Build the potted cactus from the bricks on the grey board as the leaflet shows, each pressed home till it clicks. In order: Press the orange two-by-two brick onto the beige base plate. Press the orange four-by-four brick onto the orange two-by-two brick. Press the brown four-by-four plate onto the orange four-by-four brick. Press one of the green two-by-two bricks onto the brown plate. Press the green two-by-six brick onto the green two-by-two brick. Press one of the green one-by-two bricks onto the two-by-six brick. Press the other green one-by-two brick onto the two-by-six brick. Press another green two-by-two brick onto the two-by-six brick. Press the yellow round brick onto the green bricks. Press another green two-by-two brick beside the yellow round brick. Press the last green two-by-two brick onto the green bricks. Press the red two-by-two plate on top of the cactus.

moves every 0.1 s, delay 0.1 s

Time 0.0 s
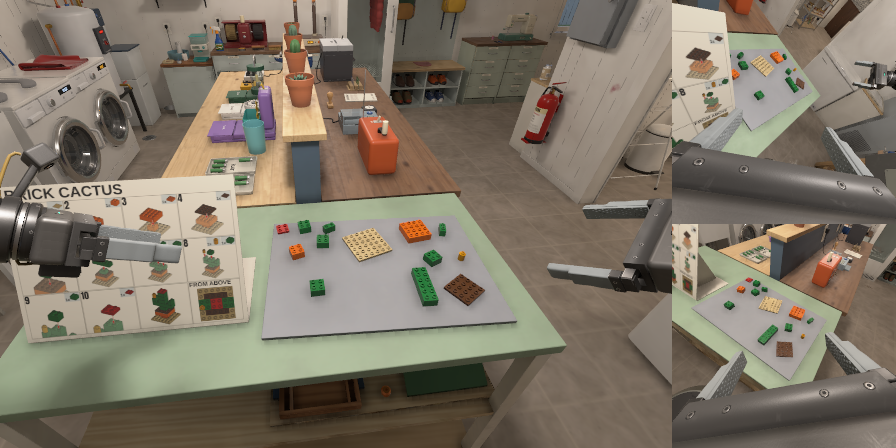C539 R586578337455555570566468568110e644505242 L446574331576552539562460432110e357570265

hold
B502500506
B505500521
R499500501 L499500500 B510500540
R497500502 L497501501 B513501554
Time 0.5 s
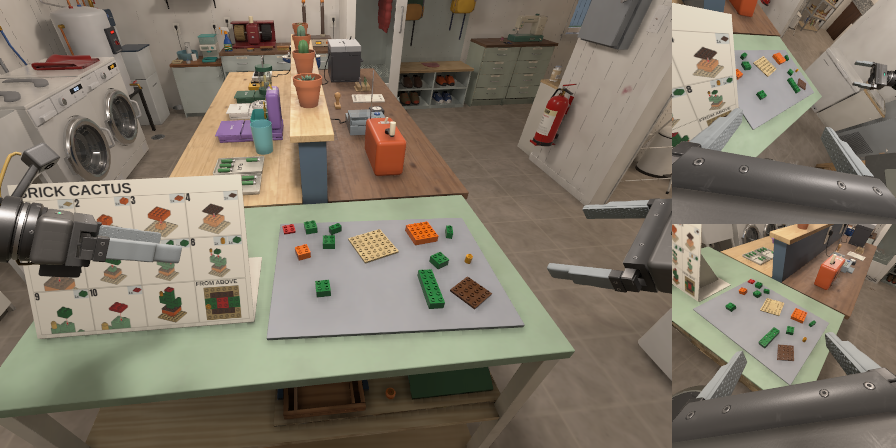C539 R586578337455555570566468568110e643505243 L445574331576552539562460432110e356570265

B515501558
B513501552
B510500537
B504500517
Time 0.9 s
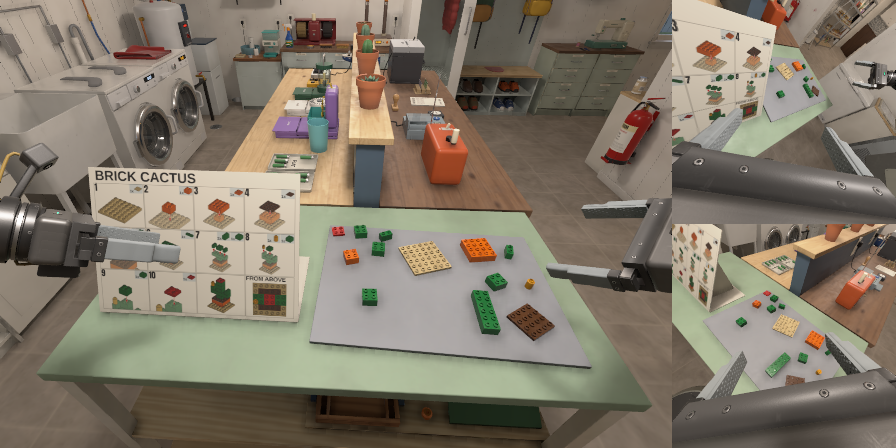C539 R586578337455556570566468568110e645505242 L445575330576552539562460432110e357569264

hold
R503500498 L503499499
hold
hold
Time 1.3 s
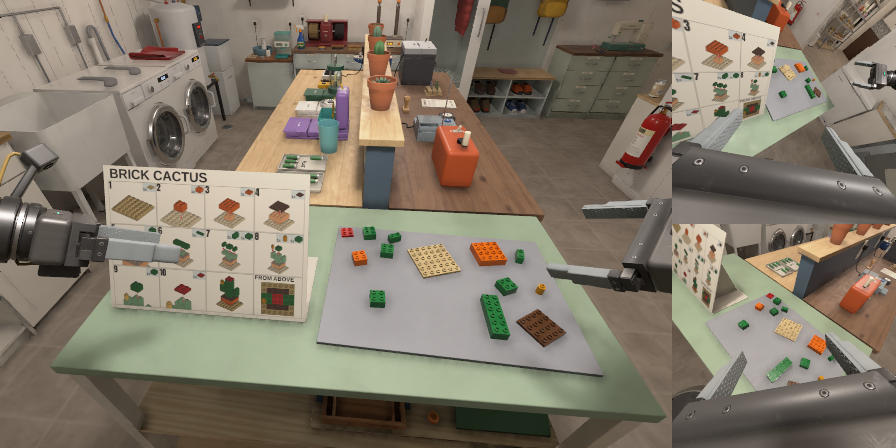C539 R586578337455555570566468568110e643505243 L445574331576552539562460432110e356570265

R499500501
hold
hold
L501499499
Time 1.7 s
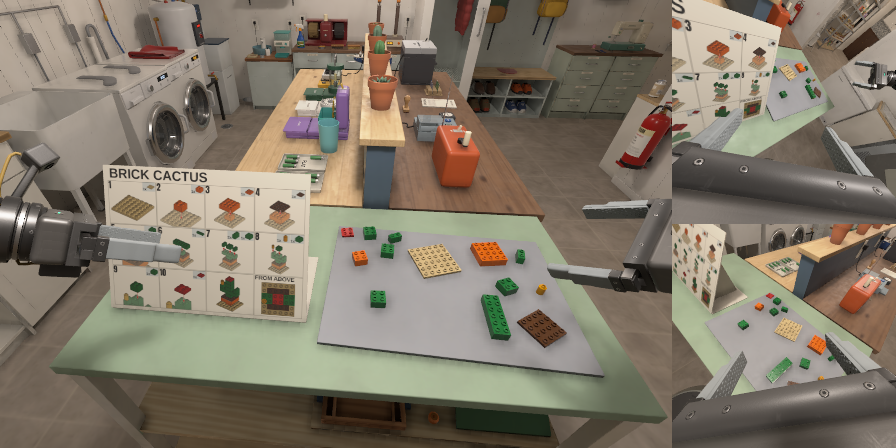C539 R586578337455555570566468568110e644505242 L445575331576552539562460432110e357570265

hold
hold
R497501504
R493503508
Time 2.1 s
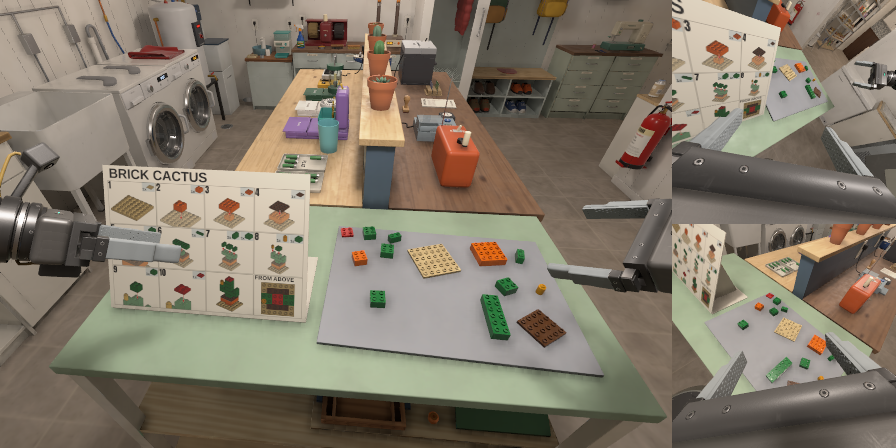C539 R586578337455555570566468568110e644505243 L446574331576552539562460432110e357570265

R487507515
R484509521
R488508516e510520523
R494503507e513526506
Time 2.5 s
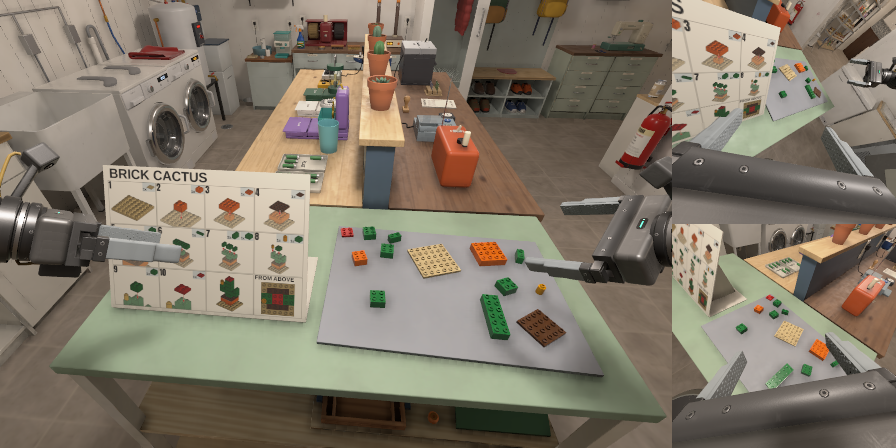C539 R581581344455556570566468568110e647510253 L445575331576552539562460432110e357569264

Re515531495
Re514531495
Re513531496
Re511529498
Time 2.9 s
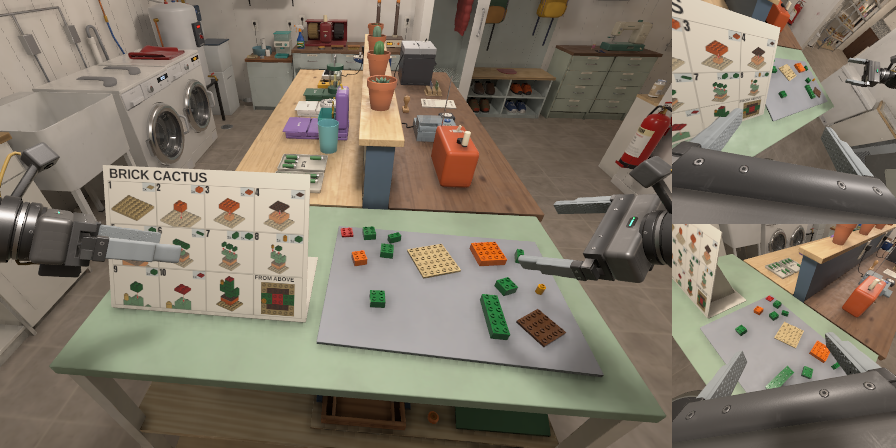C539 R580581344455555570566468568110e652522252 L445574331576552539562460432110e357570265

R500501501e509529500
Re508528501
Re507526501
Re506526502
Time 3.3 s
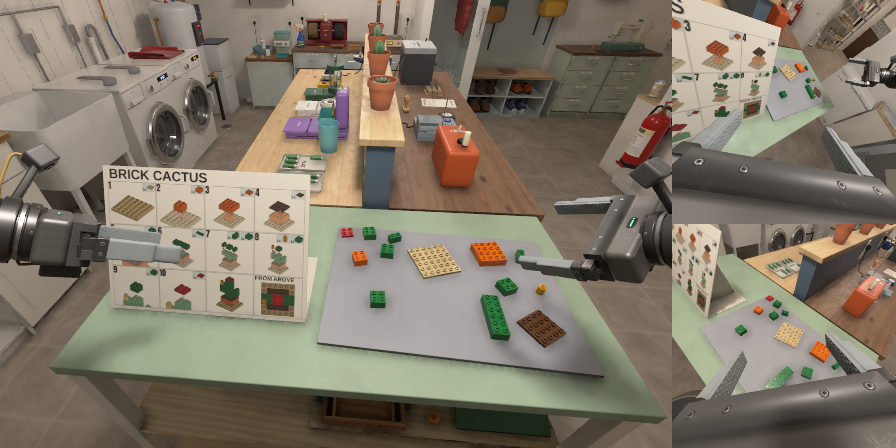C539 R581581344455555570566468568110e656533251 L445575331576552539562460432110e357570265

Re505525503
Re504523504
Re503522505
Re502521506
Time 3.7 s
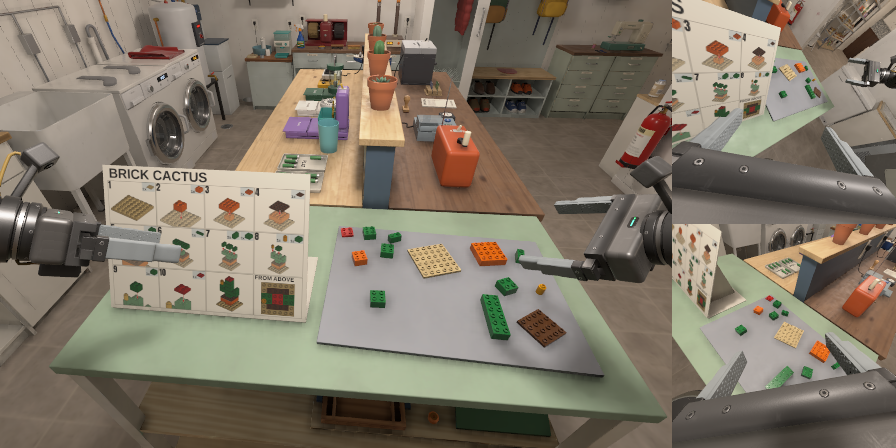C539 R581581344455555570566468568110e657540252 L445574331576552539562460432110e357570265

Re502517504
Re501516505
Re501516505
Re500515506
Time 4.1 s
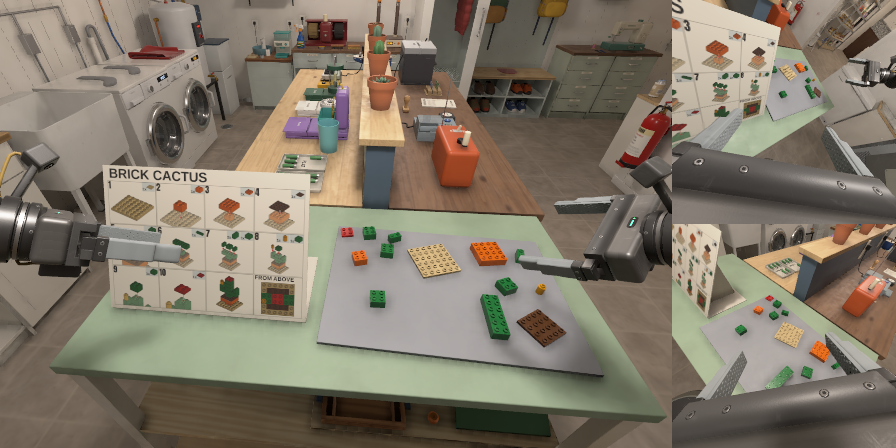C539 R581581344455555570566468568110e658548254 L445574331576552539562460432110e357570265

R496502505499501500460e499511515
R485509519498502500460e496507538
R473515534496504500460
R465520543494507500460
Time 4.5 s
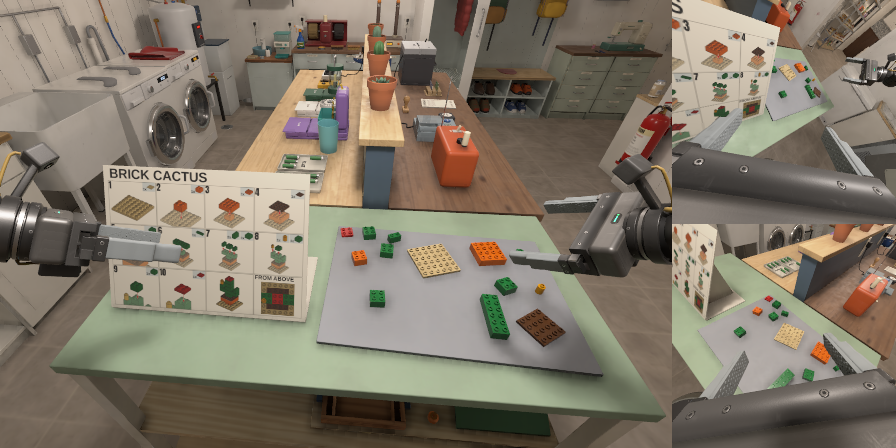C539 R577583349456556570567469567098e657553261 L445574331576552539562460432110e357570266

R463522546492510501460
R463522546490513501472
R464522544488514501500
R463522541488515501500e447498575
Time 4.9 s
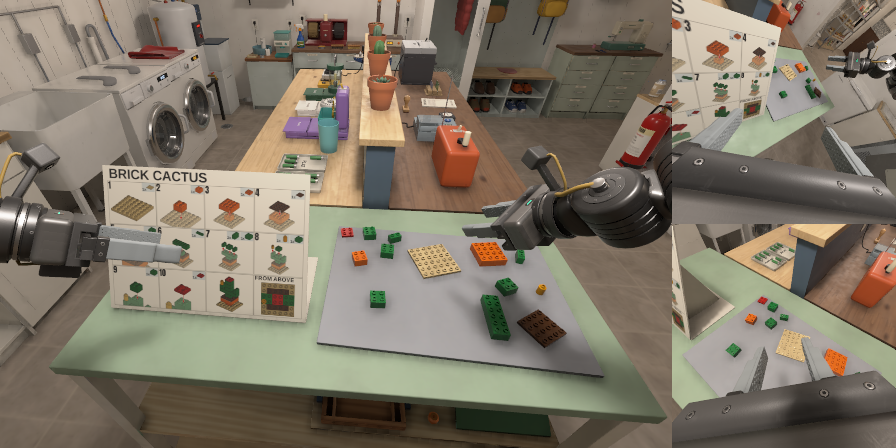C539 R563592366464564568576478561048e647554293 L446575331576552539562460432110e357570265

R462524538488516501500e443494565
R459525533487516501500e440487557
R456528526487516501500e436481551
R453529519487515501500e434478544
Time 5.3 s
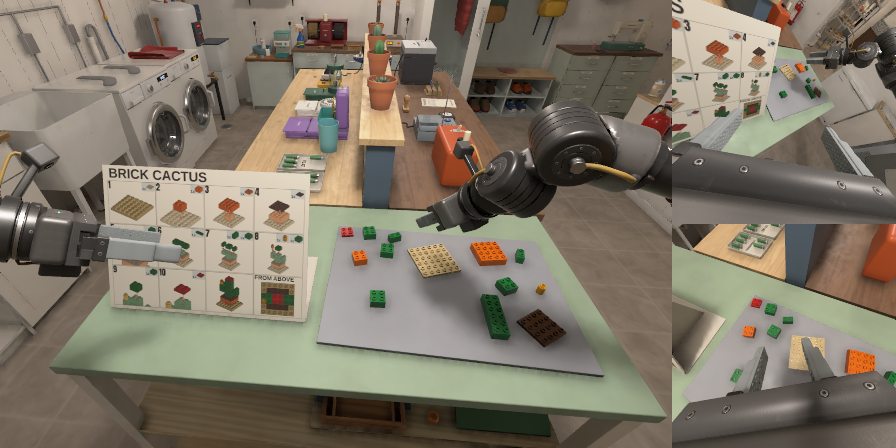C539 R545602382478576561589490545048e619550324 L445574331576552539562460432110e357569265

R452530513488515501500e433480537
R453530510488515501500e432487531
R455529507489514501500e435496525
R461525505491512501500e445496517
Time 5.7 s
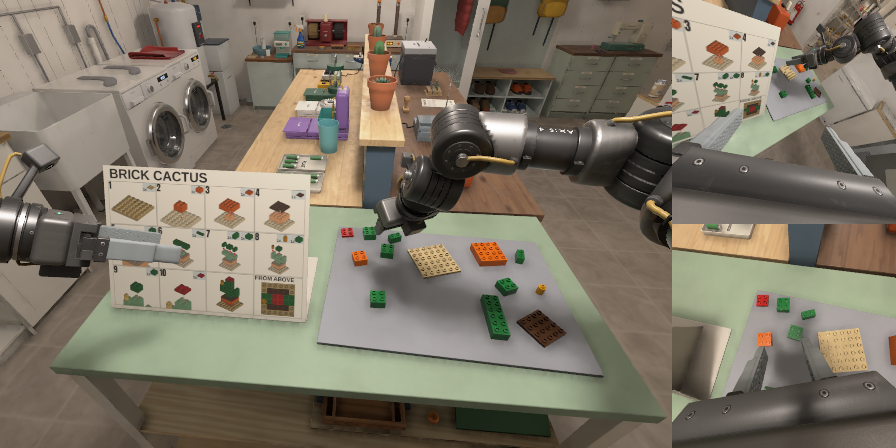C539 R527614387488585551596497528048e593545337 L446575331576552539562460432110e357570265

R469520503493509501500e456496511
R480513502495506500500e471499506
R487507501497503500500
hold
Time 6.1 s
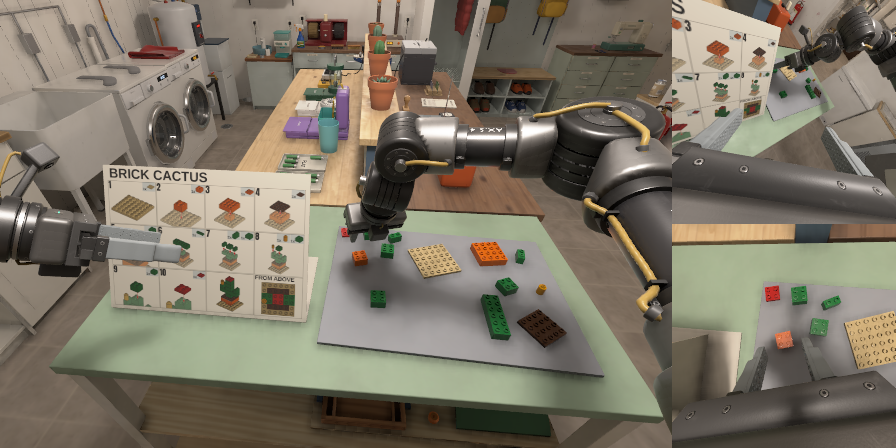C539 R518621388492589545598500518048e580544341 L446574331576552539562460432110e357570265

hold
R501500500
hold
hold
hold
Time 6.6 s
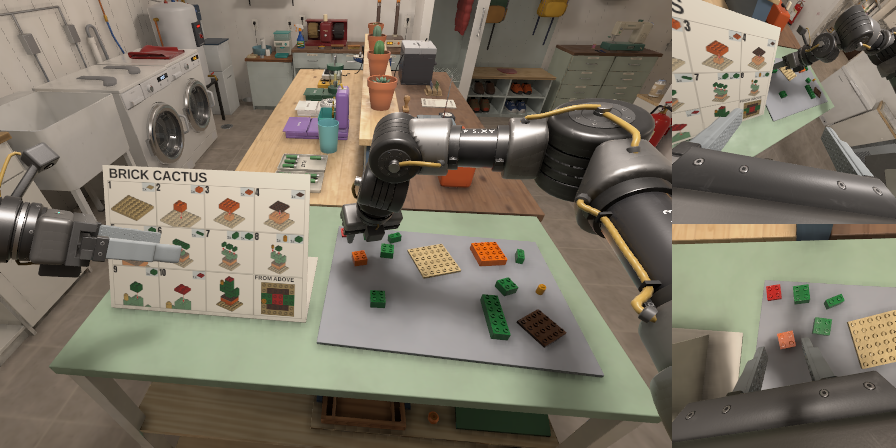C539 R517621388492589545598500518048e579545341 L446574331576552539562460432110e357570265

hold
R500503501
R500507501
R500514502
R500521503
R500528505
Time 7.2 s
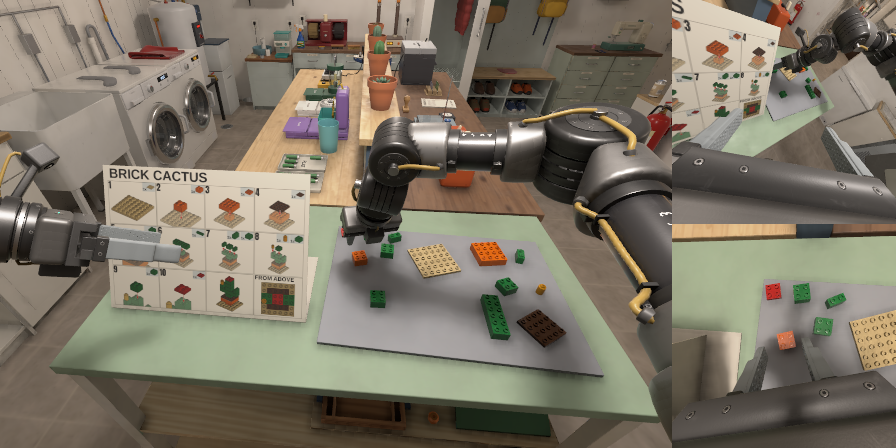C539 R517623388492589545598500518048e579546341 L445574331576552539562460432110e357570265

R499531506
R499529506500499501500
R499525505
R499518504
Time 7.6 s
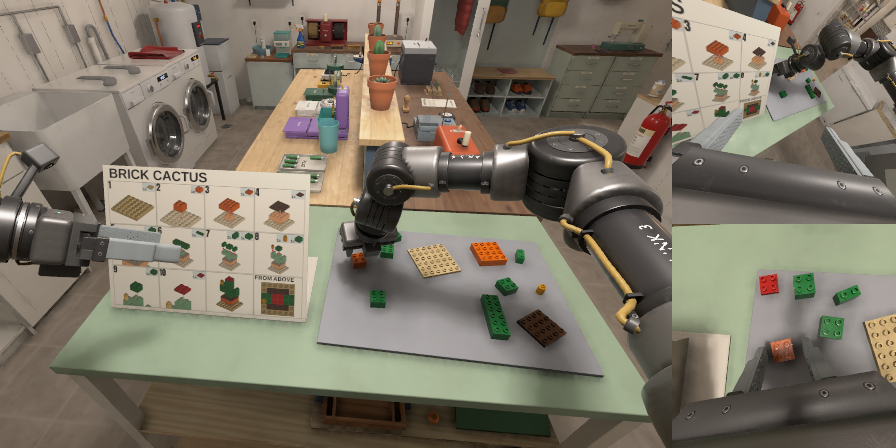C539 R517636391491589545598500519048e578555341 L446575331576552539562460432110e357569265

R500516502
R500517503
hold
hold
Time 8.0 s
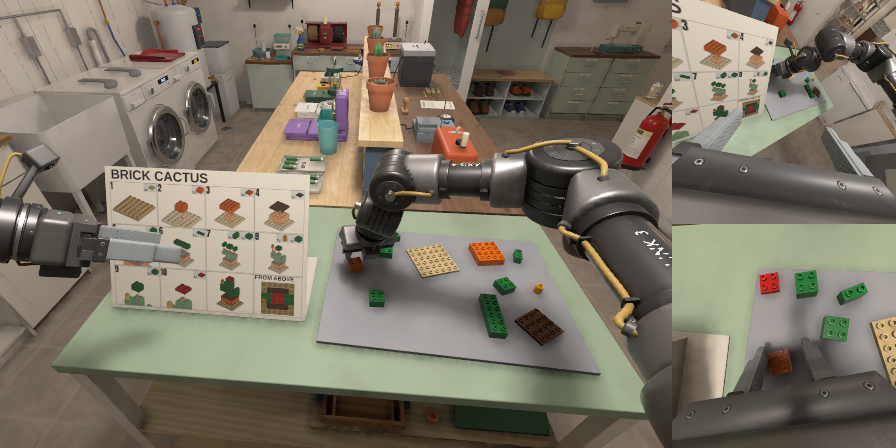C539 R516636393489588546598502519047e578556343 L445574331576552539562461432110e357570266

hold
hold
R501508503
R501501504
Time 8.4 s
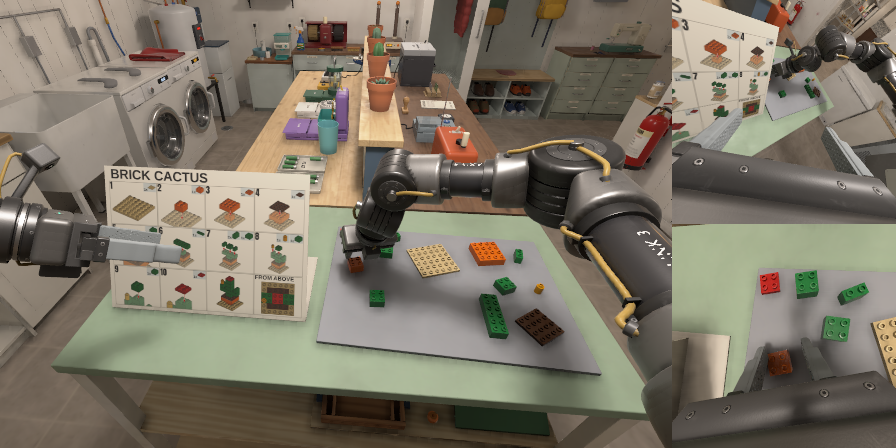C539 R516636393489588546598503520047e579556343 L445574331576552539562461432110e357570266

R500496503
R499492500
R499488494
R498487488500500499500
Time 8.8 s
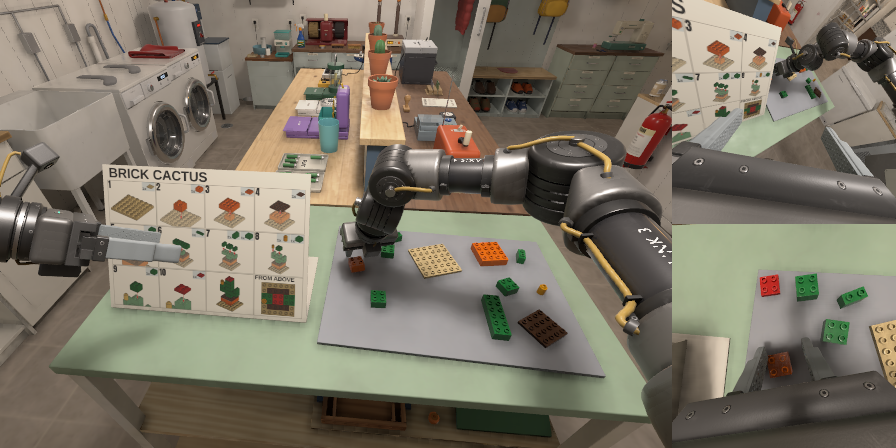C539 R517634391490589544598501519048e578553341 L446574331576552539562460432110e357569264

R497490485500499499500
R496493484
R497498486499499500500
R498501487499499500500
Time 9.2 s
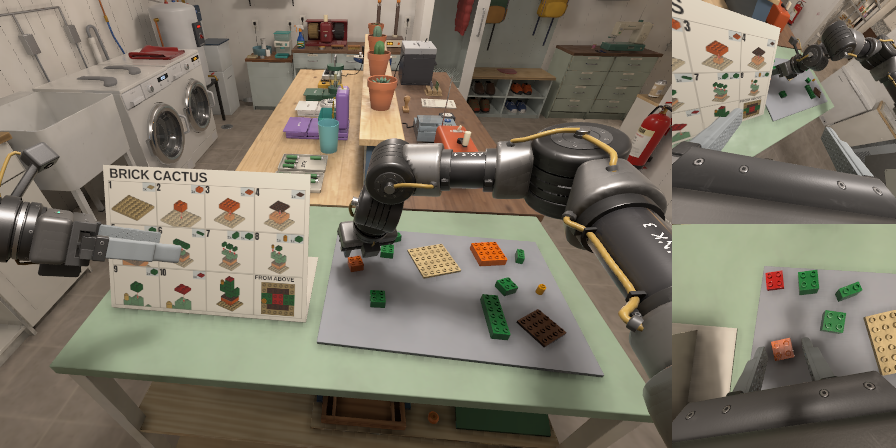C539 R515631386491589545598500520048e578552341 L446574331576552539562460432110e357569265

R499502492
hold
hold
hold
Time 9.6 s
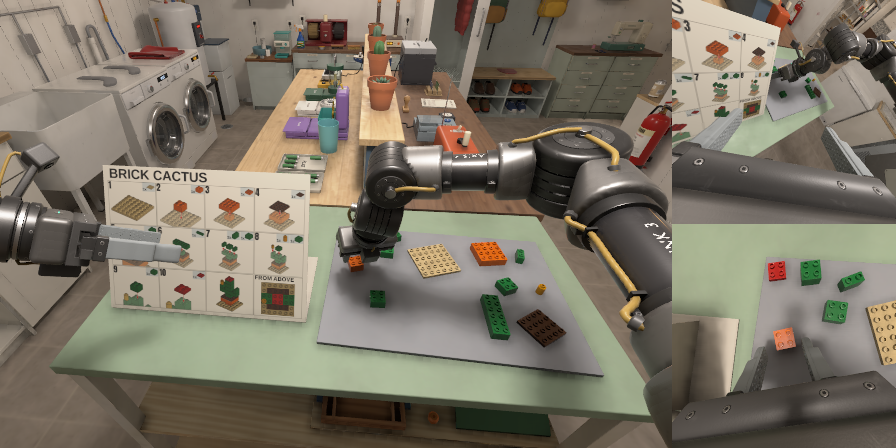C539 R515631383490589544598500521048e578552341 L446574331576552539562460432110e357570265

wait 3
R500502501
R499506503
R499511505
R499514506e496505501
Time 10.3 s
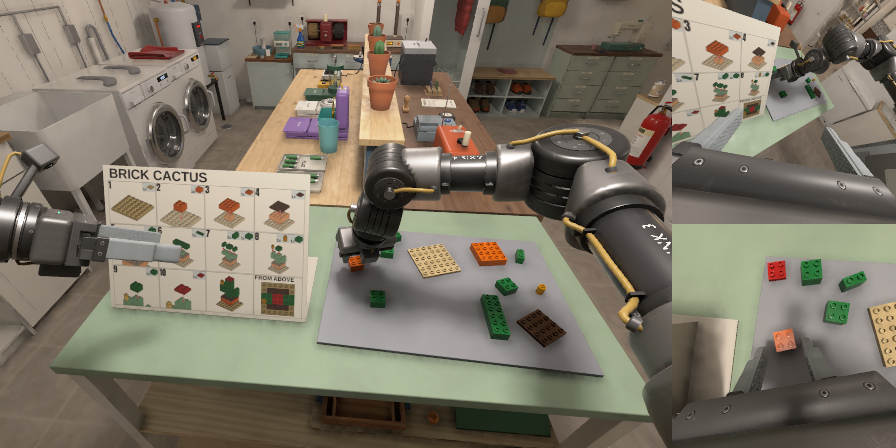C539 R514633384490589544598500521048e578552341 L445574331576552539562460432110e357570265

R499515507
R499515506
R499513505
R500509503
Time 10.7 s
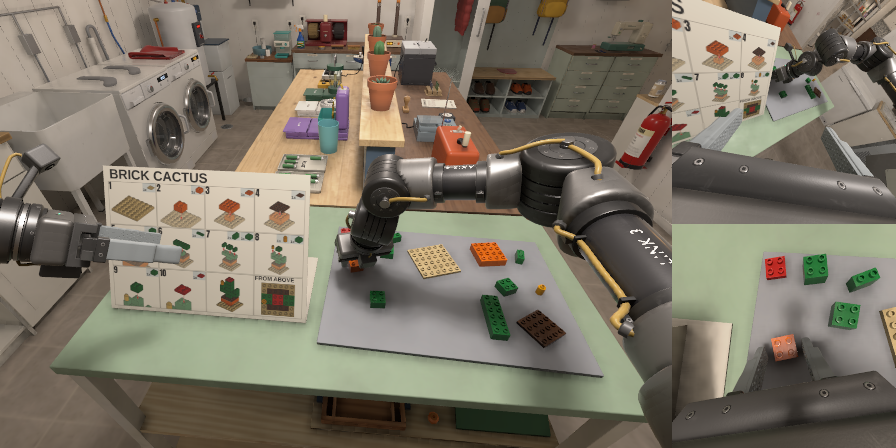C539 R514639387490590544598500521048e576556342 L446575331576552539562460432110e357570265

R500504502
R500502500
hold
hold
hold
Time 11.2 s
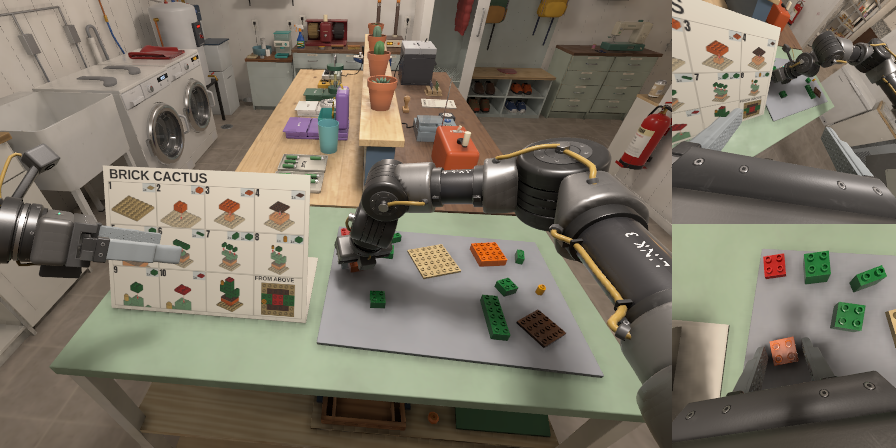C539 R514641387490589544598500521048e576557342 L445575331576552539562460432110e357570265

R500499500500500500460
R500499500500500500460
R500500500500500500460
R500500500500500500460
hold
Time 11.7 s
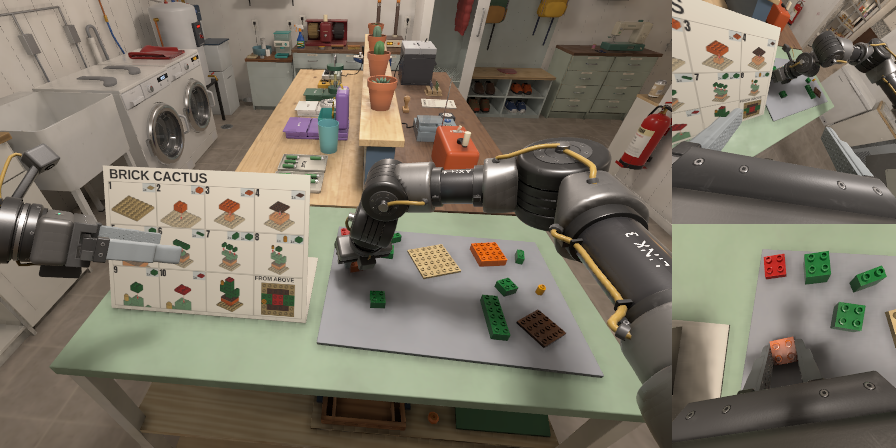C539 R514640387490589544598500521031e576557342 L445575331576552539562460432110e357570265

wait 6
R501498499
R502496500
R506492500
R511488501
R520484502
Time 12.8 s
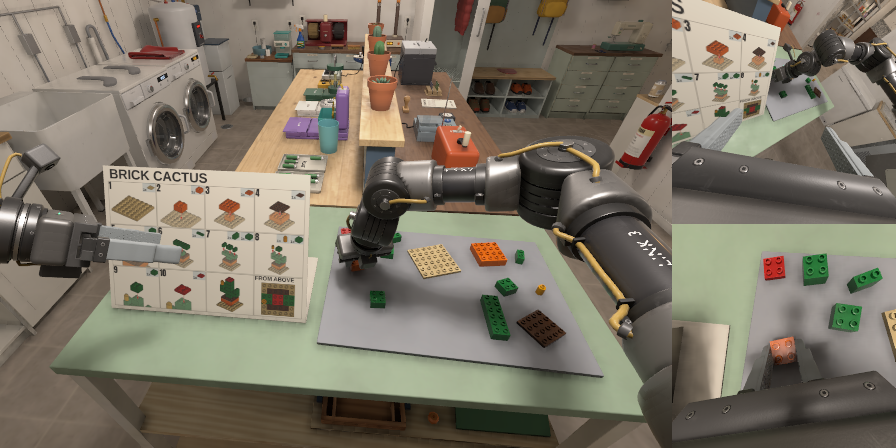C539 R515639387490589544598500521031e577556342 L446575331576552539562460432110e357570265

R529482502
R540483503
R547486503
R551492504
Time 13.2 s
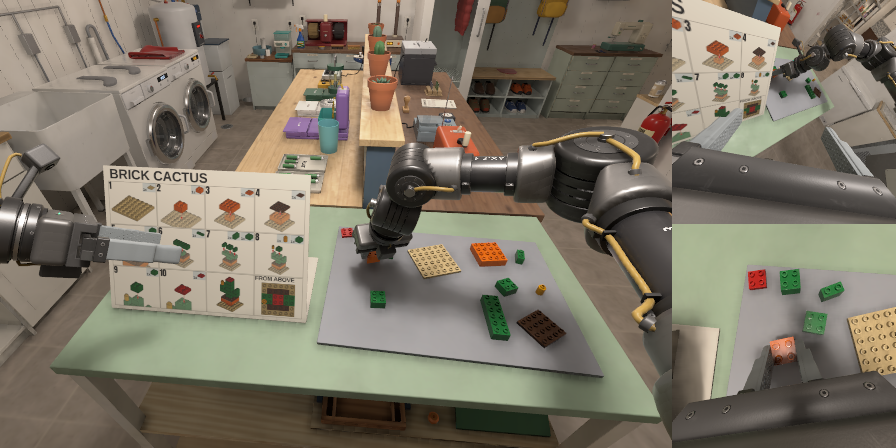C539 R528632388490589544598500521031e592552338 L446575331576552539562460432110e357570265

R553498504
R550504504
R545506504
R534507503e524502488
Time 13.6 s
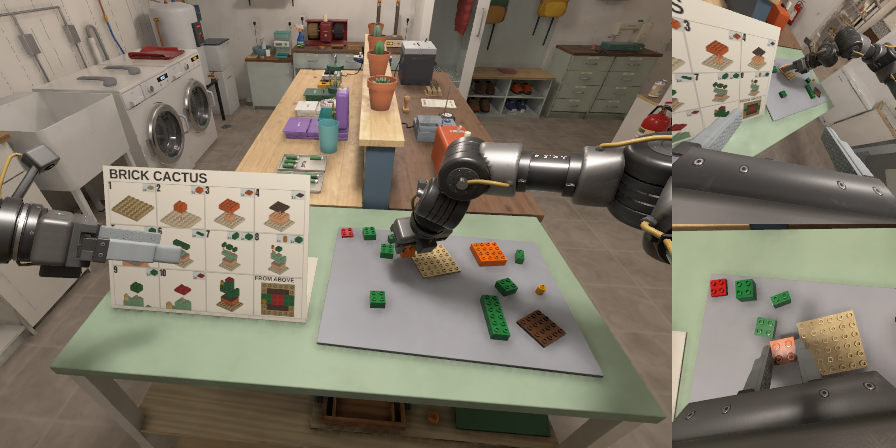C539 R548631390490589544598500521031e608553331 L445575331576552539562460432110e357570265

R526506502e518501490
R516504501e511501494
R509503500e507502496
R504501500e502500499
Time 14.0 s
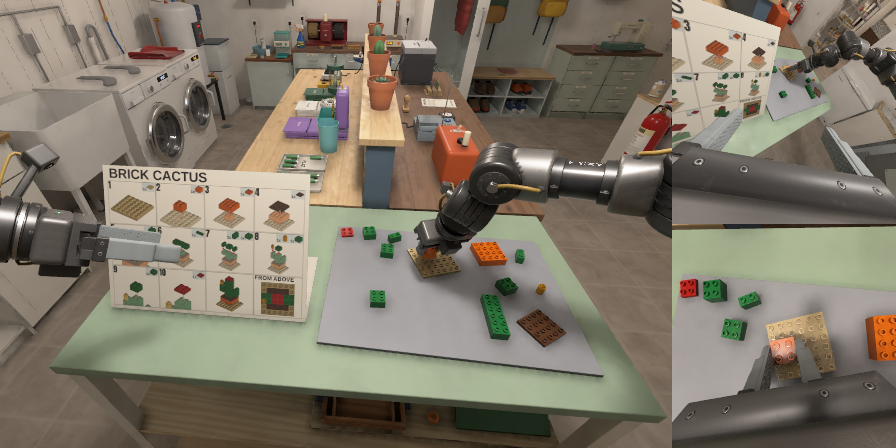C539 R557633390490589544598500521031e613553329 L445575331576552539562460432110e357570265

hold
hold
hold
hold
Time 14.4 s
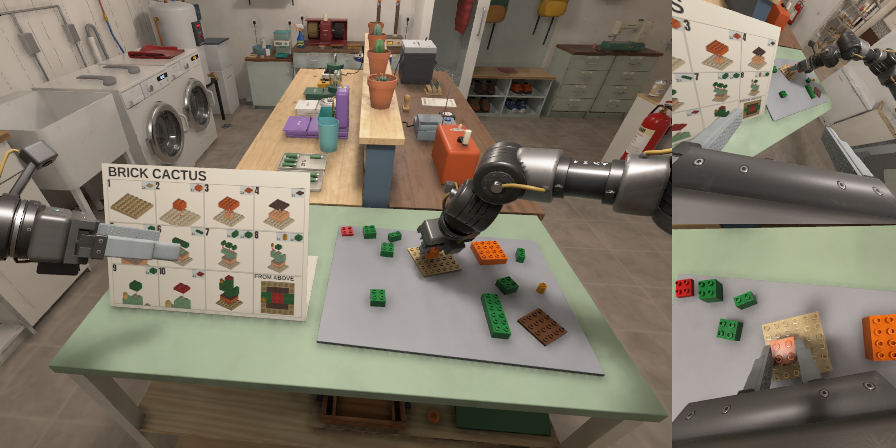C539 R558633390490589544598500521031e613552328 L445574331576552539562460432110e357569265

hold
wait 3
R502502501
R505503501500499500500
R507504502
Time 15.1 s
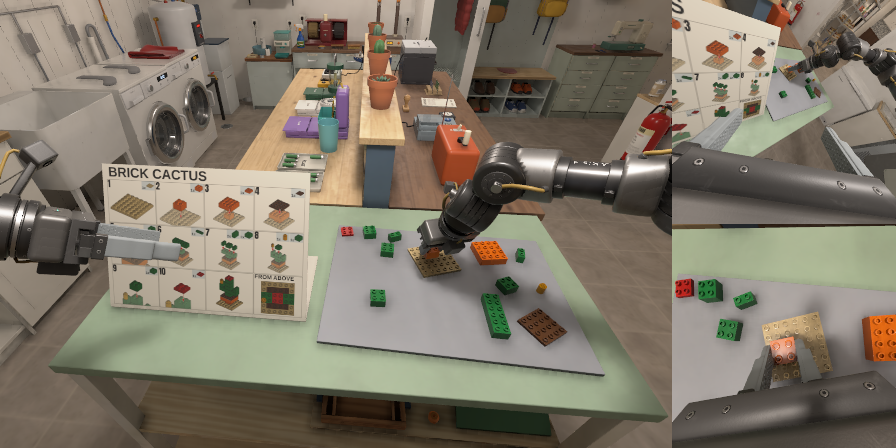C539 R559633391490589544598500522031e614552328 L446574331576552539562460432110e357569265

R508504502
R507504502
R506504501
R504504501
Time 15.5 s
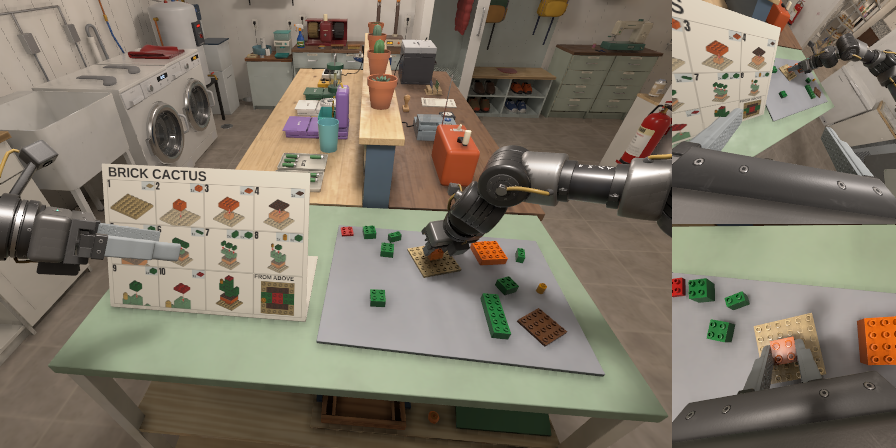C539 R561635392490589544598500522031e615553327 L445574331576552539562460432110e357569265

R502504500
R500504500
R499504500
R499505500
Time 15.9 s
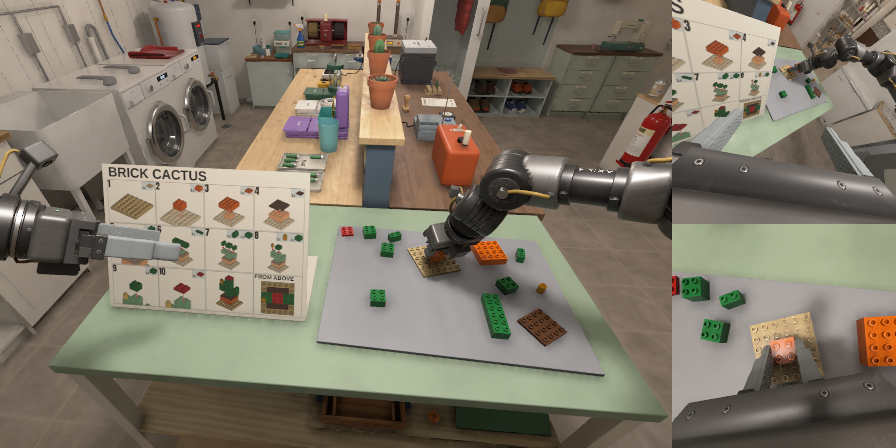C539 R562636392490589544598500522031e616554327 L445574331576552539562460432110e357569265

R500506500
R500508500
R501510500
R501510500499499500500
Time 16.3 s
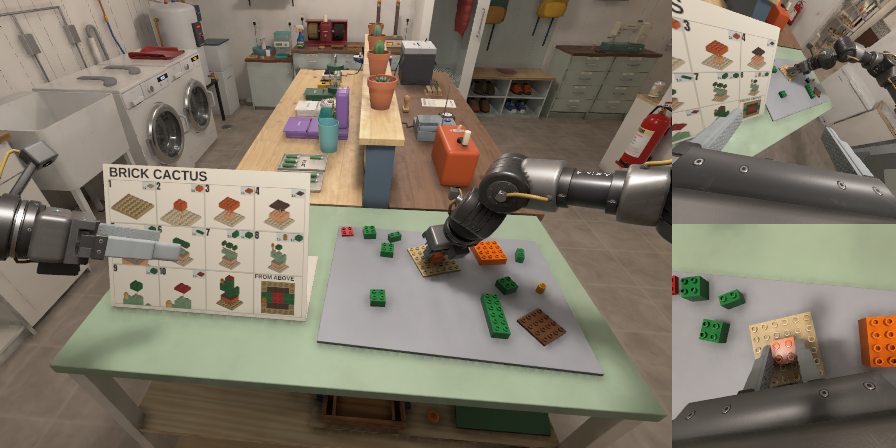C539 R562638392490589545598500522031e615555328 L446574331576552539562460432110e357569266

hold
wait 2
R500505500
R500502500499500500513
R500501500
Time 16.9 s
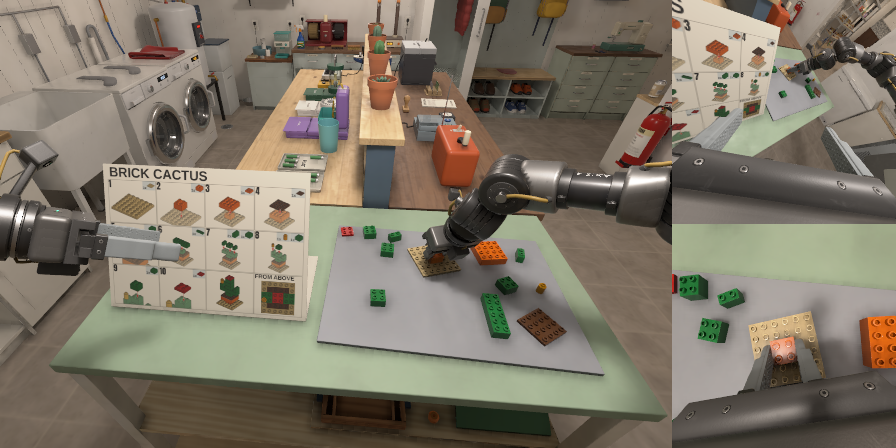C539 R562638392490589544597500522034e616555327 L445574331576552539562460432110e357569265

hold
R500499499
hold
hold
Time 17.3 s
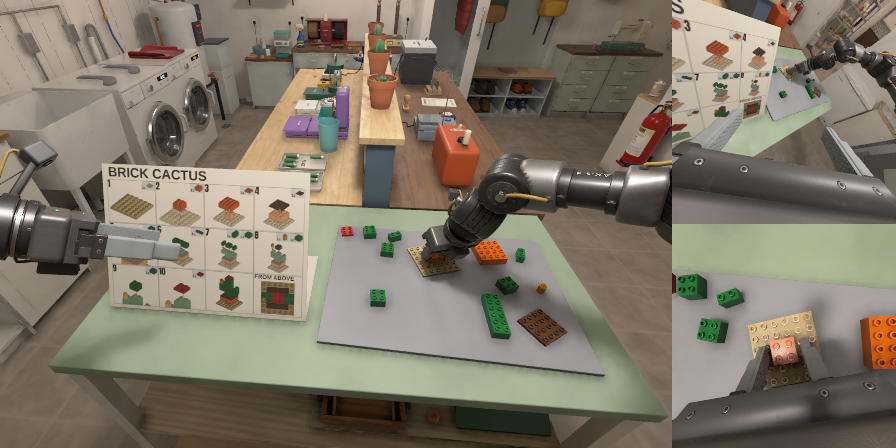C539 R562638392490589544597500522044e616555327 L446574331576552539562460432110e357569265

hold
R500496500
R501491500
R505484500
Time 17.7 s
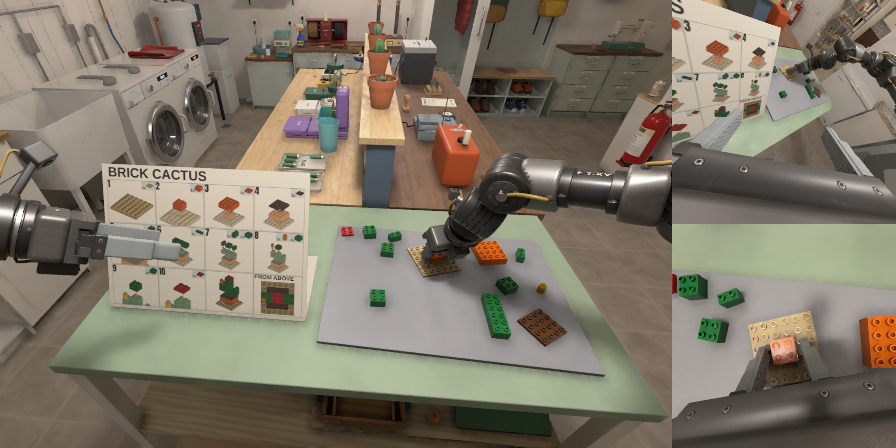C539 R562637392490589544597500522044e616554327 L445574331576552539562460432110e357569265

R510480500500501500536
R519476500500503500500
R528476499500504500500
R538481500500505500500
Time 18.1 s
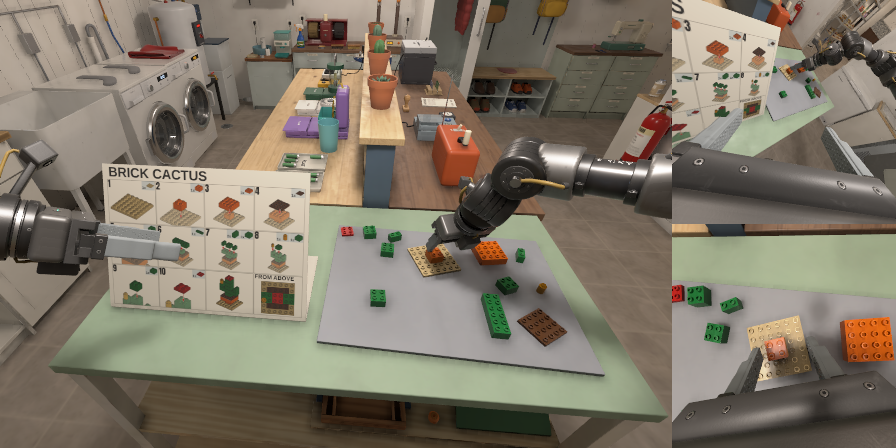C539 R567629392491589544598500520069e619552325 L446574331576552539562460432110e357569265

R545489500500506500500
R547499500500507500500e522498481
R545506500500507500500
R539511500500506500500
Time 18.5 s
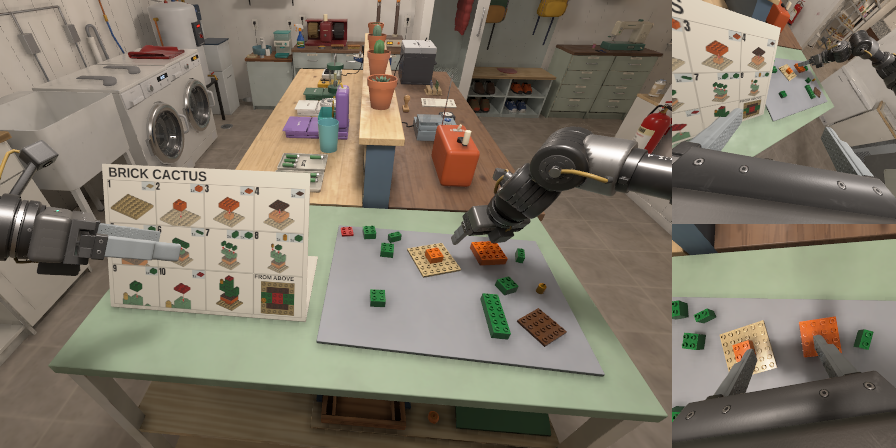C539 R584626391494589545599501512080e627550318 L445574331576552539562460432110e357569265

R532513500500505499500
R522510500500504499500
R514507500
R506503500501501500500
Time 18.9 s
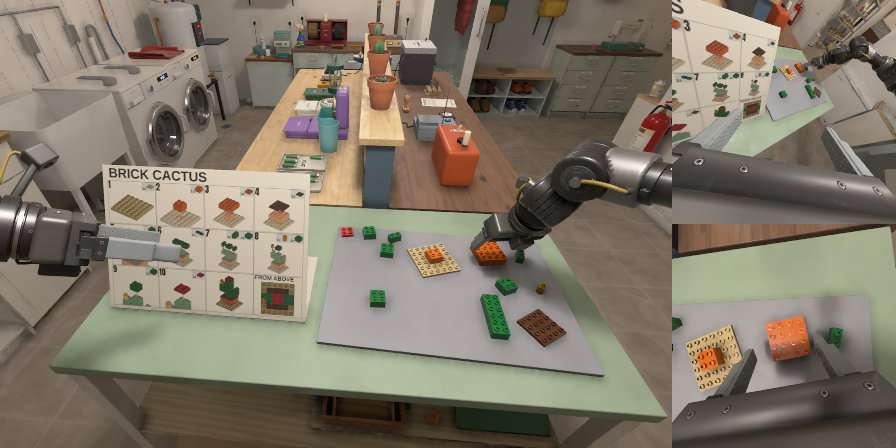C539 R596631391498589545600500505080e632552313 L445574331576552539562460432110e357569265

hold
hold
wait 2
R500502501
R500505502
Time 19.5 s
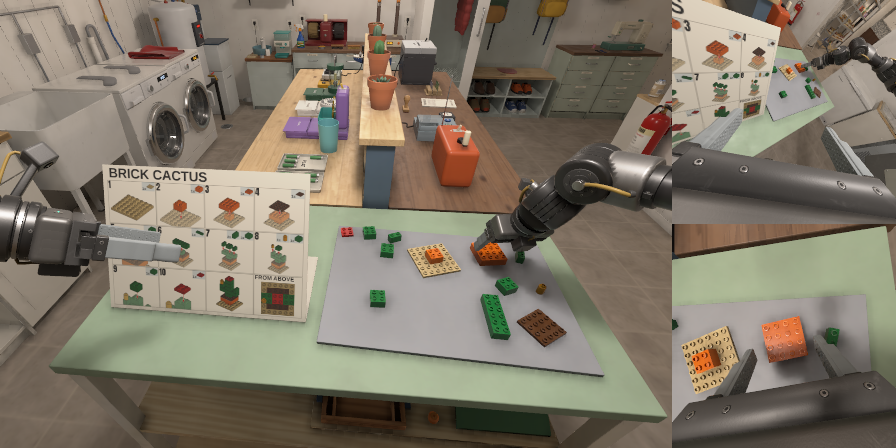C539 R597631391498589545600500505080e633553312 L445574331576552539562460432110e357569265

R500510504
R499514506500499500500
R499516507
R499515507
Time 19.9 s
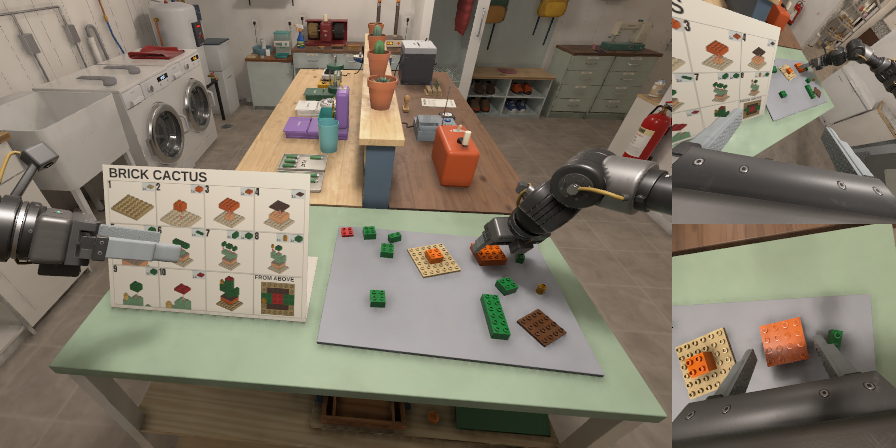C539 R597635393498589545600500505080e632554313 L445574331576552539562460432110e357569265

R500512505
R500508503
hold
hold
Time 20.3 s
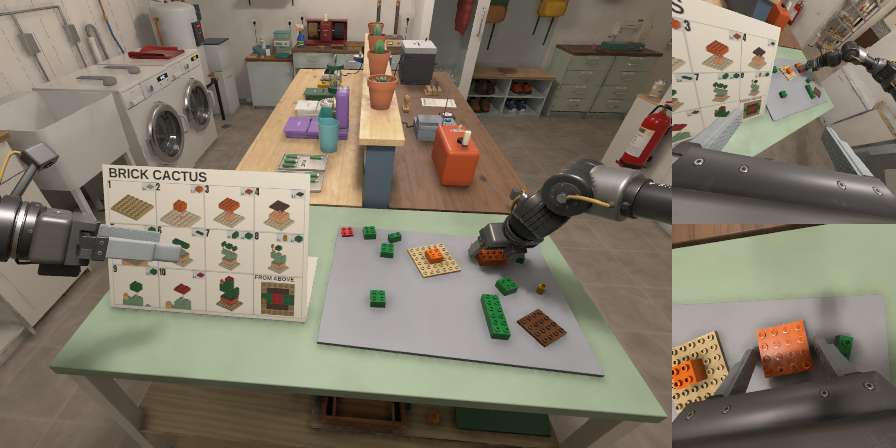C539 R596640395498589545600500506080e630557315 L445574331576552539562460432110e357569265

R500500500
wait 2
R500500500500500500460
R500500500500500500460
R500499500500500500460
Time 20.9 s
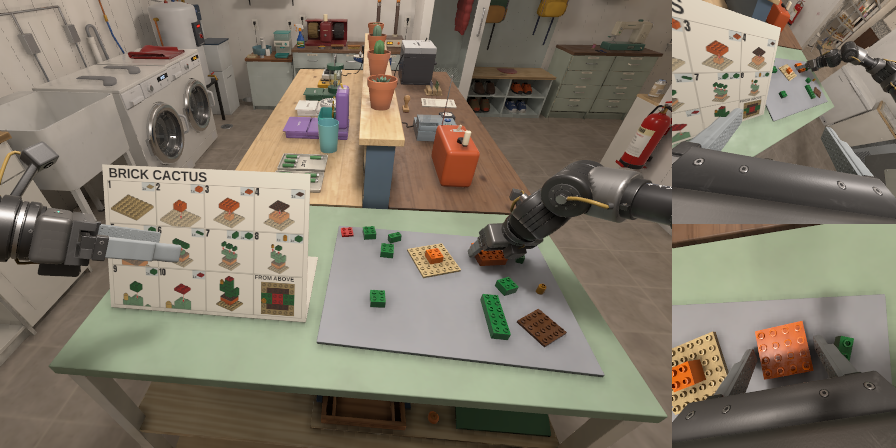C539 R597640395498589545600500506073e630557315 L445574331576552539562460432110e357569265

R499499500500500500460
R499500500500500500490
R500500500500500500490
R500500500500500500490
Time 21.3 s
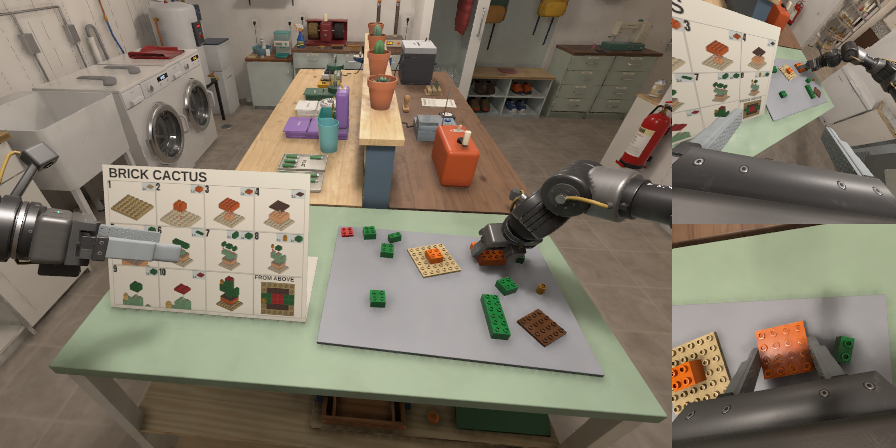C539 R596640395498589545600500506063e630557315 L445574331576552539562460432110e357569265

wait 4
R500498499
R500496499
R498492498500499500500
R494489497500498500500
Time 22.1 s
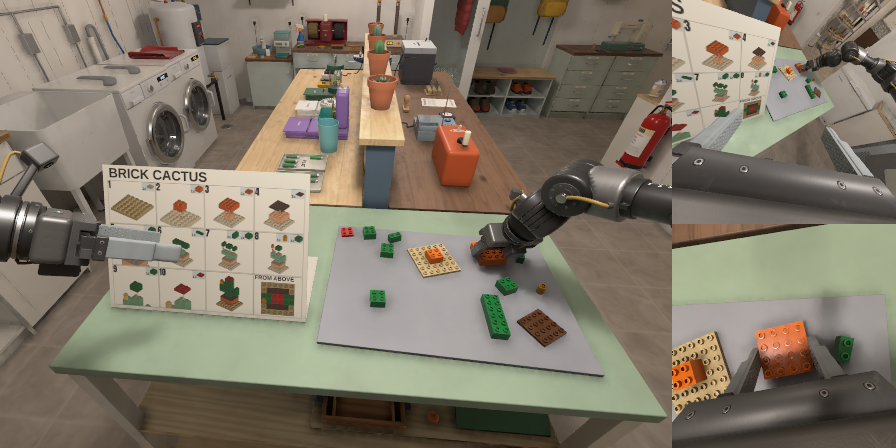C539 R596639395498589545600500506063e630556315 L445574331576552539562460432110e357569265

R487487494500497500500
R480486491500496500500
R472486487500495500500
R467486485500494500500e495490505
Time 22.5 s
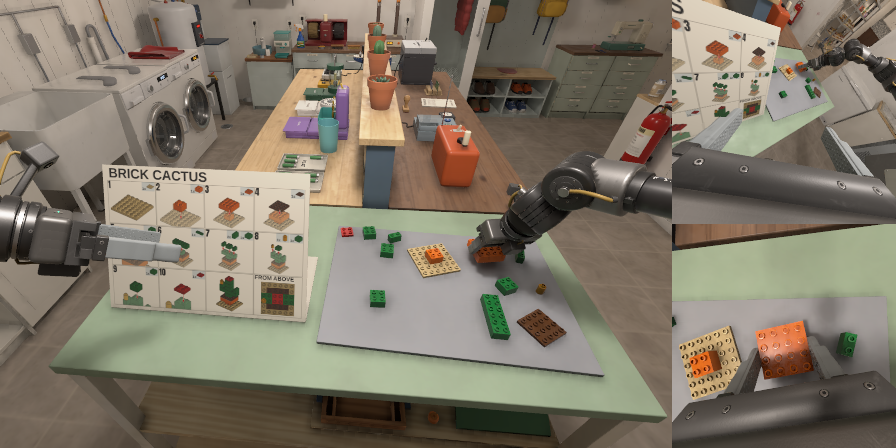C539 R592635393496589545600500509063e630555315 L445574331576552539562460432110e357569265

R465489484499493500500
R468491486499493500500
R474494488499494500500
R480495491500496500500
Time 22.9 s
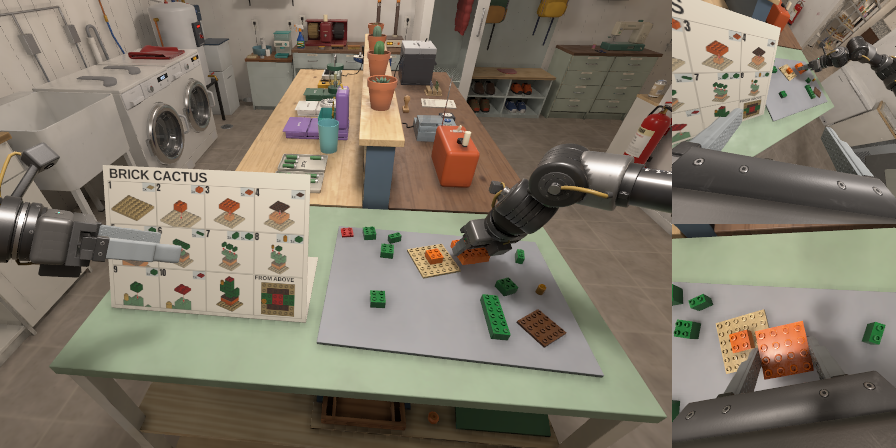C539 R579630387492589545598500518063e628552317 L446575331576552539562460432110e357570265

R488497494500497500500
R493498497
hold
hold
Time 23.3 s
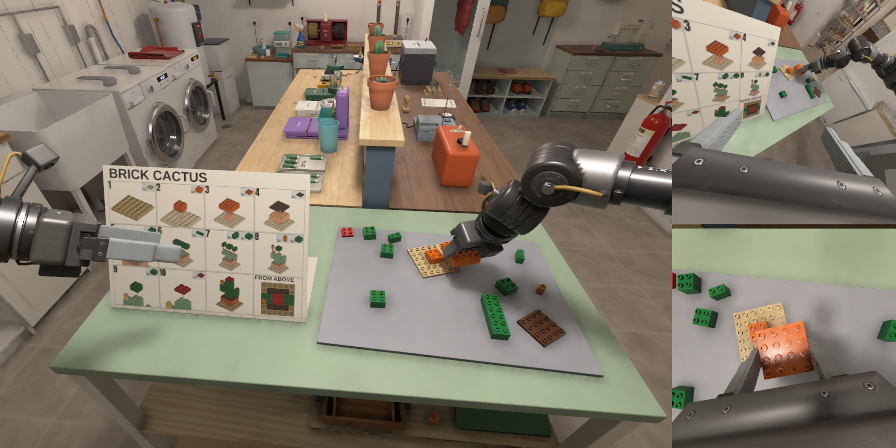C539 R573629385490589544597500523063e627551318 L446575331576552539562460432110e357570265

hold
hold
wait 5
R497500501
R493501504
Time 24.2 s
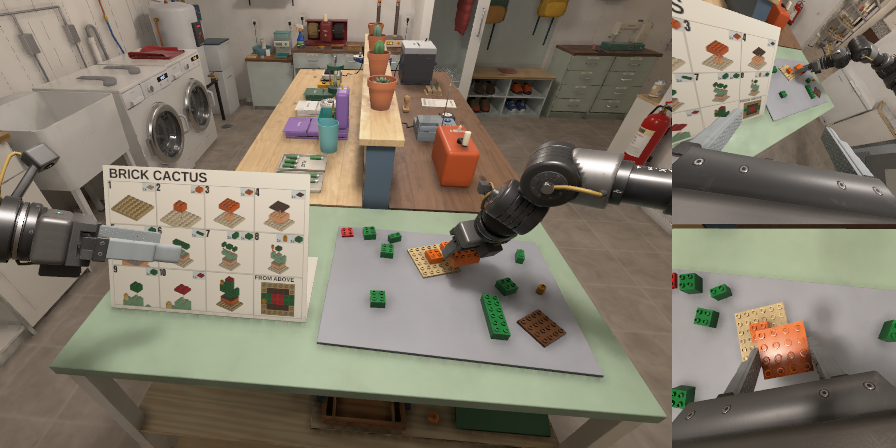C539 R573629385490589544597500523063e627551318 L445575331576552539562460432110e357570265

R486502508
R482503510
R480504512
R481504511
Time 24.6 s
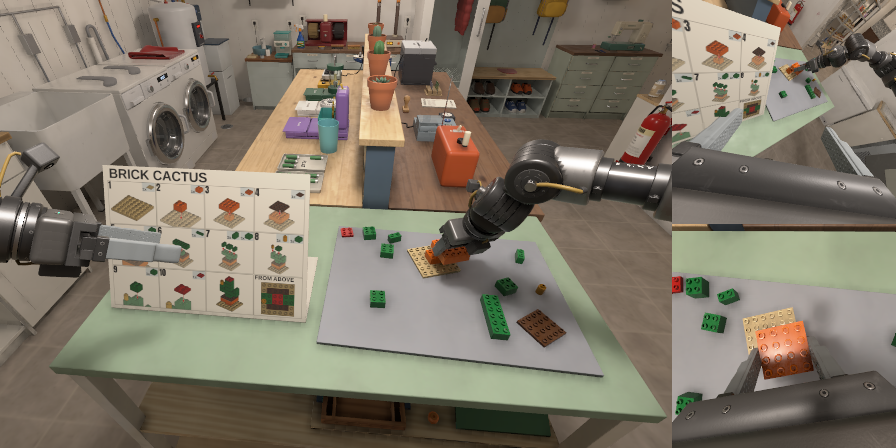C539 R567630388490589544597500523063e623551322 L445575331576552539562460432110e357570265

R484503509
R489502506
R494502503
R499503501
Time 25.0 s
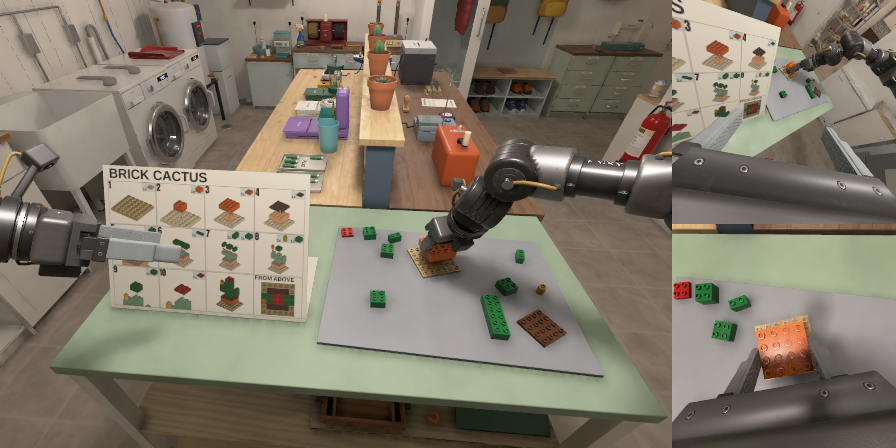C539 R562631391490589544597500523063e617552326 L446575331576552539562460432110e357570265

R501504500
R501505500
R500506500
R499507499
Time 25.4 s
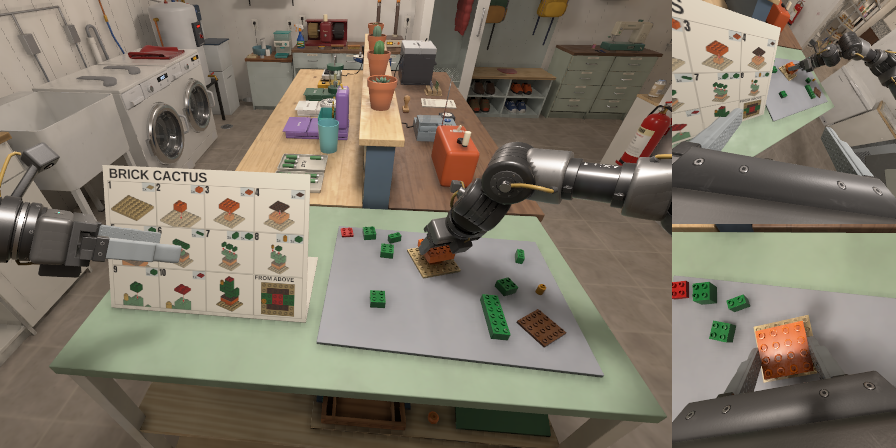C539 R562633392490589544597500522063e616553327 L445574331576552539562460432110e357570265

R499508499
R500510499
R500510499
hold
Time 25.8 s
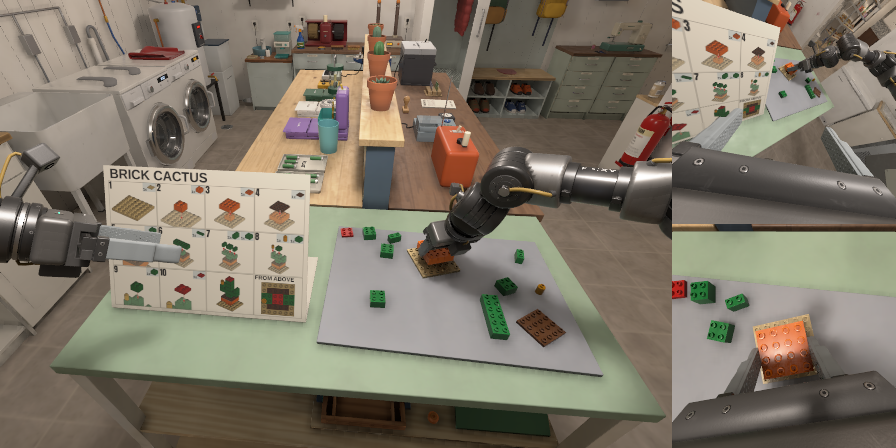C539 R562634392490589545597500522063e616554327 L446574331576552539562460432110e357570265

hold
R500505499
R500502499498500500513
R500501499
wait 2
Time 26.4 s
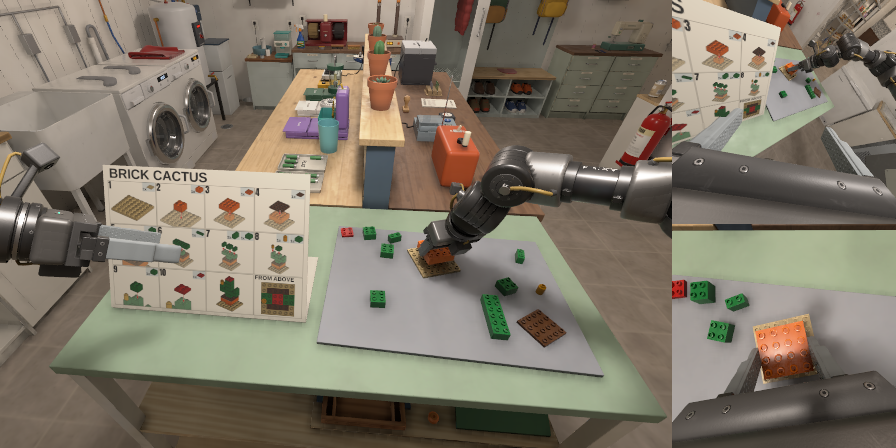C539 R562634391490589544597500522072e616554326 L445575331576552539562460432110e357570265

hold
hold
R500495500
R500491500
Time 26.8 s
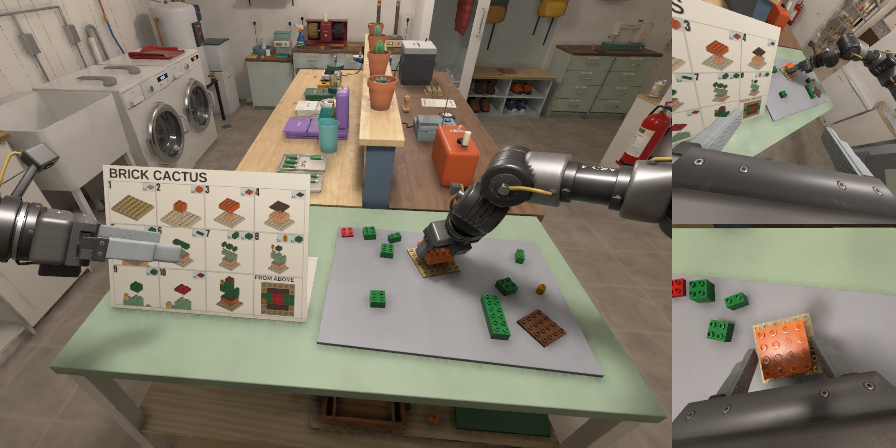C539 R562634391490589544597500522076e616554327 L445574331576552539562460432110e357570265

R501484498
R504481495500500500504e505486496
R509478490500499500500
R515480483499498500500
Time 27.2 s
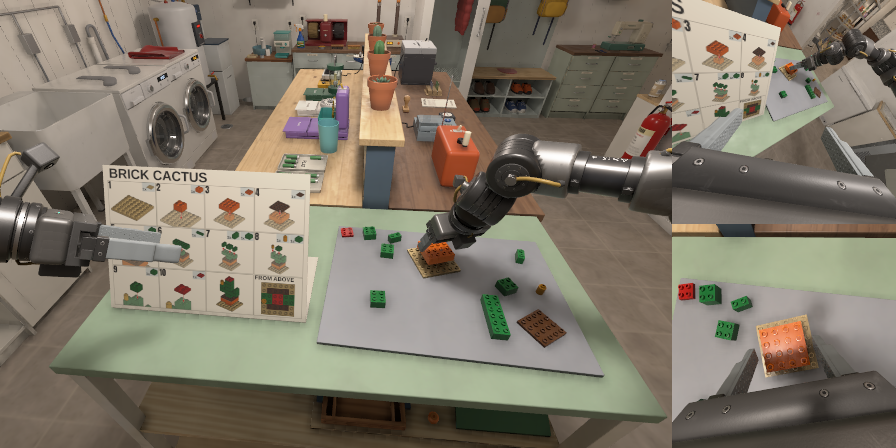C539 R563627390490589544597500523080e618549325 L446575331576552539562460432110e357570265

R522488475499497500500
R528495469498496499500
R533503463498495499500
R535507460498494499500
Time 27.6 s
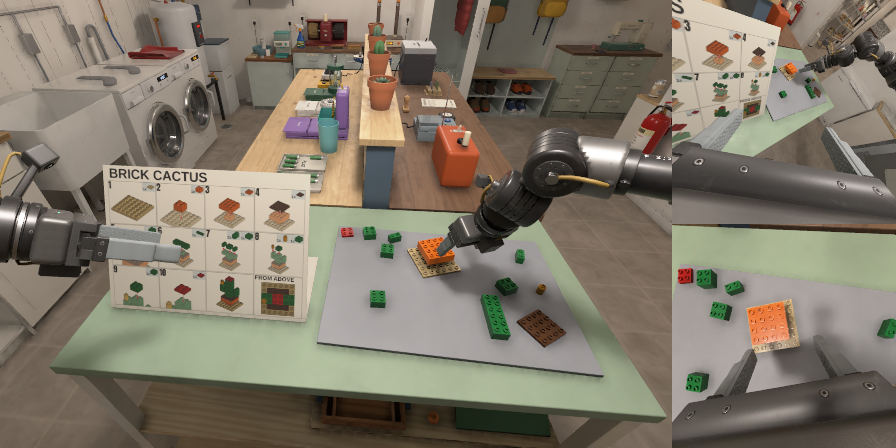C539 R571624380489590542596500527080e626548318 L445574331576552539562460432110e357570265

R536510458498494500500
R536510458497494500500
R536510458497494499500
R536510458497494499500
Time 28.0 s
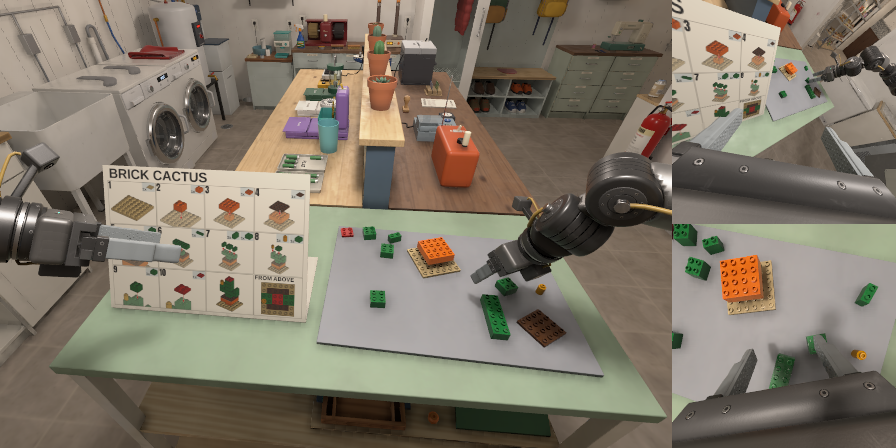C539 R585627364486591538594500535080e641552302 L445574331576552539562460432110e357570265

R535510460498495499500
R533509462498495500500
R527508468498496500500
R522506474498496500500
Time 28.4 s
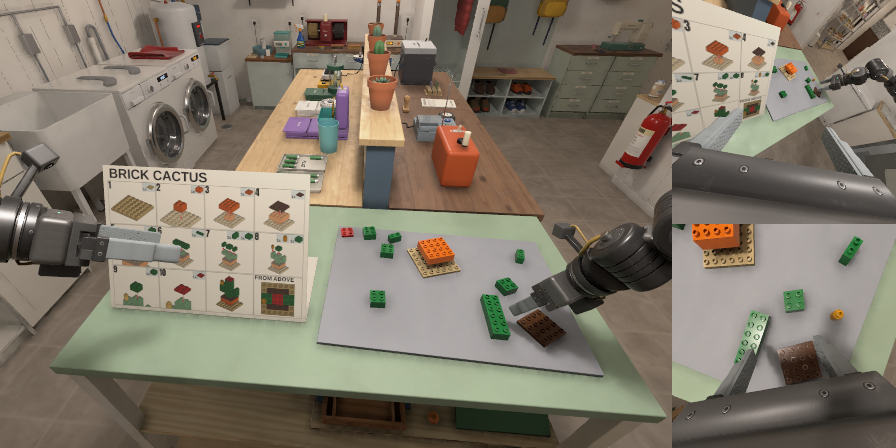C539 R600631347484592535591500542080e653556280 L445574331576552539562460432110e357570265

R515504483
R510503489
hold
hold
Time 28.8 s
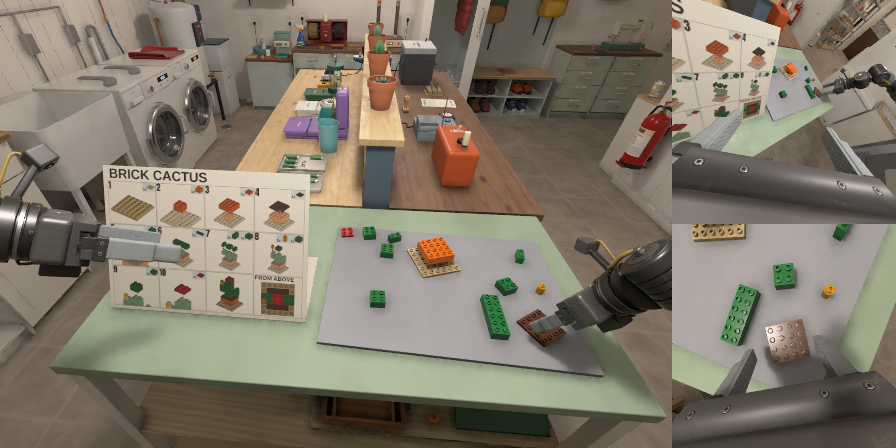C539 R605633341483593533590501544080e655557273 L445574331576552539562460432110e357570265

hold
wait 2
R500502501500499499500
R500505502
R500510504
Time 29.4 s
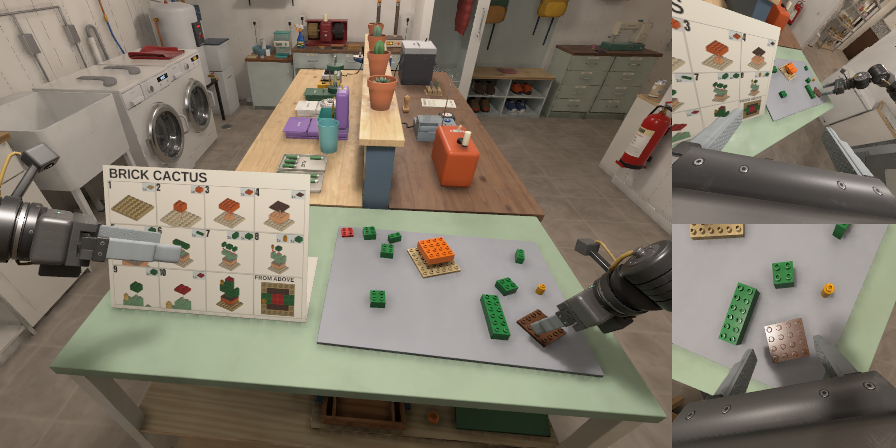C539 R605633342484593533590500545080e655557273 L445574331576552539562460432110e357570265

R500514505
R499516505
R499515504500499500500
R499512503
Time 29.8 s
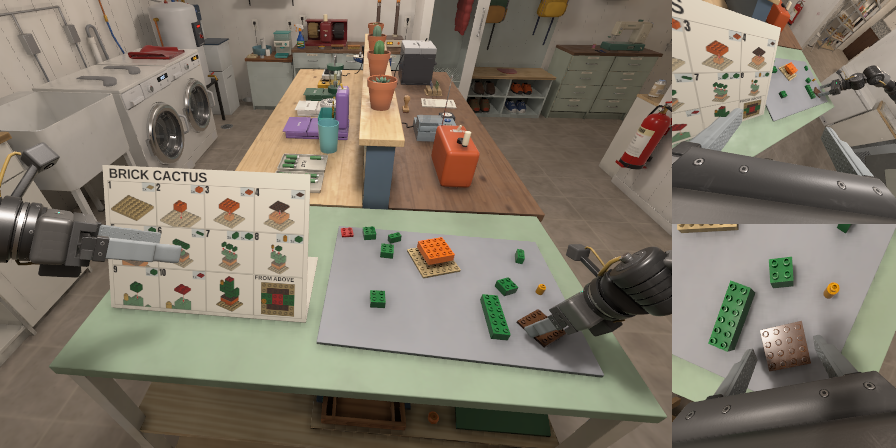C539 R604639344484593533589500545080e654557276 L445574331576552539562460432110e357570265

R499508502
R499504501
hold
R500500500
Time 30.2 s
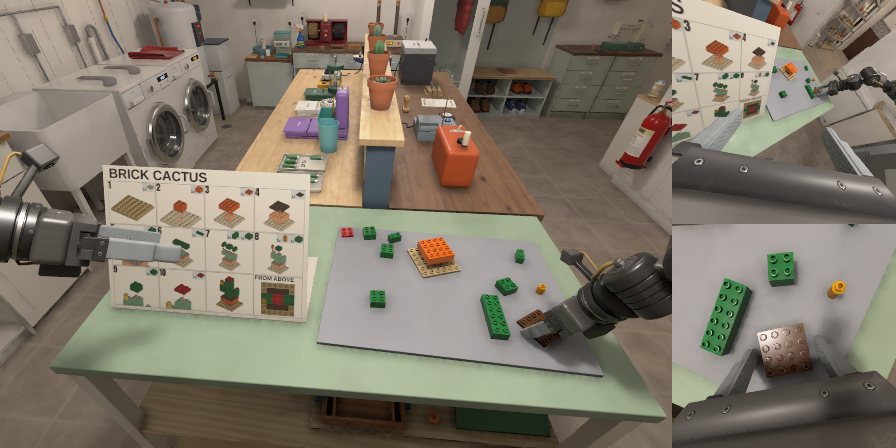C539 R604642344483593533589500546080e653557277 L445574331576552539562460432110e357570265

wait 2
R500500500500500500460
R500500500500500500460
R500500500500500500460
R500499500500500500460
R500499500500500500460
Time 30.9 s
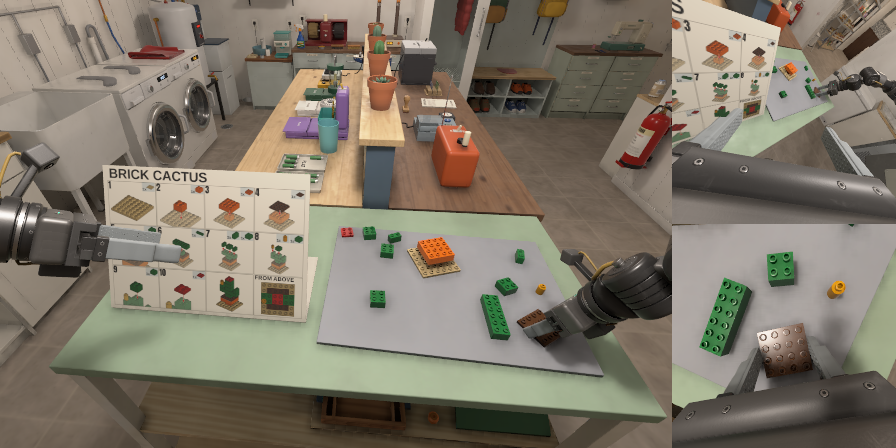C539 R604642344483593533589500545063e653557277 L445574331576552539562460432110e357570265

R500500500500500501490
R500500500500500500490
R500500500500500500490
hold
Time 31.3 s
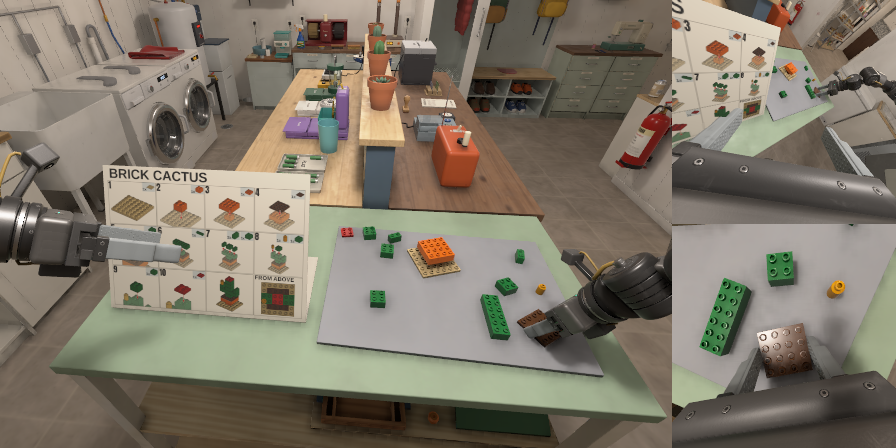C539 R604642344483593533589500545063e653557277 L445574331576552539562460432110e357570265

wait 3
R499498500
R499496500
R497491503500501500500
R495487505
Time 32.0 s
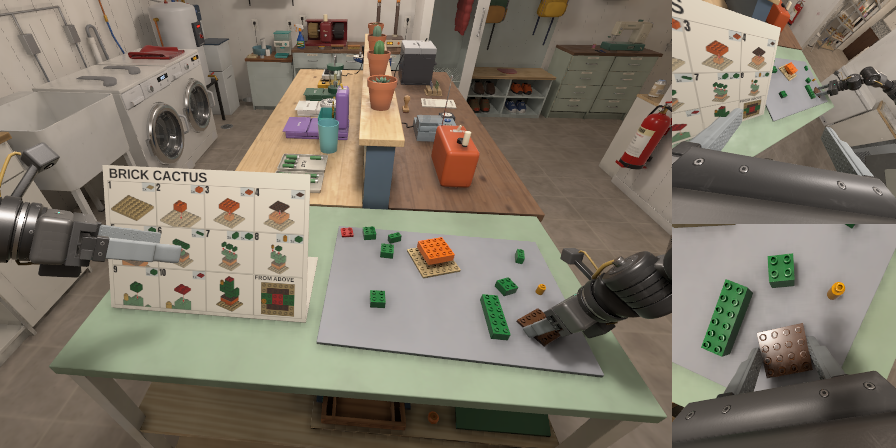C539 R604641344483593533589500546063e653557277 L445574331576552539562460432110e357570265

R489481511500502500500
R484478516500503500500
R478477522500504500500
R473478527500505500500e482487538 Le500500500
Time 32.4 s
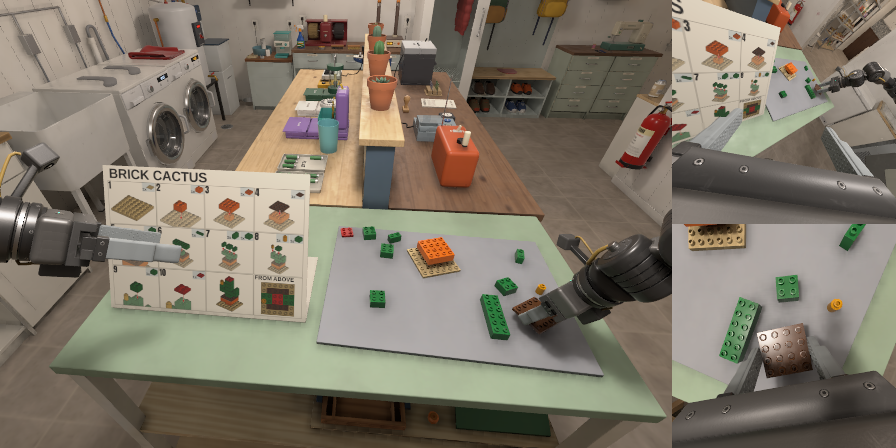C539 R600634348484593533590500543063e652556282 L445574331576552539562460432110e357570265

R468482532500506500500
R465485536500506499500
R463491536500506499500
R462494537500506500500
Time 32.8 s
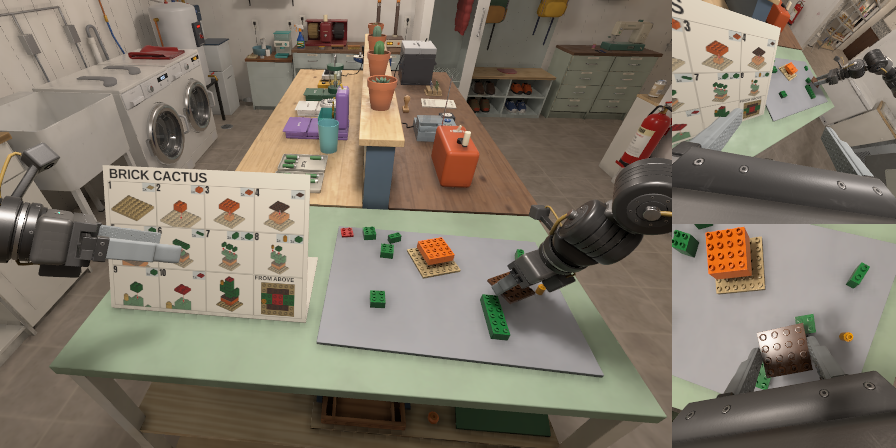C539 R589627360486593534593500536063e644551298 L445575331576552539562460432110e357570265

R463498536500506500500
R464499536500506500500
R467499533501505500500
R471499529501505500500
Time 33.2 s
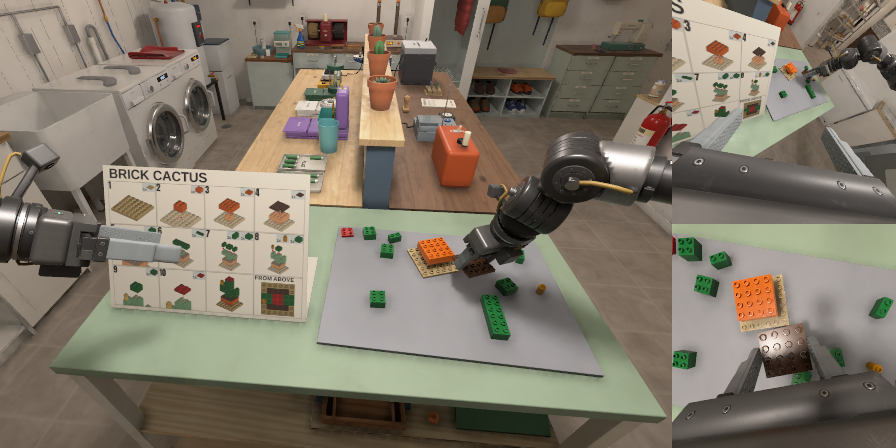C539 R574626375489593535596500528063e629548316 L445575331576552539562460432110e357570265

R478500522501504500500e474496520
R484500516e480494514
R490499510500501500500e488497508
R494499505500501500500
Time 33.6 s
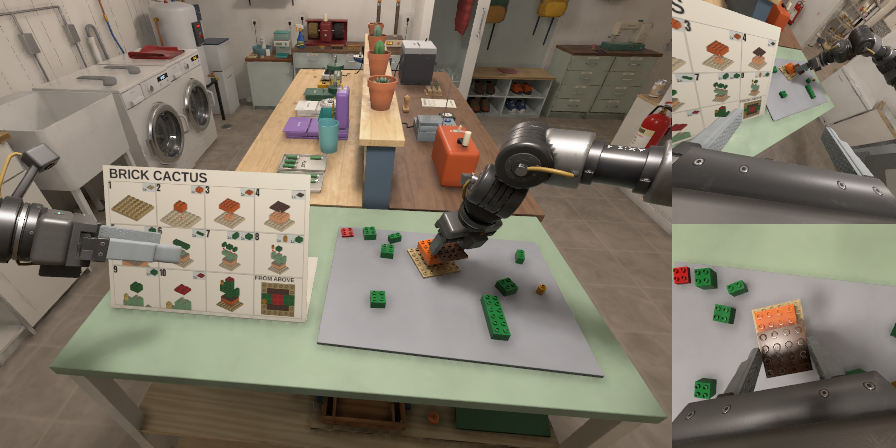C539 R565626385491593536597500523063e618547325 L446575331576552539562460432110e357570265

hold
hold
hold
R500500500
hold
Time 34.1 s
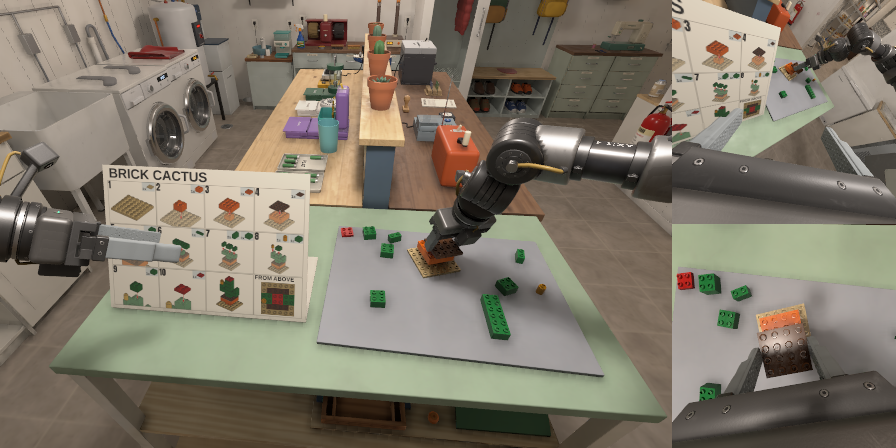C539 R563625386492593536597500522063e616547326 L445574331576552539562460432110e357569265

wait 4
R500501501
R499501503
R498503506
R498503509
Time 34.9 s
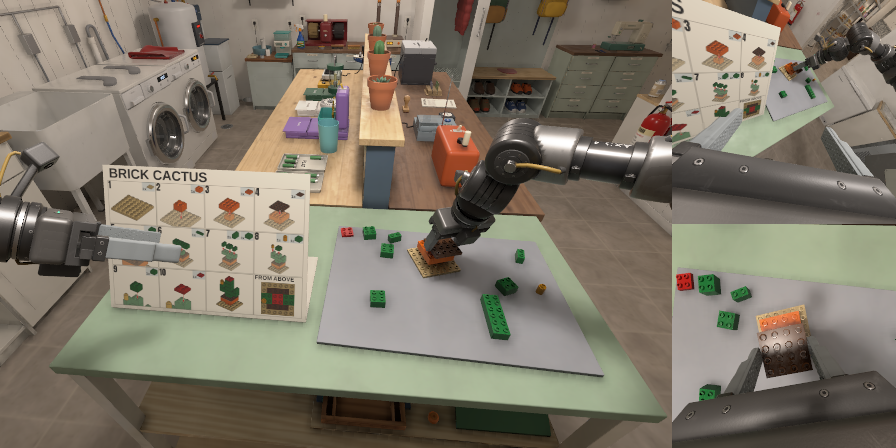C539 R563626387492593536597500522063e616547326 L445574331576552539562460432110e357570265

R498504510
R497503510
R498503508
R499502506
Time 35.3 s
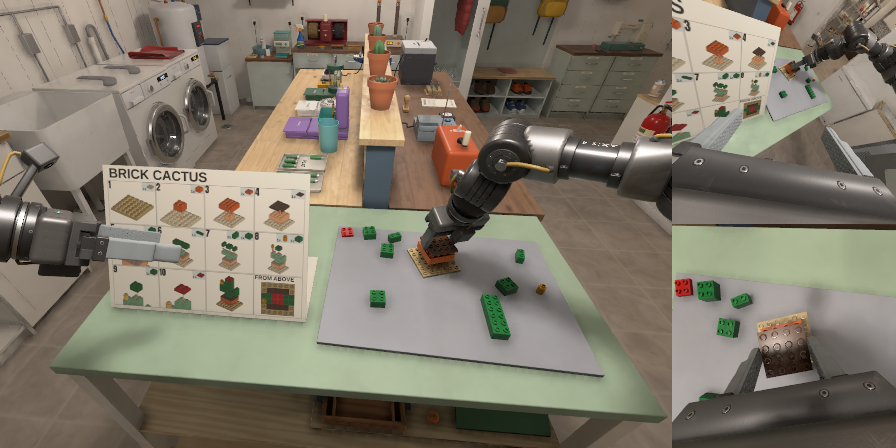C539 R562627391492593536597500522063e613548328 L445574331576552539562460432110e357569265

R500503503
R500503501
R500504499
R500504499
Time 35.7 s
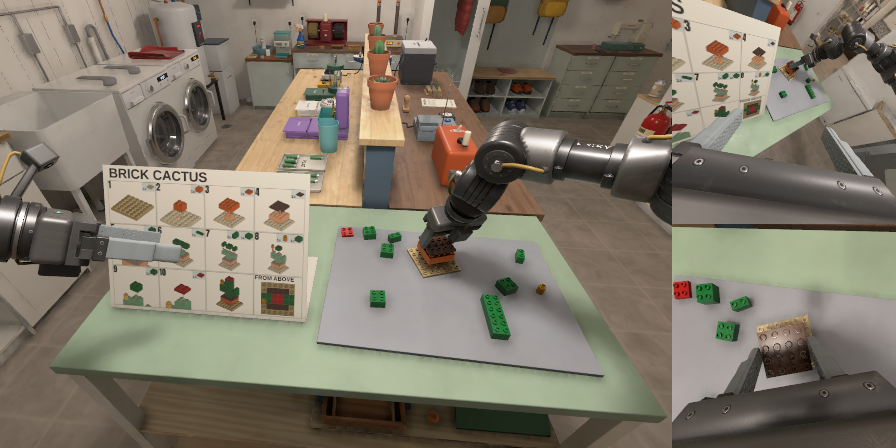C539 R561628392492593536597500522063e612549329 L445574331576552539562460432110e357569265

R500506500
R500507500
R500506500
hold
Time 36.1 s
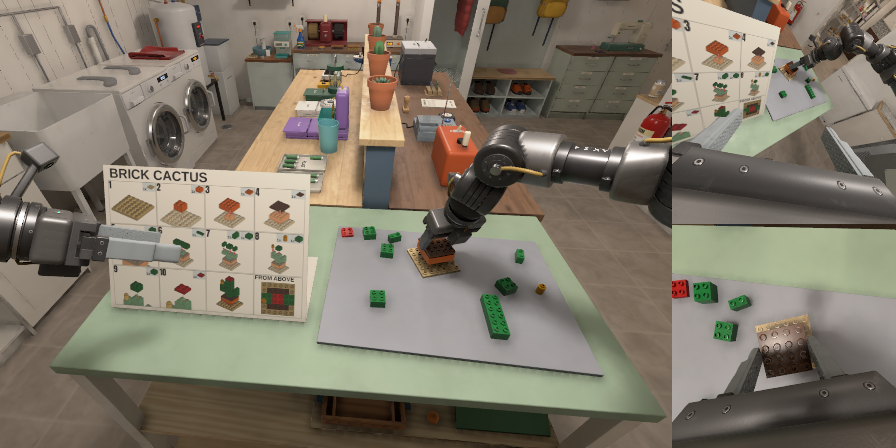C539 R562630392492593537598500522063e612550329 L446574331576552539562460432110e357570265

hold
R500504500
R500501500499499500513
hold
hold
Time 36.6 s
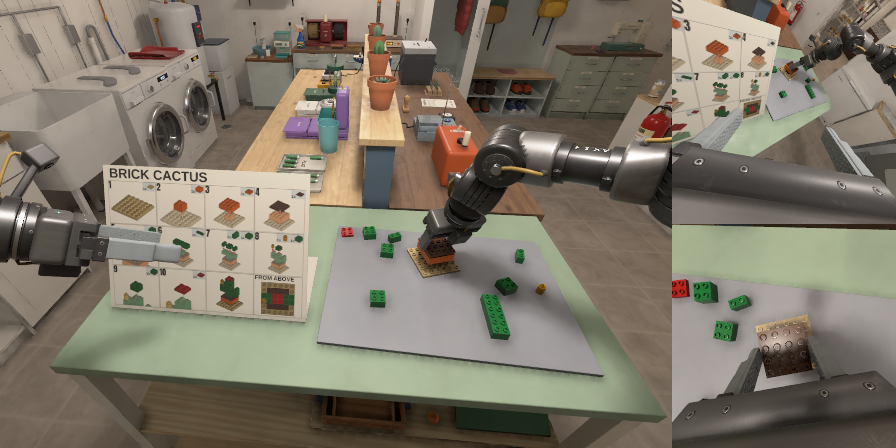C539 R562630392492593536597500523063e612549329 L445574331576552539562460432110e357570265

hold
hold
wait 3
R500498500
R500496499498500500500
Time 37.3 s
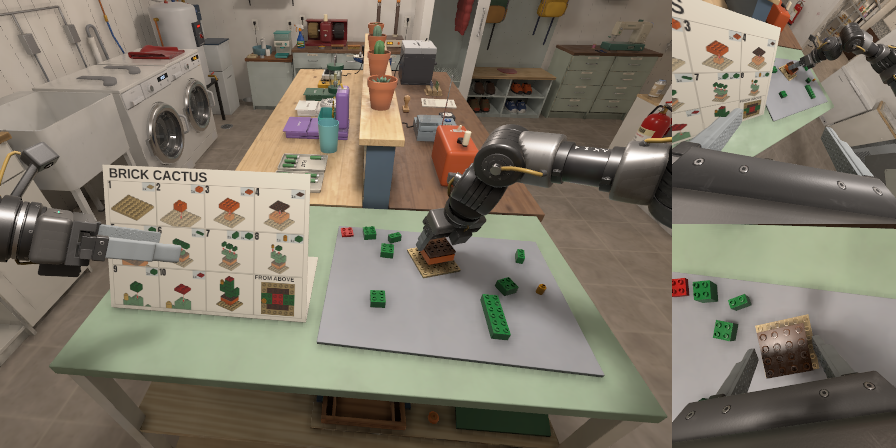C539 R561630392492593536597500523076e612549329 L445574331576552539562460432110e357569265

R500494499496500499500
R500494499493500498500
R500494498490500497500
R500495498487500497500
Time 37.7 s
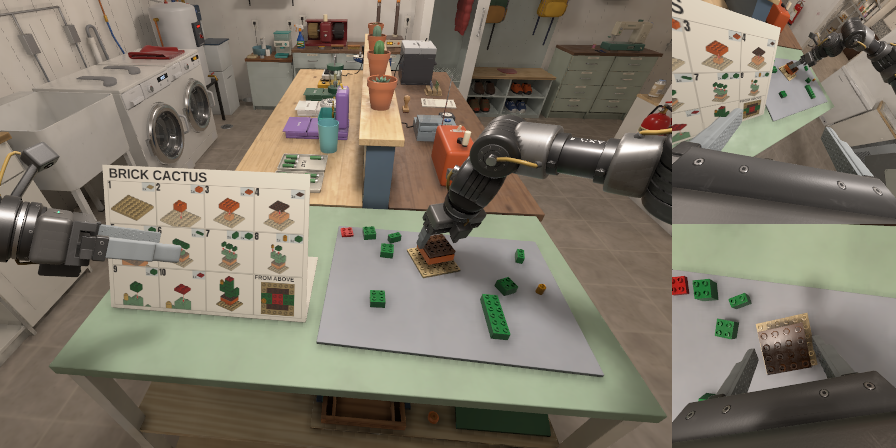C539 R561628392493595529597500523076e610548330 L445574331576552539562460432110e357569265

R500496498485500496500e469486513
R501498499484500496460e463485514
R501499499486500496460
R500499500489501497460e468493510
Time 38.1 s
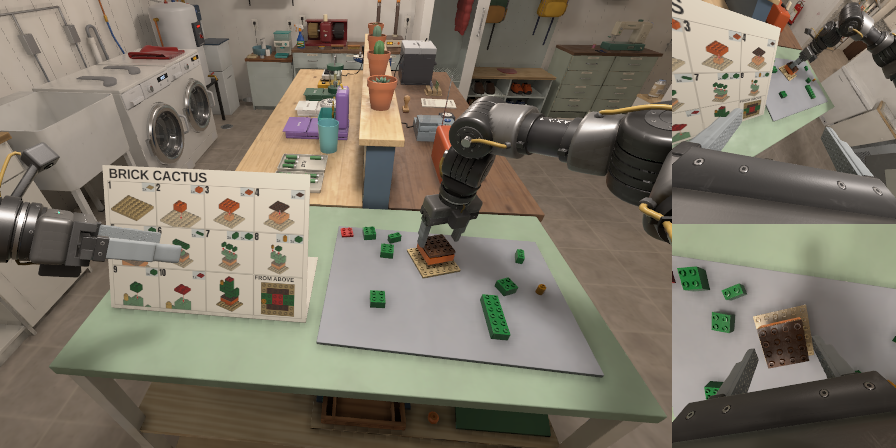C539 R562627391498600508597500523069e595543336 L446574331576552539562460432110e357570265

R500500500492501498460
R500499500496500499460e484493504
R500500499498500499460
hold
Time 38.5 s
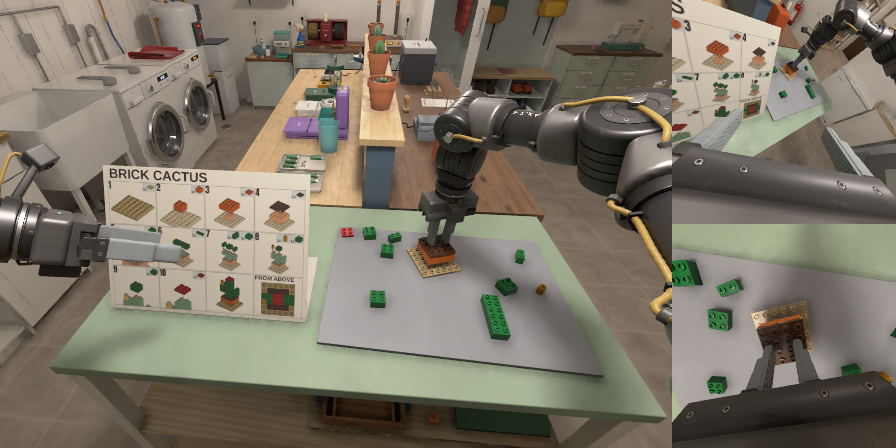C539 R562627391500600500597500523012e588541338 L446575331576552539562460432110e357570265

R500504500500500500500
R500507500
R501511500
R501512500
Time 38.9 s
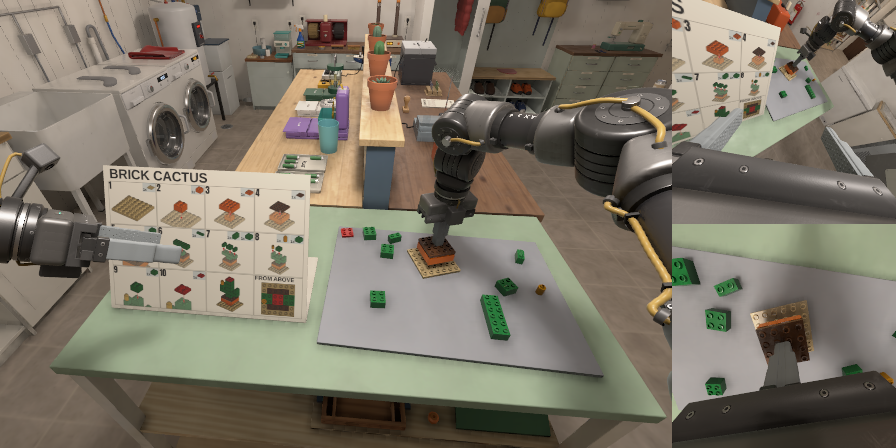C539 R562628391500600500597500523000e588541338 L446575331576552539562460432110e357570265

R501515500
R501520500
R501525500
R501529500
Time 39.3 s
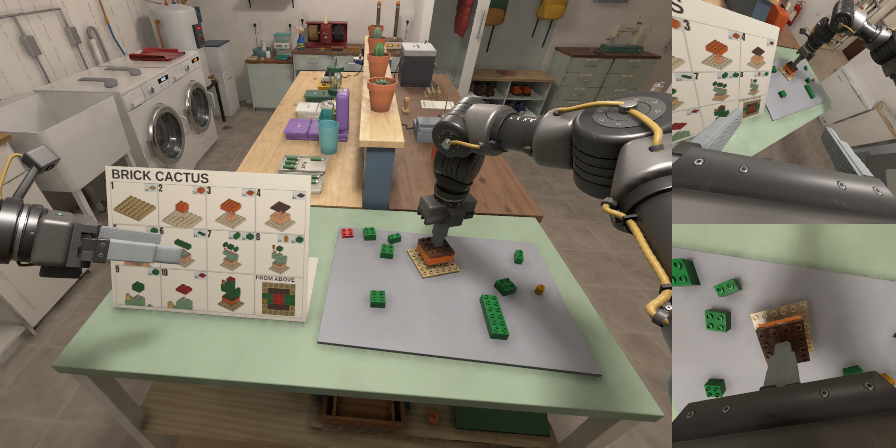C539 R562629393500600502597500523000e588543340 L446575331576552539562460432110e357570266

R501529500
hold
hold
hold
R501514500
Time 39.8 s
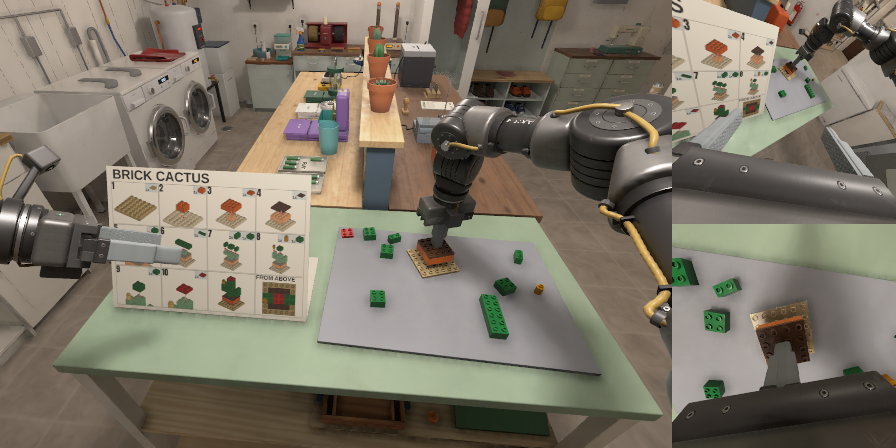C539 R562630393500600502597500522000e588543341 L446575331576552539562460432110e357570267

R501503500
R499498501
R495495503502501501500
R488490506505501501500
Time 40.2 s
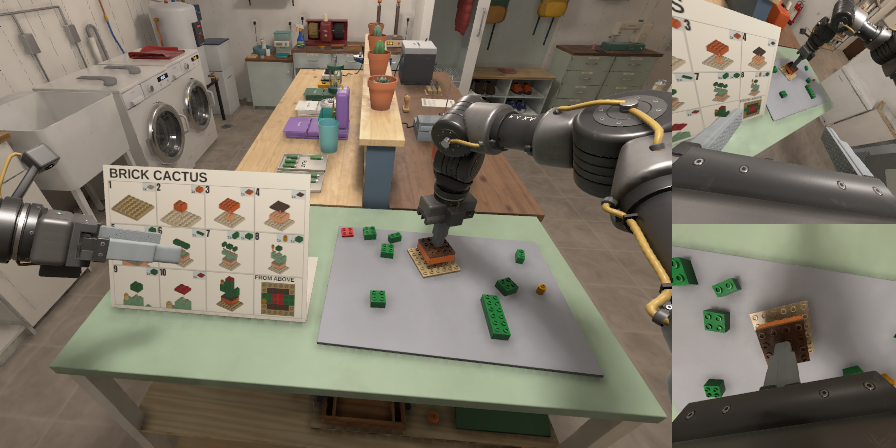C539 R561629391500600500597500522000e588542338 L445575331576552539562460432110e357569264

R481486510507502501540
R471486516510503502540
R464489521513504502540
R459496524516505502540
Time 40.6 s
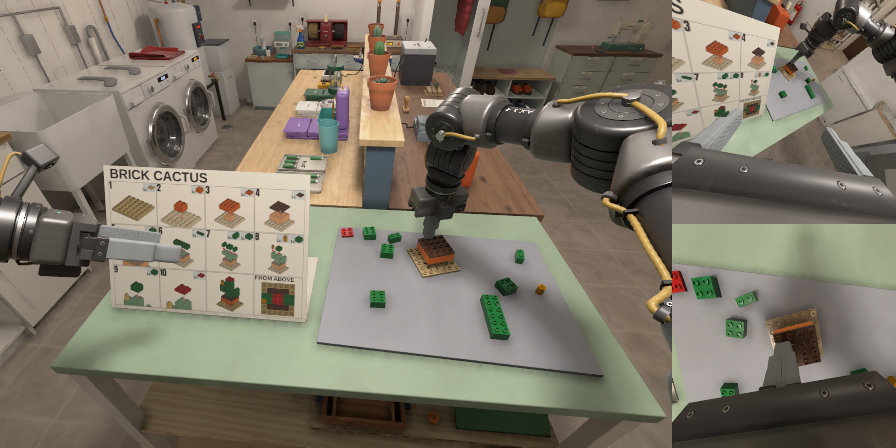C539 R553624396498599511598500519013e585540339 L445574331576552539562460432110e357570265

R456502525518506503528
R456509524518506503500
R459514523517505503500
R465517520514504502500
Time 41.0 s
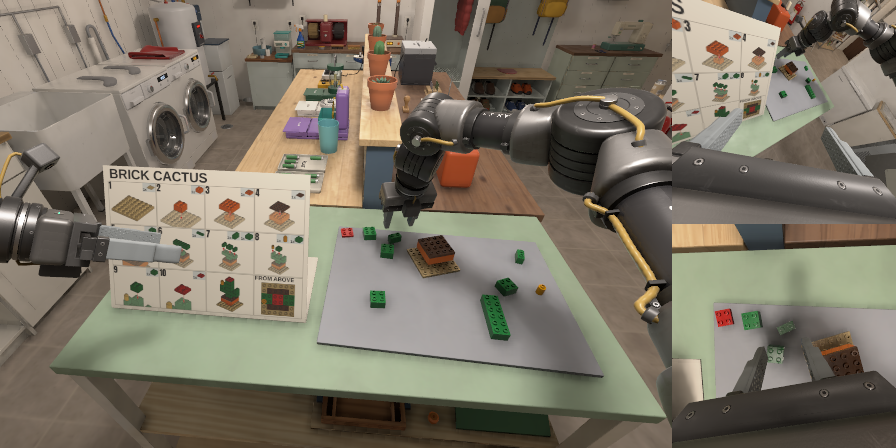C539 R536625406497594534599499511048e578544341 L445575331576552539562460432110e357570265

R473516516512504502500
R482512511509503502500
R489508506506502501500
R495503503
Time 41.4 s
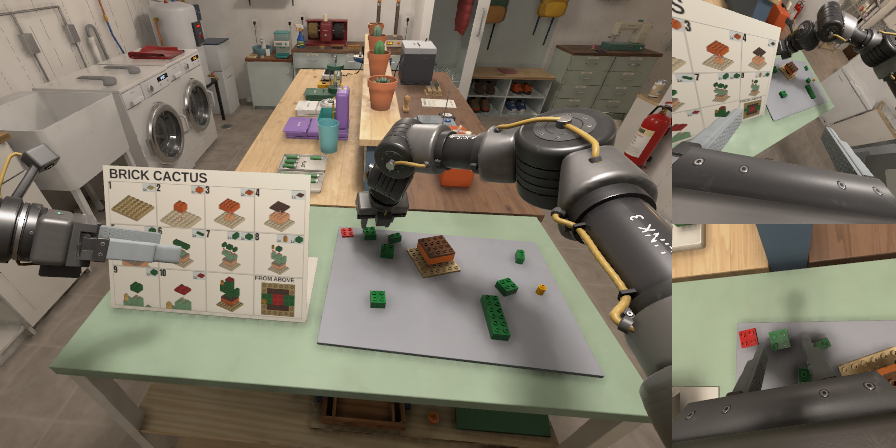C539 R527630411497589546600500507048e573549342 L446575331576552539562460432110e357570265

hold
hold
hold
hold
R500503501
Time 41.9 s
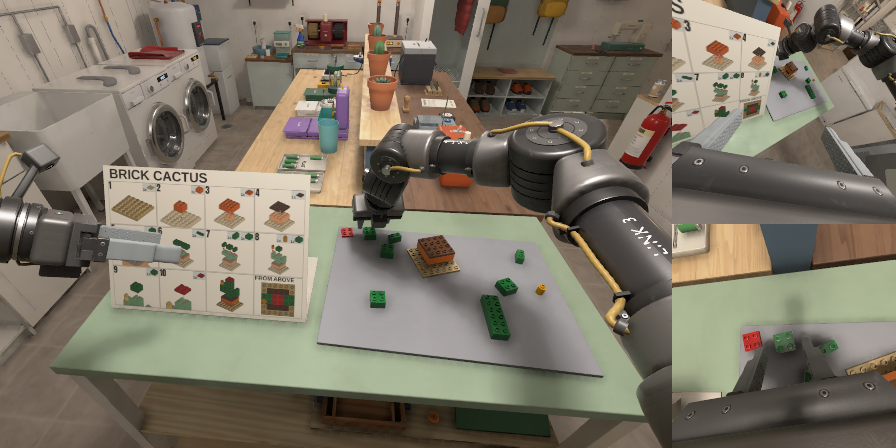C539 R525631412497587548600500506048e572550342 L446575331576552539562460432110e357570265

R500506502500499500500
R499511503
R499514504
R499516505
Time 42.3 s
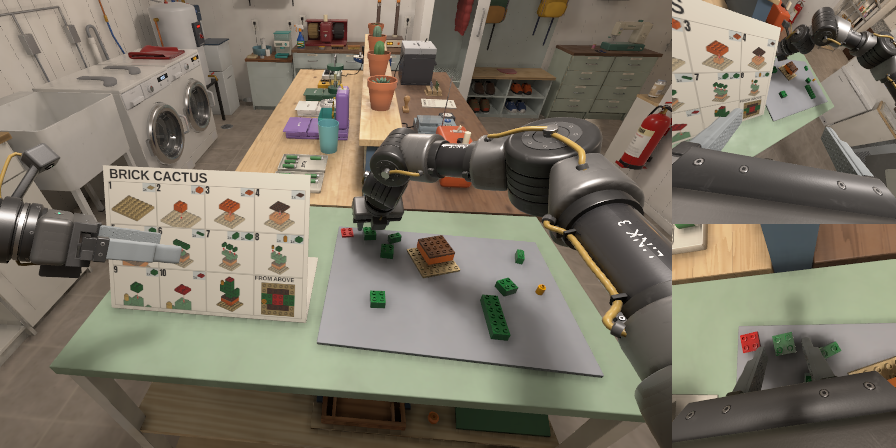C539 R525635413497588548600500507048e570552342 L445575331576552539562460432110e357570265

R500515505500499500500
R499512504
R499508503
R500505501
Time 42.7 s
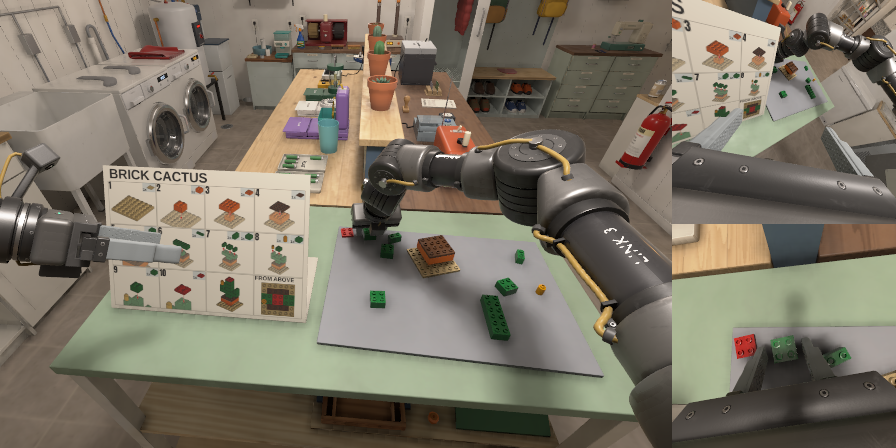C539 R525640415496588548600500508048e569555342 L445575331576552539562460432110e357570265

hold
R500500500
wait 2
R500499500500500500460
R500500500500500500460
R500500500500500500460
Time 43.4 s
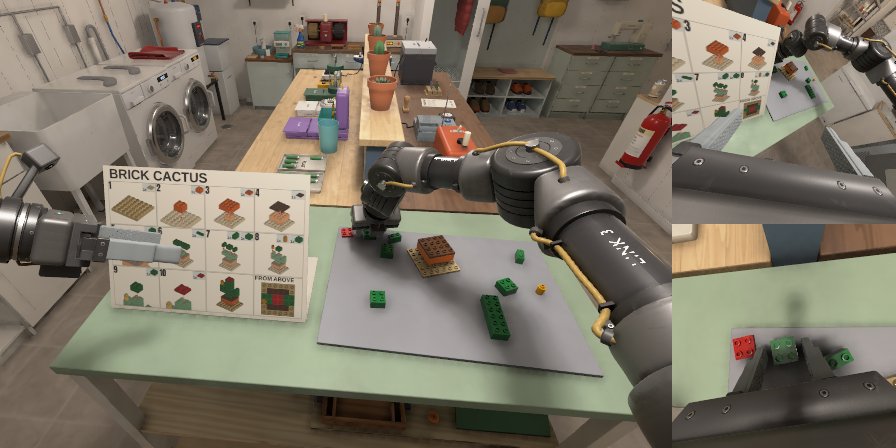C539 R525640415496588548600500508048e568556342 L446575331576552539562460432110e357570265

hold
R500500499500500500467
hold
hold
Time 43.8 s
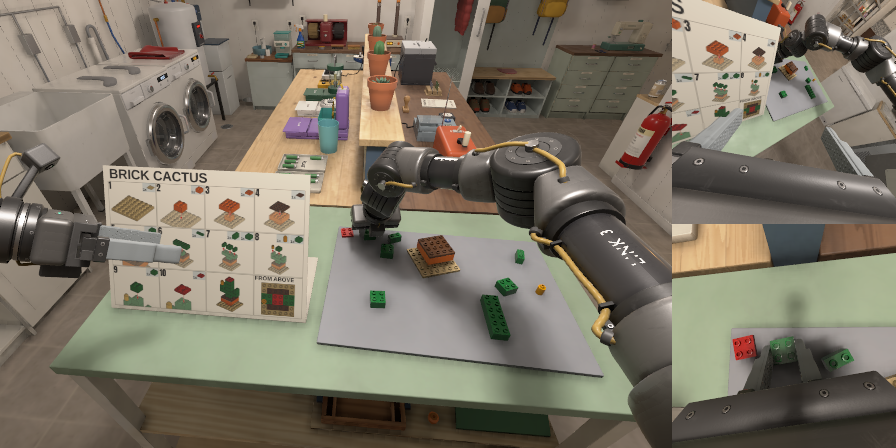C539 R525640415496588548600500508031e568556342 L446575331576552539562460432110e357570265

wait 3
R501498500
R502495499
R504491497
R508487494500499500500e512486499
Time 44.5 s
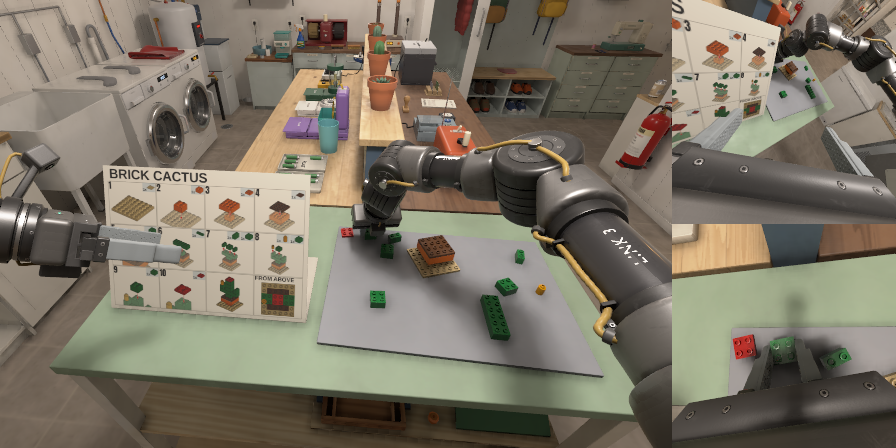C539 R525639415496588548600500508031e569556342 L446575331576552539562460432110e357570265

R515483489500498500500
R522479484500497500500
R529478478500496500500
R535478474499495500500
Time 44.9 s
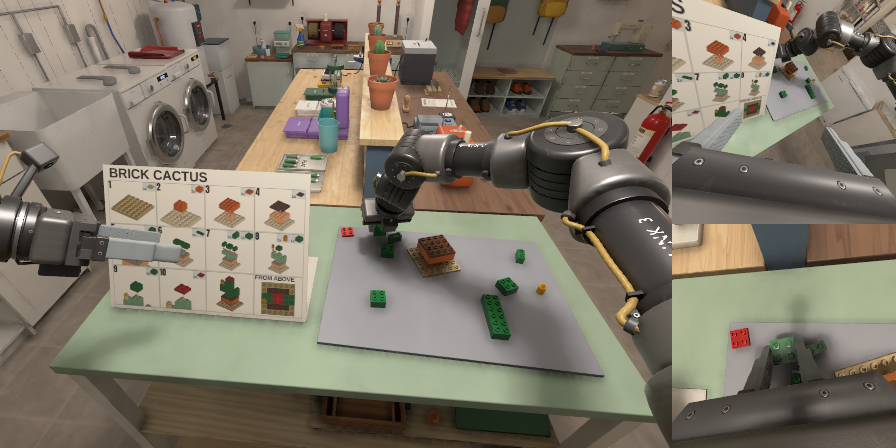C539 R533631409495587549599500511031e582547340 L446574331576552539562460432110e357570265

R540480471499495500500
R541482471499495500500
R538487472500495500500
R534491475500495500500
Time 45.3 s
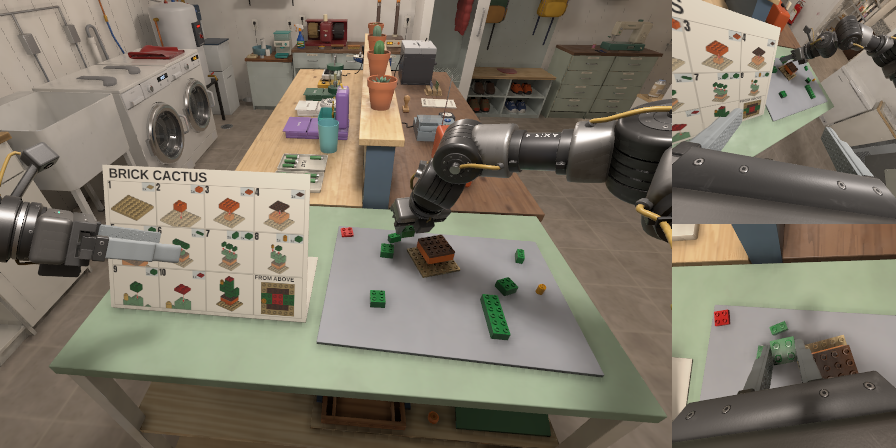C539 R548624398491587548598500518031e603542333 L445574331576552539562460432110e357570265

R527495480499496500500
R521497485
R513499491499499500500
R507500495500499500500
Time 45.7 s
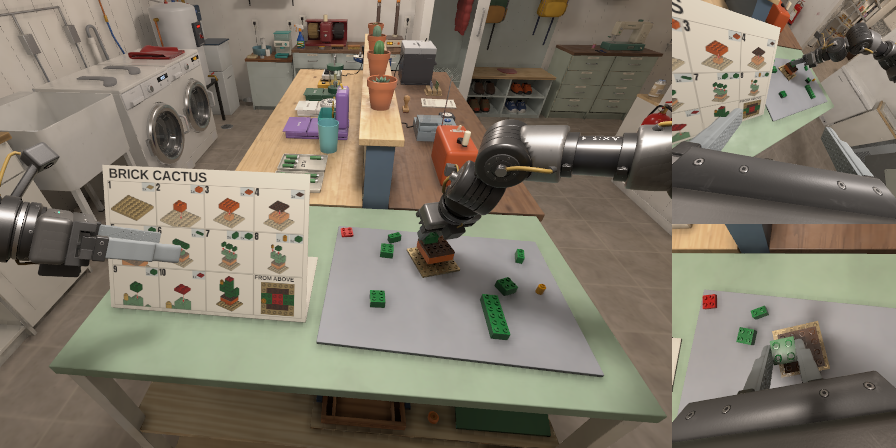C539 R556622392489588547598500522031e612542328 L445574331576552539562460432110e357570265

R503500498
hold
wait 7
R502501500
R504503501
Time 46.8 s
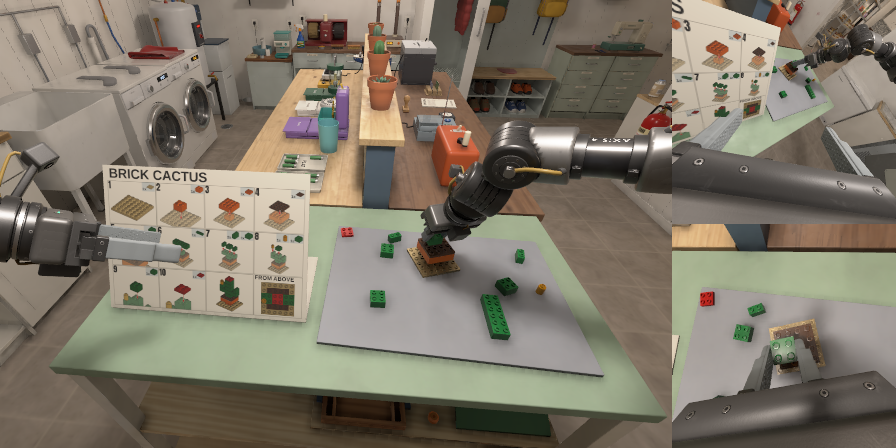C539 R558622391489588547597500522031e614542327 L445574331576552539562460432110e357570265

R507504503
R508504503
R507503503
R506503502
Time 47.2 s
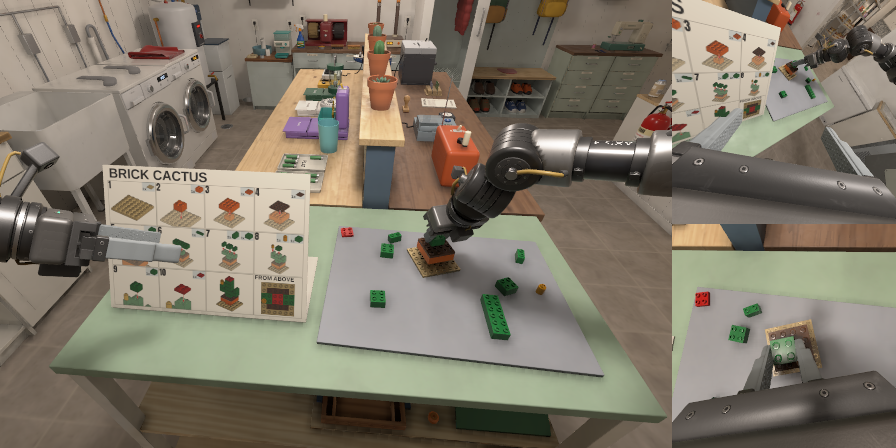C539 R560624392489588547597500523031e616543326 L445574331576552539562460432110e357570265

R503504501
R501504500
R500504500e498498501
R500504500
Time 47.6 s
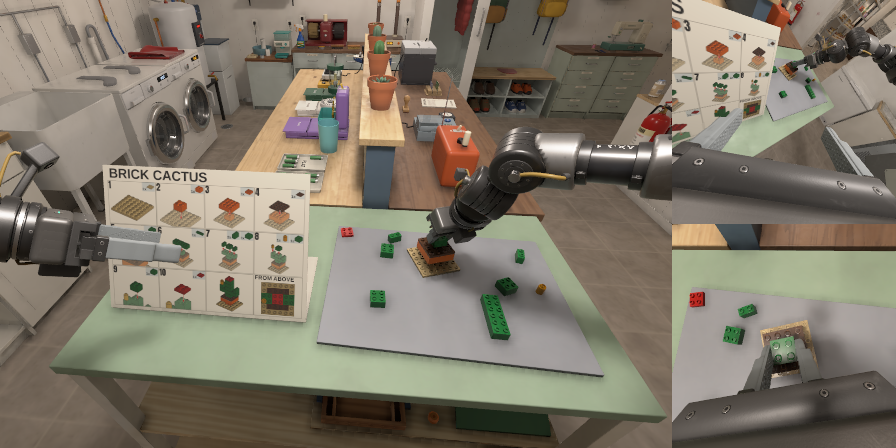C539 R561625392489588547597500522031e616544326 L445574331576552539562460432110e357570265

R500505500
R500507500
R500508500
R500510500
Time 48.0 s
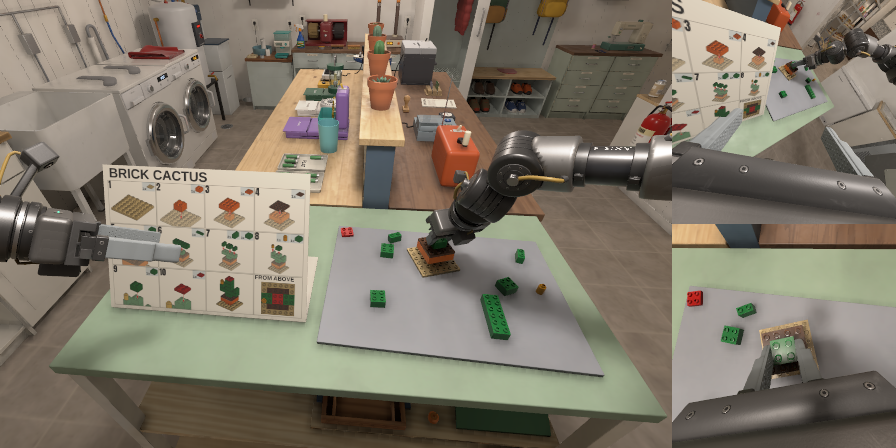C539 R561627393489587548597500522031e616544326 L445574331576552539562460432110e357569265

R500511500
R500509500499499500500
hold
hold
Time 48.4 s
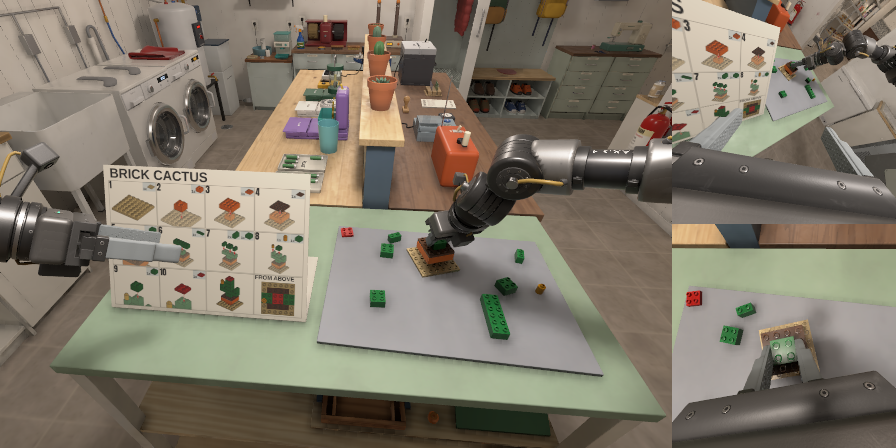C539 R561627393489587548597500522031e616545327 L446574331576552539562460432110e357570266

R501505500
R501502500499499500513
R500501500
hold
hold
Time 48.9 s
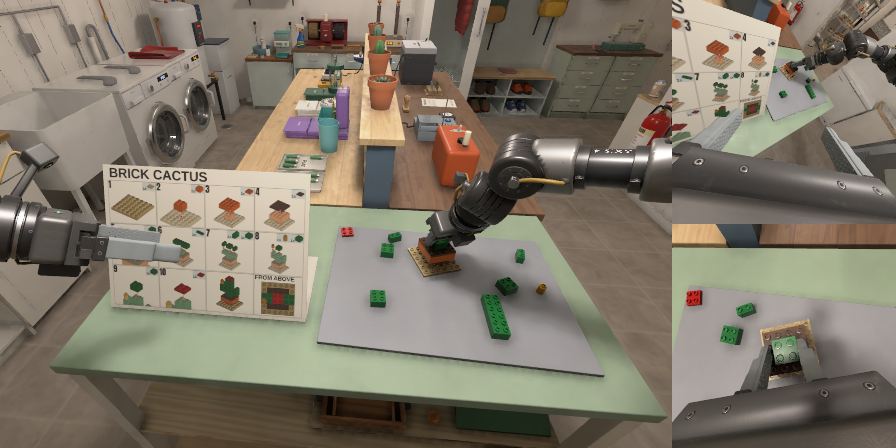C539 R561627392489587548597500523044e616544326 L445574331576552539562460432110e357569265

hold
hold
R500496500
R501491499
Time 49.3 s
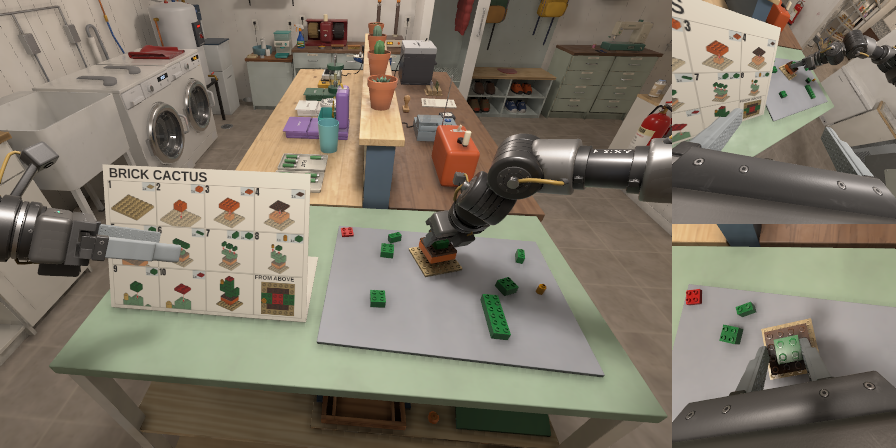C539 R561627392489587547597500523044e616544326 L445574331576552539562460432110e357569265

R502487495499502500500
R505486489499503500500
R509487481499504500500
R514492472498506499504
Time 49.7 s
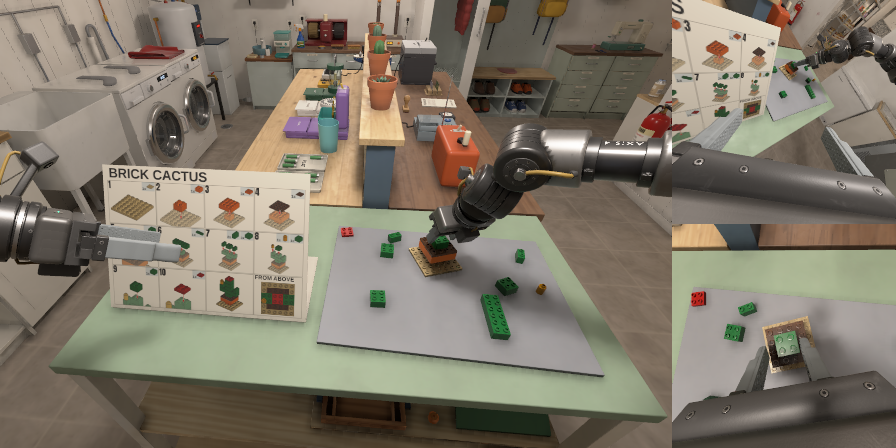C539 R563623389490588547598501521044e617542325 L446574331576552539562460432110e357569265

R518500463497509499500
R521507456496510500500
R524513451495511500500e521502483
R525515450495512500500e517502485
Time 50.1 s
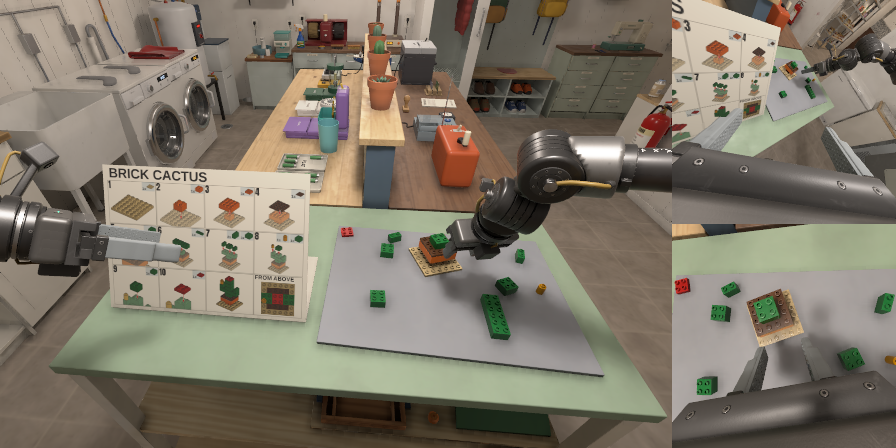C539 R570623374495589544600501509048e624542319 L446574331576552539562460432110e357569265

R524515450495512499500
R522514454496510499500
R518512460496509500500
R515511467497507500500
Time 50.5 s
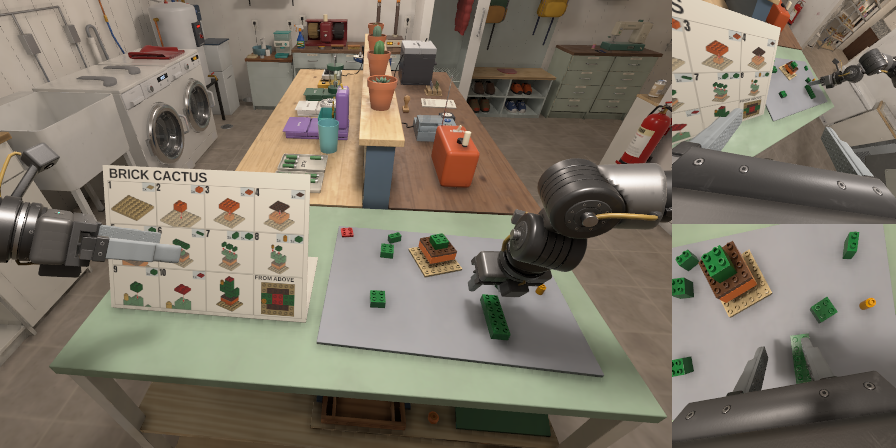C539 R580629354502592539600501493048e633544312 L446574331576552539562460432110e357570265

R511508477498505500500
R507505486498503499500
R503502493
hold
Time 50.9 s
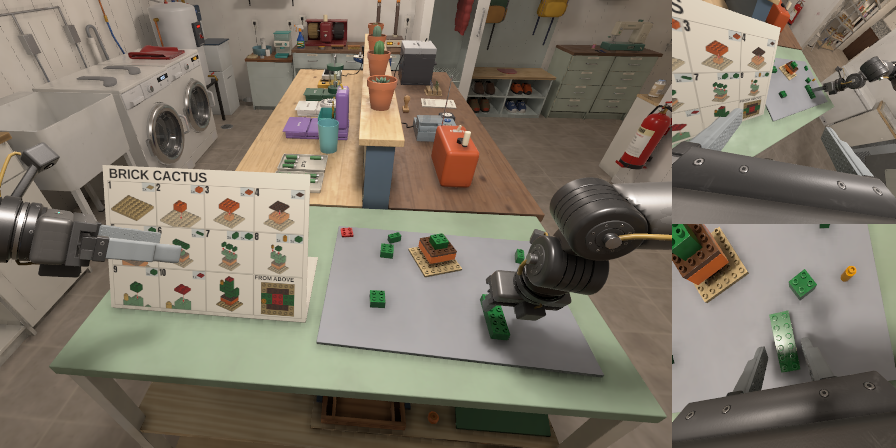C539 R583631347505593537599500488048e634545310 L445574331576552539562460432110e357570265

hold
hold
hold
R500502501
R500506502
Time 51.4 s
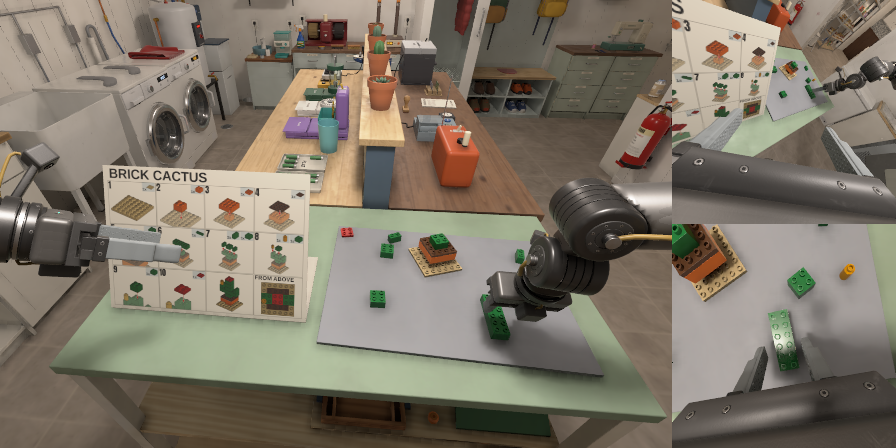C539 R583631347505593537599500488048e634545310 L445574331576552539562460432110e357570265

R500510503
R500514503
R500516503
R501515504e498505503
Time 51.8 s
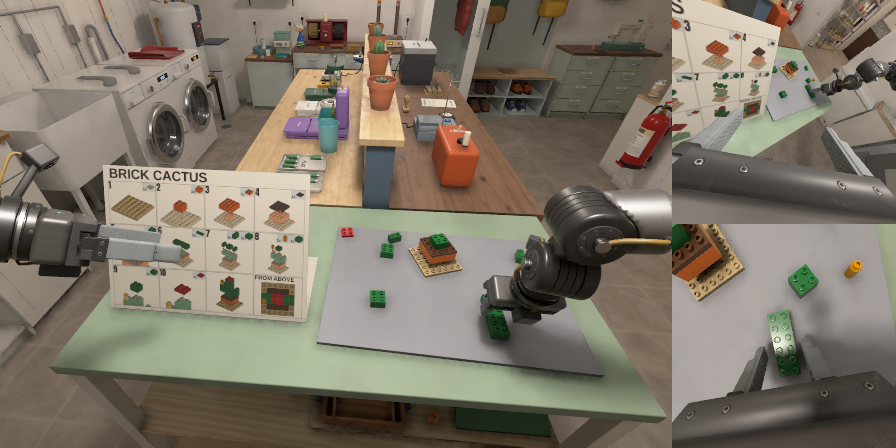C539 R583636348505593536599500488048e634547310 L445574331576552539562460432110e357570265

R501512503
R501508502
R500504500
R500501501
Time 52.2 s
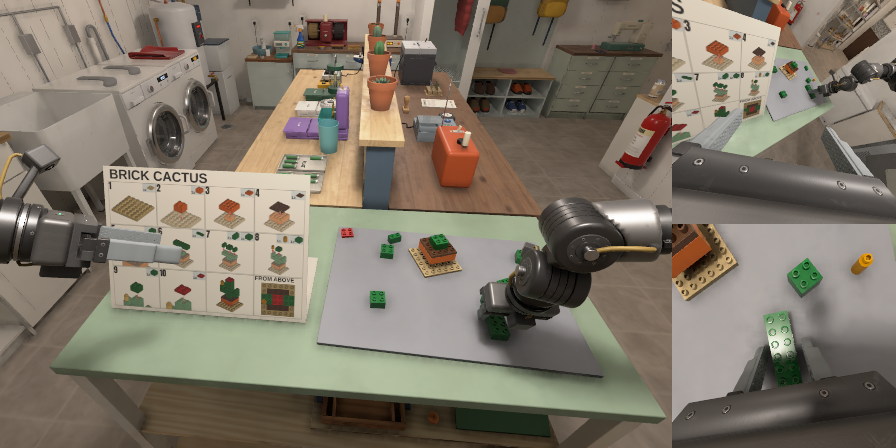C539 R583641349505593536599500488048e633550311 L446575331576552539562460432110e357570265

hold
R500500500
hold
R500500500500500500460
R500500500500500500460
R500500500500500500460
R500499500500500500465
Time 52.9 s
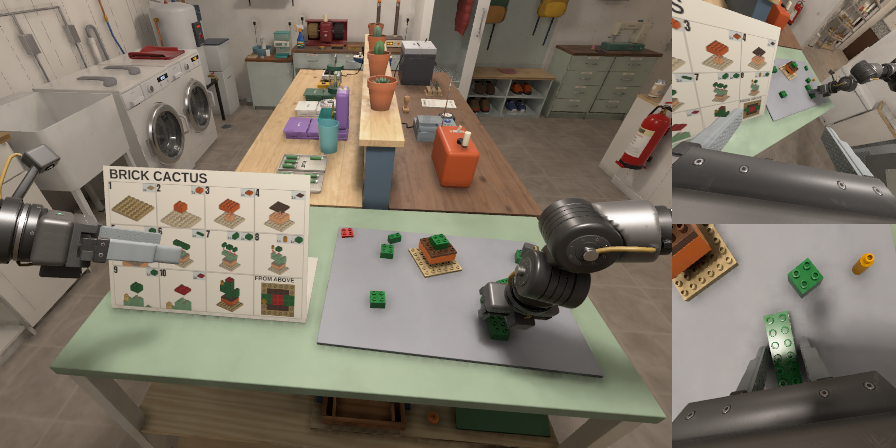C539 R583641349505593537599500488035e633550311 L445575331576552539562460432110e357570265

hold
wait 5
R500499500
R499496500
R498492502
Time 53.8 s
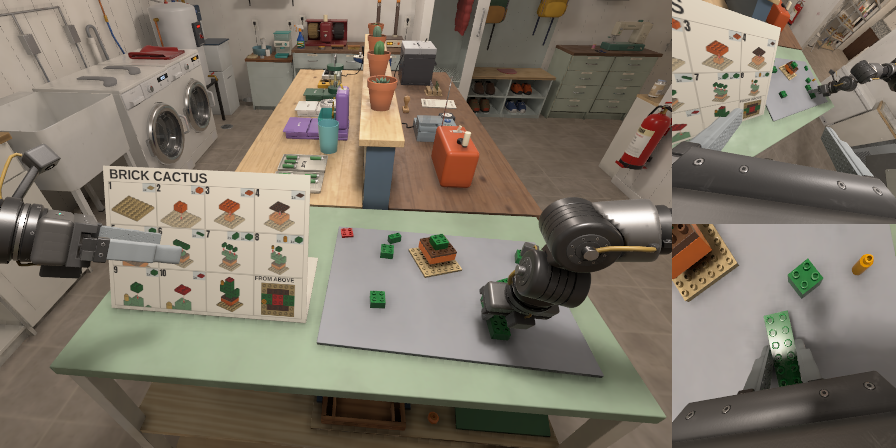C539 R583641349505593536599500488031e633550311 L445575331576552539562460432110e357570265

R496488505500498500500
R493483511500496500500
R489480517500493500500
R484477524500491500500
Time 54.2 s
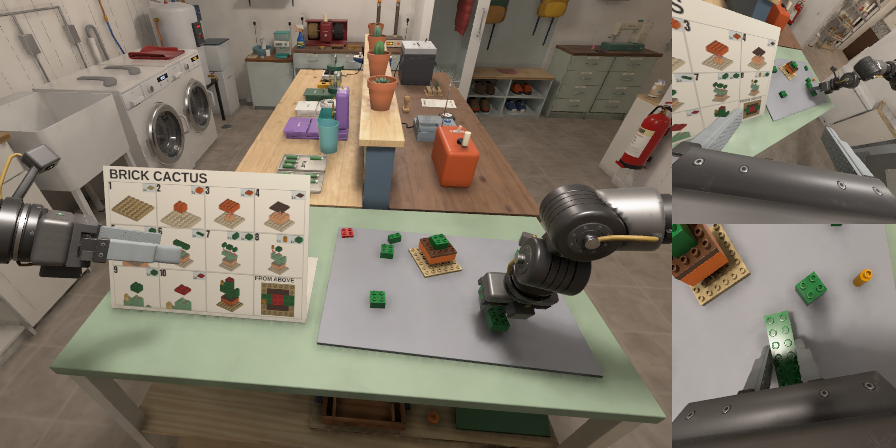C539 R580634353503593537600500493031e632547312 L445575331576552539562460432110e357570265

R480476529500489500500
R477476533500488500500e485484512
R477478533500488500500
R479479532500488500500
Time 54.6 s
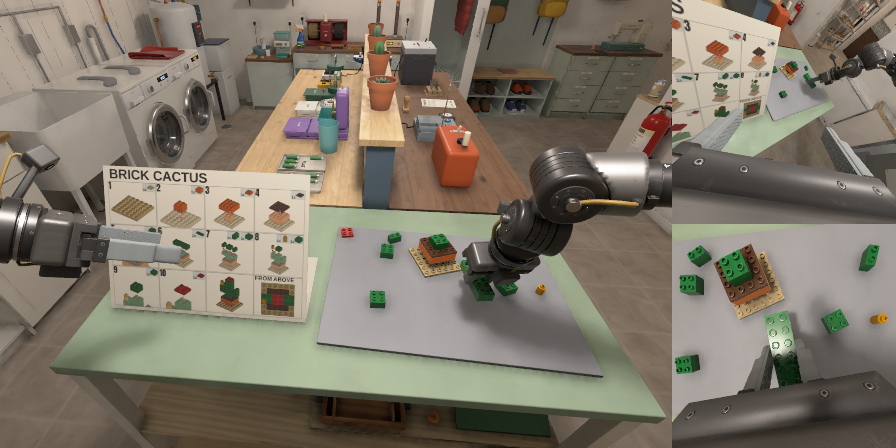C539 R573626364498593537600500506031e628542315 L445575331576552539562460432110e357569265

R482481528500489500500
R486486522501492500500
R489490515501494500500
R493494509
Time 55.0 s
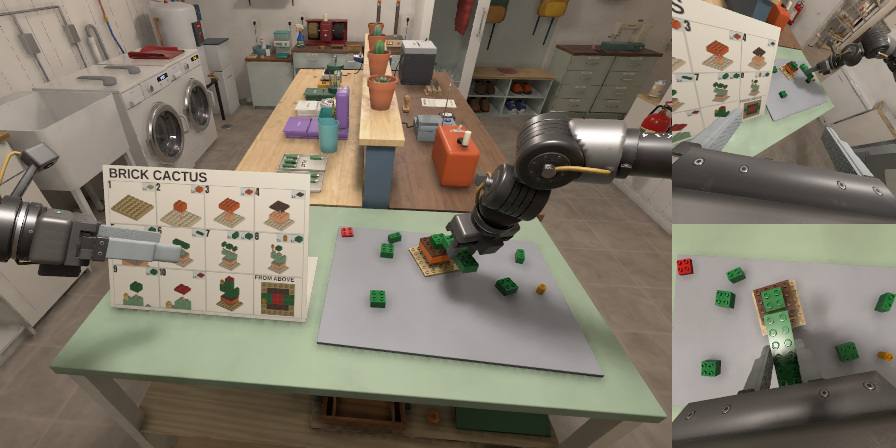C539 R567619374493593536598500520031e622538320 L445574331576552539562460432110e357569265

R496496505500498500500
R499498502
hold
hold
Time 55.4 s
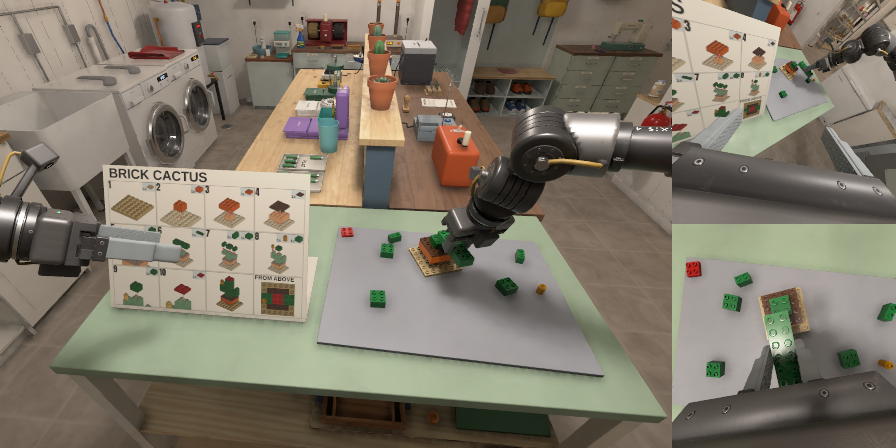C539 R565618376492593536597500522031e621537321 L445574331576552539562460432110e357570265

hold
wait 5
R499501505
R498501510
R497503518
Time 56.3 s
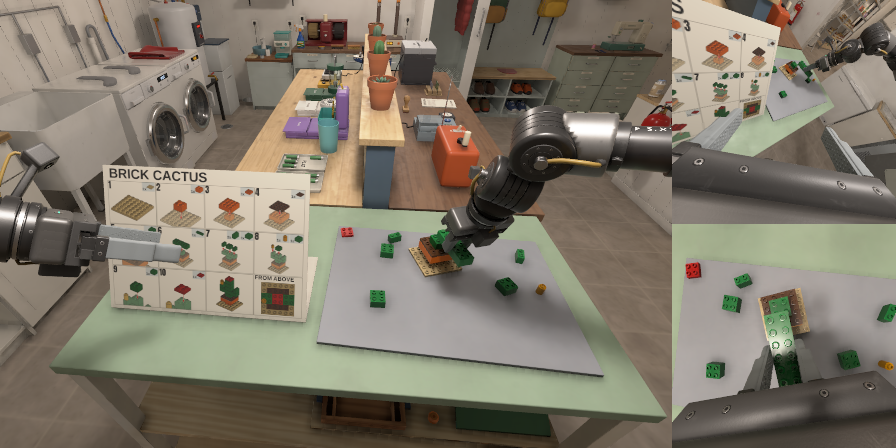C539 R565618378492593536598500522031e620538322 L445574331576552539562460432110e357570265

R496503524
R495504528
R495503527e485500510
R497503521e487499508
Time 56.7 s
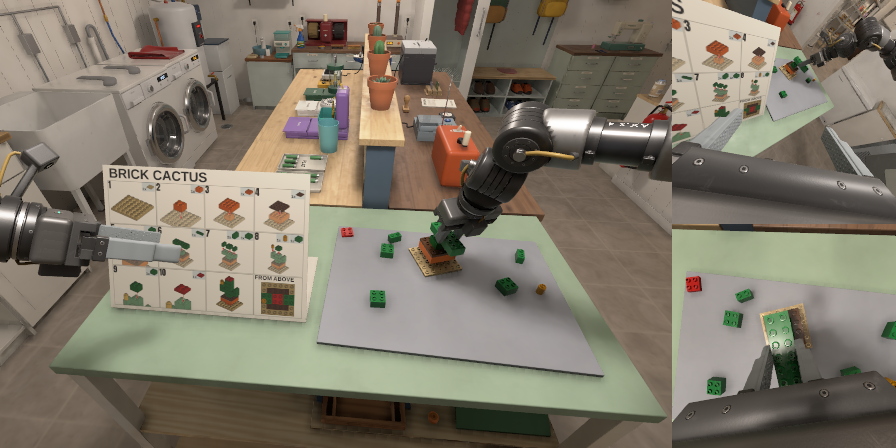C539 R563620388492593535598500522031e614539326 L445574331576552539562460432110e357569265

R498502515501499500500
R499503507
R499503503
R500503500
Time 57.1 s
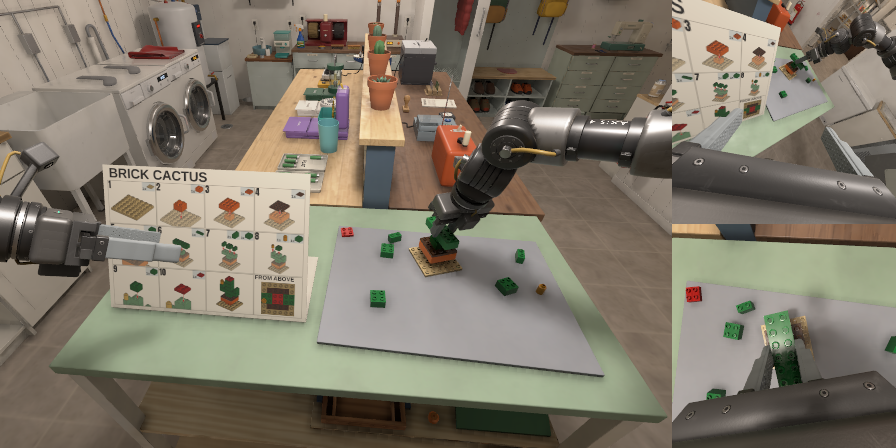C539 R563620392492593536597500523031e612539328 L445574331576552539562460432110e357569265

R500504500
R500506500
R500507500
R500508499
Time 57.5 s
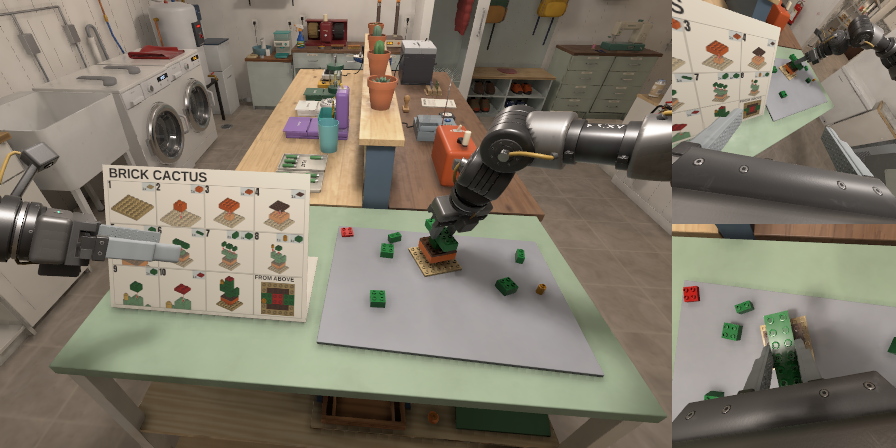C539 R563622392492593537597499523031e612540328 L446574331576552539562460432110e357569265

R500511499
hold
hold
R501505500
R501502500498500500513
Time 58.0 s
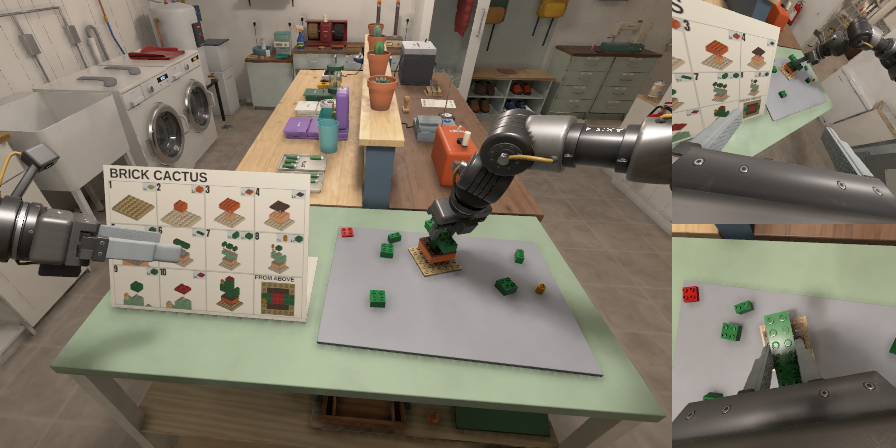C539 R563623393492592537597499523031e612540328 L446574331576552539562460432110e357570265

R501501500
hold
hold
hold
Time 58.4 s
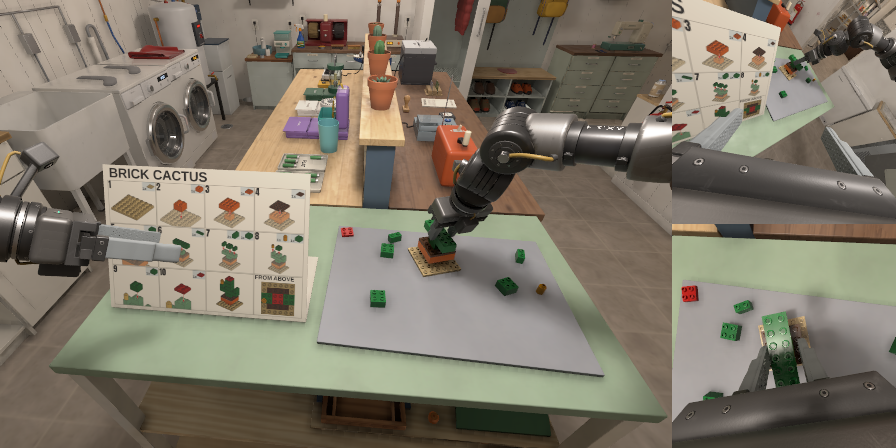C539 R563623392492593536597500523044e612540328 L445574331576552539562460432110e357569265

hold
hold
hold
R500495499
R499491500
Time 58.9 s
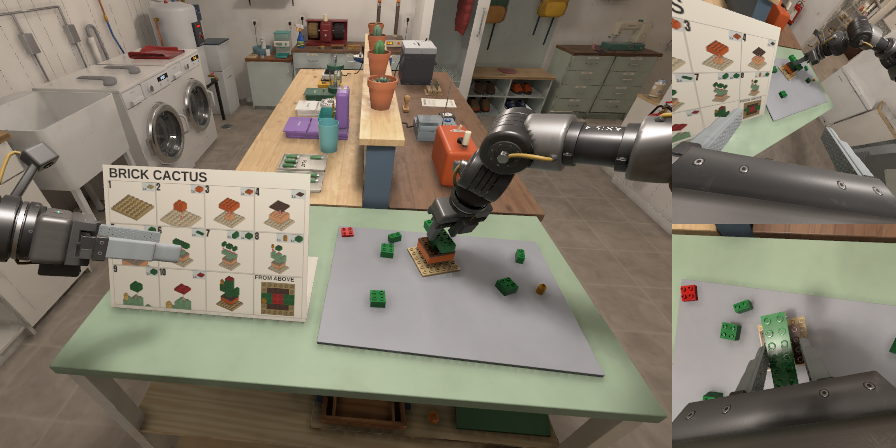C539 R563623392492593536597500523044e612540328 L445574331576552539562460432110e357569265

R498484501
R495479503499500500504
R489476508497499499500
R483478513496498499500
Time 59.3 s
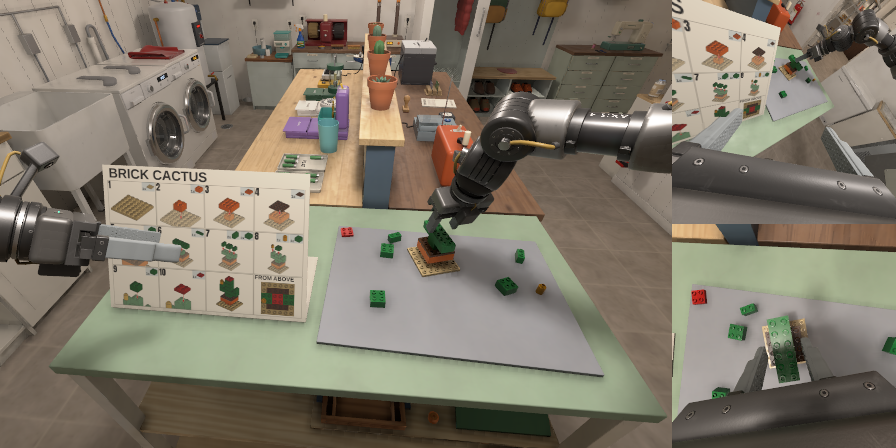C539 R562616393492593535597500523048e611537328 L445574331576552539562460432110e357569265

R476485519494497498500
R472495522493497498500
R470509523491497497500
R472521521490497497500
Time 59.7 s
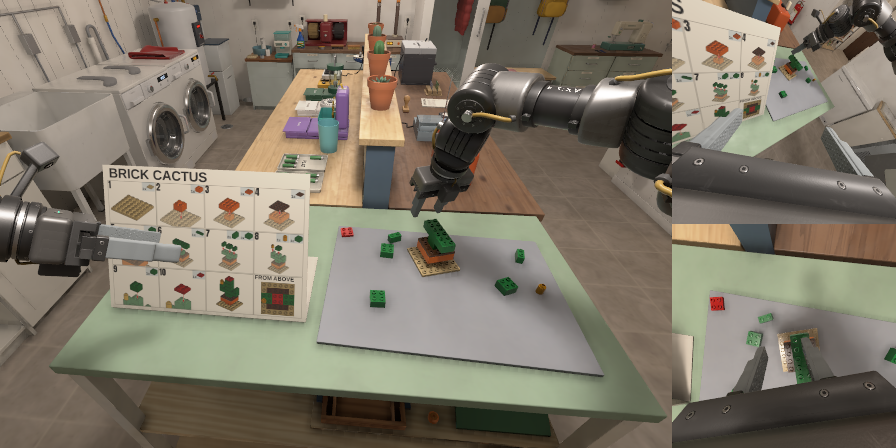C539 R552612400493596527596500527048e597533334 L446574331576552539562460432110e357569265

R476531518491496497500
R481536514492496497500
R487535510493497497500
R490530507494498498500
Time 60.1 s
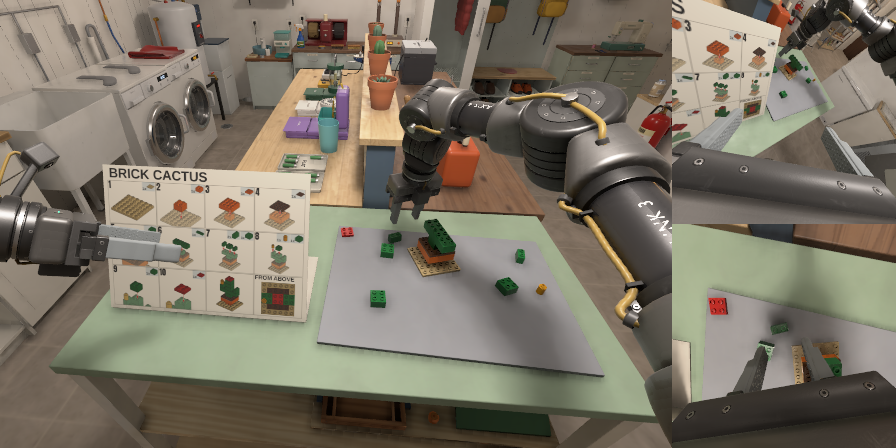C539 R543624407496599513595500532048e572541341 L446574331576552539562460432110e357569265

R494521505496499499500
R496513503498499499500
R499506502
hold
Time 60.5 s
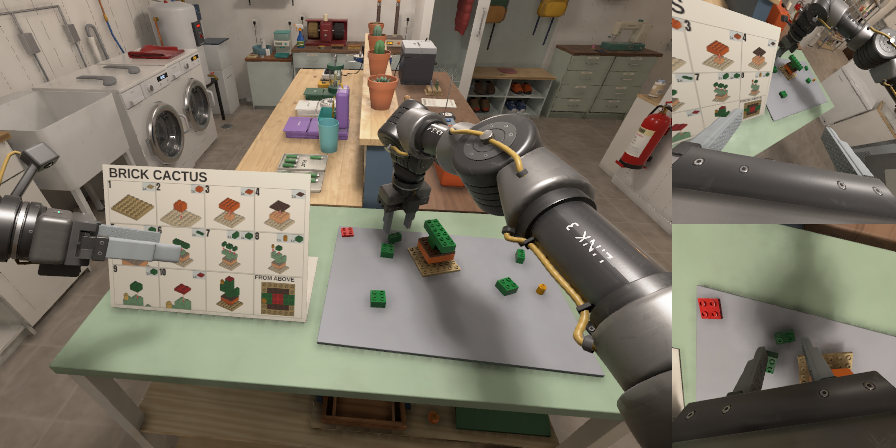C539 R541632409497600508594500534048e555551342 L446574331576552539562460432110e357569265

hold
hold
hold
R500502501
R500505501
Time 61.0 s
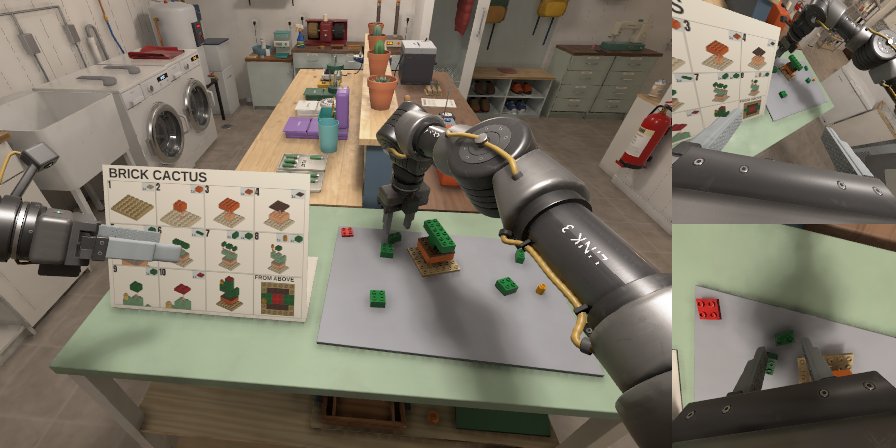C539 R541632409497600508594500534048e554552342 L446574331576552539562460432110e357569265

R501510501
R501513502
R501516502
R500516502
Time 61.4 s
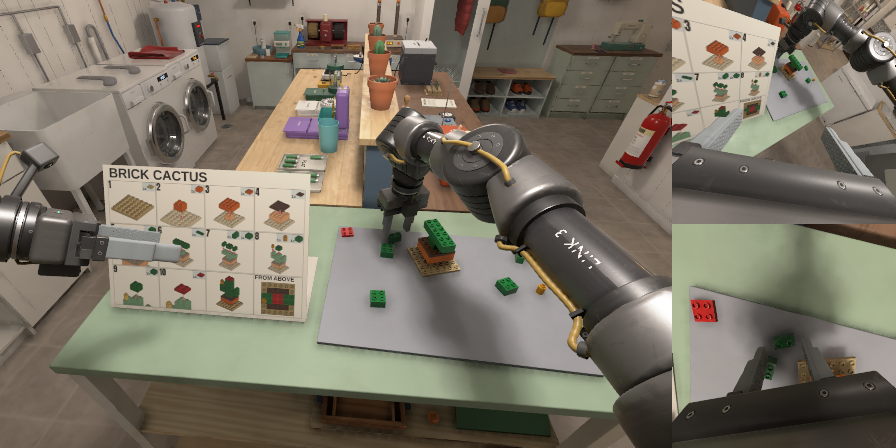C539 R541636410497600508594500534048e552556342 L445574331576552539562460432110e357569265

R500512502
R500509501
hold
hold
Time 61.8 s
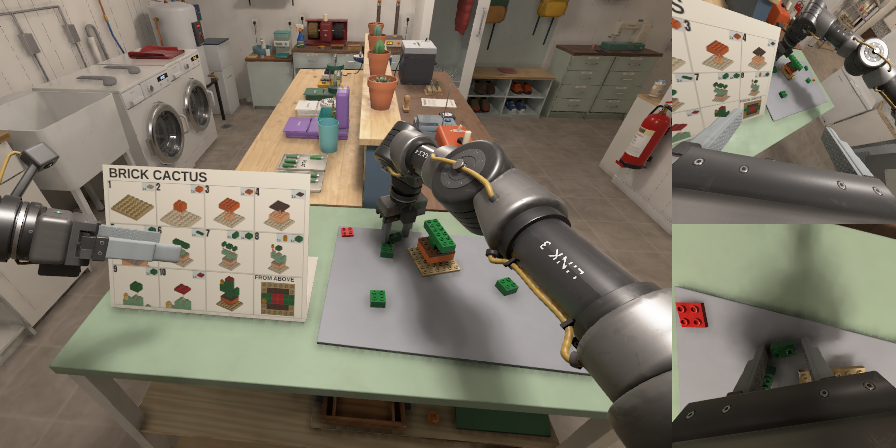C539 R541641410497600508594500534048e551559341 L446574331576552539562460432110e357569265

R500500500
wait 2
R500500500500500500460
R500500500500500500460
R500500500500500500460
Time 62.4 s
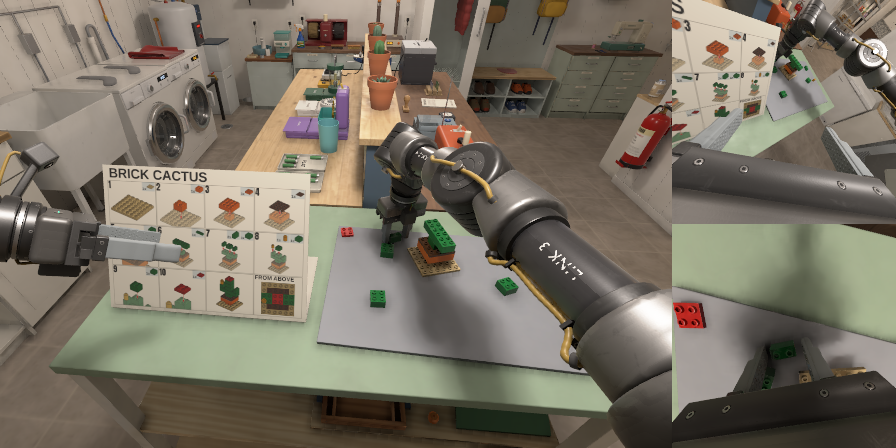C539 R541641410497600508594500534044e551560342 L446574331576552539562460432110e357569265

R500500500500500500463
hold
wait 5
R500498499
R500495499
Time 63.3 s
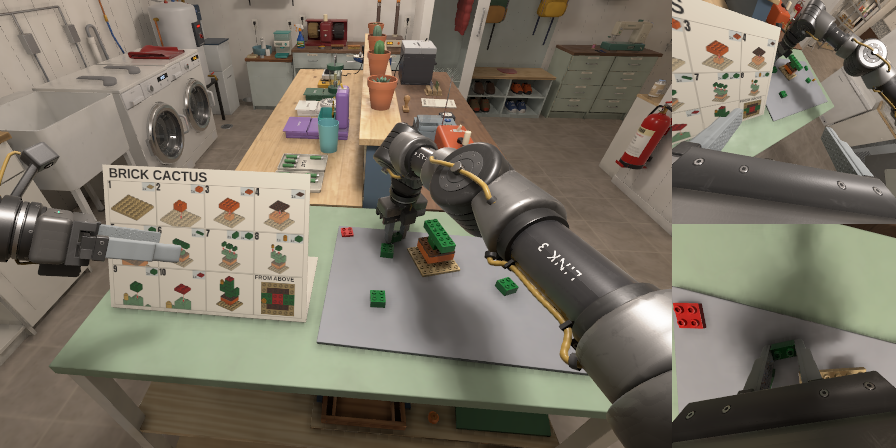C539 R541641410497600508594500534031e550560342 L446574331576552539562460432110e357569265

R501489499
R503483499500501500500
R504475498500502500500
R506469495500502500500
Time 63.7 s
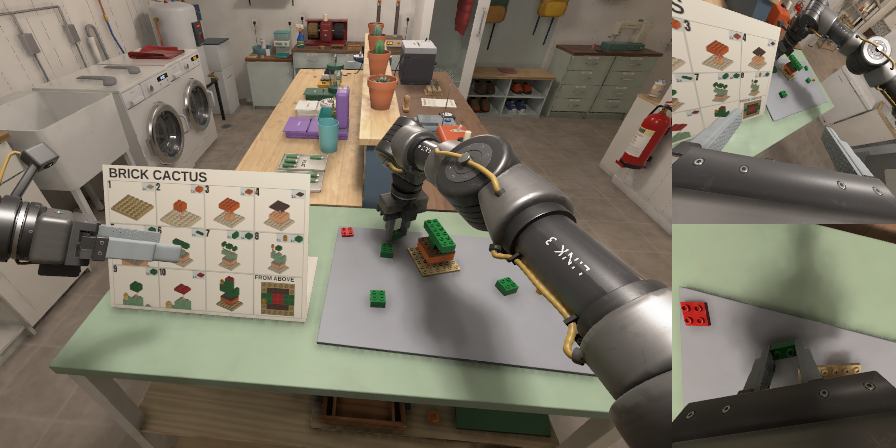C539 R542636410497600508594500533031e553554342 L446574331576552539562460432110e357569265

R509462493500503500500
R514460491500503500500
R518464488499504500500
R521471485499504500500
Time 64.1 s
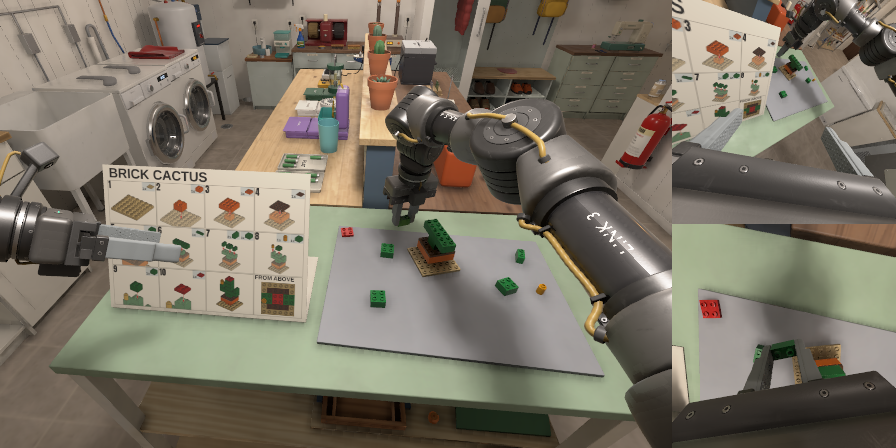C539 R545624408498600509596500530031e562544342 L446574331576552539562460432110e357569265

R523479484499504500500
R524486484500503500500
R521493486500502500500
R516497489500502500500
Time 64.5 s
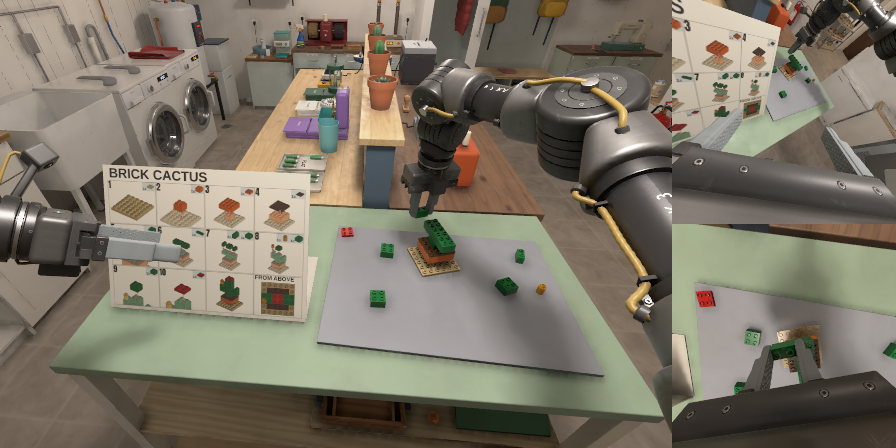C539 R553614402498600509597500525031e577536340 L445574331576552539562460432110e357569265

R510499493
R506499496
R503500498499500500500
hold
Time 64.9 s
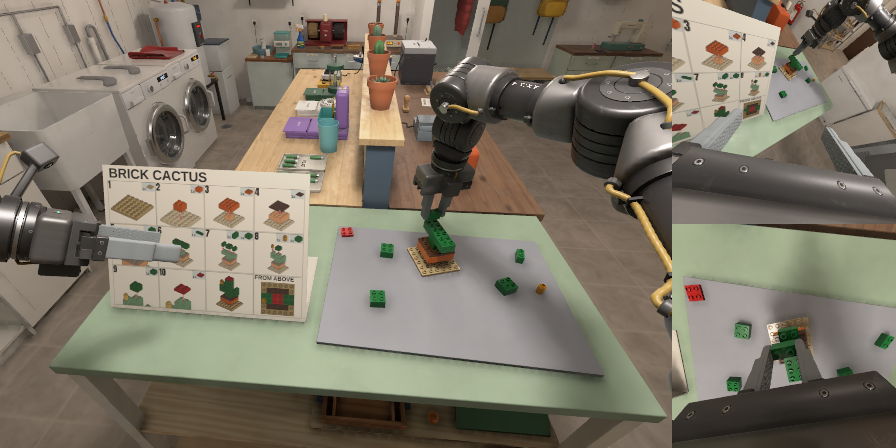C539 R558613399498600509597500523031e585535338 L445574331576552539562460432110e357569265

hold
hold
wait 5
R500501501500501500500
R501502503
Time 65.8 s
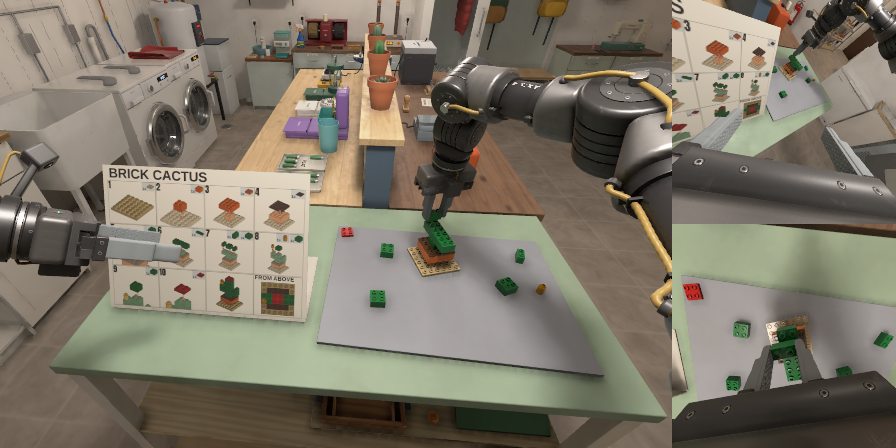C539 R559614398498600508597500523031e584535338 L446574331576552539562460432110e357569265

R502503505500502500500
R503504506
R503504506500502500500
R502504505
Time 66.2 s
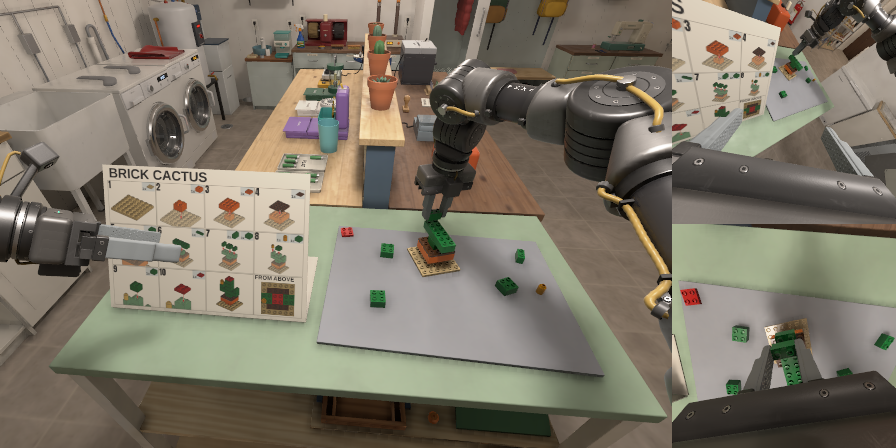C539 R559615400498600508598500521031e583536339 L446574331576552539562460432110e357569265

R501504503
R500504501
R500504500
R500504500
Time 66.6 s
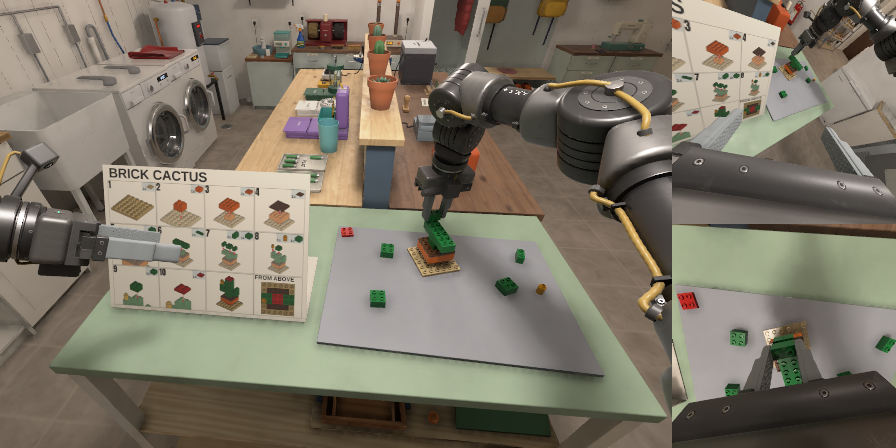C539 R560617402498600508598500520031e581538339 L446574331576552539562460432110e357569265

R500504500
R500503500
R500502500
hold
R500502500499500500500
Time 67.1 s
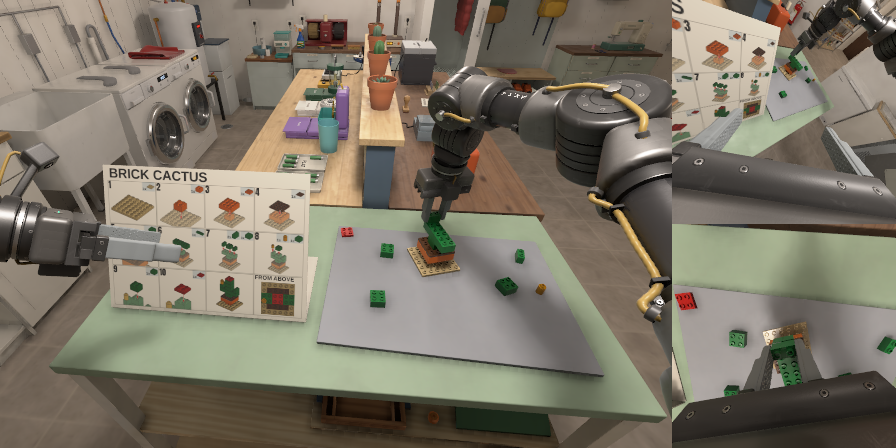C539 R560618402499600508598500520031e581538340 L446574331576552539562460432110e357569265

hold
hold
hold
R500504499
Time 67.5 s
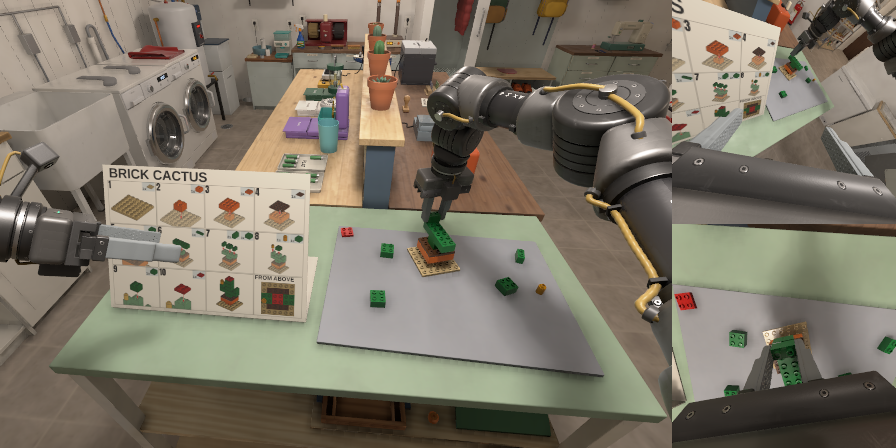C539 R560618402499600507598500520031e580538340 L446574331576552539562460432110e357569265

R500506499
hold
hold
hold
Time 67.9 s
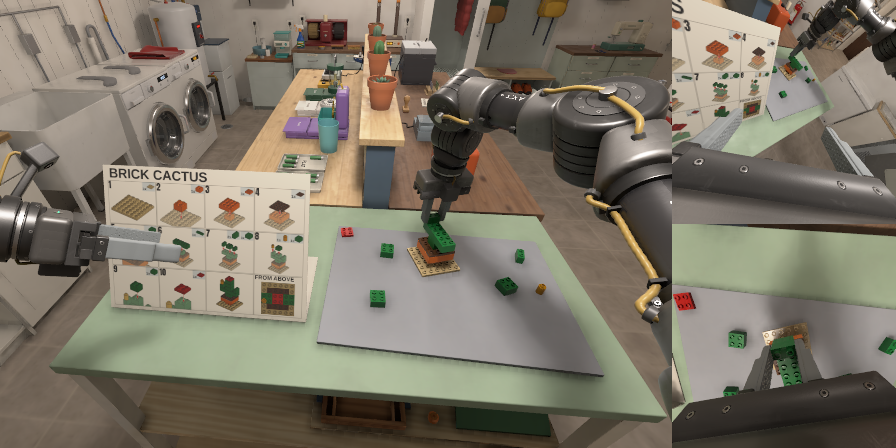C539 R560619402499600508598500520031e581539340 L446574331576552539562460432110e357570265

R500502500
R500501500500500500513
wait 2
R501500499
hold
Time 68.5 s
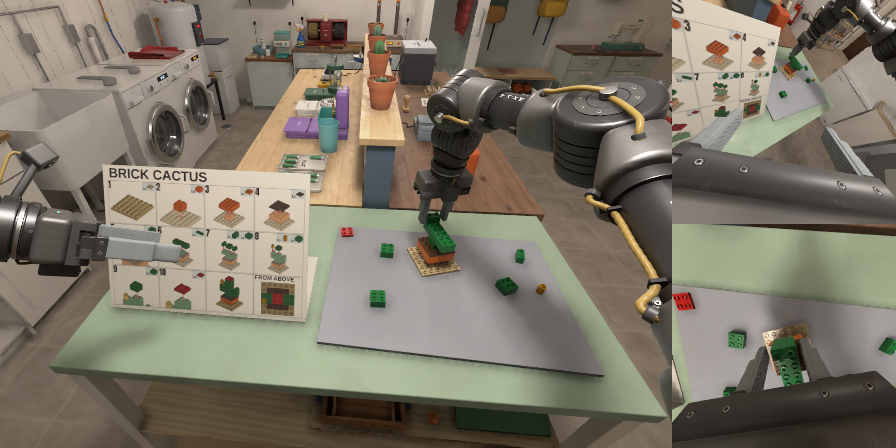C539 R560619402499600508598500520044e581539339 L445574331576552539562460432110e357569265

hold
hold
hold
R500496500
R500490500
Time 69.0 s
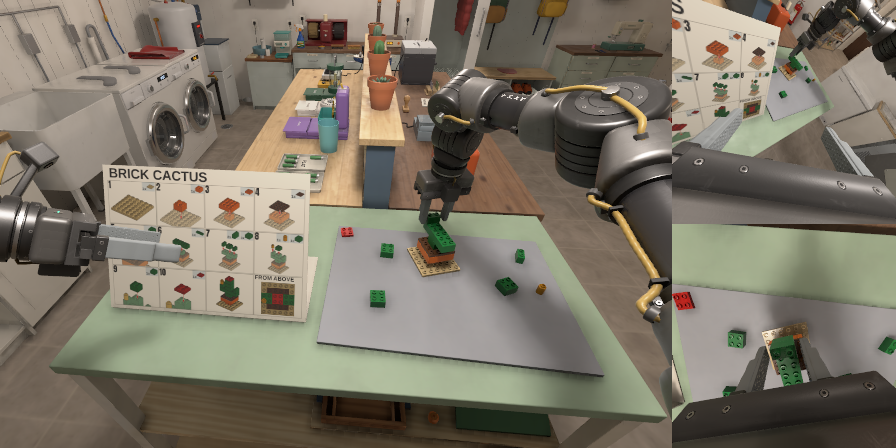C539 R560619401499600508598500520044e581539339 L445574331576552539562460432110e357569265

R500480500
R500473500500500500488e495480497
R505471499501502500500e502477495
R511474497502504500500
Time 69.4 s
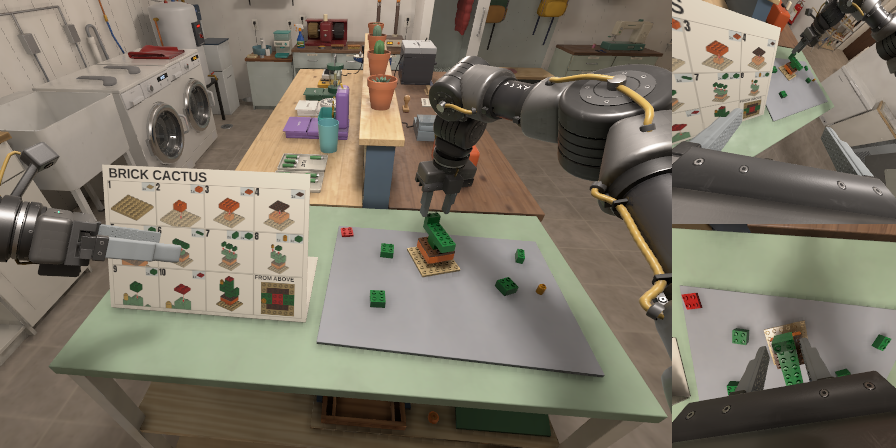C539 R560613402499600508598500520044e580535339 L445574331576552539562460432110e357569265

R522485495504507500500
R531497493506509499500
R541512491508512499500
R545521490510514499500
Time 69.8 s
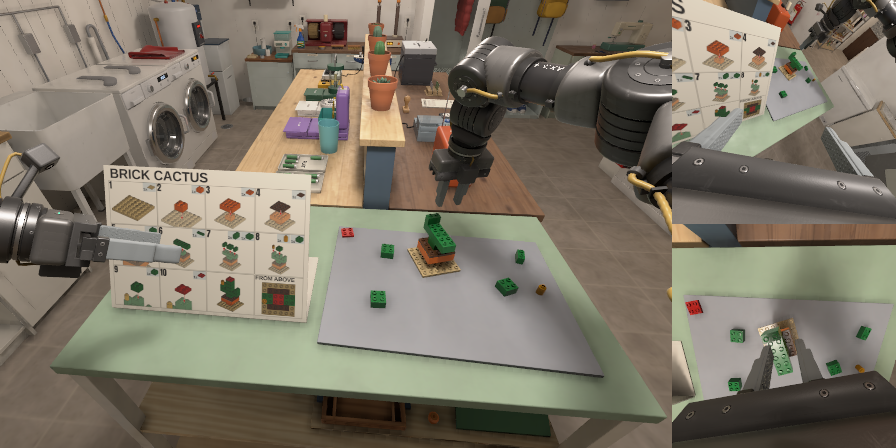C539 R569607399501599514600498510032e596530333 L446575331576552539562460432110e357570265

R548527490511515500500
R548527490511515500500
R549528489510515499500
R548527488510514499500
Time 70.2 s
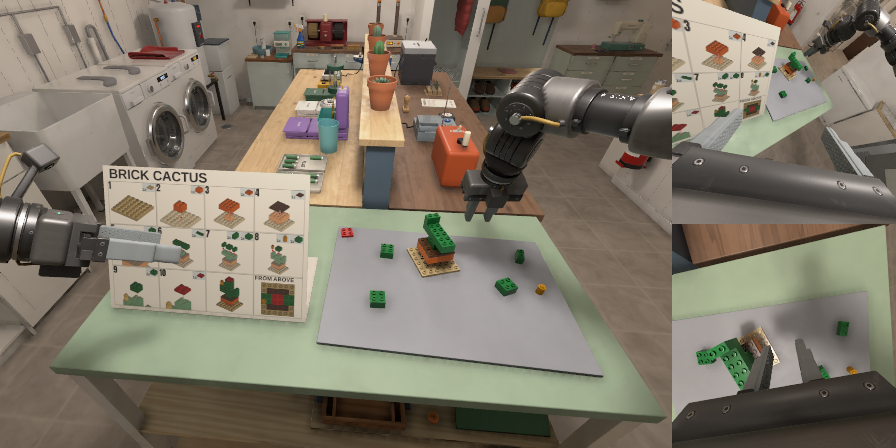C539 R585616396505596526600497492032e612536327 L445575331576552539562460432110e357570265

R547526489510514499500
R544524490510513499500
R537520491508511499500
R530517492507509500500e519508483
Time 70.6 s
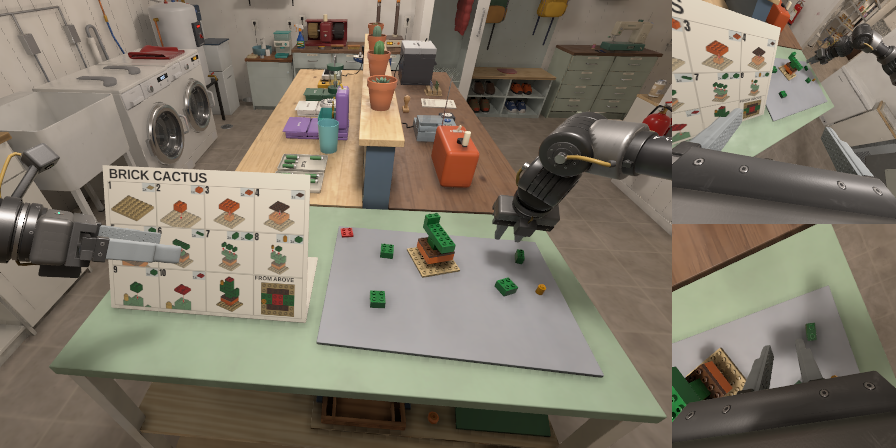C539 R604626392513592537596498472032e627544317 L445575331576552539562460432110e357570265

R520511496505507500500e512505488
R513507497503504500500
R506503499501502500500
hold
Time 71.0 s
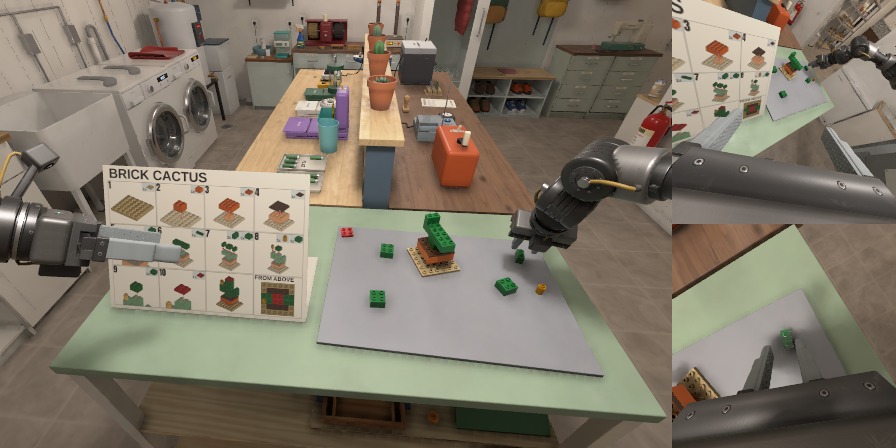C539 R613631389517589542593500463032e632547312 L445574331576552539562460432110e357570265

hold
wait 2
R500502500
R501505502
R502510504500499500500
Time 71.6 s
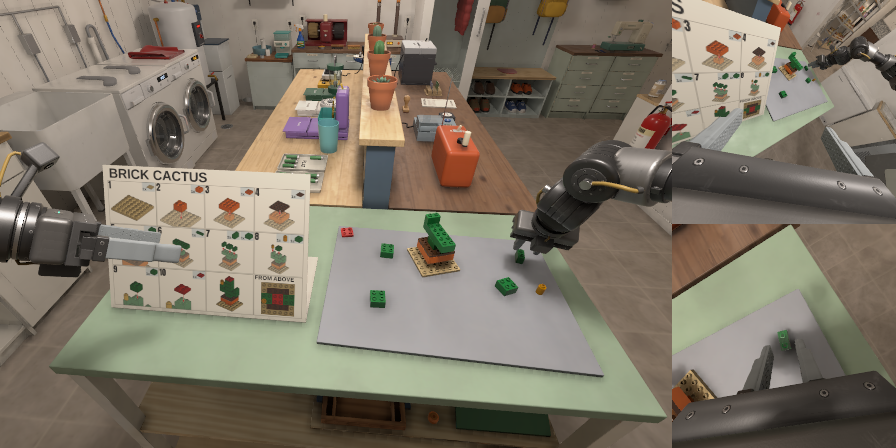C539 R614632389517589542592500462032e633548312 L446574331576552539562460432110e357570265

R503514506
R503516506
R503515505500499500500
R502512504
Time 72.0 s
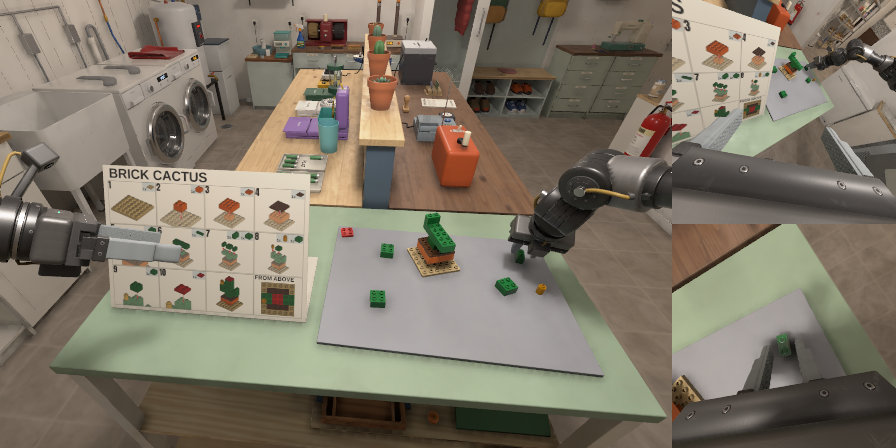C539 R615636391517589542593500463032e631549313 L445574331576552539562460432110e357570265

R501508503
R500504502
hold
hold
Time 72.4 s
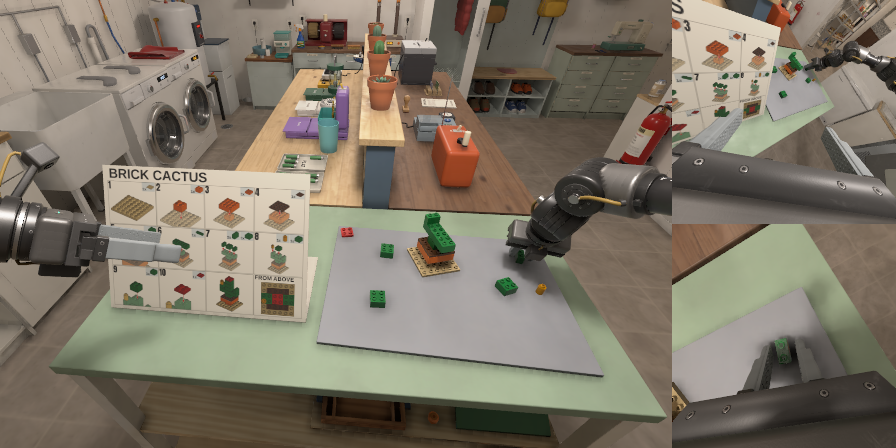C539 R615640393516589543593500463032e631551314 L445574331576552539562460432110e357570265

hold
R500500499500500500468
hold
hold
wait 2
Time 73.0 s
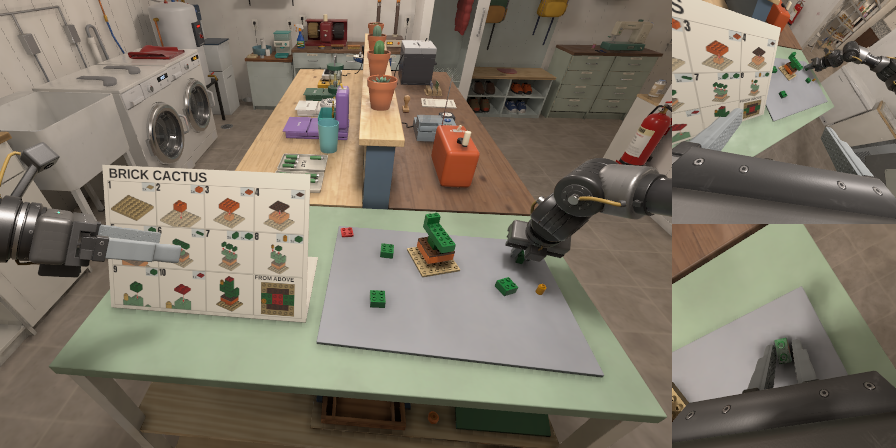C539 R615640393516589543593500463017e631551314 L445574331576552539562460432110e357570265

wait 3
R500498500
R499495500500501500500
R496491499500503500500
R493487498500504500500
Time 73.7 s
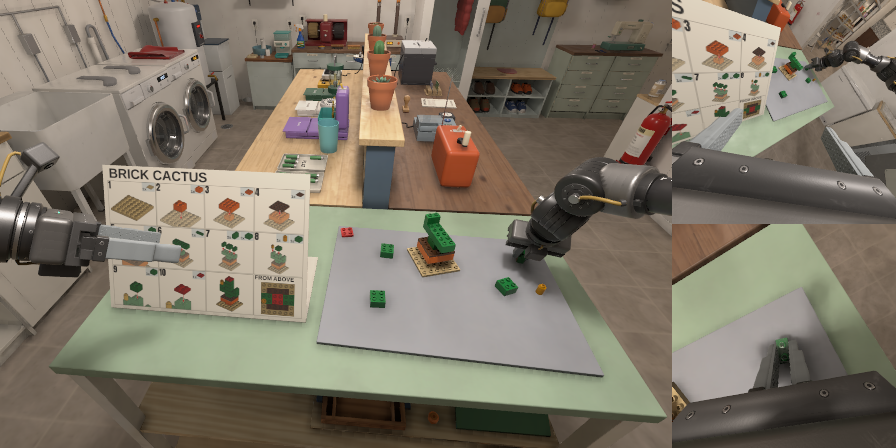C539 R615639393517589543593500463015e631551314 L445574331576552539562460432110e357570265

R487482497500507499500
R482478495500511499500
R476477493500515500500
R472477492500517500500e476485519
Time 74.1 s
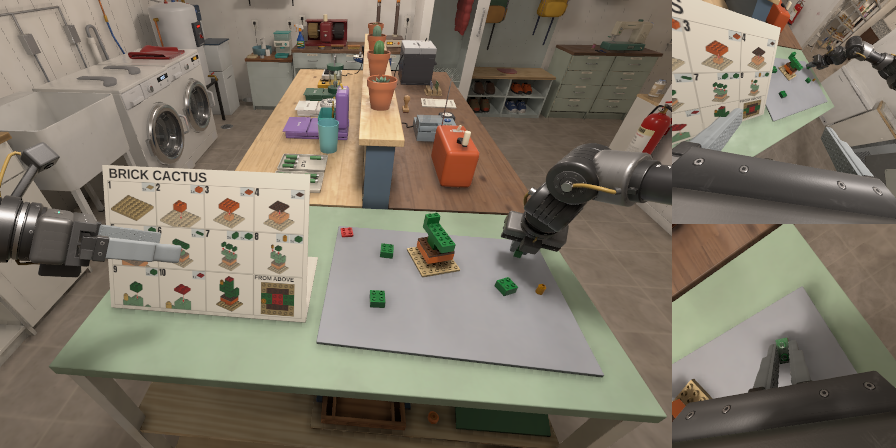C539 R610632391522589541588500452015e627547318 L445574331576552539562460432110e357570265

R468477491500519500500e470483522
R465477490499521500500e462479525
R464478489499522500500e457474524
R463479489499522500500e451470523
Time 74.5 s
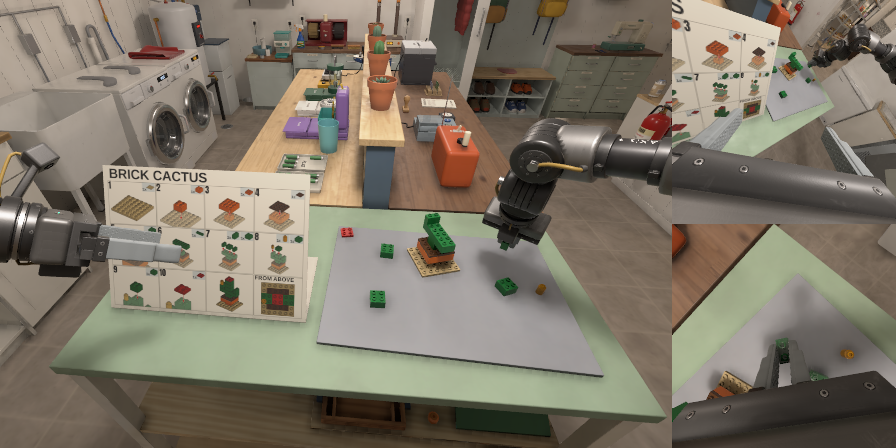C539 R599624388530589535575501434015e618542324 L445575331576552539562460432110e357570265

R463480488500521500500e449468519
R463482489500521500500e447469516
R463485488499521500500e446473513
R464489489499521500500e447479511
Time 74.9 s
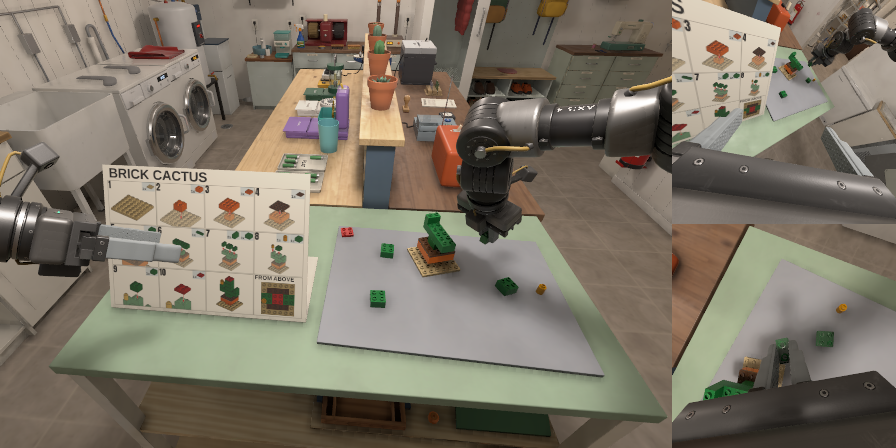C539 R584616384538589525553501415015e599529332 L446574331576552539562460432110e357569265

R465493489499519500500e449482508
R469496491500516500500e454484504
R475498492500513500500e463488502
R481499494500510500500e474494501
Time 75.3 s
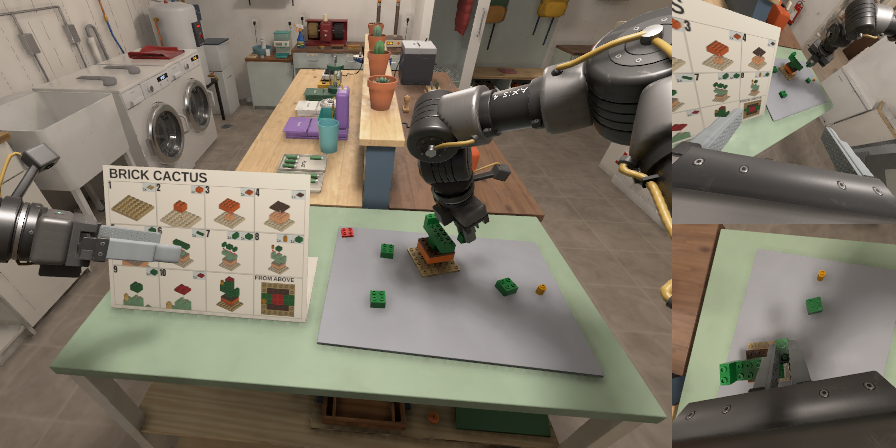C539 R570613379544589513527501404015e576521335 L446575331576552539562460432110e357570265

R488499496500506500500
R494500498500503500500
R498500499
hold
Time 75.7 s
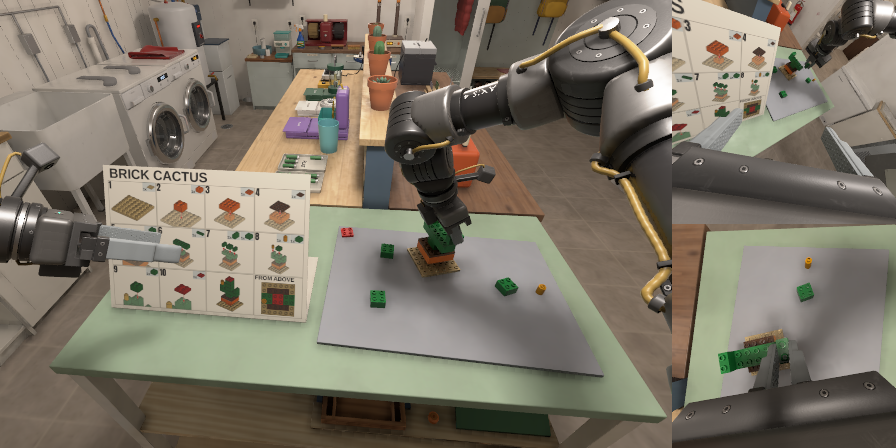C539 R565613378545589510520501402015e572521336 L446575331576552539562460432110e357570265

hold
hold
hold
R500500500
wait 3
R500501502
R499503505
R499504507
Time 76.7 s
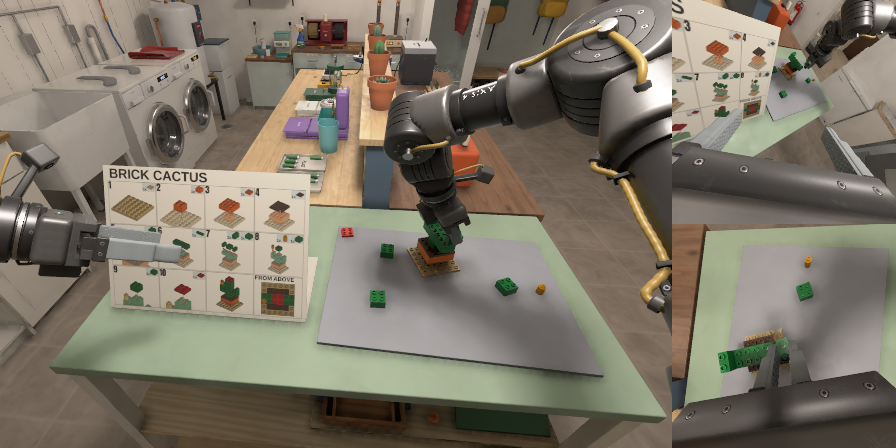C539 R565613378545589510520501402015e571521336 L445575331576552539562460432110e357570265

R499504508500499500500
R500504508
R500503507
R500503504500499500500
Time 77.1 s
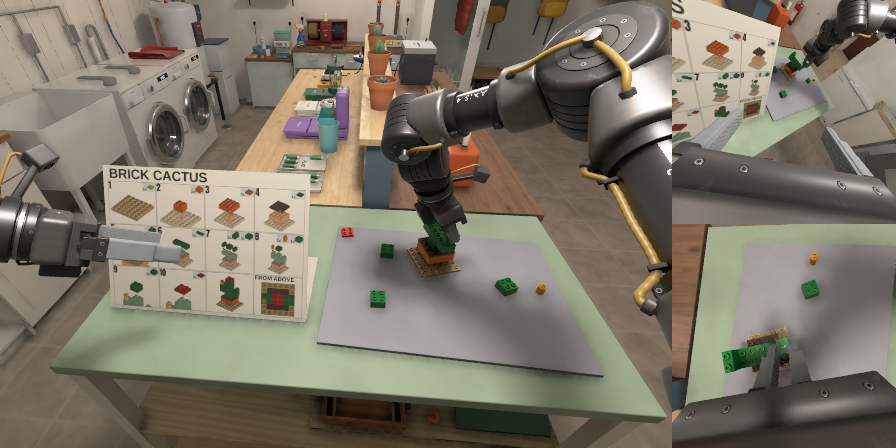C539 R565615381545589510520500402015e570523337 L446575331576552539562460432110e357570265

R499504501
R500505499
R500504499
R500503500
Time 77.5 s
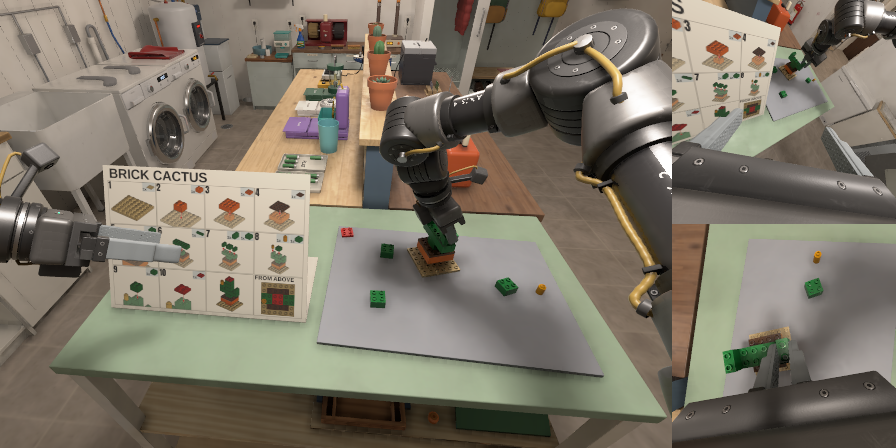C539 R564616382545589510521500402015e569524337 L446575331576552539562460432110e357570265

R500503500
hold
hold
hold
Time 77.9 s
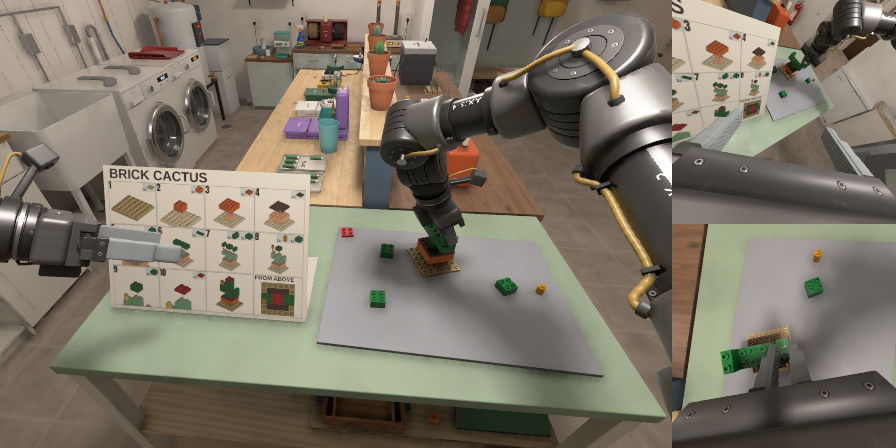C539 R565617382545589510521500402015e569525337 L446575331576552539562460432110e357570265

R500504500
R500506500
R500506501
R500504501
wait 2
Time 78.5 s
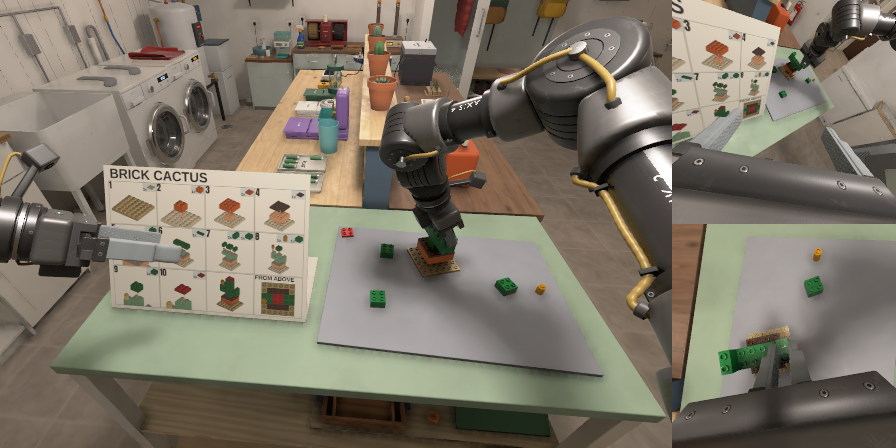C539 R565618382545589510521501402015e569526338 L446574331576552539562460432110e357570265

R500502501
R500501501500500501513
hold
hold
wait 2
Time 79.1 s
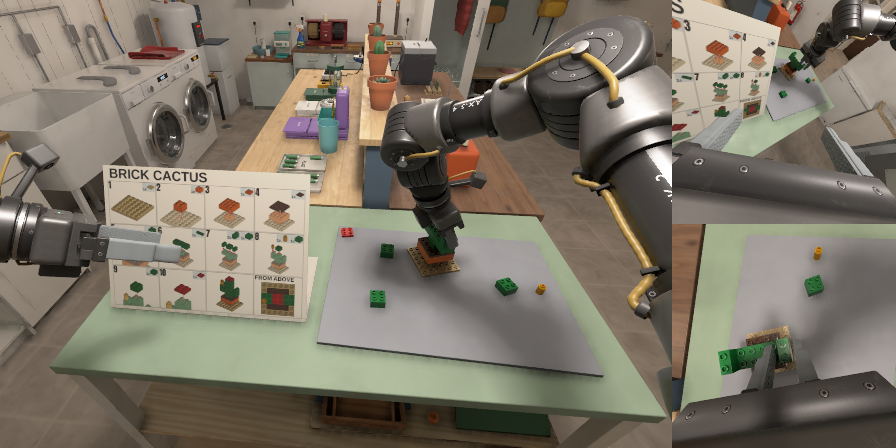C539 R564618382544589510521501402028e569525338 L445575331576552539562460432110e357570265

hold
R500496500
R500491500500499500500
R499486501500497500500
R498484501500494500500
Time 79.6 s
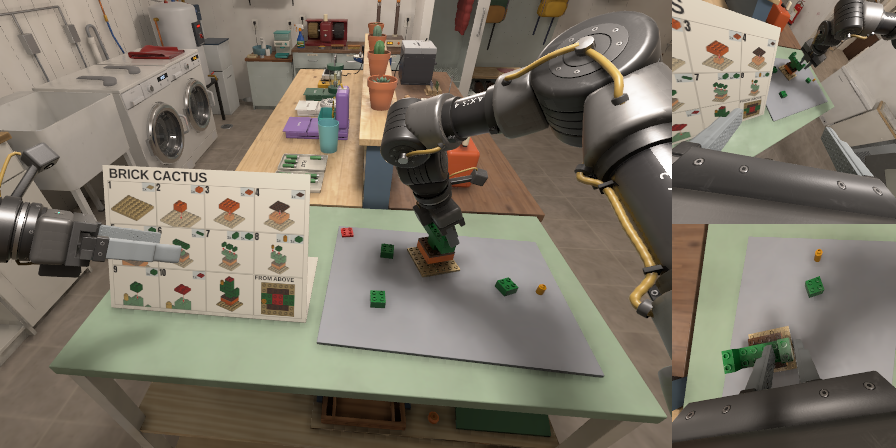C539 R564615382544589511523501403028e570523337 L446575331576552539562460432110e357570265

R494483502500491500500
R491484504500487500520
R486489507500484500500
R483495508500482500500
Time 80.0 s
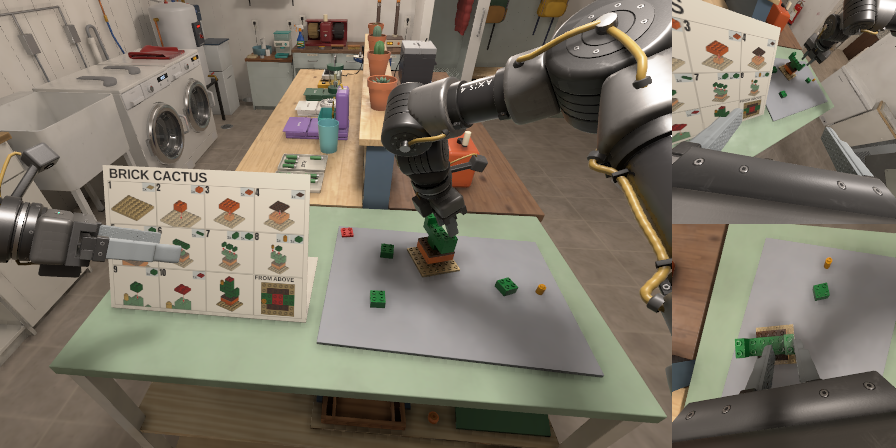C539 R562610384542589517535501406028e570520335 L445574331576552539562460432110e357570265

R481502509500481499500
R480507509500481499500e493499500
R480512508500480500500e495502501
R482515508500480500500e501508503
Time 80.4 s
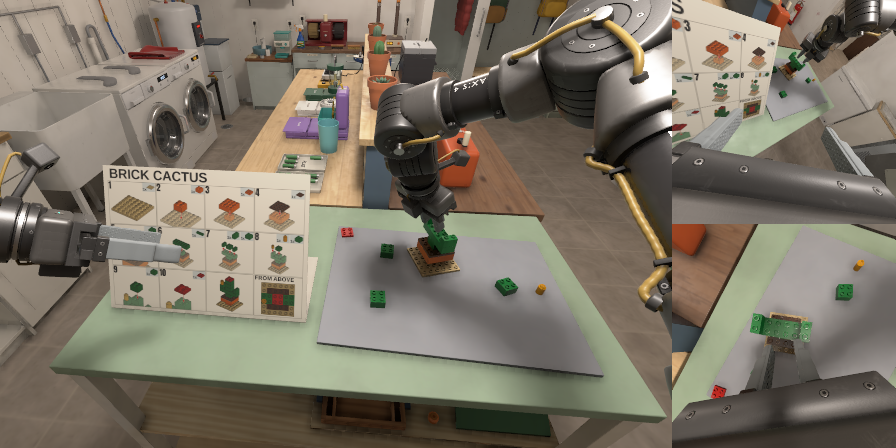C539 R554611387537589527558500419030e568518335 L446575331576552539562460432110e357570265

R483517507500481500500e507515505
R483518507500481500500e509520507
R483519507500480501500e510520507
R482519507500480501500e510520506
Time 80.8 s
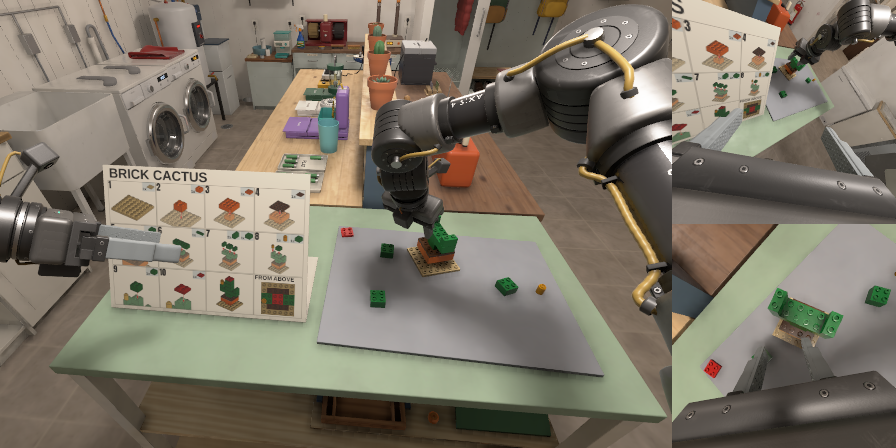C539 R546619390528589536580500440048e570525337 L445574331576552539562460432110e357570265

R482518507500480500500e510520505
R482518507501481500500e509522505
R483517507501482500500e509523505
R484517506500483500500
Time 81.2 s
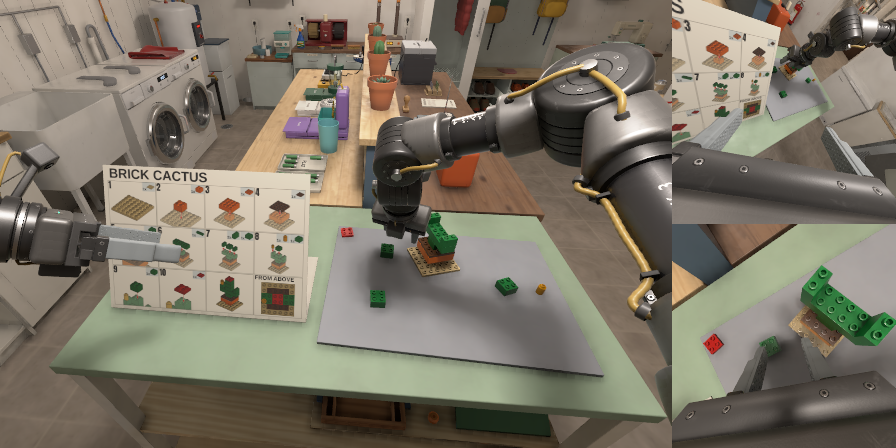C539 R540625393518589542592500460048e573531339 L446574331576552539562460432110e357570265

R487514505500485500500
R489511504500487501500
R492507502500491501500
R495505501500495500500
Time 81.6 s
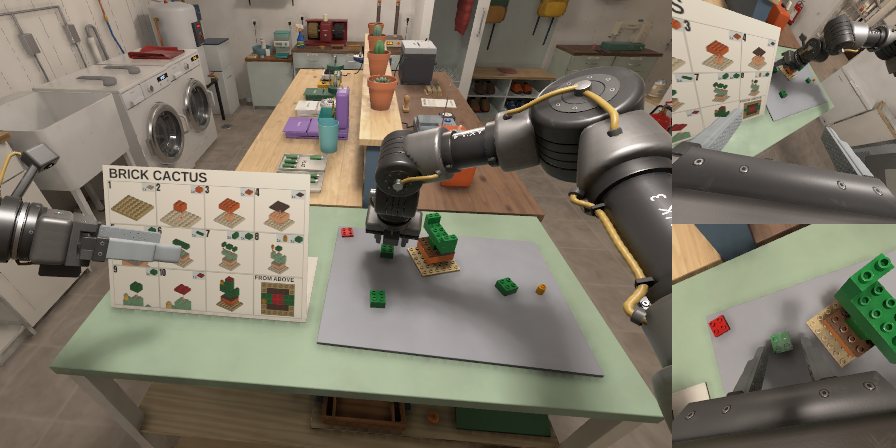C539 R535631395509589545598500480048e575537340 L446575331576552539562460432110e357570265

R498502501500498500500
hold
hold
hold
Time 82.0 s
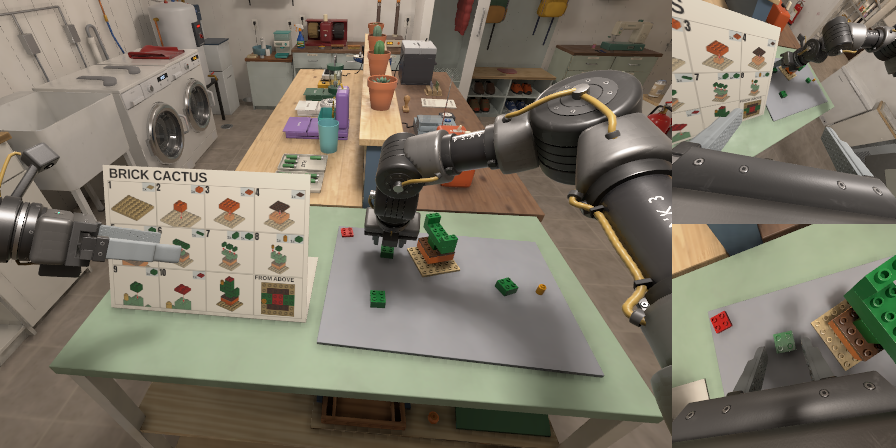C539 R534631395508589545598500482048e575538340 L446575331576552539562460432110e357570265

hold
R500503500
R500506501
R501511503e500511502
R501513505e503517502
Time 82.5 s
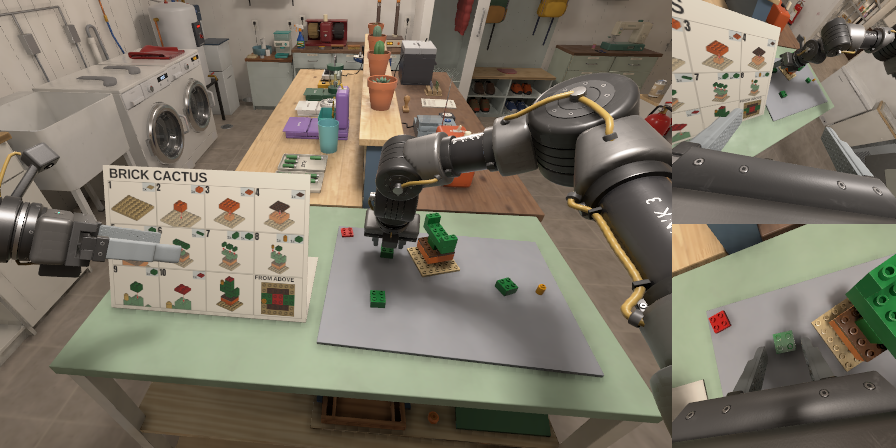C539 R534633396508589545598500482048e575539340 L446574331576552539562460432110e357570265

R501516505e503519502
R501515505e500516502
R500512504e498509501
R500508503501499500500
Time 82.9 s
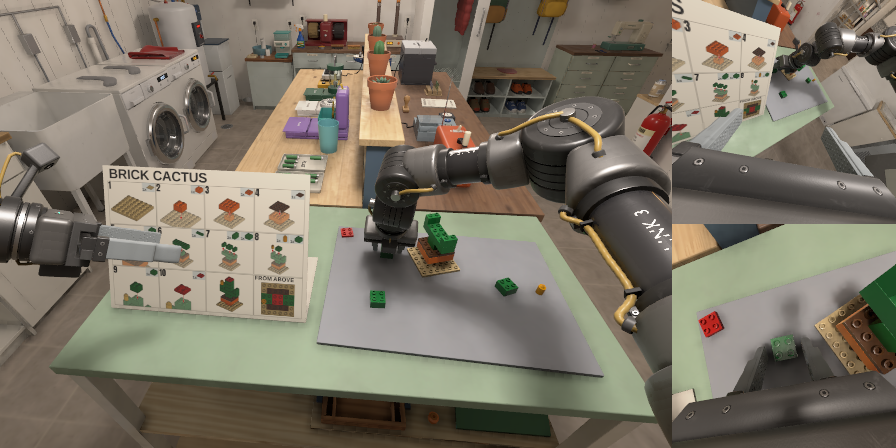C539 R534639398508589545598500482048e575545341 L445575331576552539562460432110e357570265

R500504502
hold
hold
hold
R500500499500500500460
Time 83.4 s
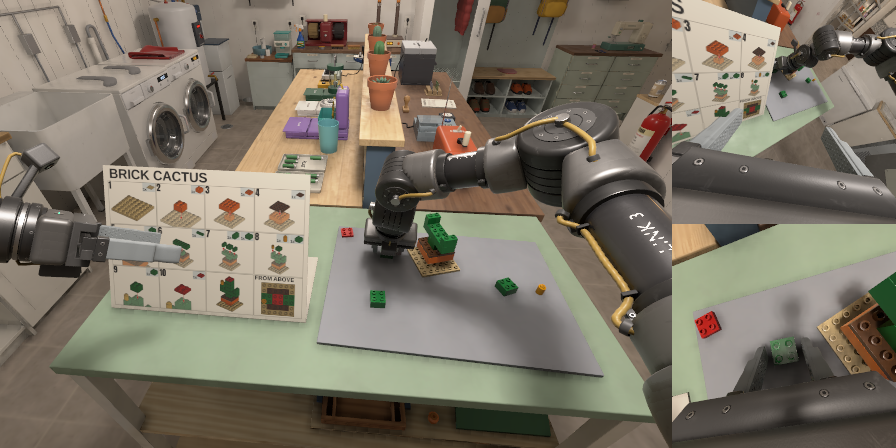C539 R534640398508589545598500482048e575547341 L445575331576552539562460432110e357570265

R500499499500500500460
R500499500500500500460
R500500500500500500460
R500500500500500500469
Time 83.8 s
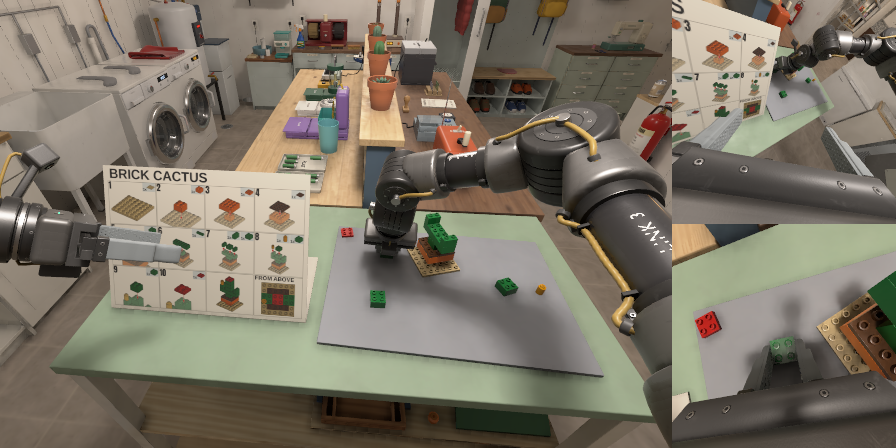C539 R534640398508589545598500482031e575547341 L445575331576552539562460432110e357570265

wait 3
R501498500
R501495500
R503490498500498500500
R505484497500496500500
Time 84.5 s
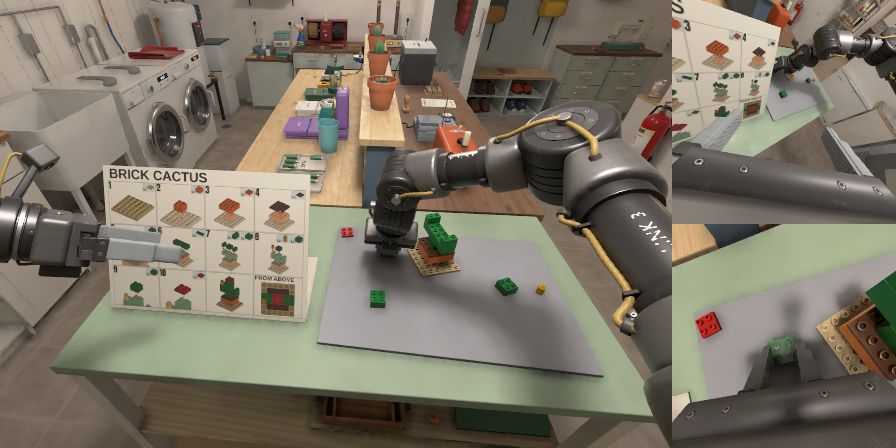C539 R535639398508589545598500483031e576545341 L445575331576552539562460432110e357570265

R511477495500493500500
R515471493499491500500
R520467490500487500500
R523465488500485500500
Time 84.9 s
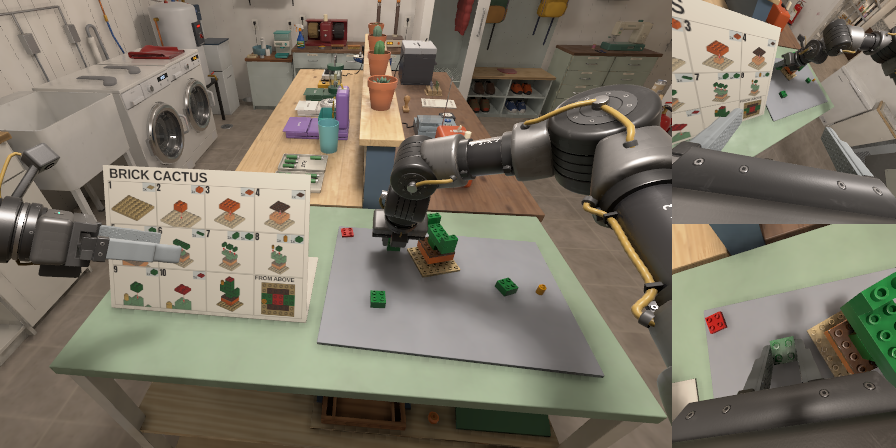C539 R538631396504589546600500491031e583540339 L446575331576552539562460432110e357570265

R524467488500485500500e543477481
R522470489499486500500
R518477491499488500500
R514482494500491500500
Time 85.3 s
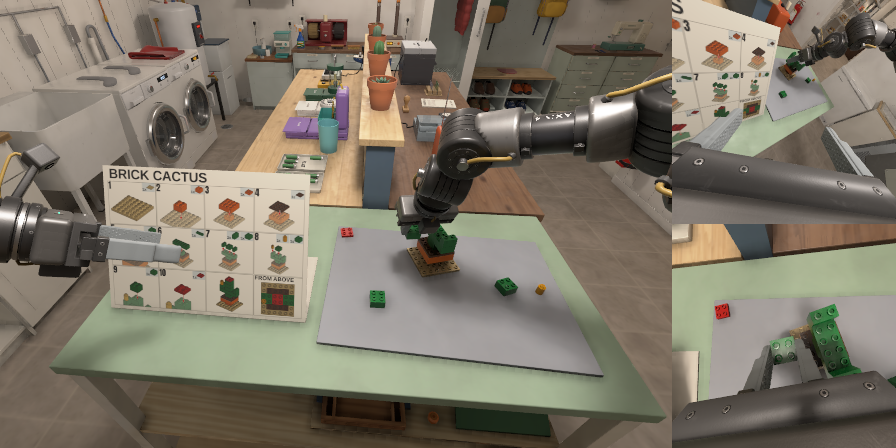C539 R547618392495589546599500511031e599531333 L445575331576552539562460432110e357570265

R508489496500494500500
R505493498
hold
hold
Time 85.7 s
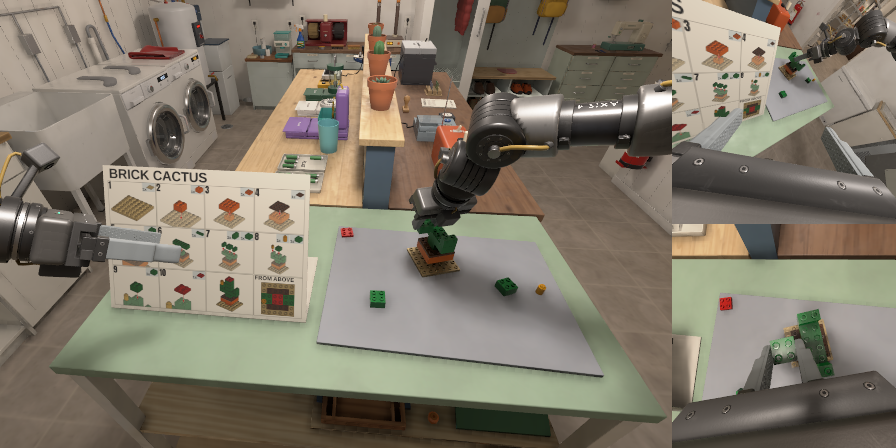C539 R551613390491589545598500520031e606529328 L445575331576552539562460432110e357570265

hold
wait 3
R500500500500499500500
hold
hold
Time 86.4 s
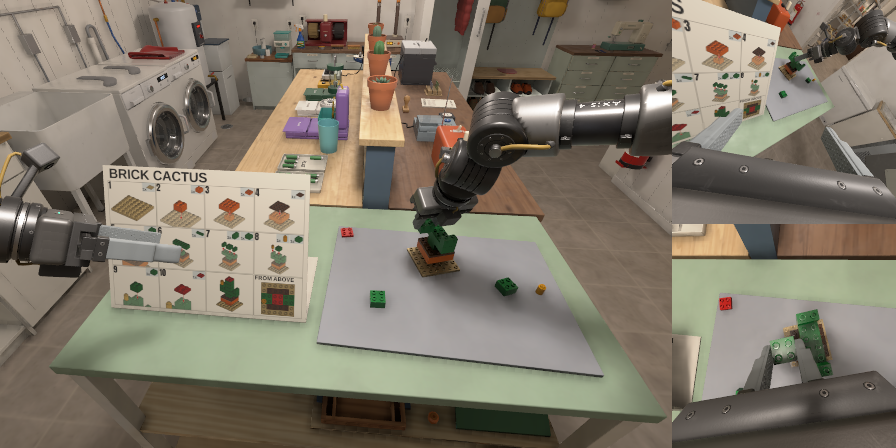C539 R551613390491589545598500521031e606529328 L446575331576552539562460432110e357570265

R503500500
R507501501
R512502503
R516504504
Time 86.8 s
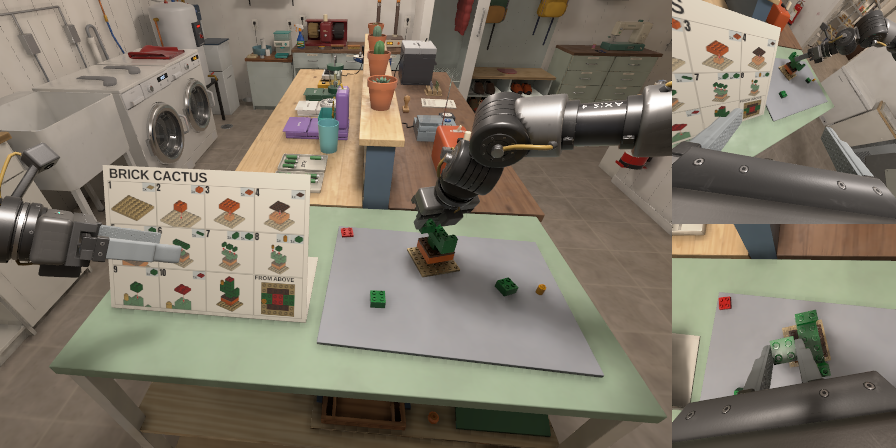C539 R553613390490589545598500521031e608530327 L446575331576552539562460432110e357570265

R518504504
R518504504e516512494
R514503503
R510503502
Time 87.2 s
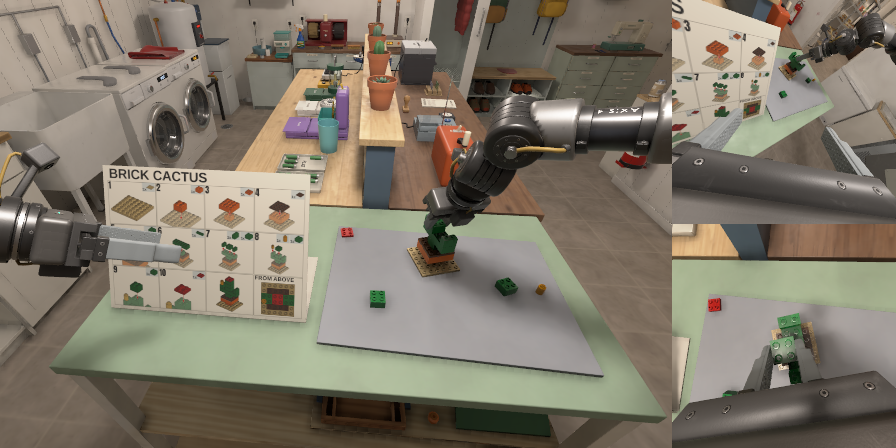C539 R559614392490589545598500521031e612532326 L445575331576552539562460432110e357570265

R505502501
R502503500
R500504500
R500505500
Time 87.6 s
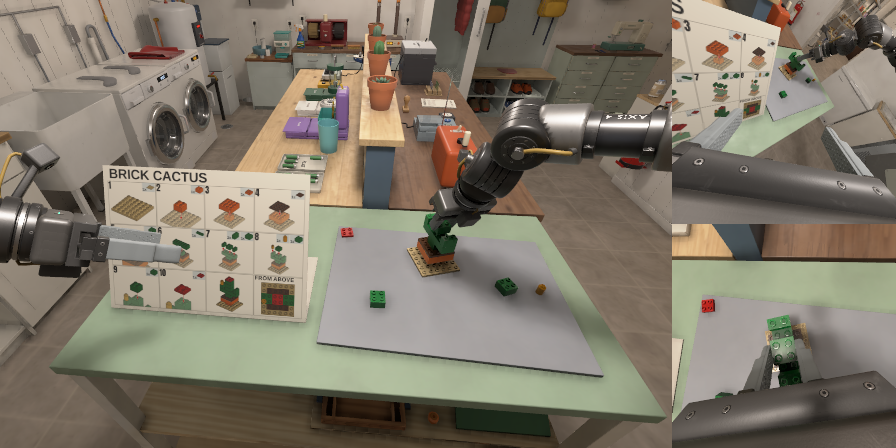C539 R562616392490589545598500521031e614535325 L446575331576552539562460432110e357570265

R500506500
R500506500
R500508500
R500510500
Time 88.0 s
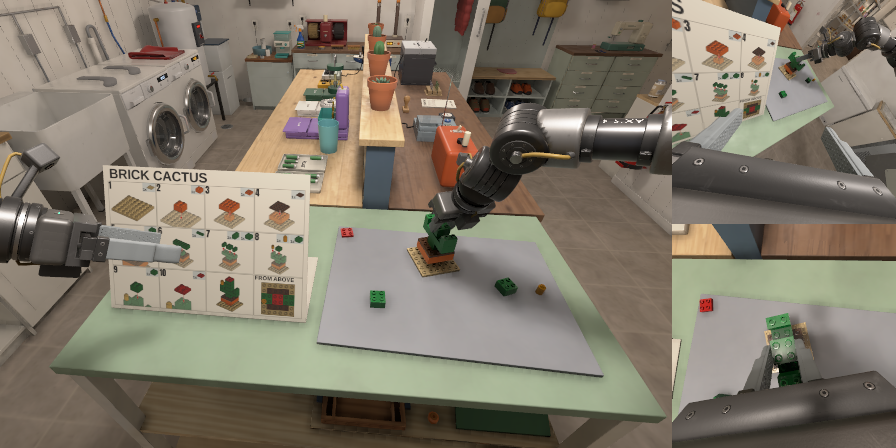C539 R562617393490588546598500521031e614536326 L445575331576552539562460432110e357570265

R500510500
hold
hold
R500505500
R500502500499499500513
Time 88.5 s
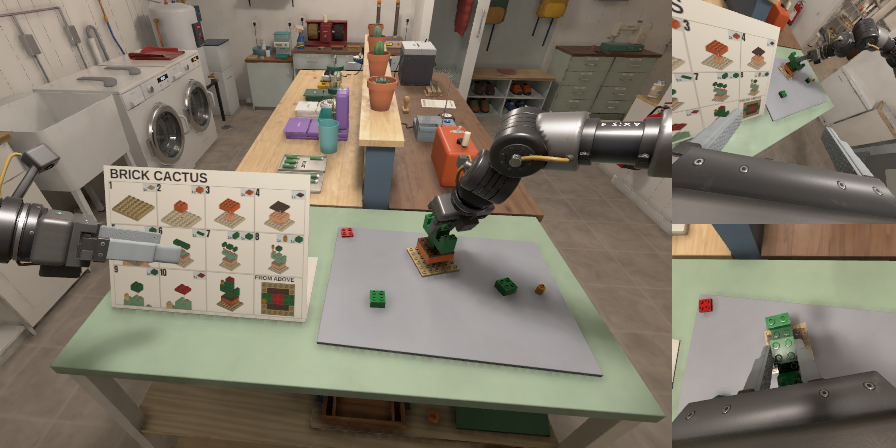C539 R562618393490588546598500521031e614536326 L446575331576552539562460432110e357570265

R500501500
hold
hold
hold
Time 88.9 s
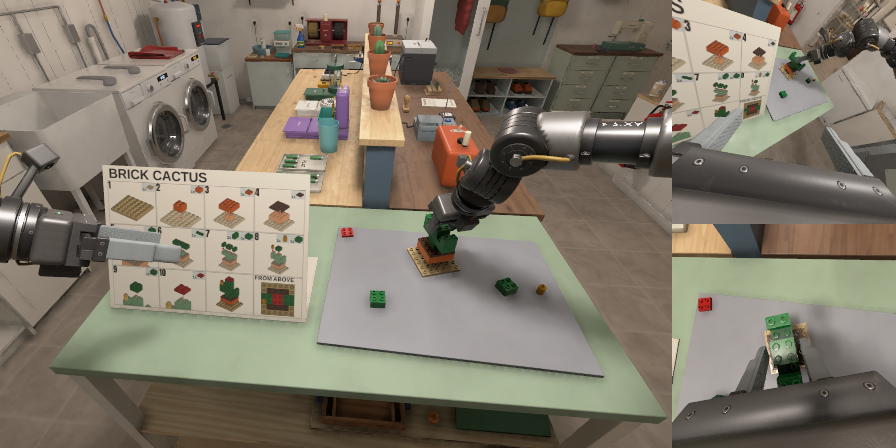C539 R562618392490589545598500522044e614536325 L445575331576552539562460432110e357570265

hold
hold
hold
R500495500
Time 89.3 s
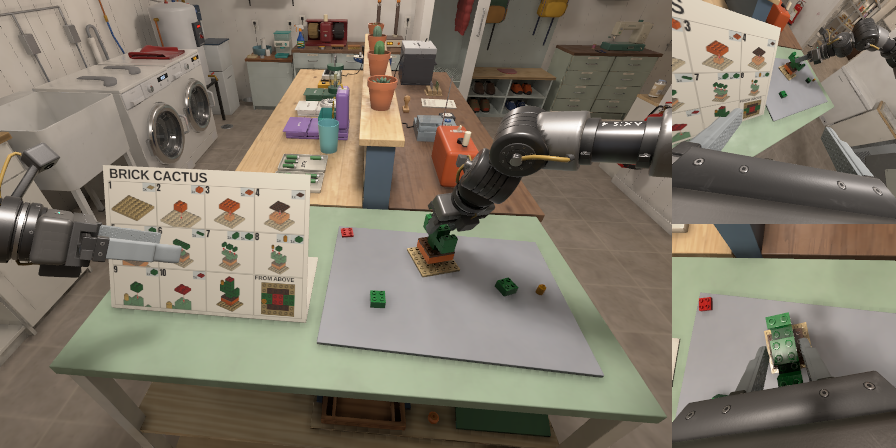C539 R562618392490589545598500522044e614536325 L445575331576552539562460432110e357570265

R500489499
R501480499
R502474499500501500488
R506472497499502500500
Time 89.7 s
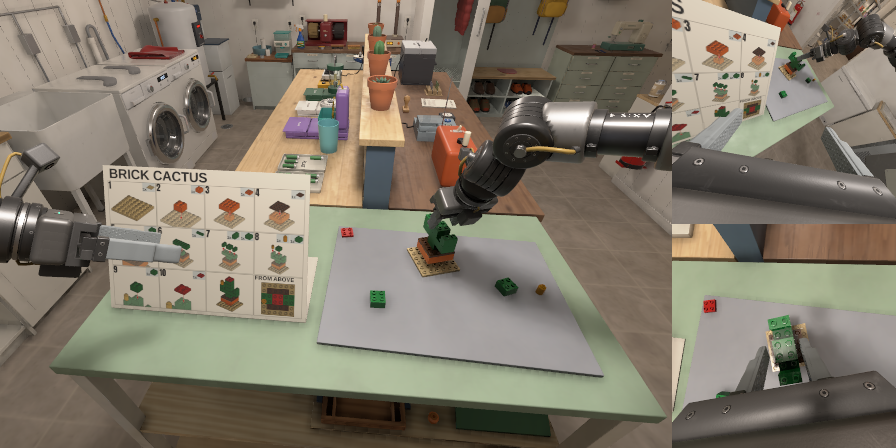C539 R562612392490589545598500521044e615533324 L446575331576552539562460432110e357570265

R512475493499503500500
R522486488499504500500
R531498484499506500500
R540513480499507500500e528508480
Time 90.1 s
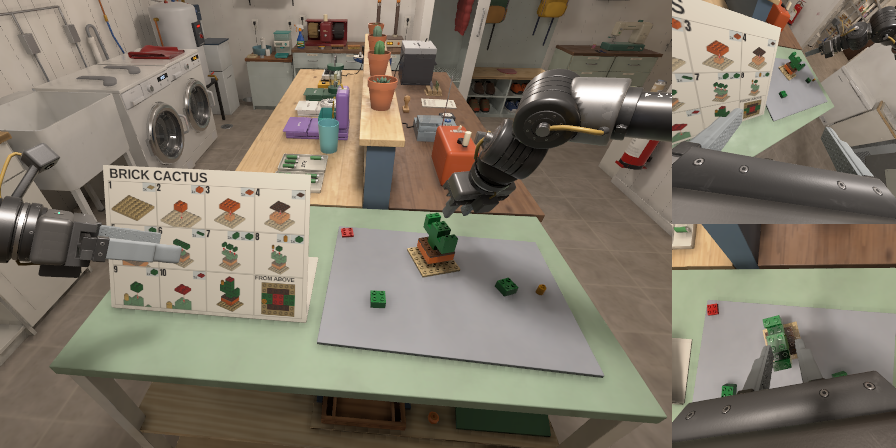C539 R568605389492589545599500517032e618530321 L446575331576552539562460432110e357570265

R545523477499509500500
R547528475499509500500
R547528475499509500500
R547528475498509500500
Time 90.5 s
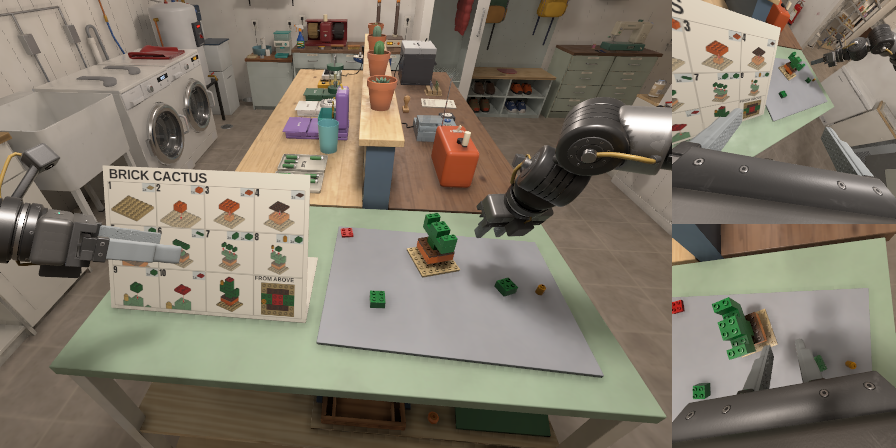C539 R585614380497590544600501506032e630535312 L445575331576552539562460432110e357570265

R546528475498509500500e528526471
R545527475499509500500
R543525477499509500500
R537521481499508499500
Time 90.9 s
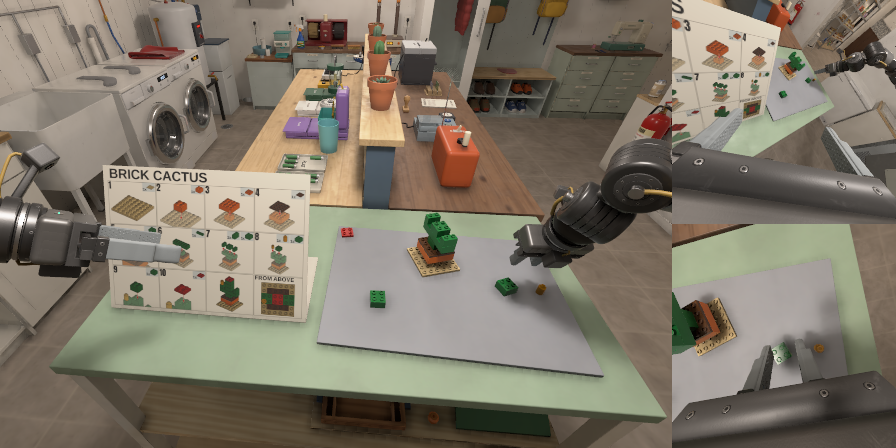C539 R605626369503590543600501492032e644547297 L445575331576552539562460432110e357570265

R529517485499506499500
R520512489499504500500
R513508493
R506504497500501500500
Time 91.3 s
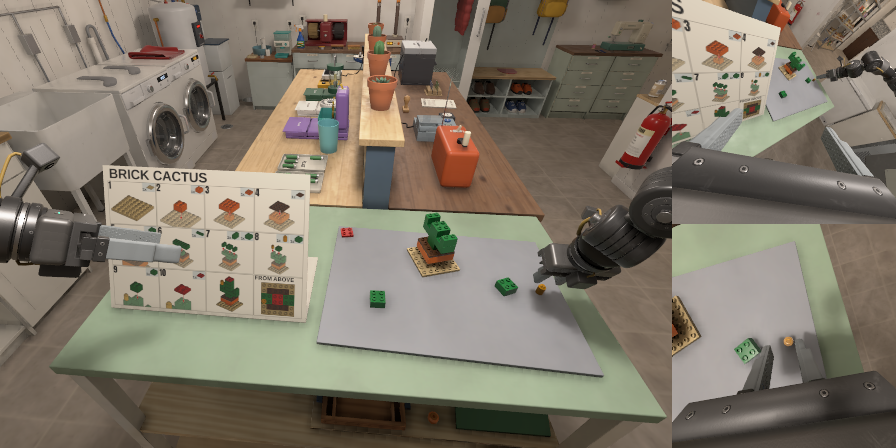C539 R614631364505591541599501486032e648551290 L445575331576552539562460432110e357570265

hold
hold
hold
hold
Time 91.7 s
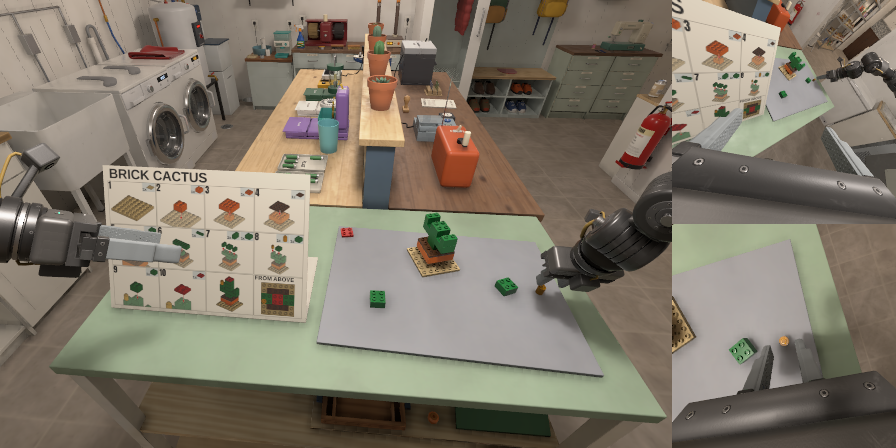C539 R615631364506591541599500485032e648551290 L445575331576552539562460432110e357570265

hold
R500502500
R500505501
R500510503
R500514505
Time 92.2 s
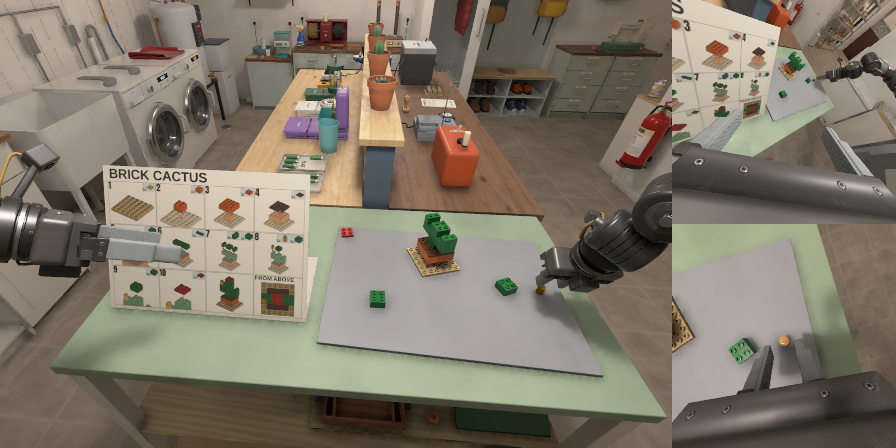C539 R615632364506591541599500485032e648551290 L445575331576552539562460432110e357570265

R500516506
R500515505
R500512504
R500508502
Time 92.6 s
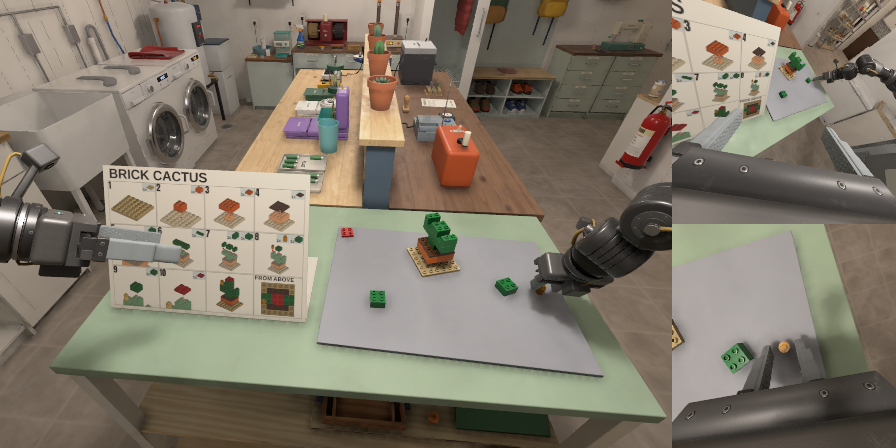C539 R615638366506591541599500485032e647552293 L445575331576552539562460432110e357570265

R500504501
hold
hold
hold
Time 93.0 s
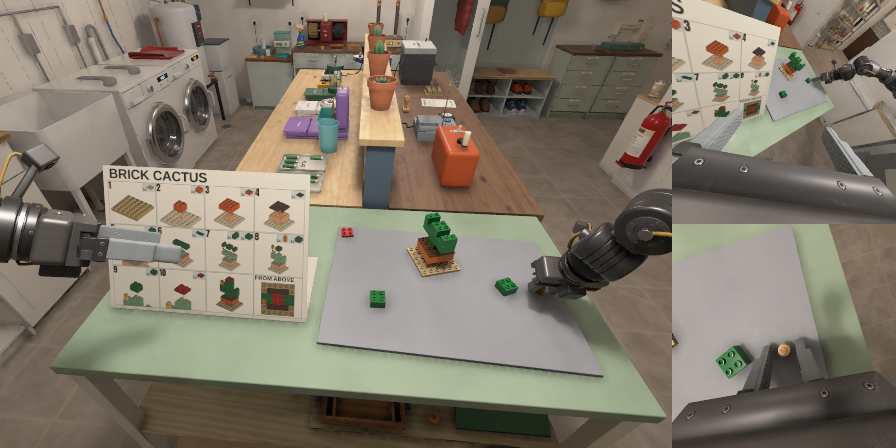C539 R615640367506591541599500485032e646553294 L445575331576552539562460432110e357570265

R500500500500500500468
hold
hold
hold
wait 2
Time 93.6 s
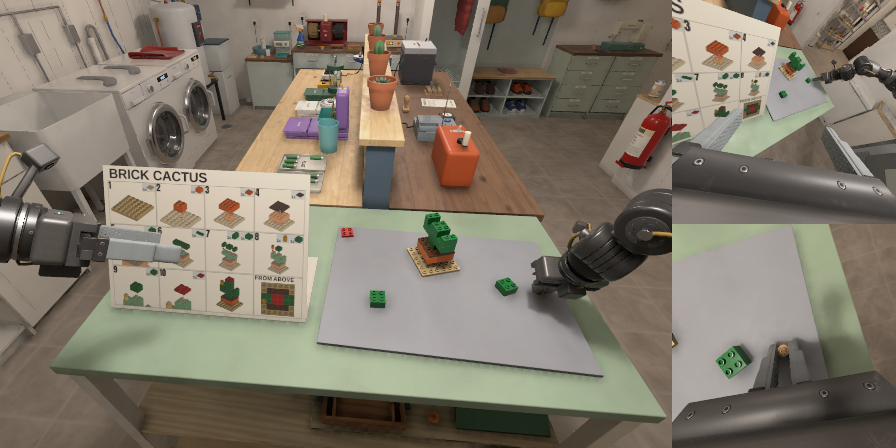C539 R615640367506591541599500485015e646553294 L445575331576552539562460432110e357570265

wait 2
R500497500
R498495501
R495490503
R490485505
R483479509500499500500
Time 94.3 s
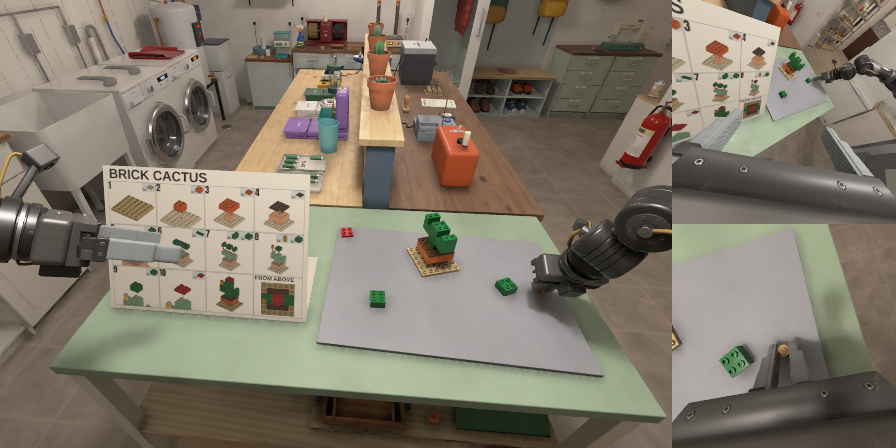C539 R614639367506591541599500485015e646552294 L445575331576552539562460432110e357570265

R475475512
R467471517500498500500
R461469521500498500500
R456468524499497500500
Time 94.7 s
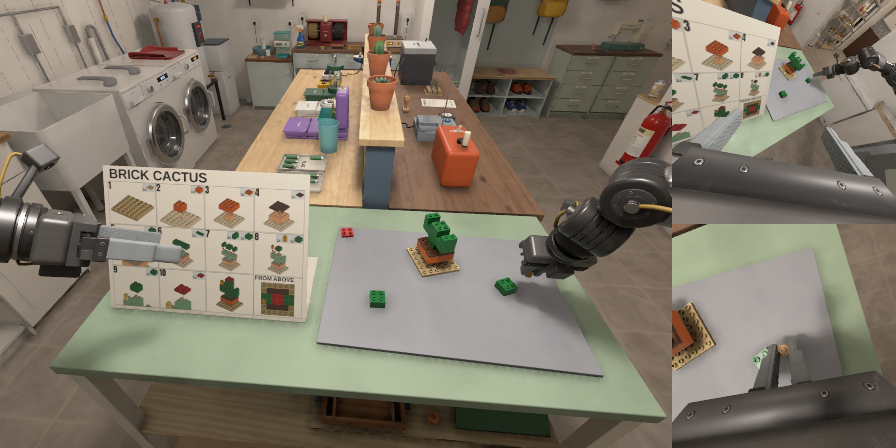C539 R605629372505591542599501487015e642548301 L445575331576552539562460432110e357570265

R453468525
R452470525500498500500
R451472526500497500500
R452477525500497500500
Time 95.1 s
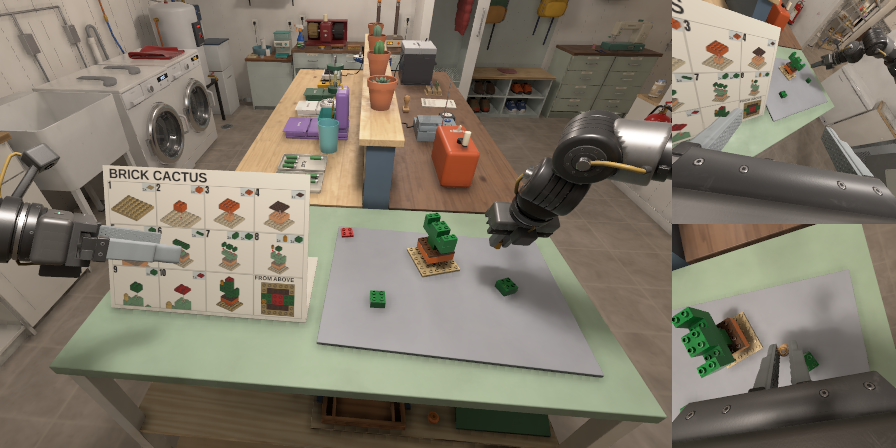C539 R588617382504591541599501490015e629540314 L446575331576552539562460432110e357570265

R453482525500497500500
R455488523
R459492522501498500500
R467496517501498500500
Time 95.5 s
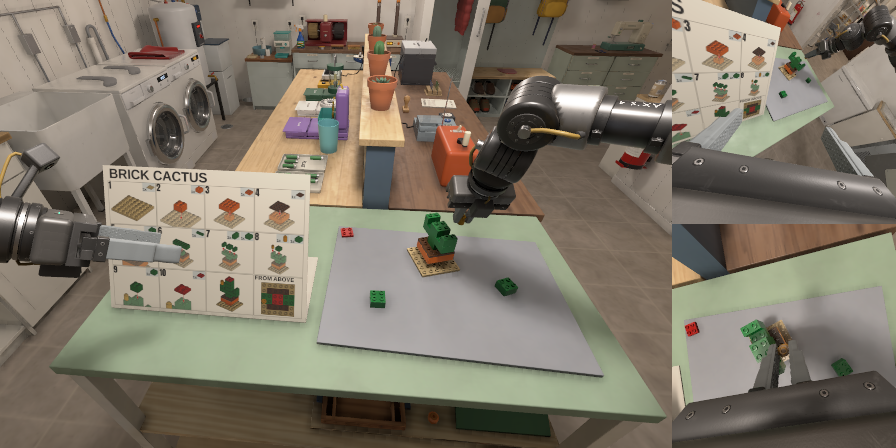C539 R567609393502591541600500493015e609534328 L446575331576552539562460432110e357570265

R476498513
R485499508
R492499505
hold
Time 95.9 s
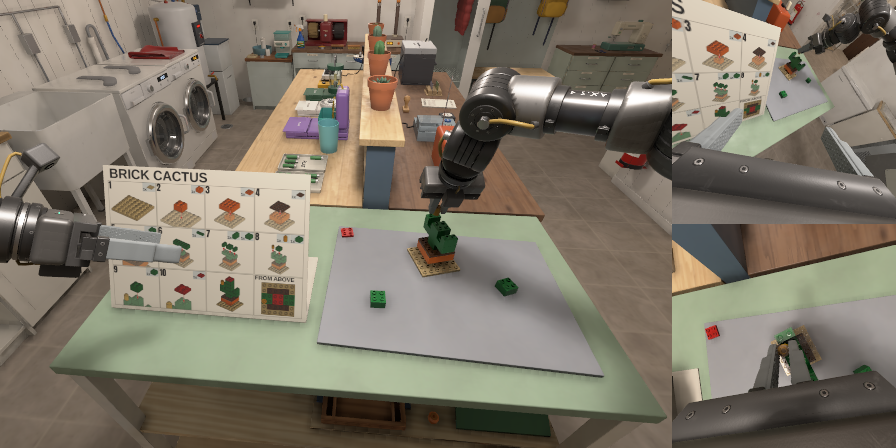C539 R558608397502591542600500495015e603533331 L446575331576552539562460432110e357570265

hold
hold
hold
R500500500
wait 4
R500501502
R500503504
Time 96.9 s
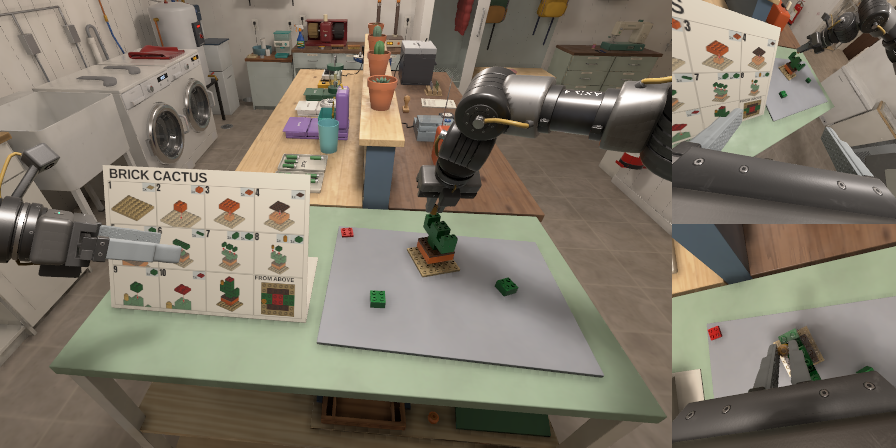C539 R558608398502591542600500495015e602533331 L445575331576552539562460432110e357570265

R500504506499500500500
R500504507
R500504507
R500504506
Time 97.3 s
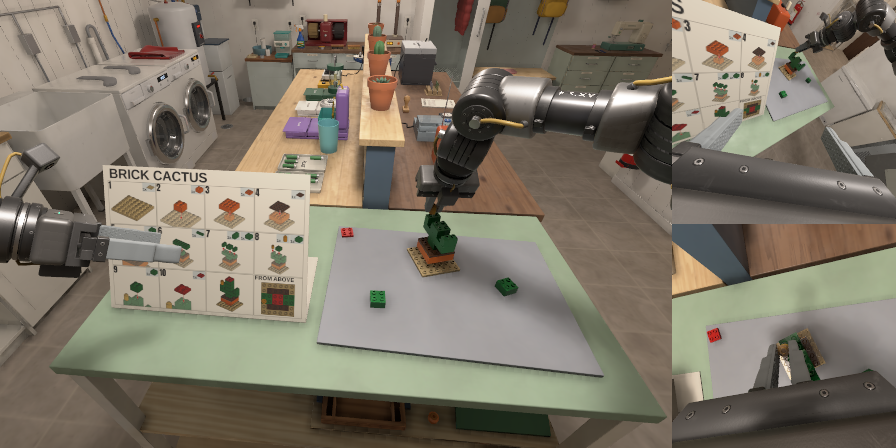C539 R558610400501591541600501495015e601534332 L445575331576552539562460432110e357570265

R500504503
R500503501
R501504500
R501504500e499498500
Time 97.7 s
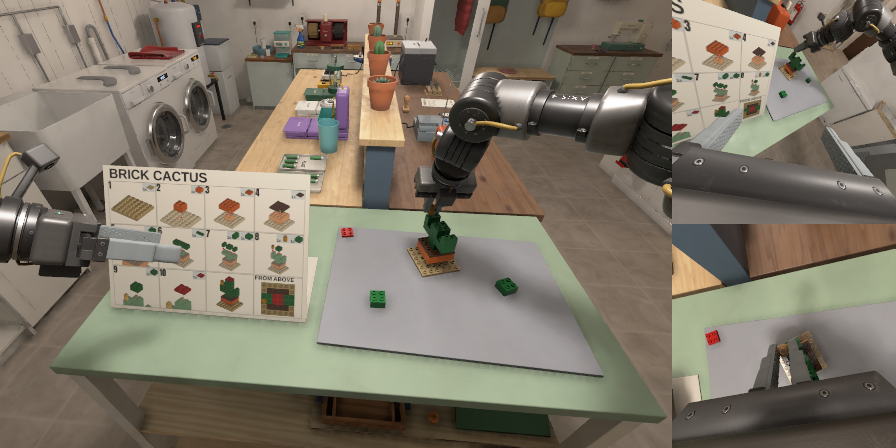C539 R557611402502591541600500495015e600535333 L445575331576552539562460432110e357570265

R500504500e497498501
R499502500e498500501
R500502500
R500502500
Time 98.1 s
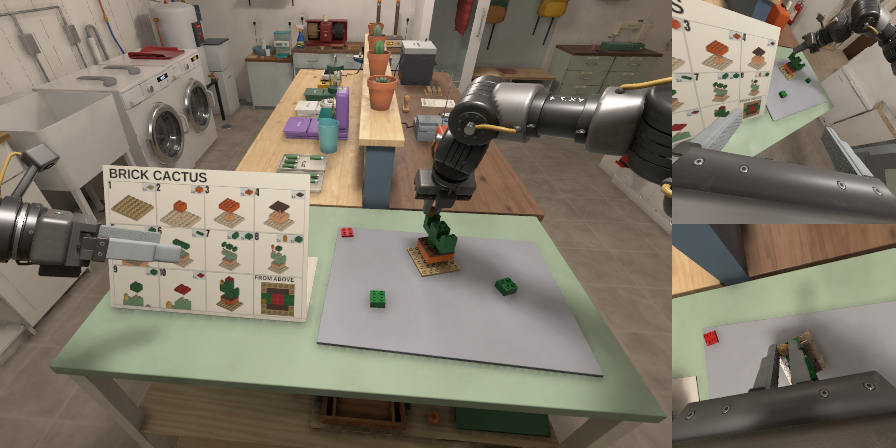C539 R558612402502591541600500495015e600535333 L445574331576552539562460432110e357570265

hold
hold
R500504500
R500506500
hold
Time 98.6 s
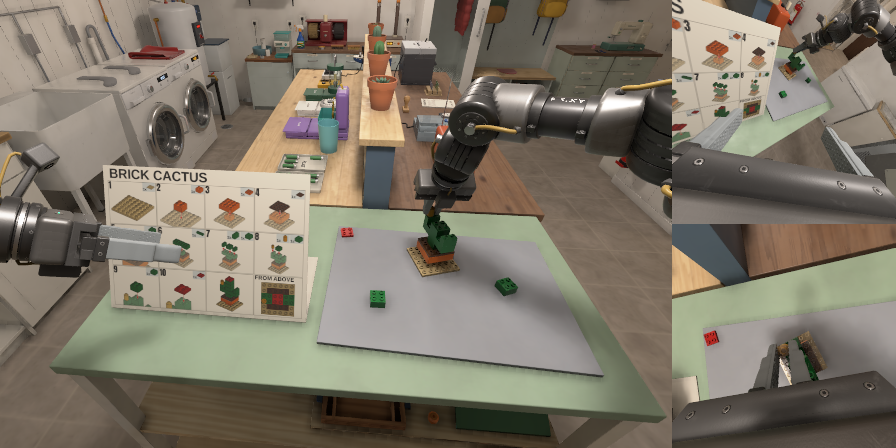C539 R558613402502591541600501495015e600535333 L445574331576552539562460432110e357570265

hold
R501503499
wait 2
R501502499
R501501499499500500514
hold
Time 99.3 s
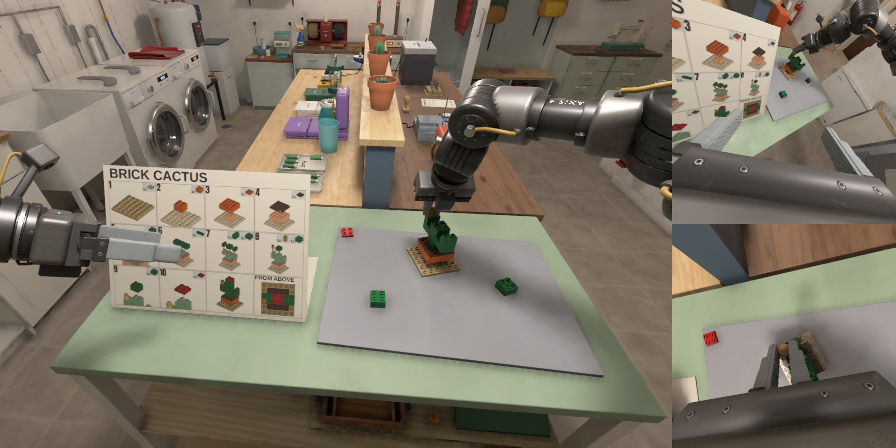C539 R558613402502591541600501495015e600536333 L446575331576552539562460432110e357570265

hold
hold
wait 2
R500495500
R499490499
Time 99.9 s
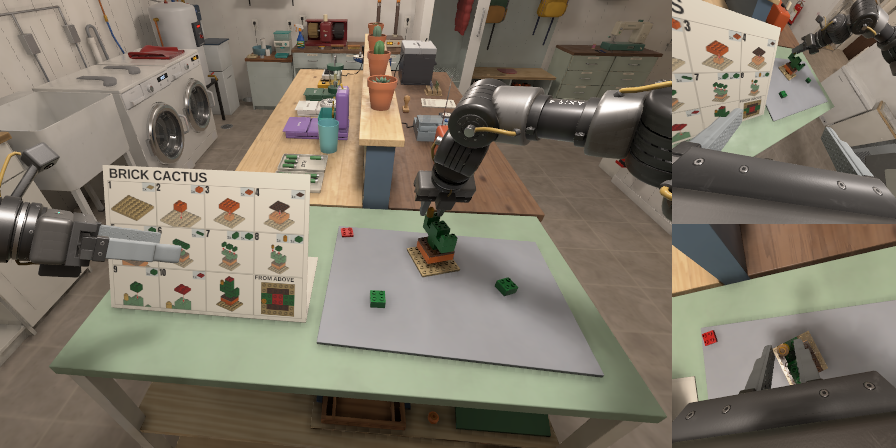C539 R558614402502591541600500495029e600536333 L445574331576552539562460432110e357570265

R496485496
R492483490
R487484482
R481487475500501500519
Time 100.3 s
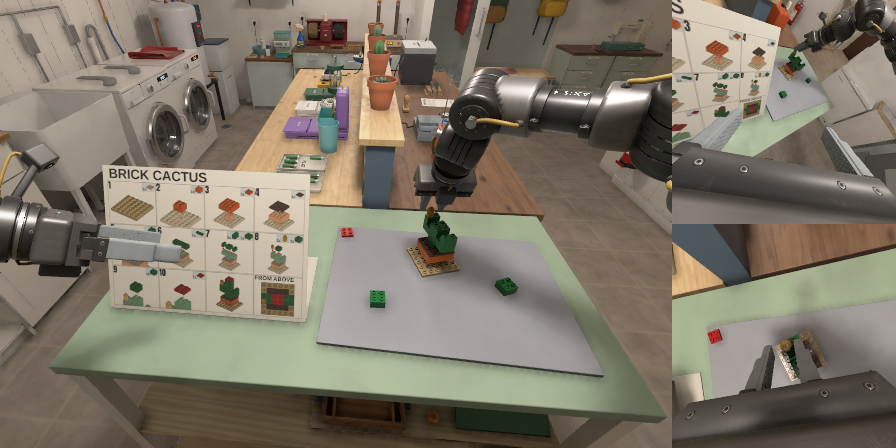C539 R556609400502591541600501495029e600533332 L445574331576552539562460432110e357570265

R475497468e493490500
R471508463e486488502
R470518460499500499500e482494505
R470525460e479502508
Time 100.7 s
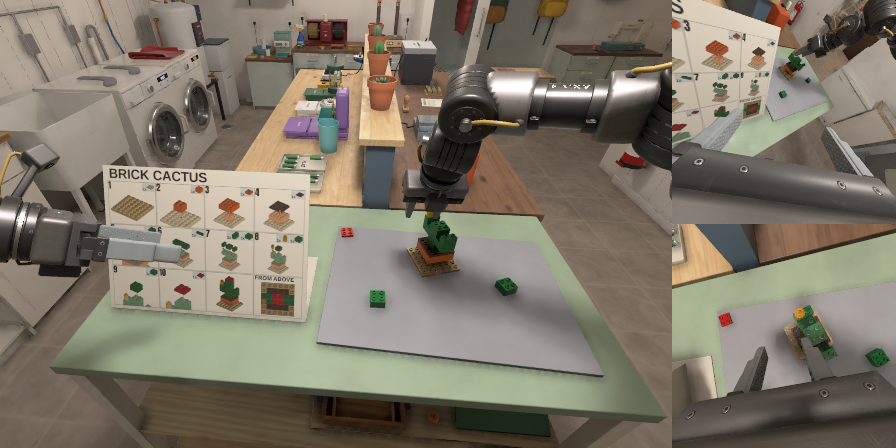C539 R546608386502591541600500494048e595528333 L445574331576552539562460432110e357570265

R470531461499500500500e477509510
R471533463
R472533464e469510511
R474531465499501500500e464506510
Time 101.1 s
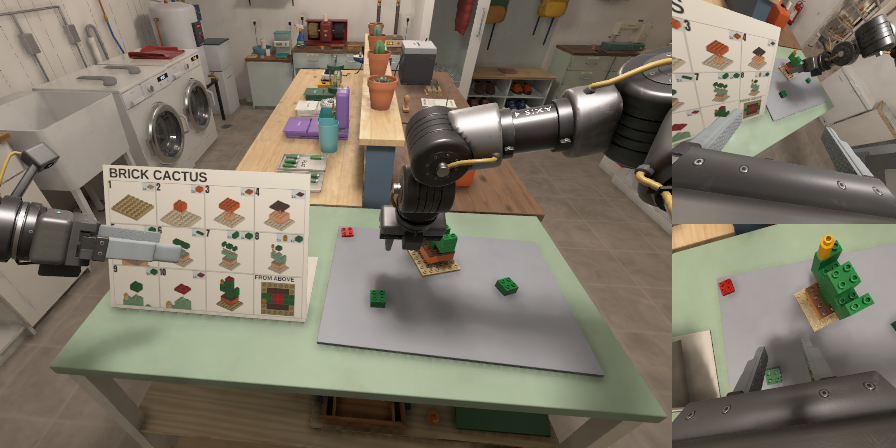C539 R535618373502591541600500494048e588531336 L446574331576552539562460432110e357569265

R478526470e467503507
R482521476
R488515483
R492509490
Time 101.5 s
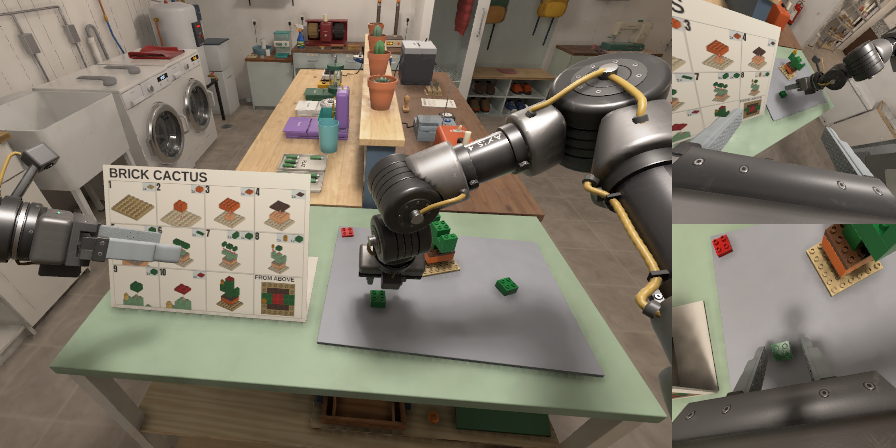C539 R526629360503592540600500493048e574534340 L446574331576552539562460432110e357569265

R497505495
hold
hold
hold
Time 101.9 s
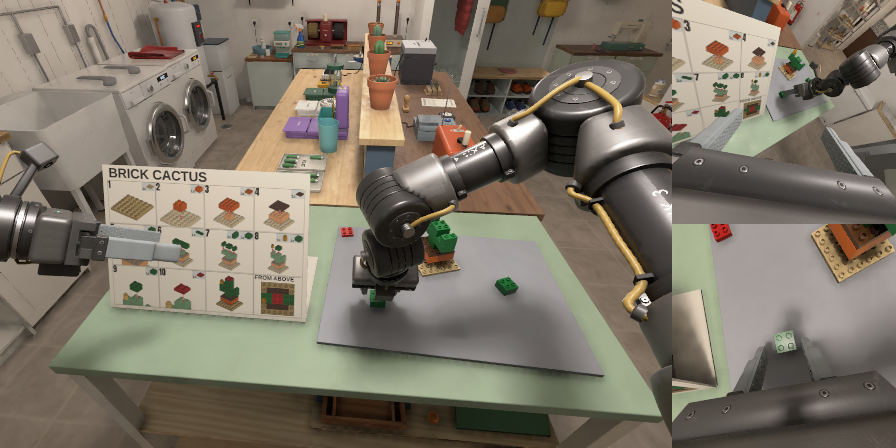C539 R524631358503592540600500493048e572535340 L446574331576552539562460432110e357569265

hold
R500502500
R500506501
R501511502500499500500
R501514503
R501515504
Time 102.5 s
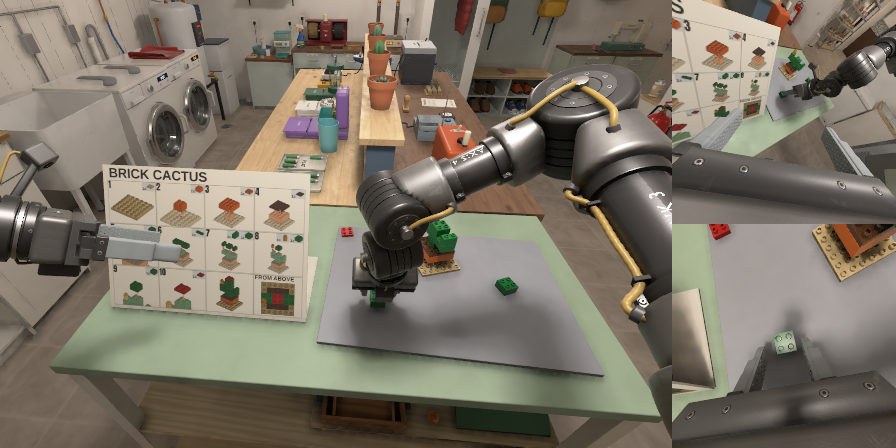C539 R524634359503592540600500494048e573538341 L446574331576552539562460432110e357569265

R501515504
R501512503500499500500
R500508502
R500504501
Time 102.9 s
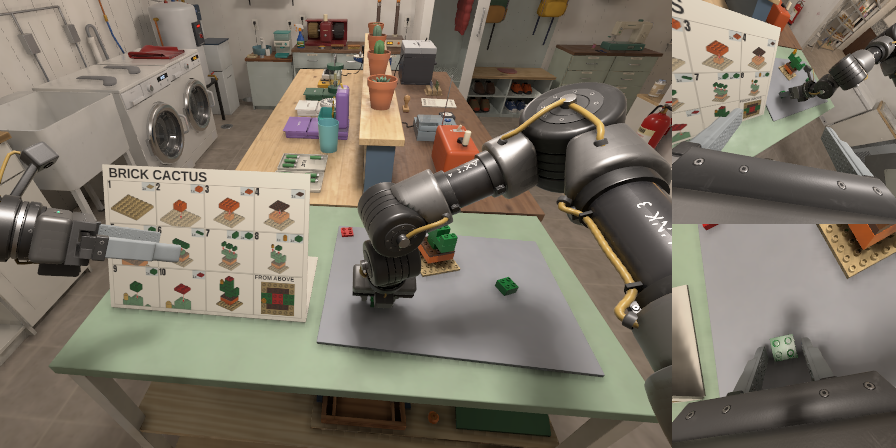C539 R525639360502592540600500494048e573541341 L445574331576552539562460432110e357569265

hold
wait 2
R500500500500500500460
R500500500500500500460
R500500500500500500460
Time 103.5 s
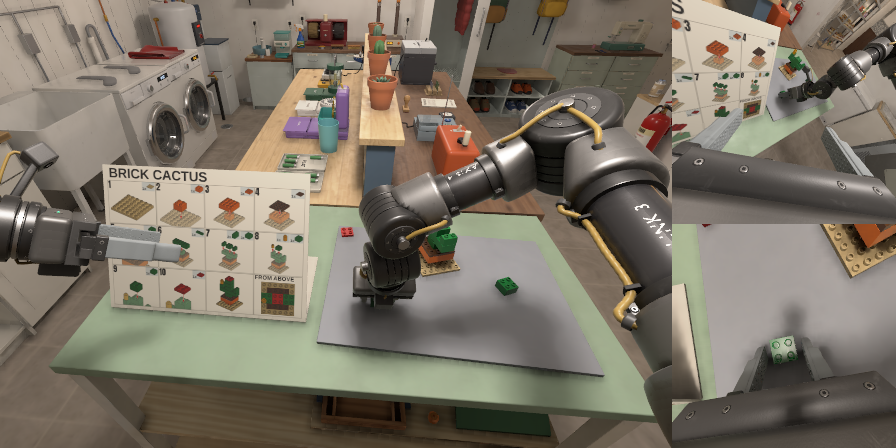C539 R525640361502592540600500495048e573542341 L445574331576552539562460432110e357569265

R500500500500500500460
R500500500500500500469
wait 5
R500498499
R501495500
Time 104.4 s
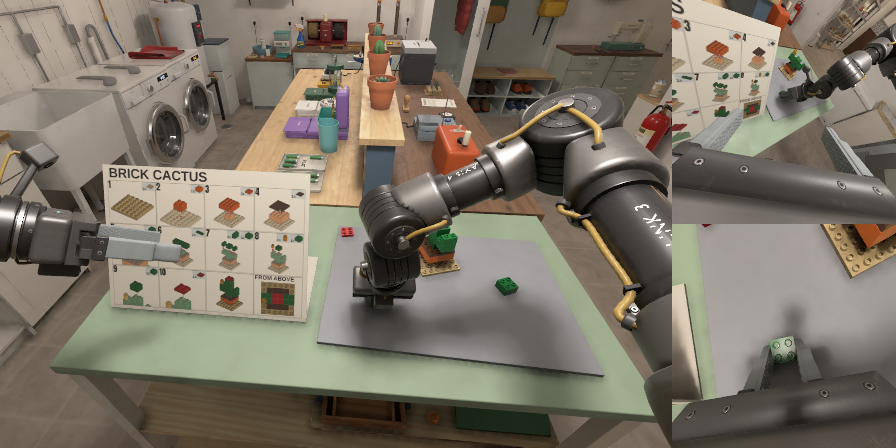C539 R525640361502592540600500495031e573542341 L446574331576552539562460432110e357569265

R502490501
R504485503500499500500
R508479506500498500500
R514475511500497500500
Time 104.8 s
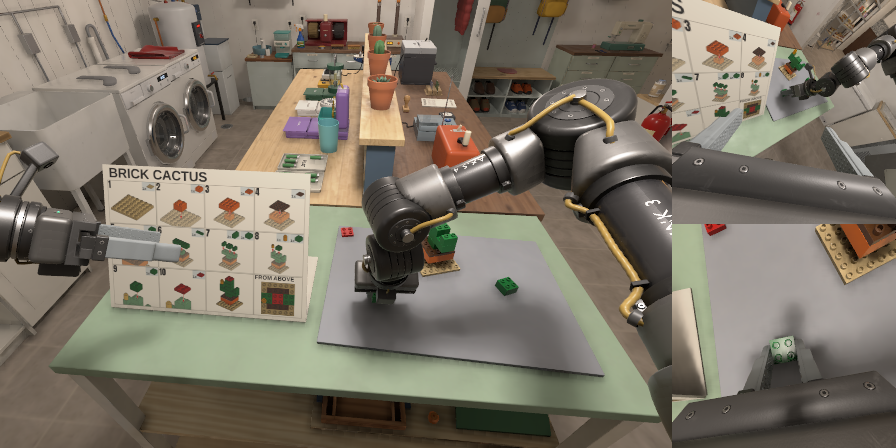C539 R526636361502592540600500496031e574540341 L446574331576552539562460432110e357569265

R521472516499496500500
R527470521500494500500e540479487
R532471525500493500500
R535472526500492500500
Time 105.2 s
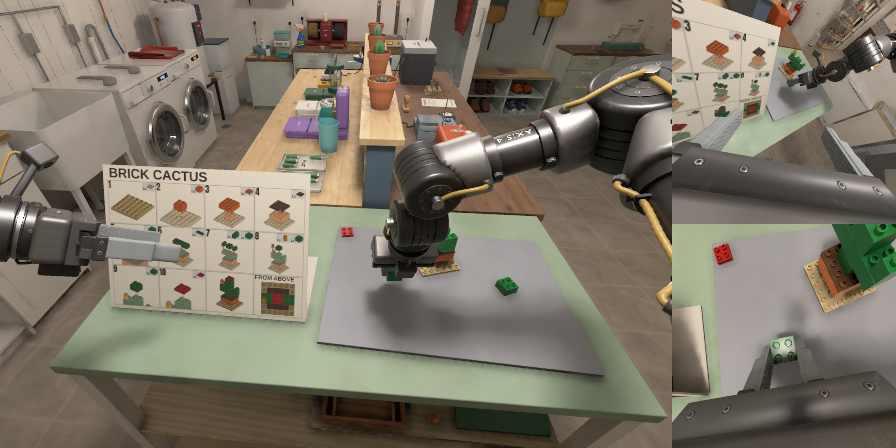C539 R534625368499592540600500502031e586533337 L445574331576552539562460432110e357569265

R535474527500492500500
R535475527500492500500
R532478525500492500500
R528479522501493500500
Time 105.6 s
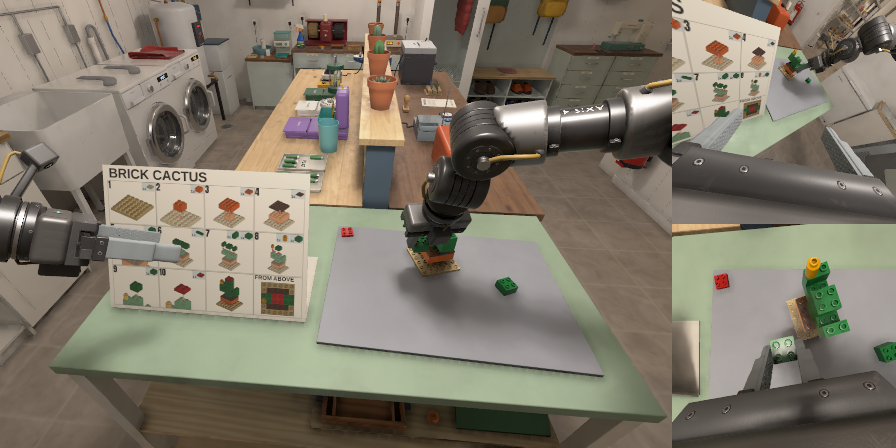C539 R548615379495592539599500513031e602529330 L445574331576552539562460432110e357569265

R522484517501495500500
R516488513500497500500
R510493508500498500500
R505496504
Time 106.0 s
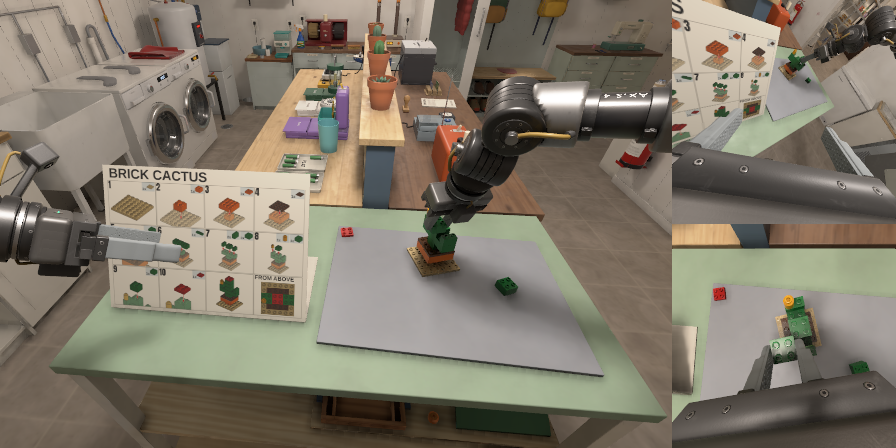C539 R557608385492592539598500520031e611528325 L445574331576552539562460432110e357569265

R502498502
hold
hold
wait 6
R502501501500499500500
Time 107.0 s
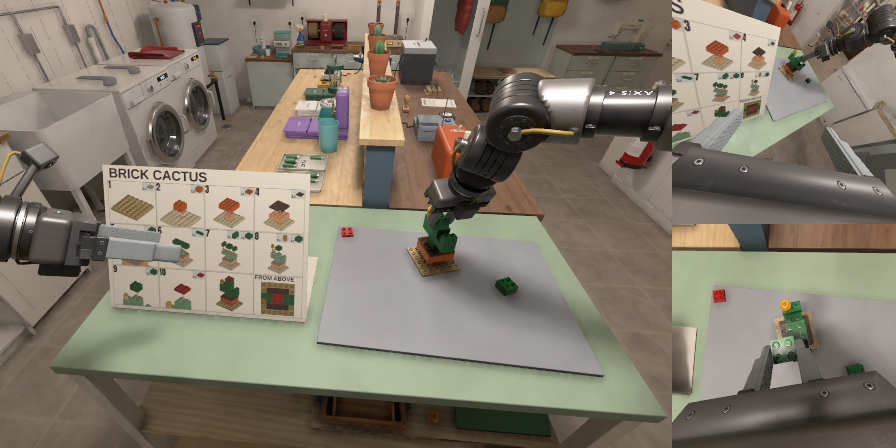C539 R557608386492592539598500520031e611528325 L445574331576552539562460432110e357569265

R503502504e500499500
R505503507e500499500
R506503510
R508504511
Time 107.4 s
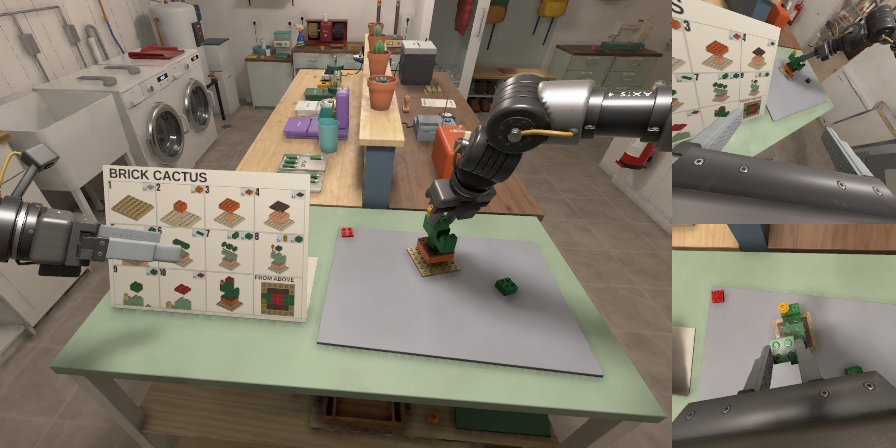C539 R558609387492592539598500521031e611528325 L446574331576552539562460432110e357570265

R508503511
R506503509
R504502506
R502503503
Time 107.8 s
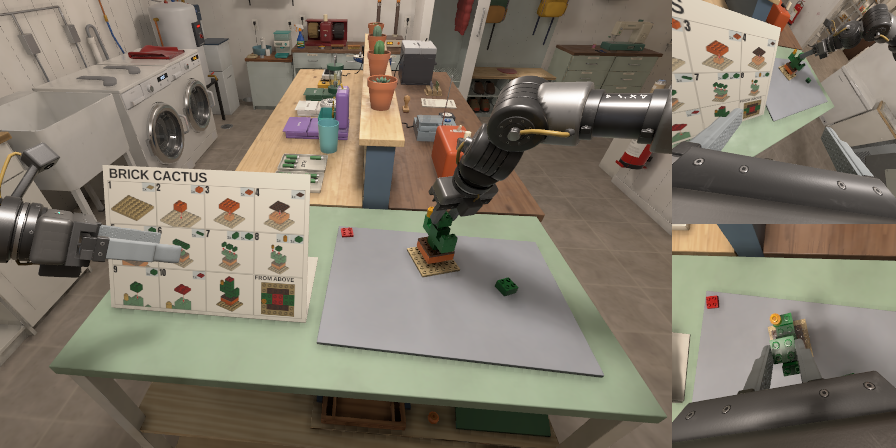C539 R561610392491592539598500521031e611530326 L445575331576552539562460432110e357570265

R501503501
R500504500
R500504500
R500505500
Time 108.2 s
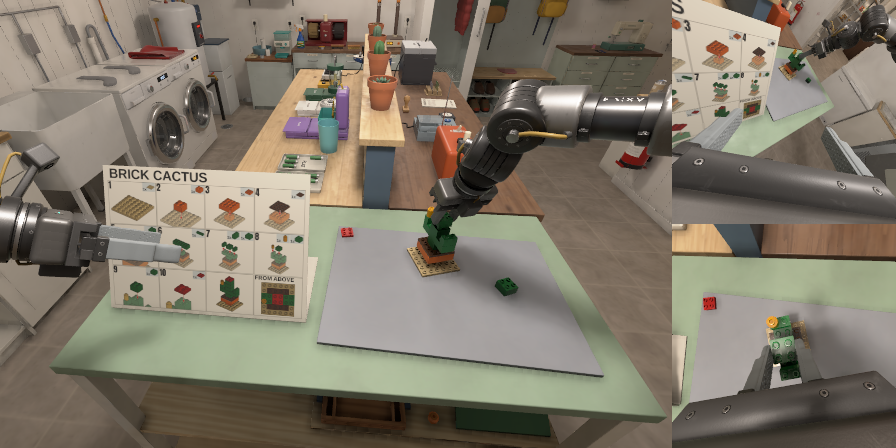C539 R562612392492592539598500521031e611531326 L445575331576552539562460432110e357570265

R500507499
R500508499
R500511499
hold
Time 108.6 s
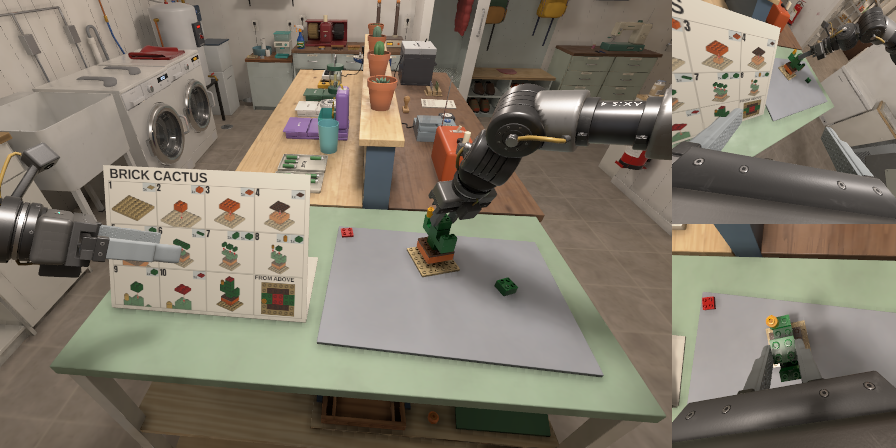C539 R562613393491591540598500521031e611532327 L446574331576552539562460432110e357570265

hold
R500505500
R500502500498499500513
R500501500
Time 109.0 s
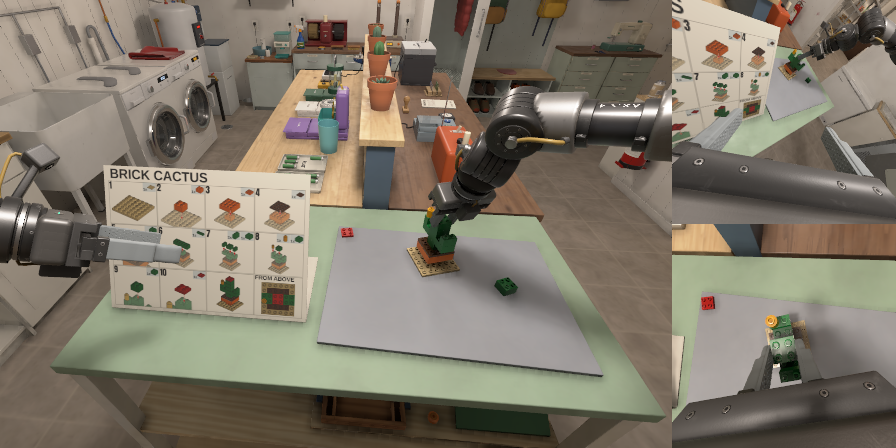C539 R561613392492591540598500522031e611532326 L446575331576552539562460432110e357570265

hold
R500500500
hold
hold
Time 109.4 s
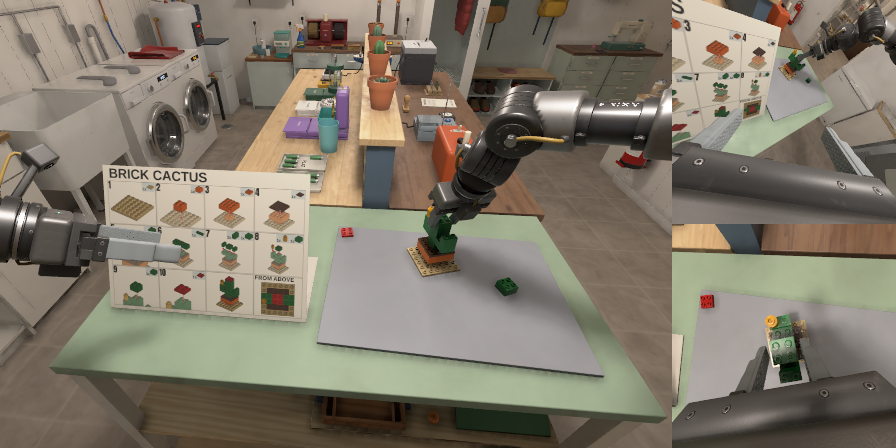C539 R561613392491592539598500522044e611532326 L445574331576552539562460432110e357570265

hold
hold
R500496500
R500491499
R502485498
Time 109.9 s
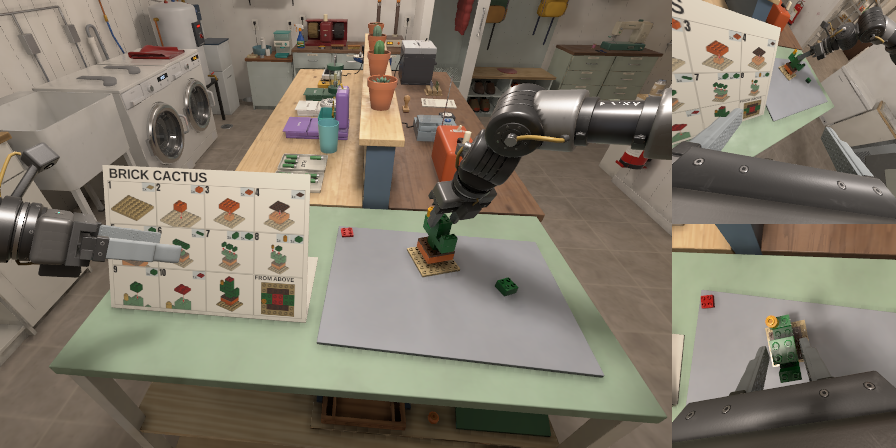C539 R561612392491592539598500522044e611531326 L445575331576552539562460432110e357570265

R504483497500500500504
R509484494
R514489490500499500500
R522500485
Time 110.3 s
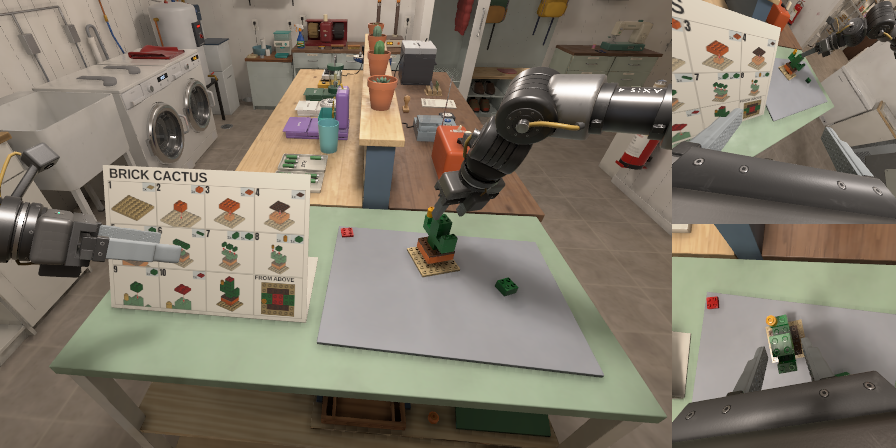C539 R564607391491592539598500522048e613529324 L446575331576552539562460432110e357570265

R528510480500498500500
R533522477500497500500e533513478
R535528475500497501500e536521475
R536532474500497501500e538529472
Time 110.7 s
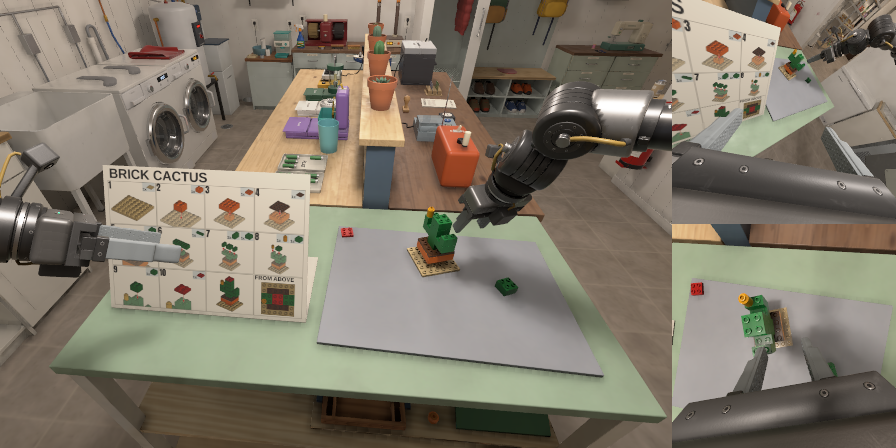C539 R575612383490592539597500525048e623532317 L445575331576552539562460432110e357570265

R536531474501497500500e536531470
R536531475
R532528477500498500500
R527523480500498500500
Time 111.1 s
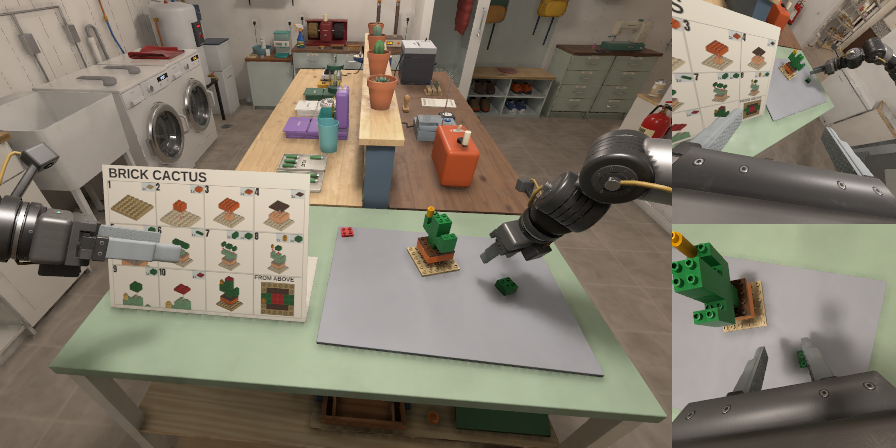C539 R589623373489591539596500528048e637542306 L445574331576552539562460432110e357569265

R522519483500498500500
R515513489
R510509493
R504504497
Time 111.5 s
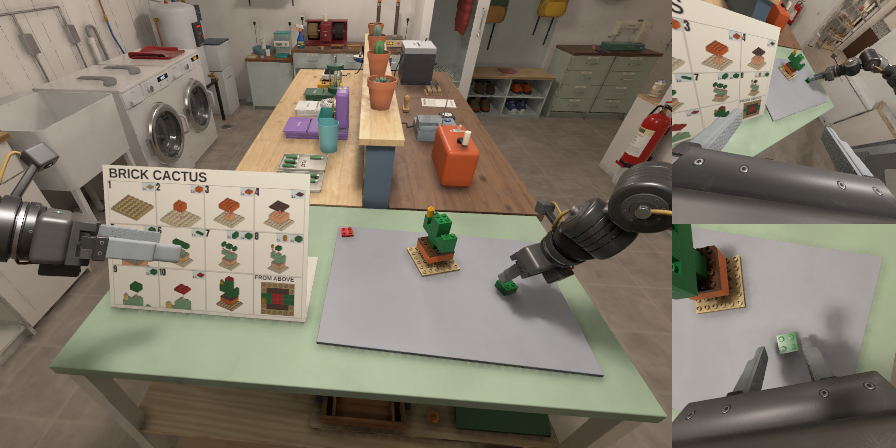C539 R597631367488591539595500531048e645549296 L445574331576552539562460432110e357569265

hold
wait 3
R500502501
R500506502
R500511503
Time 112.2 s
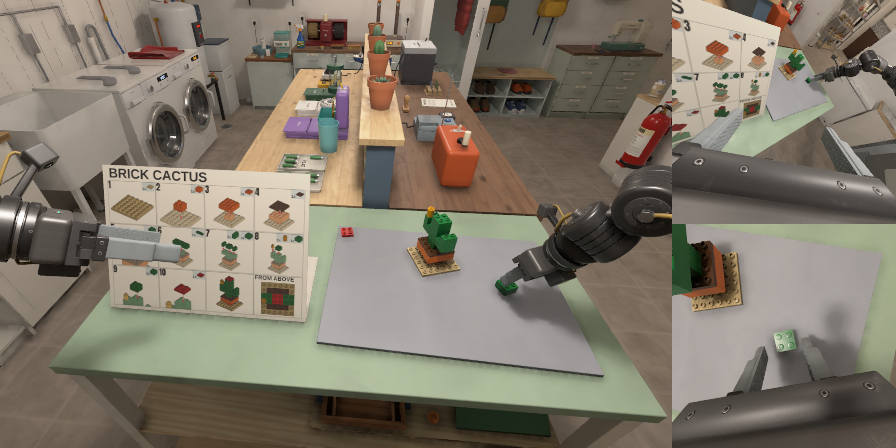C539 R597632366488591539595500530048e645549296 L445574331576552539562460432110e357569265

R499513504
R499515504
R499515504
R499513503
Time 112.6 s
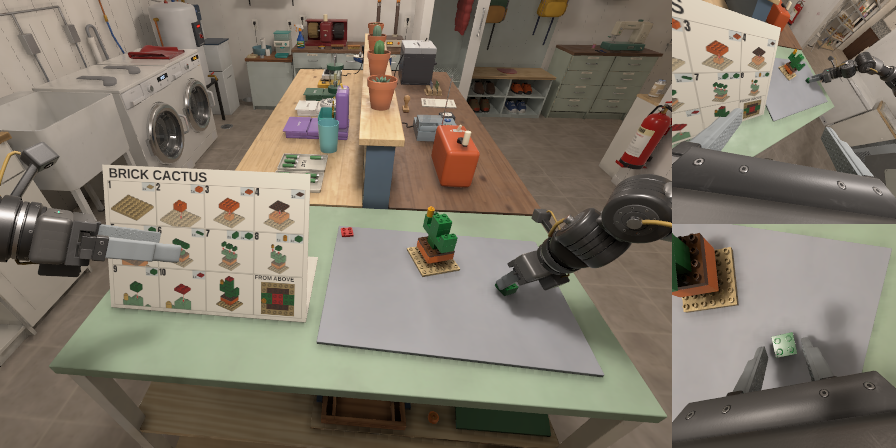C539 R597637368488591539595500530048e643551298 L445574331576552539562460432110e357569265

R499509502
hold
R500501500
hold
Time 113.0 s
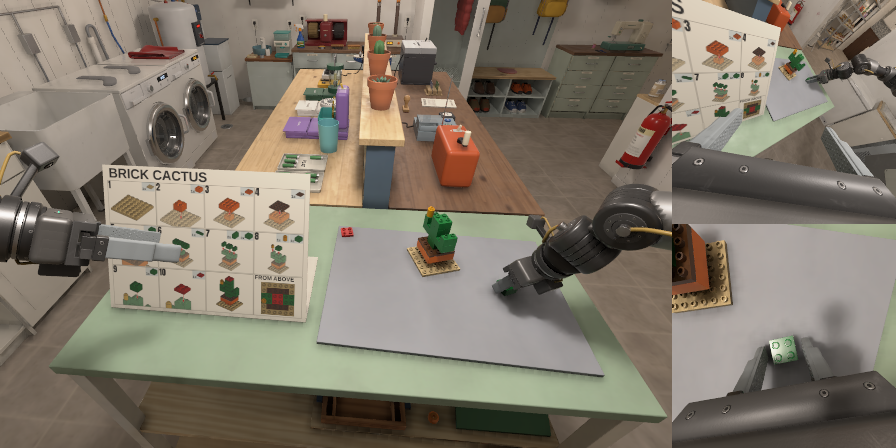C539 R597640369488591539595500530048e643551299 L445574331576552539562460432110e357569265

hold
R500500500500500500460
R500500500500500500460
R500500500500500500460
R500500500500500500463
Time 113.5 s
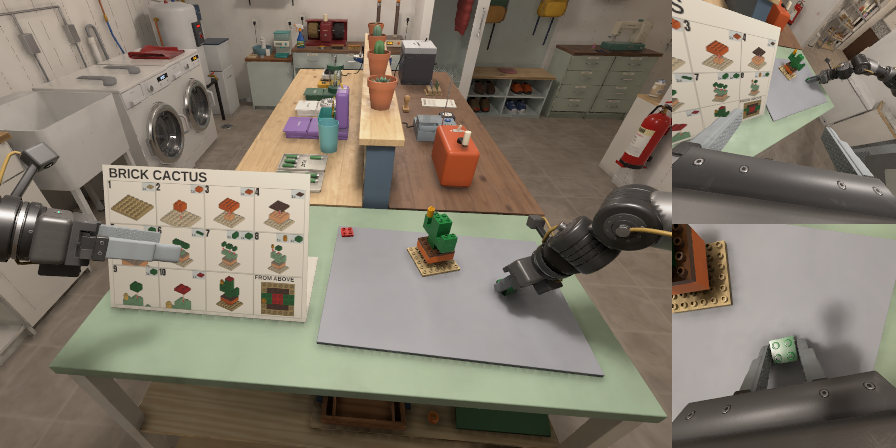C539 R597640369488591539595500530031e643551300 L445574331576552539562460432110e357569265

hold
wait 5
R500497499
R500494499
R499489500
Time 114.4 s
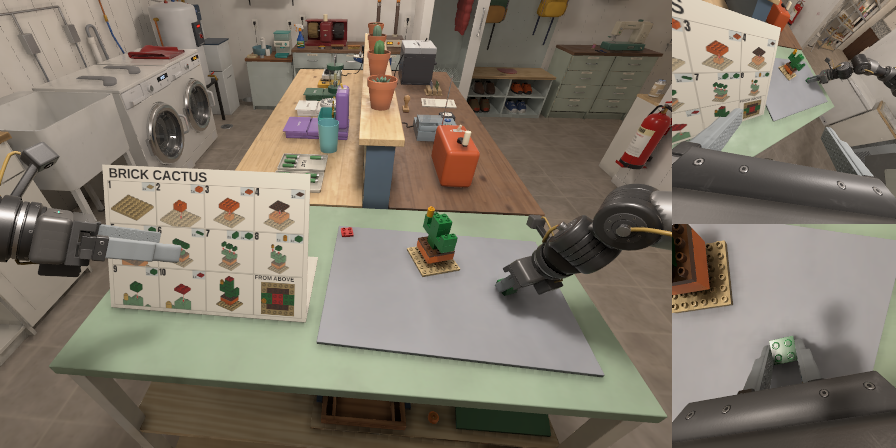C539 R597639369488591539595500530031e643551299 L445574331576552539562460432110e357569265

R497484502
R493476504500501500500
R488470506
R481466510500502500500
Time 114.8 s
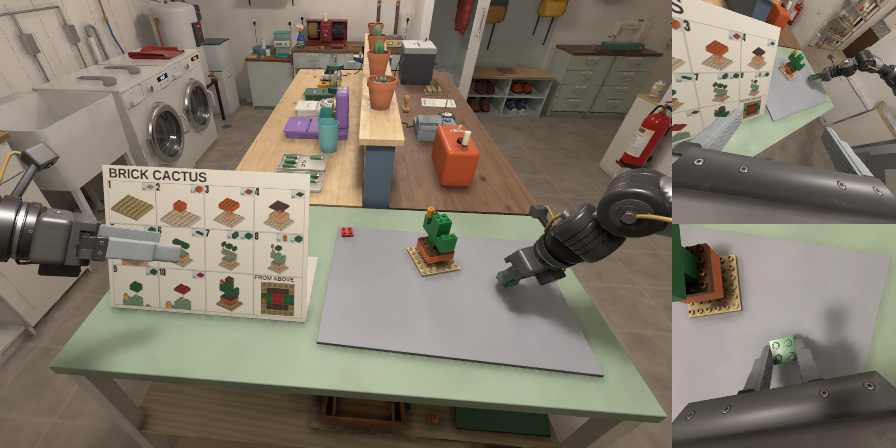C539 R594631370488591539596500530031e642548300 L445574331576552539562460432110e357569265

R475466513500502500500
R468467516499503500500
R463467519500503500500
R460470520500503500500
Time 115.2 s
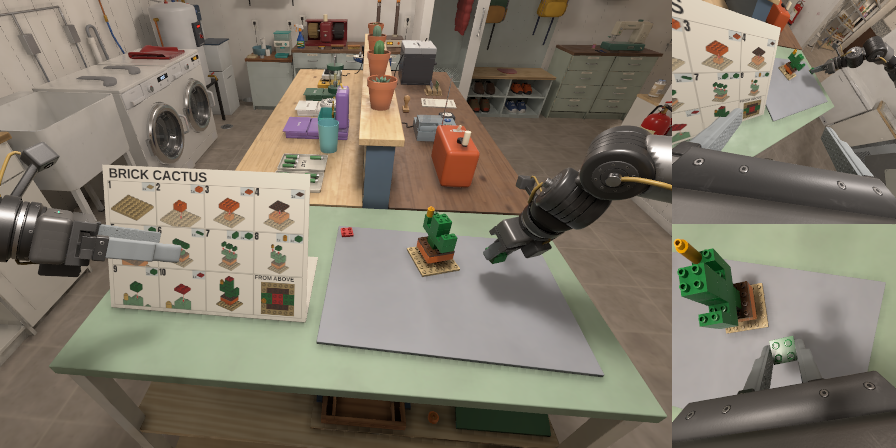C539 R585619375489591539596501527031e637543306 L445574331576552539562460432110e357569265

R461472520500503499500
R464474518
R468477516500502500500
R475482513
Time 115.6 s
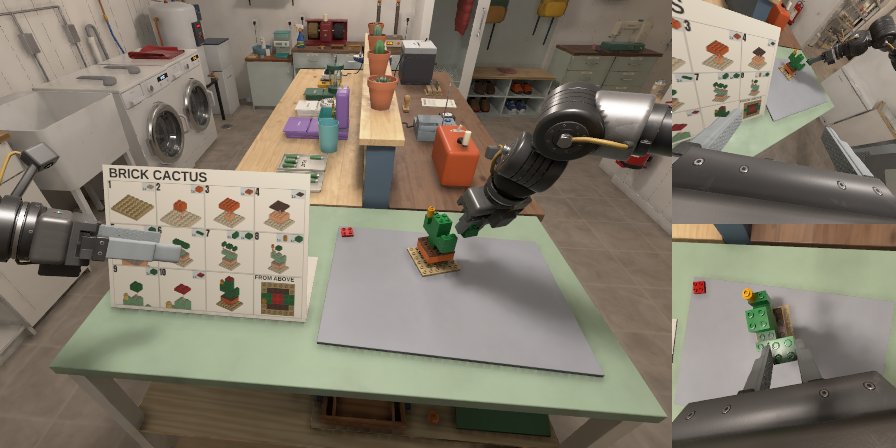C539 R569607383491591539597500523031e622534319 L446574331576552539562460432110e357569265

R481487510500502500500
R489492506500501500500
R494495503
hold
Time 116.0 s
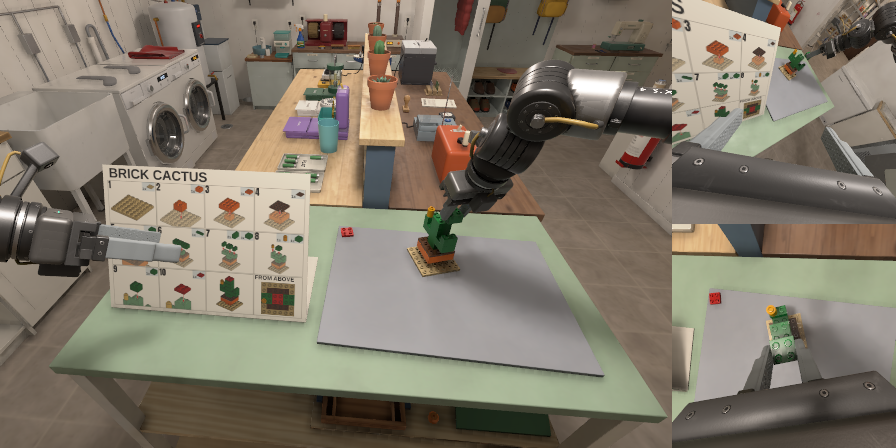C539 R563603386491591539598500521031e617531322 L446574331576552539562460432110e357569265

hold
R500500500
hold
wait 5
R500500502
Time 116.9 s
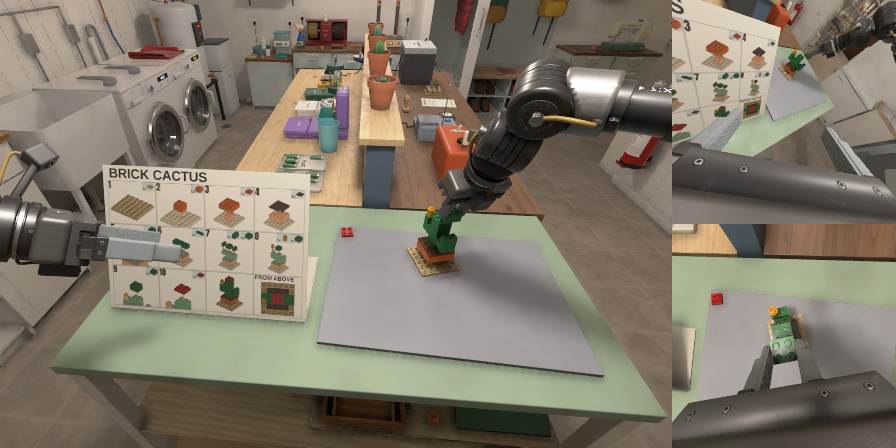C539 R563603387491591540598500522031e616531323 L445574331576552539562460432110e357569265

R499501504
R498503506
R497504508
R497504509
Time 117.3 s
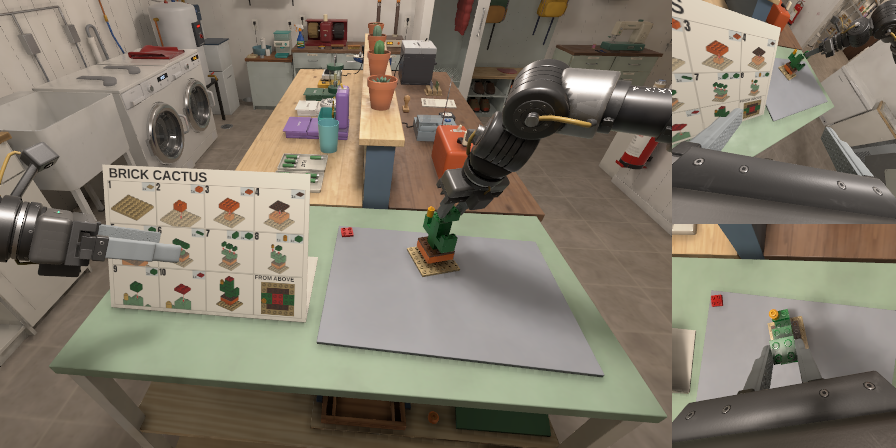C539 R562604388491591539598500521031e615531323 L445574331576552539562460432110e357569265

R498503510
R498503508
R499502505501501500500
R499502502
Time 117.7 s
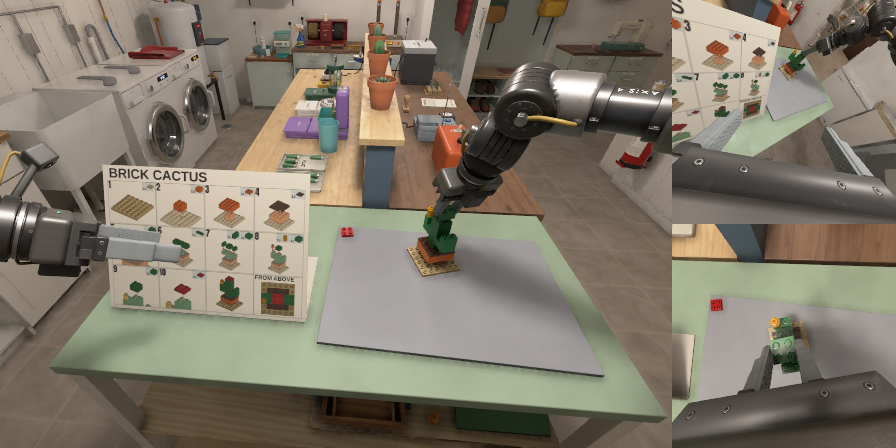C539 R562606392491591540598500521031e613532325 L445574331576552539562460432110e357569265

R500503501
R500504500
R500505500
R500506500
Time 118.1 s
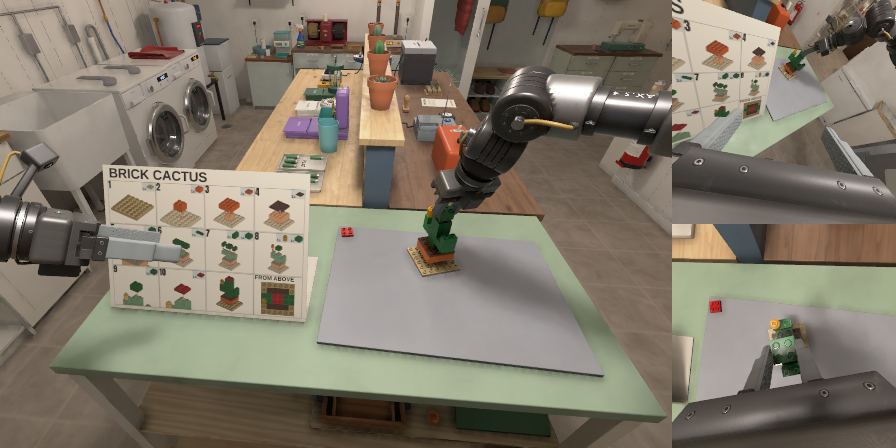C539 R561607392491591540598500521031e613533326 L445574331576552539562460432110e357569265

R500507500
R500508499
R500511499
hold
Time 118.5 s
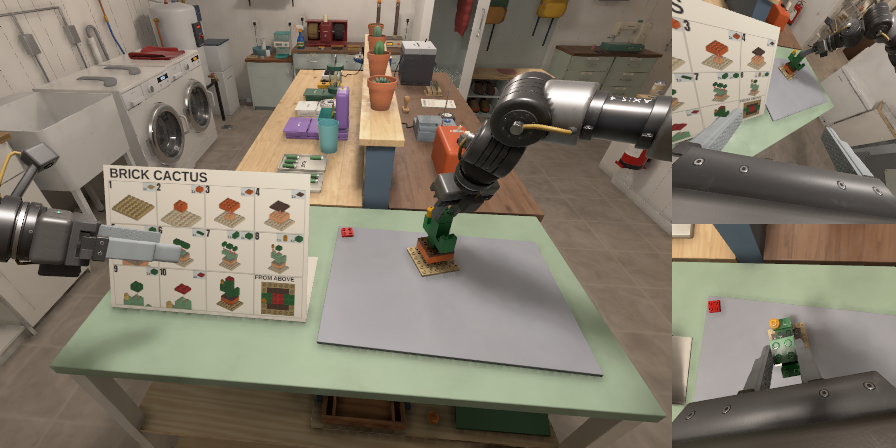C539 R561608393492591541598500521031e613534326 L446574331576552539562460432110e357570265

hold
R500510500
R500512500
hold
hold
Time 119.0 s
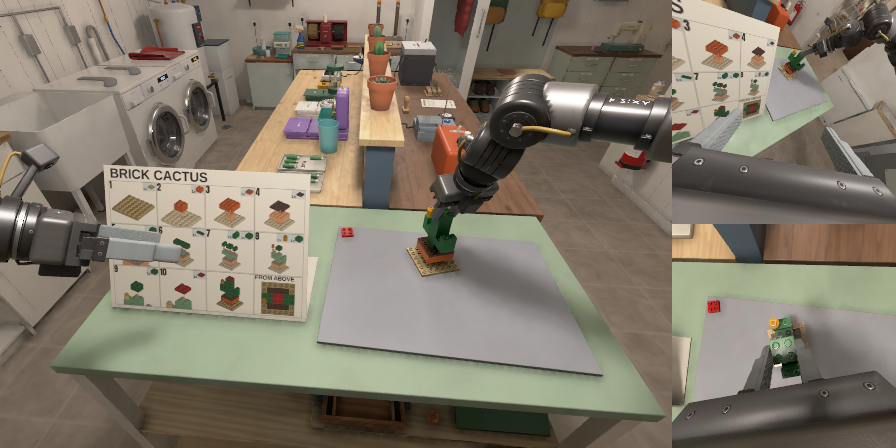C539 R561608393492590542598499521031e613534327 L446574331576552539562460432110e357570266

hold
R501509500
R501506500
R501504500
R500501500498500500513
hold
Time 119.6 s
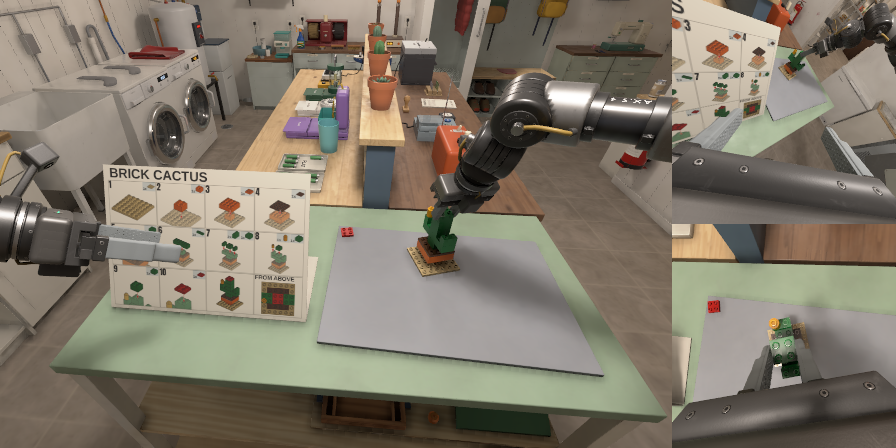C539 R561608392492591541598500521031e613534326 L445574331576552539562460432110e357569265

hold
hold
hold
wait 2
R500495500
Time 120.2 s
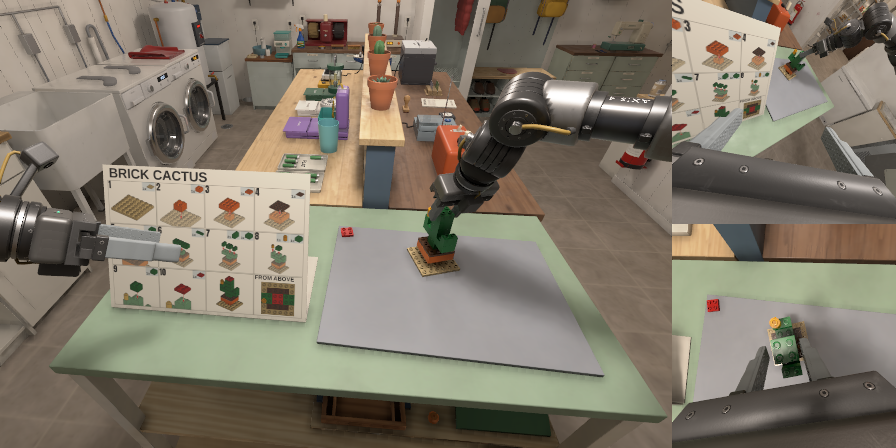C539 R561609392492591540598500521044e613534326 L445574331576552539562460432110e357569265

R500489500
R500480500
R498474501500500500504e497484497
R492474503e491483500
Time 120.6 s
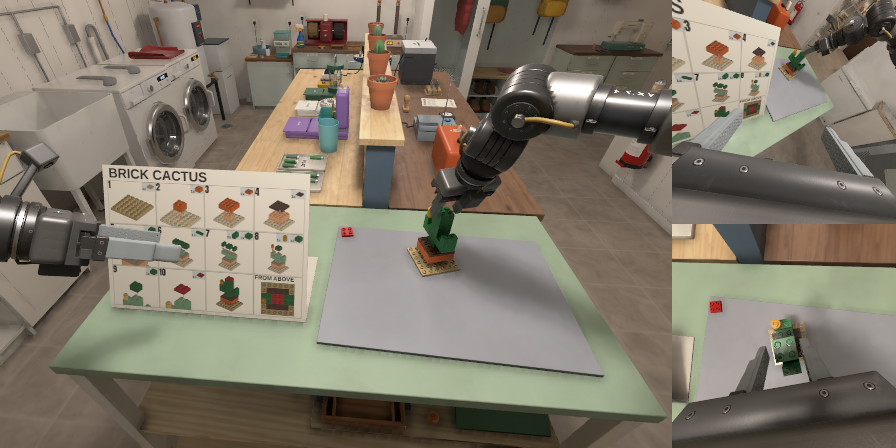C539 R561603392491591540598500521044e612530325 L445574331576552539562460432110e357569265

R486479506500501500500e485485504
R477492510501502500500
R470506514501502500500
R463521517502502500500
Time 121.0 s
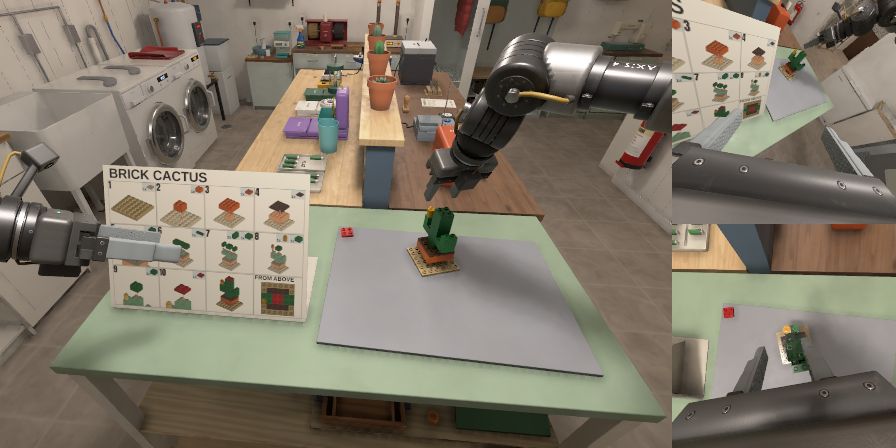C539 R556597395492591541598500520048e607527327 L445574331576552539562460432110e357570265

R458531520502503500500
R456536520502503501500
R455537520503503501500
R455536520503503501500
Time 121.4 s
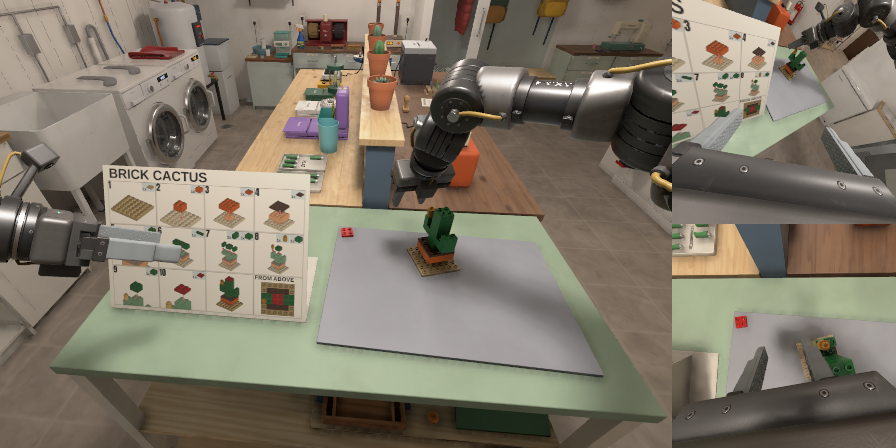C539 R541607402493590543599500516048e592532335 L445574331576552539562460432110e357570265

R455537519503503500500
R457535519503503500500
R459534518503503500500
R465529516
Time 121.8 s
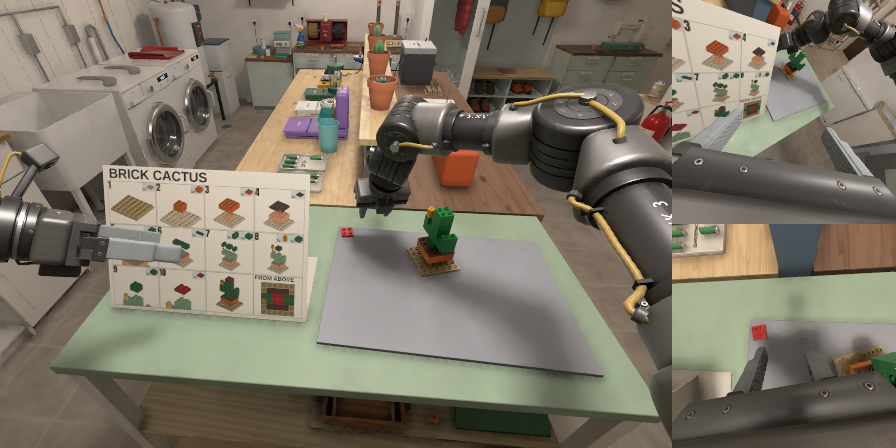C539 R521623411495589546599500512048e568545342 L446574331576552539562460432110e357570265

R472523513502502500500
R481515509
R488510505
R495505503
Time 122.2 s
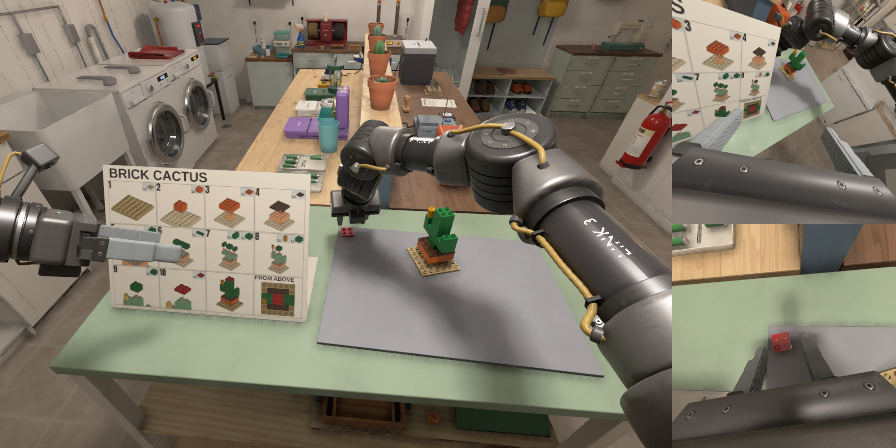C539 R512631415496588547600500509048e557551342 L446575331576552539562460432110e357570265

hold
hold
hold
hold
R500502501
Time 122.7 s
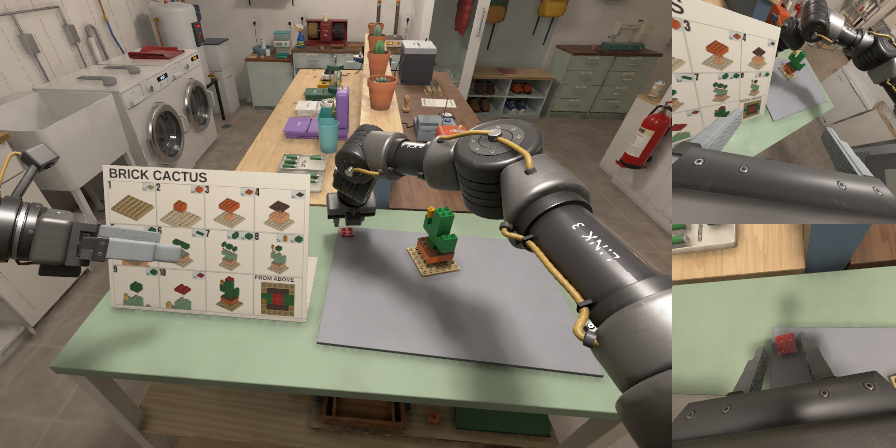C539 R510632416496588548600500509048e555552342 L446574331576552539562460432110e357570265

R500505502
R500511503
R500514505
R501515506
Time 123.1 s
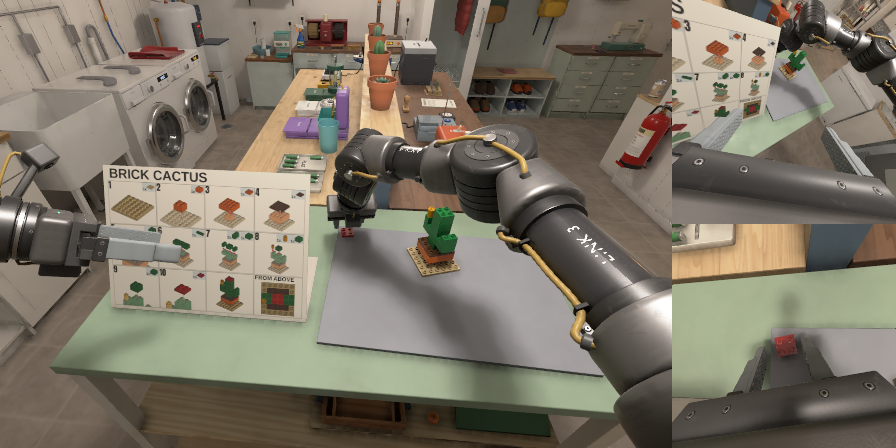C539 R510635417496588548600500509048e554554342 L445574331576552539562460432110e357570265

R500515506
R500512504
R500508503
R500504501
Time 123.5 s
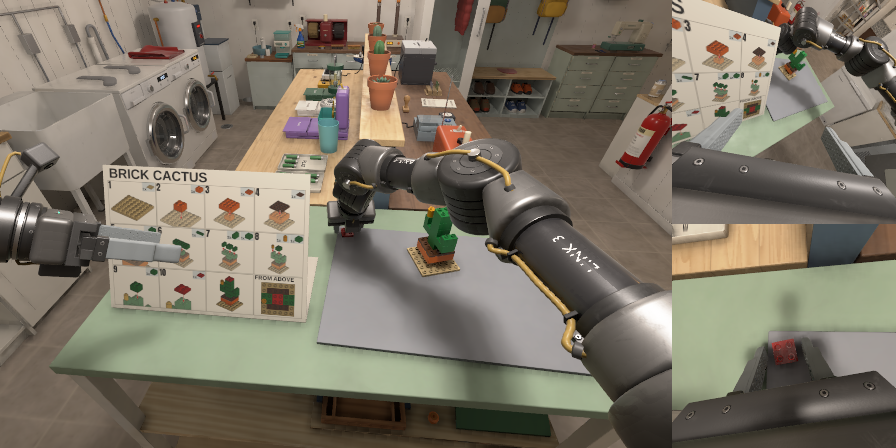C539 R510640419496588548600500509048e551558342 L446574331576552539562460432110e357570265

hold
R500500500
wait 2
R500500500500500501460
R500500500500500501460
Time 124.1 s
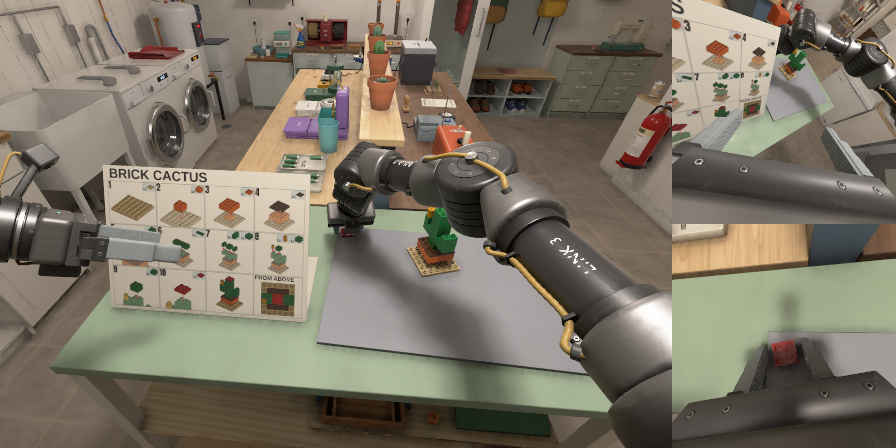C539 R510641419496588548600500509048e550559342 L446574331576552539562460432110e357570265

R501500500500500500460
R500499500500500500462
hold
hold
hold
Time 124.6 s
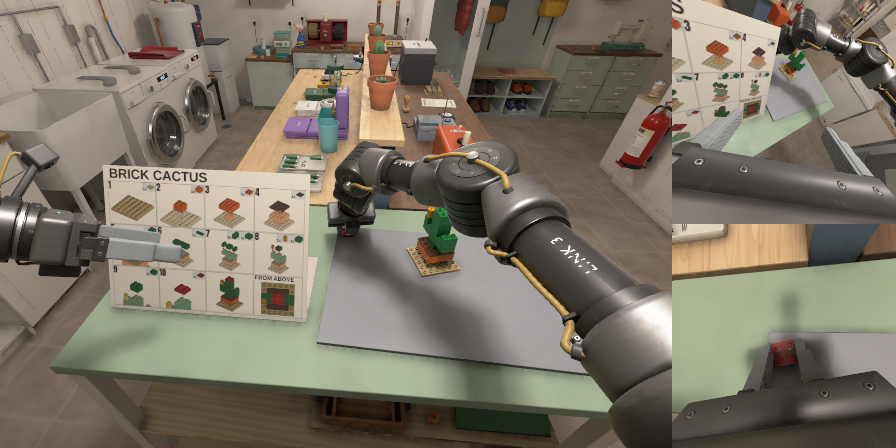C539 R510641419495588548600500509031e551559342 L446574331576552539562460432110e357570265

hold
R501498499
R501496499
R503490498
R506485496
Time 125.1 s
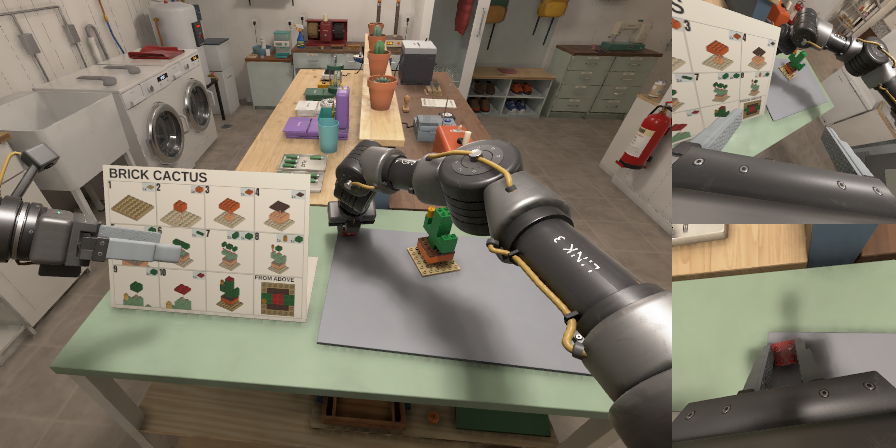C539 R511640419495588548600500509031e552558342 L446574331576552539562460432110e357570265

R513478493500499500500
R519473489e530474502
R525468485500498500500
R530466482
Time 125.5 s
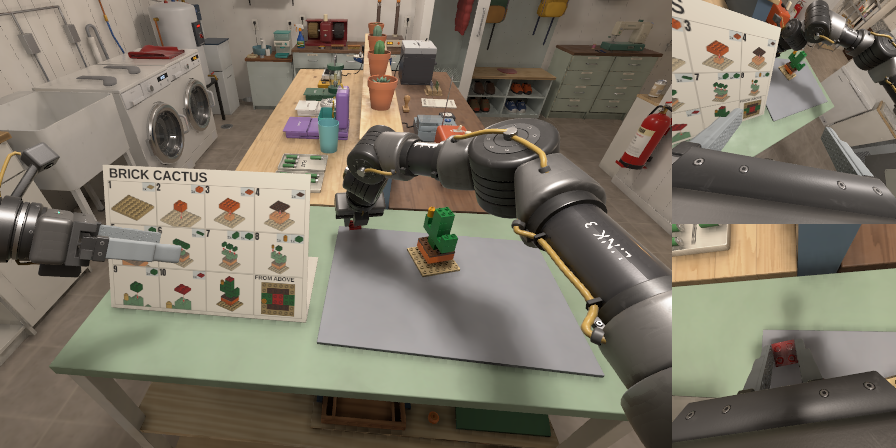C539 R516631416495587548599500510031e560552342 L446574331576552539562460432110e357570265

R534465480499498500500
R536464479499497500500
R537464478499497500500
R537464478499497500500
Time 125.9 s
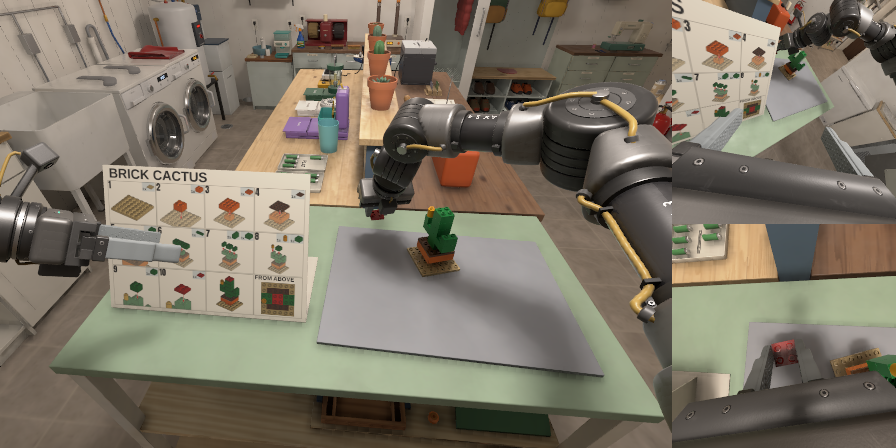C539 R529617408493587548599500514031e578540340 L445574331576552539562460432110e357570265

R537466477499497500500
R538469477499497500500
R540475477499498500500e544483478
R540481477499498500500
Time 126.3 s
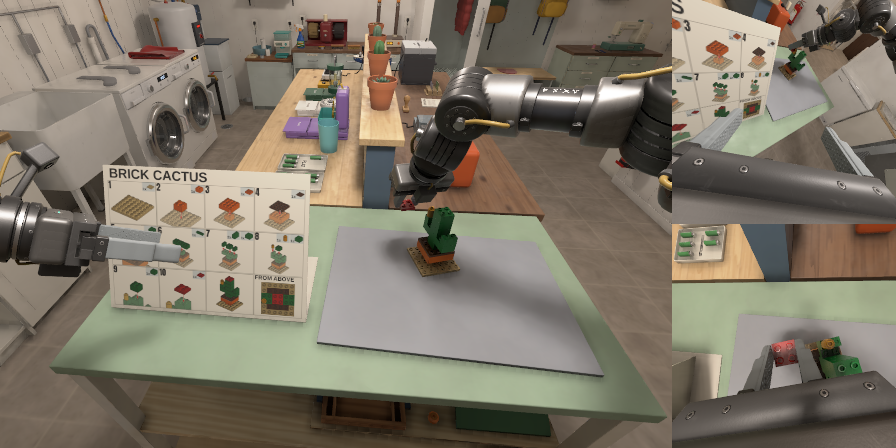C539 R545603398491587548598501518031e601531331 L445574331576552539562460432110e357570265

R538487478499498500500
R534492479500498500500
R528497484500498500500
R521499488
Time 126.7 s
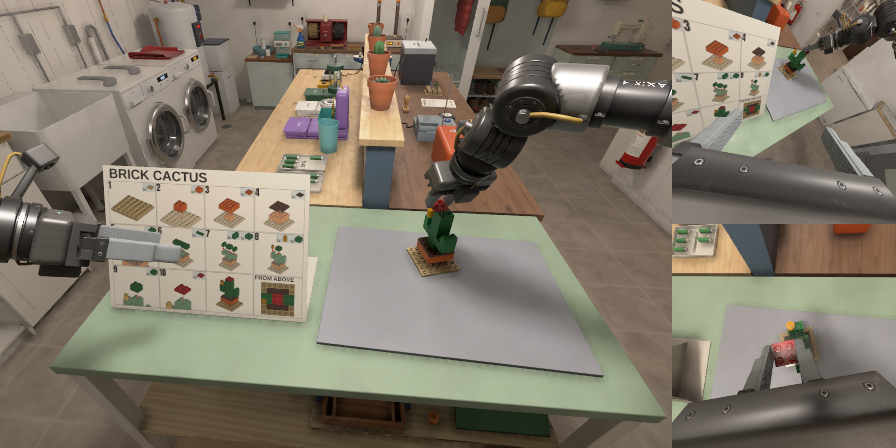C539 R559599390489587548598501520031e615530323 L445575331576552539562460432110e357570265

R513500493
R507500495
hold
hold
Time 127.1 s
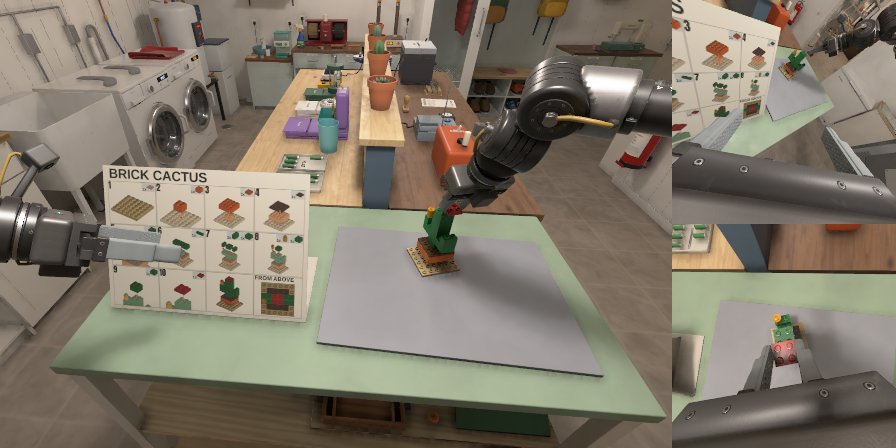C539 R563599387489588547598501521031e619531320 L445575331576552539562460432110e357570265

hold
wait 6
R500501502
R499501504
R499503507
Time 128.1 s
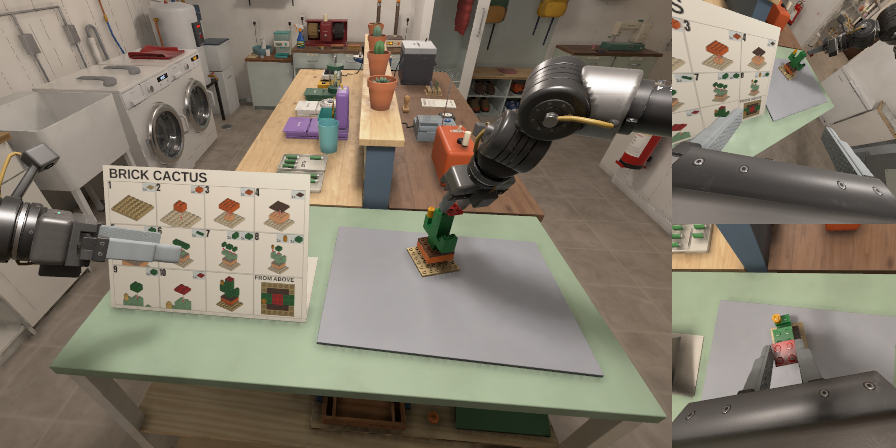C539 R563600388489588547598501521031e619531321 L445575331576552539562460432110e357570265

R498503509
R498504510
R498503510
R498503508
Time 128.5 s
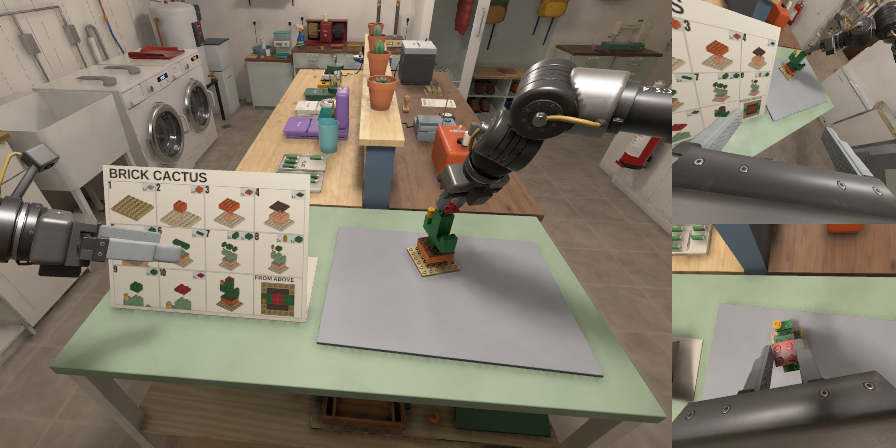C539 R562601391489588547598501521031e617531322 L445575331576552539562460432110e357570265

R498502506
R499503503
R500504501
R500504499
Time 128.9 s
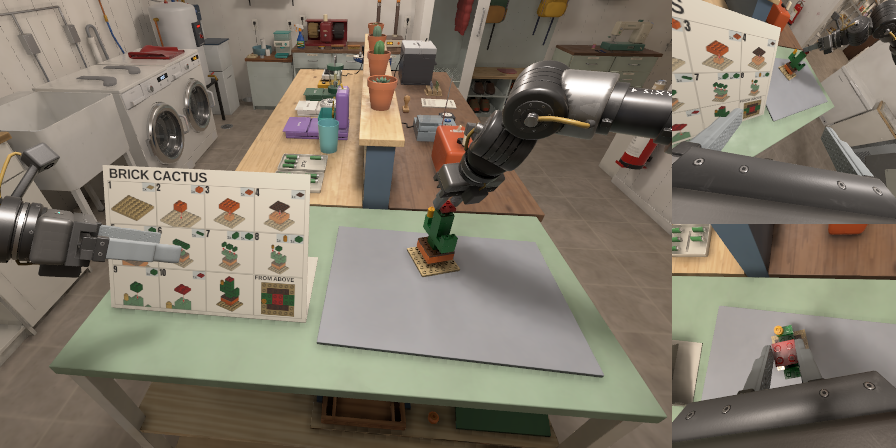C539 R561602394489588547598501521031e616532323 L446575331576552539562460432110e357570265

R500504499
R500505500
R501507500
R500508500
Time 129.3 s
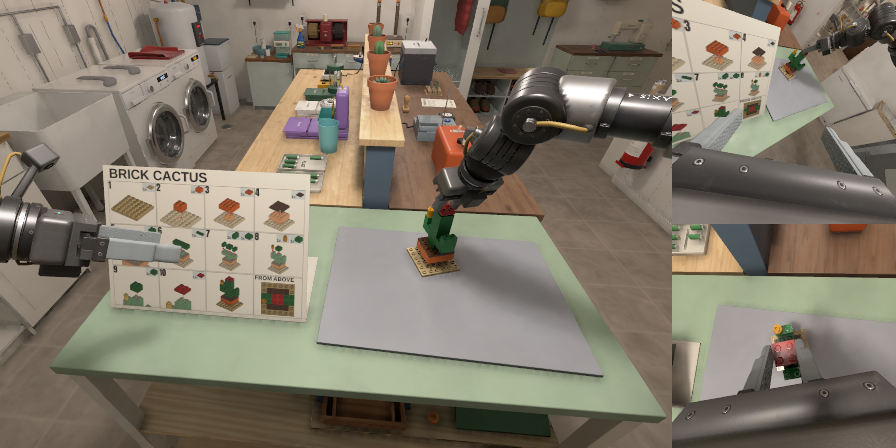C539 R561604394489587547598501521031e616533324 L445574331576552539562460432110e357570265

R501510500
hold
hold
R500504500
R500502500499500499513
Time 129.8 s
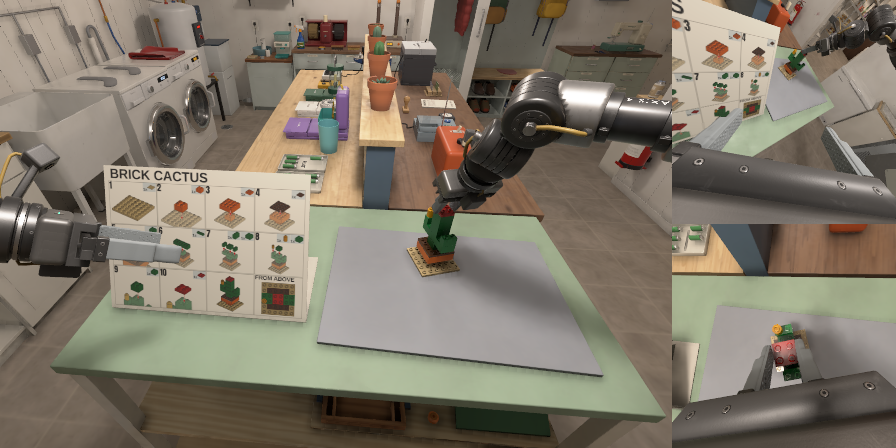C539 R561605394489587548598501521031e616534324 L446575331576552539562460432110e357570265

R501501500
hold
hold
hold
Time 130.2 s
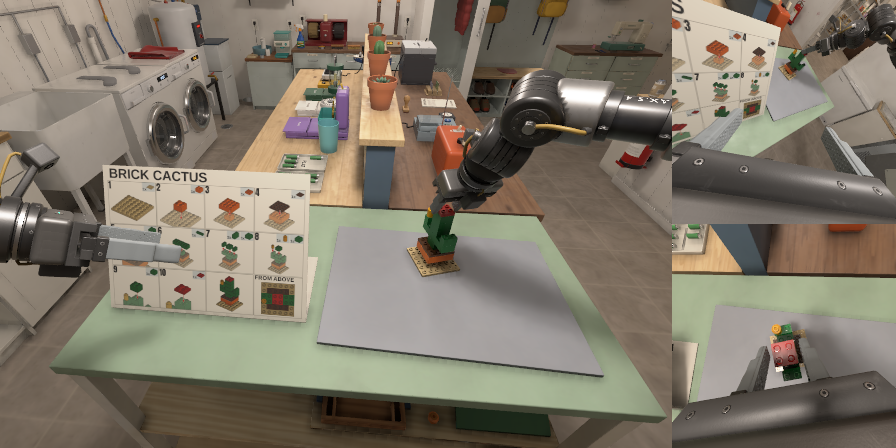C539 R562605394490587547598500521044e616534324 L445575331576552539562460432110e357570265

hold
R499496500
R500492499
R500485496
R502479492
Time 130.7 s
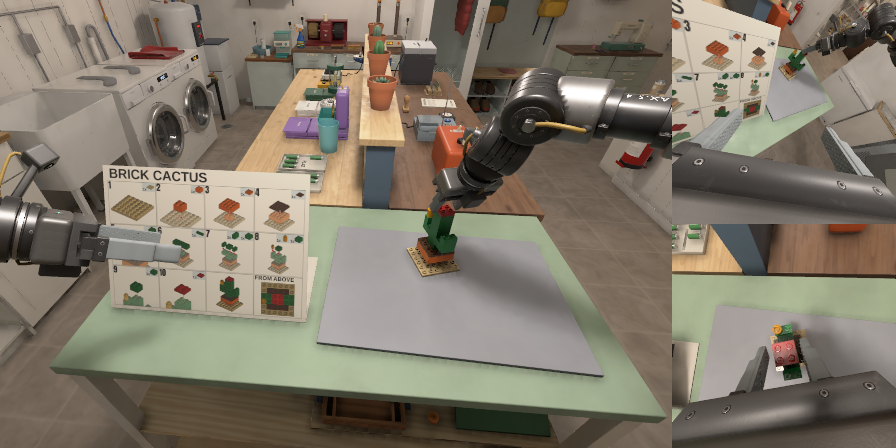C539 R562603393490588547598500521044e616532323 L445575331576552539562460432110e357570265

R503471486e506483490
R505467480500500500536e510481486
R505466475e512482484
R506468473e512481482
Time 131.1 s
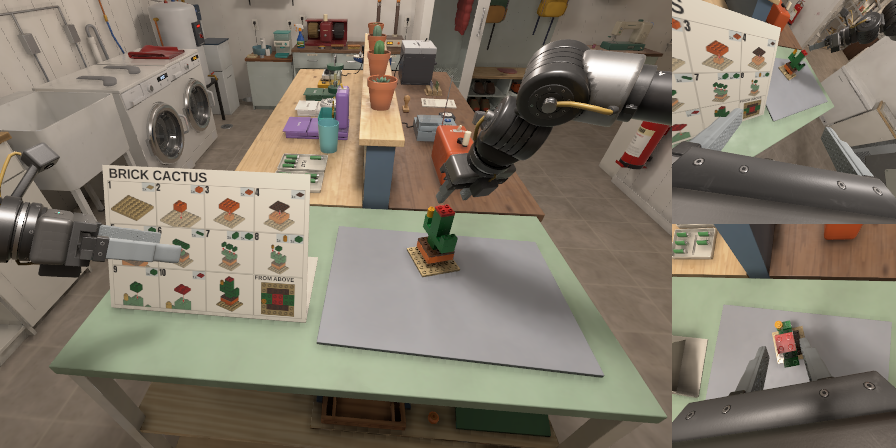C539 R563592387490587548598500521055e619526318 L446575331576552539562460432110e357570265

R506472475e510479482
R505478479499500500500e507482485
R503485485e505487489
R502492491e503492493
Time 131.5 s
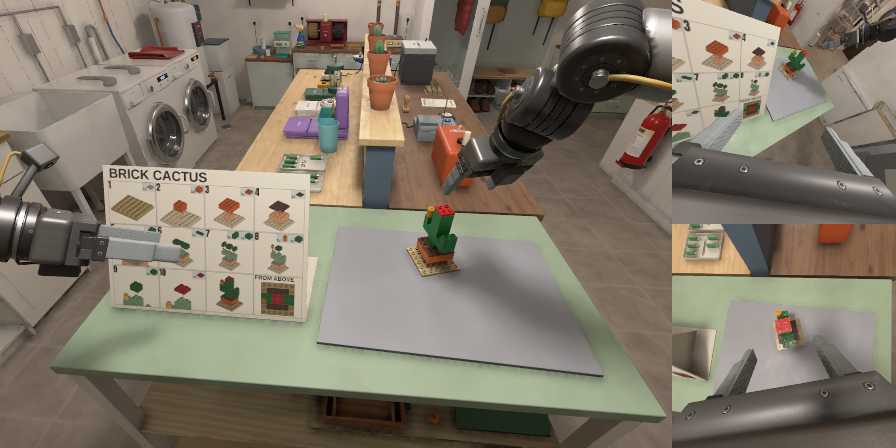C539 R565582379490587548598500521080e622520313 L445574331576552539562460432110e357570265

R500496496e501494496
hold
hold
hold
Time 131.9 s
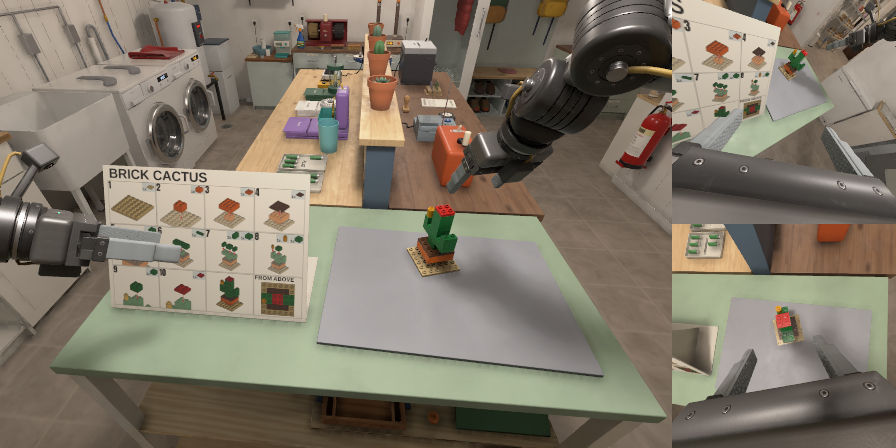C539 R565580376490588547598501521080e623517311 L445574331576552539562460432110e357570265

hold
hold
hold
hold
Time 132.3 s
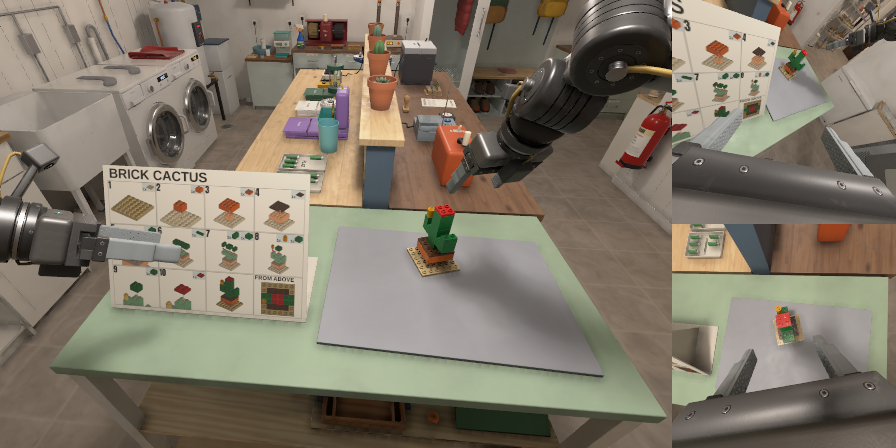C539 R565580376490588547598501521080e623517311 L445574331576552539562460432110e357570265

hold
hold
hold
hold
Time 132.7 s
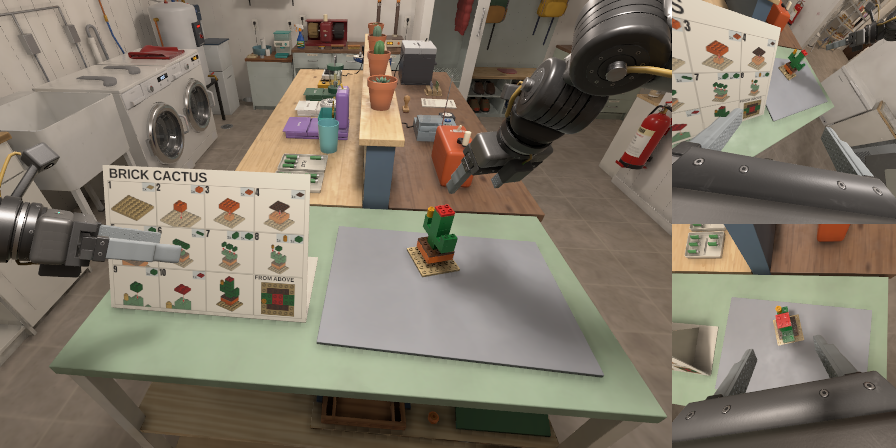C539 R565580376490588547598500521080e623517311 L445574331576552539562460432110e357570265

done
